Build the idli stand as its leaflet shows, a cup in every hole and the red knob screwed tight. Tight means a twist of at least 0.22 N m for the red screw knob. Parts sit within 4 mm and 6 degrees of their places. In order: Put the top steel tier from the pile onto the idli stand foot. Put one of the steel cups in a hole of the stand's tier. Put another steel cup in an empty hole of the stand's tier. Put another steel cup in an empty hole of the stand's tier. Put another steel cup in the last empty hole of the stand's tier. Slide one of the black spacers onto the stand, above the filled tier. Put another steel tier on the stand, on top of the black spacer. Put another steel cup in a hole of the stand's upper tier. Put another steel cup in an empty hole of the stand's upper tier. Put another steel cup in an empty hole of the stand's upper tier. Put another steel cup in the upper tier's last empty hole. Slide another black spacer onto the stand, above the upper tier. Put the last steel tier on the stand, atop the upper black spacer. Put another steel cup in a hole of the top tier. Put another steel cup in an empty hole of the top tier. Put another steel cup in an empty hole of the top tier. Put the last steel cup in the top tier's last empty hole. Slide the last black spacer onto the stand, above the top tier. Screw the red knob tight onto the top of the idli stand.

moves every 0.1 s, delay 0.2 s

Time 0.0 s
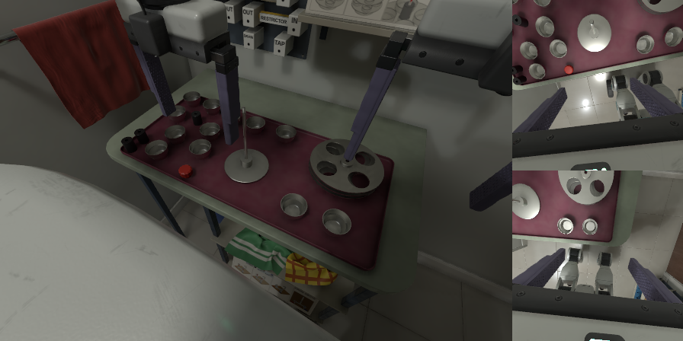C551 R544556296500600500585500448128e598500246 L474564330500600500585500447128e402490309 E532551

hold
R500497500 L500497500
R500490500e500491500 L500490500e500491500
R500482500e500482500 L500482500e500482500
R500477500e500478500 L500477500e500478500
R500477500e499478500 L500477500e500478499
R500480500e500479500 L500480500e500479500
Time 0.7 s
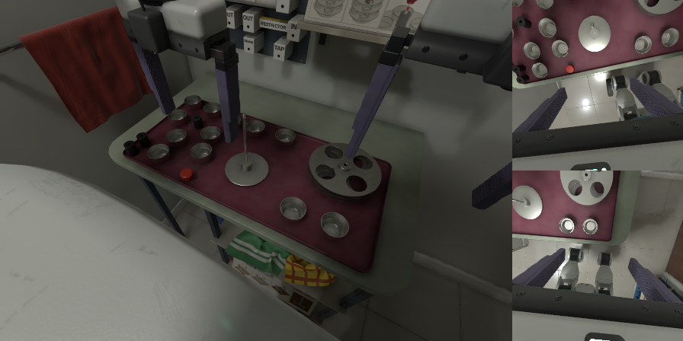C551 R544554296500600500585500448128e598500246 L474563330500600500585500447128e402490309 E532551

R500487500e501483500 L500486500e500482501
R500495500
L500500500
hold
hold
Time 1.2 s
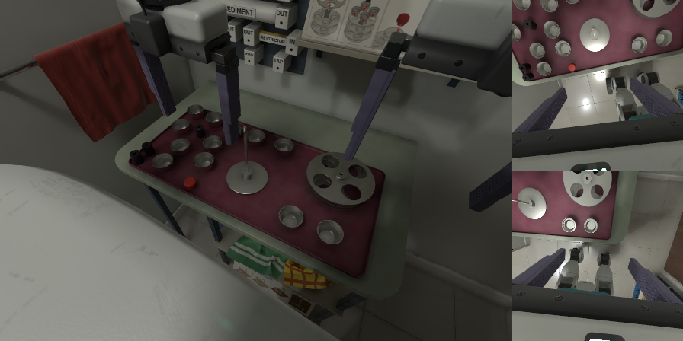C551 R544556296500600500585500448128e598500246 L474564330500600500585500447128e402490309 E532551

hold
R508500493
R517500484
R526500476
R533500470
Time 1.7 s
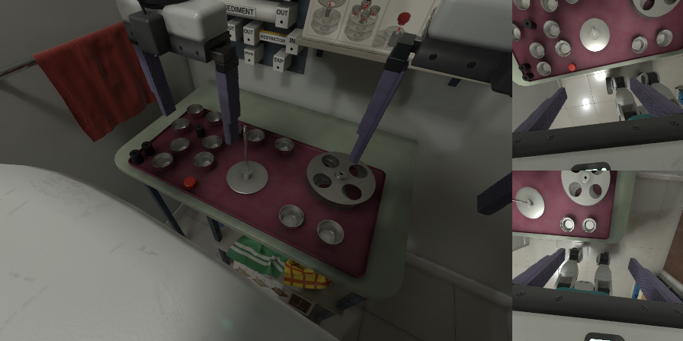C551 R548555293500600500585500448128e602501242 L474563330500600500585500447128e402490309 E532551

R536500467
R536499466e524508459
R536499466e521508457
R537500466e518512457
R537500466e515515457
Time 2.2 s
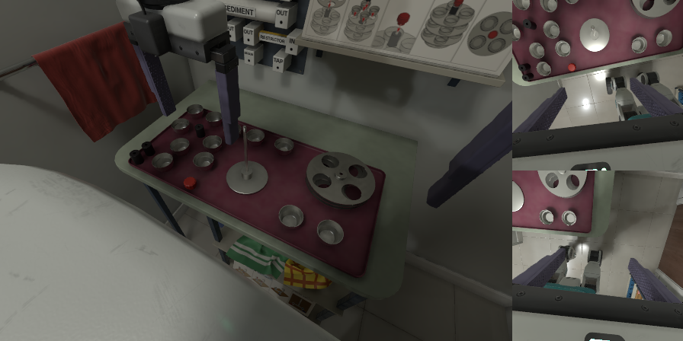C551 R567556276500600501585501448128e616506221 L474564330500600500585500447128e402490309 E532551

R537500466e512516456
R536500466e509517456
R536500467e505517458
R537499467e502517459
R536499467
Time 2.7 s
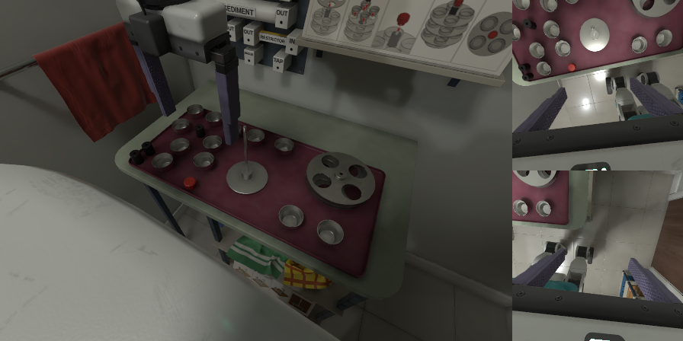C551 R587556257500600501585501448128e622516196 L474563330500600500585500447128e402490309 E532551

R533500469
R531500472e493507465
R527500476e490499467
R522499480e491499474
R520500483e492499480
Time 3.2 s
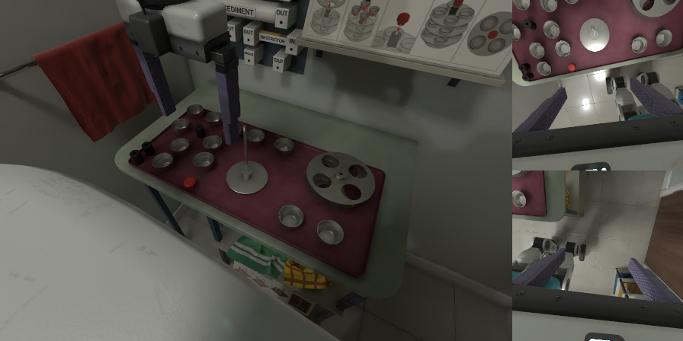C551 R604556241499600500585501448128e619522175 L474564330500600500585500447128e402490309 E532551

R518500485e492499481
R516500486e493500485
R512500490e495499490
Re498499496
hold
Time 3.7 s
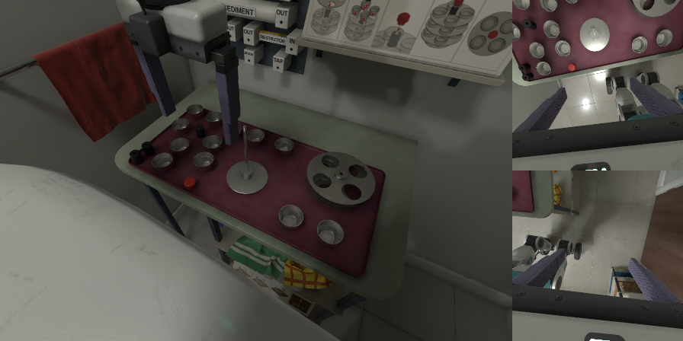C551 R613556233500600500585500448128e615523166 L474564330500600500585500447128e402490309 E532551

R500500500
hold
hold
hold
B501500492
B504500477
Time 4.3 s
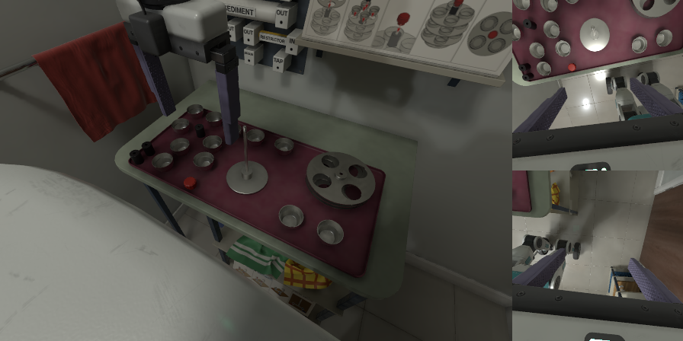C551 R614556233500600500585500448128e615522166 L474564330500600500585500447128e402490309 E532551

L501500500 B506500460
B508500447
L501500500 B509499438
B510499435
L501500500 B510499437
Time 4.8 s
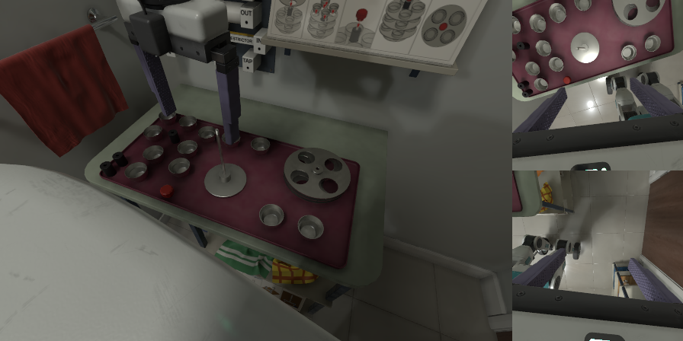C551 R614556233500600500585500448128e615522166 L474564330500600500585500447128e403490309 E532551

B509500445
B506500457
L499500500 B504500473
hold
L498500500
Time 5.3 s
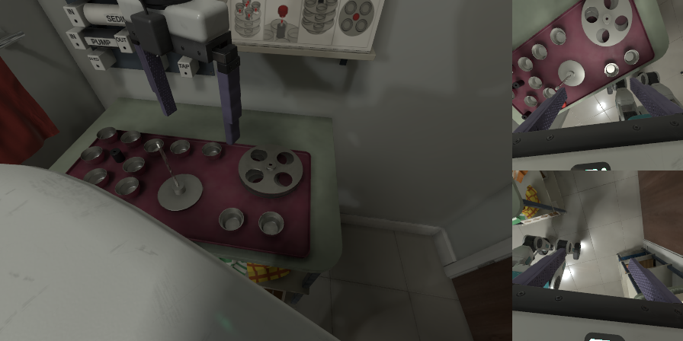C551 R614556233500600500585500448128e615523166 L474564330500600500585500447128e403490309 E532551

hold
hold
hold
hold
hold
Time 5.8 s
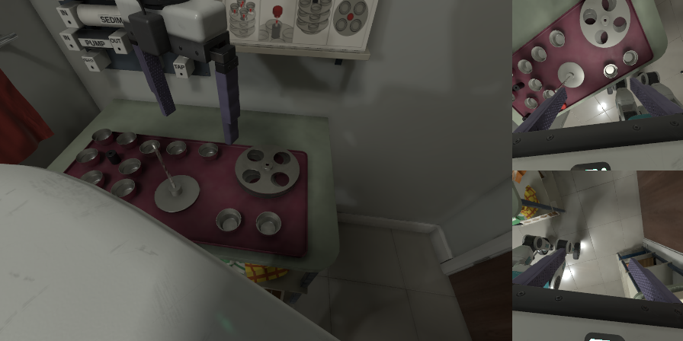C551 R614556233500600500585500448128e615522166 L474564330500600500585500447128e402490309 E532551

E503500
E521500
E548499
E572498
E576498
E558499
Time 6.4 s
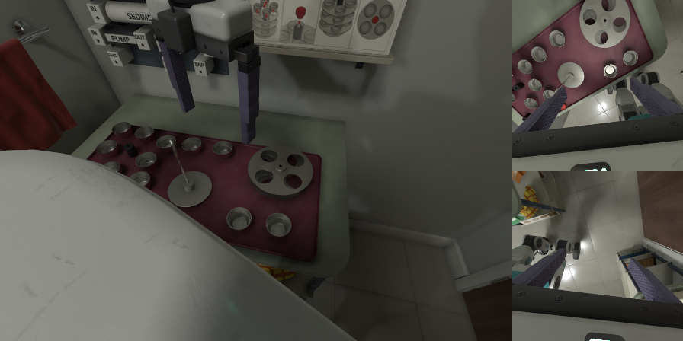C550 R612556214500600500576500435128e602522148 L490564333500600500575500434128e415490323 E541551

hold
hold
hold
hold
hold
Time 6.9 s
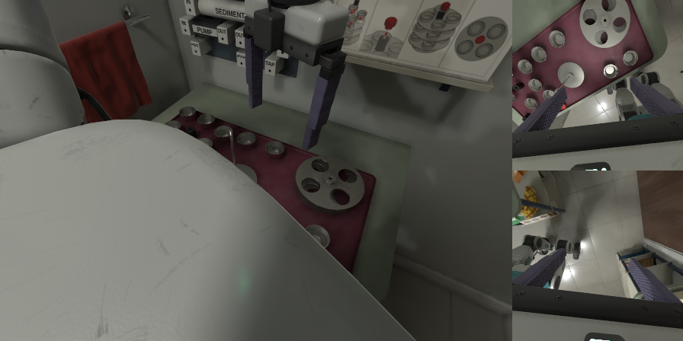C550 R605556192500600500561500421128e583522129 L509564333500600500561500421128e434490338 E553550

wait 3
L499499502500498500500
L498499505500495499500
L497498508500492498500
L495497510500489497500
L494497512500487497500e486504496
L493497514500484497500e485503495
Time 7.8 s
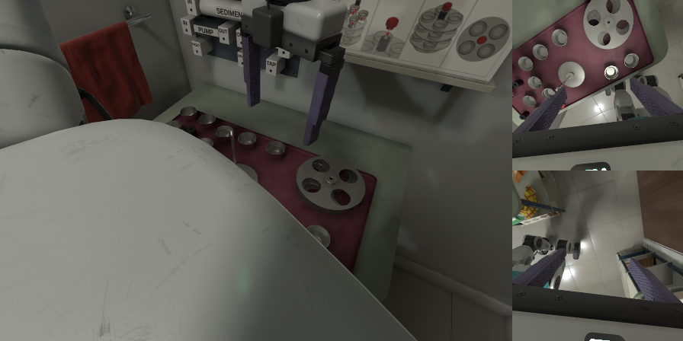C550 R605556192500600500561500421128e583522129 L508563335502600500568499427128e431492338 E553550

L492496515500482496500e482508497
L490497517499480495500e480512497
L489498517497478495500e479514497
L490499517496476494500e480515497
L490501517496475494500
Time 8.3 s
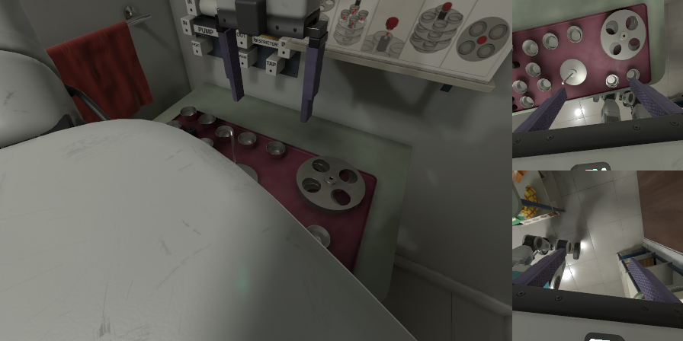C550 R605556192500600500561500421128e583522129 L504561343510599500588491453128e421498336 E553550

L491502515495474494500
L492504514493474494500
L494506513492474494500
L497509511491474495500e489526503
L501510508489475495500e492528505
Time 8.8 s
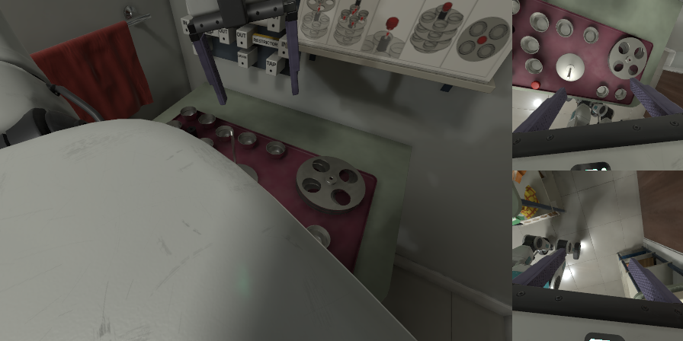C550 R605556192500600500561500421128e583522129 L499562352523597497597477502128e410511336 E553550

L504511506488476495500e496529506
L508511503488477496500e500530508
L512512501488478497500e504529510
L516512499488480498500e509526512
L519510497488482499500e513523514
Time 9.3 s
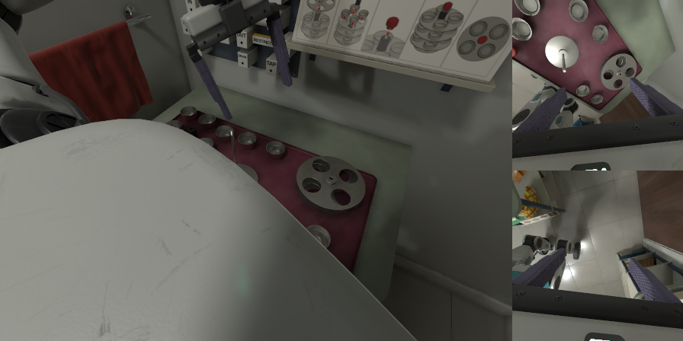C550 R605556192500600500561500421128e583522129 L501568355535593490582474551128e409526340 E553550

L521509495488483500500e517521514
L523507495490484501500e519519514
Re499499500 L524506493491485503500e522514514
L525504492492486503500e522508514
Re500501500 L525502493494487504500e523503513
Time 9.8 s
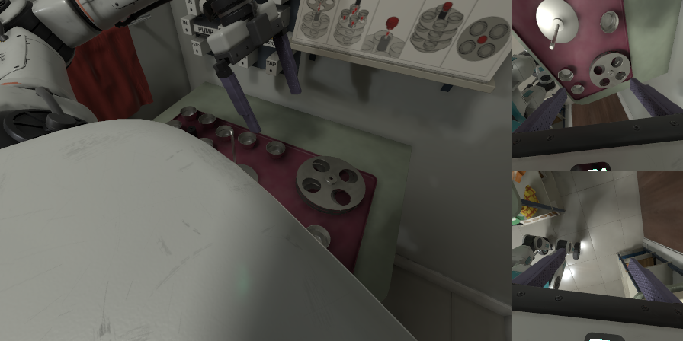C550 R605556192500600500561500421128e583522129 L512573353540590483560489579128e418538347 E553550

L523502493495488504500e524499513
L521499494496488504500e523498511
Re500500500 L519499494497489505500e522494509
L518498495499489505500e521492507
Re500500500 L516497497501490504500e519490506
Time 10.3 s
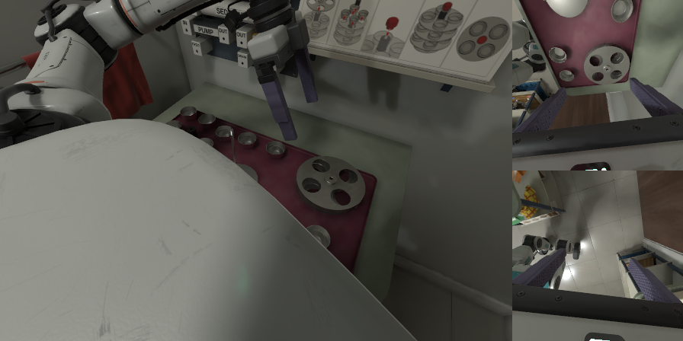C550 R605556192500600500561500421128e583522129 L525574349537591482540502592128e431537354 E553550

L513497498501491504500e517487504
L511496499502491504500e516489504
L509496499502492503500e515490503
L508497500502493503500e512490502
L507497501502493502500e510490501
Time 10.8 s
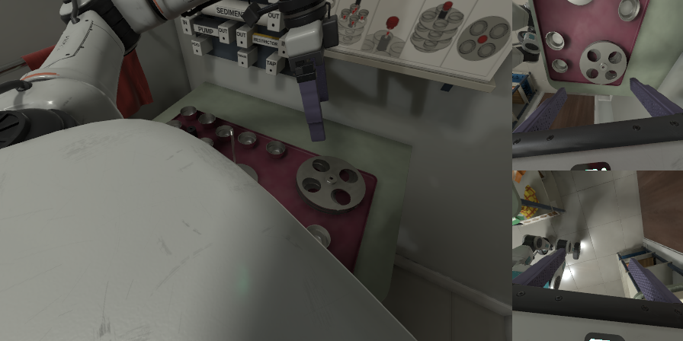C550 R605556192500600500561500421128e583522128 L533573348531594490522503598128e441532356 E553550

L505497501502494502500e505490500
L503497501502496501500
L502498501501498501500
L501499501501499500500
hold
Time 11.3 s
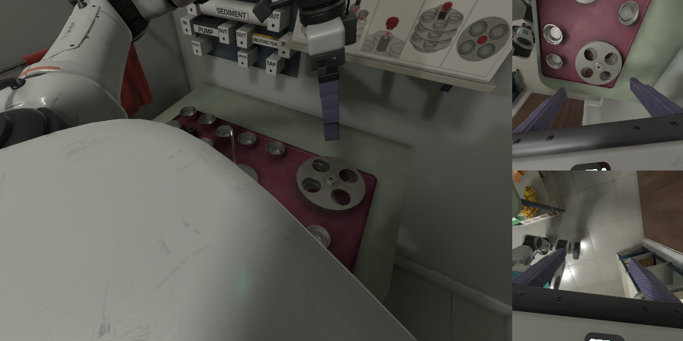C550 R605556192500600500561500421128e583522129 L535571348528596496511500599128e445527357 E553550

L500500500500500500500
hold
hold
L505513499500500500460
L510526499500500500460
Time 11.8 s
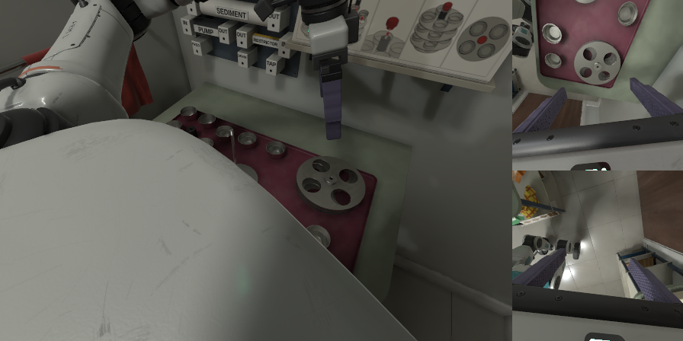C550 R605556192500600500561500421128e583522129 L536570349528596497511500599128e445527357 E553550

L513539499500500500460
L516546498
L518550498e514510502
L518549498500500499460
L517547498500500499460
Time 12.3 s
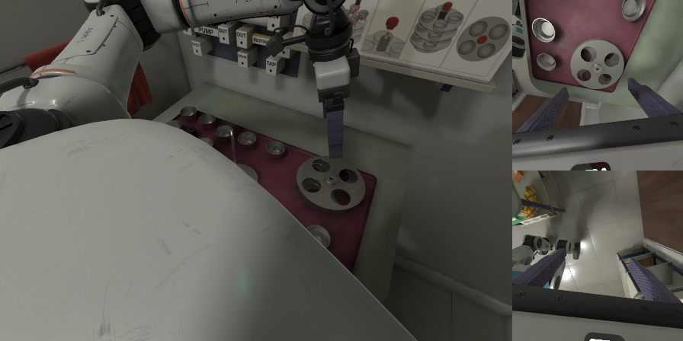C550 R605556192500600500561500421128e583522129 L542589348528596497511500599098e450532358 E553550

L515544498500500499477
L511537499
L507527500
L504515500
hold
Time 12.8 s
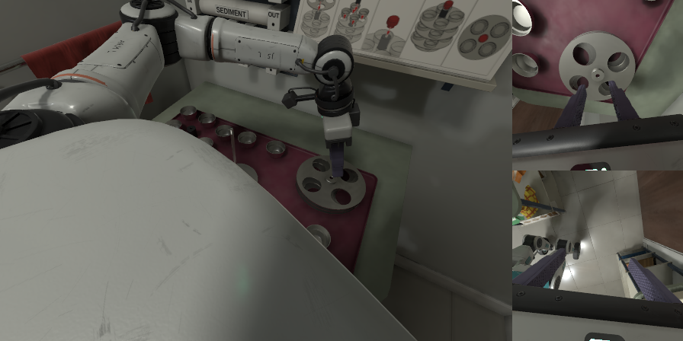C550 R605555192500600500561500421128e583522129 L550612347528596497511500599046e457539358 E553550

hold
hold
hold
L500508501
L500516502
L499518501
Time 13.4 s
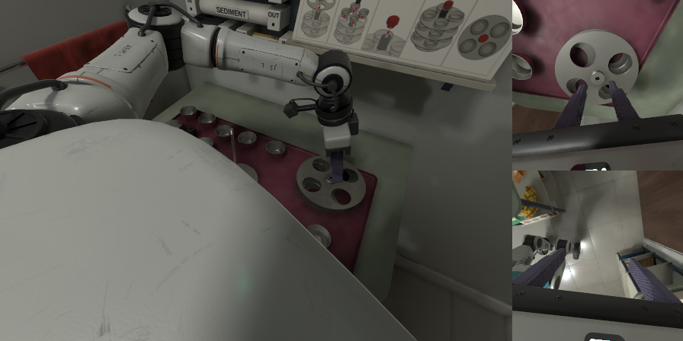C550 R605555192500600500561500421128e583522129 L551614347529596497511500599046e458540358 E553550

L500515500
L500509500
hold
hold
L500500499
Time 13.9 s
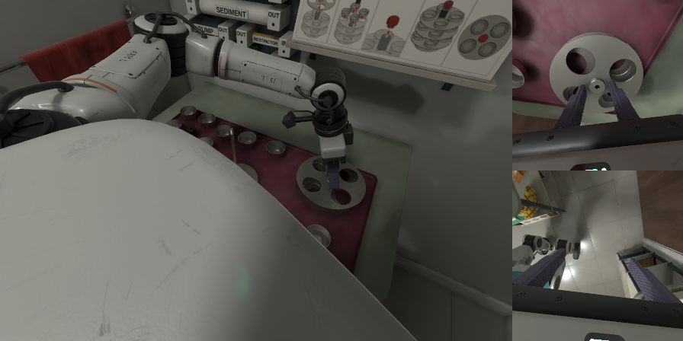C550 R605555192500600500561500421128e583522129 L551622347529596497511500599046e458542358 E553550

L500500500500500500460
L500500500500500500460
L500500500500500500460
L500500500500500500460
L500500500500500500490
L500500500500500500490
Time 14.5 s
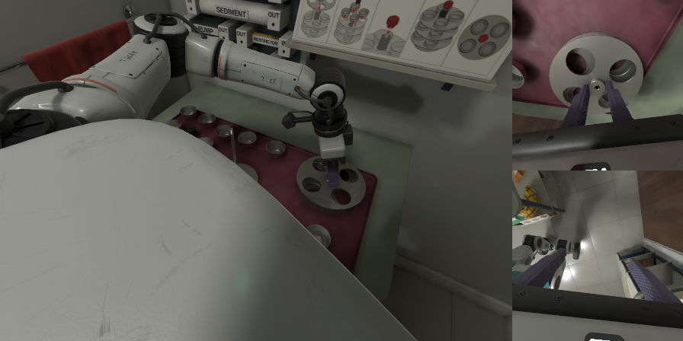C550 R605555192500600500561500421128e583522129 L551622347529596497511500599029e458543358 E553550

L500498500500500500490
L499488500
L497475500
L487464501
L477459503e475482500
L469459504
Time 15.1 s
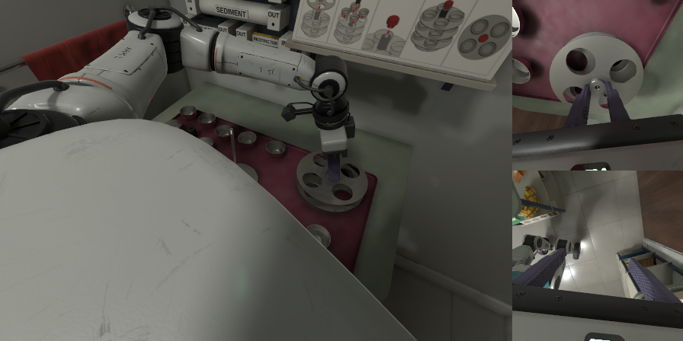C550 R605555192500600500561500421128e582522129 L548612347529596497511500599029e454539358 E553550

L466461504500500501500
L465462503
L465462503
L463464504
L461467504
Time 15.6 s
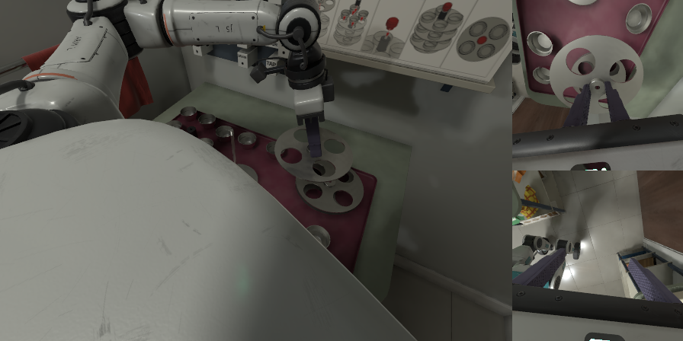C550 R605556192500600500561500421128e583522129 L530592349529596497510499599029e436534355 E553550

L457473504
L453481505
L450489506
L449496506
L453499505
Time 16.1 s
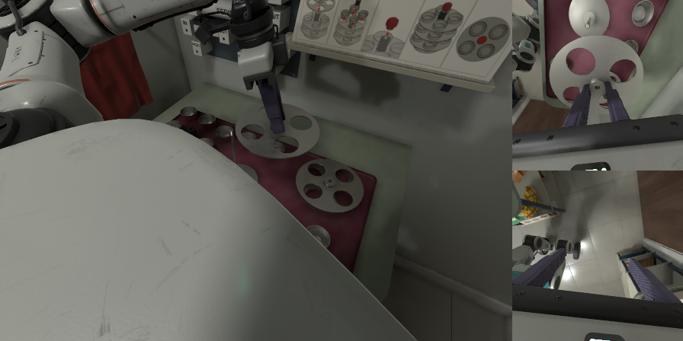C550 R605556192500600500561500421128e583522129 L506579352529596497510500599029e415535345 E553550

L458502504
L470505503e479510479
L481507502
L491505502
hold
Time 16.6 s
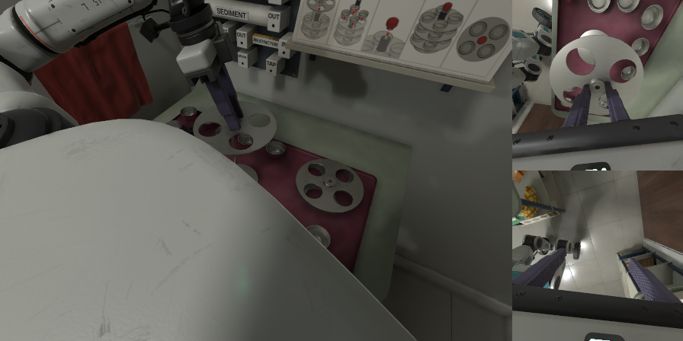C550 R605556192500600500561500421128e583522129 L486580354529596497511500599029e400540332 E553550

hold
hold
L500501500
L500503500
L500504500
L500504501
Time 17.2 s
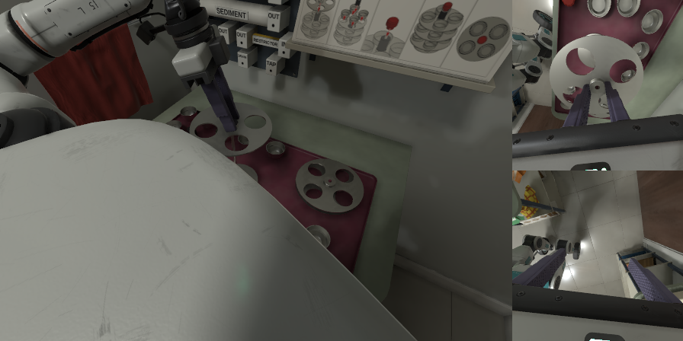C550 R605556192500600500561500421128e583522129 L486582354528596497511500599029e400540332 E553550

L500504500
L500504500
L500504500
L500504500
L500504500
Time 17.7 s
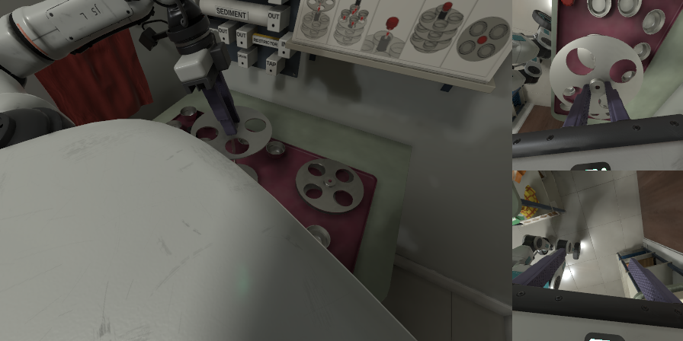C550 R605556192500600500561500421128e583522129 L486584354528596497511500599029e399540331 E553550

L500505500
L500505500
L500504500
L500503500
hold
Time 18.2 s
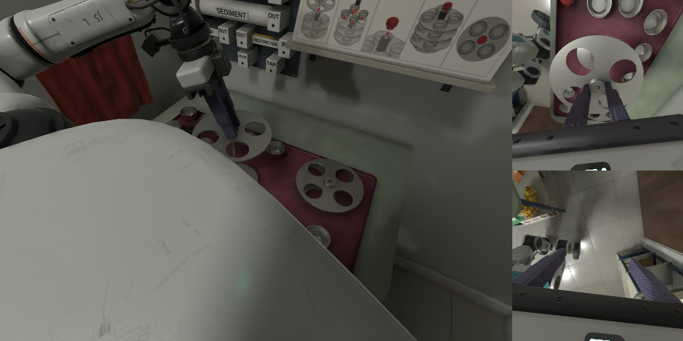C550 R605556192500600500561500421128e583522129 L486587354528596497511500599029e399540331 E553550

L500500500
hold
hold
hold
hold
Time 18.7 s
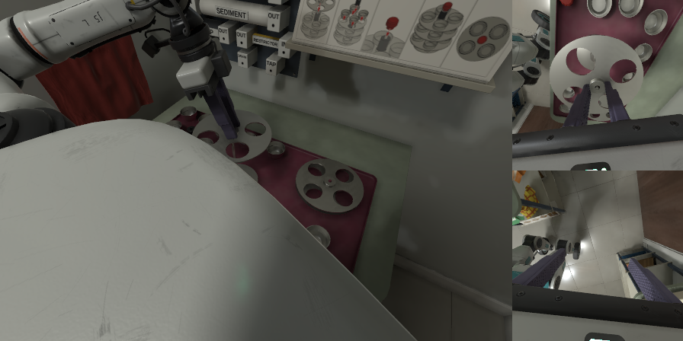C550 R605556192500600500561500421128e583522129 L486587354528596497511500599029e399540331 E553550

hold
hold
L499500499
L499501499
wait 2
L501500500
L501501501
L500501501
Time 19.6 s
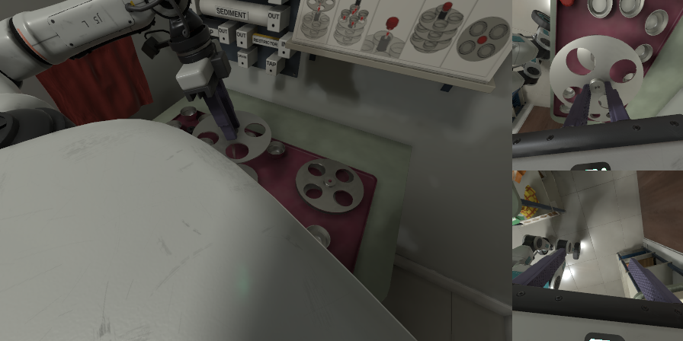C550 R605556192500600500561500421128e583522129 L486587354528596497511500599029e398540330 E553550

hold
L499500500
L499501500
hold
L500501500
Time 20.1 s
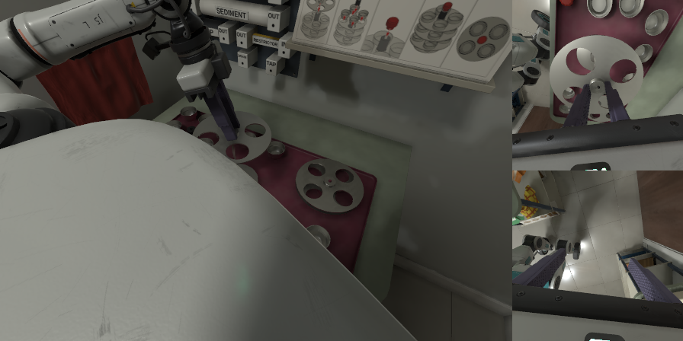C550 R605556192500600500561500421128e583522129 L486588354528596497511500599029e398540330 E553550

L500500500
hold
hold
L500511500
L500524500
L500533500
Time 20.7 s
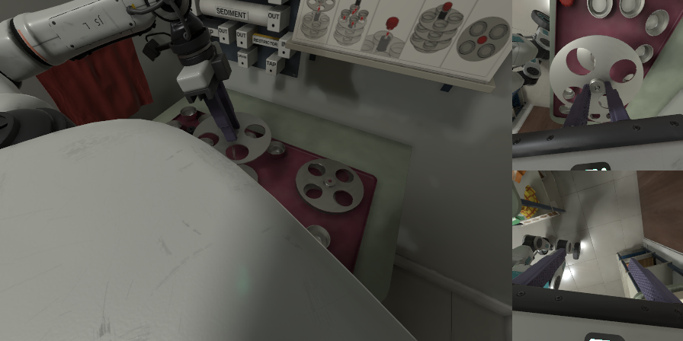C550 R605556192500600500561500421128e583522129 L486589354528596497511500599029e398540330 E553550

L500538500
L500540500
L499539500e500501499
L499537500
L500533500
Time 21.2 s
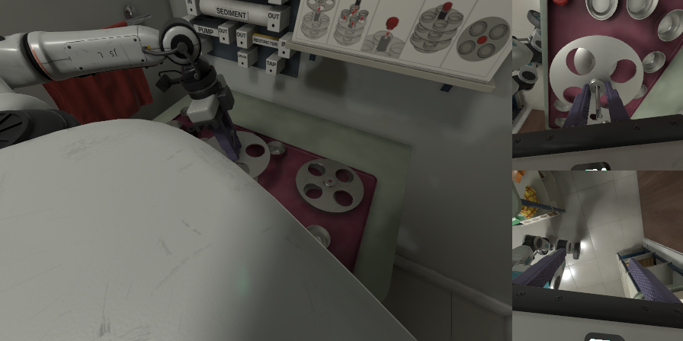C550 R605556192500600500561500421128e583522129 L486609354528596497511500599029e397539329 E553550

L500526500
L500517500
L500508500
hold
hold
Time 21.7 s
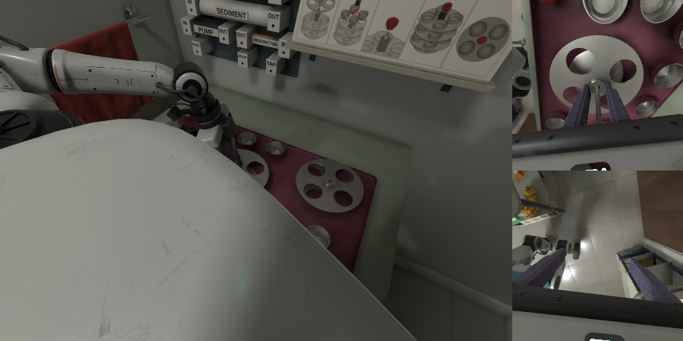C550 R605556192500600500561500421128e583523129 L486623354528596497511500599029e399539331 E553550

hold
L500500500500500500540
L500500500500500500540
L500500500500500500540
L500499500500500500527
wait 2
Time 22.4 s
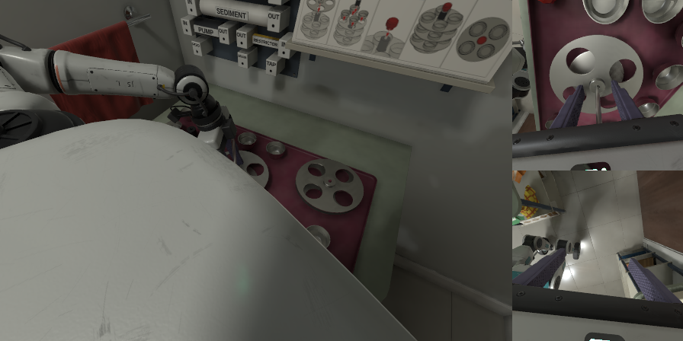C550 R605556192500600500561500421128e583522129 L486624354528596497511500599071e399539331 E553550

L496497501500498500500
L489491504499496502500
L482488506499493504500
L476491509499488506500
L472495510499485508500e495502492
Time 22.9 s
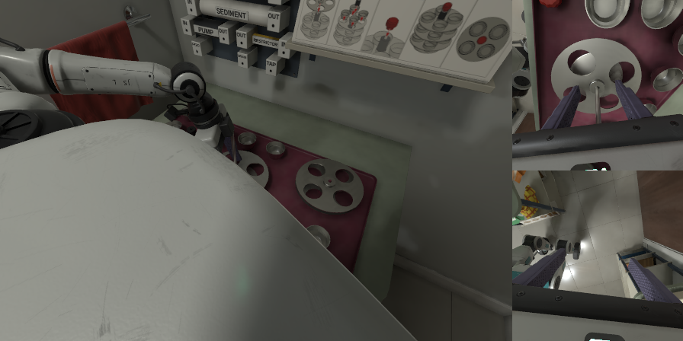C550 R605556192500600500561500421128e583522129 L482621356526596498506501600071e397538328 E553550

L471496510499484509500
L471497510498484509500
L471497510498484508500
L471497510499485508500
L471497510499485509500
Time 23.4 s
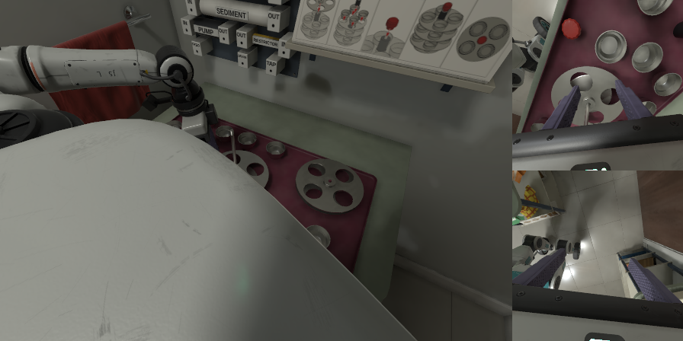C550 R605556192500600500561500421128e583522129 L467618361512599500477502597071e394538324 E553550

L473500509499487507500
L478504508499493504500e497502494
L484505505500497502500
L493503502
hold
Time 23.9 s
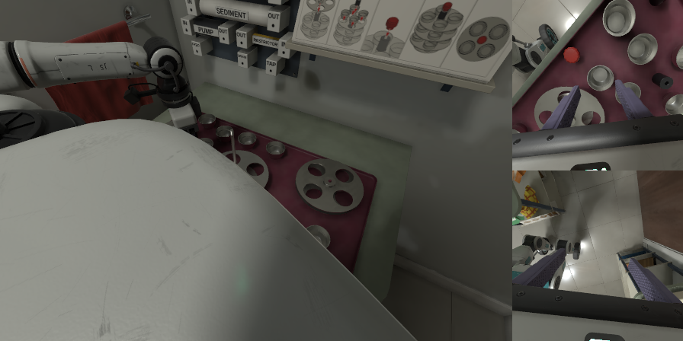C550 R605556192500600500561500421128e583522129 L453618365501600500457501590071e392538322 E553550

hold
hold
L501510500
L501520500
L500522500
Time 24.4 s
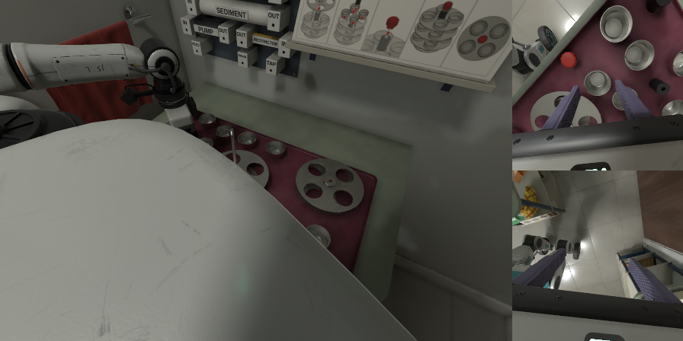C550 R605555192500600500561500421128e583522129 L452620366501600500457500590071e392537322 E553550

L500518500
L500510500500500500500
L500503500
hold
hold
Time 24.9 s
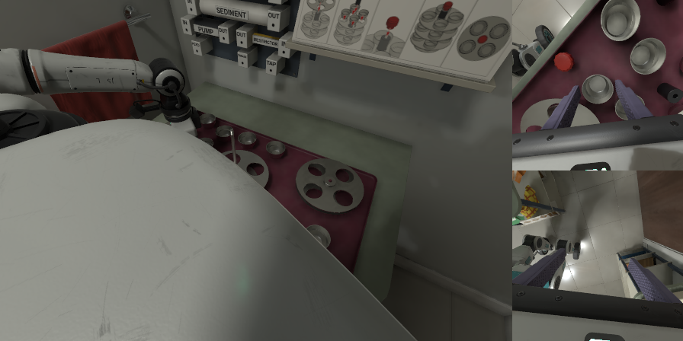C550 R605555192500600500561500421128e583522129 L452628366500600500457500590071e394537324 E553550

L500500500500500500479
hold
hold
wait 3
L500494500
L500484500
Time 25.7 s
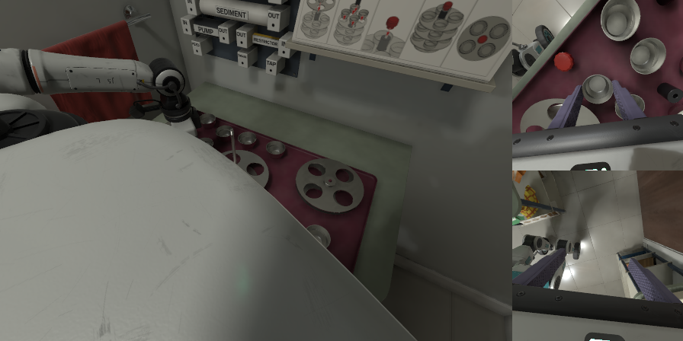C550 R605555192500600500561500421128e583522129 L452628366500600500457500590059e394537324 E553550

L505474496500502500500
L512468490500504500500e499502497
L521470483500507500500e502504503
L529479477499509500500e507502511
L532489474499509501500e513501518
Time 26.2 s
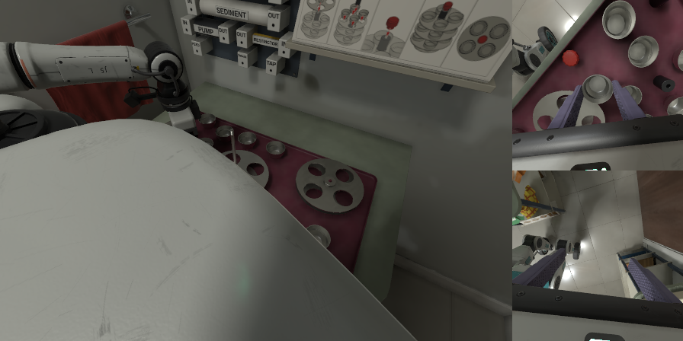C550 R605556192500600500561500421128e583522129 L456616363501600501461499592059e393538323 E553550

L531496475500507500500
L524505481500504499500
L513514490
L504515496499501500500
hold
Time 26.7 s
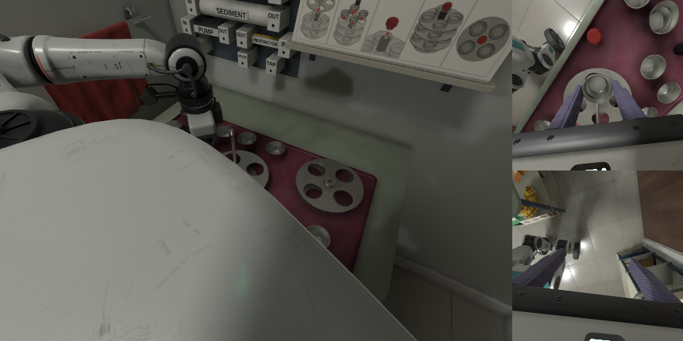C550 R605556192500600500561500421128e583522129 L471613351500600501472499596059e399537331 E553550

L500502500
hold
hold
L500504501
L500509501
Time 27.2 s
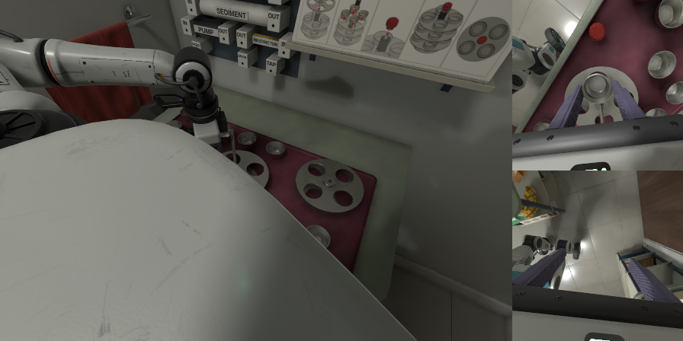C550 R605556192500600500561500421128e583522129 L471616350500600500473500596059e399537332 E553550

L499512500
L500511500
L500510500
L500509500
L500506500
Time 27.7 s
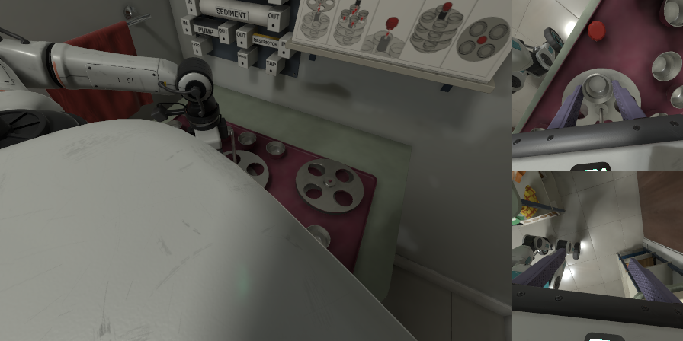C550 R605556192500600500561500421128e583522129 L471622351500600500473500596059e400537333 E553550

L500502500
hold
hold
L500500500500500500512
hold
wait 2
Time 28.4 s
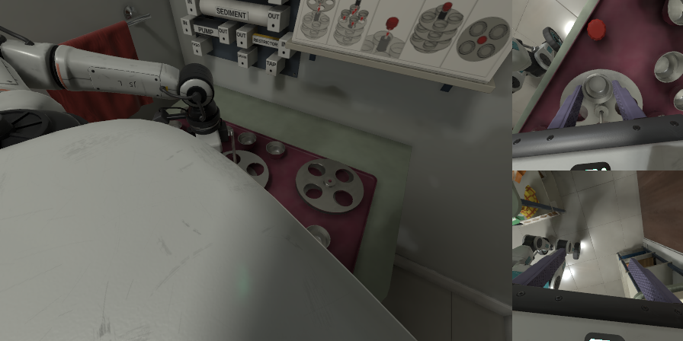C550 R605556192500600500561500421128e583522129 L471624351500600500473500596059e401537333 E553550

hold
hold
L500493500
L500480501
L497474511
L492478528e498503496
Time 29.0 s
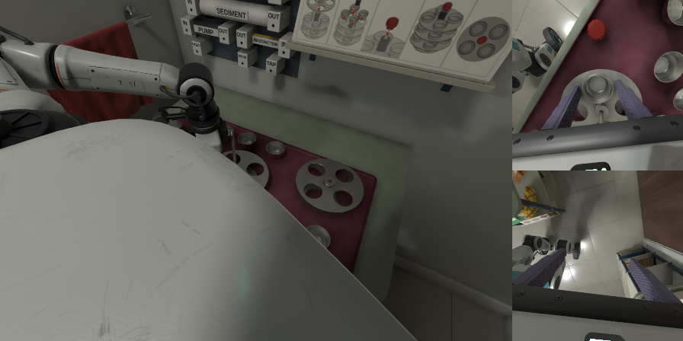C550 R605556192500600500561500421128e583522129 L471621351500600500473500596071e400537332 E553550

L497487541e507504507
L511497546
L524503546
L531505544
L534505541
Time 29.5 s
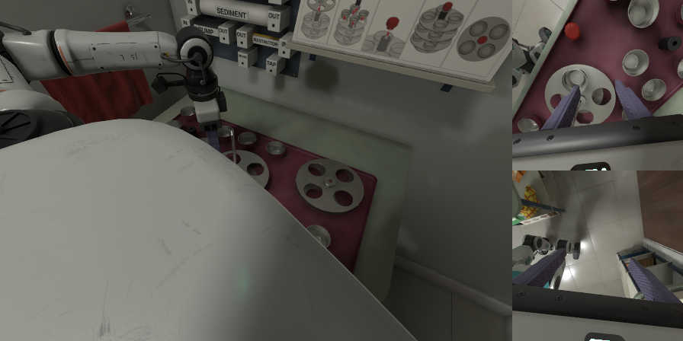C550 R605556192500600500561500421128e583522129 L473613369500600499473501596071e407538339 E553550

L534506538
L529508532
L521510524
L513509514
hold
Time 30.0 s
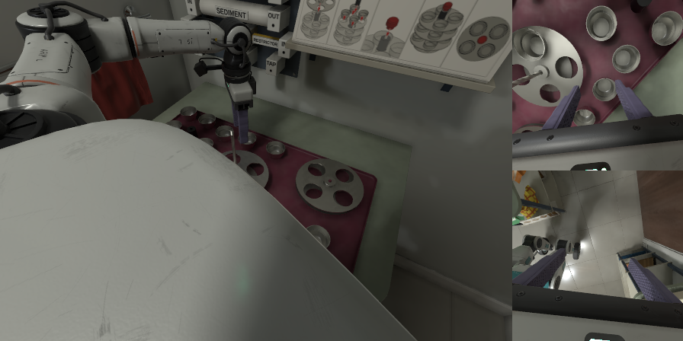C550 R605556192500600500561500421128e583522129 L489617389500600499473501596071e427538352 E553550

L501501501
hold
hold
L499511500
L499520500
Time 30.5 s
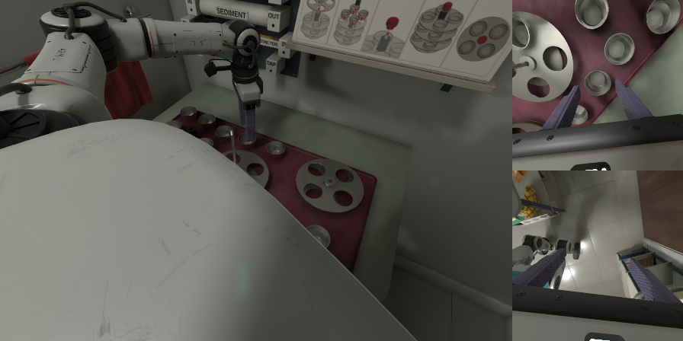C550 R605556192500600500561500421128e583522129 L491618391500600500473500596071e428539352 E553550

L500522500
L500519500e504501502
L500511500e502498501
hold
hold
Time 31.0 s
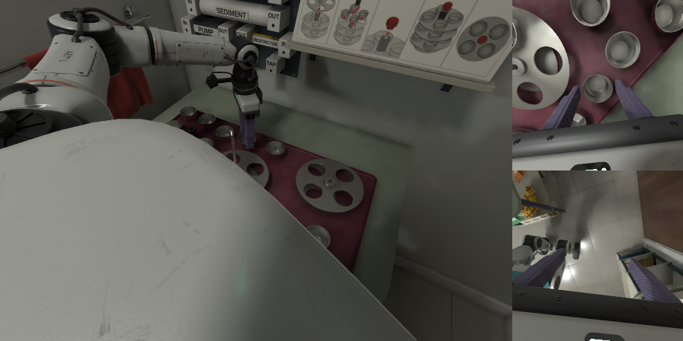C550 R605556192500600500561500421128e583522129 L491628391500600500473500596071e430540353 E553550

hold
L500500500500500500479
hold
hold
hold
hold
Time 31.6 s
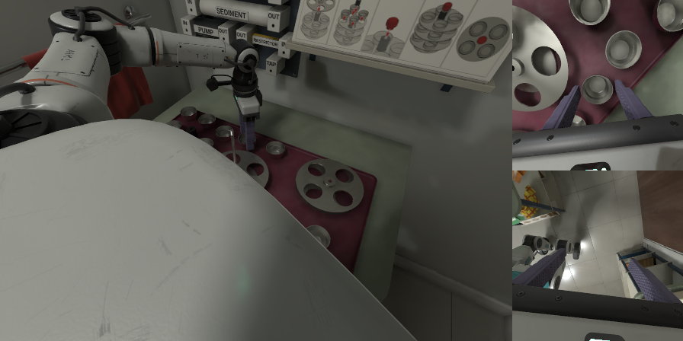C550 R605556192500600500561500421128e583522129 L491628392500600500473500596058e430540353 E553550

hold
L500493499
L500481499
L502472491
L505470476
L508476463
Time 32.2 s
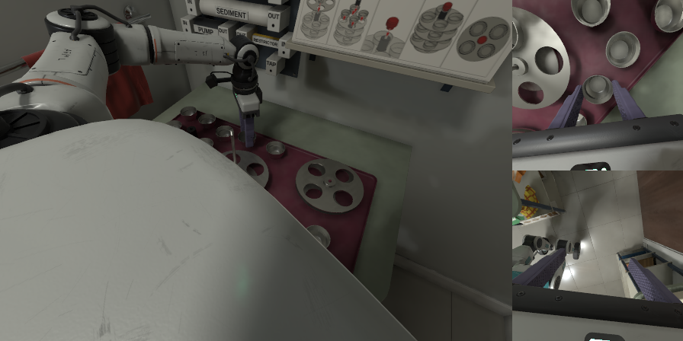C550 R605556192500600500561500421128e583522129 L491622391500600500473500596058e428539352 E553550

L509486454
L510494451
L510498453
L509503461
L506509472
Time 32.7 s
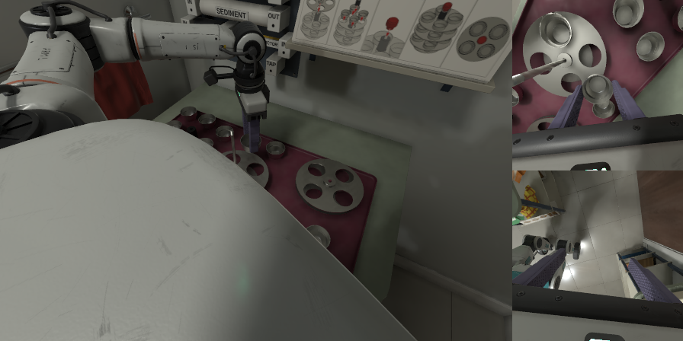C550 R605556192500600500561500421128e583522129 L496613369500600501473499596058e423538350 E553550

L503510484
L501505494
hold
hold
hold
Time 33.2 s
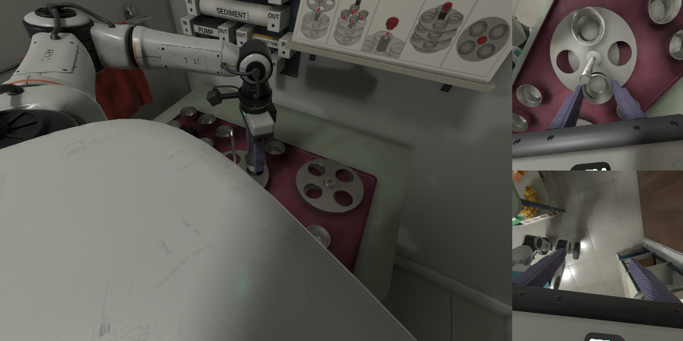C550 R605556192500600500561500421128e583522129 L498616358500600500473500596058e424538350 E553550

L500505500
L500510500
L500512500
L500511500
L500510500
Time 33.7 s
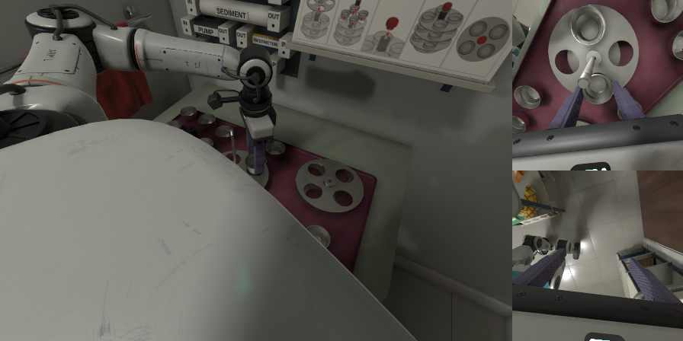C550 R605556192500600500561500421128e583522129 L498620358500600500473500596058e424539351 E553550

L500509500
L500506500
hold
hold
L500500500500499500513
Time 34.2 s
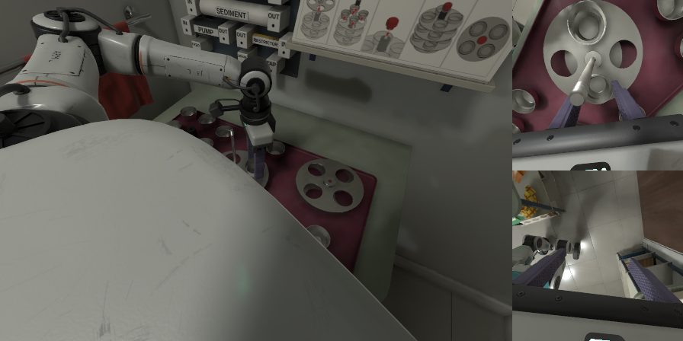C550 R605556192500600500561500421128e583522129 L498624358500600500473500596058e425540351 E553550

hold
L500500500500500500500
hold
hold
hold
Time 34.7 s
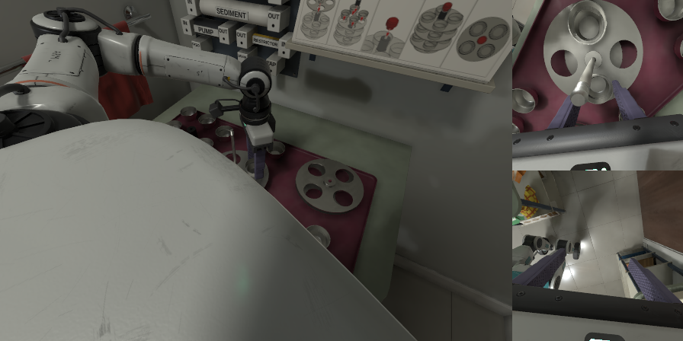C550 R605556192500600500561500421128e583522129 L498624358500600500472500596071e425540351 E553550

L500498500
L501489498
L502480494500502500500
L505482485500508500500
L508488477500513500500
L509494474500516500500
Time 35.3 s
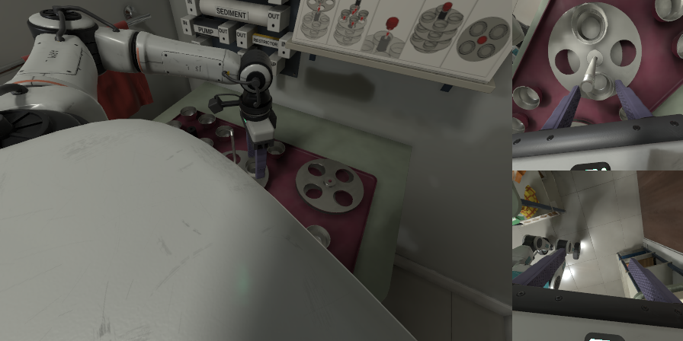C550 R605556192500600500561500421128e583522129 L499618356500600500475500597071e425539351 E553550

L509498473500517500500e511497505
L509500473499517500500
L510500473499517500500
L509501473500516500500
L509501473500516500500
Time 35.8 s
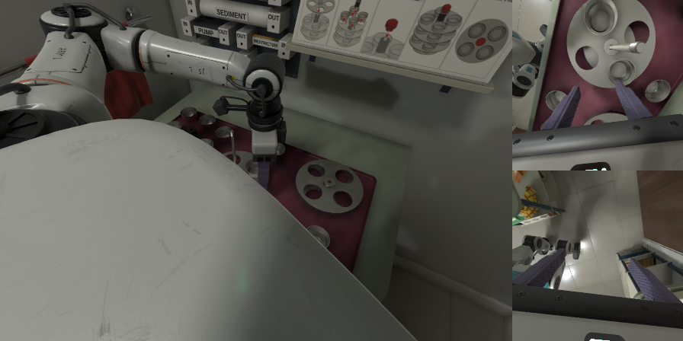C550 R605557192500600500561500421128e583523129 L504617342500600500506500600071e431539353 E553550

L509500473499517500500
L509500474499517500500e521498506
L509501473500516500500
L509502474500515500500
L508505477499511500500
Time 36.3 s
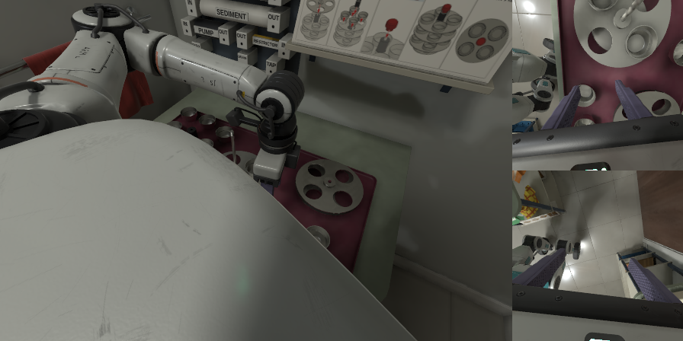C550 R605556192500600500561500421128e583522129 L509616327500600500537500593071e442538357 E553550

L506508483499505500500
L503506490
hold
hold
hold
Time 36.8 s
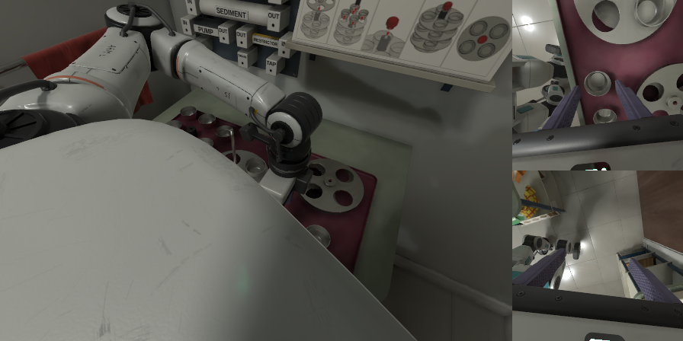C550 R605555192500600500561500421128e583522129 L512618318500600500549500587071e449540358 E553550

L500510501
L500519501
L499522500
L500518500
L500511500
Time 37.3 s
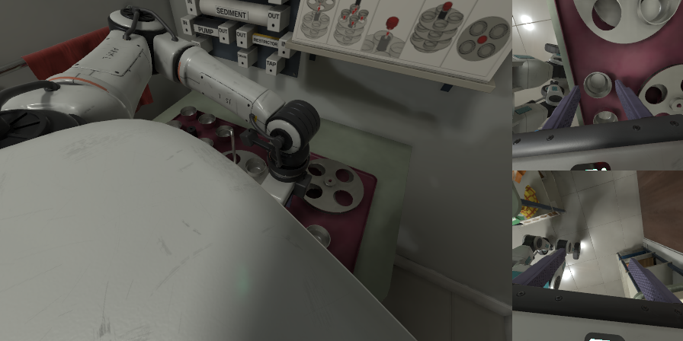C550 R605555192500600500561500421128e583522129 L512624318500600499549500587071e450542358 E553550

hold
hold
hold
L500499500500500500479
hold
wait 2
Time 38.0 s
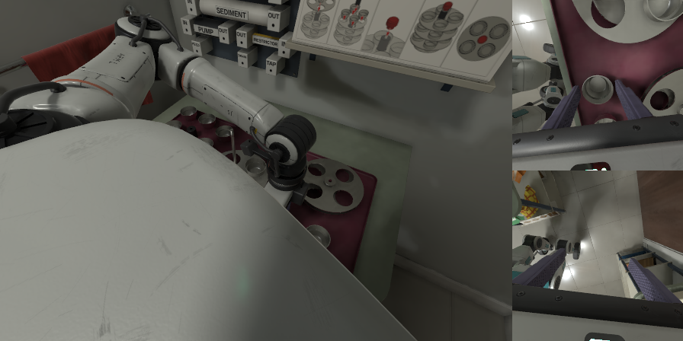C550 R605555192500600500561500421128e583522129 L512628318500600500549500587071e450543358 E553550

hold
hold
hold
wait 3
L500494501
L499484502500501500490
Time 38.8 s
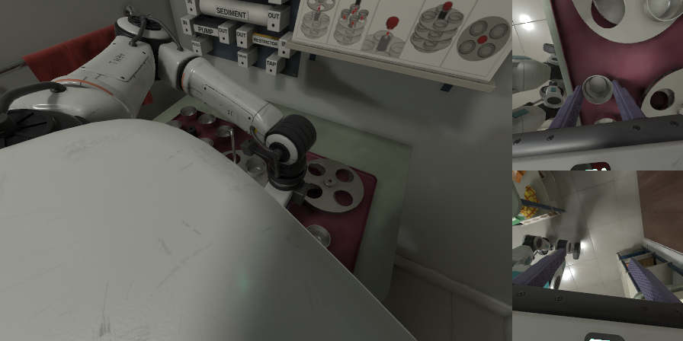C550 R605555192500600500561500421128e583522129 L512628318500600499549500587058e450543358 E553550

L495478504500505500500
L490481509500511500500
L487486513500515500500
L485490514500517500500
L485493514501517500500
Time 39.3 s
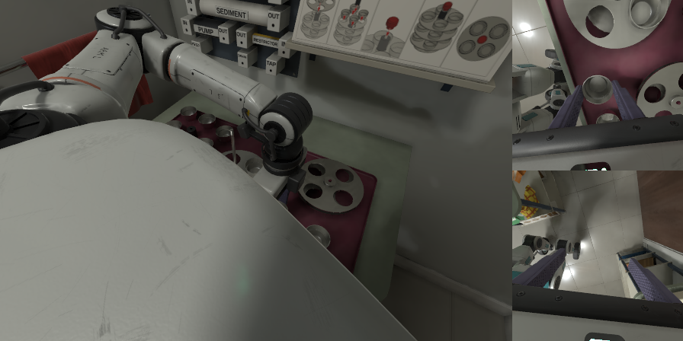C550 R605555192500600500561500421128e583522129 L508618322501600499561500579057e442540357 E553550

L485495515501516500500
L484496516500516501500
L484496516500517501500
L484496515500517500500
L484497515500517500500
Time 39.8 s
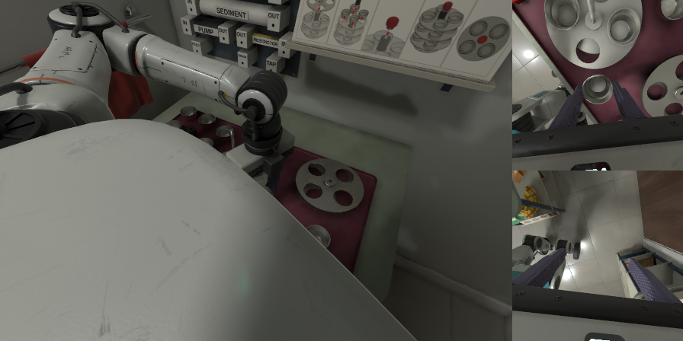C550 R605555192500600500561500421128e583522129 L500615330500600500583500556057e428538352 E553550

L484497516500517501500
L483497517501516501500
L484501516501512500500
L487506513500506500500
L491508508
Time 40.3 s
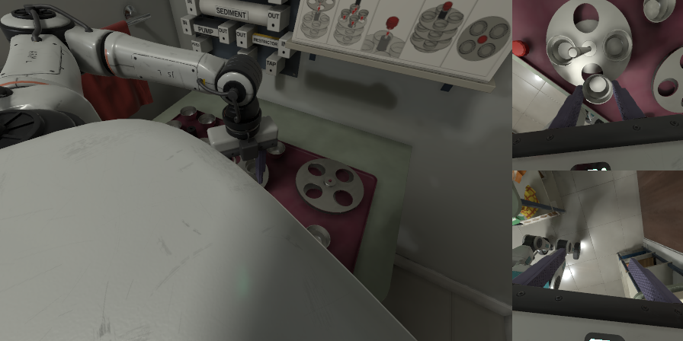C550 R605555192500600500561500421128e583522129 L491614339500600500596500529057e416538346 E553550

hold
hold
hold
hold
L500505501
L500509501
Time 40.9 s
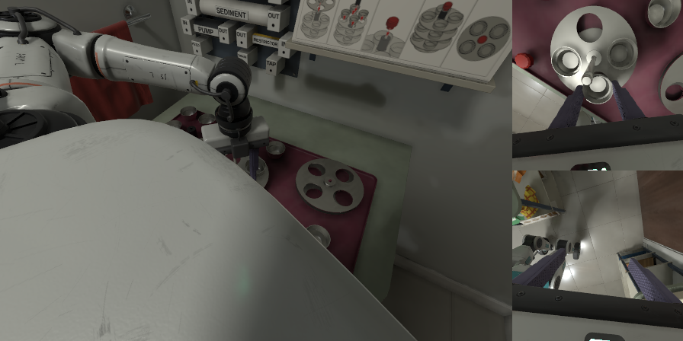C550 R605555192500600500561500421128e583522129 L488616341500600500596500528057e414538345 E553550

L500511501
L500512500500501500500
L500511500
L500509500
L500505500
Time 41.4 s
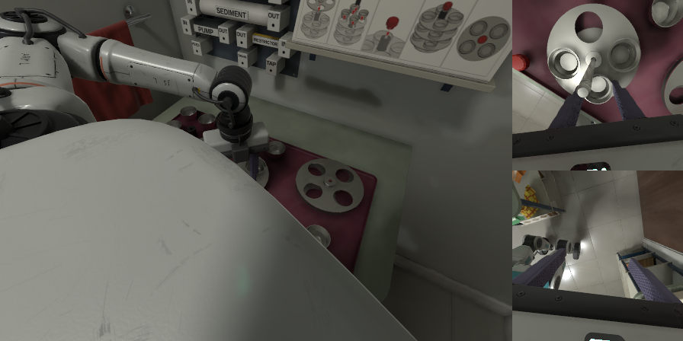C550 R605555192500600500561500421128e583522129 L488622341500600500596500527057e415538345 E553550

hold
hold
L500500500500500500514
hold
hold
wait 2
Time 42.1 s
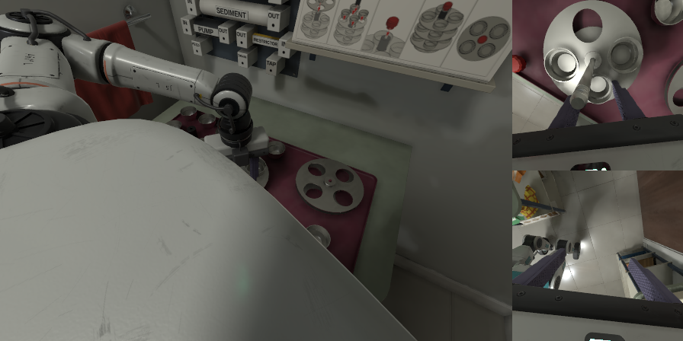C550 R605555192500600500561500421128e583522129 L488623341500600500596500527061e415539346 E553550

hold
L500494500
L500484500
L508477501
L520476504
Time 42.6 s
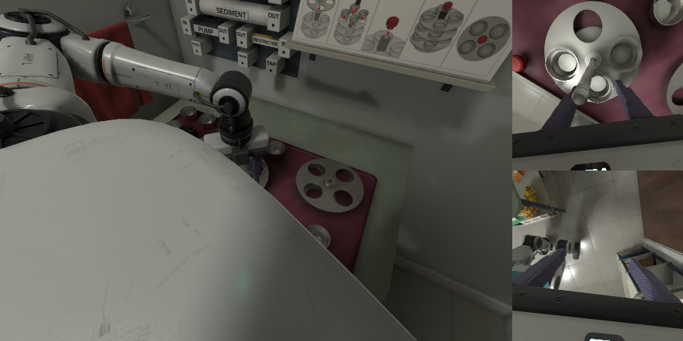C550 R605555192500600500561500421128e583522129 L488620341500600500596500527071e415538345 E553550

L530483512
L533494523e532496518
L530502532e529496514
L523504539e522498510
L518504543e519500508
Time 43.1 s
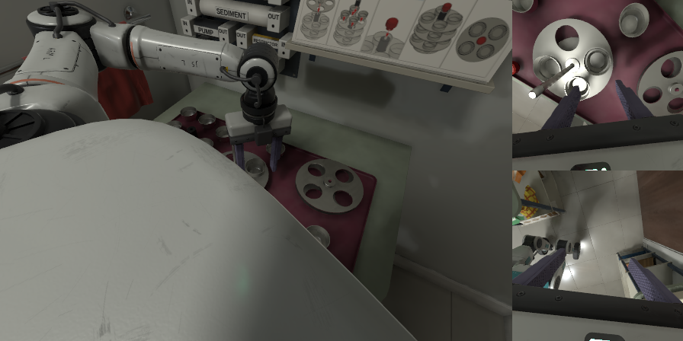C550 R605556192500600500561500421128e583523128 L503614350500600499596501527071e428538353 E553550

L516503545e519500507
L515504544e519500507
L514505540e519500505
L511506533
L507509523
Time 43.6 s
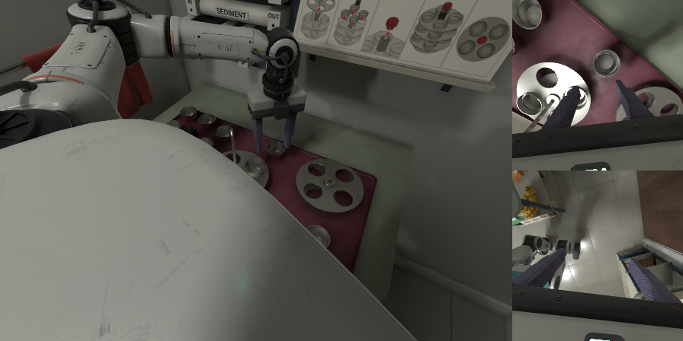C550 R605556192500600500561500421128e583522129 L512616374500600499596501527071e440537356 E553550

L504508514
L501505506
hold
hold
hold
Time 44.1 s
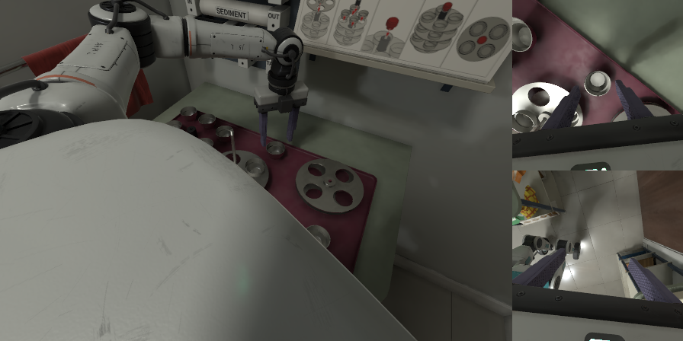C550 R605556192500600500561500421128e583522129 L514619380500600499596500527071e444538357 E553550

L500509500
L500519500
L500522500
L500518500
L500510500
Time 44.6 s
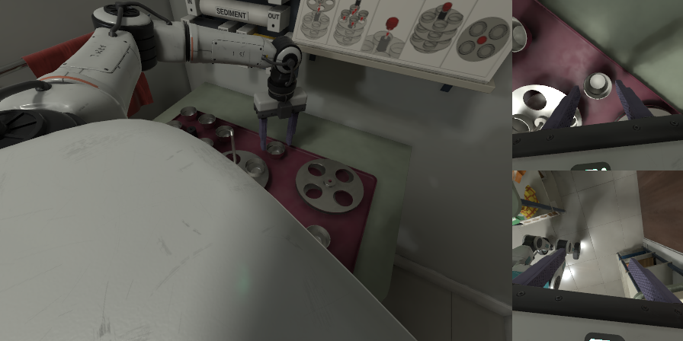C550 R605556192500600500561500421128e583522129 L514625380500600499596500527071e445540357 E553550

L500503500
hold
hold
L499500500500500500479
hold
L500500500
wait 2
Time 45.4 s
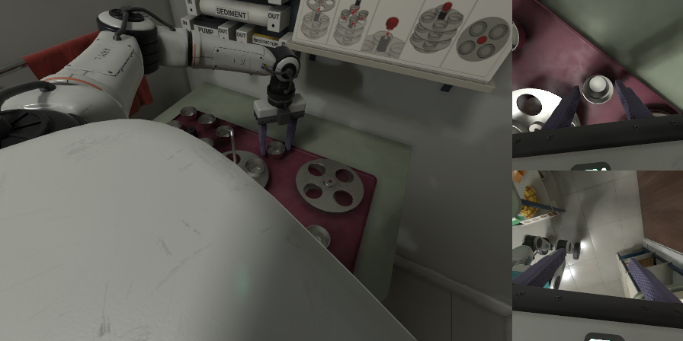C550 R605556192500600500561500421128e583522129 L514628380500600500596500527061e445541357 E553550

hold
L499495499
L497485499
L490476497
L479471492
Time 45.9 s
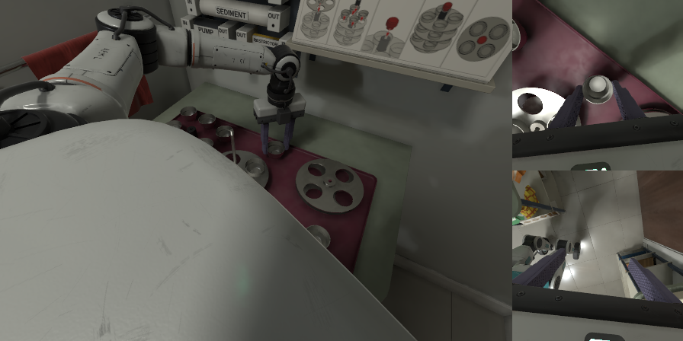C550 R605556192500600500561500421128e583522129 L513625380500600500596500527059e444540357 E553550

L470471488
L465475486
L462480485
L458487484
L459495485
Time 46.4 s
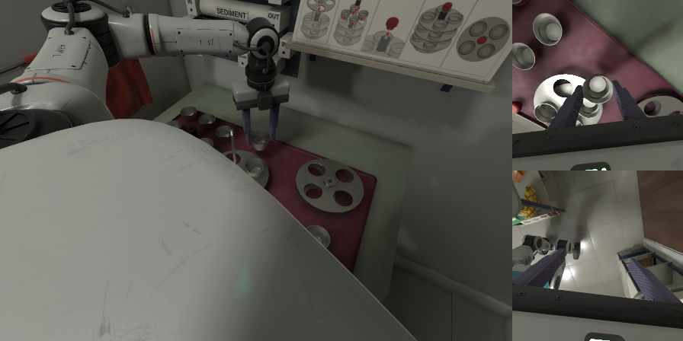C550 R605556192500600500561500421128e583522129 L497611374500600500596499527059e425537351 E553550

L464505486
L474513489
L487518495
L495516499
L499508500
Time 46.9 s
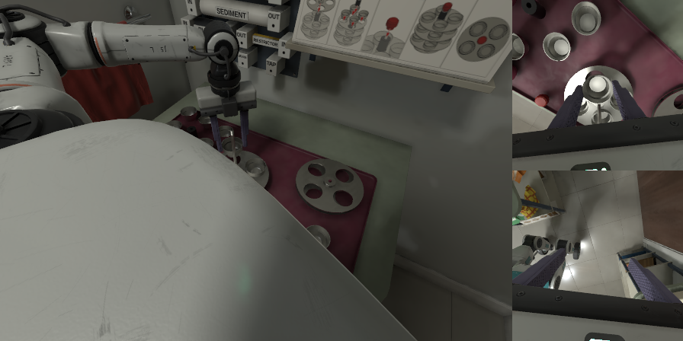C550 R605556192500600500561500421128e583522129 L481614368500600500596500527059e411538342 E553550

hold
hold
hold
L501505501
L501509501
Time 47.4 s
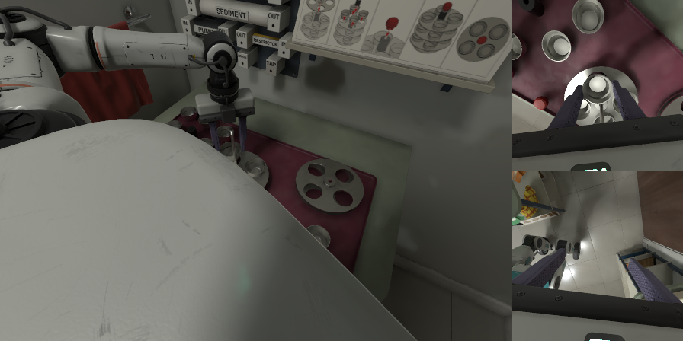C550 R605556192500600500561500421128e583522129 L480616368500600500596500527059e411538342 E553550

L500511500
L500511500
L500511500
L500509500
L500505500
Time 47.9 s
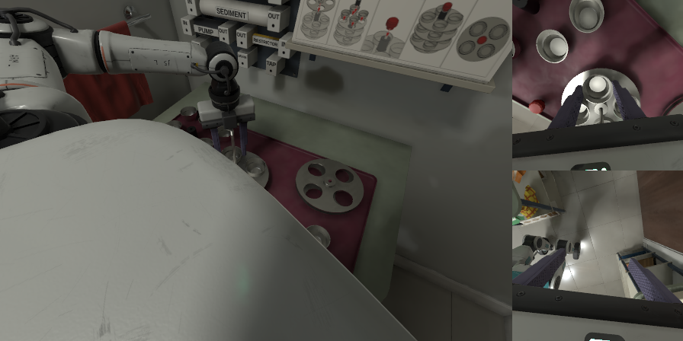C550 R605556192500600500561500421128e583522129 L481622368500600500596500527059e412538343 E553550

L500502500
hold
hold
L500500500500500500512
hold
hold
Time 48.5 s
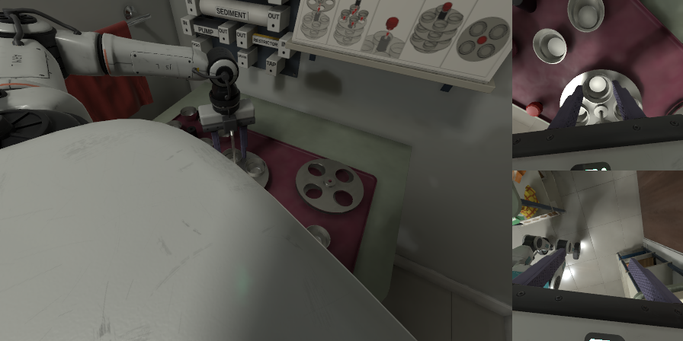C550 R605556192500600500561500421128e583522129 L481623368500600500596500527059e412538343 E553550

hold
L500498500
L498489502
L494480505500498499500
L485481514497493498500
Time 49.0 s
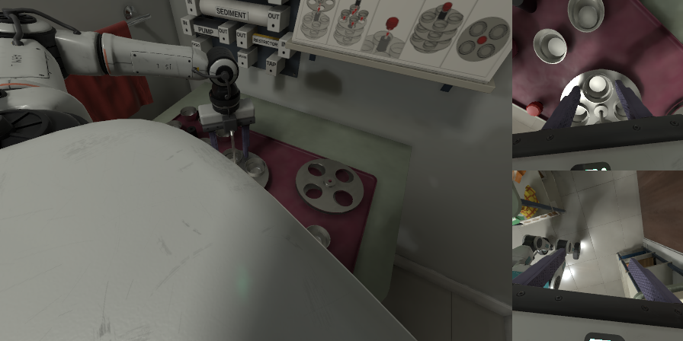C550 R605556192500600500561500421128e583522129 L480621368500600500596500527071e412538343 E553550

L476488523495488497500e487502490
Re501501501 L471495527494485496500e488504490
L470499527494484496500
L471500527494484496500
L470501527494485496500
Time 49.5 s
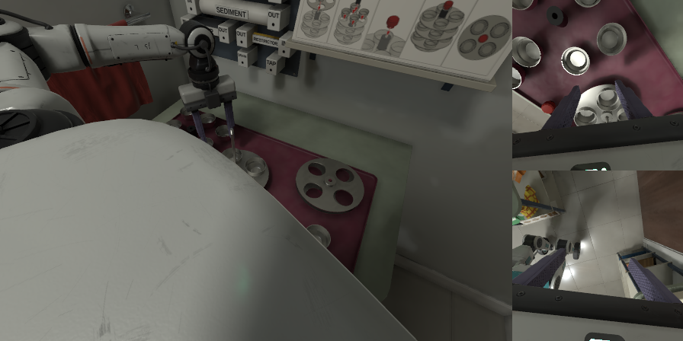C550 R605555192500600500561500421128e583522129 L468615380507599492588498548071e406538338 E553550

L470500528494485496500
L470500528494484497500
L472501527494485497500
L473503526495486497500
L478506521497491498500
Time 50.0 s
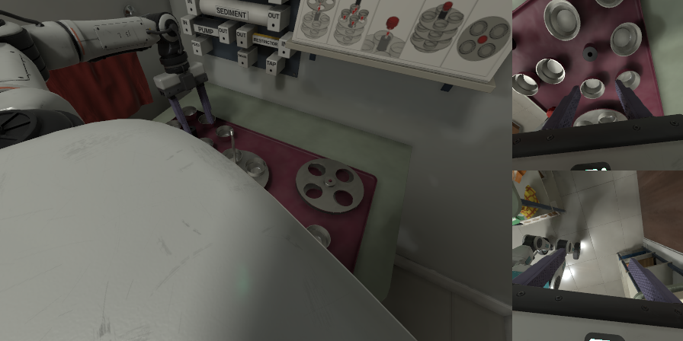C550 R605555192500600500561500421128e583523129 L452615395519597483570499571071e407538339 E553550

L484508514499496499500
L492506507
hold
L500500501
hold
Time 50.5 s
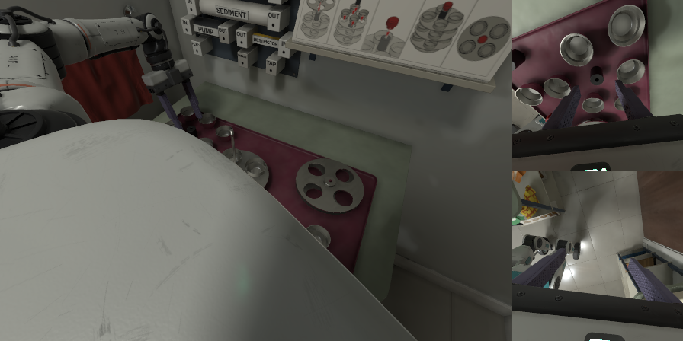C550 R605555192500600500561500421128e583523129 L444618401523596481564500577071e411538343 E553550

hold
L500500500500500500473
hold
hold
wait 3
L500501500
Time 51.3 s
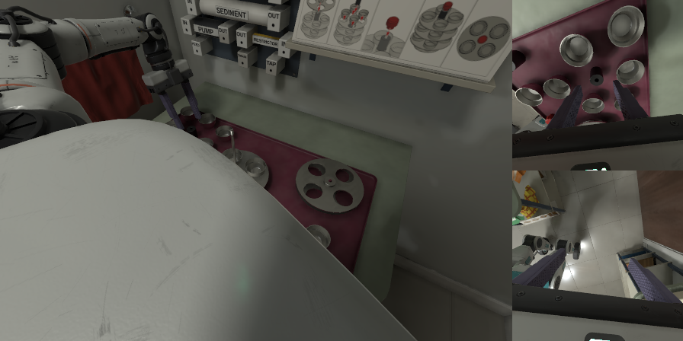C550 R605555192500600500561500421128e583523129 L444618401522596482563500577044e411538343 E553550

L501507500
L501513500
L500516500
L499516500
L500515500
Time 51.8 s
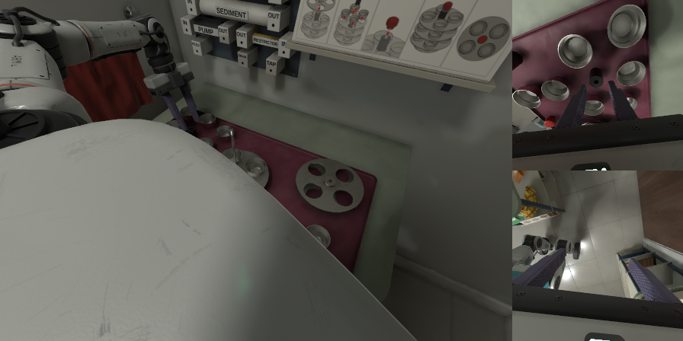C550 R605555192500600500561500421128e583523129 L445622401522596481563500577044e412538343 E553550

L500512500
L500506500
hold
hold
hold
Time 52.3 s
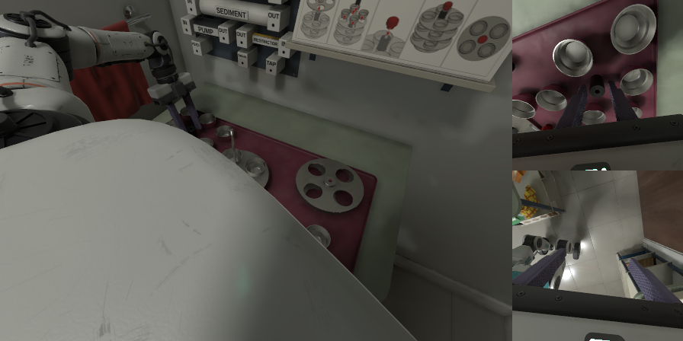C550 R605555192500600500561500421128e583523129 L445628401522596482564500577044e414539344 E553550

L500500500500500500460
L500500500500500500460
L500500500500500500460
hold
L500500500500500500471
hold
L502495498500499500500
L505484494500498500500
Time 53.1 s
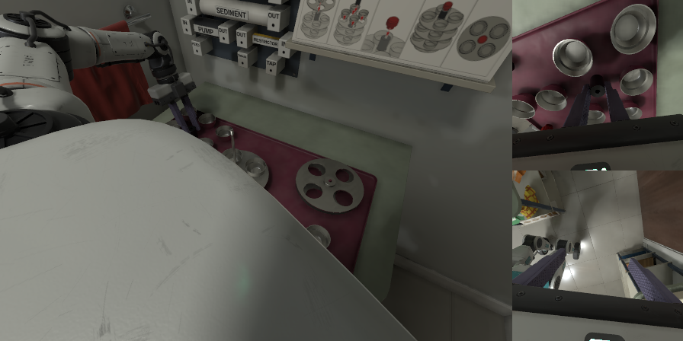C550 R605555192500600500561500421128e583523129 L445628401522596482564500577029e414539344 E553550

L511474486500496500500
L519469478500493500500e477500481
L523467473500490500500e477502479
L525466471499489500500e482501481
L526467470499489499500e485501484
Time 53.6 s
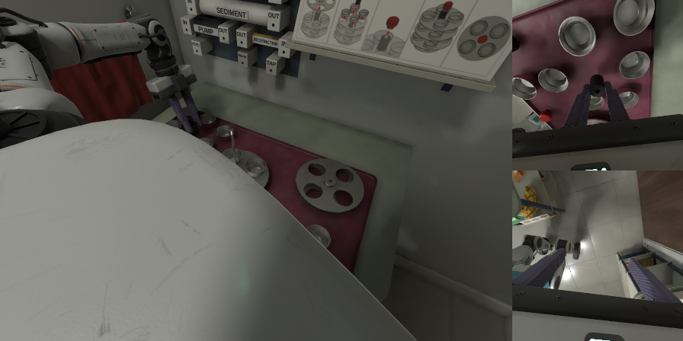C550 R605555192500600500561500421128e583522129 L451616394523596485557499582029e403538336 E553550

L526468470499490499500e488501487
L525467470499490500500e492503490
L526467470499489500500
L526467471499489499500
L526467470498490499500
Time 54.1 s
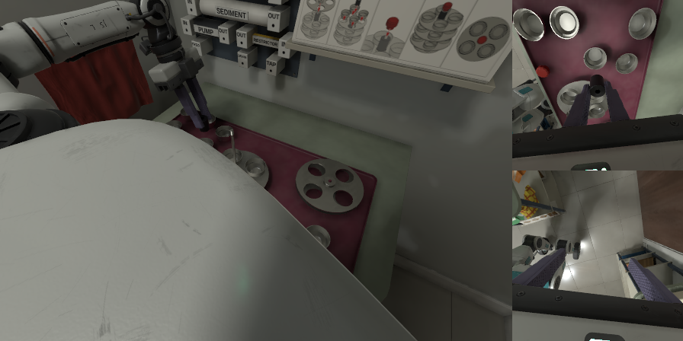C550 R605556192500600500561500421128e583523129 L465598378526596490538499592029e397540329 E553550

L526467470498490499500
L526468471499489500500
L525470471499490500500
L523474473499492500500
L518487479499495499500
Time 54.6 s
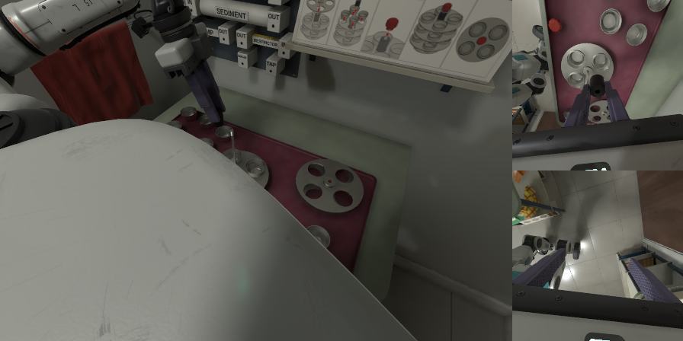C550 R605556192500600500561500421128e583523129 L479580362528596495518499598029e398539331 E553550

L511503488e504502503
L505510495
hold
hold
hold
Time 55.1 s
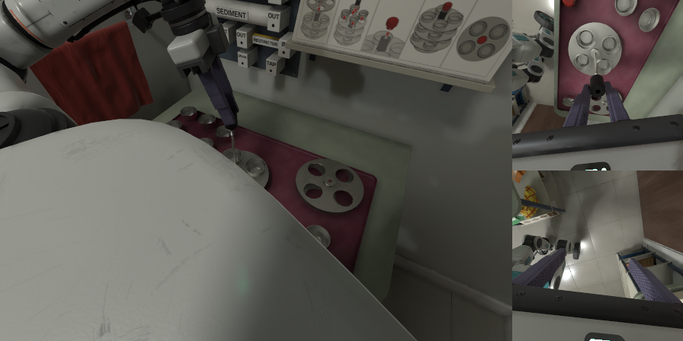C550 R605556192500600500561500421128e583523129 L486577354529596496512500599029e400539332 E553550

L500501500
L500503500
L500505500
L499505500
L499504500
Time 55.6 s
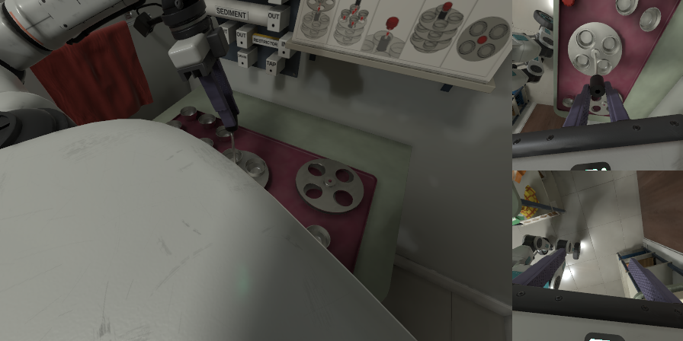C550 R605556192500600500561500421128e583523129 L486579354529596496512500599029e400539332 E553550

L500504500
L500505499
L500505499
L500505500
L500505501
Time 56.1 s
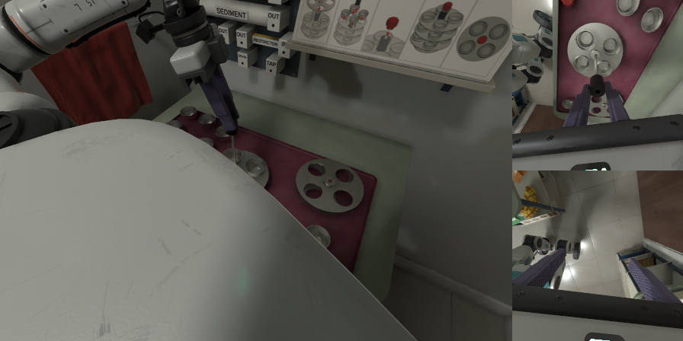C550 R605556192500600500561500421128e583523129 L485581354529596496512500599029e399539331 E553550

L500504501
L500504500
L500504500
L500502500
hold
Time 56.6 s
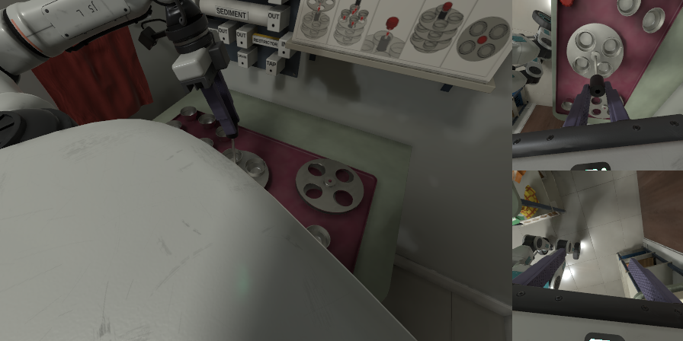C550 R605556192500600500561500421128e583523129 L485584354529596496512500599029e398539331 E553550

hold
L500510499
L500522499
L500531500
L500536500
Re500500500 L500539500e498501497
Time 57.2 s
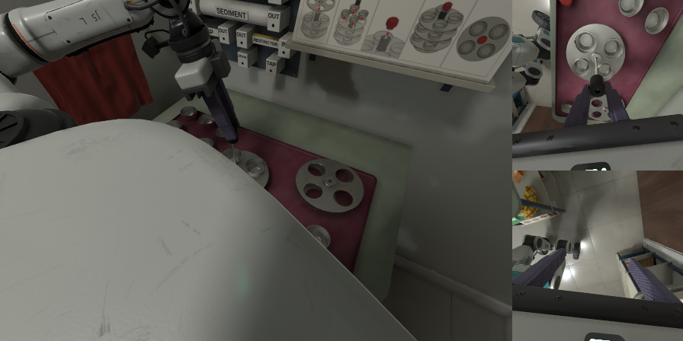C550 R605556192500600500561500421128e583523129 L486590354529596496512500599029e397538329 E553550

L500538500501499500500e499501498
L500535500e501500500
L500531500500500500500
L500524500
L500516500
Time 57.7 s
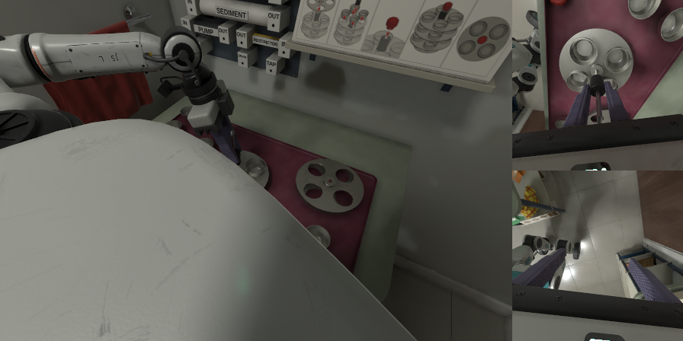C550 R605556192500600500561500421128e583523129 L486611354528596497512500599029e397538329 E553550

L500508500
hold
hold
hold
L500499500500500500517
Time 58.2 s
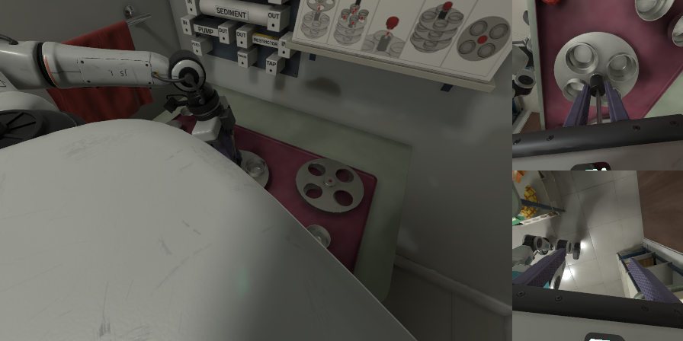C550 R605555192500600500561500421128e583523129 L486617354528596497512500599029e398537330 E553550

hold
hold
hold
L501494500
L502484500
L513481499500499500500
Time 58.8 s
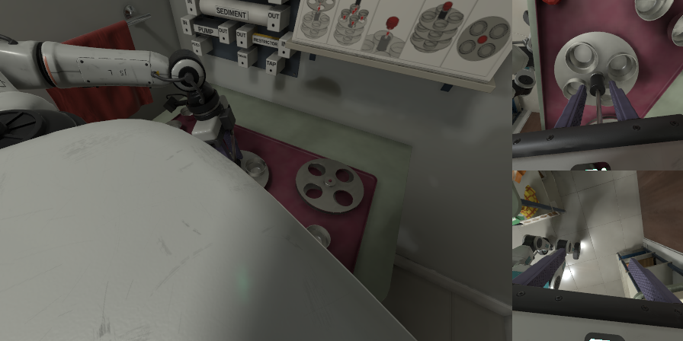C550 R605555192500600500561500421128e583523129 L486615354528596497512500599046e398537330 E553550

L530486497500497500500
L543494496500496500500
L547501495500496500500
L547505495500495500500
L547505495500495500500
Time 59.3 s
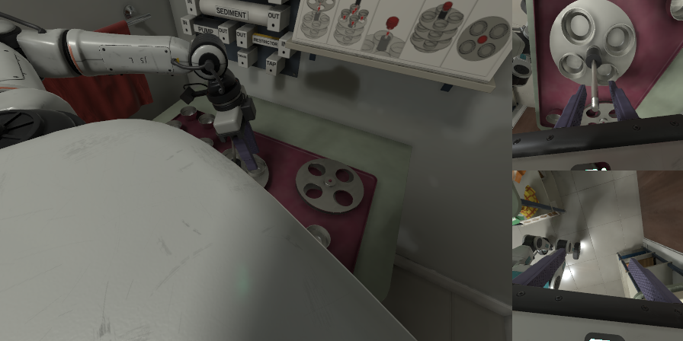C550 R605555192500600500561500421128e583523129 L502610352528596498507500600046e410537341 E553550

L548505496500495499500
L548505495500495499500e546499522
L547505495500496500500e549497519
L547504496501496500500
L546505495501495499500
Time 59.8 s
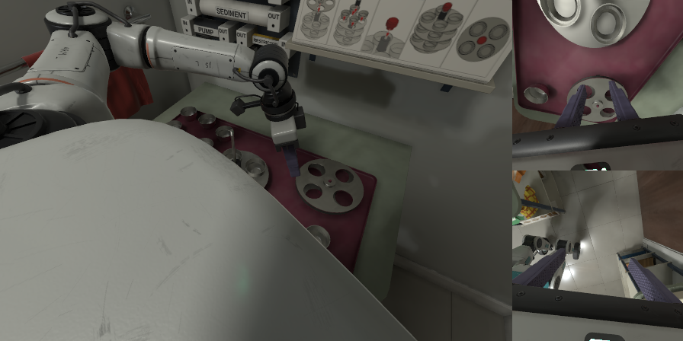C550 R605556192500600500561500421128e583523129 L529613350528596500498501600046e436538355 E553550

L542505495500496499500
L534507497500497499500
L524509498
L514508498
L506504500
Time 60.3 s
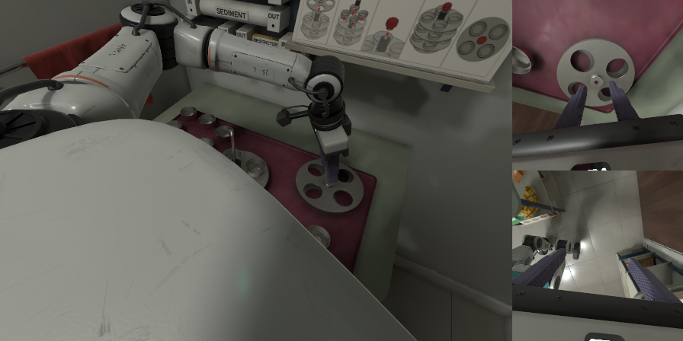C550 R605556192500600500561500421128e583523129 L549617348528596502491500600046e457540358 E553550

L501501500
hold
hold
L499505500
L499511500
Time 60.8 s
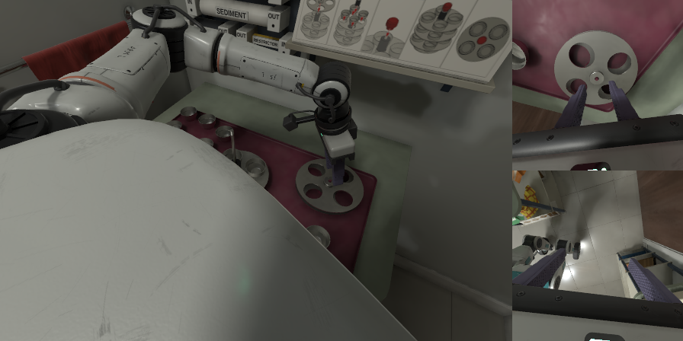C550 R605556192500600500561500421128e583523129 L551618348529596503491500600046e458540358 E553550

L500514500
L500513500
L500512500
L500510500
hold
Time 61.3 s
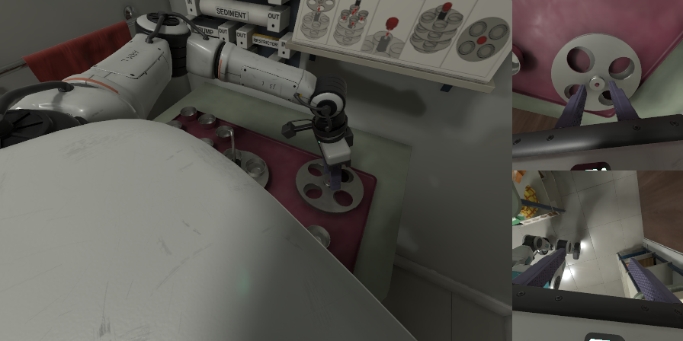C550 R605556192500600500561500421128e583523129 L550625347529596502491500600046e459543358 E553550

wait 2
L500500500500500500460
L500500500500500500460
L500500500500500500460
hold
L500500500500500500467
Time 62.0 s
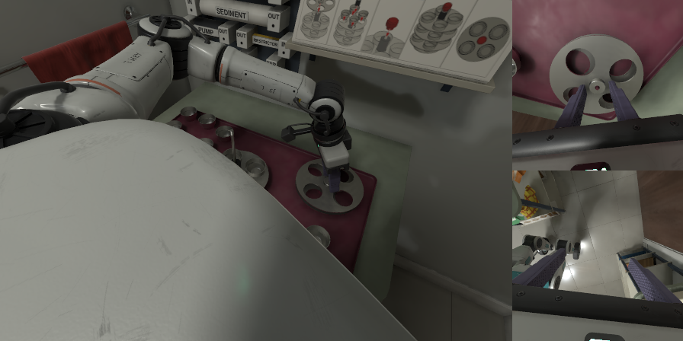C550 R605556192500600500561500421128e583523129 L550626348529596502491500600044e459543358 E553550

hold
L500493500
L500481500e497488501
L495467501500501500500e491484501
L485458501500502500500
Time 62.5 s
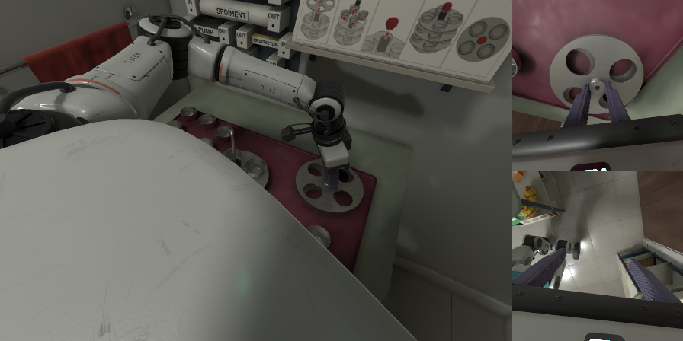C550 R605556192500600500561500421128e583523129 L550624347529596502491500600029e459541358 E553550

L476456502500503500500
L469458503500504500500
L465459503500504501500
L464460504500504501500
L464461504499504501500
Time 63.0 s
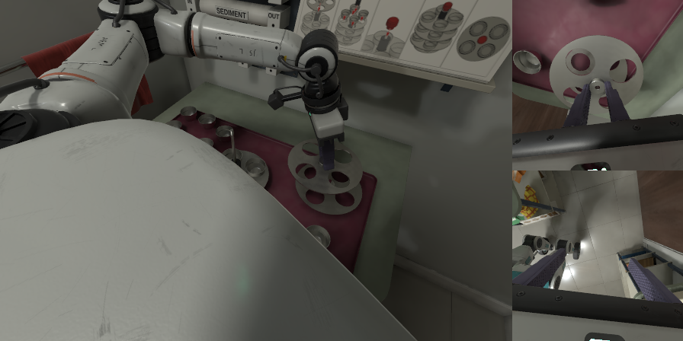C550 R605556192500600500561500421128e583523129 L539602349529596502496500600029e443534357 E553550

L462463504499504500500
L458467504500504500500
L454474505500505501500
L451483505500505501500
L449492505500504501500
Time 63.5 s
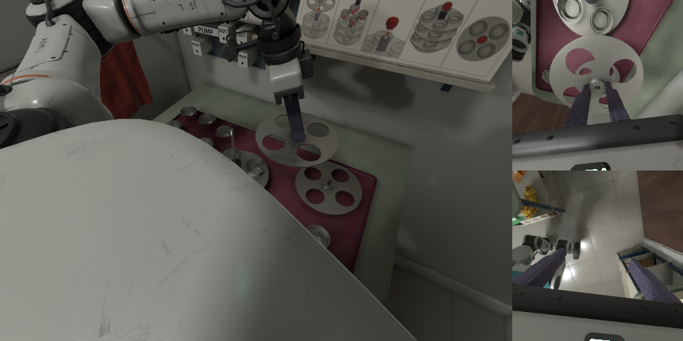C550 R605556192500600500561500421128e583523129 L517582351529596499504500600029e422534349 E553550

L449498505500503501500
L453500505499503500500
L462503505499503500500e474512475
L474507503e484510483
L486507502
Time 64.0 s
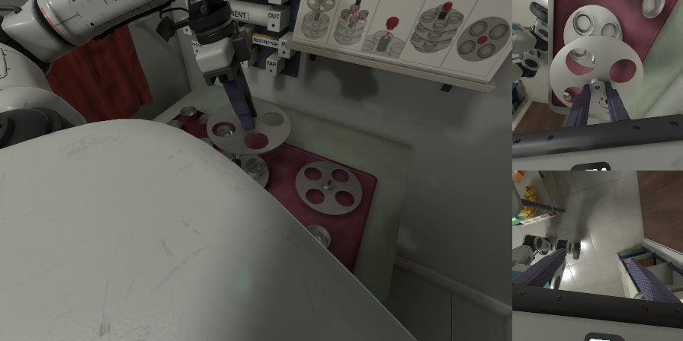C550 R605556192500600500561500421128e583523129 L491579353529596497511500599029e402540335 E553550

L494503501
hold
hold
L500500500
L500502500
L500503500
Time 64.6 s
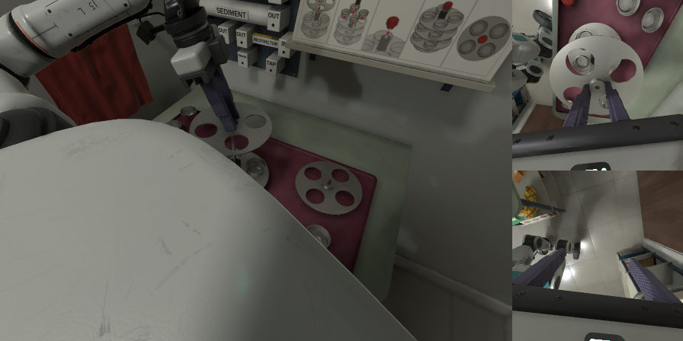C550 R605555192500600500561500421128e583522129 L486581354529596496512500599029e400541332 E553550

L500504500
L500504500
L500504500
L500505500
L500505500
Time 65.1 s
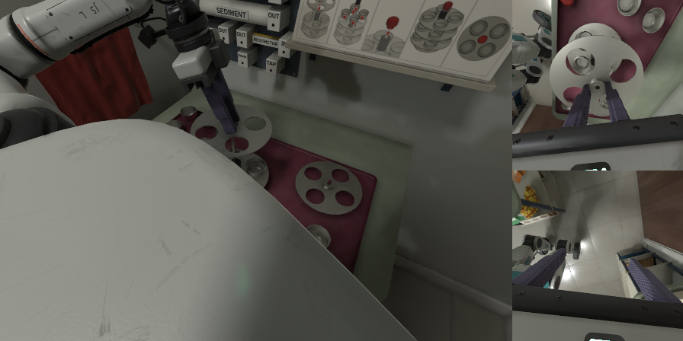C550 R605555192500600500561500421128e583522129 L486583354529596496512500599029e399541331 E553550

L500504500
L500504500
L500504500
L500504499
L500504499
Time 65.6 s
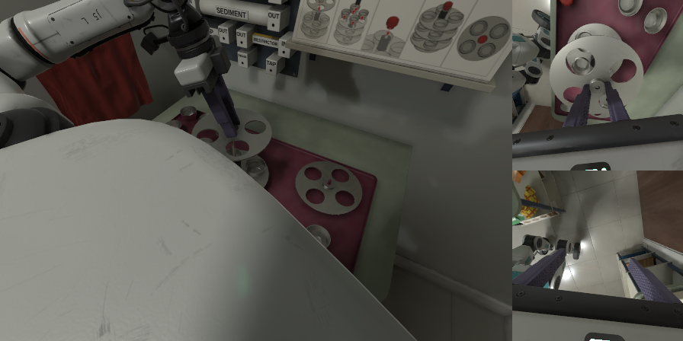C550 R605555192500600500561500421128e583522129 L486586354529596496512500599029e399541331 E553550

hold
hold
hold
L499510500
L499521500
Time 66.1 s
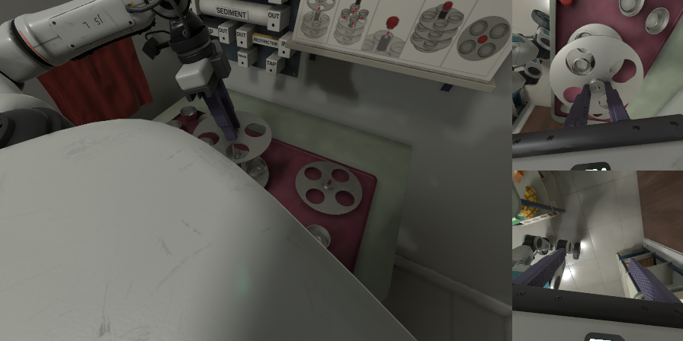C550 R605555192500600500561500421128e583522129 L486587354529596496512500599029e398541330 E553550

L500530500
L500534500e498503496
L500534500
L500530501
L499523500
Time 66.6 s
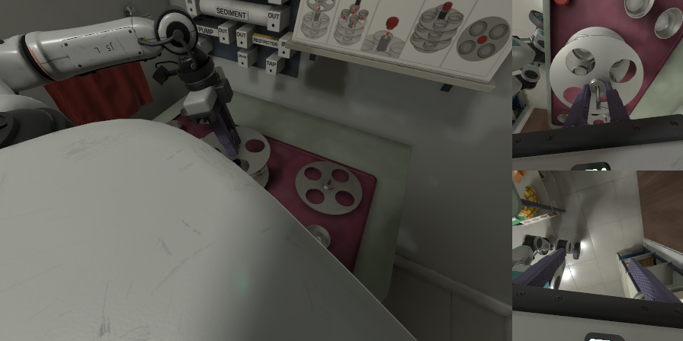C550 R605556192500600500561500421128e583523129 L486604354529596496512500599029e397542328 E553550

L500514500
L500507500
hold
hold
L500500500500500500540
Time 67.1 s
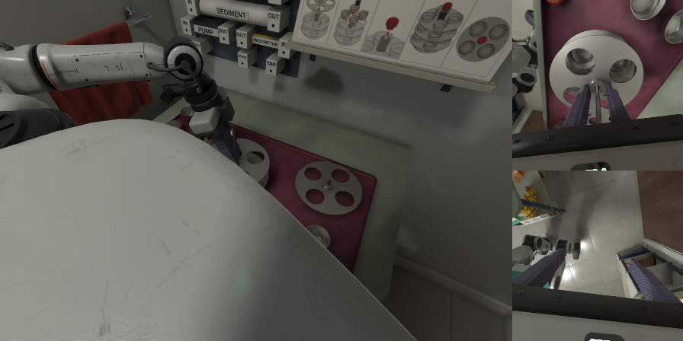C550 R605556192500600500561500421128e583523129 L485611354529596496512500599029e397541328 E553550

L500500500500500500540
L500500500500500500540
L500500500500500500540
L500500500500500500527
hold
L499498500
L494493500501502501500
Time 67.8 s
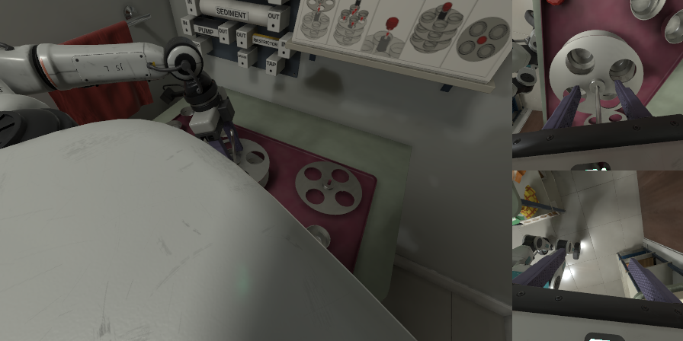C550 R605556192500600500561500421128e583523129 L486611354529596496512500599069e397541328 E553550

L488488503501504502500
L482491515501507504500
L479498529502511506500
L484501537503514507500
L490501541503515507500
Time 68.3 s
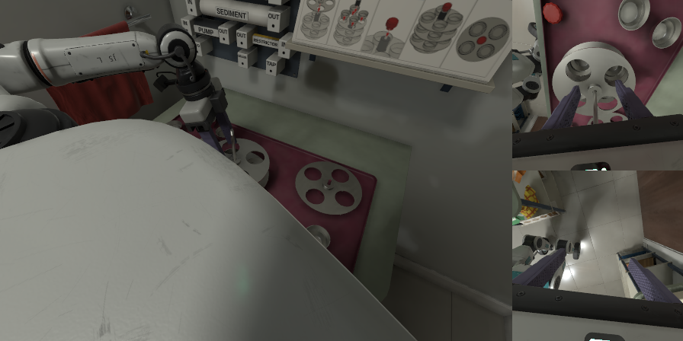C550 R605556192500600500561500421128e583523129 L478608361523597496523499597071e397540328 E553550

L493501543503515507500
L494503544504514507500
L494506543504514507500
L494509542504514507500
L495514539504513507500
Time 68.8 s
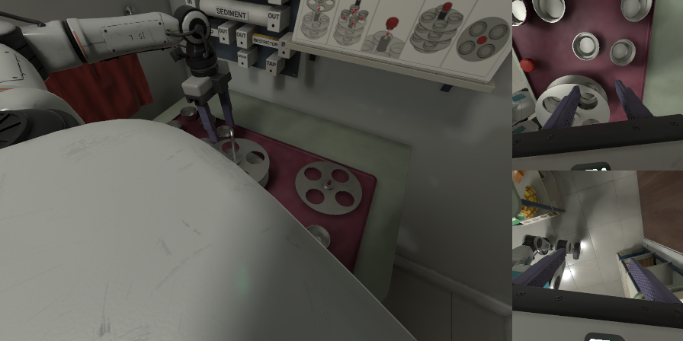C550 R605556192500600500561500421128e583523129 L474609384509599496549499587071e408538340 E553550

L496518534503511506500
L497519525503507504500
L498517515502503502500
L499510507
hold
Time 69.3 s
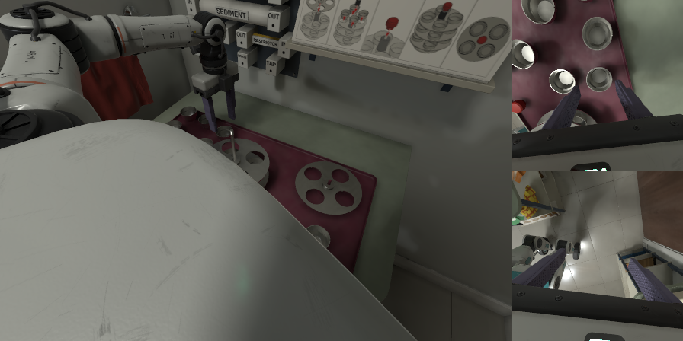C550 R605556192500600500561500421128e583523129 L472618400500600499563501577071e419538348 E553550

hold
hold
L500510500
L500519500
L500522500
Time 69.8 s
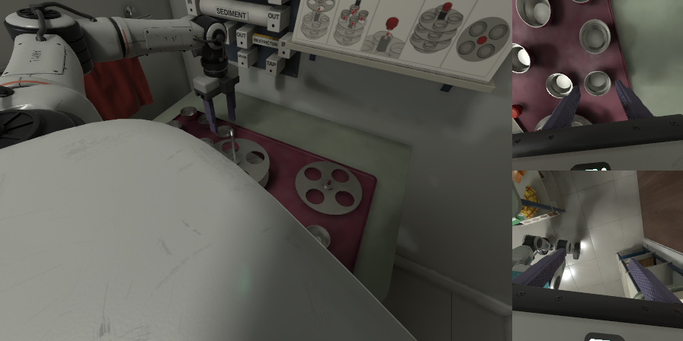C550 R605556192500600500561500421128e583523129 L472620400500600500563500577071e420538348 E553550

L500518500
L500511499
hold
hold
hold
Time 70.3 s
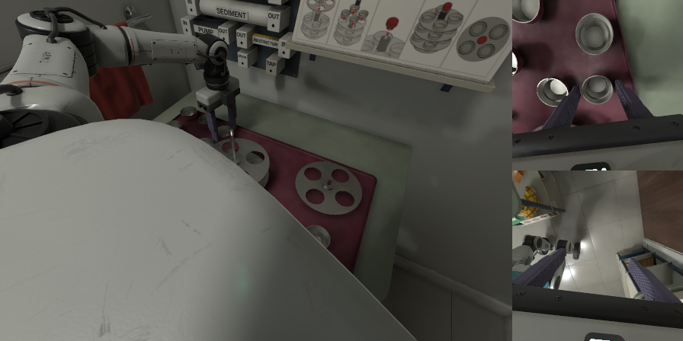C550 R605556192500600500561500421128e583523129 L472628400500600500563500577071e421539349 E553550

L500500500500500500479
hold
hold
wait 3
L500498500
L500489500500501500490
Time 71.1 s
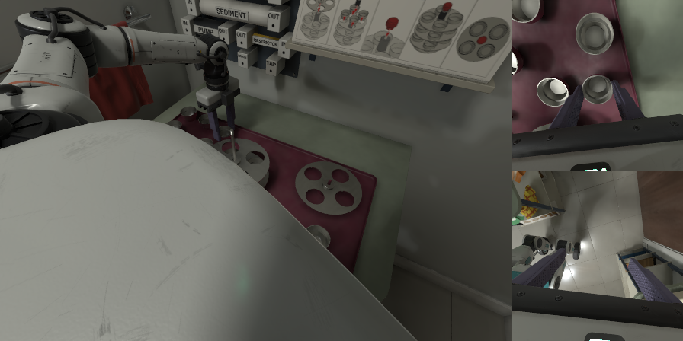C550 R605556192500600500561500421128e583523129 L472628400500600500563500577056e421539349 E553550

L500478499500502500500
L502471492500507500500
L504468486500512500500
L505469481500515500500
L506472478499516500500
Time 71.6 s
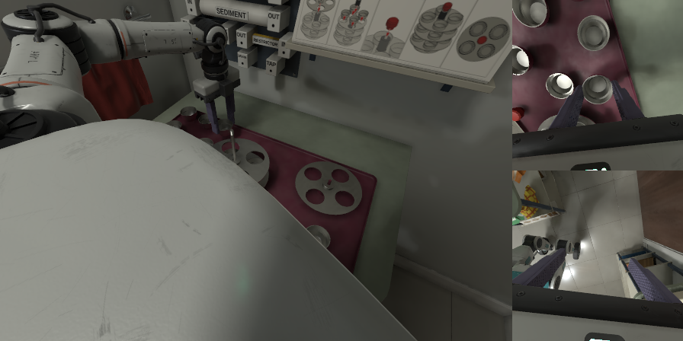C550 R605556192500600500561500421128e583523129 L473616397500600500571499570056e417538347 E553550

L507474475499516500500
L507477473499516500500
L508482470500516500500
L509487468499516500500
L510493466499515501500
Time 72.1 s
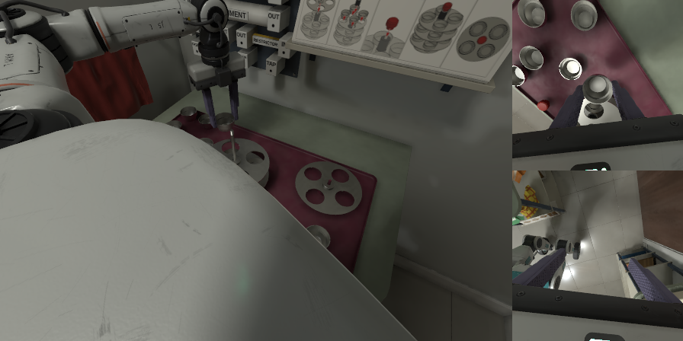C550 R605556192500600500561500421128e583523129 L476603383501600501589499545056e412537343 E553550

L509499467499514501500
L507507475499509500500
L504511485e498503498
L502508493e499503499
Le499502500
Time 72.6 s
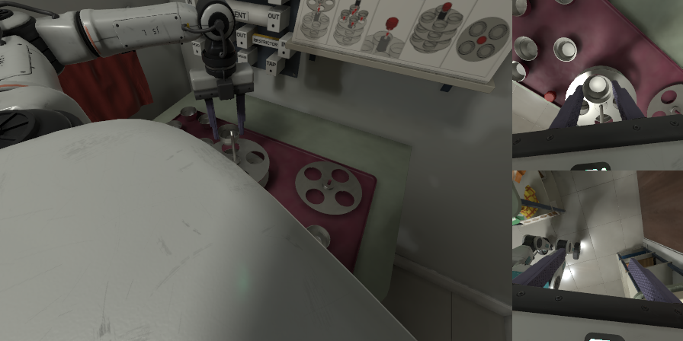C550 R605555192500600500561500421128e583522129 L480603368500600500596500527056e410537342 E553550

hold
L500500500
R500500501 L500501500
L500505500
L500509500
L500511500
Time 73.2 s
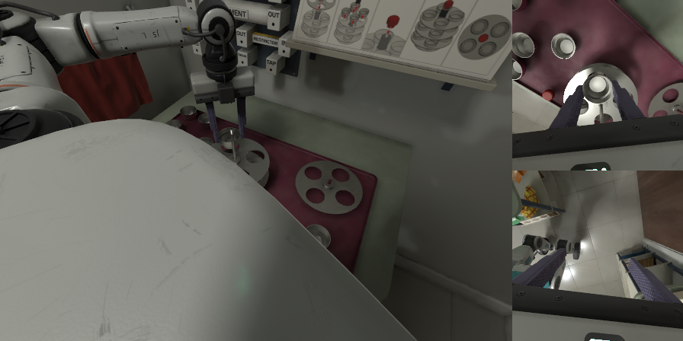C550 R605555192500600500561500421128e583522129 L481604368500600500596500527056e410537342 E553550

L499511500
L500511501
L500509501
L500505500
hold
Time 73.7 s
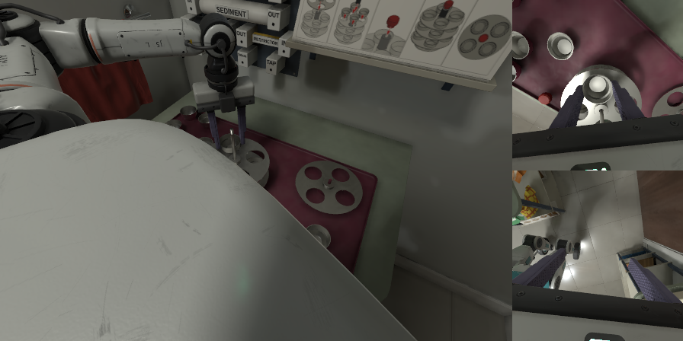C550 R605555192500600500561500421128e583522129 L481610368500600499596500527056e410537342 E553550

hold
L500500500
L500500500500500500515
hold
hold
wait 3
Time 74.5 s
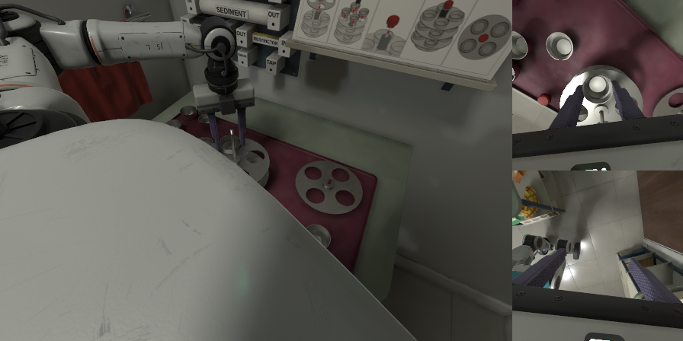C550 R605555192500600500561500421128e583522129 L480610368500600500596500527070e410537342 E553550

L500498500
L497489501500499500500
L493481502500497500500
L487485504500492500500
L482493505500486500500
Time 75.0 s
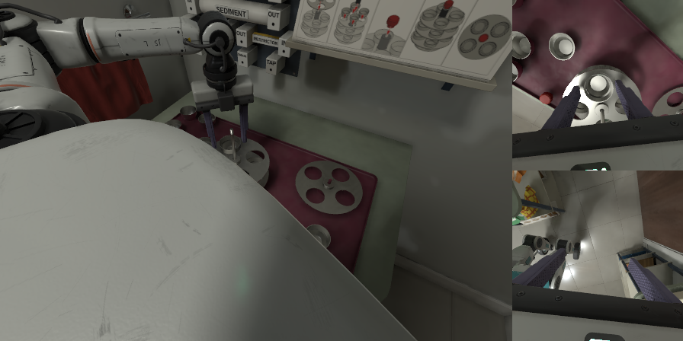C550 R605555192500600500561500421128e583522129 L479606368500600500596500529071e409537341 E553550

R500500500 L480499506500483500500
L480501506500482500500
L481502505500483500500
L481503505500483500500
L481504505500483500500
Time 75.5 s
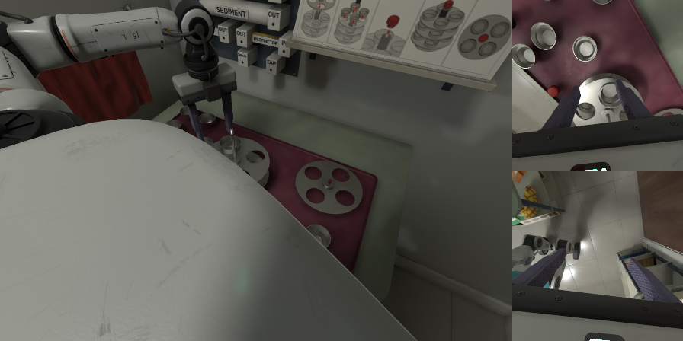C550 R605555192500600500561500421128e583522129 L469604371501600500583500556071e402537335 E553550

L482504506500483501500e492502492
L482503506500482501500e492502492
L482503505500482500500e492501491
L481504505500483500500e491500491
L481504505500483500500e491500490
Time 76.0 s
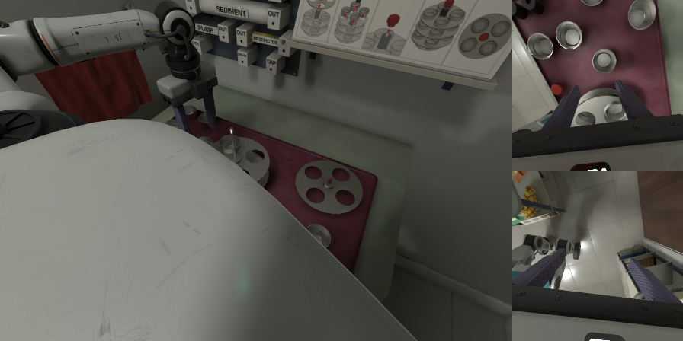C550 R605555192500600500561500421128e583522129 L458606374500600500559500581071e398537330 E553550

L481503506500483500500e493500492
L481503506500483500500e494500492
L482504505500483500500e494500492
L481504505501483500500e494501492
L481503505501483501500
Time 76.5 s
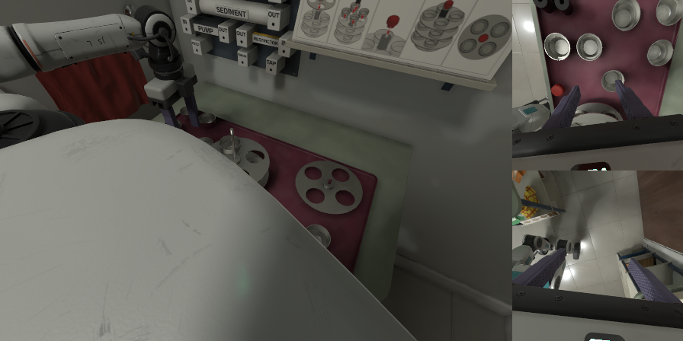C550 R605555192500600500561500421128e583522129 L448608377501600499530500595071e394537325 E553550

L482503505500483501500
L482504506500483500500
L481505506500483500500
L480507506500483500500
L481510505500484500500
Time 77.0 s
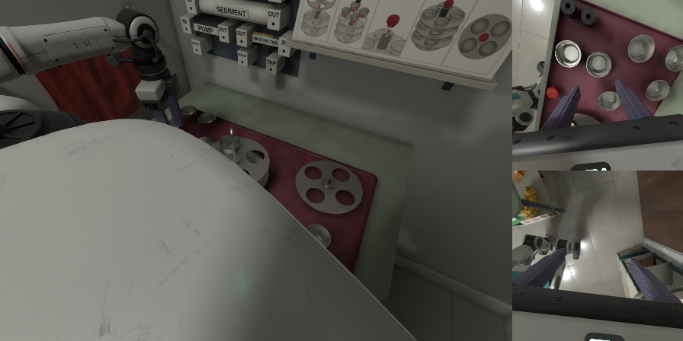C550 R605555192500600500561500421128e583522129 L438610380500600500497500600071e392536321 E553550

L485515504500490500500e497503497
L491518503e498503499
L496512501e500501501
Le500500500
hold
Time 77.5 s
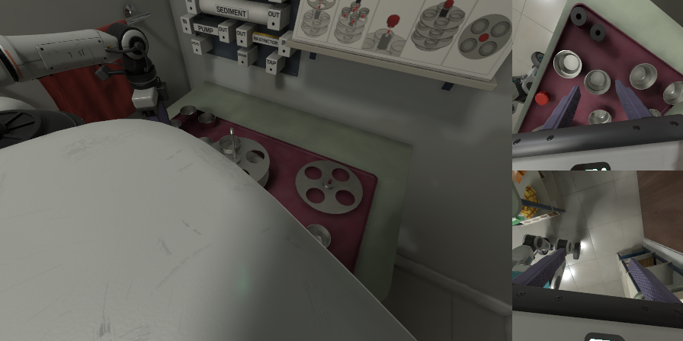C550 R605555192500600500561500421128e583522129 L431618382500600500482501598071e391537320 E553550

L500500500
L500502500
L500510500
L501518500
L501521500
L500518499
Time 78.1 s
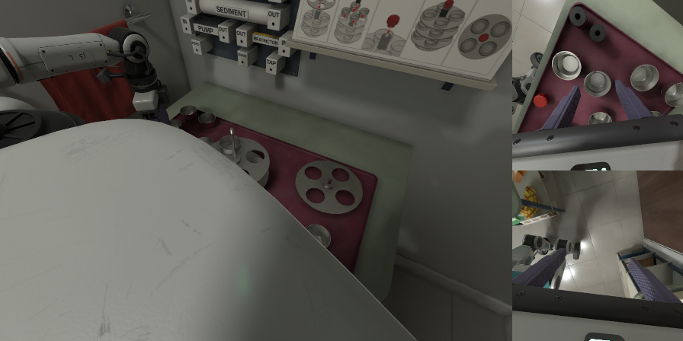C550 R605555192500600500561500421128e583522129 L431621382500600500482500598071e391537321 E553550

L500510499
L500503500
hold
hold
L500500500500500500479
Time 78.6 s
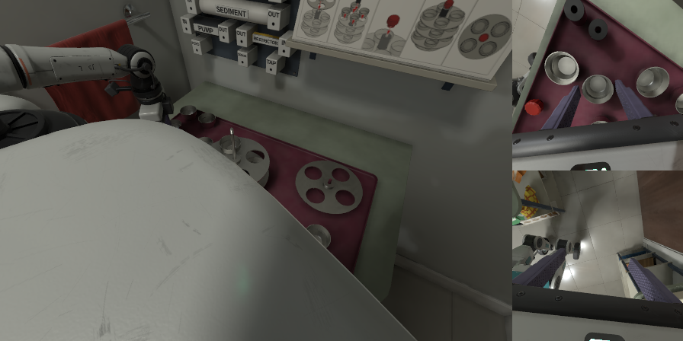C550 R605555192500600500561500421128e583522129 L431627382500600500482500598071e392537322 E553550

hold
hold
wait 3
L501498499
L504490497500499500500
L508480493e496501494
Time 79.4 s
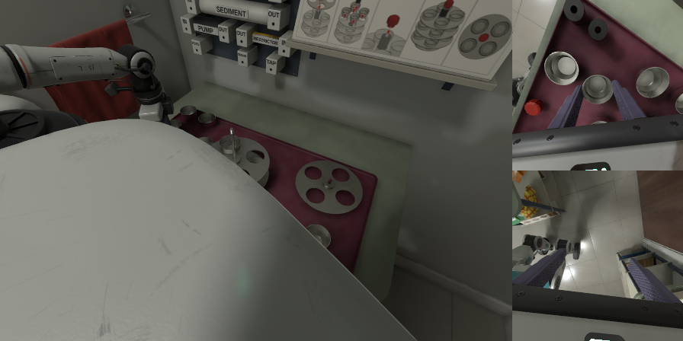C550 R605555192500600500561500421128e583522129 L431627381500600500482500598059e392537322 E553550

L516472487500499500500e496502494
L524468482500498500500e497501496
L527467479500497500500
L528467477499498500500
L531470476499498500500
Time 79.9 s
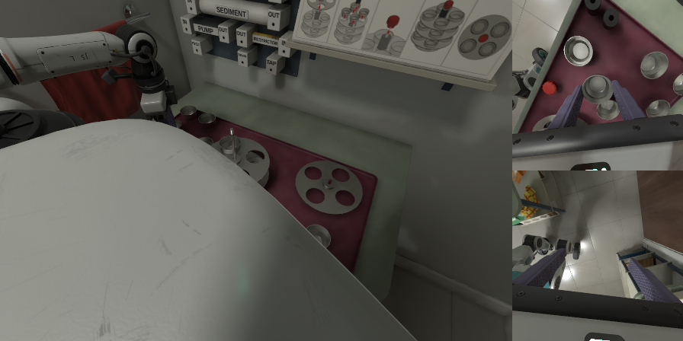C550 R605555192500600500561500421128e583522129 L441612374500600501478499598059e390537318 E553550

L534475474499498500500
L536483472499498500500e508502514
L537490471499498500500e510504516
L536497472499498499500
L532502474499498499500
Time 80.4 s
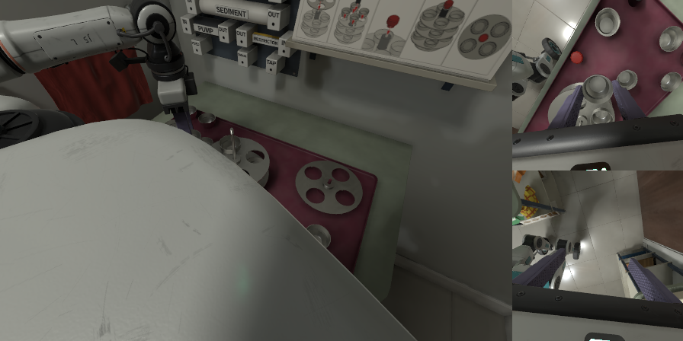C550 R605555192500600500561500421128e583522129 L460600359500600501475499597059e394537324 E553550

L524507481
L515510489
L507508495
hold
hold
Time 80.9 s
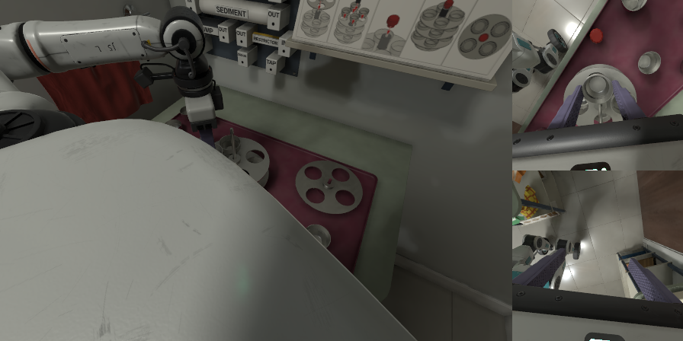C550 R605555192500600500561500421128e583522129 L471603350500600500473500596059e398536330 E553550

hold
L500504500
L500509500
L499512500
L500511500
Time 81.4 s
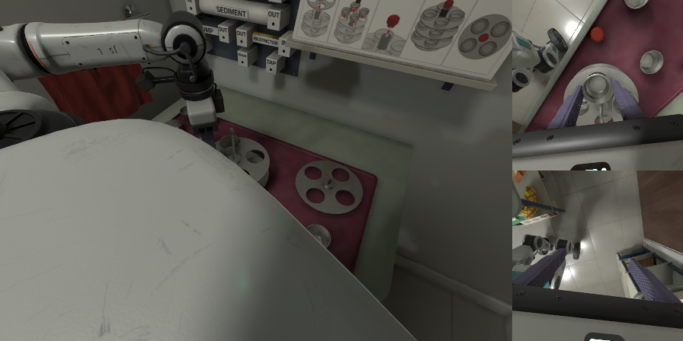C550 R605555192500600500561500421128e583522129 L471605351500600500473500596059e398536330 E553550

L500510501
L500509500
L500505500
L500501500
L500500500
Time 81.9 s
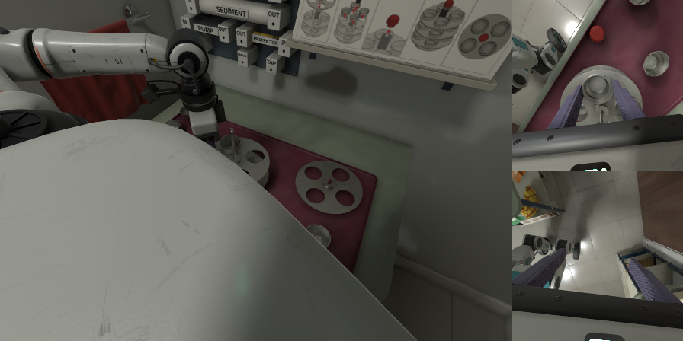C550 R605555192500600500561500421128e583522129 L471610351500600500473500596059e398536331 E553550

hold
L500500500500500500512
hold
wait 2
L500498500
L499490501
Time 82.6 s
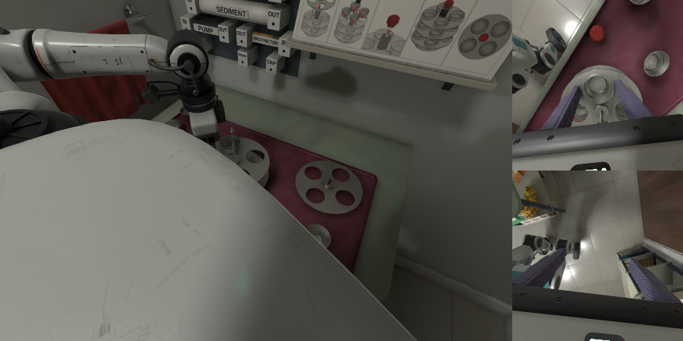C550 R605555192500600500561500421128e583522129 L471610351501600500473500596071e398536331 E553550

L498481505
L493481518
L487487532e500503501
L483497540e501503501
L482505542e502501503
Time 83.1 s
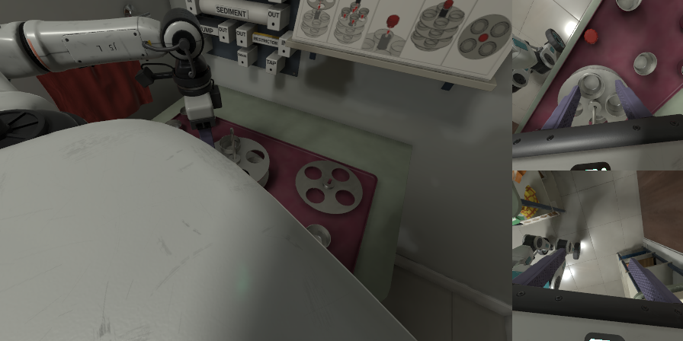C550 R605555192500600500561500421128e583522129 L468602358501600500473500596071e398536330 E553550

L482513541e504500505
L483518539e505500507
L486521534e506500507
L488523528
L493523517
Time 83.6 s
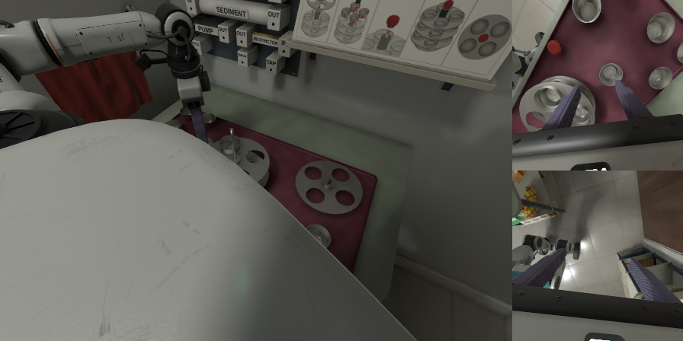C550 R605555192500600500561500421128e583522129 L459610380501600499473501596071e400537333 E553550

L497520507
L499512502
hold
L500501500
hold
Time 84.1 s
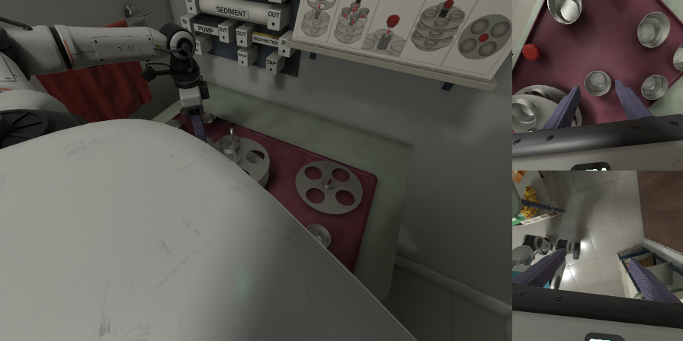C550 R605555192500600500561500421128e583522129 L457618384501600500473500596071e402536334 E553550

L500502500
L500509500
L500518499
L501521500
L500518500
L500510500
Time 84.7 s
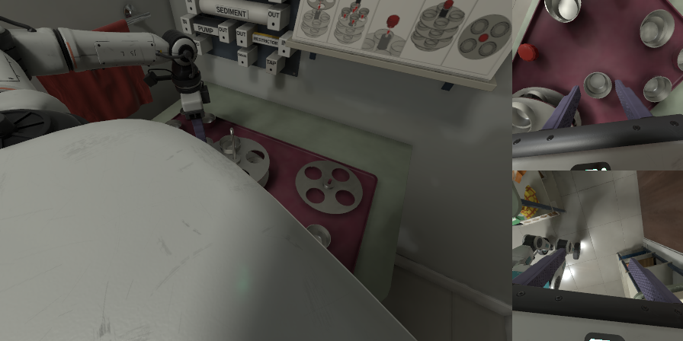C550 R605555192500600500561500421128e583522129 L457623384500600500473500596071e403536336 E553550

hold
hold
L500500500500500500480
hold
hold
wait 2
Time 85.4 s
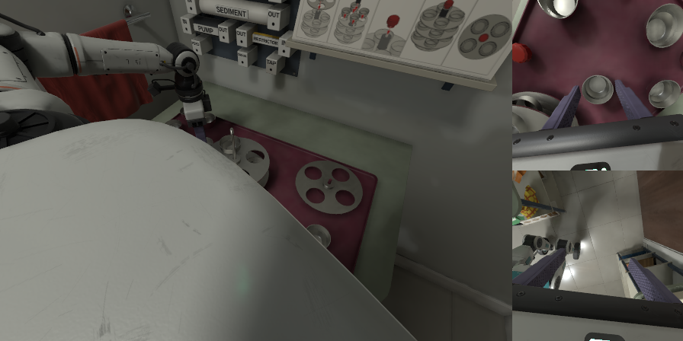C550 R605555192500600500561500421128e583522129 L457627384500600500473500596071e403536336 E553550

hold
L500498500
L500487500
L500474500500500500490
L500461500
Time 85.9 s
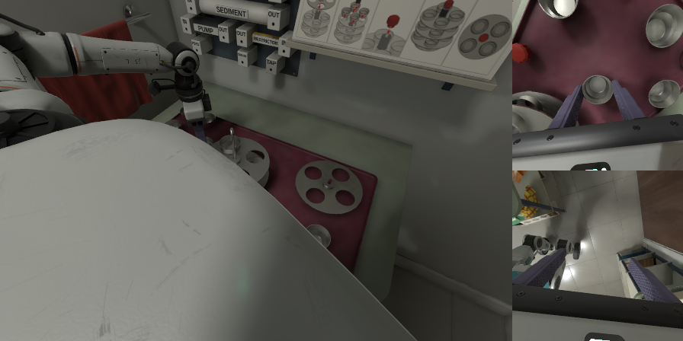C550 R605555192500600500561500421128e583522129 L457625384501600500473500596058e403536335 E553550

L502453500e496502497
L509451497e501503501
L518456493e507502508
L532470489
L544484485
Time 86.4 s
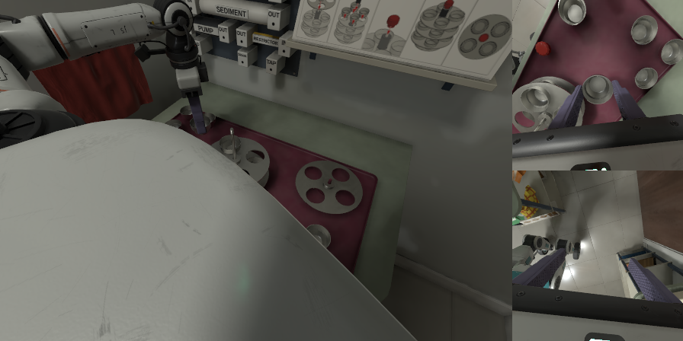C550 R605555192500600500561500421128e583522129 L461601383501600500473500596058e402537335 E553550

L549494483
L550499483
L548501480
L545502476
L535505469
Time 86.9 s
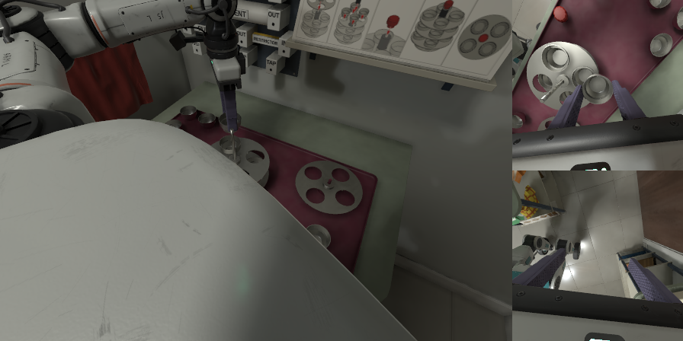C550 R605555192500600500561500421128e583522129 L486597374500600500473500596058e417537346 E553550

L523509465
L512513471
L505515482
L501510492
L500503497
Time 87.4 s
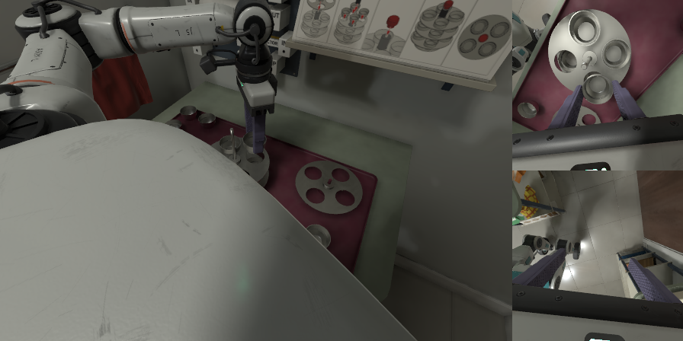C550 R605555192500600500561500421128e583522129 L498602359500600500473500596058e423537350 E553550

hold
L500500500
L500501501
L500505501
L500509500
L500511500
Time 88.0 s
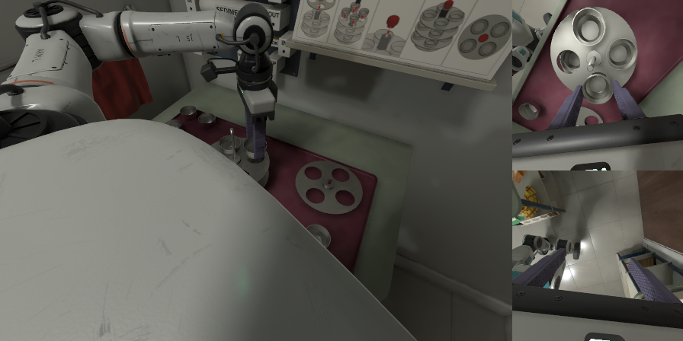C550 R605555192500600500561500421128e583522129 L498603358500600500473500596058e423538350 E553550

L500512500
L500511500
L500509500
L500505500
hold
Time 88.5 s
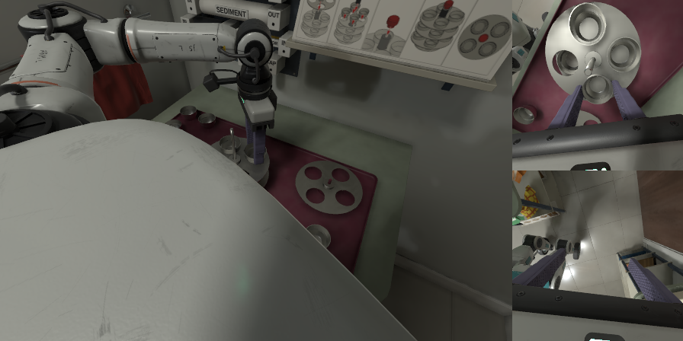C550 R605555192500600500561500421128e583522129 L498609358500600500473500596058e423539350 E553550

hold
L500500500500500500513
hold
hold
hold
L500498501
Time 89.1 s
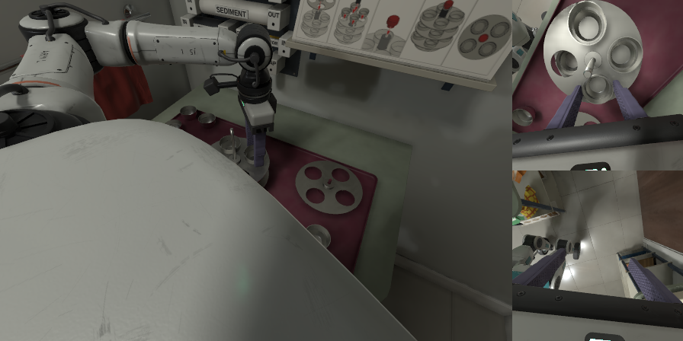C550 R605555192500600500561500421128e583522129 L498610358500600500473500596071e423539350 E553550

L499489503
L496480507500502500500
L489481521500506500500
L482487535500510500500
L475495539500512500500
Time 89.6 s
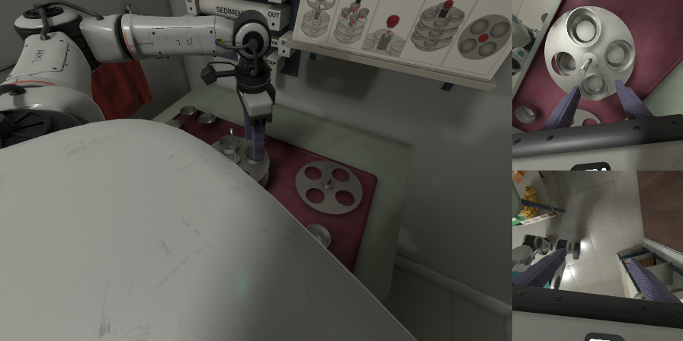C550 R605555192500600500561500421128e583522129 L495604363500600500477500597071e421538349 E553550

L468501535500513500500
L460504522501513501500
L454505509501513501500
Re500500500 L451506498501513500500e465500472
L451506491500513500500
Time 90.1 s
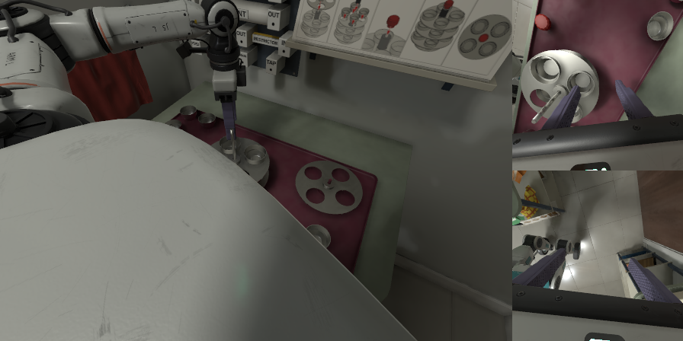C550 R605555192500600500561500421128e583522129 L476604377500600500501500600071e410536342 E553550

L452507489500514500500
L452507489500514500500
L452507488500513501500e474500465
L452507488499513501500
L452507489499513500500
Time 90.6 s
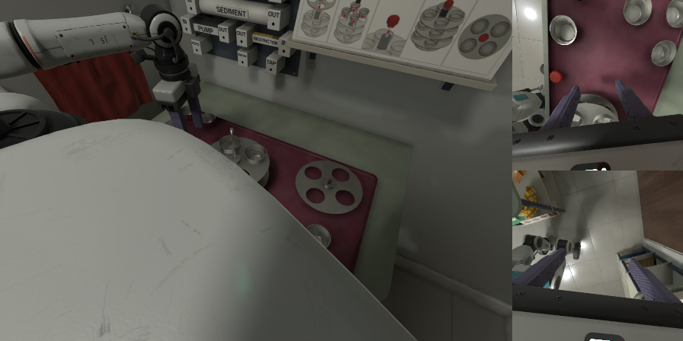C550 R605555192500600500561500421128e583522129 L449608372500600501526499596071e392536322 E553550

L451508489500513500500
L455510490500512501500e486501467
L461512491500510501500
L475516494
L488518497500502500500
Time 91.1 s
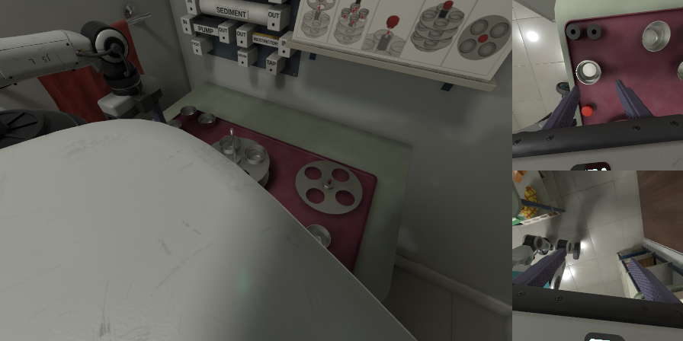C550 R605555192500600500561500421128e583522129 L425613366501600500548500588071e384536304 E553550

L496512500
hold
hold
hold
L500500500
L500502500
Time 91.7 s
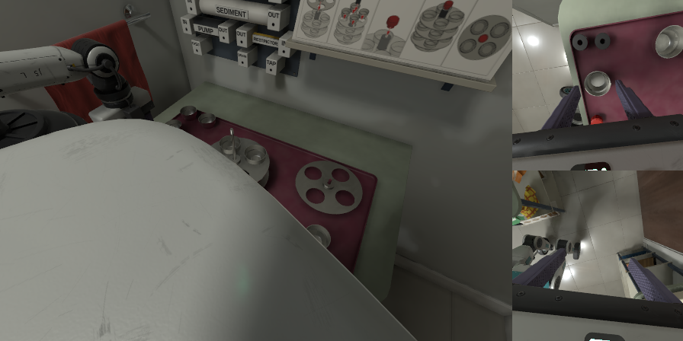C550 R605555192500600500561500421128e583522129 L421618365501600500549500587071e383536302 E553550

L500510500
L501518500
L501521500e501505505
L500518500e500505504
L500510500e501503502
L500503500
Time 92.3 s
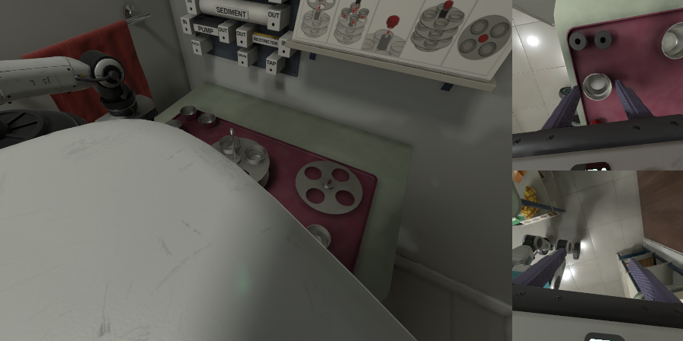C550 R605555192500600500561500421128e583522129 L422625365501600500549500587071e384537304 E553550

hold
hold
L500500500500500500479
hold
hold
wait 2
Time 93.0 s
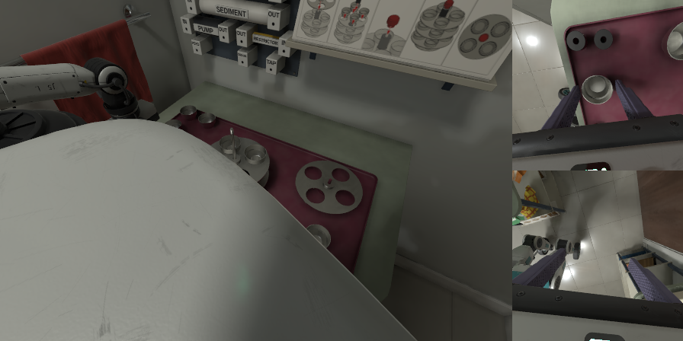C550 R605555192500600500561500421128e583522129 L422627365501600500549500587063e384537304 E553550

hold
L500494500
L500482500
L503469498500503500500
L508460495500508500500e498497493
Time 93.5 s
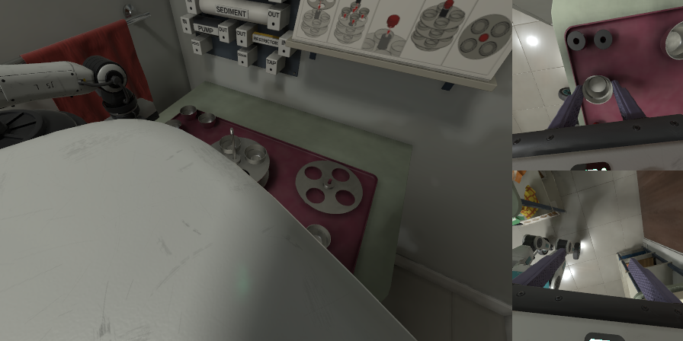C550 R605555192500600500561500421128e583522129 L422623365501600500549500587058e384536303 E553550

L519461490499511501500
L530470484499513501500
L538478479499514500500
L542483477500514499500e505500512
L544487477499513499500e506504518
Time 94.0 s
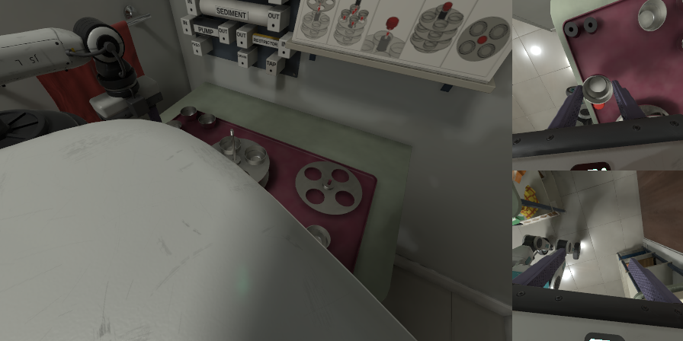C550 R605556192500600500561500421128e583522129 L434606359500600500566500575058e384534303 E553550

L543488477499514500500e508504523
L544487477499514500500e511501528
L544487477500514499500e515501531
L543487477499514499500e519503535
L544487478499513499500
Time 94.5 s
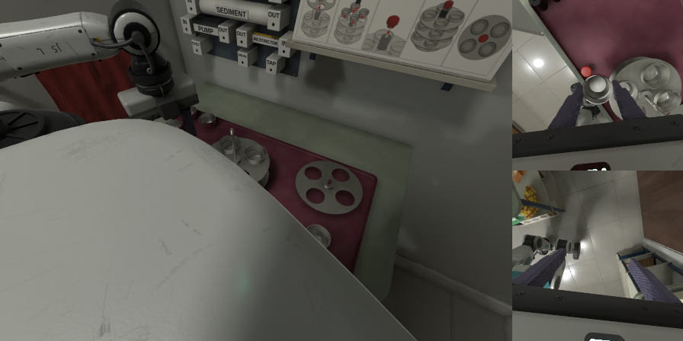C550 R605555192500600500561500421128e583522129 L458598346500600500584500555058e389535317 E553550

L545489482500513500500
L547491489500514500500
L543499498499513499500
L534513507499510499500
L521523509500506499500
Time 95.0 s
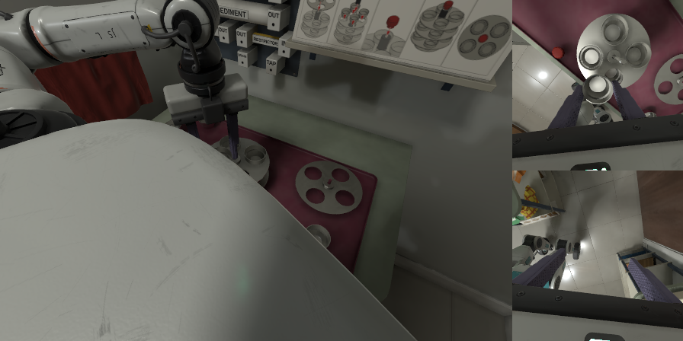C550 R605555192500600500561500421128e583522129 L482593338500600500595501532058e408536340 E553550

L509525505
L502519501
L499509500
hold
hold
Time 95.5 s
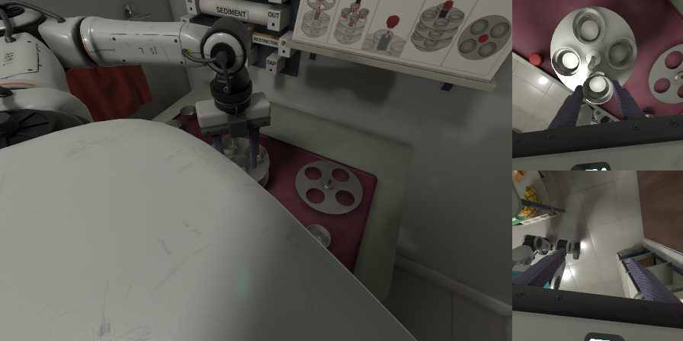C550 R605555192500600500561500421128e583522129 L488603341500600500596500527058e413537344 E553550

hold
L500504500
L501509500
L500512500
L500512500
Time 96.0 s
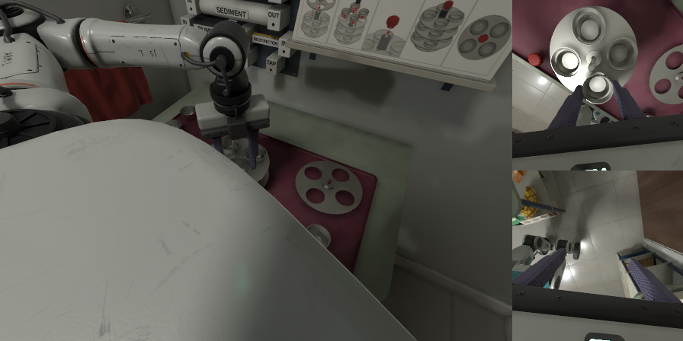C550 R605555192500600500561500421128e583522129 L488605341500600500596500527058e413537344 E553550

L500510500
L500508500
L500505500
L500502500
hold
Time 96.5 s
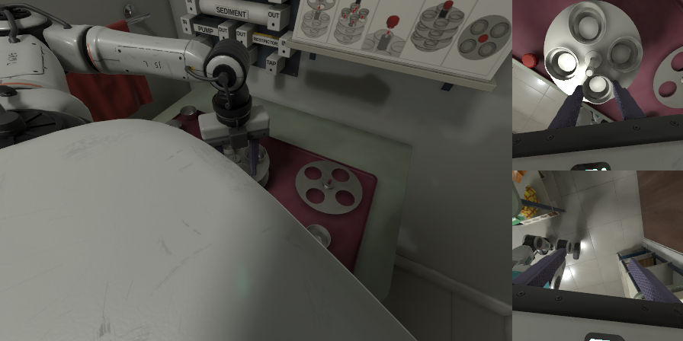C550 R605555192500600500561500421128e583522129 L488610341500600500596500527058e413537344 E553550

hold
L500500500500500500513
hold
hold
hold
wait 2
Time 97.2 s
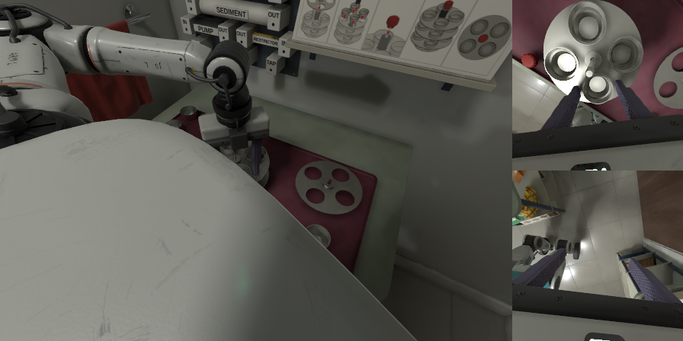C550 R605555192500600500561500421128e583522129 L488610341500600500596500527071e413537344 E553550

L499494500
L497482499500499500500
L490479496499494499500
L479486492499488498500
L470495493499484498500e466497470
L468500498499483497500e466498463
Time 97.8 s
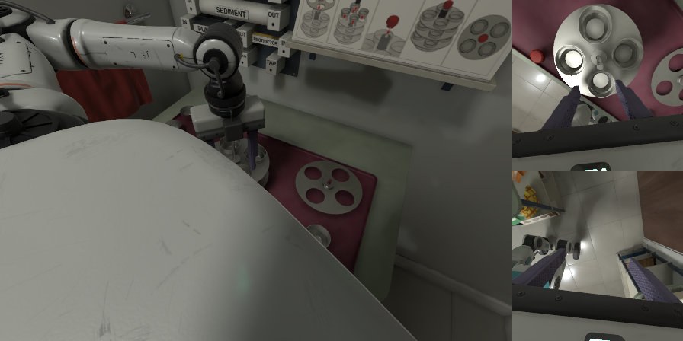C550 R605555192500600500561500421128e583522129 L483603339502600499593498536071e407535339 E553550

L470503505498483497500e468496462
L471503510498483497500
L472503514498483497500
L472503516499483498500
L473504517499483498500
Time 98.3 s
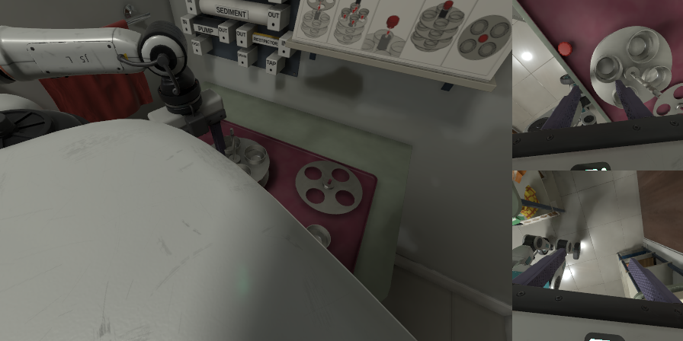C550 R605555192500600500561500421128e583522129 L467604342509600498576495564071e390533319 E553550

L474504517499483497500
L473503517499483497500e491500476
L473503517499483498500e492503479
L474503517498483498500e494504484
L474503518498482497500
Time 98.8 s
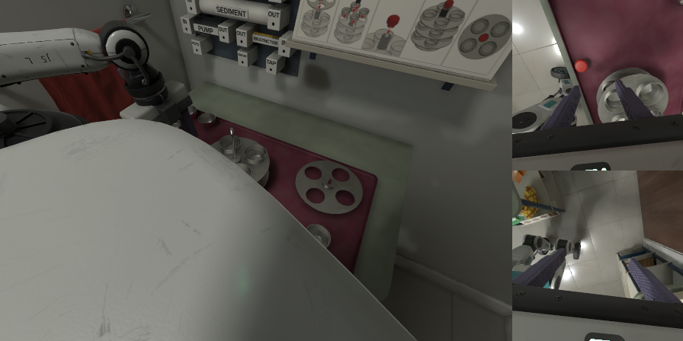C550 R605554192500600500561500421128e583522129 L452606352514599499551493585071e384532305 E553550

L473503518499482497500
L473503517500483498500
L474503517499483498500
L473503518499483497500
L473503518499483497500e499505495
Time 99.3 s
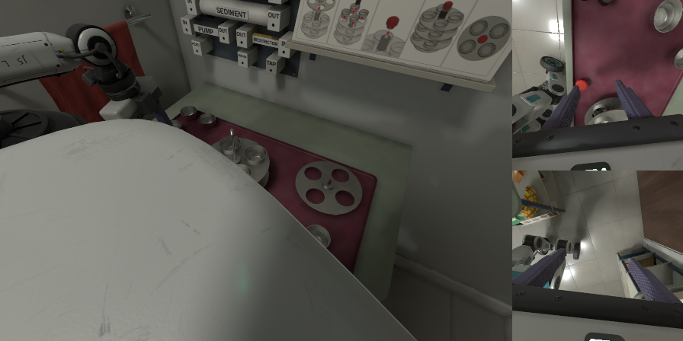C550 R605555192500600500561500421128e583522129 L437608361520598502520494598071e382533298 E553550

L474503518499483498500e499505496
L473503518499483498500e499505497
L473503518499483497500
L473503518499483497500
L473504518499483498500
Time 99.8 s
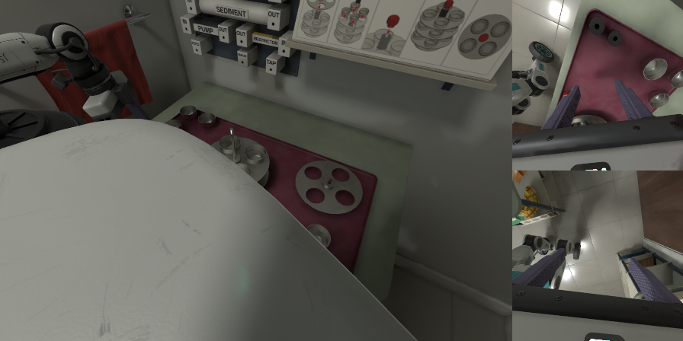C550 R605555192500600500561500421128e583522129 L422610371524597506487497599071e382536296 E553550

L473505518499483498500
L472508518499484498500
L477512515500488498500e500507505
L486517509500494499500e502509505
L494515504e501508503
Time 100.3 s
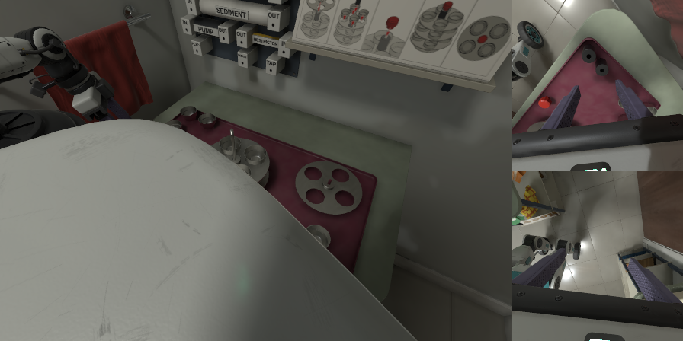C550 R605555192500600500561500421128e583522129 L408614380526596512459500591071e382537299 E553550

L498508502501499501500
hold
hold
hold
L500506499500500500473
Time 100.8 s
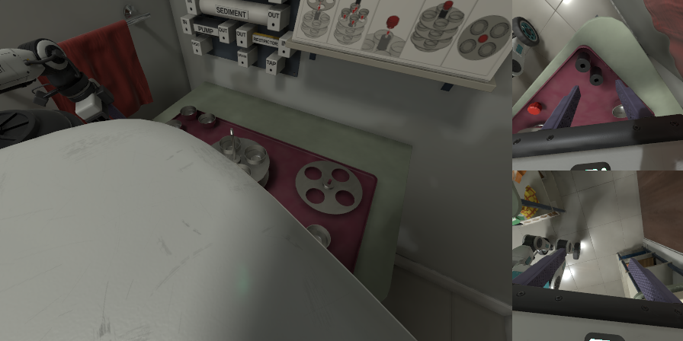C550 R605555192500600500561500421128e583522129 L406618381526596513457500590071e383539299 E553550

L500513499
L500516500
L500516500
L500514500
L500511500
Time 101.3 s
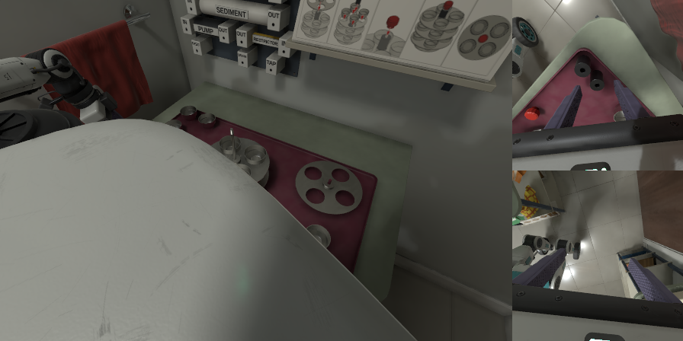C550 R605555192500600500561500421128e583522129 L406624381526596513457500590045e383541300 E553550

L500506500
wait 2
L500500500500500500460
L500500500500500500460
L500500500500500500460
hold
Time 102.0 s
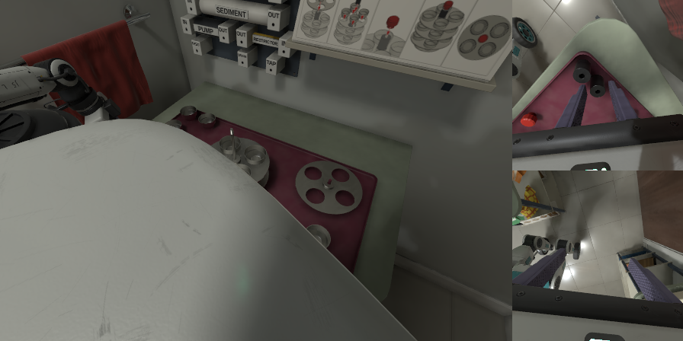C550 R605555192500600500561500421128e583522129 L406627381526596513457500590044e383542301 E553550

L500500500500500500471
hold
L501498499
L506490498500501500500
L514480495500503500500
L526473491499505500500e498491494
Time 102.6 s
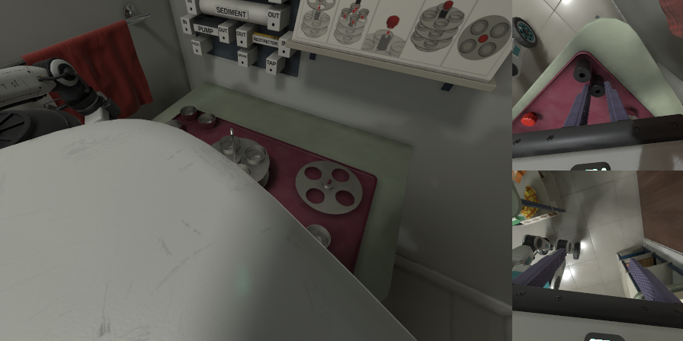C550 R605555192500600500561500421128e583522129 L407625381526596513457500590029e383541300 E553550

L537471487499508500500e499494497
L542471486500509500500
L543471486500510499500
L543472485499510499500
L544472485499509499500
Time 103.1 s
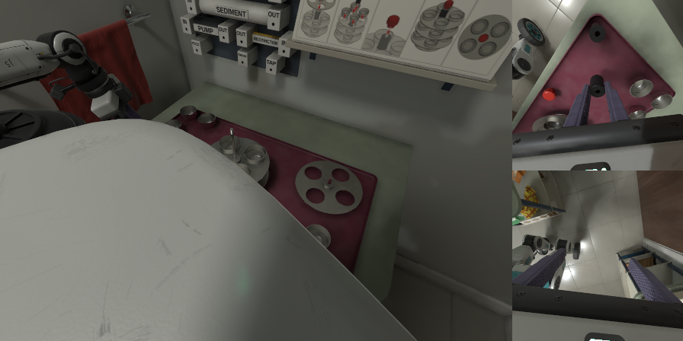C550 R605555192500600500561500421128e583522129 L427610374527596509471499596029e382535298 E553550

L543471485499509499500e503498511
L543471485500510499500
L543472486500510499500
L543472485499509500500
L543471485499509500500
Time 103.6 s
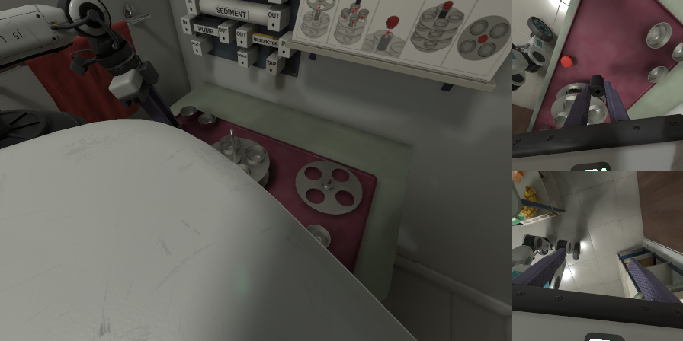C550 R605555192500600500561500421128e583522129 L450594366528596504488499599029e384533305 E553550

L543472486500510500500e513501530
L543472486500510499500e516505533
L543472485499509499500
L541476486499508499500
L536483488500506500500
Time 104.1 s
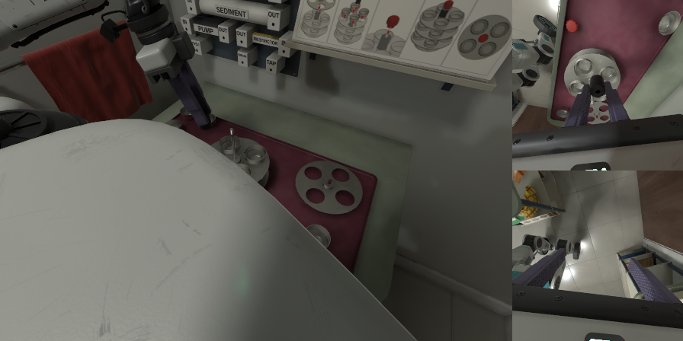C550 R605555192500600500561500421128e583522129 L474578358528596498506500600029e393533322 E553550

L524497492500504500500
L512509496
L504509498
hold
hold
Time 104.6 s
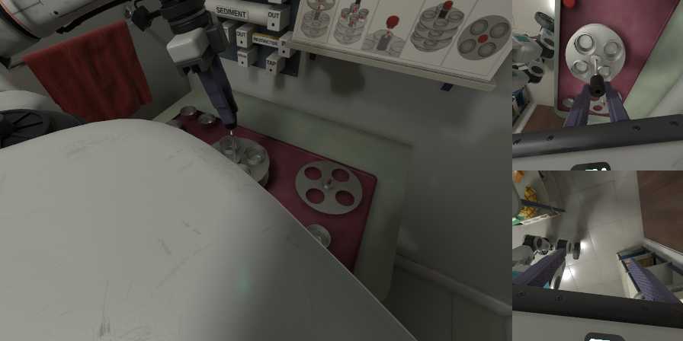C550 R605555192500600500561500421128e583522129 L485577354528596496512500599029e399533331 E553550

L500501501
L500503501
L500505500
L499505500
L500505500
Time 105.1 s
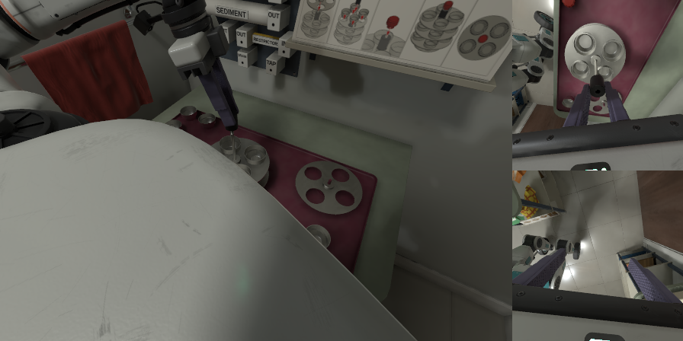C550 R605555192500600500561500421128e583522129 L485578354528596496512500599029e399533331 E553550

L500505500
L500506500
L500506500
L500506500
L500505500
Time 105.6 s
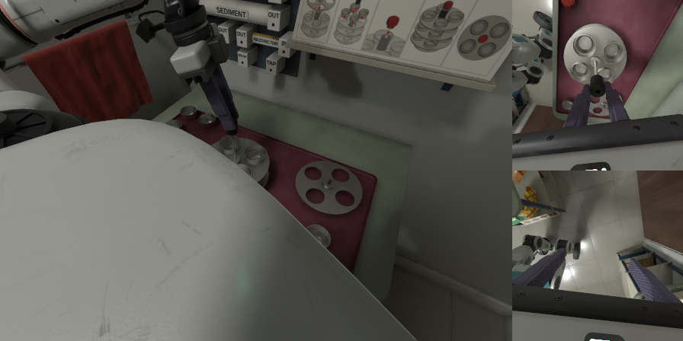C550 R605555192500600500561500421128e583522129 L485581354528596496512500599029e398533330 E553550

L500505500
hold
hold
hold
L500509500
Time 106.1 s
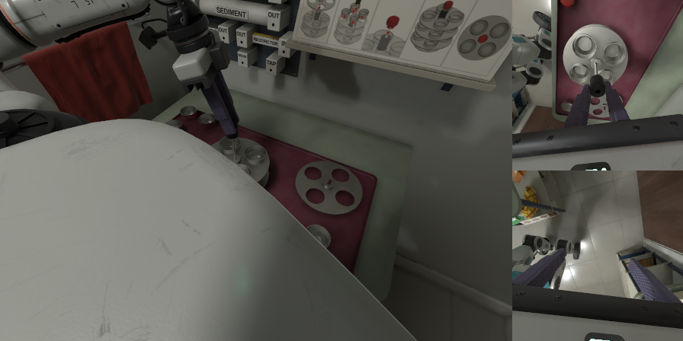C550 R605555192500600500561500421128e583522129 L485583354528596496512500599029e398533330 E553550

L500519500
L500527500
L500531500e497501497
L500530499
L500525500
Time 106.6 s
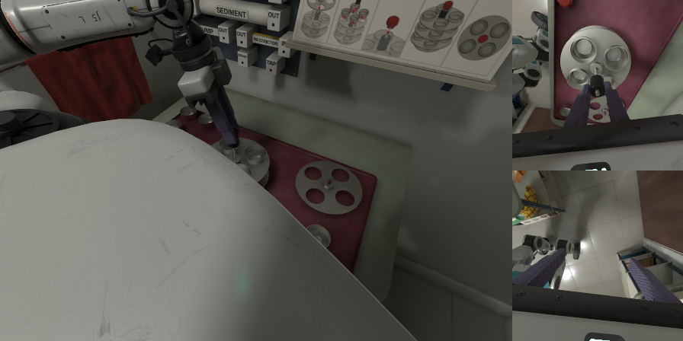C550 R605555192500600500561500421128e583522129 L485594354528596496512500599029e397532329 E553550

L500519500
L500513500
L500507500
hold
hold
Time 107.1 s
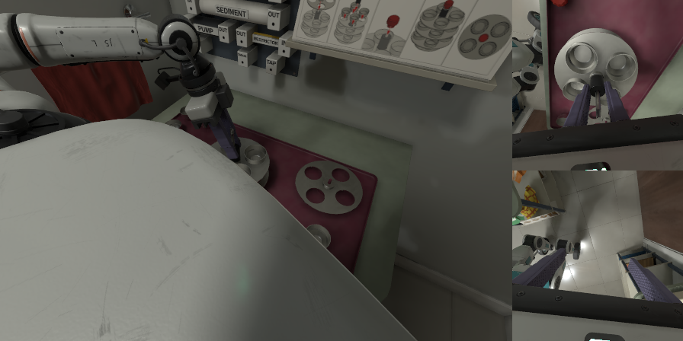C550 R605555192500600500561500421128e583522129 L485603354528596496512500599029e397531329 E553550

L500500500500500500517
hold
hold
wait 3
L500498500
L506492499500499500500
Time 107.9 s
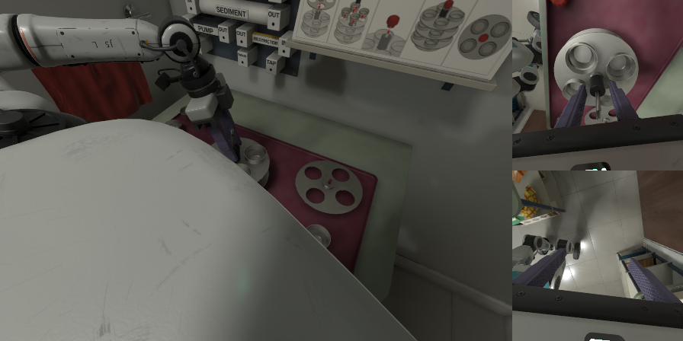C550 R605555192500600500561500421128e583522129 L485603354528596496512500599046e397531329 E553550

L514488498500498500500
L528494497500496500500
L541503496500493500500
L547509496500491500500
L548511496500491500500
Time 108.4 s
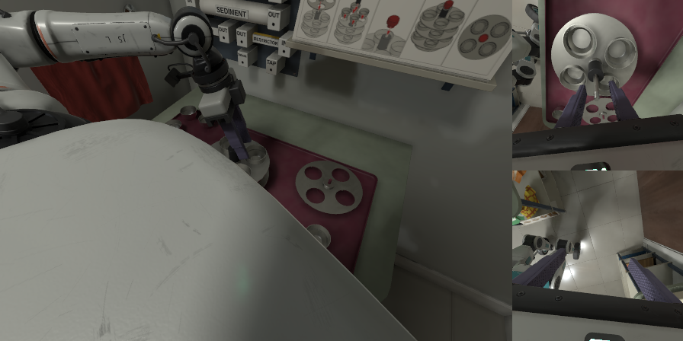C550 R605555192500600500561500421128e583522129 L497601353528596498506500600046e405534337 E553550

L548511495500491499500
L548511495500490499500
L547512495501490499500
L547512495501490500500e549512518
L547511495500491500500e551510514
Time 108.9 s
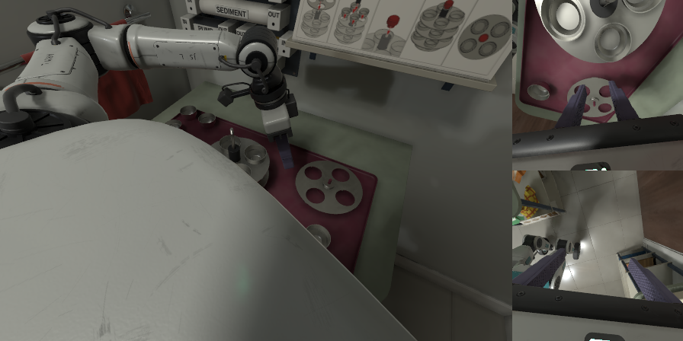C550 R605555192500600500561500421128e583522129 L523607350528596503488500599046e429542353 E553550

L547511496500491499500e548508510
L543514496501491499500e544510506
L537516497501493499500
L524519498
L511519499500499499500
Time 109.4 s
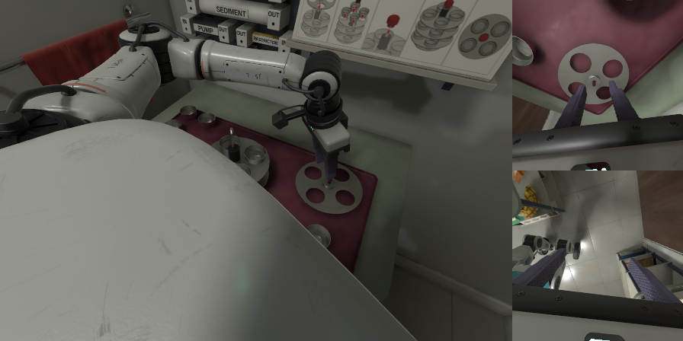C550 R605555192500600500561500421128e583522129 L547614348527596508472500596046e456547358 E553550

L503512499
L500504500
L500501500500500500500
hold
L500501500
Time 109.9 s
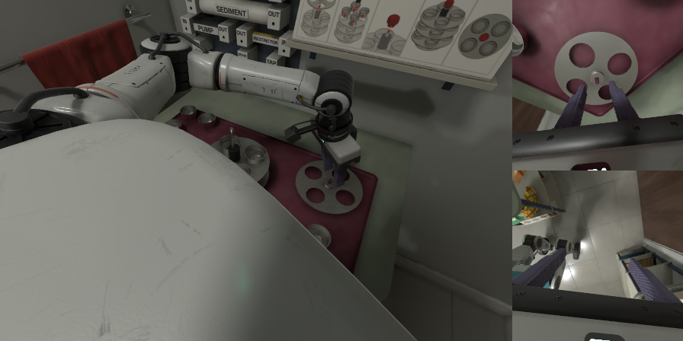C550 R605555192500600500561500421128e583522129 L551620348527596508471500596046e459550357 E553550

L499508500
L499516501
L500518501
L501515500
L500509499
hold
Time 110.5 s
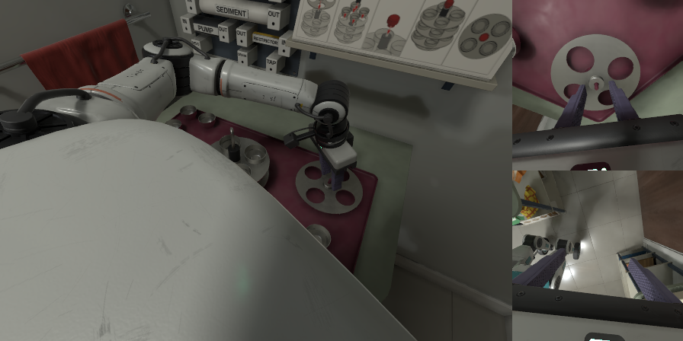C550 R605555192500600500561500421128e583522129 L550626348527596508471500596046e459553357 E553550

L500500500
hold
L500500500500500500460
L500500500500500500460
L500500500500500500460
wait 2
L500500500500500500471
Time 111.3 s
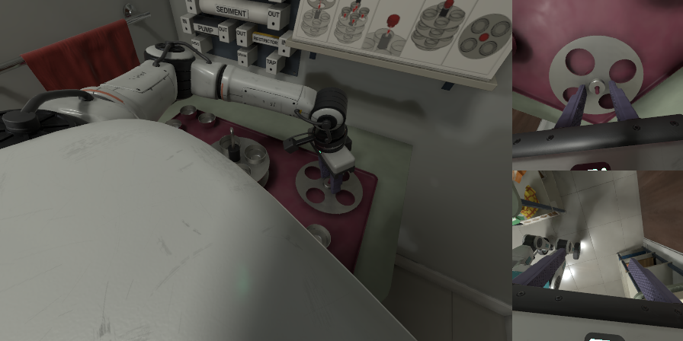C550 R605555192500600500561500421128e583522129 L550628348527596508471500596037e459553357 E553550

L500498500
L500488500
L500475500
L496464500500503500500
L490457501500505500500
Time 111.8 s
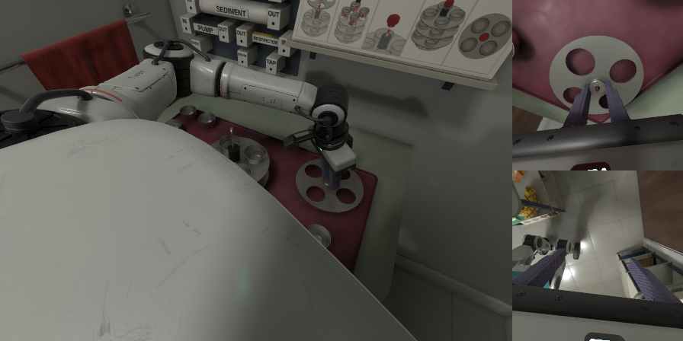C550 R605555192500600500561500421128e583522129 L550623348527596508471500596029e458551357 E553550

L480457502500506500500
L472460503500507500500
L469463503500508500500
L467464503500508501500
L467464503500507501500
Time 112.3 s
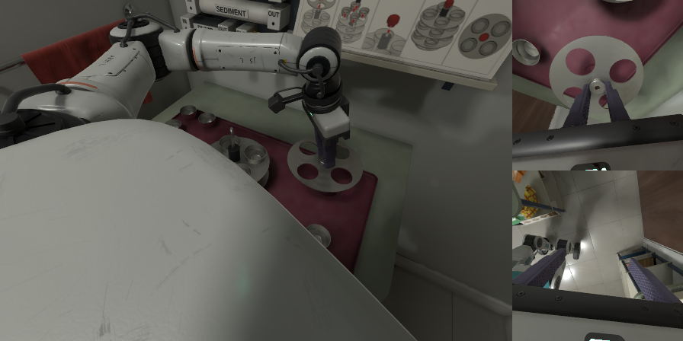C550 R605555192500600500561500421128e583522129 L539600349529596505482500598029e446543357 E553550

L466464503499507500500
L463467504499507500500
L461471504500507501500
L458478504500507501500
L454485505500508500500
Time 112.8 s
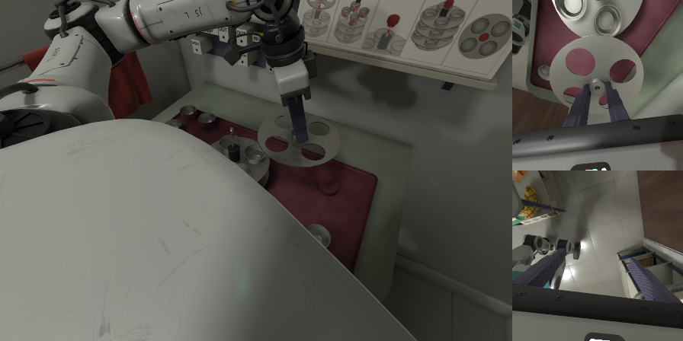C550 R605555192500600500561500421128e583522129 L519582351529596501496500600029e427537352 E553550

L452492506500508500500
L452497505500507501500
L456500504500506501500
L462501504500505500500
L473505503e481502481
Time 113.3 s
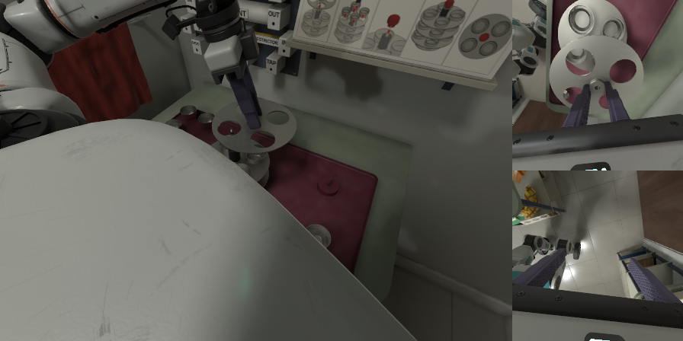C550 R605555192500600500561500421128e583522129 L494578353529596498510499600029e405534337 E553550

L483508502500501501500
L492505501
hold
hold
hold
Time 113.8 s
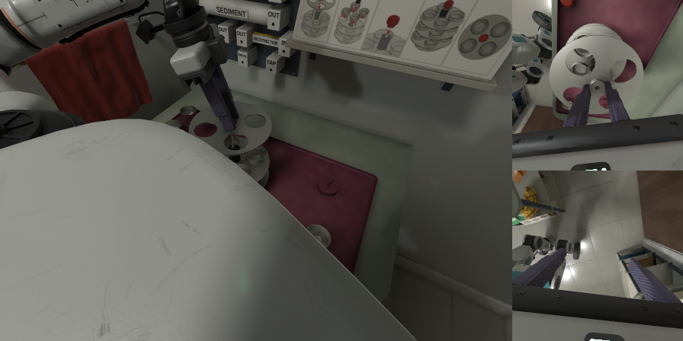C550 R605555192500600500561500421128e583522129 L485581354528596497513500599029e398535330 E553550

L500501500
L501503500
L501505500
L500505500
L500505500
L500505500
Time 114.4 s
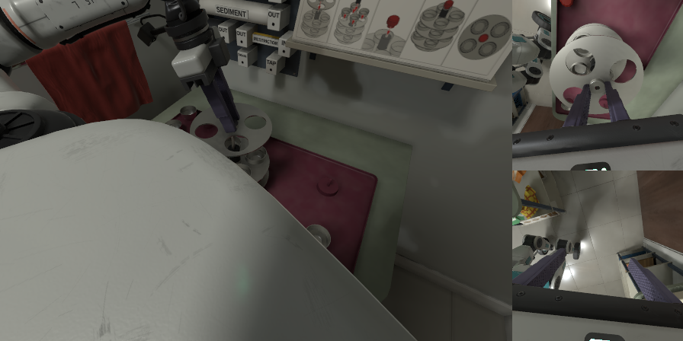C550 R605555192500600500561500421128e583522129 L486582354528596497513500599029e398535330 E553550

L500505500
L500505500
L500505500
L500505500
L499504500
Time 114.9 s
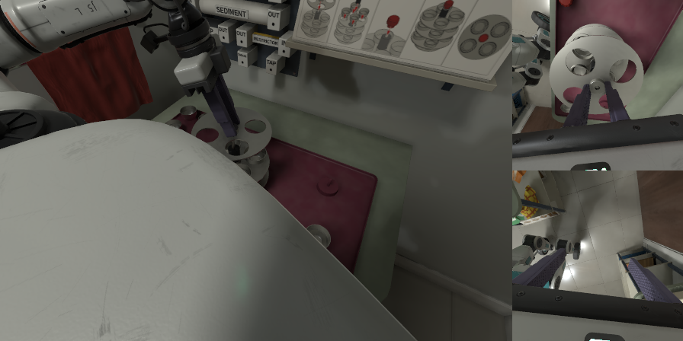C550 R605555192500600500561500421128e583522129 L486585354528596497513500599029e398535330 E553550

hold
L500500500
hold
hold
hold
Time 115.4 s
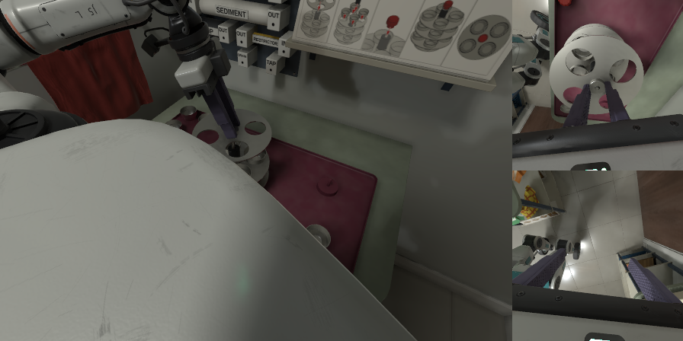C550 R605555192500600500561500421128e583522129 L486586354528596497512500599029e398535330 E553550

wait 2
L499500499
L498501499
L499501499
L500500499
L500501499
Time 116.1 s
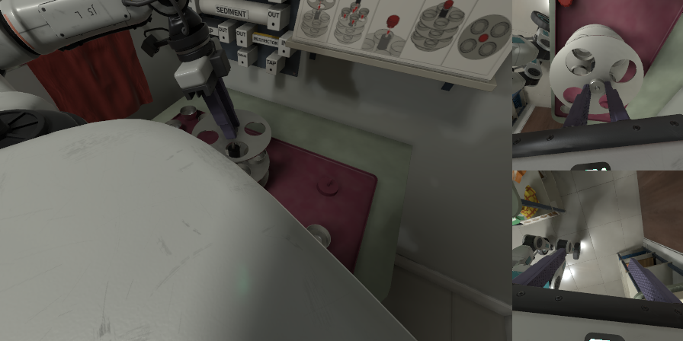C550 R605555192500600500561500421128e583522129 L485586354529596497512500599029e397535329 E553550

L500501500
L500502501
L500502501
L500501500
L499501500
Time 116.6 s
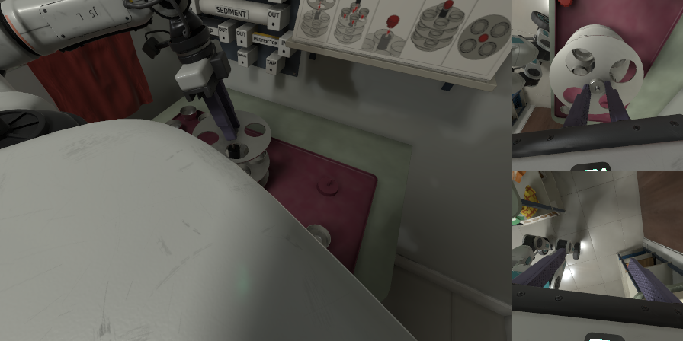C550 R605555192500600500561500421128e583522129 L485588354528596497513500599029e397535329 E553550

L499502500
L500502500
L500501499
hold
L500500500
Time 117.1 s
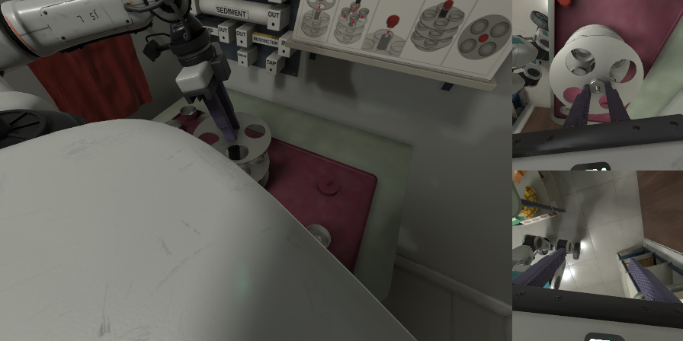C550 R605555192500600500561500421128e583522129 L485588354528596497512500599029e397534329 E553550

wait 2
L500510500
L500521500
L500522500
L500516500
L499509500
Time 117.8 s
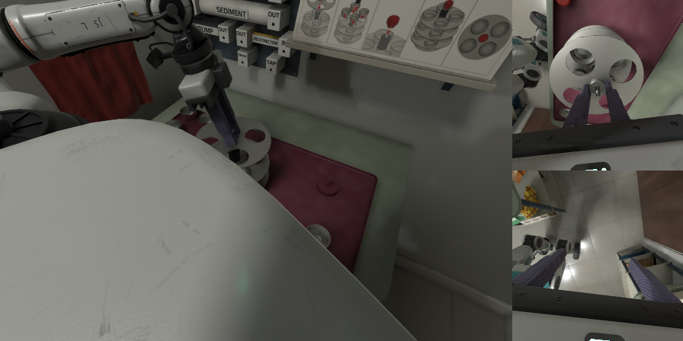C550 R605555192500600500561500421128e583522129 L485595354528596497513500599029e397534328 E553550

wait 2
L500499500
L500500500500500500540
L500500500500500500540
L500500500500500500540
L500500500500500500534
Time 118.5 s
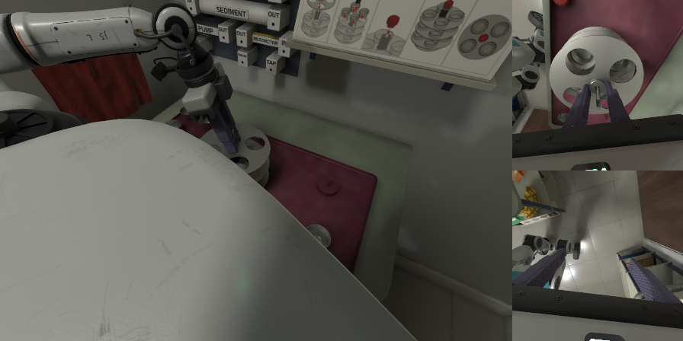C550 R605555192500600500561500421128e583522129 L485598354528596497513500599029e397534328 E553550

hold
hold
L499498500
L492493501500501501500
L483488505500503502500
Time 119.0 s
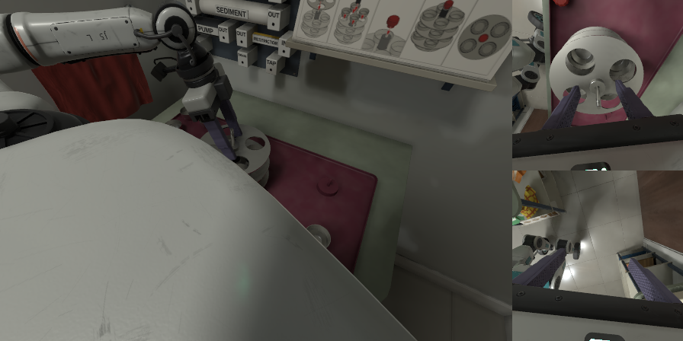C550 R605555192500600500561500421128e583522129 L485598354528596497513500599071e396534328 E553550

L476491520501507503500
L473498535502510505500
L475501545502511506500e509504513
L479502549502512506500
L481505550503512506500
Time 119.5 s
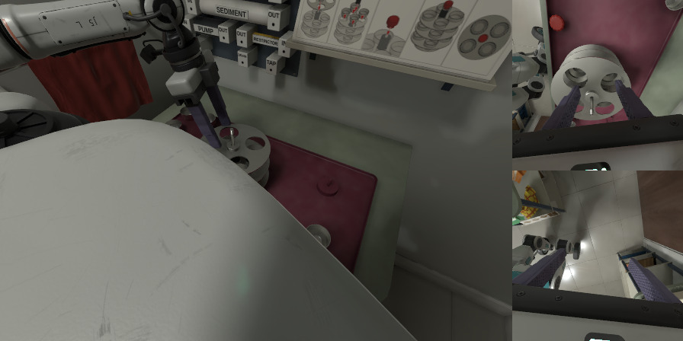C550 R605555192500600500561500421128e583522129 L474595365522597496524499597071e397534329 E553550

L481509549503511506500
L482514548503511506500
L483521548504512507500
L484526546504512506500
L484528544503512506500
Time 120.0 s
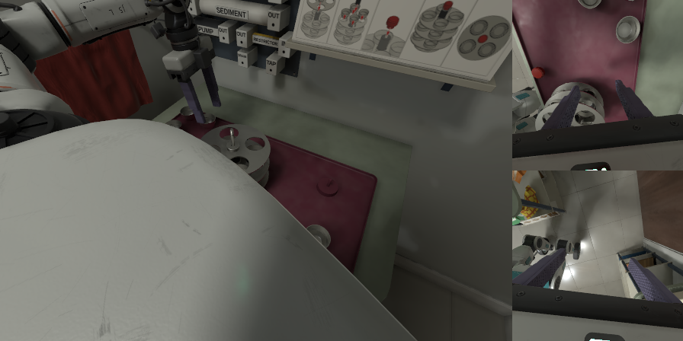C550 R605555192500600500561500421128e583522129 L464600392511599495545499589071e408535340 E553550

L484528541503511506500
L487526538504509505500
L490524529503506504500
L493520519502503503500
L497512510
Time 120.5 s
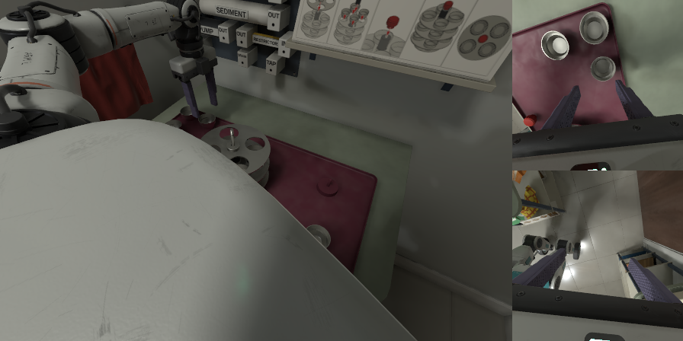C550 R605555192500600500561500421128e583522129 L456614413502600498562501579071e421539349 E553550

hold
hold
L500500500501500500500
hold
hold
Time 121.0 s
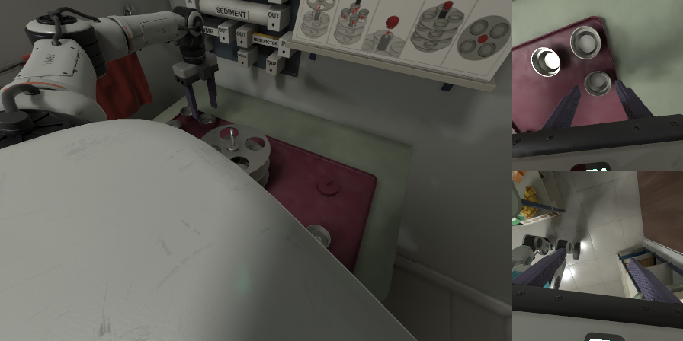C550 R605555192500600500561500421128e583522129 L455618417500600499563501578071e423540350 E553550

L500510500
L500519500
L501522500
L500519500
L500510500
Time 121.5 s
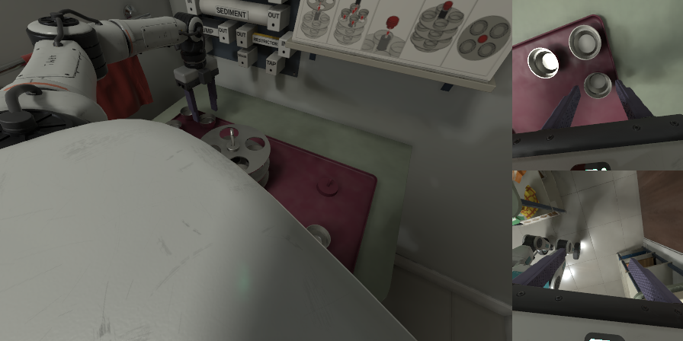C550 R605555192500600500561500421128e583522129 L455623417500600500563501578071e424542350 E553550

L500503500
hold
hold
L500500500500500500479
hold
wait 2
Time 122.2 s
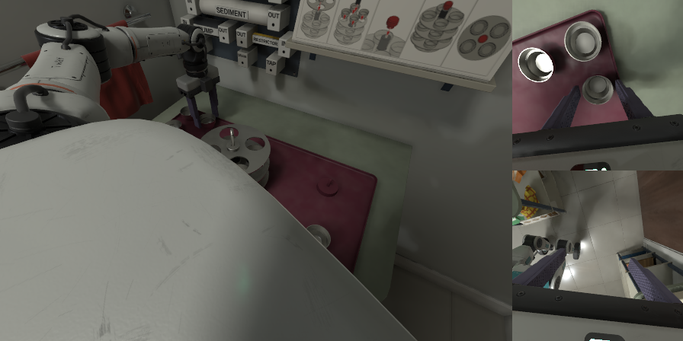C550 R605555192500600500561500421128e583522129 L455627417500600500563500578071e424542351 E553550

hold
hold
L501498499
L503490495500502500490
L505480490500504500500
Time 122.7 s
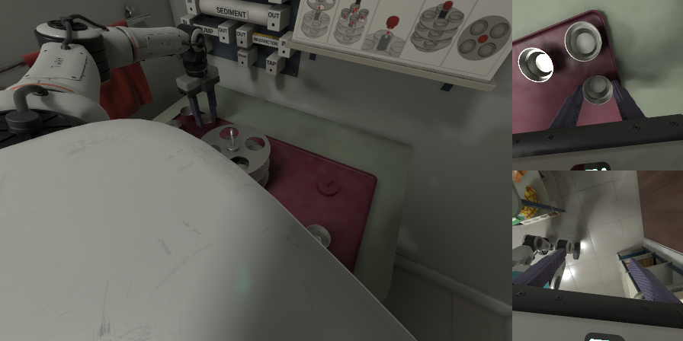C550 R605555192500600500561500421128e583522129 L455627417500600500563501578057e424542350 E553550

L509472482500507500500
L514468474499511500500
L516466470499513500500
L516466468499513500500
L516466468499513500500
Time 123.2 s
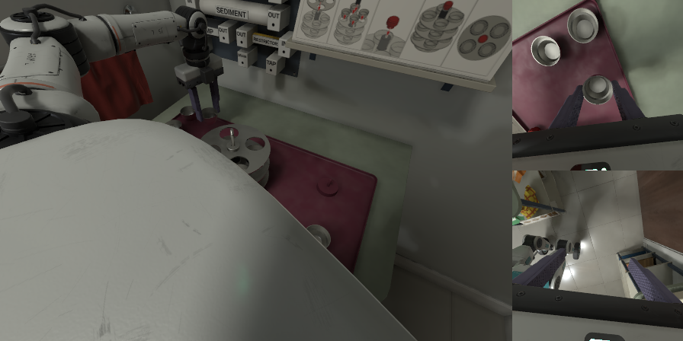C550 R605555192500600500561500421128e583522129 L461612406499600500575500566057e416538346 E553550

L517467468499514500500
L517467468499514500500
L518468467498513500500
L519472464498513500500
L520478462499513500500
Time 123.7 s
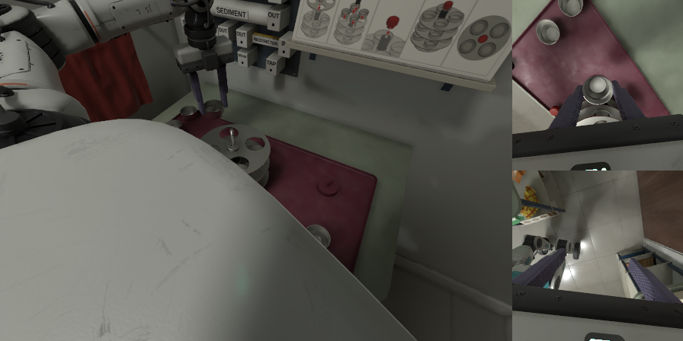C550 R605555192500600500561500421128e583522129 L470594388499600501589500546057e411535343 E553550

L520487462499512500500
L519497464499510500500
L514506473499506500500
L509511484499503499500
L504508492
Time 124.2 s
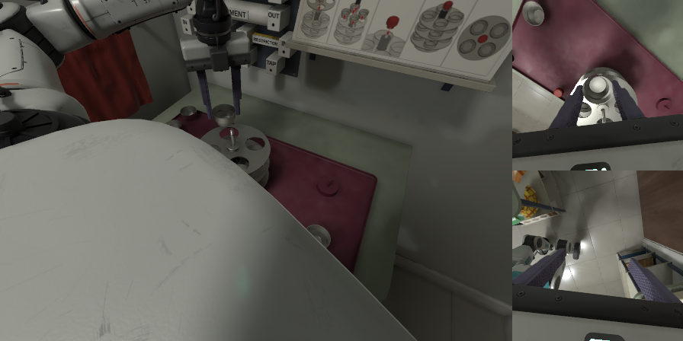C550 R605555192500600500561500421128e583522129 L479589370499600501596501527057e411535343 E553550

L501503498
hold
hold
L500505500
L500509500
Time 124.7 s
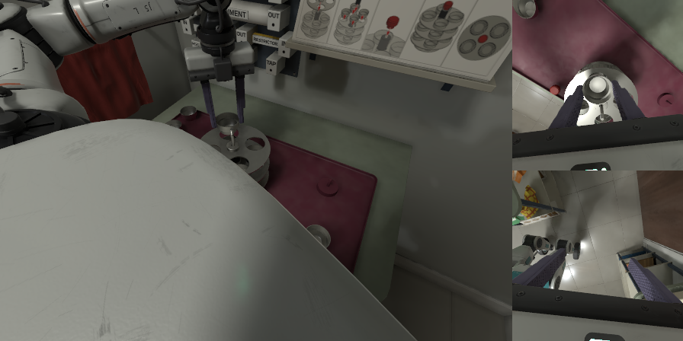C550 R605555192500600500561500421128e583522129 L480591368500600500596500527057e411535342 E553550

L500511500
L500511500
L500511500
L500509500
L500505500
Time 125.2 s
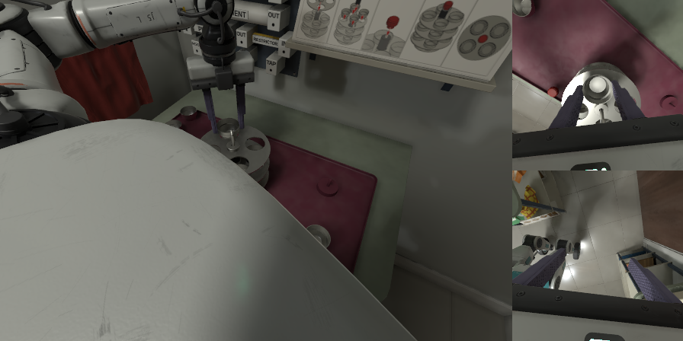C550 R605555192500600500561500421128e583522129 L480597368500600500596500527057e410535342 E553550

hold
L500500500
hold
L500500500500500500514
hold
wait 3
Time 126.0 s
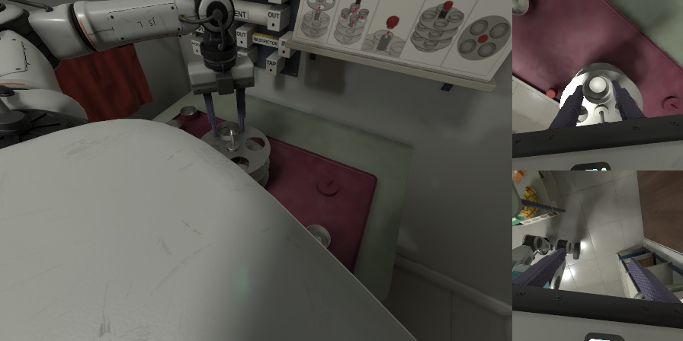C550 R605555192500600500561500421128e583522129 L480598368500600500596500527060e410535342 E553550

hold
L500498500
L499487500
L496478503500498500500
L483484513500493500500
L469496523499487500500
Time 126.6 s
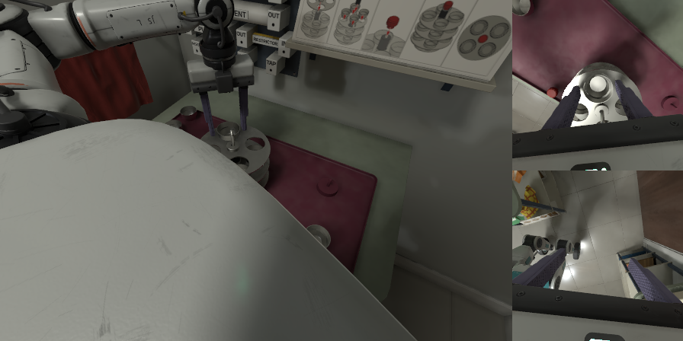C550 R605555192500600500561500421128e583522129 L480594368500600500596500527071e410535342 E553550

L461509528499484500500
L460518529500483501500
L461521529501483501500
L461520529501483500500
L460520528501482500500e493500493
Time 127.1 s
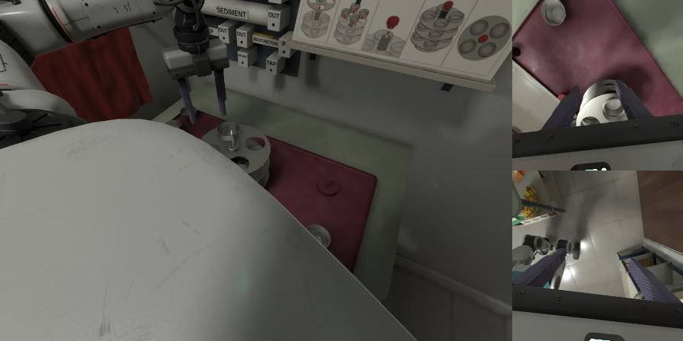C550 R605555192500600500561500421128e583522129 L462597381500600499586501551071e403532335 E553550

L461521528500482500500
L461521529501483500500
L461521528501483501500
L463520526501484501500
L467519524501486500500
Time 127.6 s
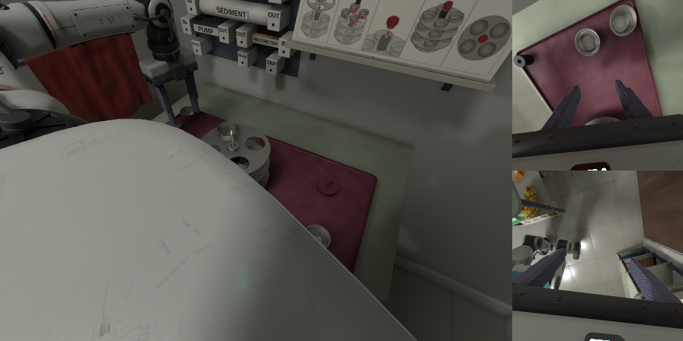C550 R605555192500600500561500421128e583522129 L440608397500600499564500577071e402532334 E553550

L475518519501491500500
L485516513500495501500
L493510506
hold
hold
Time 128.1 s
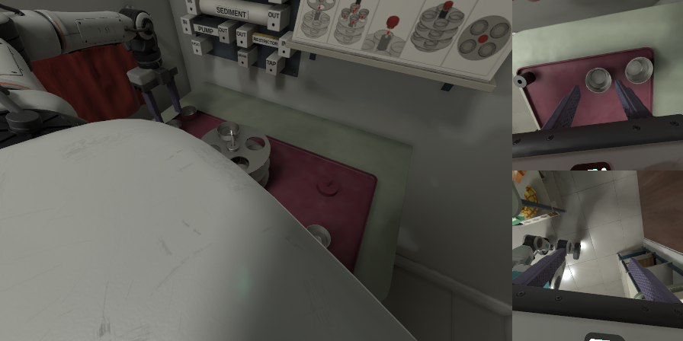C550 R605555192500600500561500421128e583522129 L427618407500600499549501587071e405534338 E553550

L500500500501500500500
hold
hold
L501509500
L501519500
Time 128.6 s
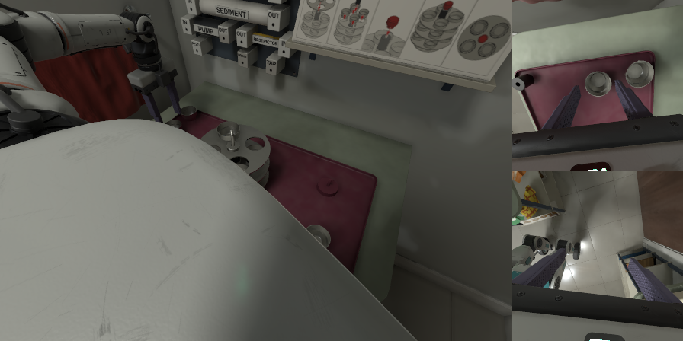C550 R605555192500600500561500421128e583522129 L426618407500600500549500587071e405534337 E553550

L501522501
L500518500
L500510500
hold
hold
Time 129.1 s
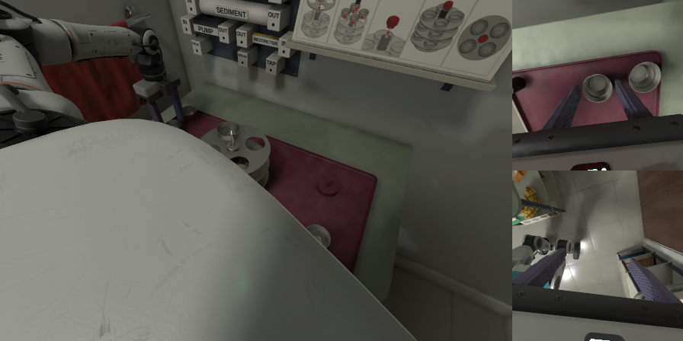C550 R605555192500600500561500421128e583522129 L426627407500600499549501587071e407535339 E553550

hold
L500500500500500500479
hold
hold
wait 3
L502495497500499500500
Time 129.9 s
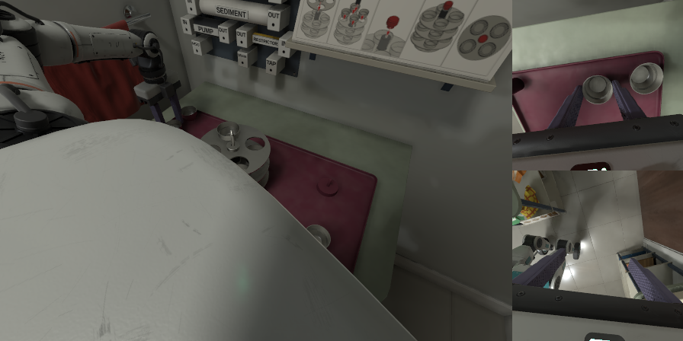C550 R605555192500600500561500421128e583522129 L427627407500600500549500587057e407535339 E553550

L506485493500498500500
L511477485500494500490
L518472476500489500500e484493484
L523470470500487500500e484494483
L525470468499486499500e486495484
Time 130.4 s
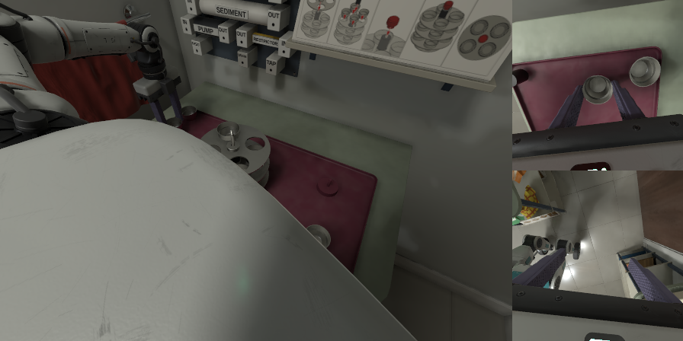C550 R605555192500600500561500421128e583522129 L430620402499600500542500591057e402532334 E553550

L525471468499486499500
L525471468499486500500
L525470467499485500500
L525470467498485499500
L525471467498486499500
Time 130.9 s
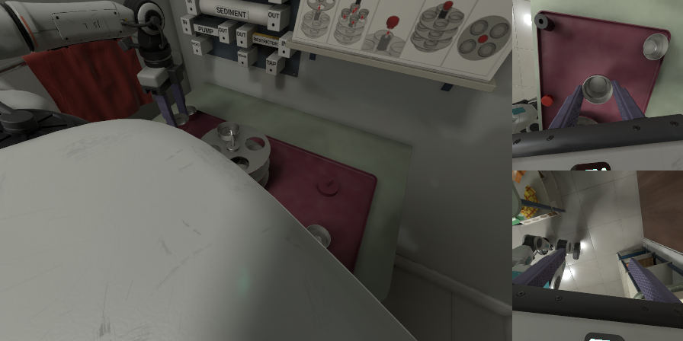C550 R605555192500600500561500421128e583522129 L444603385499600501517499599057e396529327 E553550

L526473466499486500500e500502500
L528477465499486500500e502503503
L530483463499486499500e505502506
L529491462499486500500e504503507
L528497464499487500500
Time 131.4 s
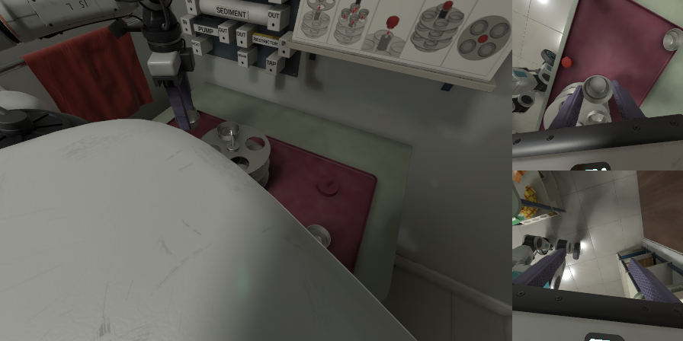C550 R605555192500600500561500421128e583522129 L458589367500600501490499599057e396529326 E553550

L524504470499491499500
L516510480499496499500
L509510489
L503505495499499500500
L501501499
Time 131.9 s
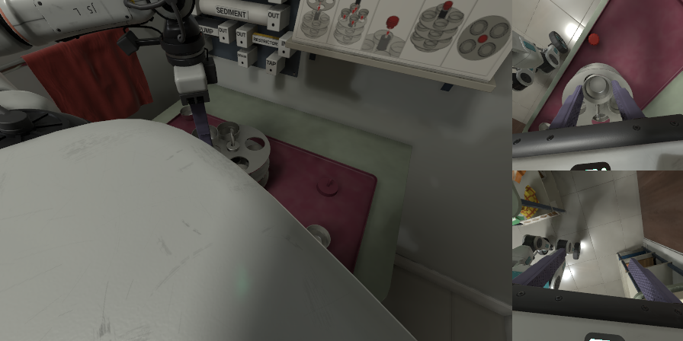C550 R605555192500600500561500421128e583522129 L470590351500600500474500596057e398530330 E553550

hold
hold
L500505500
L500509501
L500511501
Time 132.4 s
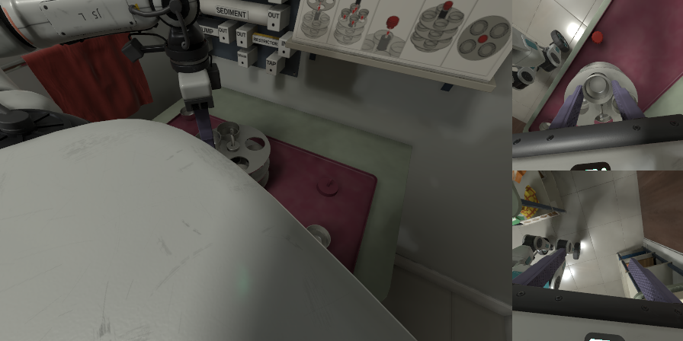C550 R605555192500600500561500421128e583522129 L471591351500600500473500596057e399530330 E553550

L500511500
L500511500
L500509500
L500505500
hold
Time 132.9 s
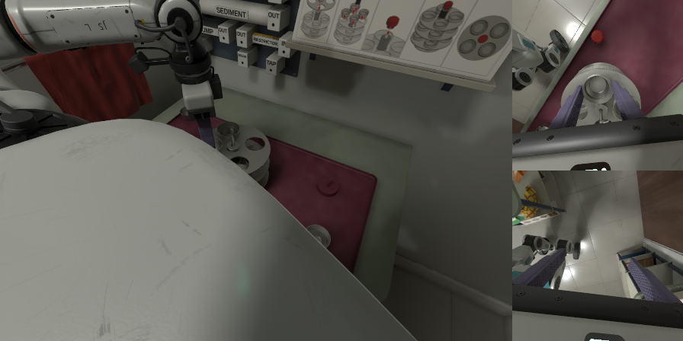C550 R605555192500600500561500421128e583522129 L471597351500600500473500596057e399529330 E553550

hold
L500500500500500500514
hold
hold
hold
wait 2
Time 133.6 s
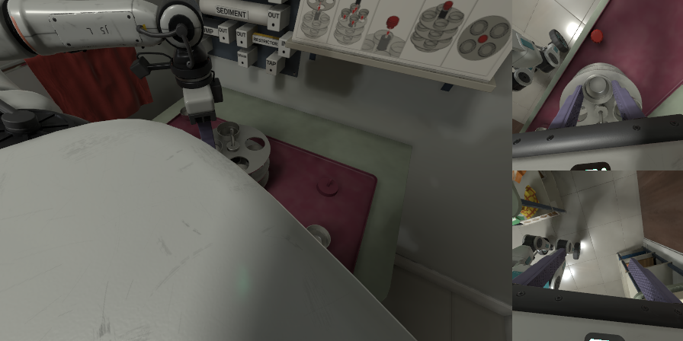C550 R605555192500600500561500421128e583522129 L471598351500600500473500596069e398529330 E553550

L500498500
L499489502
L497480507
L491481521
L484488536
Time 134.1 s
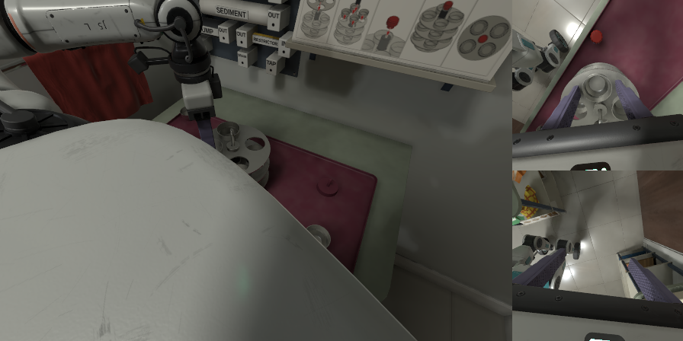C550 R605555192500600500561500421128e583522129 L470593352500600500473500596071e398529330 E553550

L480496543e499503500
L480502545
L480507545
L480512545
L481516544
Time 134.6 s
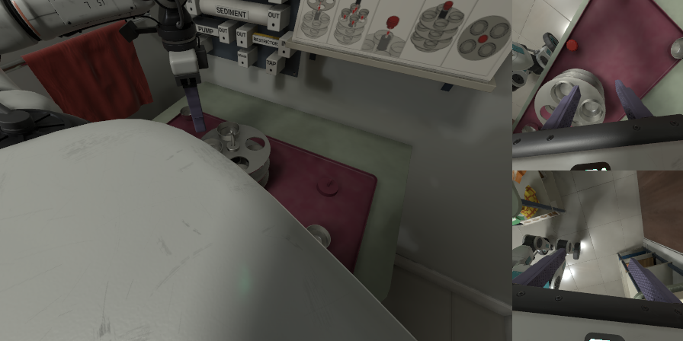C550 R605555192500600500561500421128e583522129 L460591374500600499473501596071e399530331 E553550

L481518543
L481520543
L481520542
L482520543
L482521543
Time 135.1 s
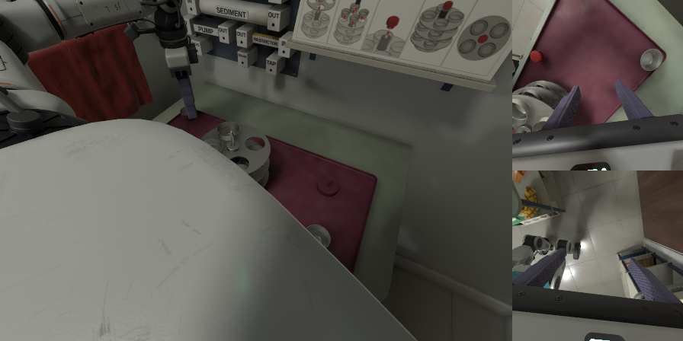C550 R605555192500600500561500421128e583522129 L449601398501600498473502596071e405532338 E553550

L482521543
L482520542
L483519540
L485518536
L489518528
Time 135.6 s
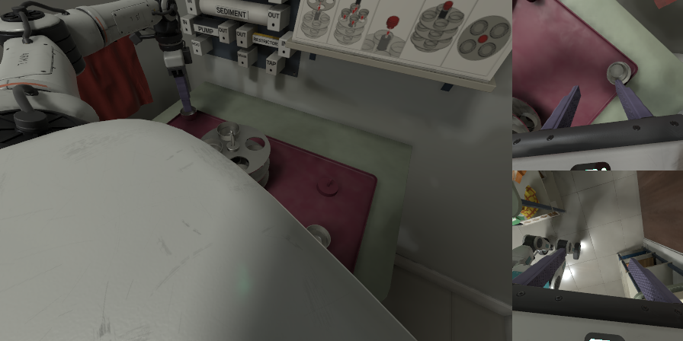C550 R605555192500600500561500421128e583522129 L439612420501600498473502596071e420540349 E553550

L493517519
L496510510
hold
hold
L500500501
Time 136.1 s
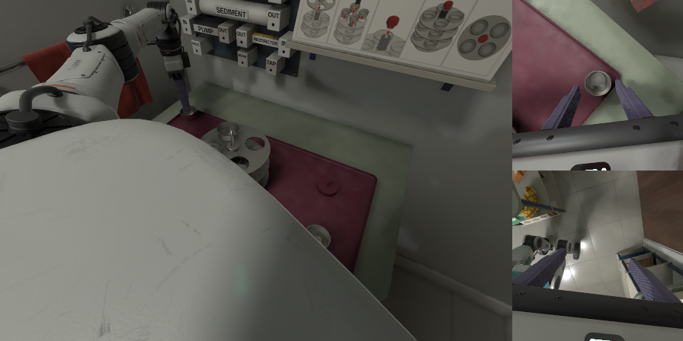C550 R605555192500600500561500421128e583522129 L436618428501600499473501596071e434545354 E553550

hold
hold
L500510500
L500520499
L501522500
L500518500
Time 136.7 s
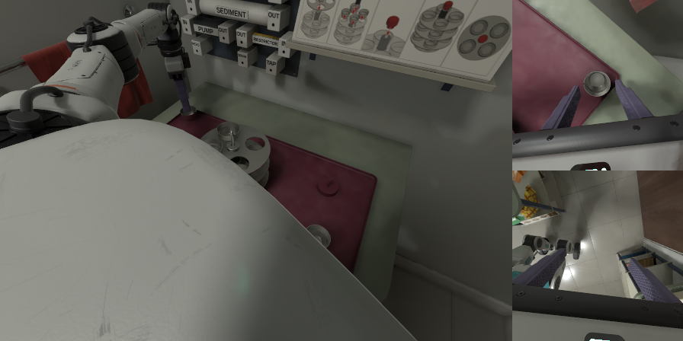C550 R605555192500600500561500421128e583522129 L436621429500600500473500596071e434546354 E553550

L500511500
hold
hold
hold
L500500500500500500479
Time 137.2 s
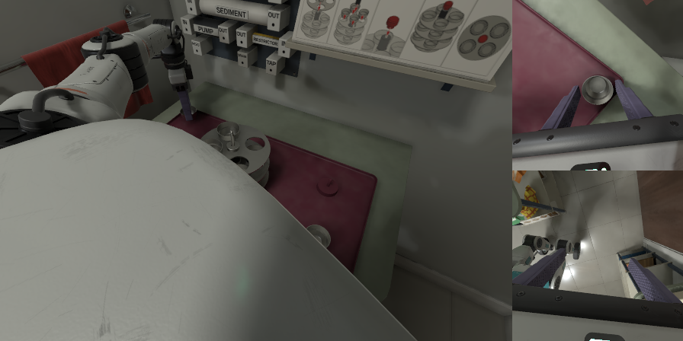C550 R605555192500600500561500421128e583522129 L436627428500600500473500596071e437549354 E553550

hold
hold
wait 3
L503494498
L507484493
L512474486
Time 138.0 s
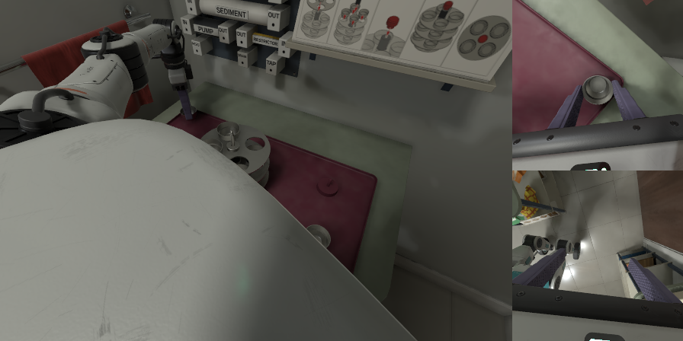C550 R605555192500600500561500421128e583522129 L436627428500600499473501596058e435548354 E553550

L519468477
L524466471
L526466469
L527465469
L527465470
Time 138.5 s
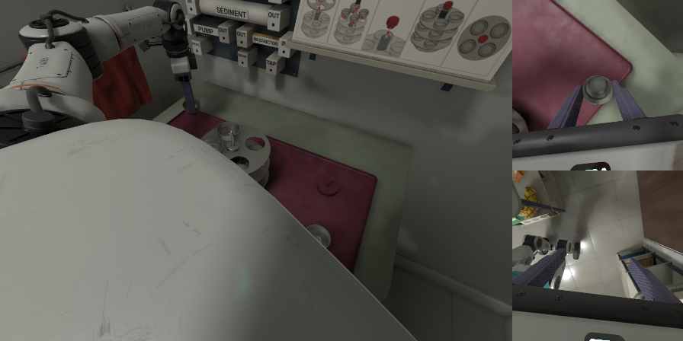C550 R605555192500600500561500421128e583522129 L445612418499600501473499596058e417539347 E553550

L526465470
L527465470
L528468468
L529471467
L531477465
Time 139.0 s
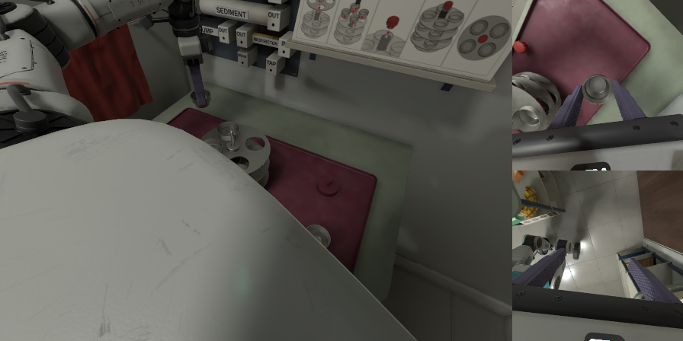C550 R605555192500600500561500421128e583522129 L460593401500600501473499596058e412535343 E553550

L534484463
L535491461
L535497460
L535500460
L535500460499501499490
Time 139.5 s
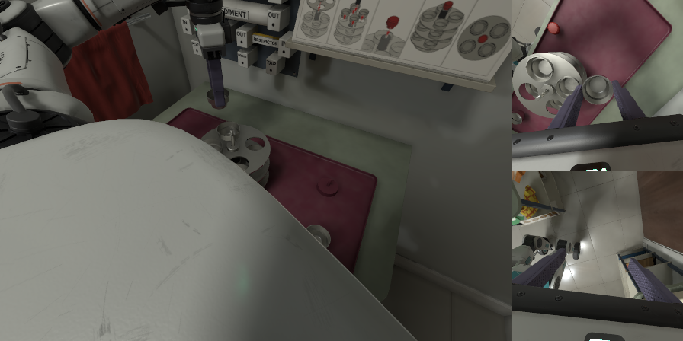C550 R605555192500600500561500421128e583522129 L477584381500600501473499596058e415536345 E553550

Re500500501 L534502462e518503511
L532506465
L525511473
L513519484499500500500
L504517494
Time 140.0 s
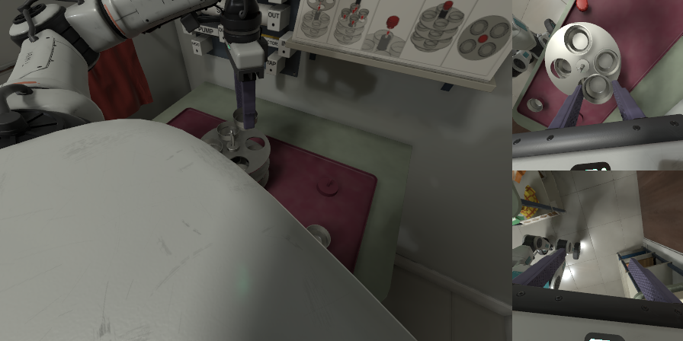C550 R605555192500600500561500421128e583522129 L495586361500600500474500596058e424538351 E553550

L501509499
hold
hold
hold
hold
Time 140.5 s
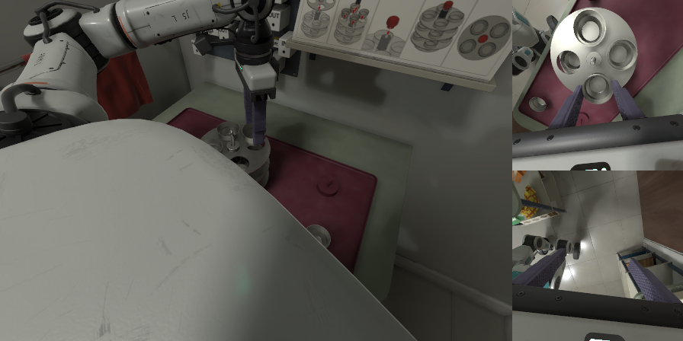C550 R605555192500600500561500421128e583522129 L497591358500600500473500596058e424539351 E553550

hold
L500504500
L500509500
L500511500
L500511501
L500510501
L500509500
hold
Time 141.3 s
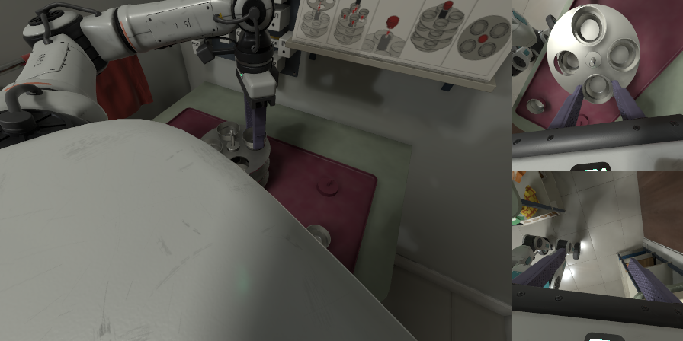C550 R605555192500600500561500421128e583522129 L497596358500600500473500596058e423540350 E553550

L500502500
hold
hold
L500500500500500500513
hold
hold
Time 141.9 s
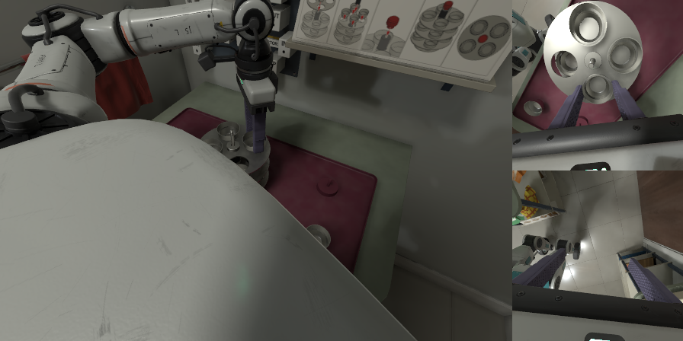C550 R605555192500600500561500421128e583522129 L497598358500600500473500596058e423540350 E553550

hold
L500498500
L501489498
L504479494500502500500
L514481481500507500500
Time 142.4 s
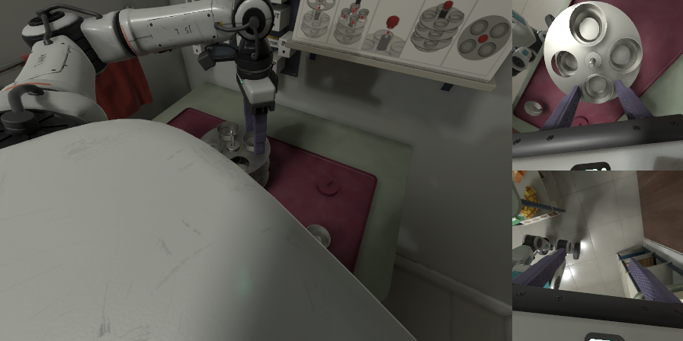C550 R605555192500600500561500421128e583522129 L498596358500600500473500596071e424540350 E553550

L523489468500513500500
L527500462500516500500
L527510461499517500500
L527517462499517500500e536509508
L527521463500517500500e536510507
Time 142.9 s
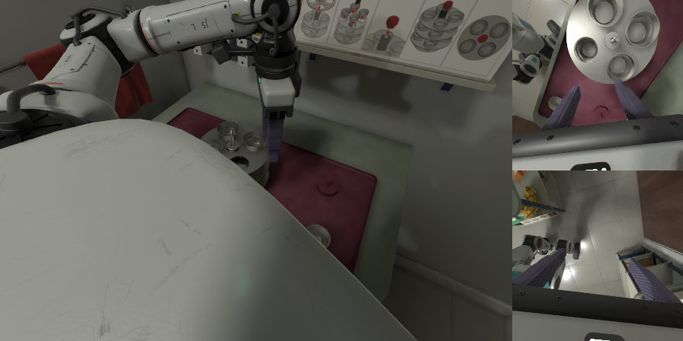C550 R605555192500600500561500421128e583522129 L509592341500600500497500600071e437543355 E553550

L525524463500517500500
L525525464499517500500
L525525465499518499500
L524525466500517499500
L523524467500516499500
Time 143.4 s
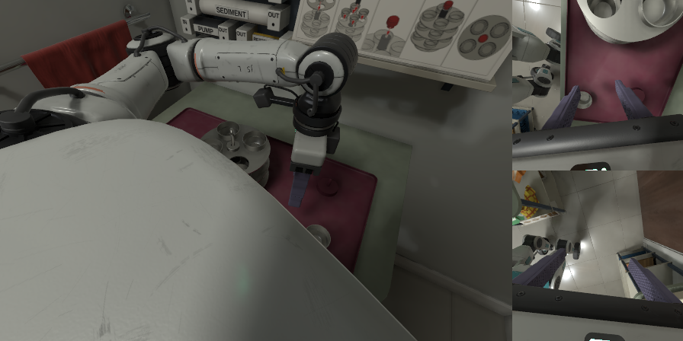C550 R605555192500600500561500421128e583522129 L523605322500600500530501596071e459551357 E553550

L521522470499514500500
L515520478499509500500
L509517486500504499500
L504510494
L502503498
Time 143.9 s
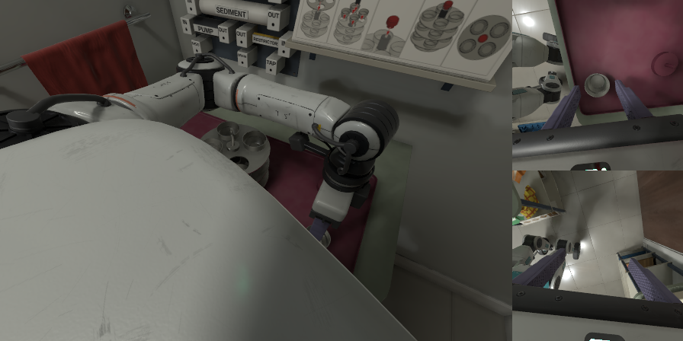C550 R605555192500600500561500421128e583522129 L533617308499600500549501587071e474558354 E553550

L501500500
L500500500
L500502500
L500510500
L500518501
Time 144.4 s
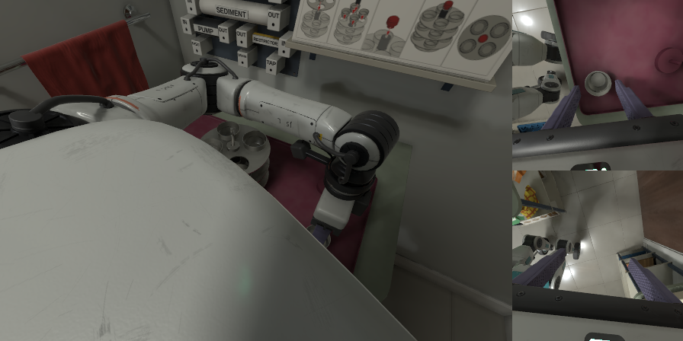C550 R605555192500600500561500421128e583522129 L533618307500600500549500587071e474559353 E553550

L500521501
L500518500
L500510500
L500503500
hold
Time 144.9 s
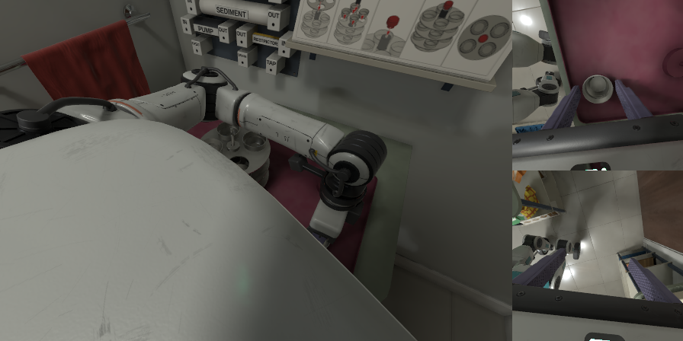C550 R605555192500600500561500421128e583522129 L533627307500600500549500587071e473563352 E553550

L500500500
L500500500500500500479
hold
hold
hold
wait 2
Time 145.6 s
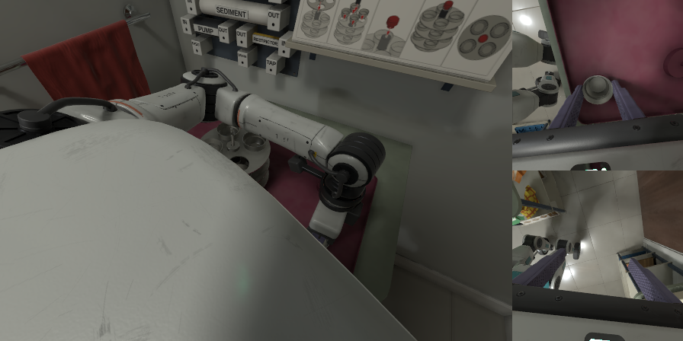C550 R605555192500600500561500421128e583522129 L533627307500600500549500587057e473563352 E553550

L500498500
L500488501500501500490
L497476502500502500500
L488468508500507500500
L479464516500513501500
L473465521500517501500
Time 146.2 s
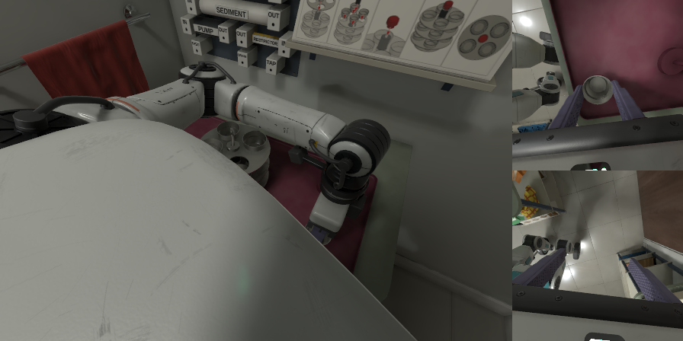C550 R605555192500600500561500421128e583522129 L531618309500600500553500585057e471558354 E553550

L469468522500518501500
L468469523500517501500
L468469524500517501500
L467470524500518501500
L467471524500518501500
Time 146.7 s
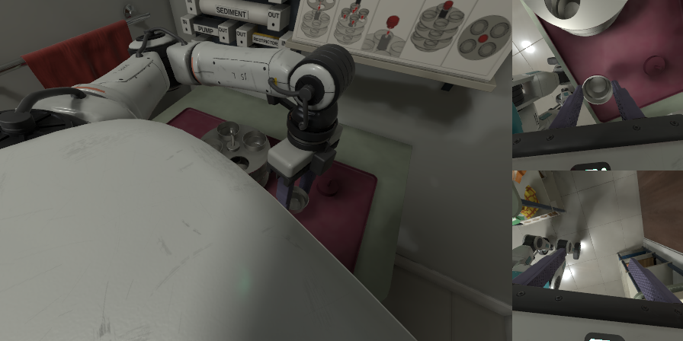C550 R605555192500600500561500421128e583522129 L515600321500600500578500563057e450547357 E553550

L465475525500517501500
L464480527500517501500
L464488527500516500500
L466497525500514500500
L475506518500509501500
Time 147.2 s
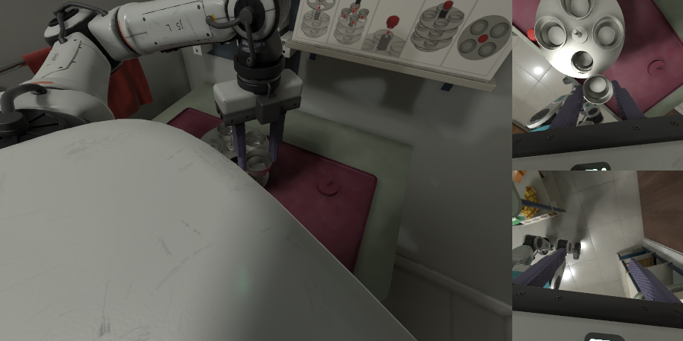C550 R605555192500600500561500421128e583522129 L496588335500600499594500534057e424538350 E553550

L485511511
L493508506
hold
L500500500
hold
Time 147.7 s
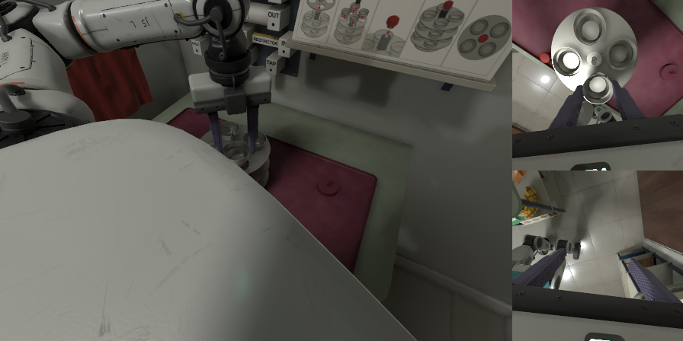C550 R605555192500600500561500421128e583522129 L488591341499600499596501527057e414536345 E553550

L500501500
L500505500
L501509500
L501511500
L501511500
L500510500
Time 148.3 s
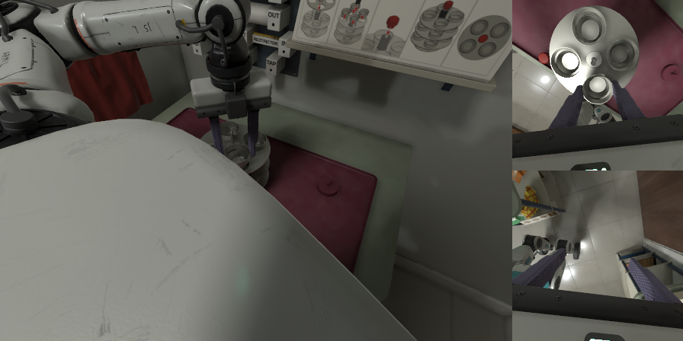C550 R605555192500600500561500421128e583522129 L488594341499600499596501527057e414536345 E553550

L500509500
L500506500
L500502500
hold
hold
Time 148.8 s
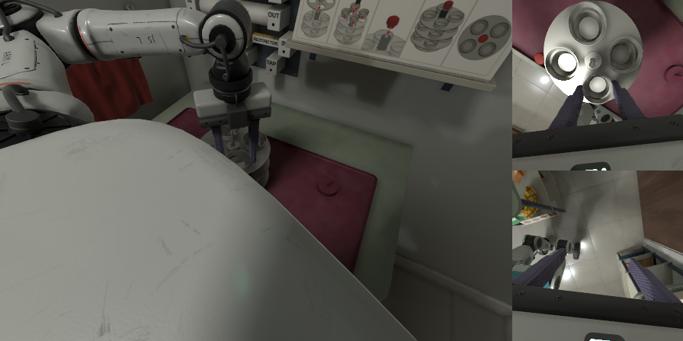C550 R605555192500600500561500421128e583522129 L488598341499600499596501527057e414536344 E553550

L500500500500500500514
hold
hold
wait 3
L500493500
L500482500
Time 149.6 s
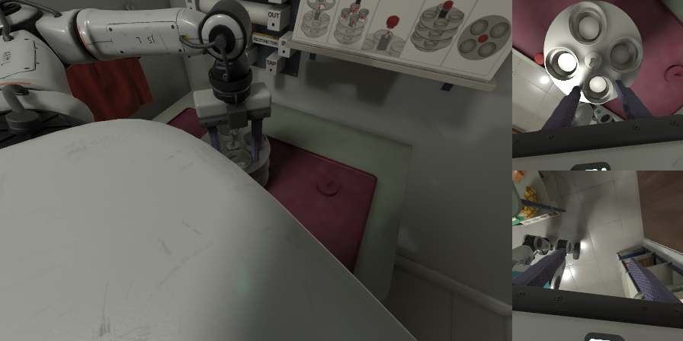C550 R605555192500600500561500421128e583522129 L488598341499600499596501527071e414536344 E553550

L496472498499498499500
L489465493498496499500
L476472492498494499500
L463491494497492498500e458490463
L456506500496492498500e453490451
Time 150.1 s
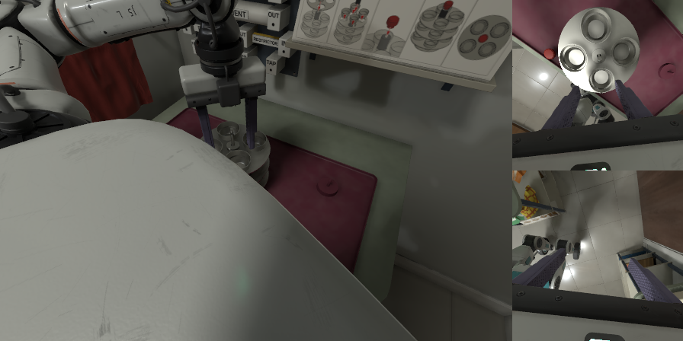C550 R605555192500600500561500421128e583522129 L482584339501600498595500532071e408533340 E553550

L455512508496492498500e459491448
L456514515496492498500e468492451
L458515519497491498500e477495458
L458516520497491499500e484498467
L458516520497492499500
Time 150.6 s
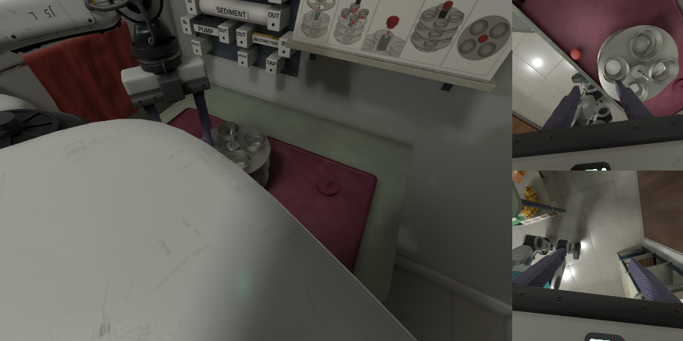C550 R605555192500600500561500421128e583522129 L459590344507599491588498547071e388529314 E553550

L458515520497492498500
L458515520497492498500
L458515519498492499500
L458515520498492499500
L458515520497491499500e499505498
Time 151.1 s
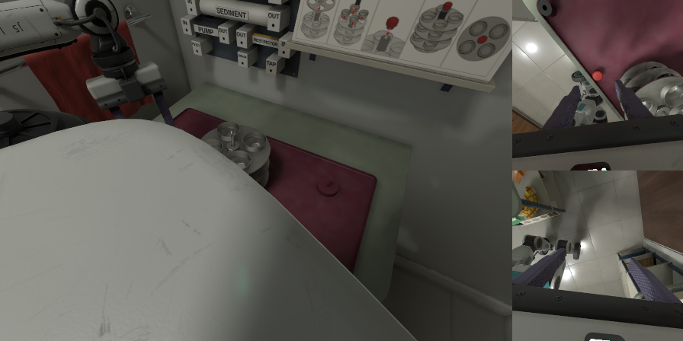C550 R605556192500600500561500421128e583522129 L435599355513598486580498560071e384529302 E553550

L458515520497491499500e500507502
L458515520497492499500e501506505
L458515520497492499500
L461517519498492499500
L465519518498493499500
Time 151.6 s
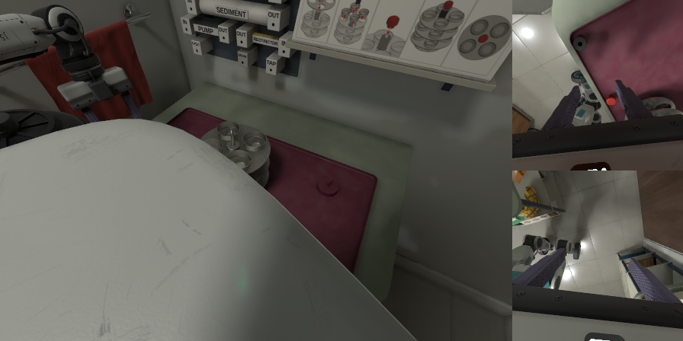C550 R605555192500600500561500421128e583522129 L412607365519597482569500572071e384531305 E553550

L473520514499496499500
L485521508500498500500
L495516503
L499507502
L500502500500500501500
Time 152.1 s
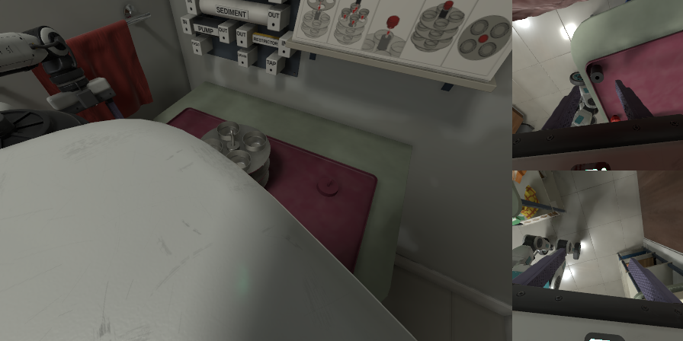C550 R605555192500600500561500421128e583522129 L400617371523596482563500577071e386534311 E553550

hold
hold
L501506501500500500473
L501513500
L501516500e500508501
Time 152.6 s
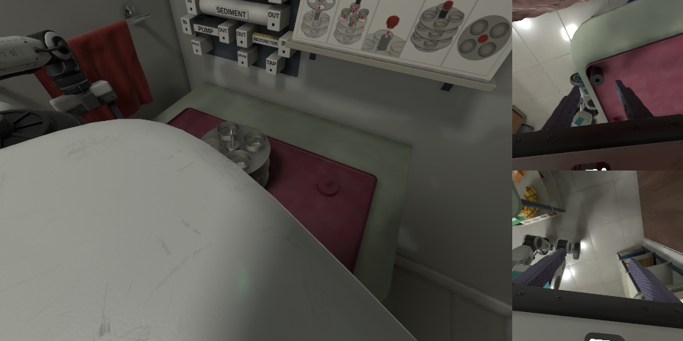C550 R605555192500600500561500421128e583522129 L400619371522596481563501577071e387535311 E553550

L500516500
L500515500
L500512500
L500506500
hold
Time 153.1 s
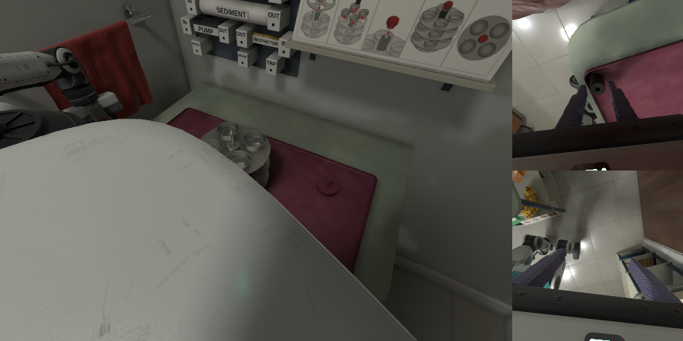C550 R605555192500600500561500421128e583522129 L400627371522596481564501577044e387538313 E553550

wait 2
L500500500500500500460
L500500500500500500460
L500500500500500500460
hold
L500500500500500500472
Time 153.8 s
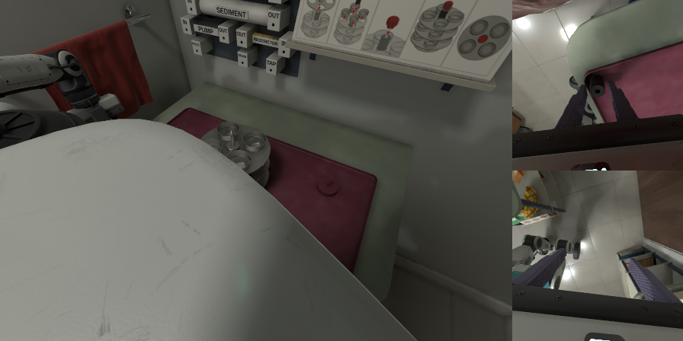C550 R605555192500600500561500421128e583522129 L400627371522596481563500577028e387538313 E553550

hold
L503495499
L508486498500499500500
L518478496500496500500
L531474494500494500500
L539473492500493500500
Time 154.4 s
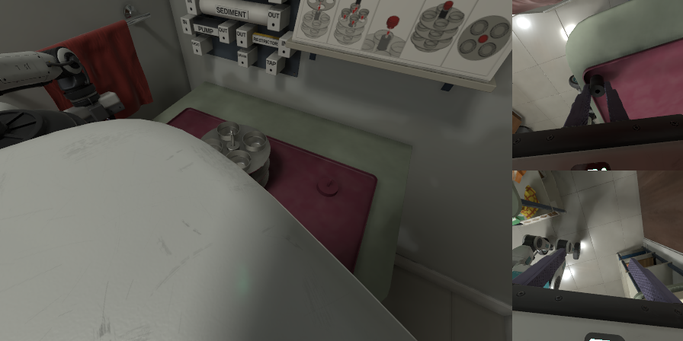C550 R605555192500600500561500421128e583522129 L403623371522596482562501578028e386536310 E553550

L541473492500492499500e497494491
L542474492499491499500e498497494
L542474491499491499500e499498497
L542474491500492499500
L542474492500492499500
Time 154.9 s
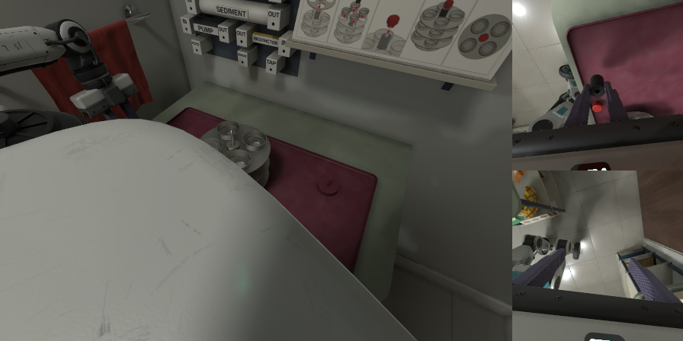C550 R605555192500600500561500421128e583522129 L424609366524596486550501587028e385532306 E553550

L542474492499492499500
L543475491499492499500
L542474491500491499500
L542474492500491499500
L542474492499492499500e507500517
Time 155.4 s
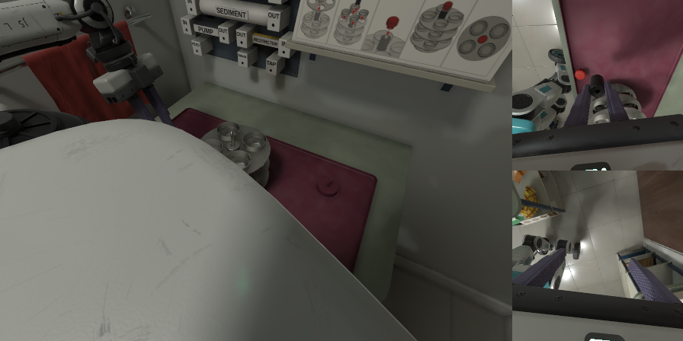C550 R605555192500600500561500421128e583522129 L447595362526596490536500593028e386529308 E553550

L542474491499492500500e509502521
L542474491500491500500e511504524
L542475492500491499500
L540478493500493499500
L537483492499494500500
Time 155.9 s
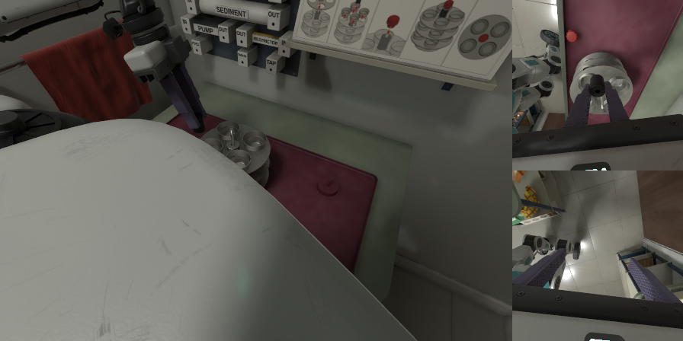C550 R605555192500600500561500421128e583522129 L470580357527596495520500598028e392529321 E553550

L529492494500496499500
L515506497500498499500
L505511499
L501506500
hold
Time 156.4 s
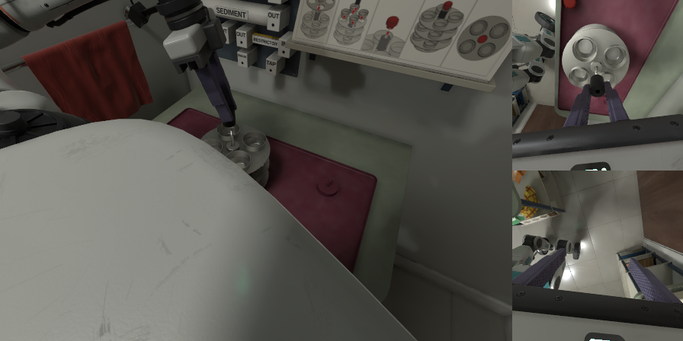C550 R605555192500600500561500421128e583522129 L485576354528596496512501599028e398530330 E553550

hold
L500501500
L501503500
L501505500
L500506500
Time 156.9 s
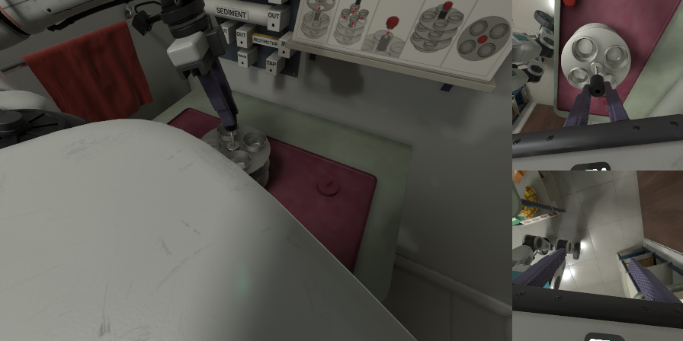C550 R605555192500600500561500421128e583522129 L485578354528596496512500599028e398530330 E553550

L500506500
L500506500
L500506500
L500505500
L500505500
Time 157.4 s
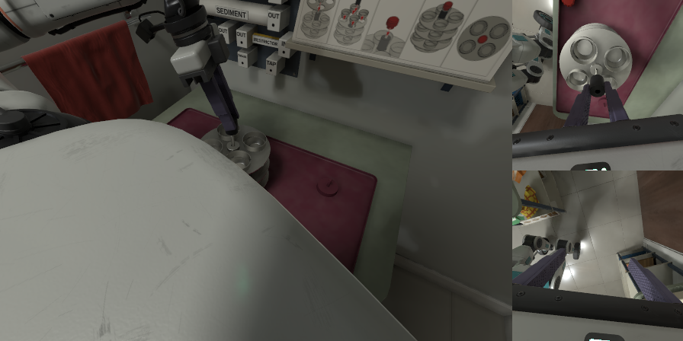C550 R605555192500600500561500421128e583522129 L485581354528596496512500599028e398530329 E553550

L500505500
L500504500
hold
hold
hold
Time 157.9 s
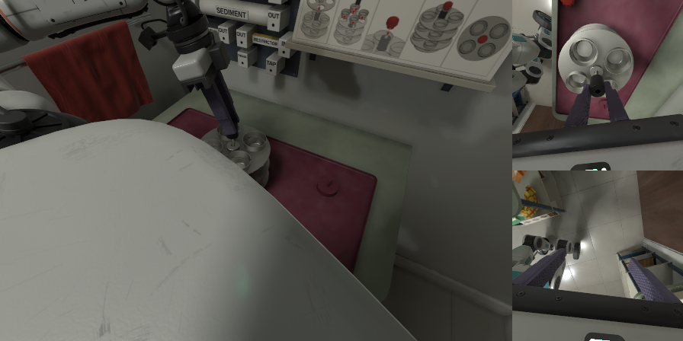C550 R605555192500600500561500421128e583522129 L485583354528596496512500599028e397529329 E553550

L500510500
L500519501
L500519500
L500514500
L500508500
hold
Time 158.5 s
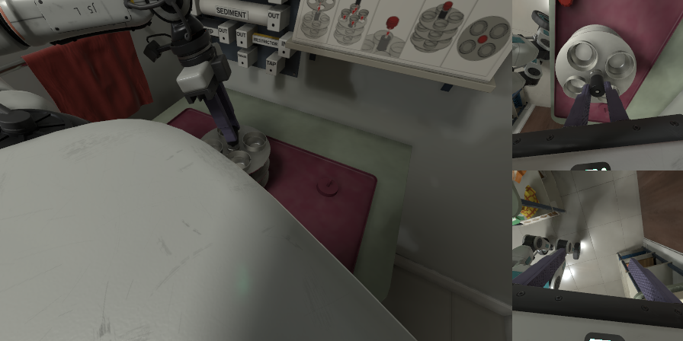C550 R605555192500600500561500421128e583522129 L485590354528596496512500599028e397529328 E553550

hold
hold
L500500500500500500520
hold
hold
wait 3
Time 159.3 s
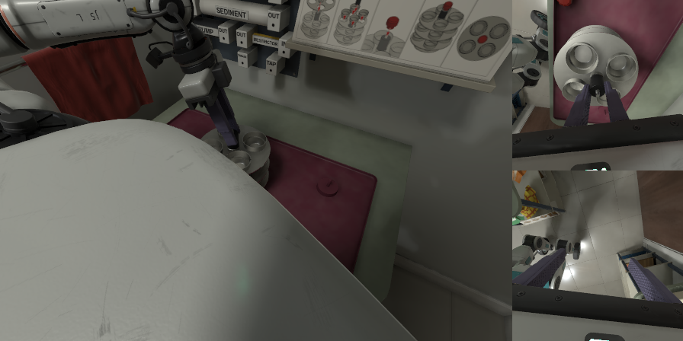C550 R605555192500600500561500421128e583522129 L485592354528596496512500599044e397529328 E553550

L499498500
L495491499
L489484498500498501500
L480487496499492503500e490499486
L471494495498487505500
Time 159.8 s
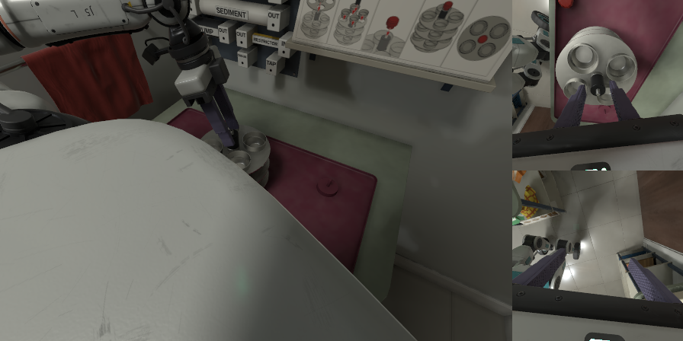C550 R605555192500600500561500421128e583522129 L483588354528596497511500599048e395528326 E553550

L468500494498484505500
L468505493498484506500
L469510494498484506500
L471514495498484506500
L473517495498485506500
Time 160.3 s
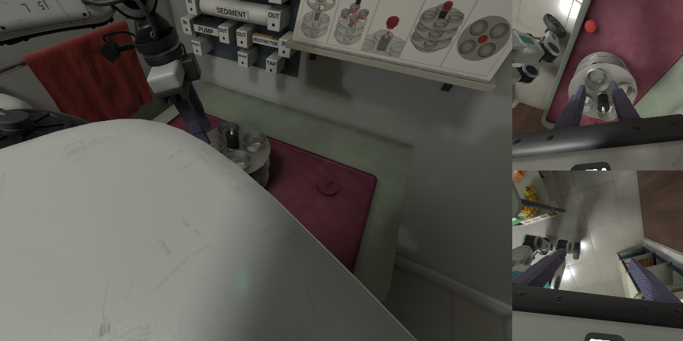C550 R605555192500600500561500421128e583522129 L466588351519598500482503598048e388524313 E553550

L475520495498485506500e495496486
L476522495499484506500e496496487
L478523496499484505500
L479524496498484505500
L480525496498485506500
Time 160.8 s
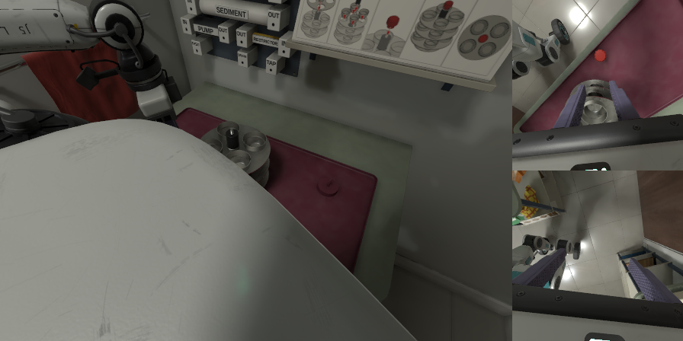C550 R605555192500600500561500421128e583522129 L453600348509600501453503588048e386520305 E553550

L482528496499487505500
L486530497499489504500
L492527498
L498522500
L499513500e500505504
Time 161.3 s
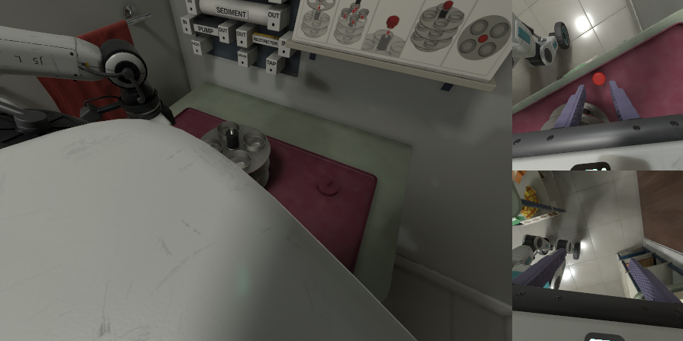C550 R605555192500600500561500421128e583522129 L444615346501600499435501576048e387518307 E553550

hold
hold
hold
L501508501
L501516502
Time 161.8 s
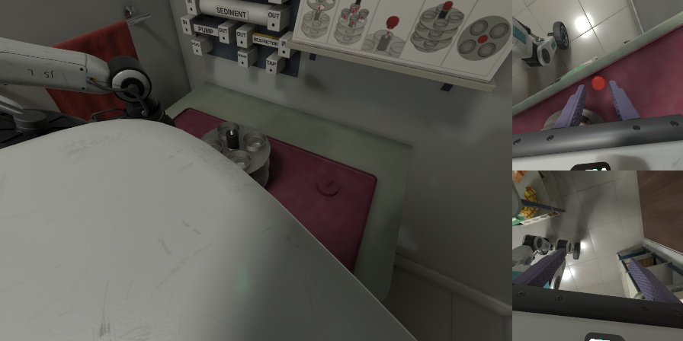C550 R605555192500600500561500421128e583522129 L444618346501600499435501576048e387519308 E553550

L500519502
L500519501
L500517500
L500514500
L500508500
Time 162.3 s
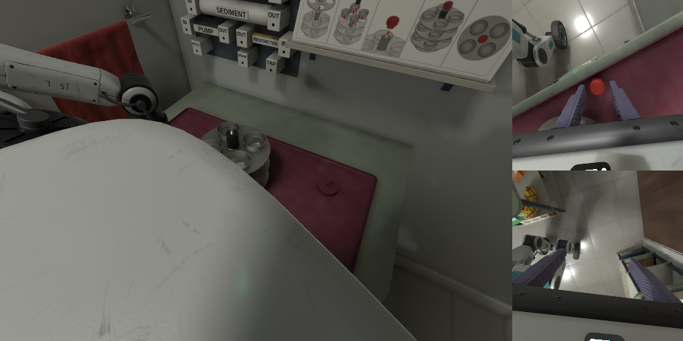C550 R605555192500600500561500421128e583522129 L444628347501600499435501576048e389521314 E553550

hold
hold
L500500500500499500460
L500500500500499500460
L500500500500500500460
L500500500500500500463
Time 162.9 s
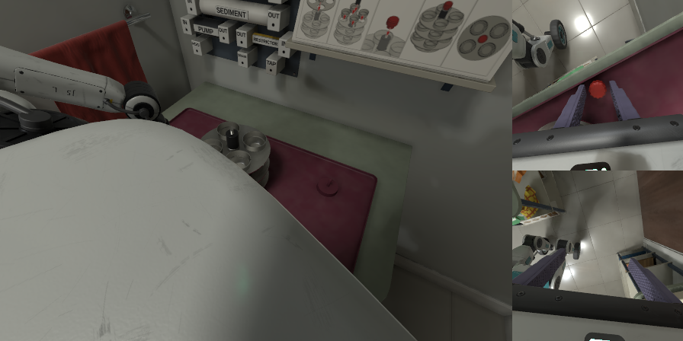C550 R605555192500600500561500421128e583522129 L444630347501600499435501576047e390521315 E553550

L500498500
L500488500
L500476500500499500500
L500465500500494500500e493496481
L500458500500489500500e493496479
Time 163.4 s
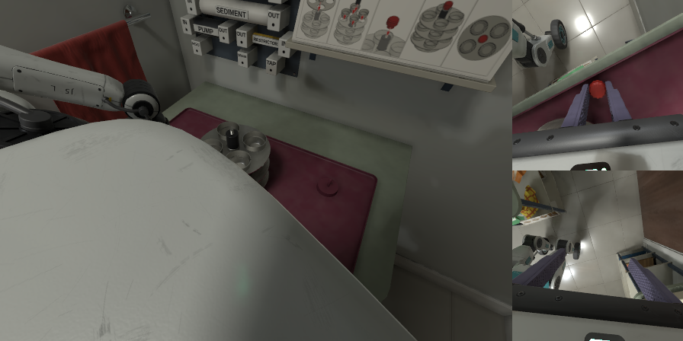C550 R605555192500600500561500421128e583522129 L444626347501600500434501575032e389520312 E553550

L500455500500485500500e494496481
L501455500500483500500e496496485
L506456501499483500500e499497494
L512457502499483500500e502498504
L522463504499483500500e507500519
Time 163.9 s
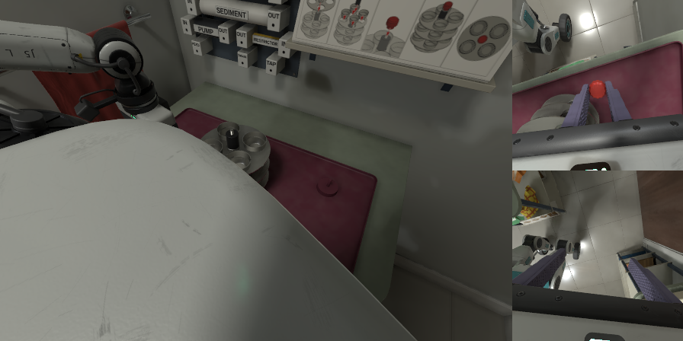C550 R605555192500600500561500421128e583522129 L445603347501600501418500557032e386518303 E553550

L531470506500483500500e512502532
L538477507500483500500e517505541
L542482508500483500500e522510547
L543485508499483500500
L543486508500483500500
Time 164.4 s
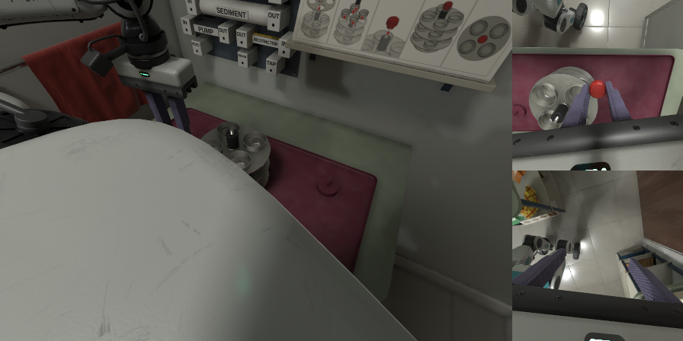C550 R605555192500600500561500421128e583522129 L460585350500600501404500528032e393520320 E553550

L540488508500485499500
L535490507500488499500
L526496505500492500500
L517502503
L508503502
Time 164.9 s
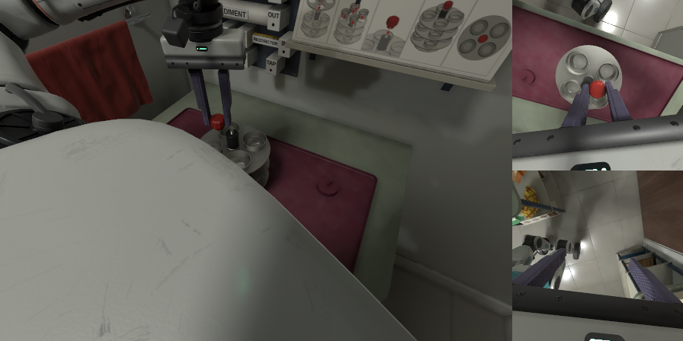C550 R605555192500600500561500421128e583522129 L481579354501600500400501502032e411532342 E553550

hold
L500500500
hold
hold
L501502500
L501504499
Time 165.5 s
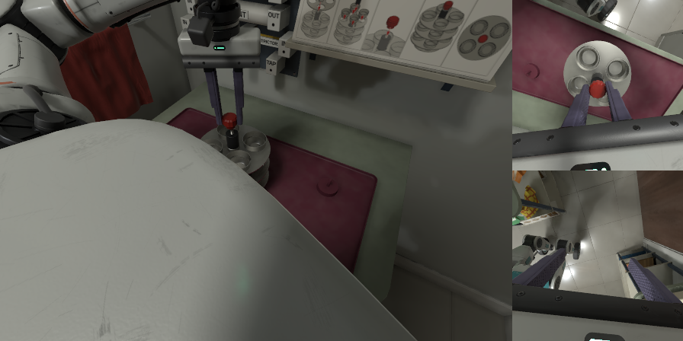C550 R605555192500600500561500421128e583522129 L484580354500600500400500500032e413534344 E553550

L500505499
L500505500
L500505500
L500505500
L500505500
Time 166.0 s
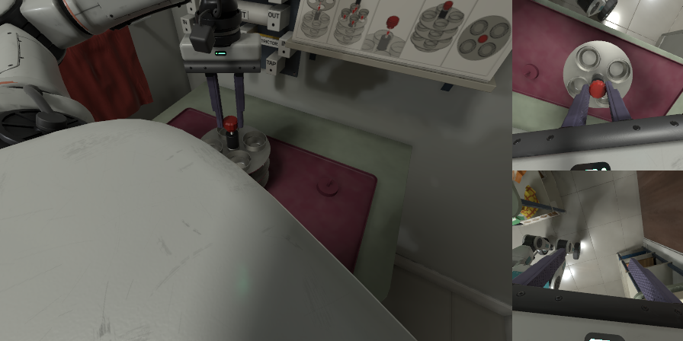C550 R605555192500600500561500421128e583522129 L484582354500600500400500500032e412534343 E553550

L500505500
L500500500
hold
hold
hold
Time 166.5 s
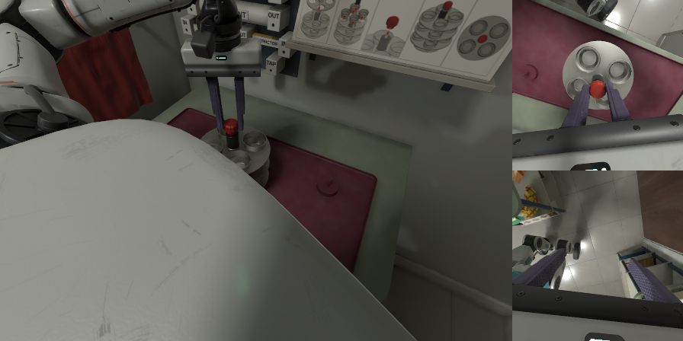C550 R605555192500600500561500421128e583522129 L484583354500600500400500500032e412533343 E553550

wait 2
L500501501
L500501501500503500500
L500501501500521500500
L500501501500541500500
L500501501500550500500
L500501500500552500500
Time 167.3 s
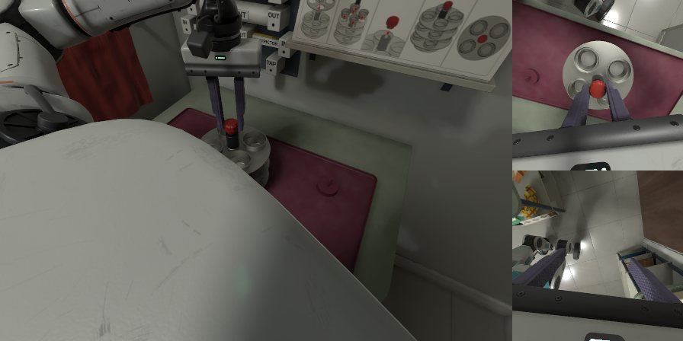C550 R605555192500600500561500421128e583522129 L484583354500600500402500522032e412533343 E553550

L500501500500552500500
L500501500500552500500
L500501500500552500500
L500501500500552500500
L500501500500552500500
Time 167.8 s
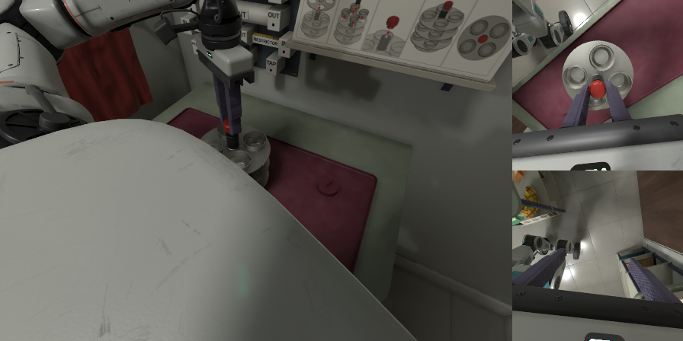C550 R605555192500600500561500421128e583522129 L484583354500600500464500593032e412533343 E553550

L500501500500552500500
L500501500500552500500
L500501500500552500500
L500501500500553500500
L500501500500553500500
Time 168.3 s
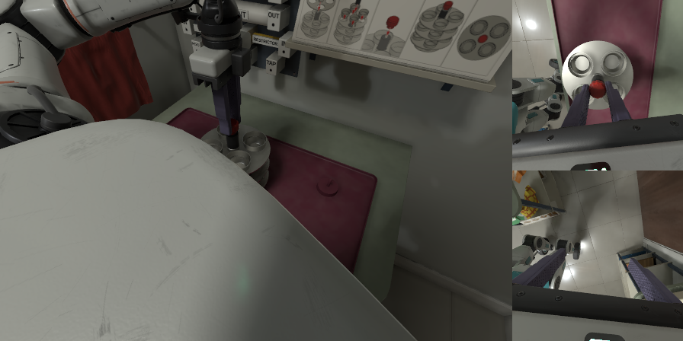C550 R605555192500600500561500421128e583522129 L484583354500600500558500581032e412533343 E553550

L500501500500552500500
L500501499500552500500
L500501499500552500500
L500501500499552500500
L499501500499552500500
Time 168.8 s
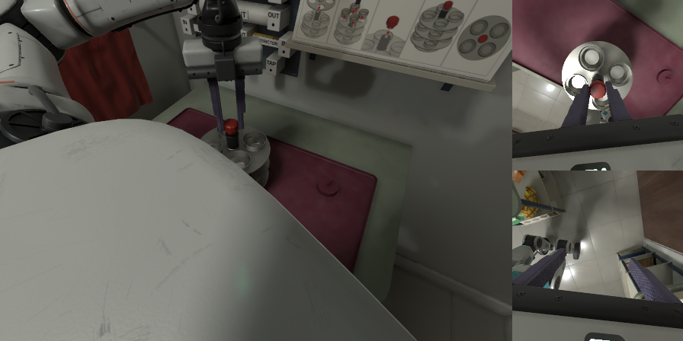C550 R605555192500600500561500421128e583522129 L484583354500600500600500496032e412533343 E553550

L499501500500552500500
L499501500500552500500
L499501500500548500500
L499501500500530500500
hold
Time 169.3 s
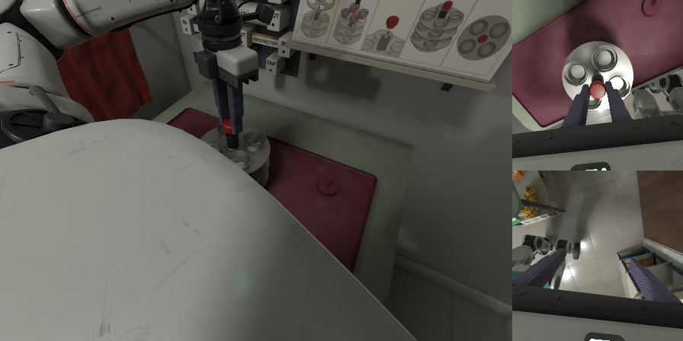C550 R605555192500600500561500421128e583522129 L484583354500600500552500415032e412533343 E553550

hold
hold
L500500500500500500500
hold
hold
hold
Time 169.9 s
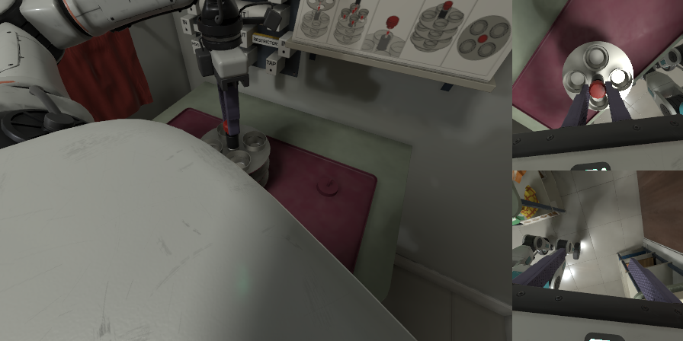C550 R605555192500600500561500421128e583522129 L485583354500600501536501407032e412533343 E553550

L500500500500500500511
hold
hold
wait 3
L499500500500491500500
L499500500500470500500
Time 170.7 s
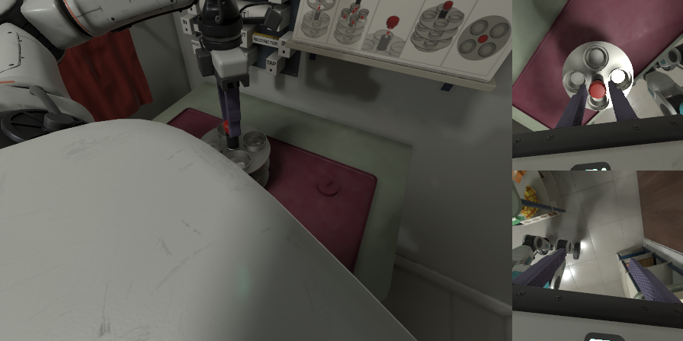C550 R605555192500600500561500421128e583522129 L485583354500600501536501407043e412533343 E553550

L500500500500453500500
L500501500500447500500
L500501500500447500500
L500500500500447500500
L500500500499446500500
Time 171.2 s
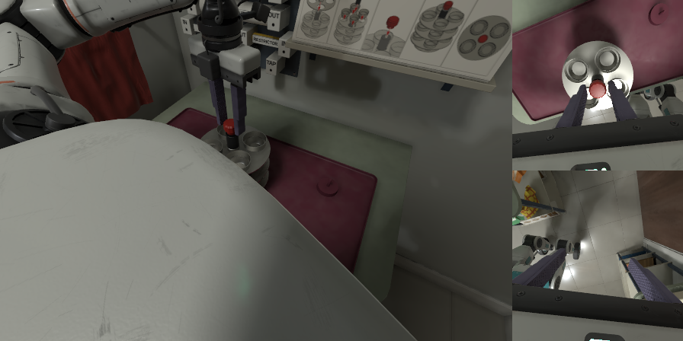C550 R605555192500600500561500421128e583522129 L484584354500600500588501452043e412533343 E553550

L500500500499446500500
L500500500500446500500
L500500499500447500500
L500500500500447500500
L500500500500446500500
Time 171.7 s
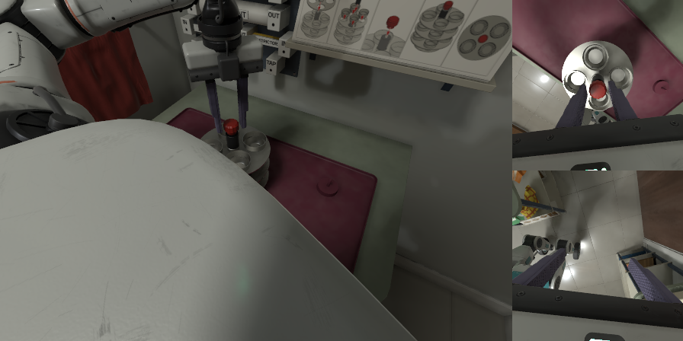C550 R605555192500600500561500421128e583522129 L484584354500600500587501550043e412533343 E553550

L500500500500446500500
L500500500500447500500
L500500500500447500500
L500500500500446500500
L501500500500446500500
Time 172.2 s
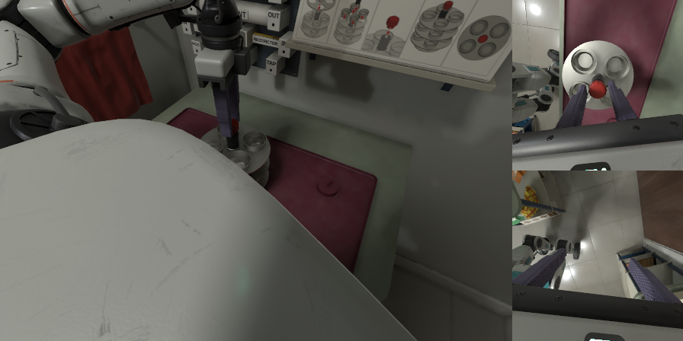C550 R605555192500600500561500421128e583522129 L484584354500600499503501600043e412532343 E553550

L501500500500447500500
L500500500500447500500
L500500500500446500500
L500500500500446500500
L500500500500446501500
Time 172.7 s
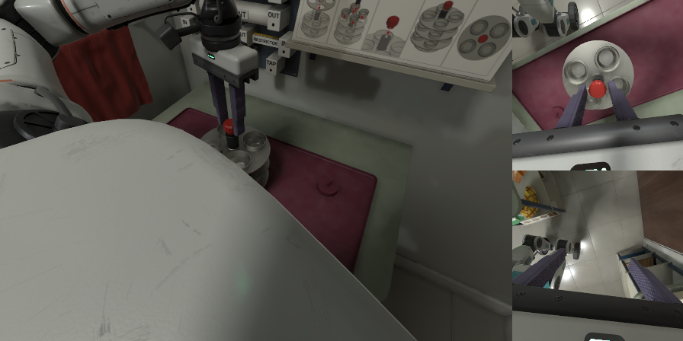C550 R605555192500600500561500421128e583522129 L484584354501600500416501555043e411531343 E553550

L500500500500446501500
L500500500500447500500
L500500500500447500500
L499500500500446500500e501503502
L500500501500446500500
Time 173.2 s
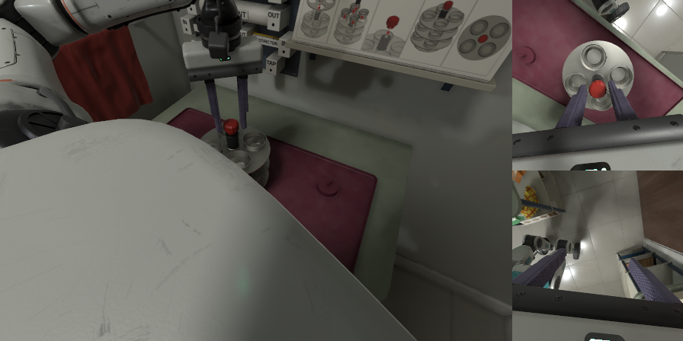C550 R605555192500600500561500421128e583522129 L484584354501600500409501457043e411531343 E553550

L500500500500447500500
L500500499500455501500
L500500500500476500500
L500500500500493500500
hold
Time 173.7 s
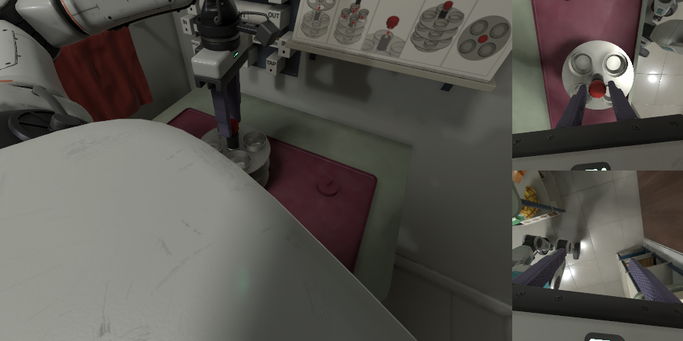C550 R605555192500600500561500421128e583522129 L484584354500600501478501402043e412532343 E553550

hold
L500500501500500500460
L500500500500500500460
L500500500500500500460
hold
L500500500500500500490
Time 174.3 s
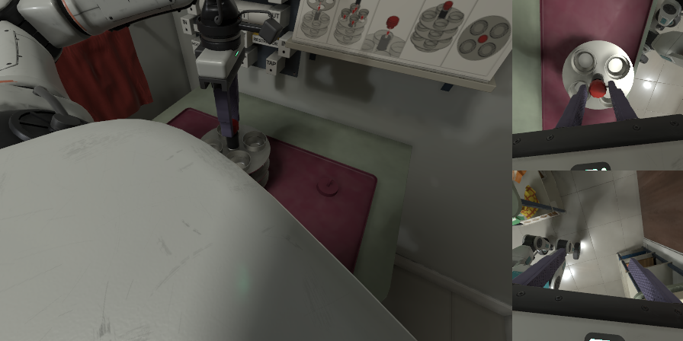C550 R605555192500600500561500421128e583522129 L484584354500600501481501402034e412533343 E553550

L500500500500500500490
L500500500500509500490
L500500500500530500500
L500500500500547500500
L500500500500553500500
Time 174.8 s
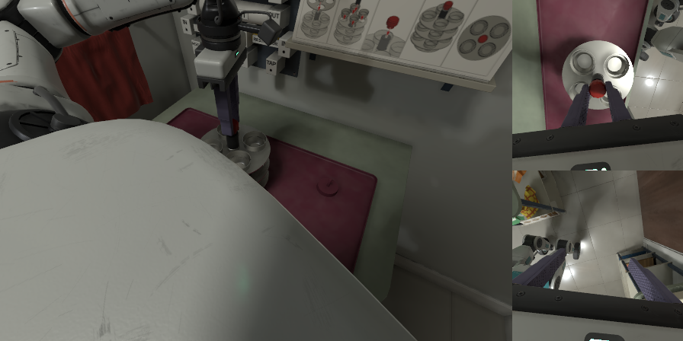C550 R605555192500600500561500421128e583522129 L484584354500600501461501408033e412532343 E553550

L500500500500553500500
L500500500500553500500
L500500500500554500500
L500500499500554500500
L500500499500554500500
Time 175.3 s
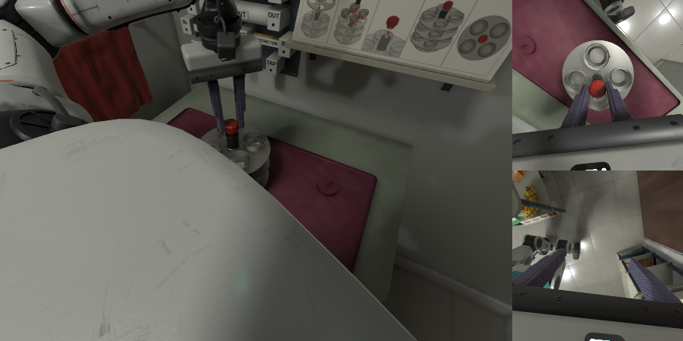C550 R605555192500600500561500421128e583522129 L484584354500600501401501484033e411532343 E553550

L500500499500554500500
L500500499500554500500
L499500500500554500500
L499500500500554500500
L499500500500554500500
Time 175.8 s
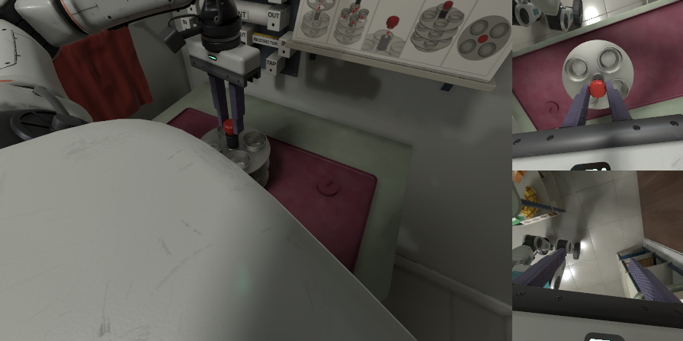C550 R605555192500600500561500421128e583522129 L484584354501600500435500576033e411532343 E553550

L499500500500554500500
L499500500500554500500
L499500500500553500500
L499500500500553500500
L499500500500554500500
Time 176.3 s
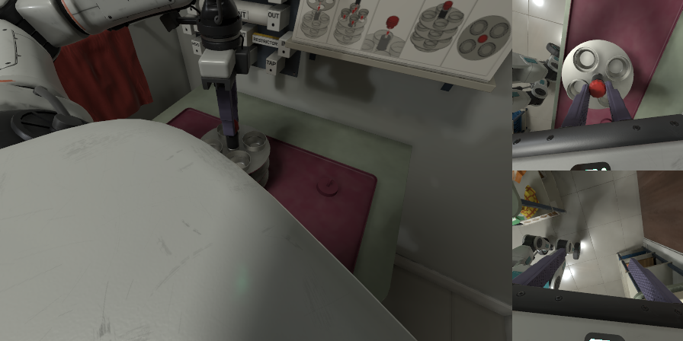C550 R605555192500600500561500421128e583522129 L484584354500600500531500595033e412532343 E553550

L499499500500554500500
L499499500500554500500
L499499501500554500500
L499499501500554500500
L499499501500554500500
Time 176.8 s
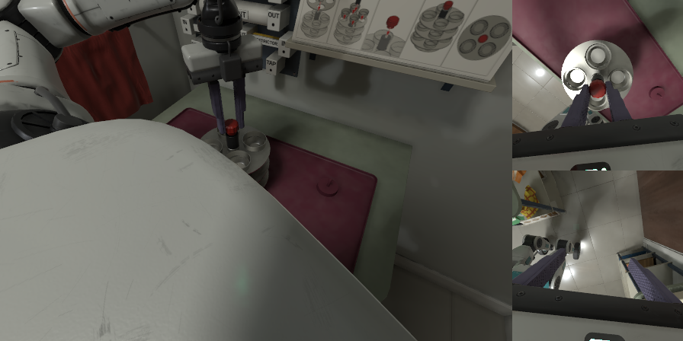C550 R605555192500600500561500421128e583522129 L484584354500600499597500523033e412533343 E553550

L500499501500553500500
L500499501500553500500
L500499501500554500500
L500499501500554500500
L500499501500545499500
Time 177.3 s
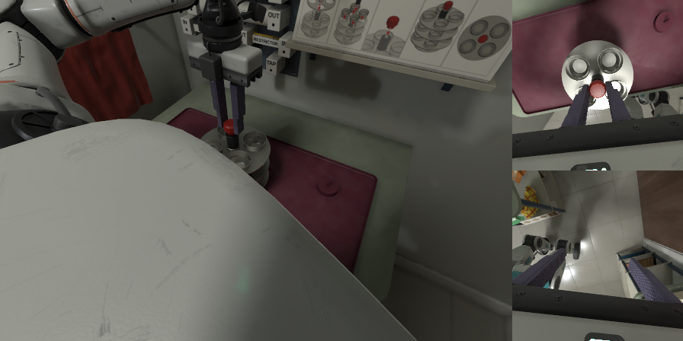C550 R605555192500600500561500421128e583522129 L484584354499600500570501429033e412533343 E553550

L500499500500524499500
L500499500500507500500
hold
hold
L500499500500500500510
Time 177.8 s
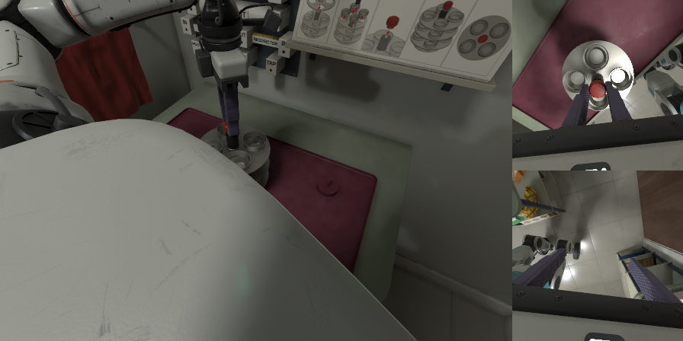C550 R605555192500600500561500421128e583522129 L484584354499600500535500406033e412533343 E553550

hold
hold
hold
L500500500500492500500
L500500500500471500500
L500500500500453500500
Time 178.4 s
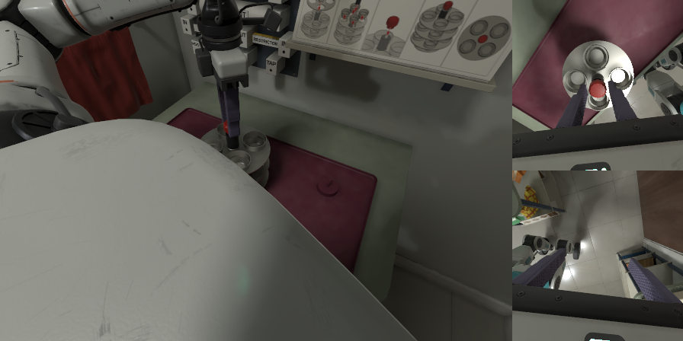C550 R605555192500600500561500421128e583522129 L484583354500600501540501408043e412533343 E553550

L500500500500447500500
L500500500500446500500
L500501500500446500500
L500501499500446500500
L500500500500447500500
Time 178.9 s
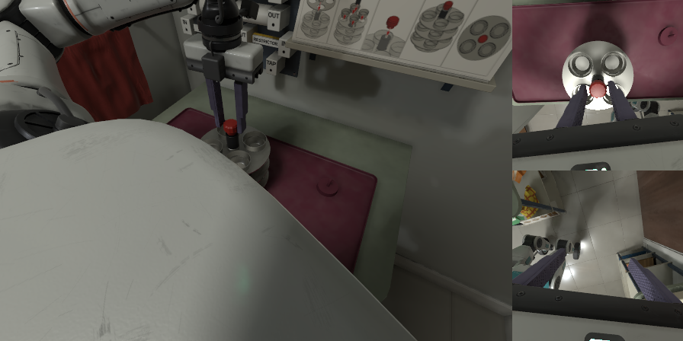C550 R605555192500600500561500421128e583522129 L484584354499600500598501480043e412533343 E553550

L500499500500447500500e500501501
L500500500500446500500
L500500500500446499500
L500500500500446499500
L500500499500446500500
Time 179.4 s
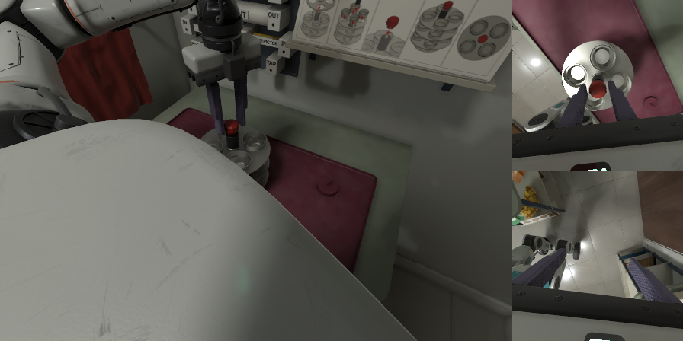C550 R605555192500600500561500421128e583522129 L484584354500600500568500573043e412532343 E553550

L501500500500447500500
L501500500500447500500e501503502
L500500500500446500500
L500500500500446500500
L500500500500446500500
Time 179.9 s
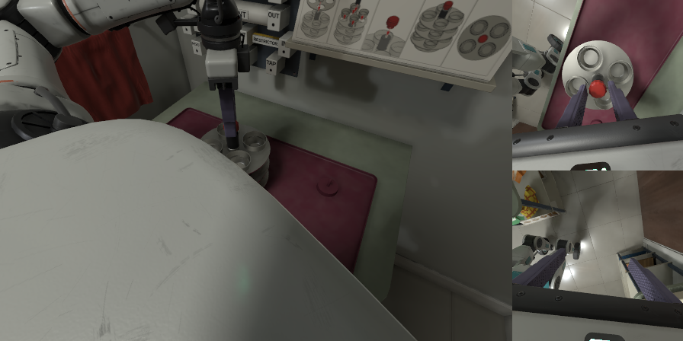C550 R605555192500600500561500421128e583522129 L484583354500600500473500596043e412532343 E553550

L500500500500446500500
L500500500500447500500
L500500500500447500500
L500500500500446500500
L500500500500446500500
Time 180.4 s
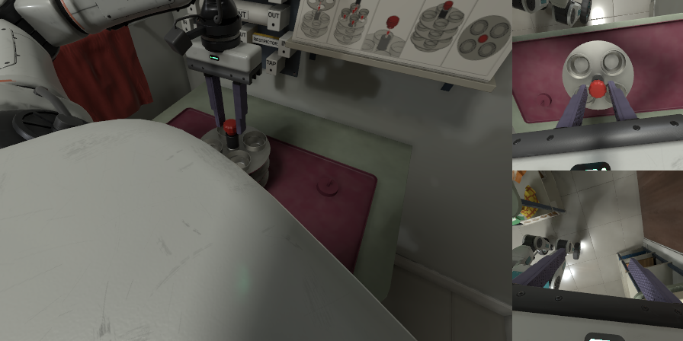C550 R605555192500600500561500421128e583522129 L484584354501600500404501528043e411532343 E553550

L500500500500446500500
L500500501500446501500
L500500501500446501500
L500500500500447500500
L500500499500447500500
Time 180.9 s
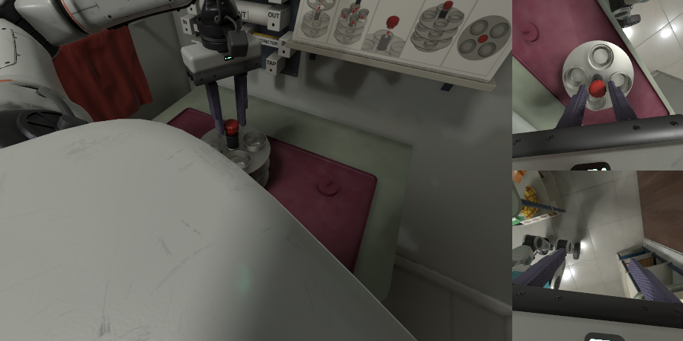C550 R605555192500600500561500421128e583522129 L484584354500600500427500432043e412532343 E553550

L500500499500455500500
L500500500500475500500
hold
hold
L500500500500501500460
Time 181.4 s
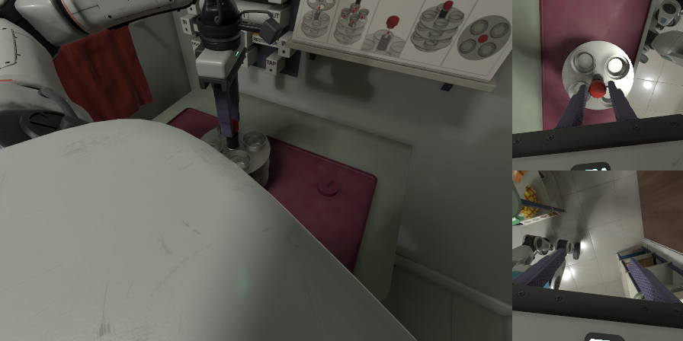C550 R605555192500600500561500421128e583522129 L484583354500600501481501402043e412532343 E553550

L500500500500500500460
L500500500500500500460
L500500500500500500460
L500500500500502500500
L500500500500519500500
L500500500500540500500
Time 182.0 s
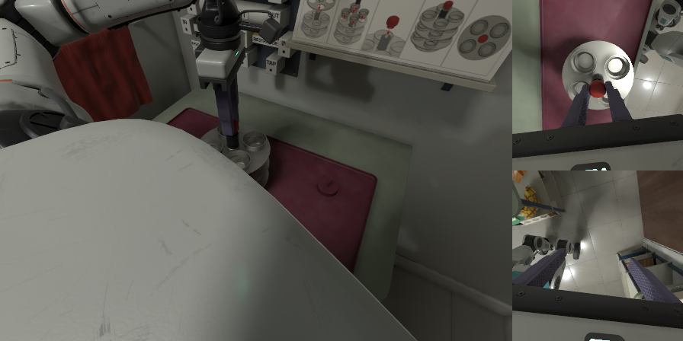C550 R605555192500600500561500421128e583522129 L484583354500600501480501402033e412532343 E553550

L500500500500551500500
L500500500500553500500
L500500500500553500500e500502501
L500500500500554500500
L500500500500554500500
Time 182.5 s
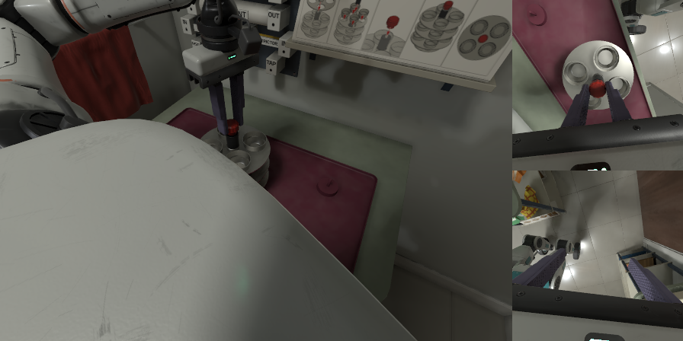C550 R605555192500600500561500421128e583522129 L484584354500600500416500446033e412532343 E553550

L500500500500554500500
L500500500500554500500
L500500500500554500500
L500500500500554500500
L500500500500554500500
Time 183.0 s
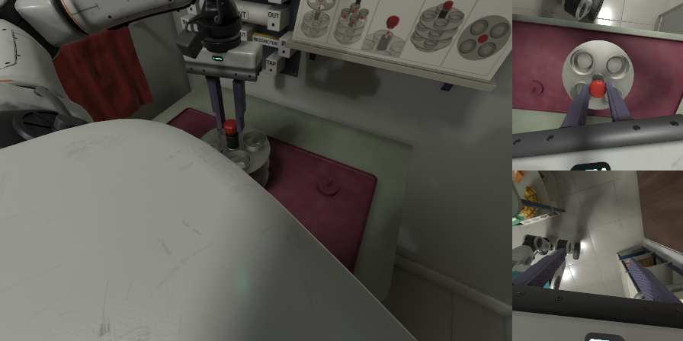C550 R605555192500600500561500421128e583522129 L484584354500600500410500544033e412532343 E553550

L500500500500553500500
L499500500500553500500
L499500500500554500500
L499499500500554500500
L500499500500554500500
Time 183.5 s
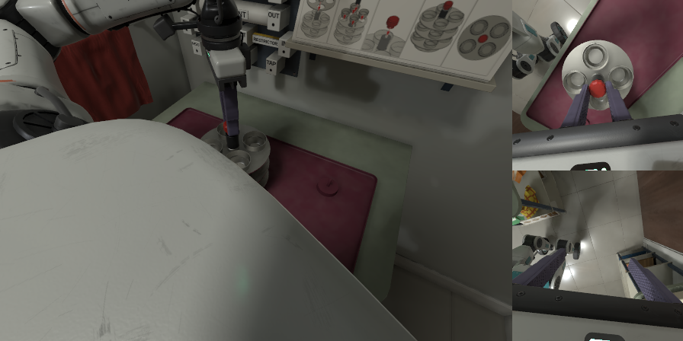C550 R605555192500600500561500421128e583522129 L484584354500600500490500600033e412532343 E553550

L500499500500554500500
L499499500500554500500
L499499500500554500500
L499499500500554500500
L500499500500554500500
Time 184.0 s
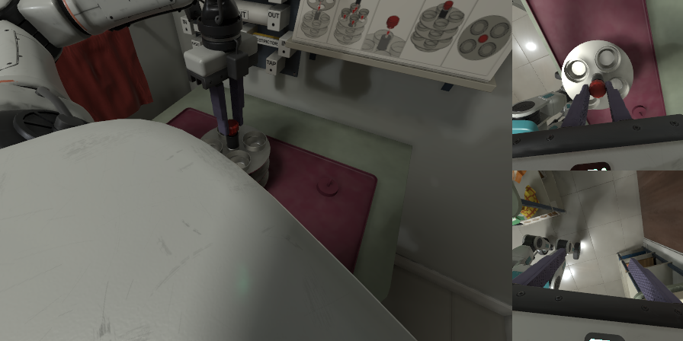C550 R605555192500600500561500421128e583522129 L484584354500600500580500560033e412532343 E553550

L500499500500553500500
L500499500500553500500
L500499500500554500500
L500499500500554500500
L500499500500554500500
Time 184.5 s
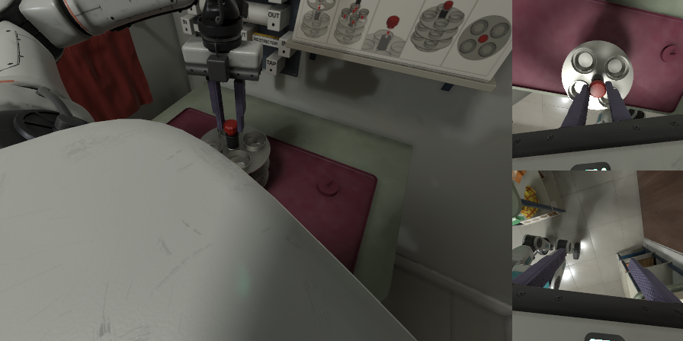C550 R605555192500600500561500421128e583522129 L484584354499600500593500463033e412533343 E553550

L500499500500552500500
L500499500500535500500
L500499500500514500500
hold
hold
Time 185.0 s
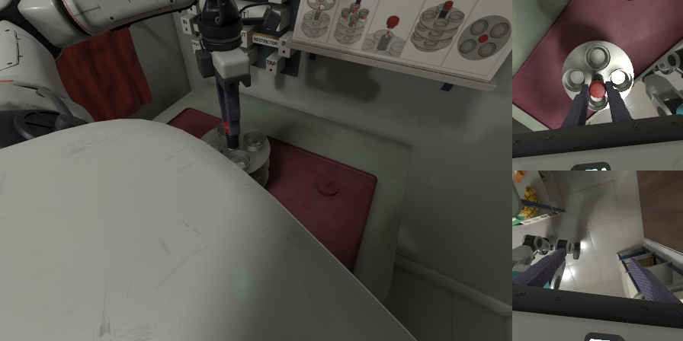C550 R605555192500600500561500421128e583522129 L484584354500600500536501407033e412532343 E553550

L500499500500500500500
L500499500500500500510
hold
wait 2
L500500500500499500500
L500500500500482500500
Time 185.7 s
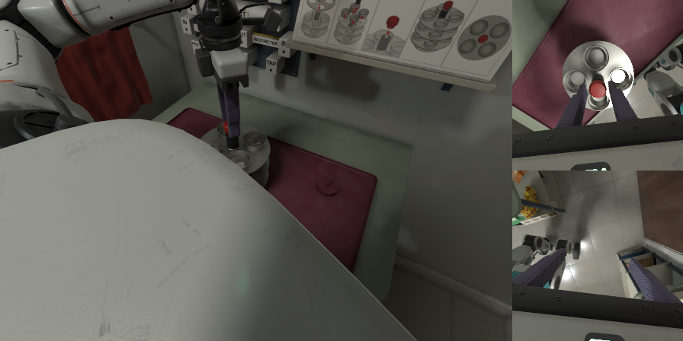C550 R605555192500600500561500421128e583522129 L484583354500600501535501406043e412532343 E553550

L500500500500460500500
L500500500500449500500
L500500500500447500500
L500500500500446500500
L500500500500446500500
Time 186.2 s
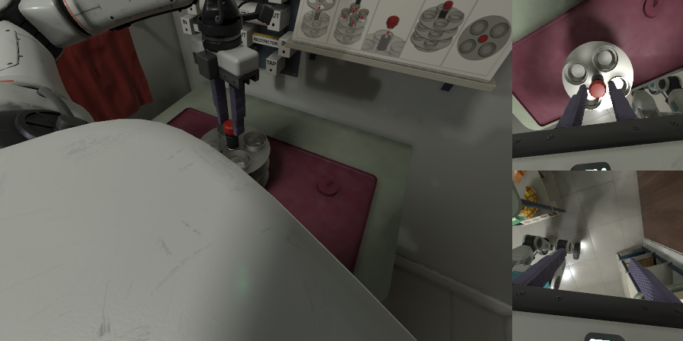C550 R605555192500600500561500421128e583522129 L484583354500600501582501443043e412533343 E553550

L500500500500446500500
L500500500500446500500e499500500
L500500499500447500500
L500500499500447499500e499500500
L500500500500446499500
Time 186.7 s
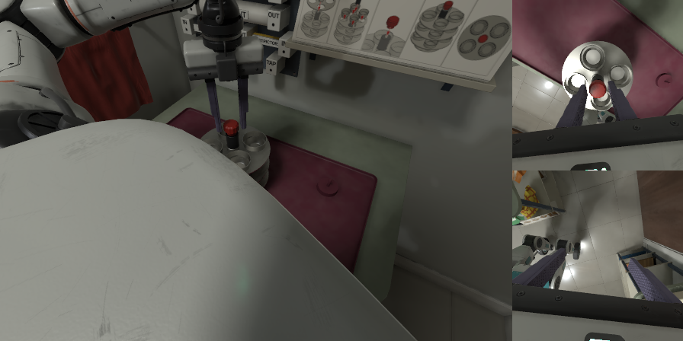C550 R605555192500600500561500421128e583522129 L484583354499600500592501540043e412533344 E553550

L500500500500446500500
L500500500500446500500
L500500500500446500500
L500500500500447500500
L500500500500447500500
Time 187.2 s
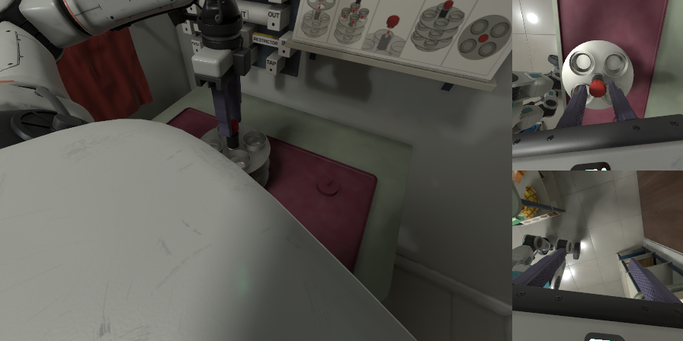C550 R605555192500600500561500421128e583522129 L484583354500600500513500599043e412532343 E553550

L500500500500446500500
L500500500500446500500
L500500500500446500500
L500500500500446500500
L500500500500447500500
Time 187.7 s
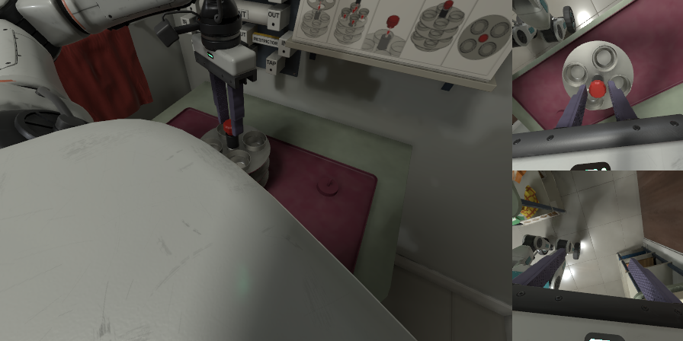C550 R605555192500600500561500421128e583522129 L484583354500600500423500563043e412532343 E553550

L500500500501447500500
L500500501501446500500
L500500501500446500500
L500500500499446500500
L500500500500447500500
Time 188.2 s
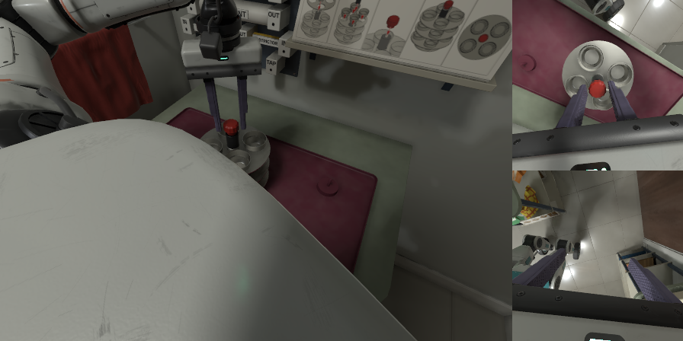C550 R605555192500600500561500421128e583522129 L484583354500600501406501467043e411531343 E553550

L500500500500447500500
L500500500500448500500
L500500500500464500500
L500500500500486500500
hold
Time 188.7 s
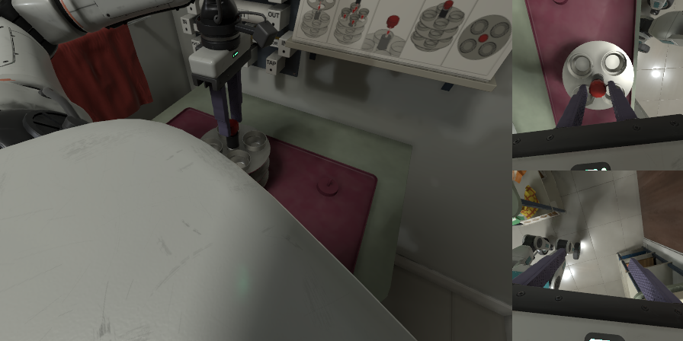C550 R605555192500600500561500421128e583522129 L484583354500600501474501403043e412531343 E553550

hold
L500500500500500500460
L500500500500500500460
L500500500500500500460
L500500500500500500461
L500500500
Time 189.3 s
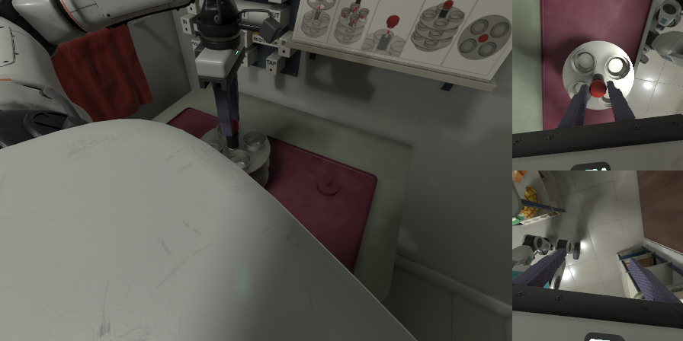C550 R605555192500600500561500421128e583522129 L484583354500600501480501402033e411531343 E553550

hold
L500500500500509500500
L500500500500530500500
L500500500500546500500
L500500500500552500500
L500500500500554500500
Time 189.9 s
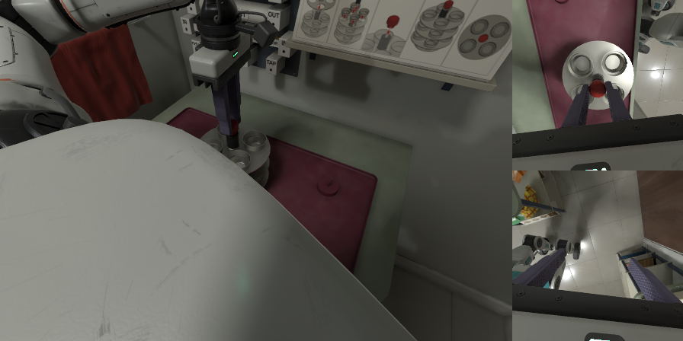C550 R605555192500600500561500421128e583522129 L484583354500600501444501417033e411531343 E553550

L500500500500554500500
L500500500500554500500
L500500500500554500500
L500500500500553500500
L500500500500553500500
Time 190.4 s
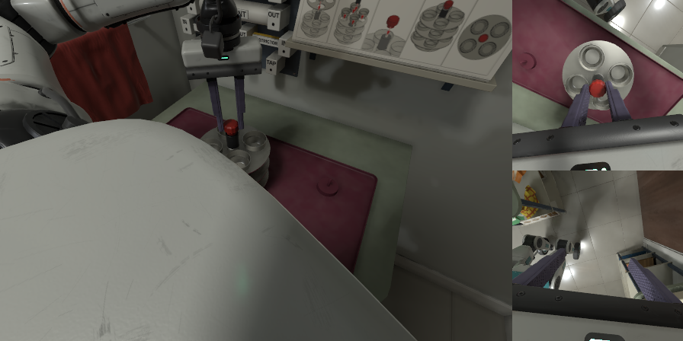C550 R605555192500600500561500421128e583522129 L484583354501600500400501505033e411531342 E553550

L500500500500554500500
L500500500500554500500
L500500500500554500500
L500500500500554500500
L500500500500554500500
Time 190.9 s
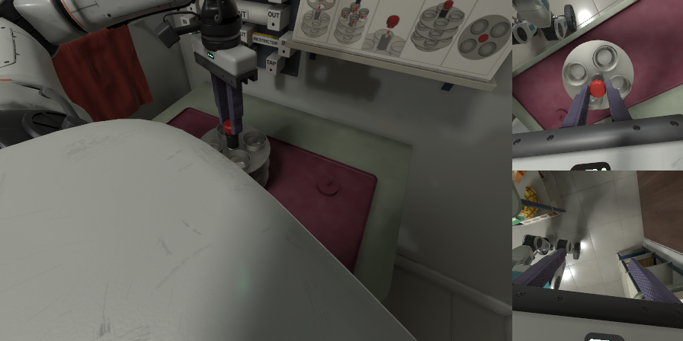C550 R605555192500600500561500421128e583522129 L484583354500600500452500588033e412531343 E553550

L499500500500553500500
L499500500500553500500
L500499500500554500500
L500499500500554500500
L499499500500554500500
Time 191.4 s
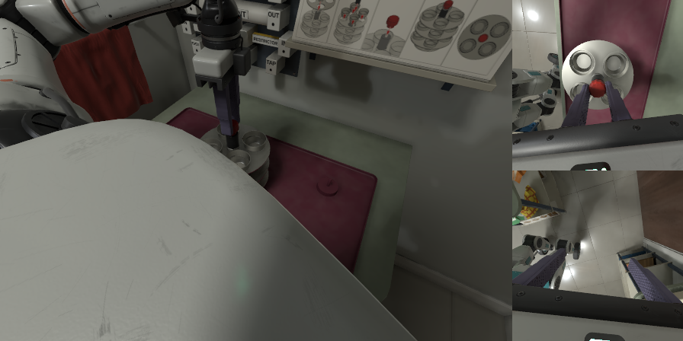C550 R605555192500600500561500421128e583522129 L484583354500600500549500587033e412532343 E553550

L499499500500554500500
L500499500500554500500
L500499500500553500500
L500499500500553500500
L500499500500554500500
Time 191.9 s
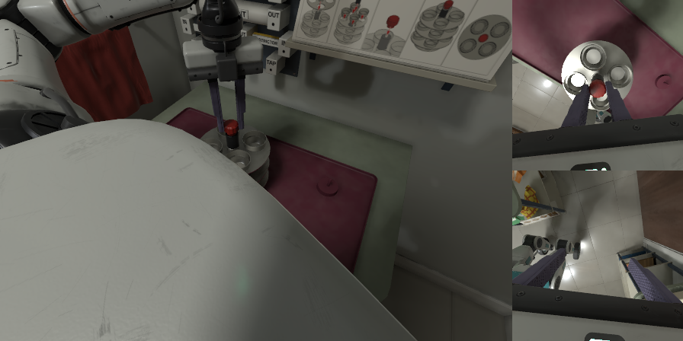C550 R605555192500600500561500421128e583522129 L484583354500600500600500504033e412532343 E553550

L500499500500554500500
L500499500500554500500
L500499500500554500500
L500499500500545500500
L500499500500524500500
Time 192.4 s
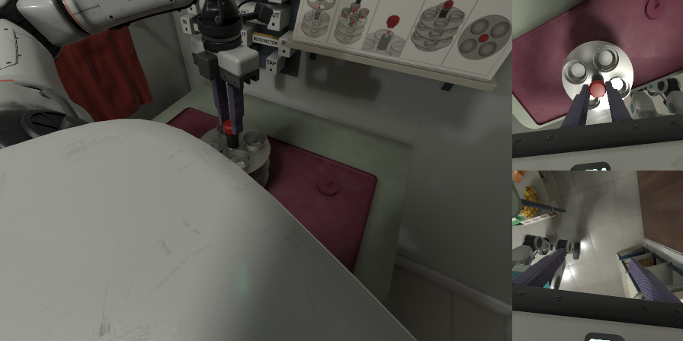C550 R605555192500600500561500421128e583522129 L484584354500600500555501416033e412532343 E553550

L500499500500507500500
hold
hold
hold
hold
L500498500
hold
hold
L500498500500500500510
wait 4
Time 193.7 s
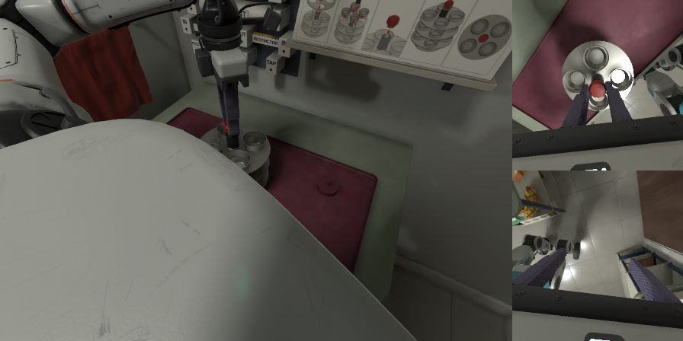C550 R605555192500600500561500421128e583522129 L484584354500600500536500407033e412532343 E553550

hold
L500500500500492500500
L500500500500473500500
L500500500500456500500
L500501500500450500500
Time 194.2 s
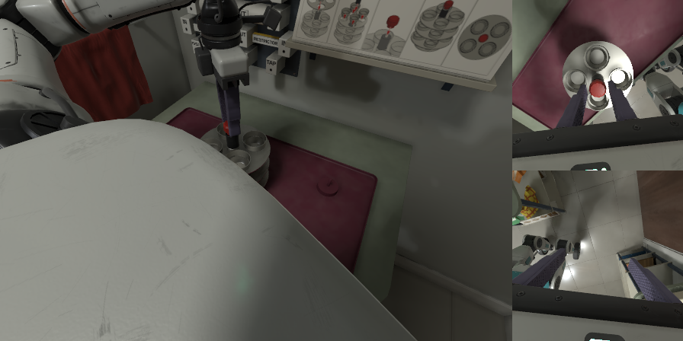C550 R605555192500600500561500421128e583522129 L484583354500600501546501411043e412532343 E553550

L500501500499450500500
L499500500499450500500
L500500500500449500500
L500500500500449500500
L500500499500450500500
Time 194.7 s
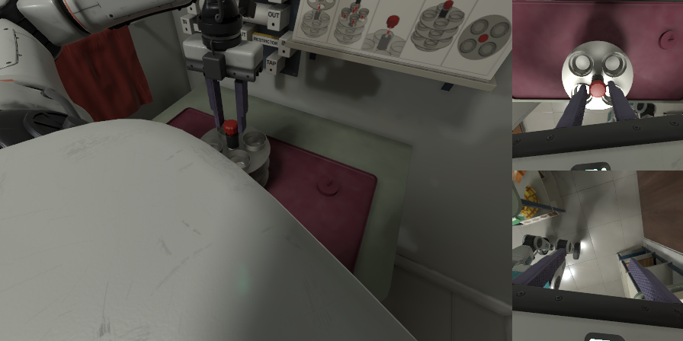C550 R605555192500600500561500421128e583522129 L484583354500600500599500484043e412532343 E553550

L500499500500450500500
L500500500500450500500e501503502
L500500500500449500500
L501500500500449500500
L500500500500450500500
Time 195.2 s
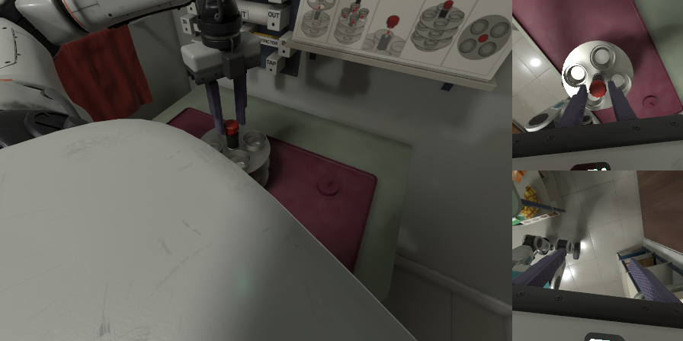C550 R605555192500600500561500421128e583522129 L484583354500600500570500572043e412532343 E553550

L500500500500450500500
L500500500500450500500
L500500500500450500500
L500500500500449500500
L500500500500449500500
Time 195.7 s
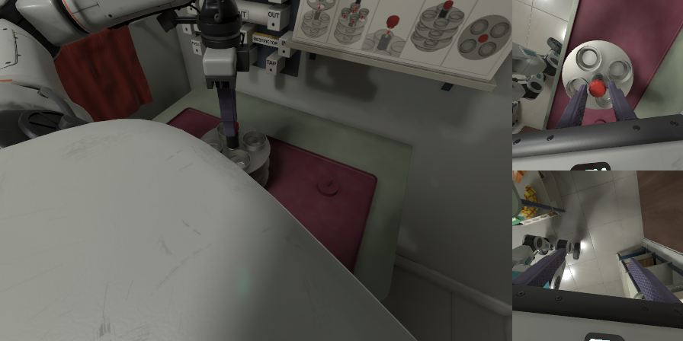C550 R605555192500600500561500421128e583522129 L484583354500600500481500598043e412532343 E553550

L500500500500450500500
L500500500500450500500
L500500500500450500500
L500500500500450500500
L500500500500449500500
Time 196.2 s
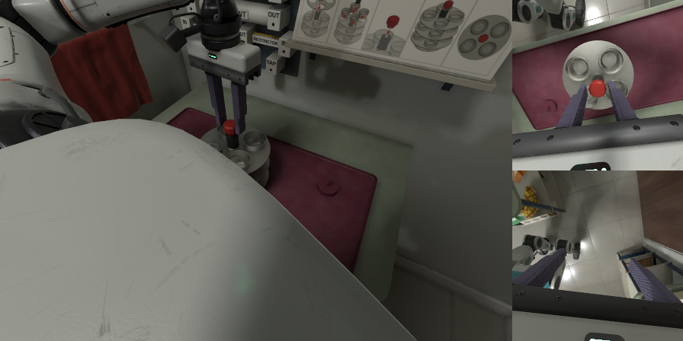C550 R605555192500600500561500421128e583522129 L484583354501600500409501541043e411531342 E553550

L500500500500449500500
L500500500500450501500
L500500500500458501500
L500500501500477500500
hold
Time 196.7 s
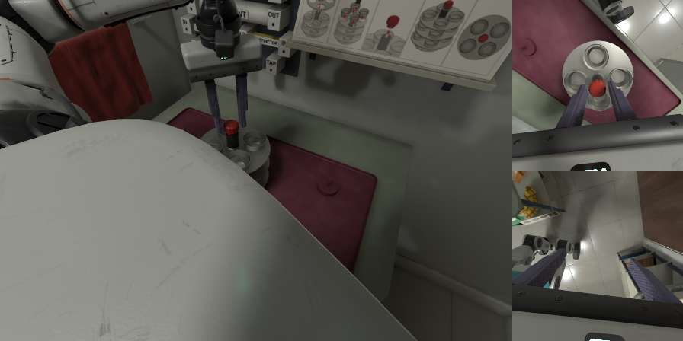C550 R605555192500600500561500421128e583522129 L484583354500600500413500450043e412531343 E553550

hold
L500500500500500500500
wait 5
L500501500
hold
hold
hold
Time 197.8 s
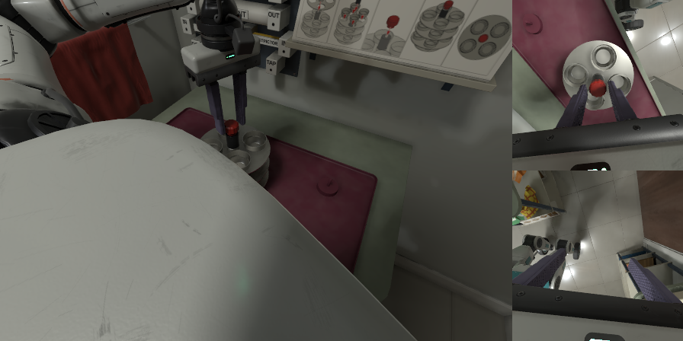C550 R605555192500600500561500421128e583522129 L484583354500600500420501440043e411530342 E553550

L500500500500500500460
L500500500500500500460
L500500500500500500460
L500500500500500500490
L500501500500500500490
L500504500500500500490
L500506500
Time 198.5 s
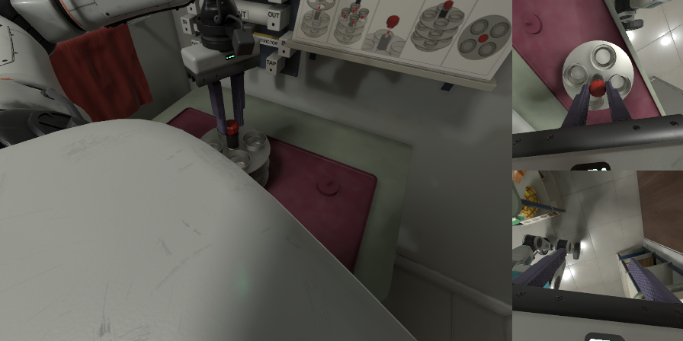C550 R605555192500600500561500421128e583522129 L484583354500600500420501440032e411530342 E553550

L500507500
hold
L500506500
L500506500500507500500
L500506500500525500500
L500506500500540500500
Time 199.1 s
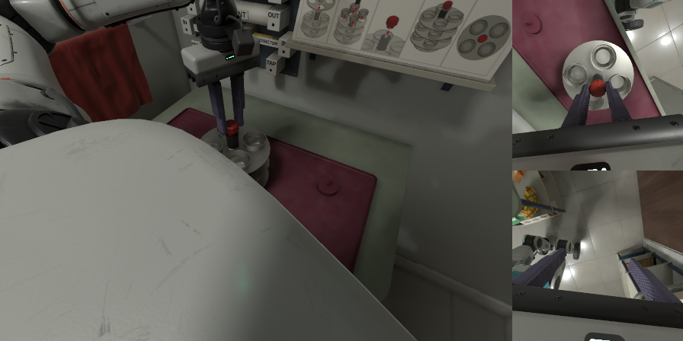C550 R605555192500600500561500421128e583522129 L484583355500600500418501443032e411530343 E553550

L500505500500546500500
L500505500500547500500
L500506500500547500500
L500506500500547500500
L500506500500547500500
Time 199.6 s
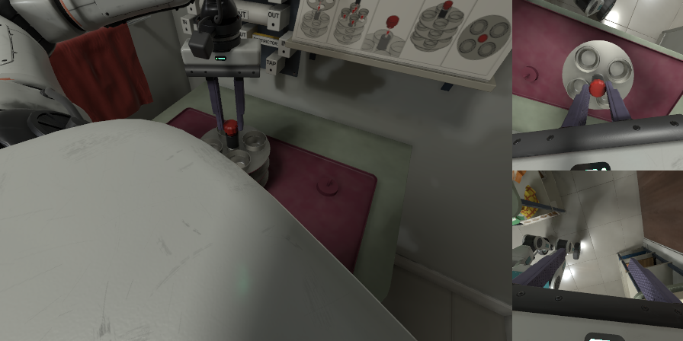C550 R605555192500600500561500421128e583522129 L484583355501600500402500521032e411530343 E553550

L500506500500547500500
L500506500500547500500
L500506500500547500500
L499506500500547500500
L499506500500546501500
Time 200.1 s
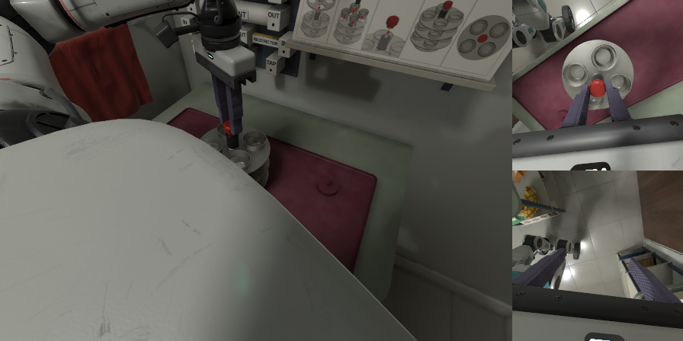C550 R605555192500600500561500421128e583522129 L484584355501600500453500589032e411530343 E553550

L499506500500546501500
L499506500500547501500
L499506500500547501500
L499506500500547501500
L499506500500547501500
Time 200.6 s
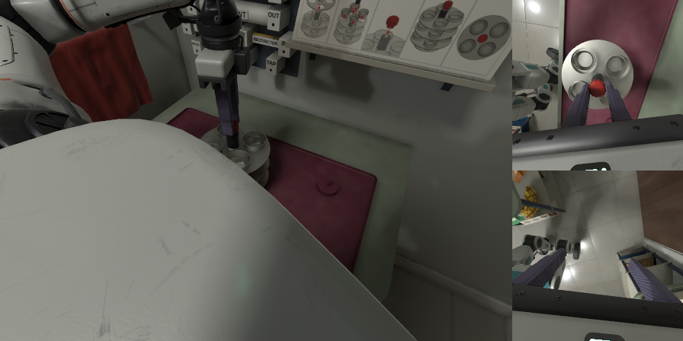C550 R605555192500600500561500421128e583522129 L484584354501600500538500593032e411531343 E553550

L499507500500547501500
L499506500500547501500
L499506500500547500500
L499506500500542500500
L500506500500534501500
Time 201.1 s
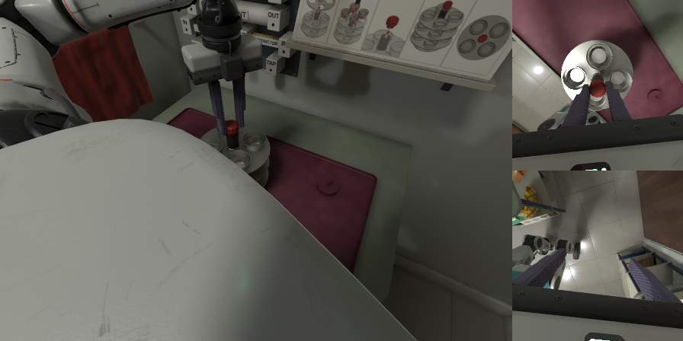C550 R605555192500600500561500421128e583522129 L484584354500600500595500530032e411531343 E553550

L500506500500529501500
L500506500500527500500
L500506500500527500500
L500506500500528501500
L500506500499528501500
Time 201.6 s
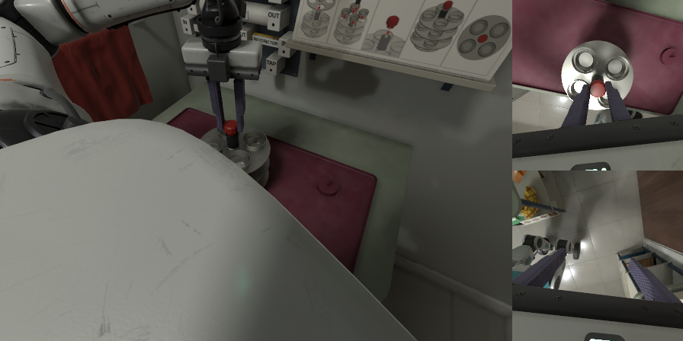C550 R605555192500600500561500421128e583522129 L484584355500600500597500477032e412531343 E553550

L500506501499528500500
L500506500500522500500
hold
L500505500500505501500
hold
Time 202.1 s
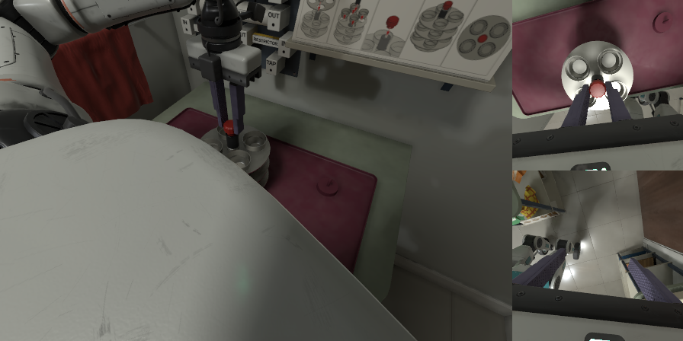C550 R605555192500600500561500421128e583522129 L484584355500600501582500443032e411531343 E553550

hold
L500500501500500500500
hold
hold
hold
hold
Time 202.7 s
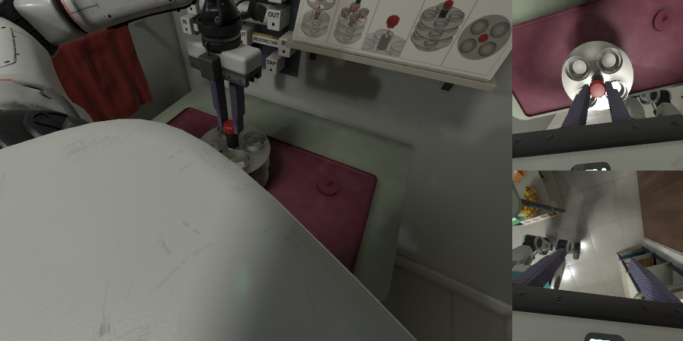C550 R605555192500600500561500421128e583522129 L484584354500600501582500443032e412531343 E553550

L500500500
hold
hold
hold
L500500500500500500516
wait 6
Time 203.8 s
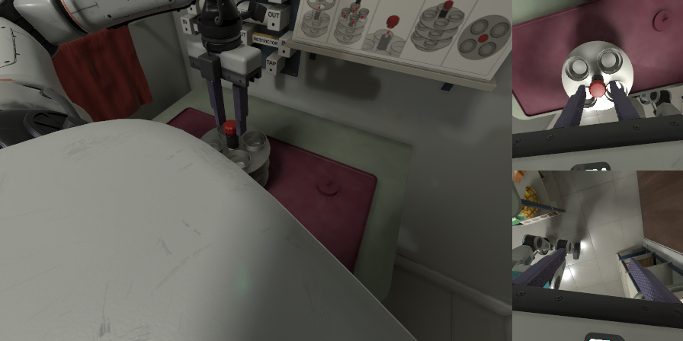C550 R605555192500600500561500421128e583522129 L484584354500600501582500443048e412531343 E553550

hold
L500491500500502500522
L498481500
L489472501
L477467502
L464474503e473467470
L455485504499500501500e465464457
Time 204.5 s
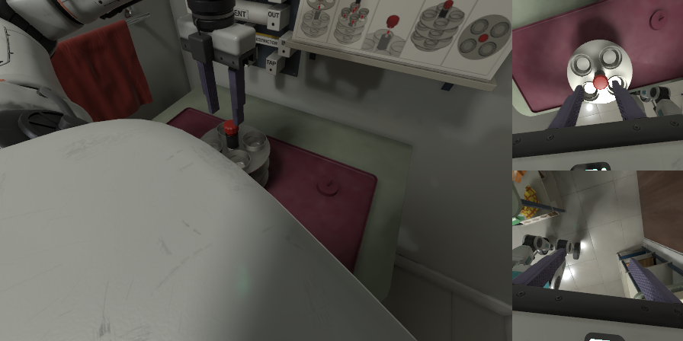C550 R605555192500600500561500421128e583522129 L479572355500600501581500441070e409528340 E553550

L454492504e468472455
L459494503e476484462
L468495503
L477496502
L488498501
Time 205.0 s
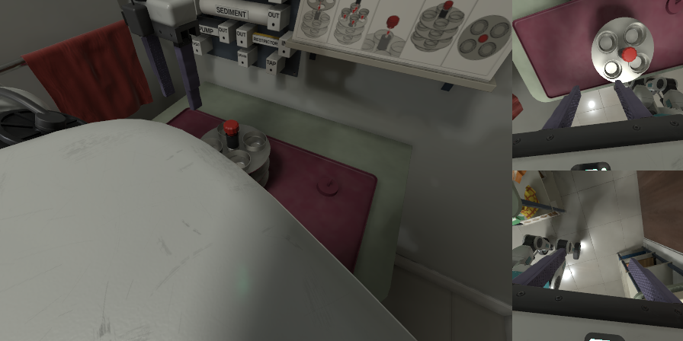C550 R605555192500600500561500421128e583522129 L457567357500600500581500441070e394515319 E553550

hold
hold
hold
hold
hold
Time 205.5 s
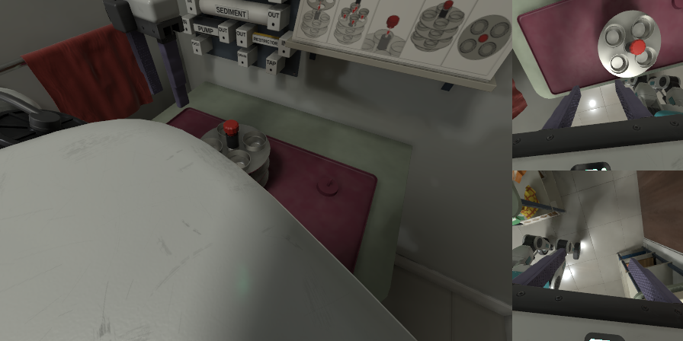C550 R605555192500600500561500421128e583522129 L454566357499600500581500441070e393515317 E553550

hold
hold
hold
hold
hold
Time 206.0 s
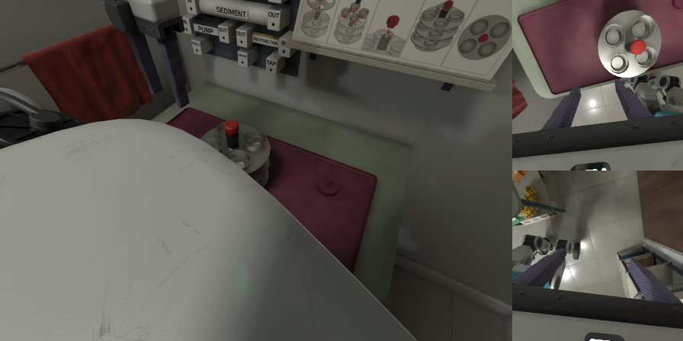C550 R605555192500600500561500421128e583522129 L454566357499600500581501441070e393515317 E553550

hold
hold
hold
hold
hold
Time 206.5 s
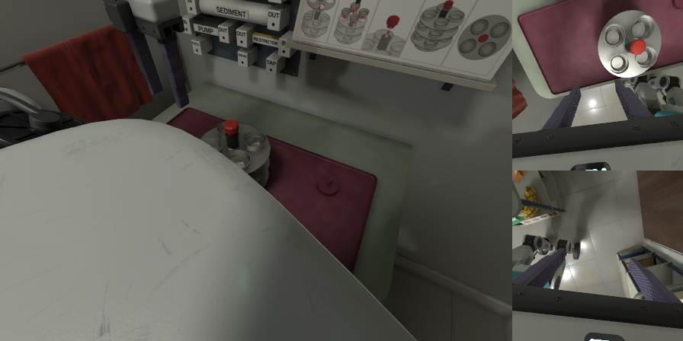C550 R605555192500600500561500421128e583522129 L454566357499600500581501441070e393515317 E553550

done
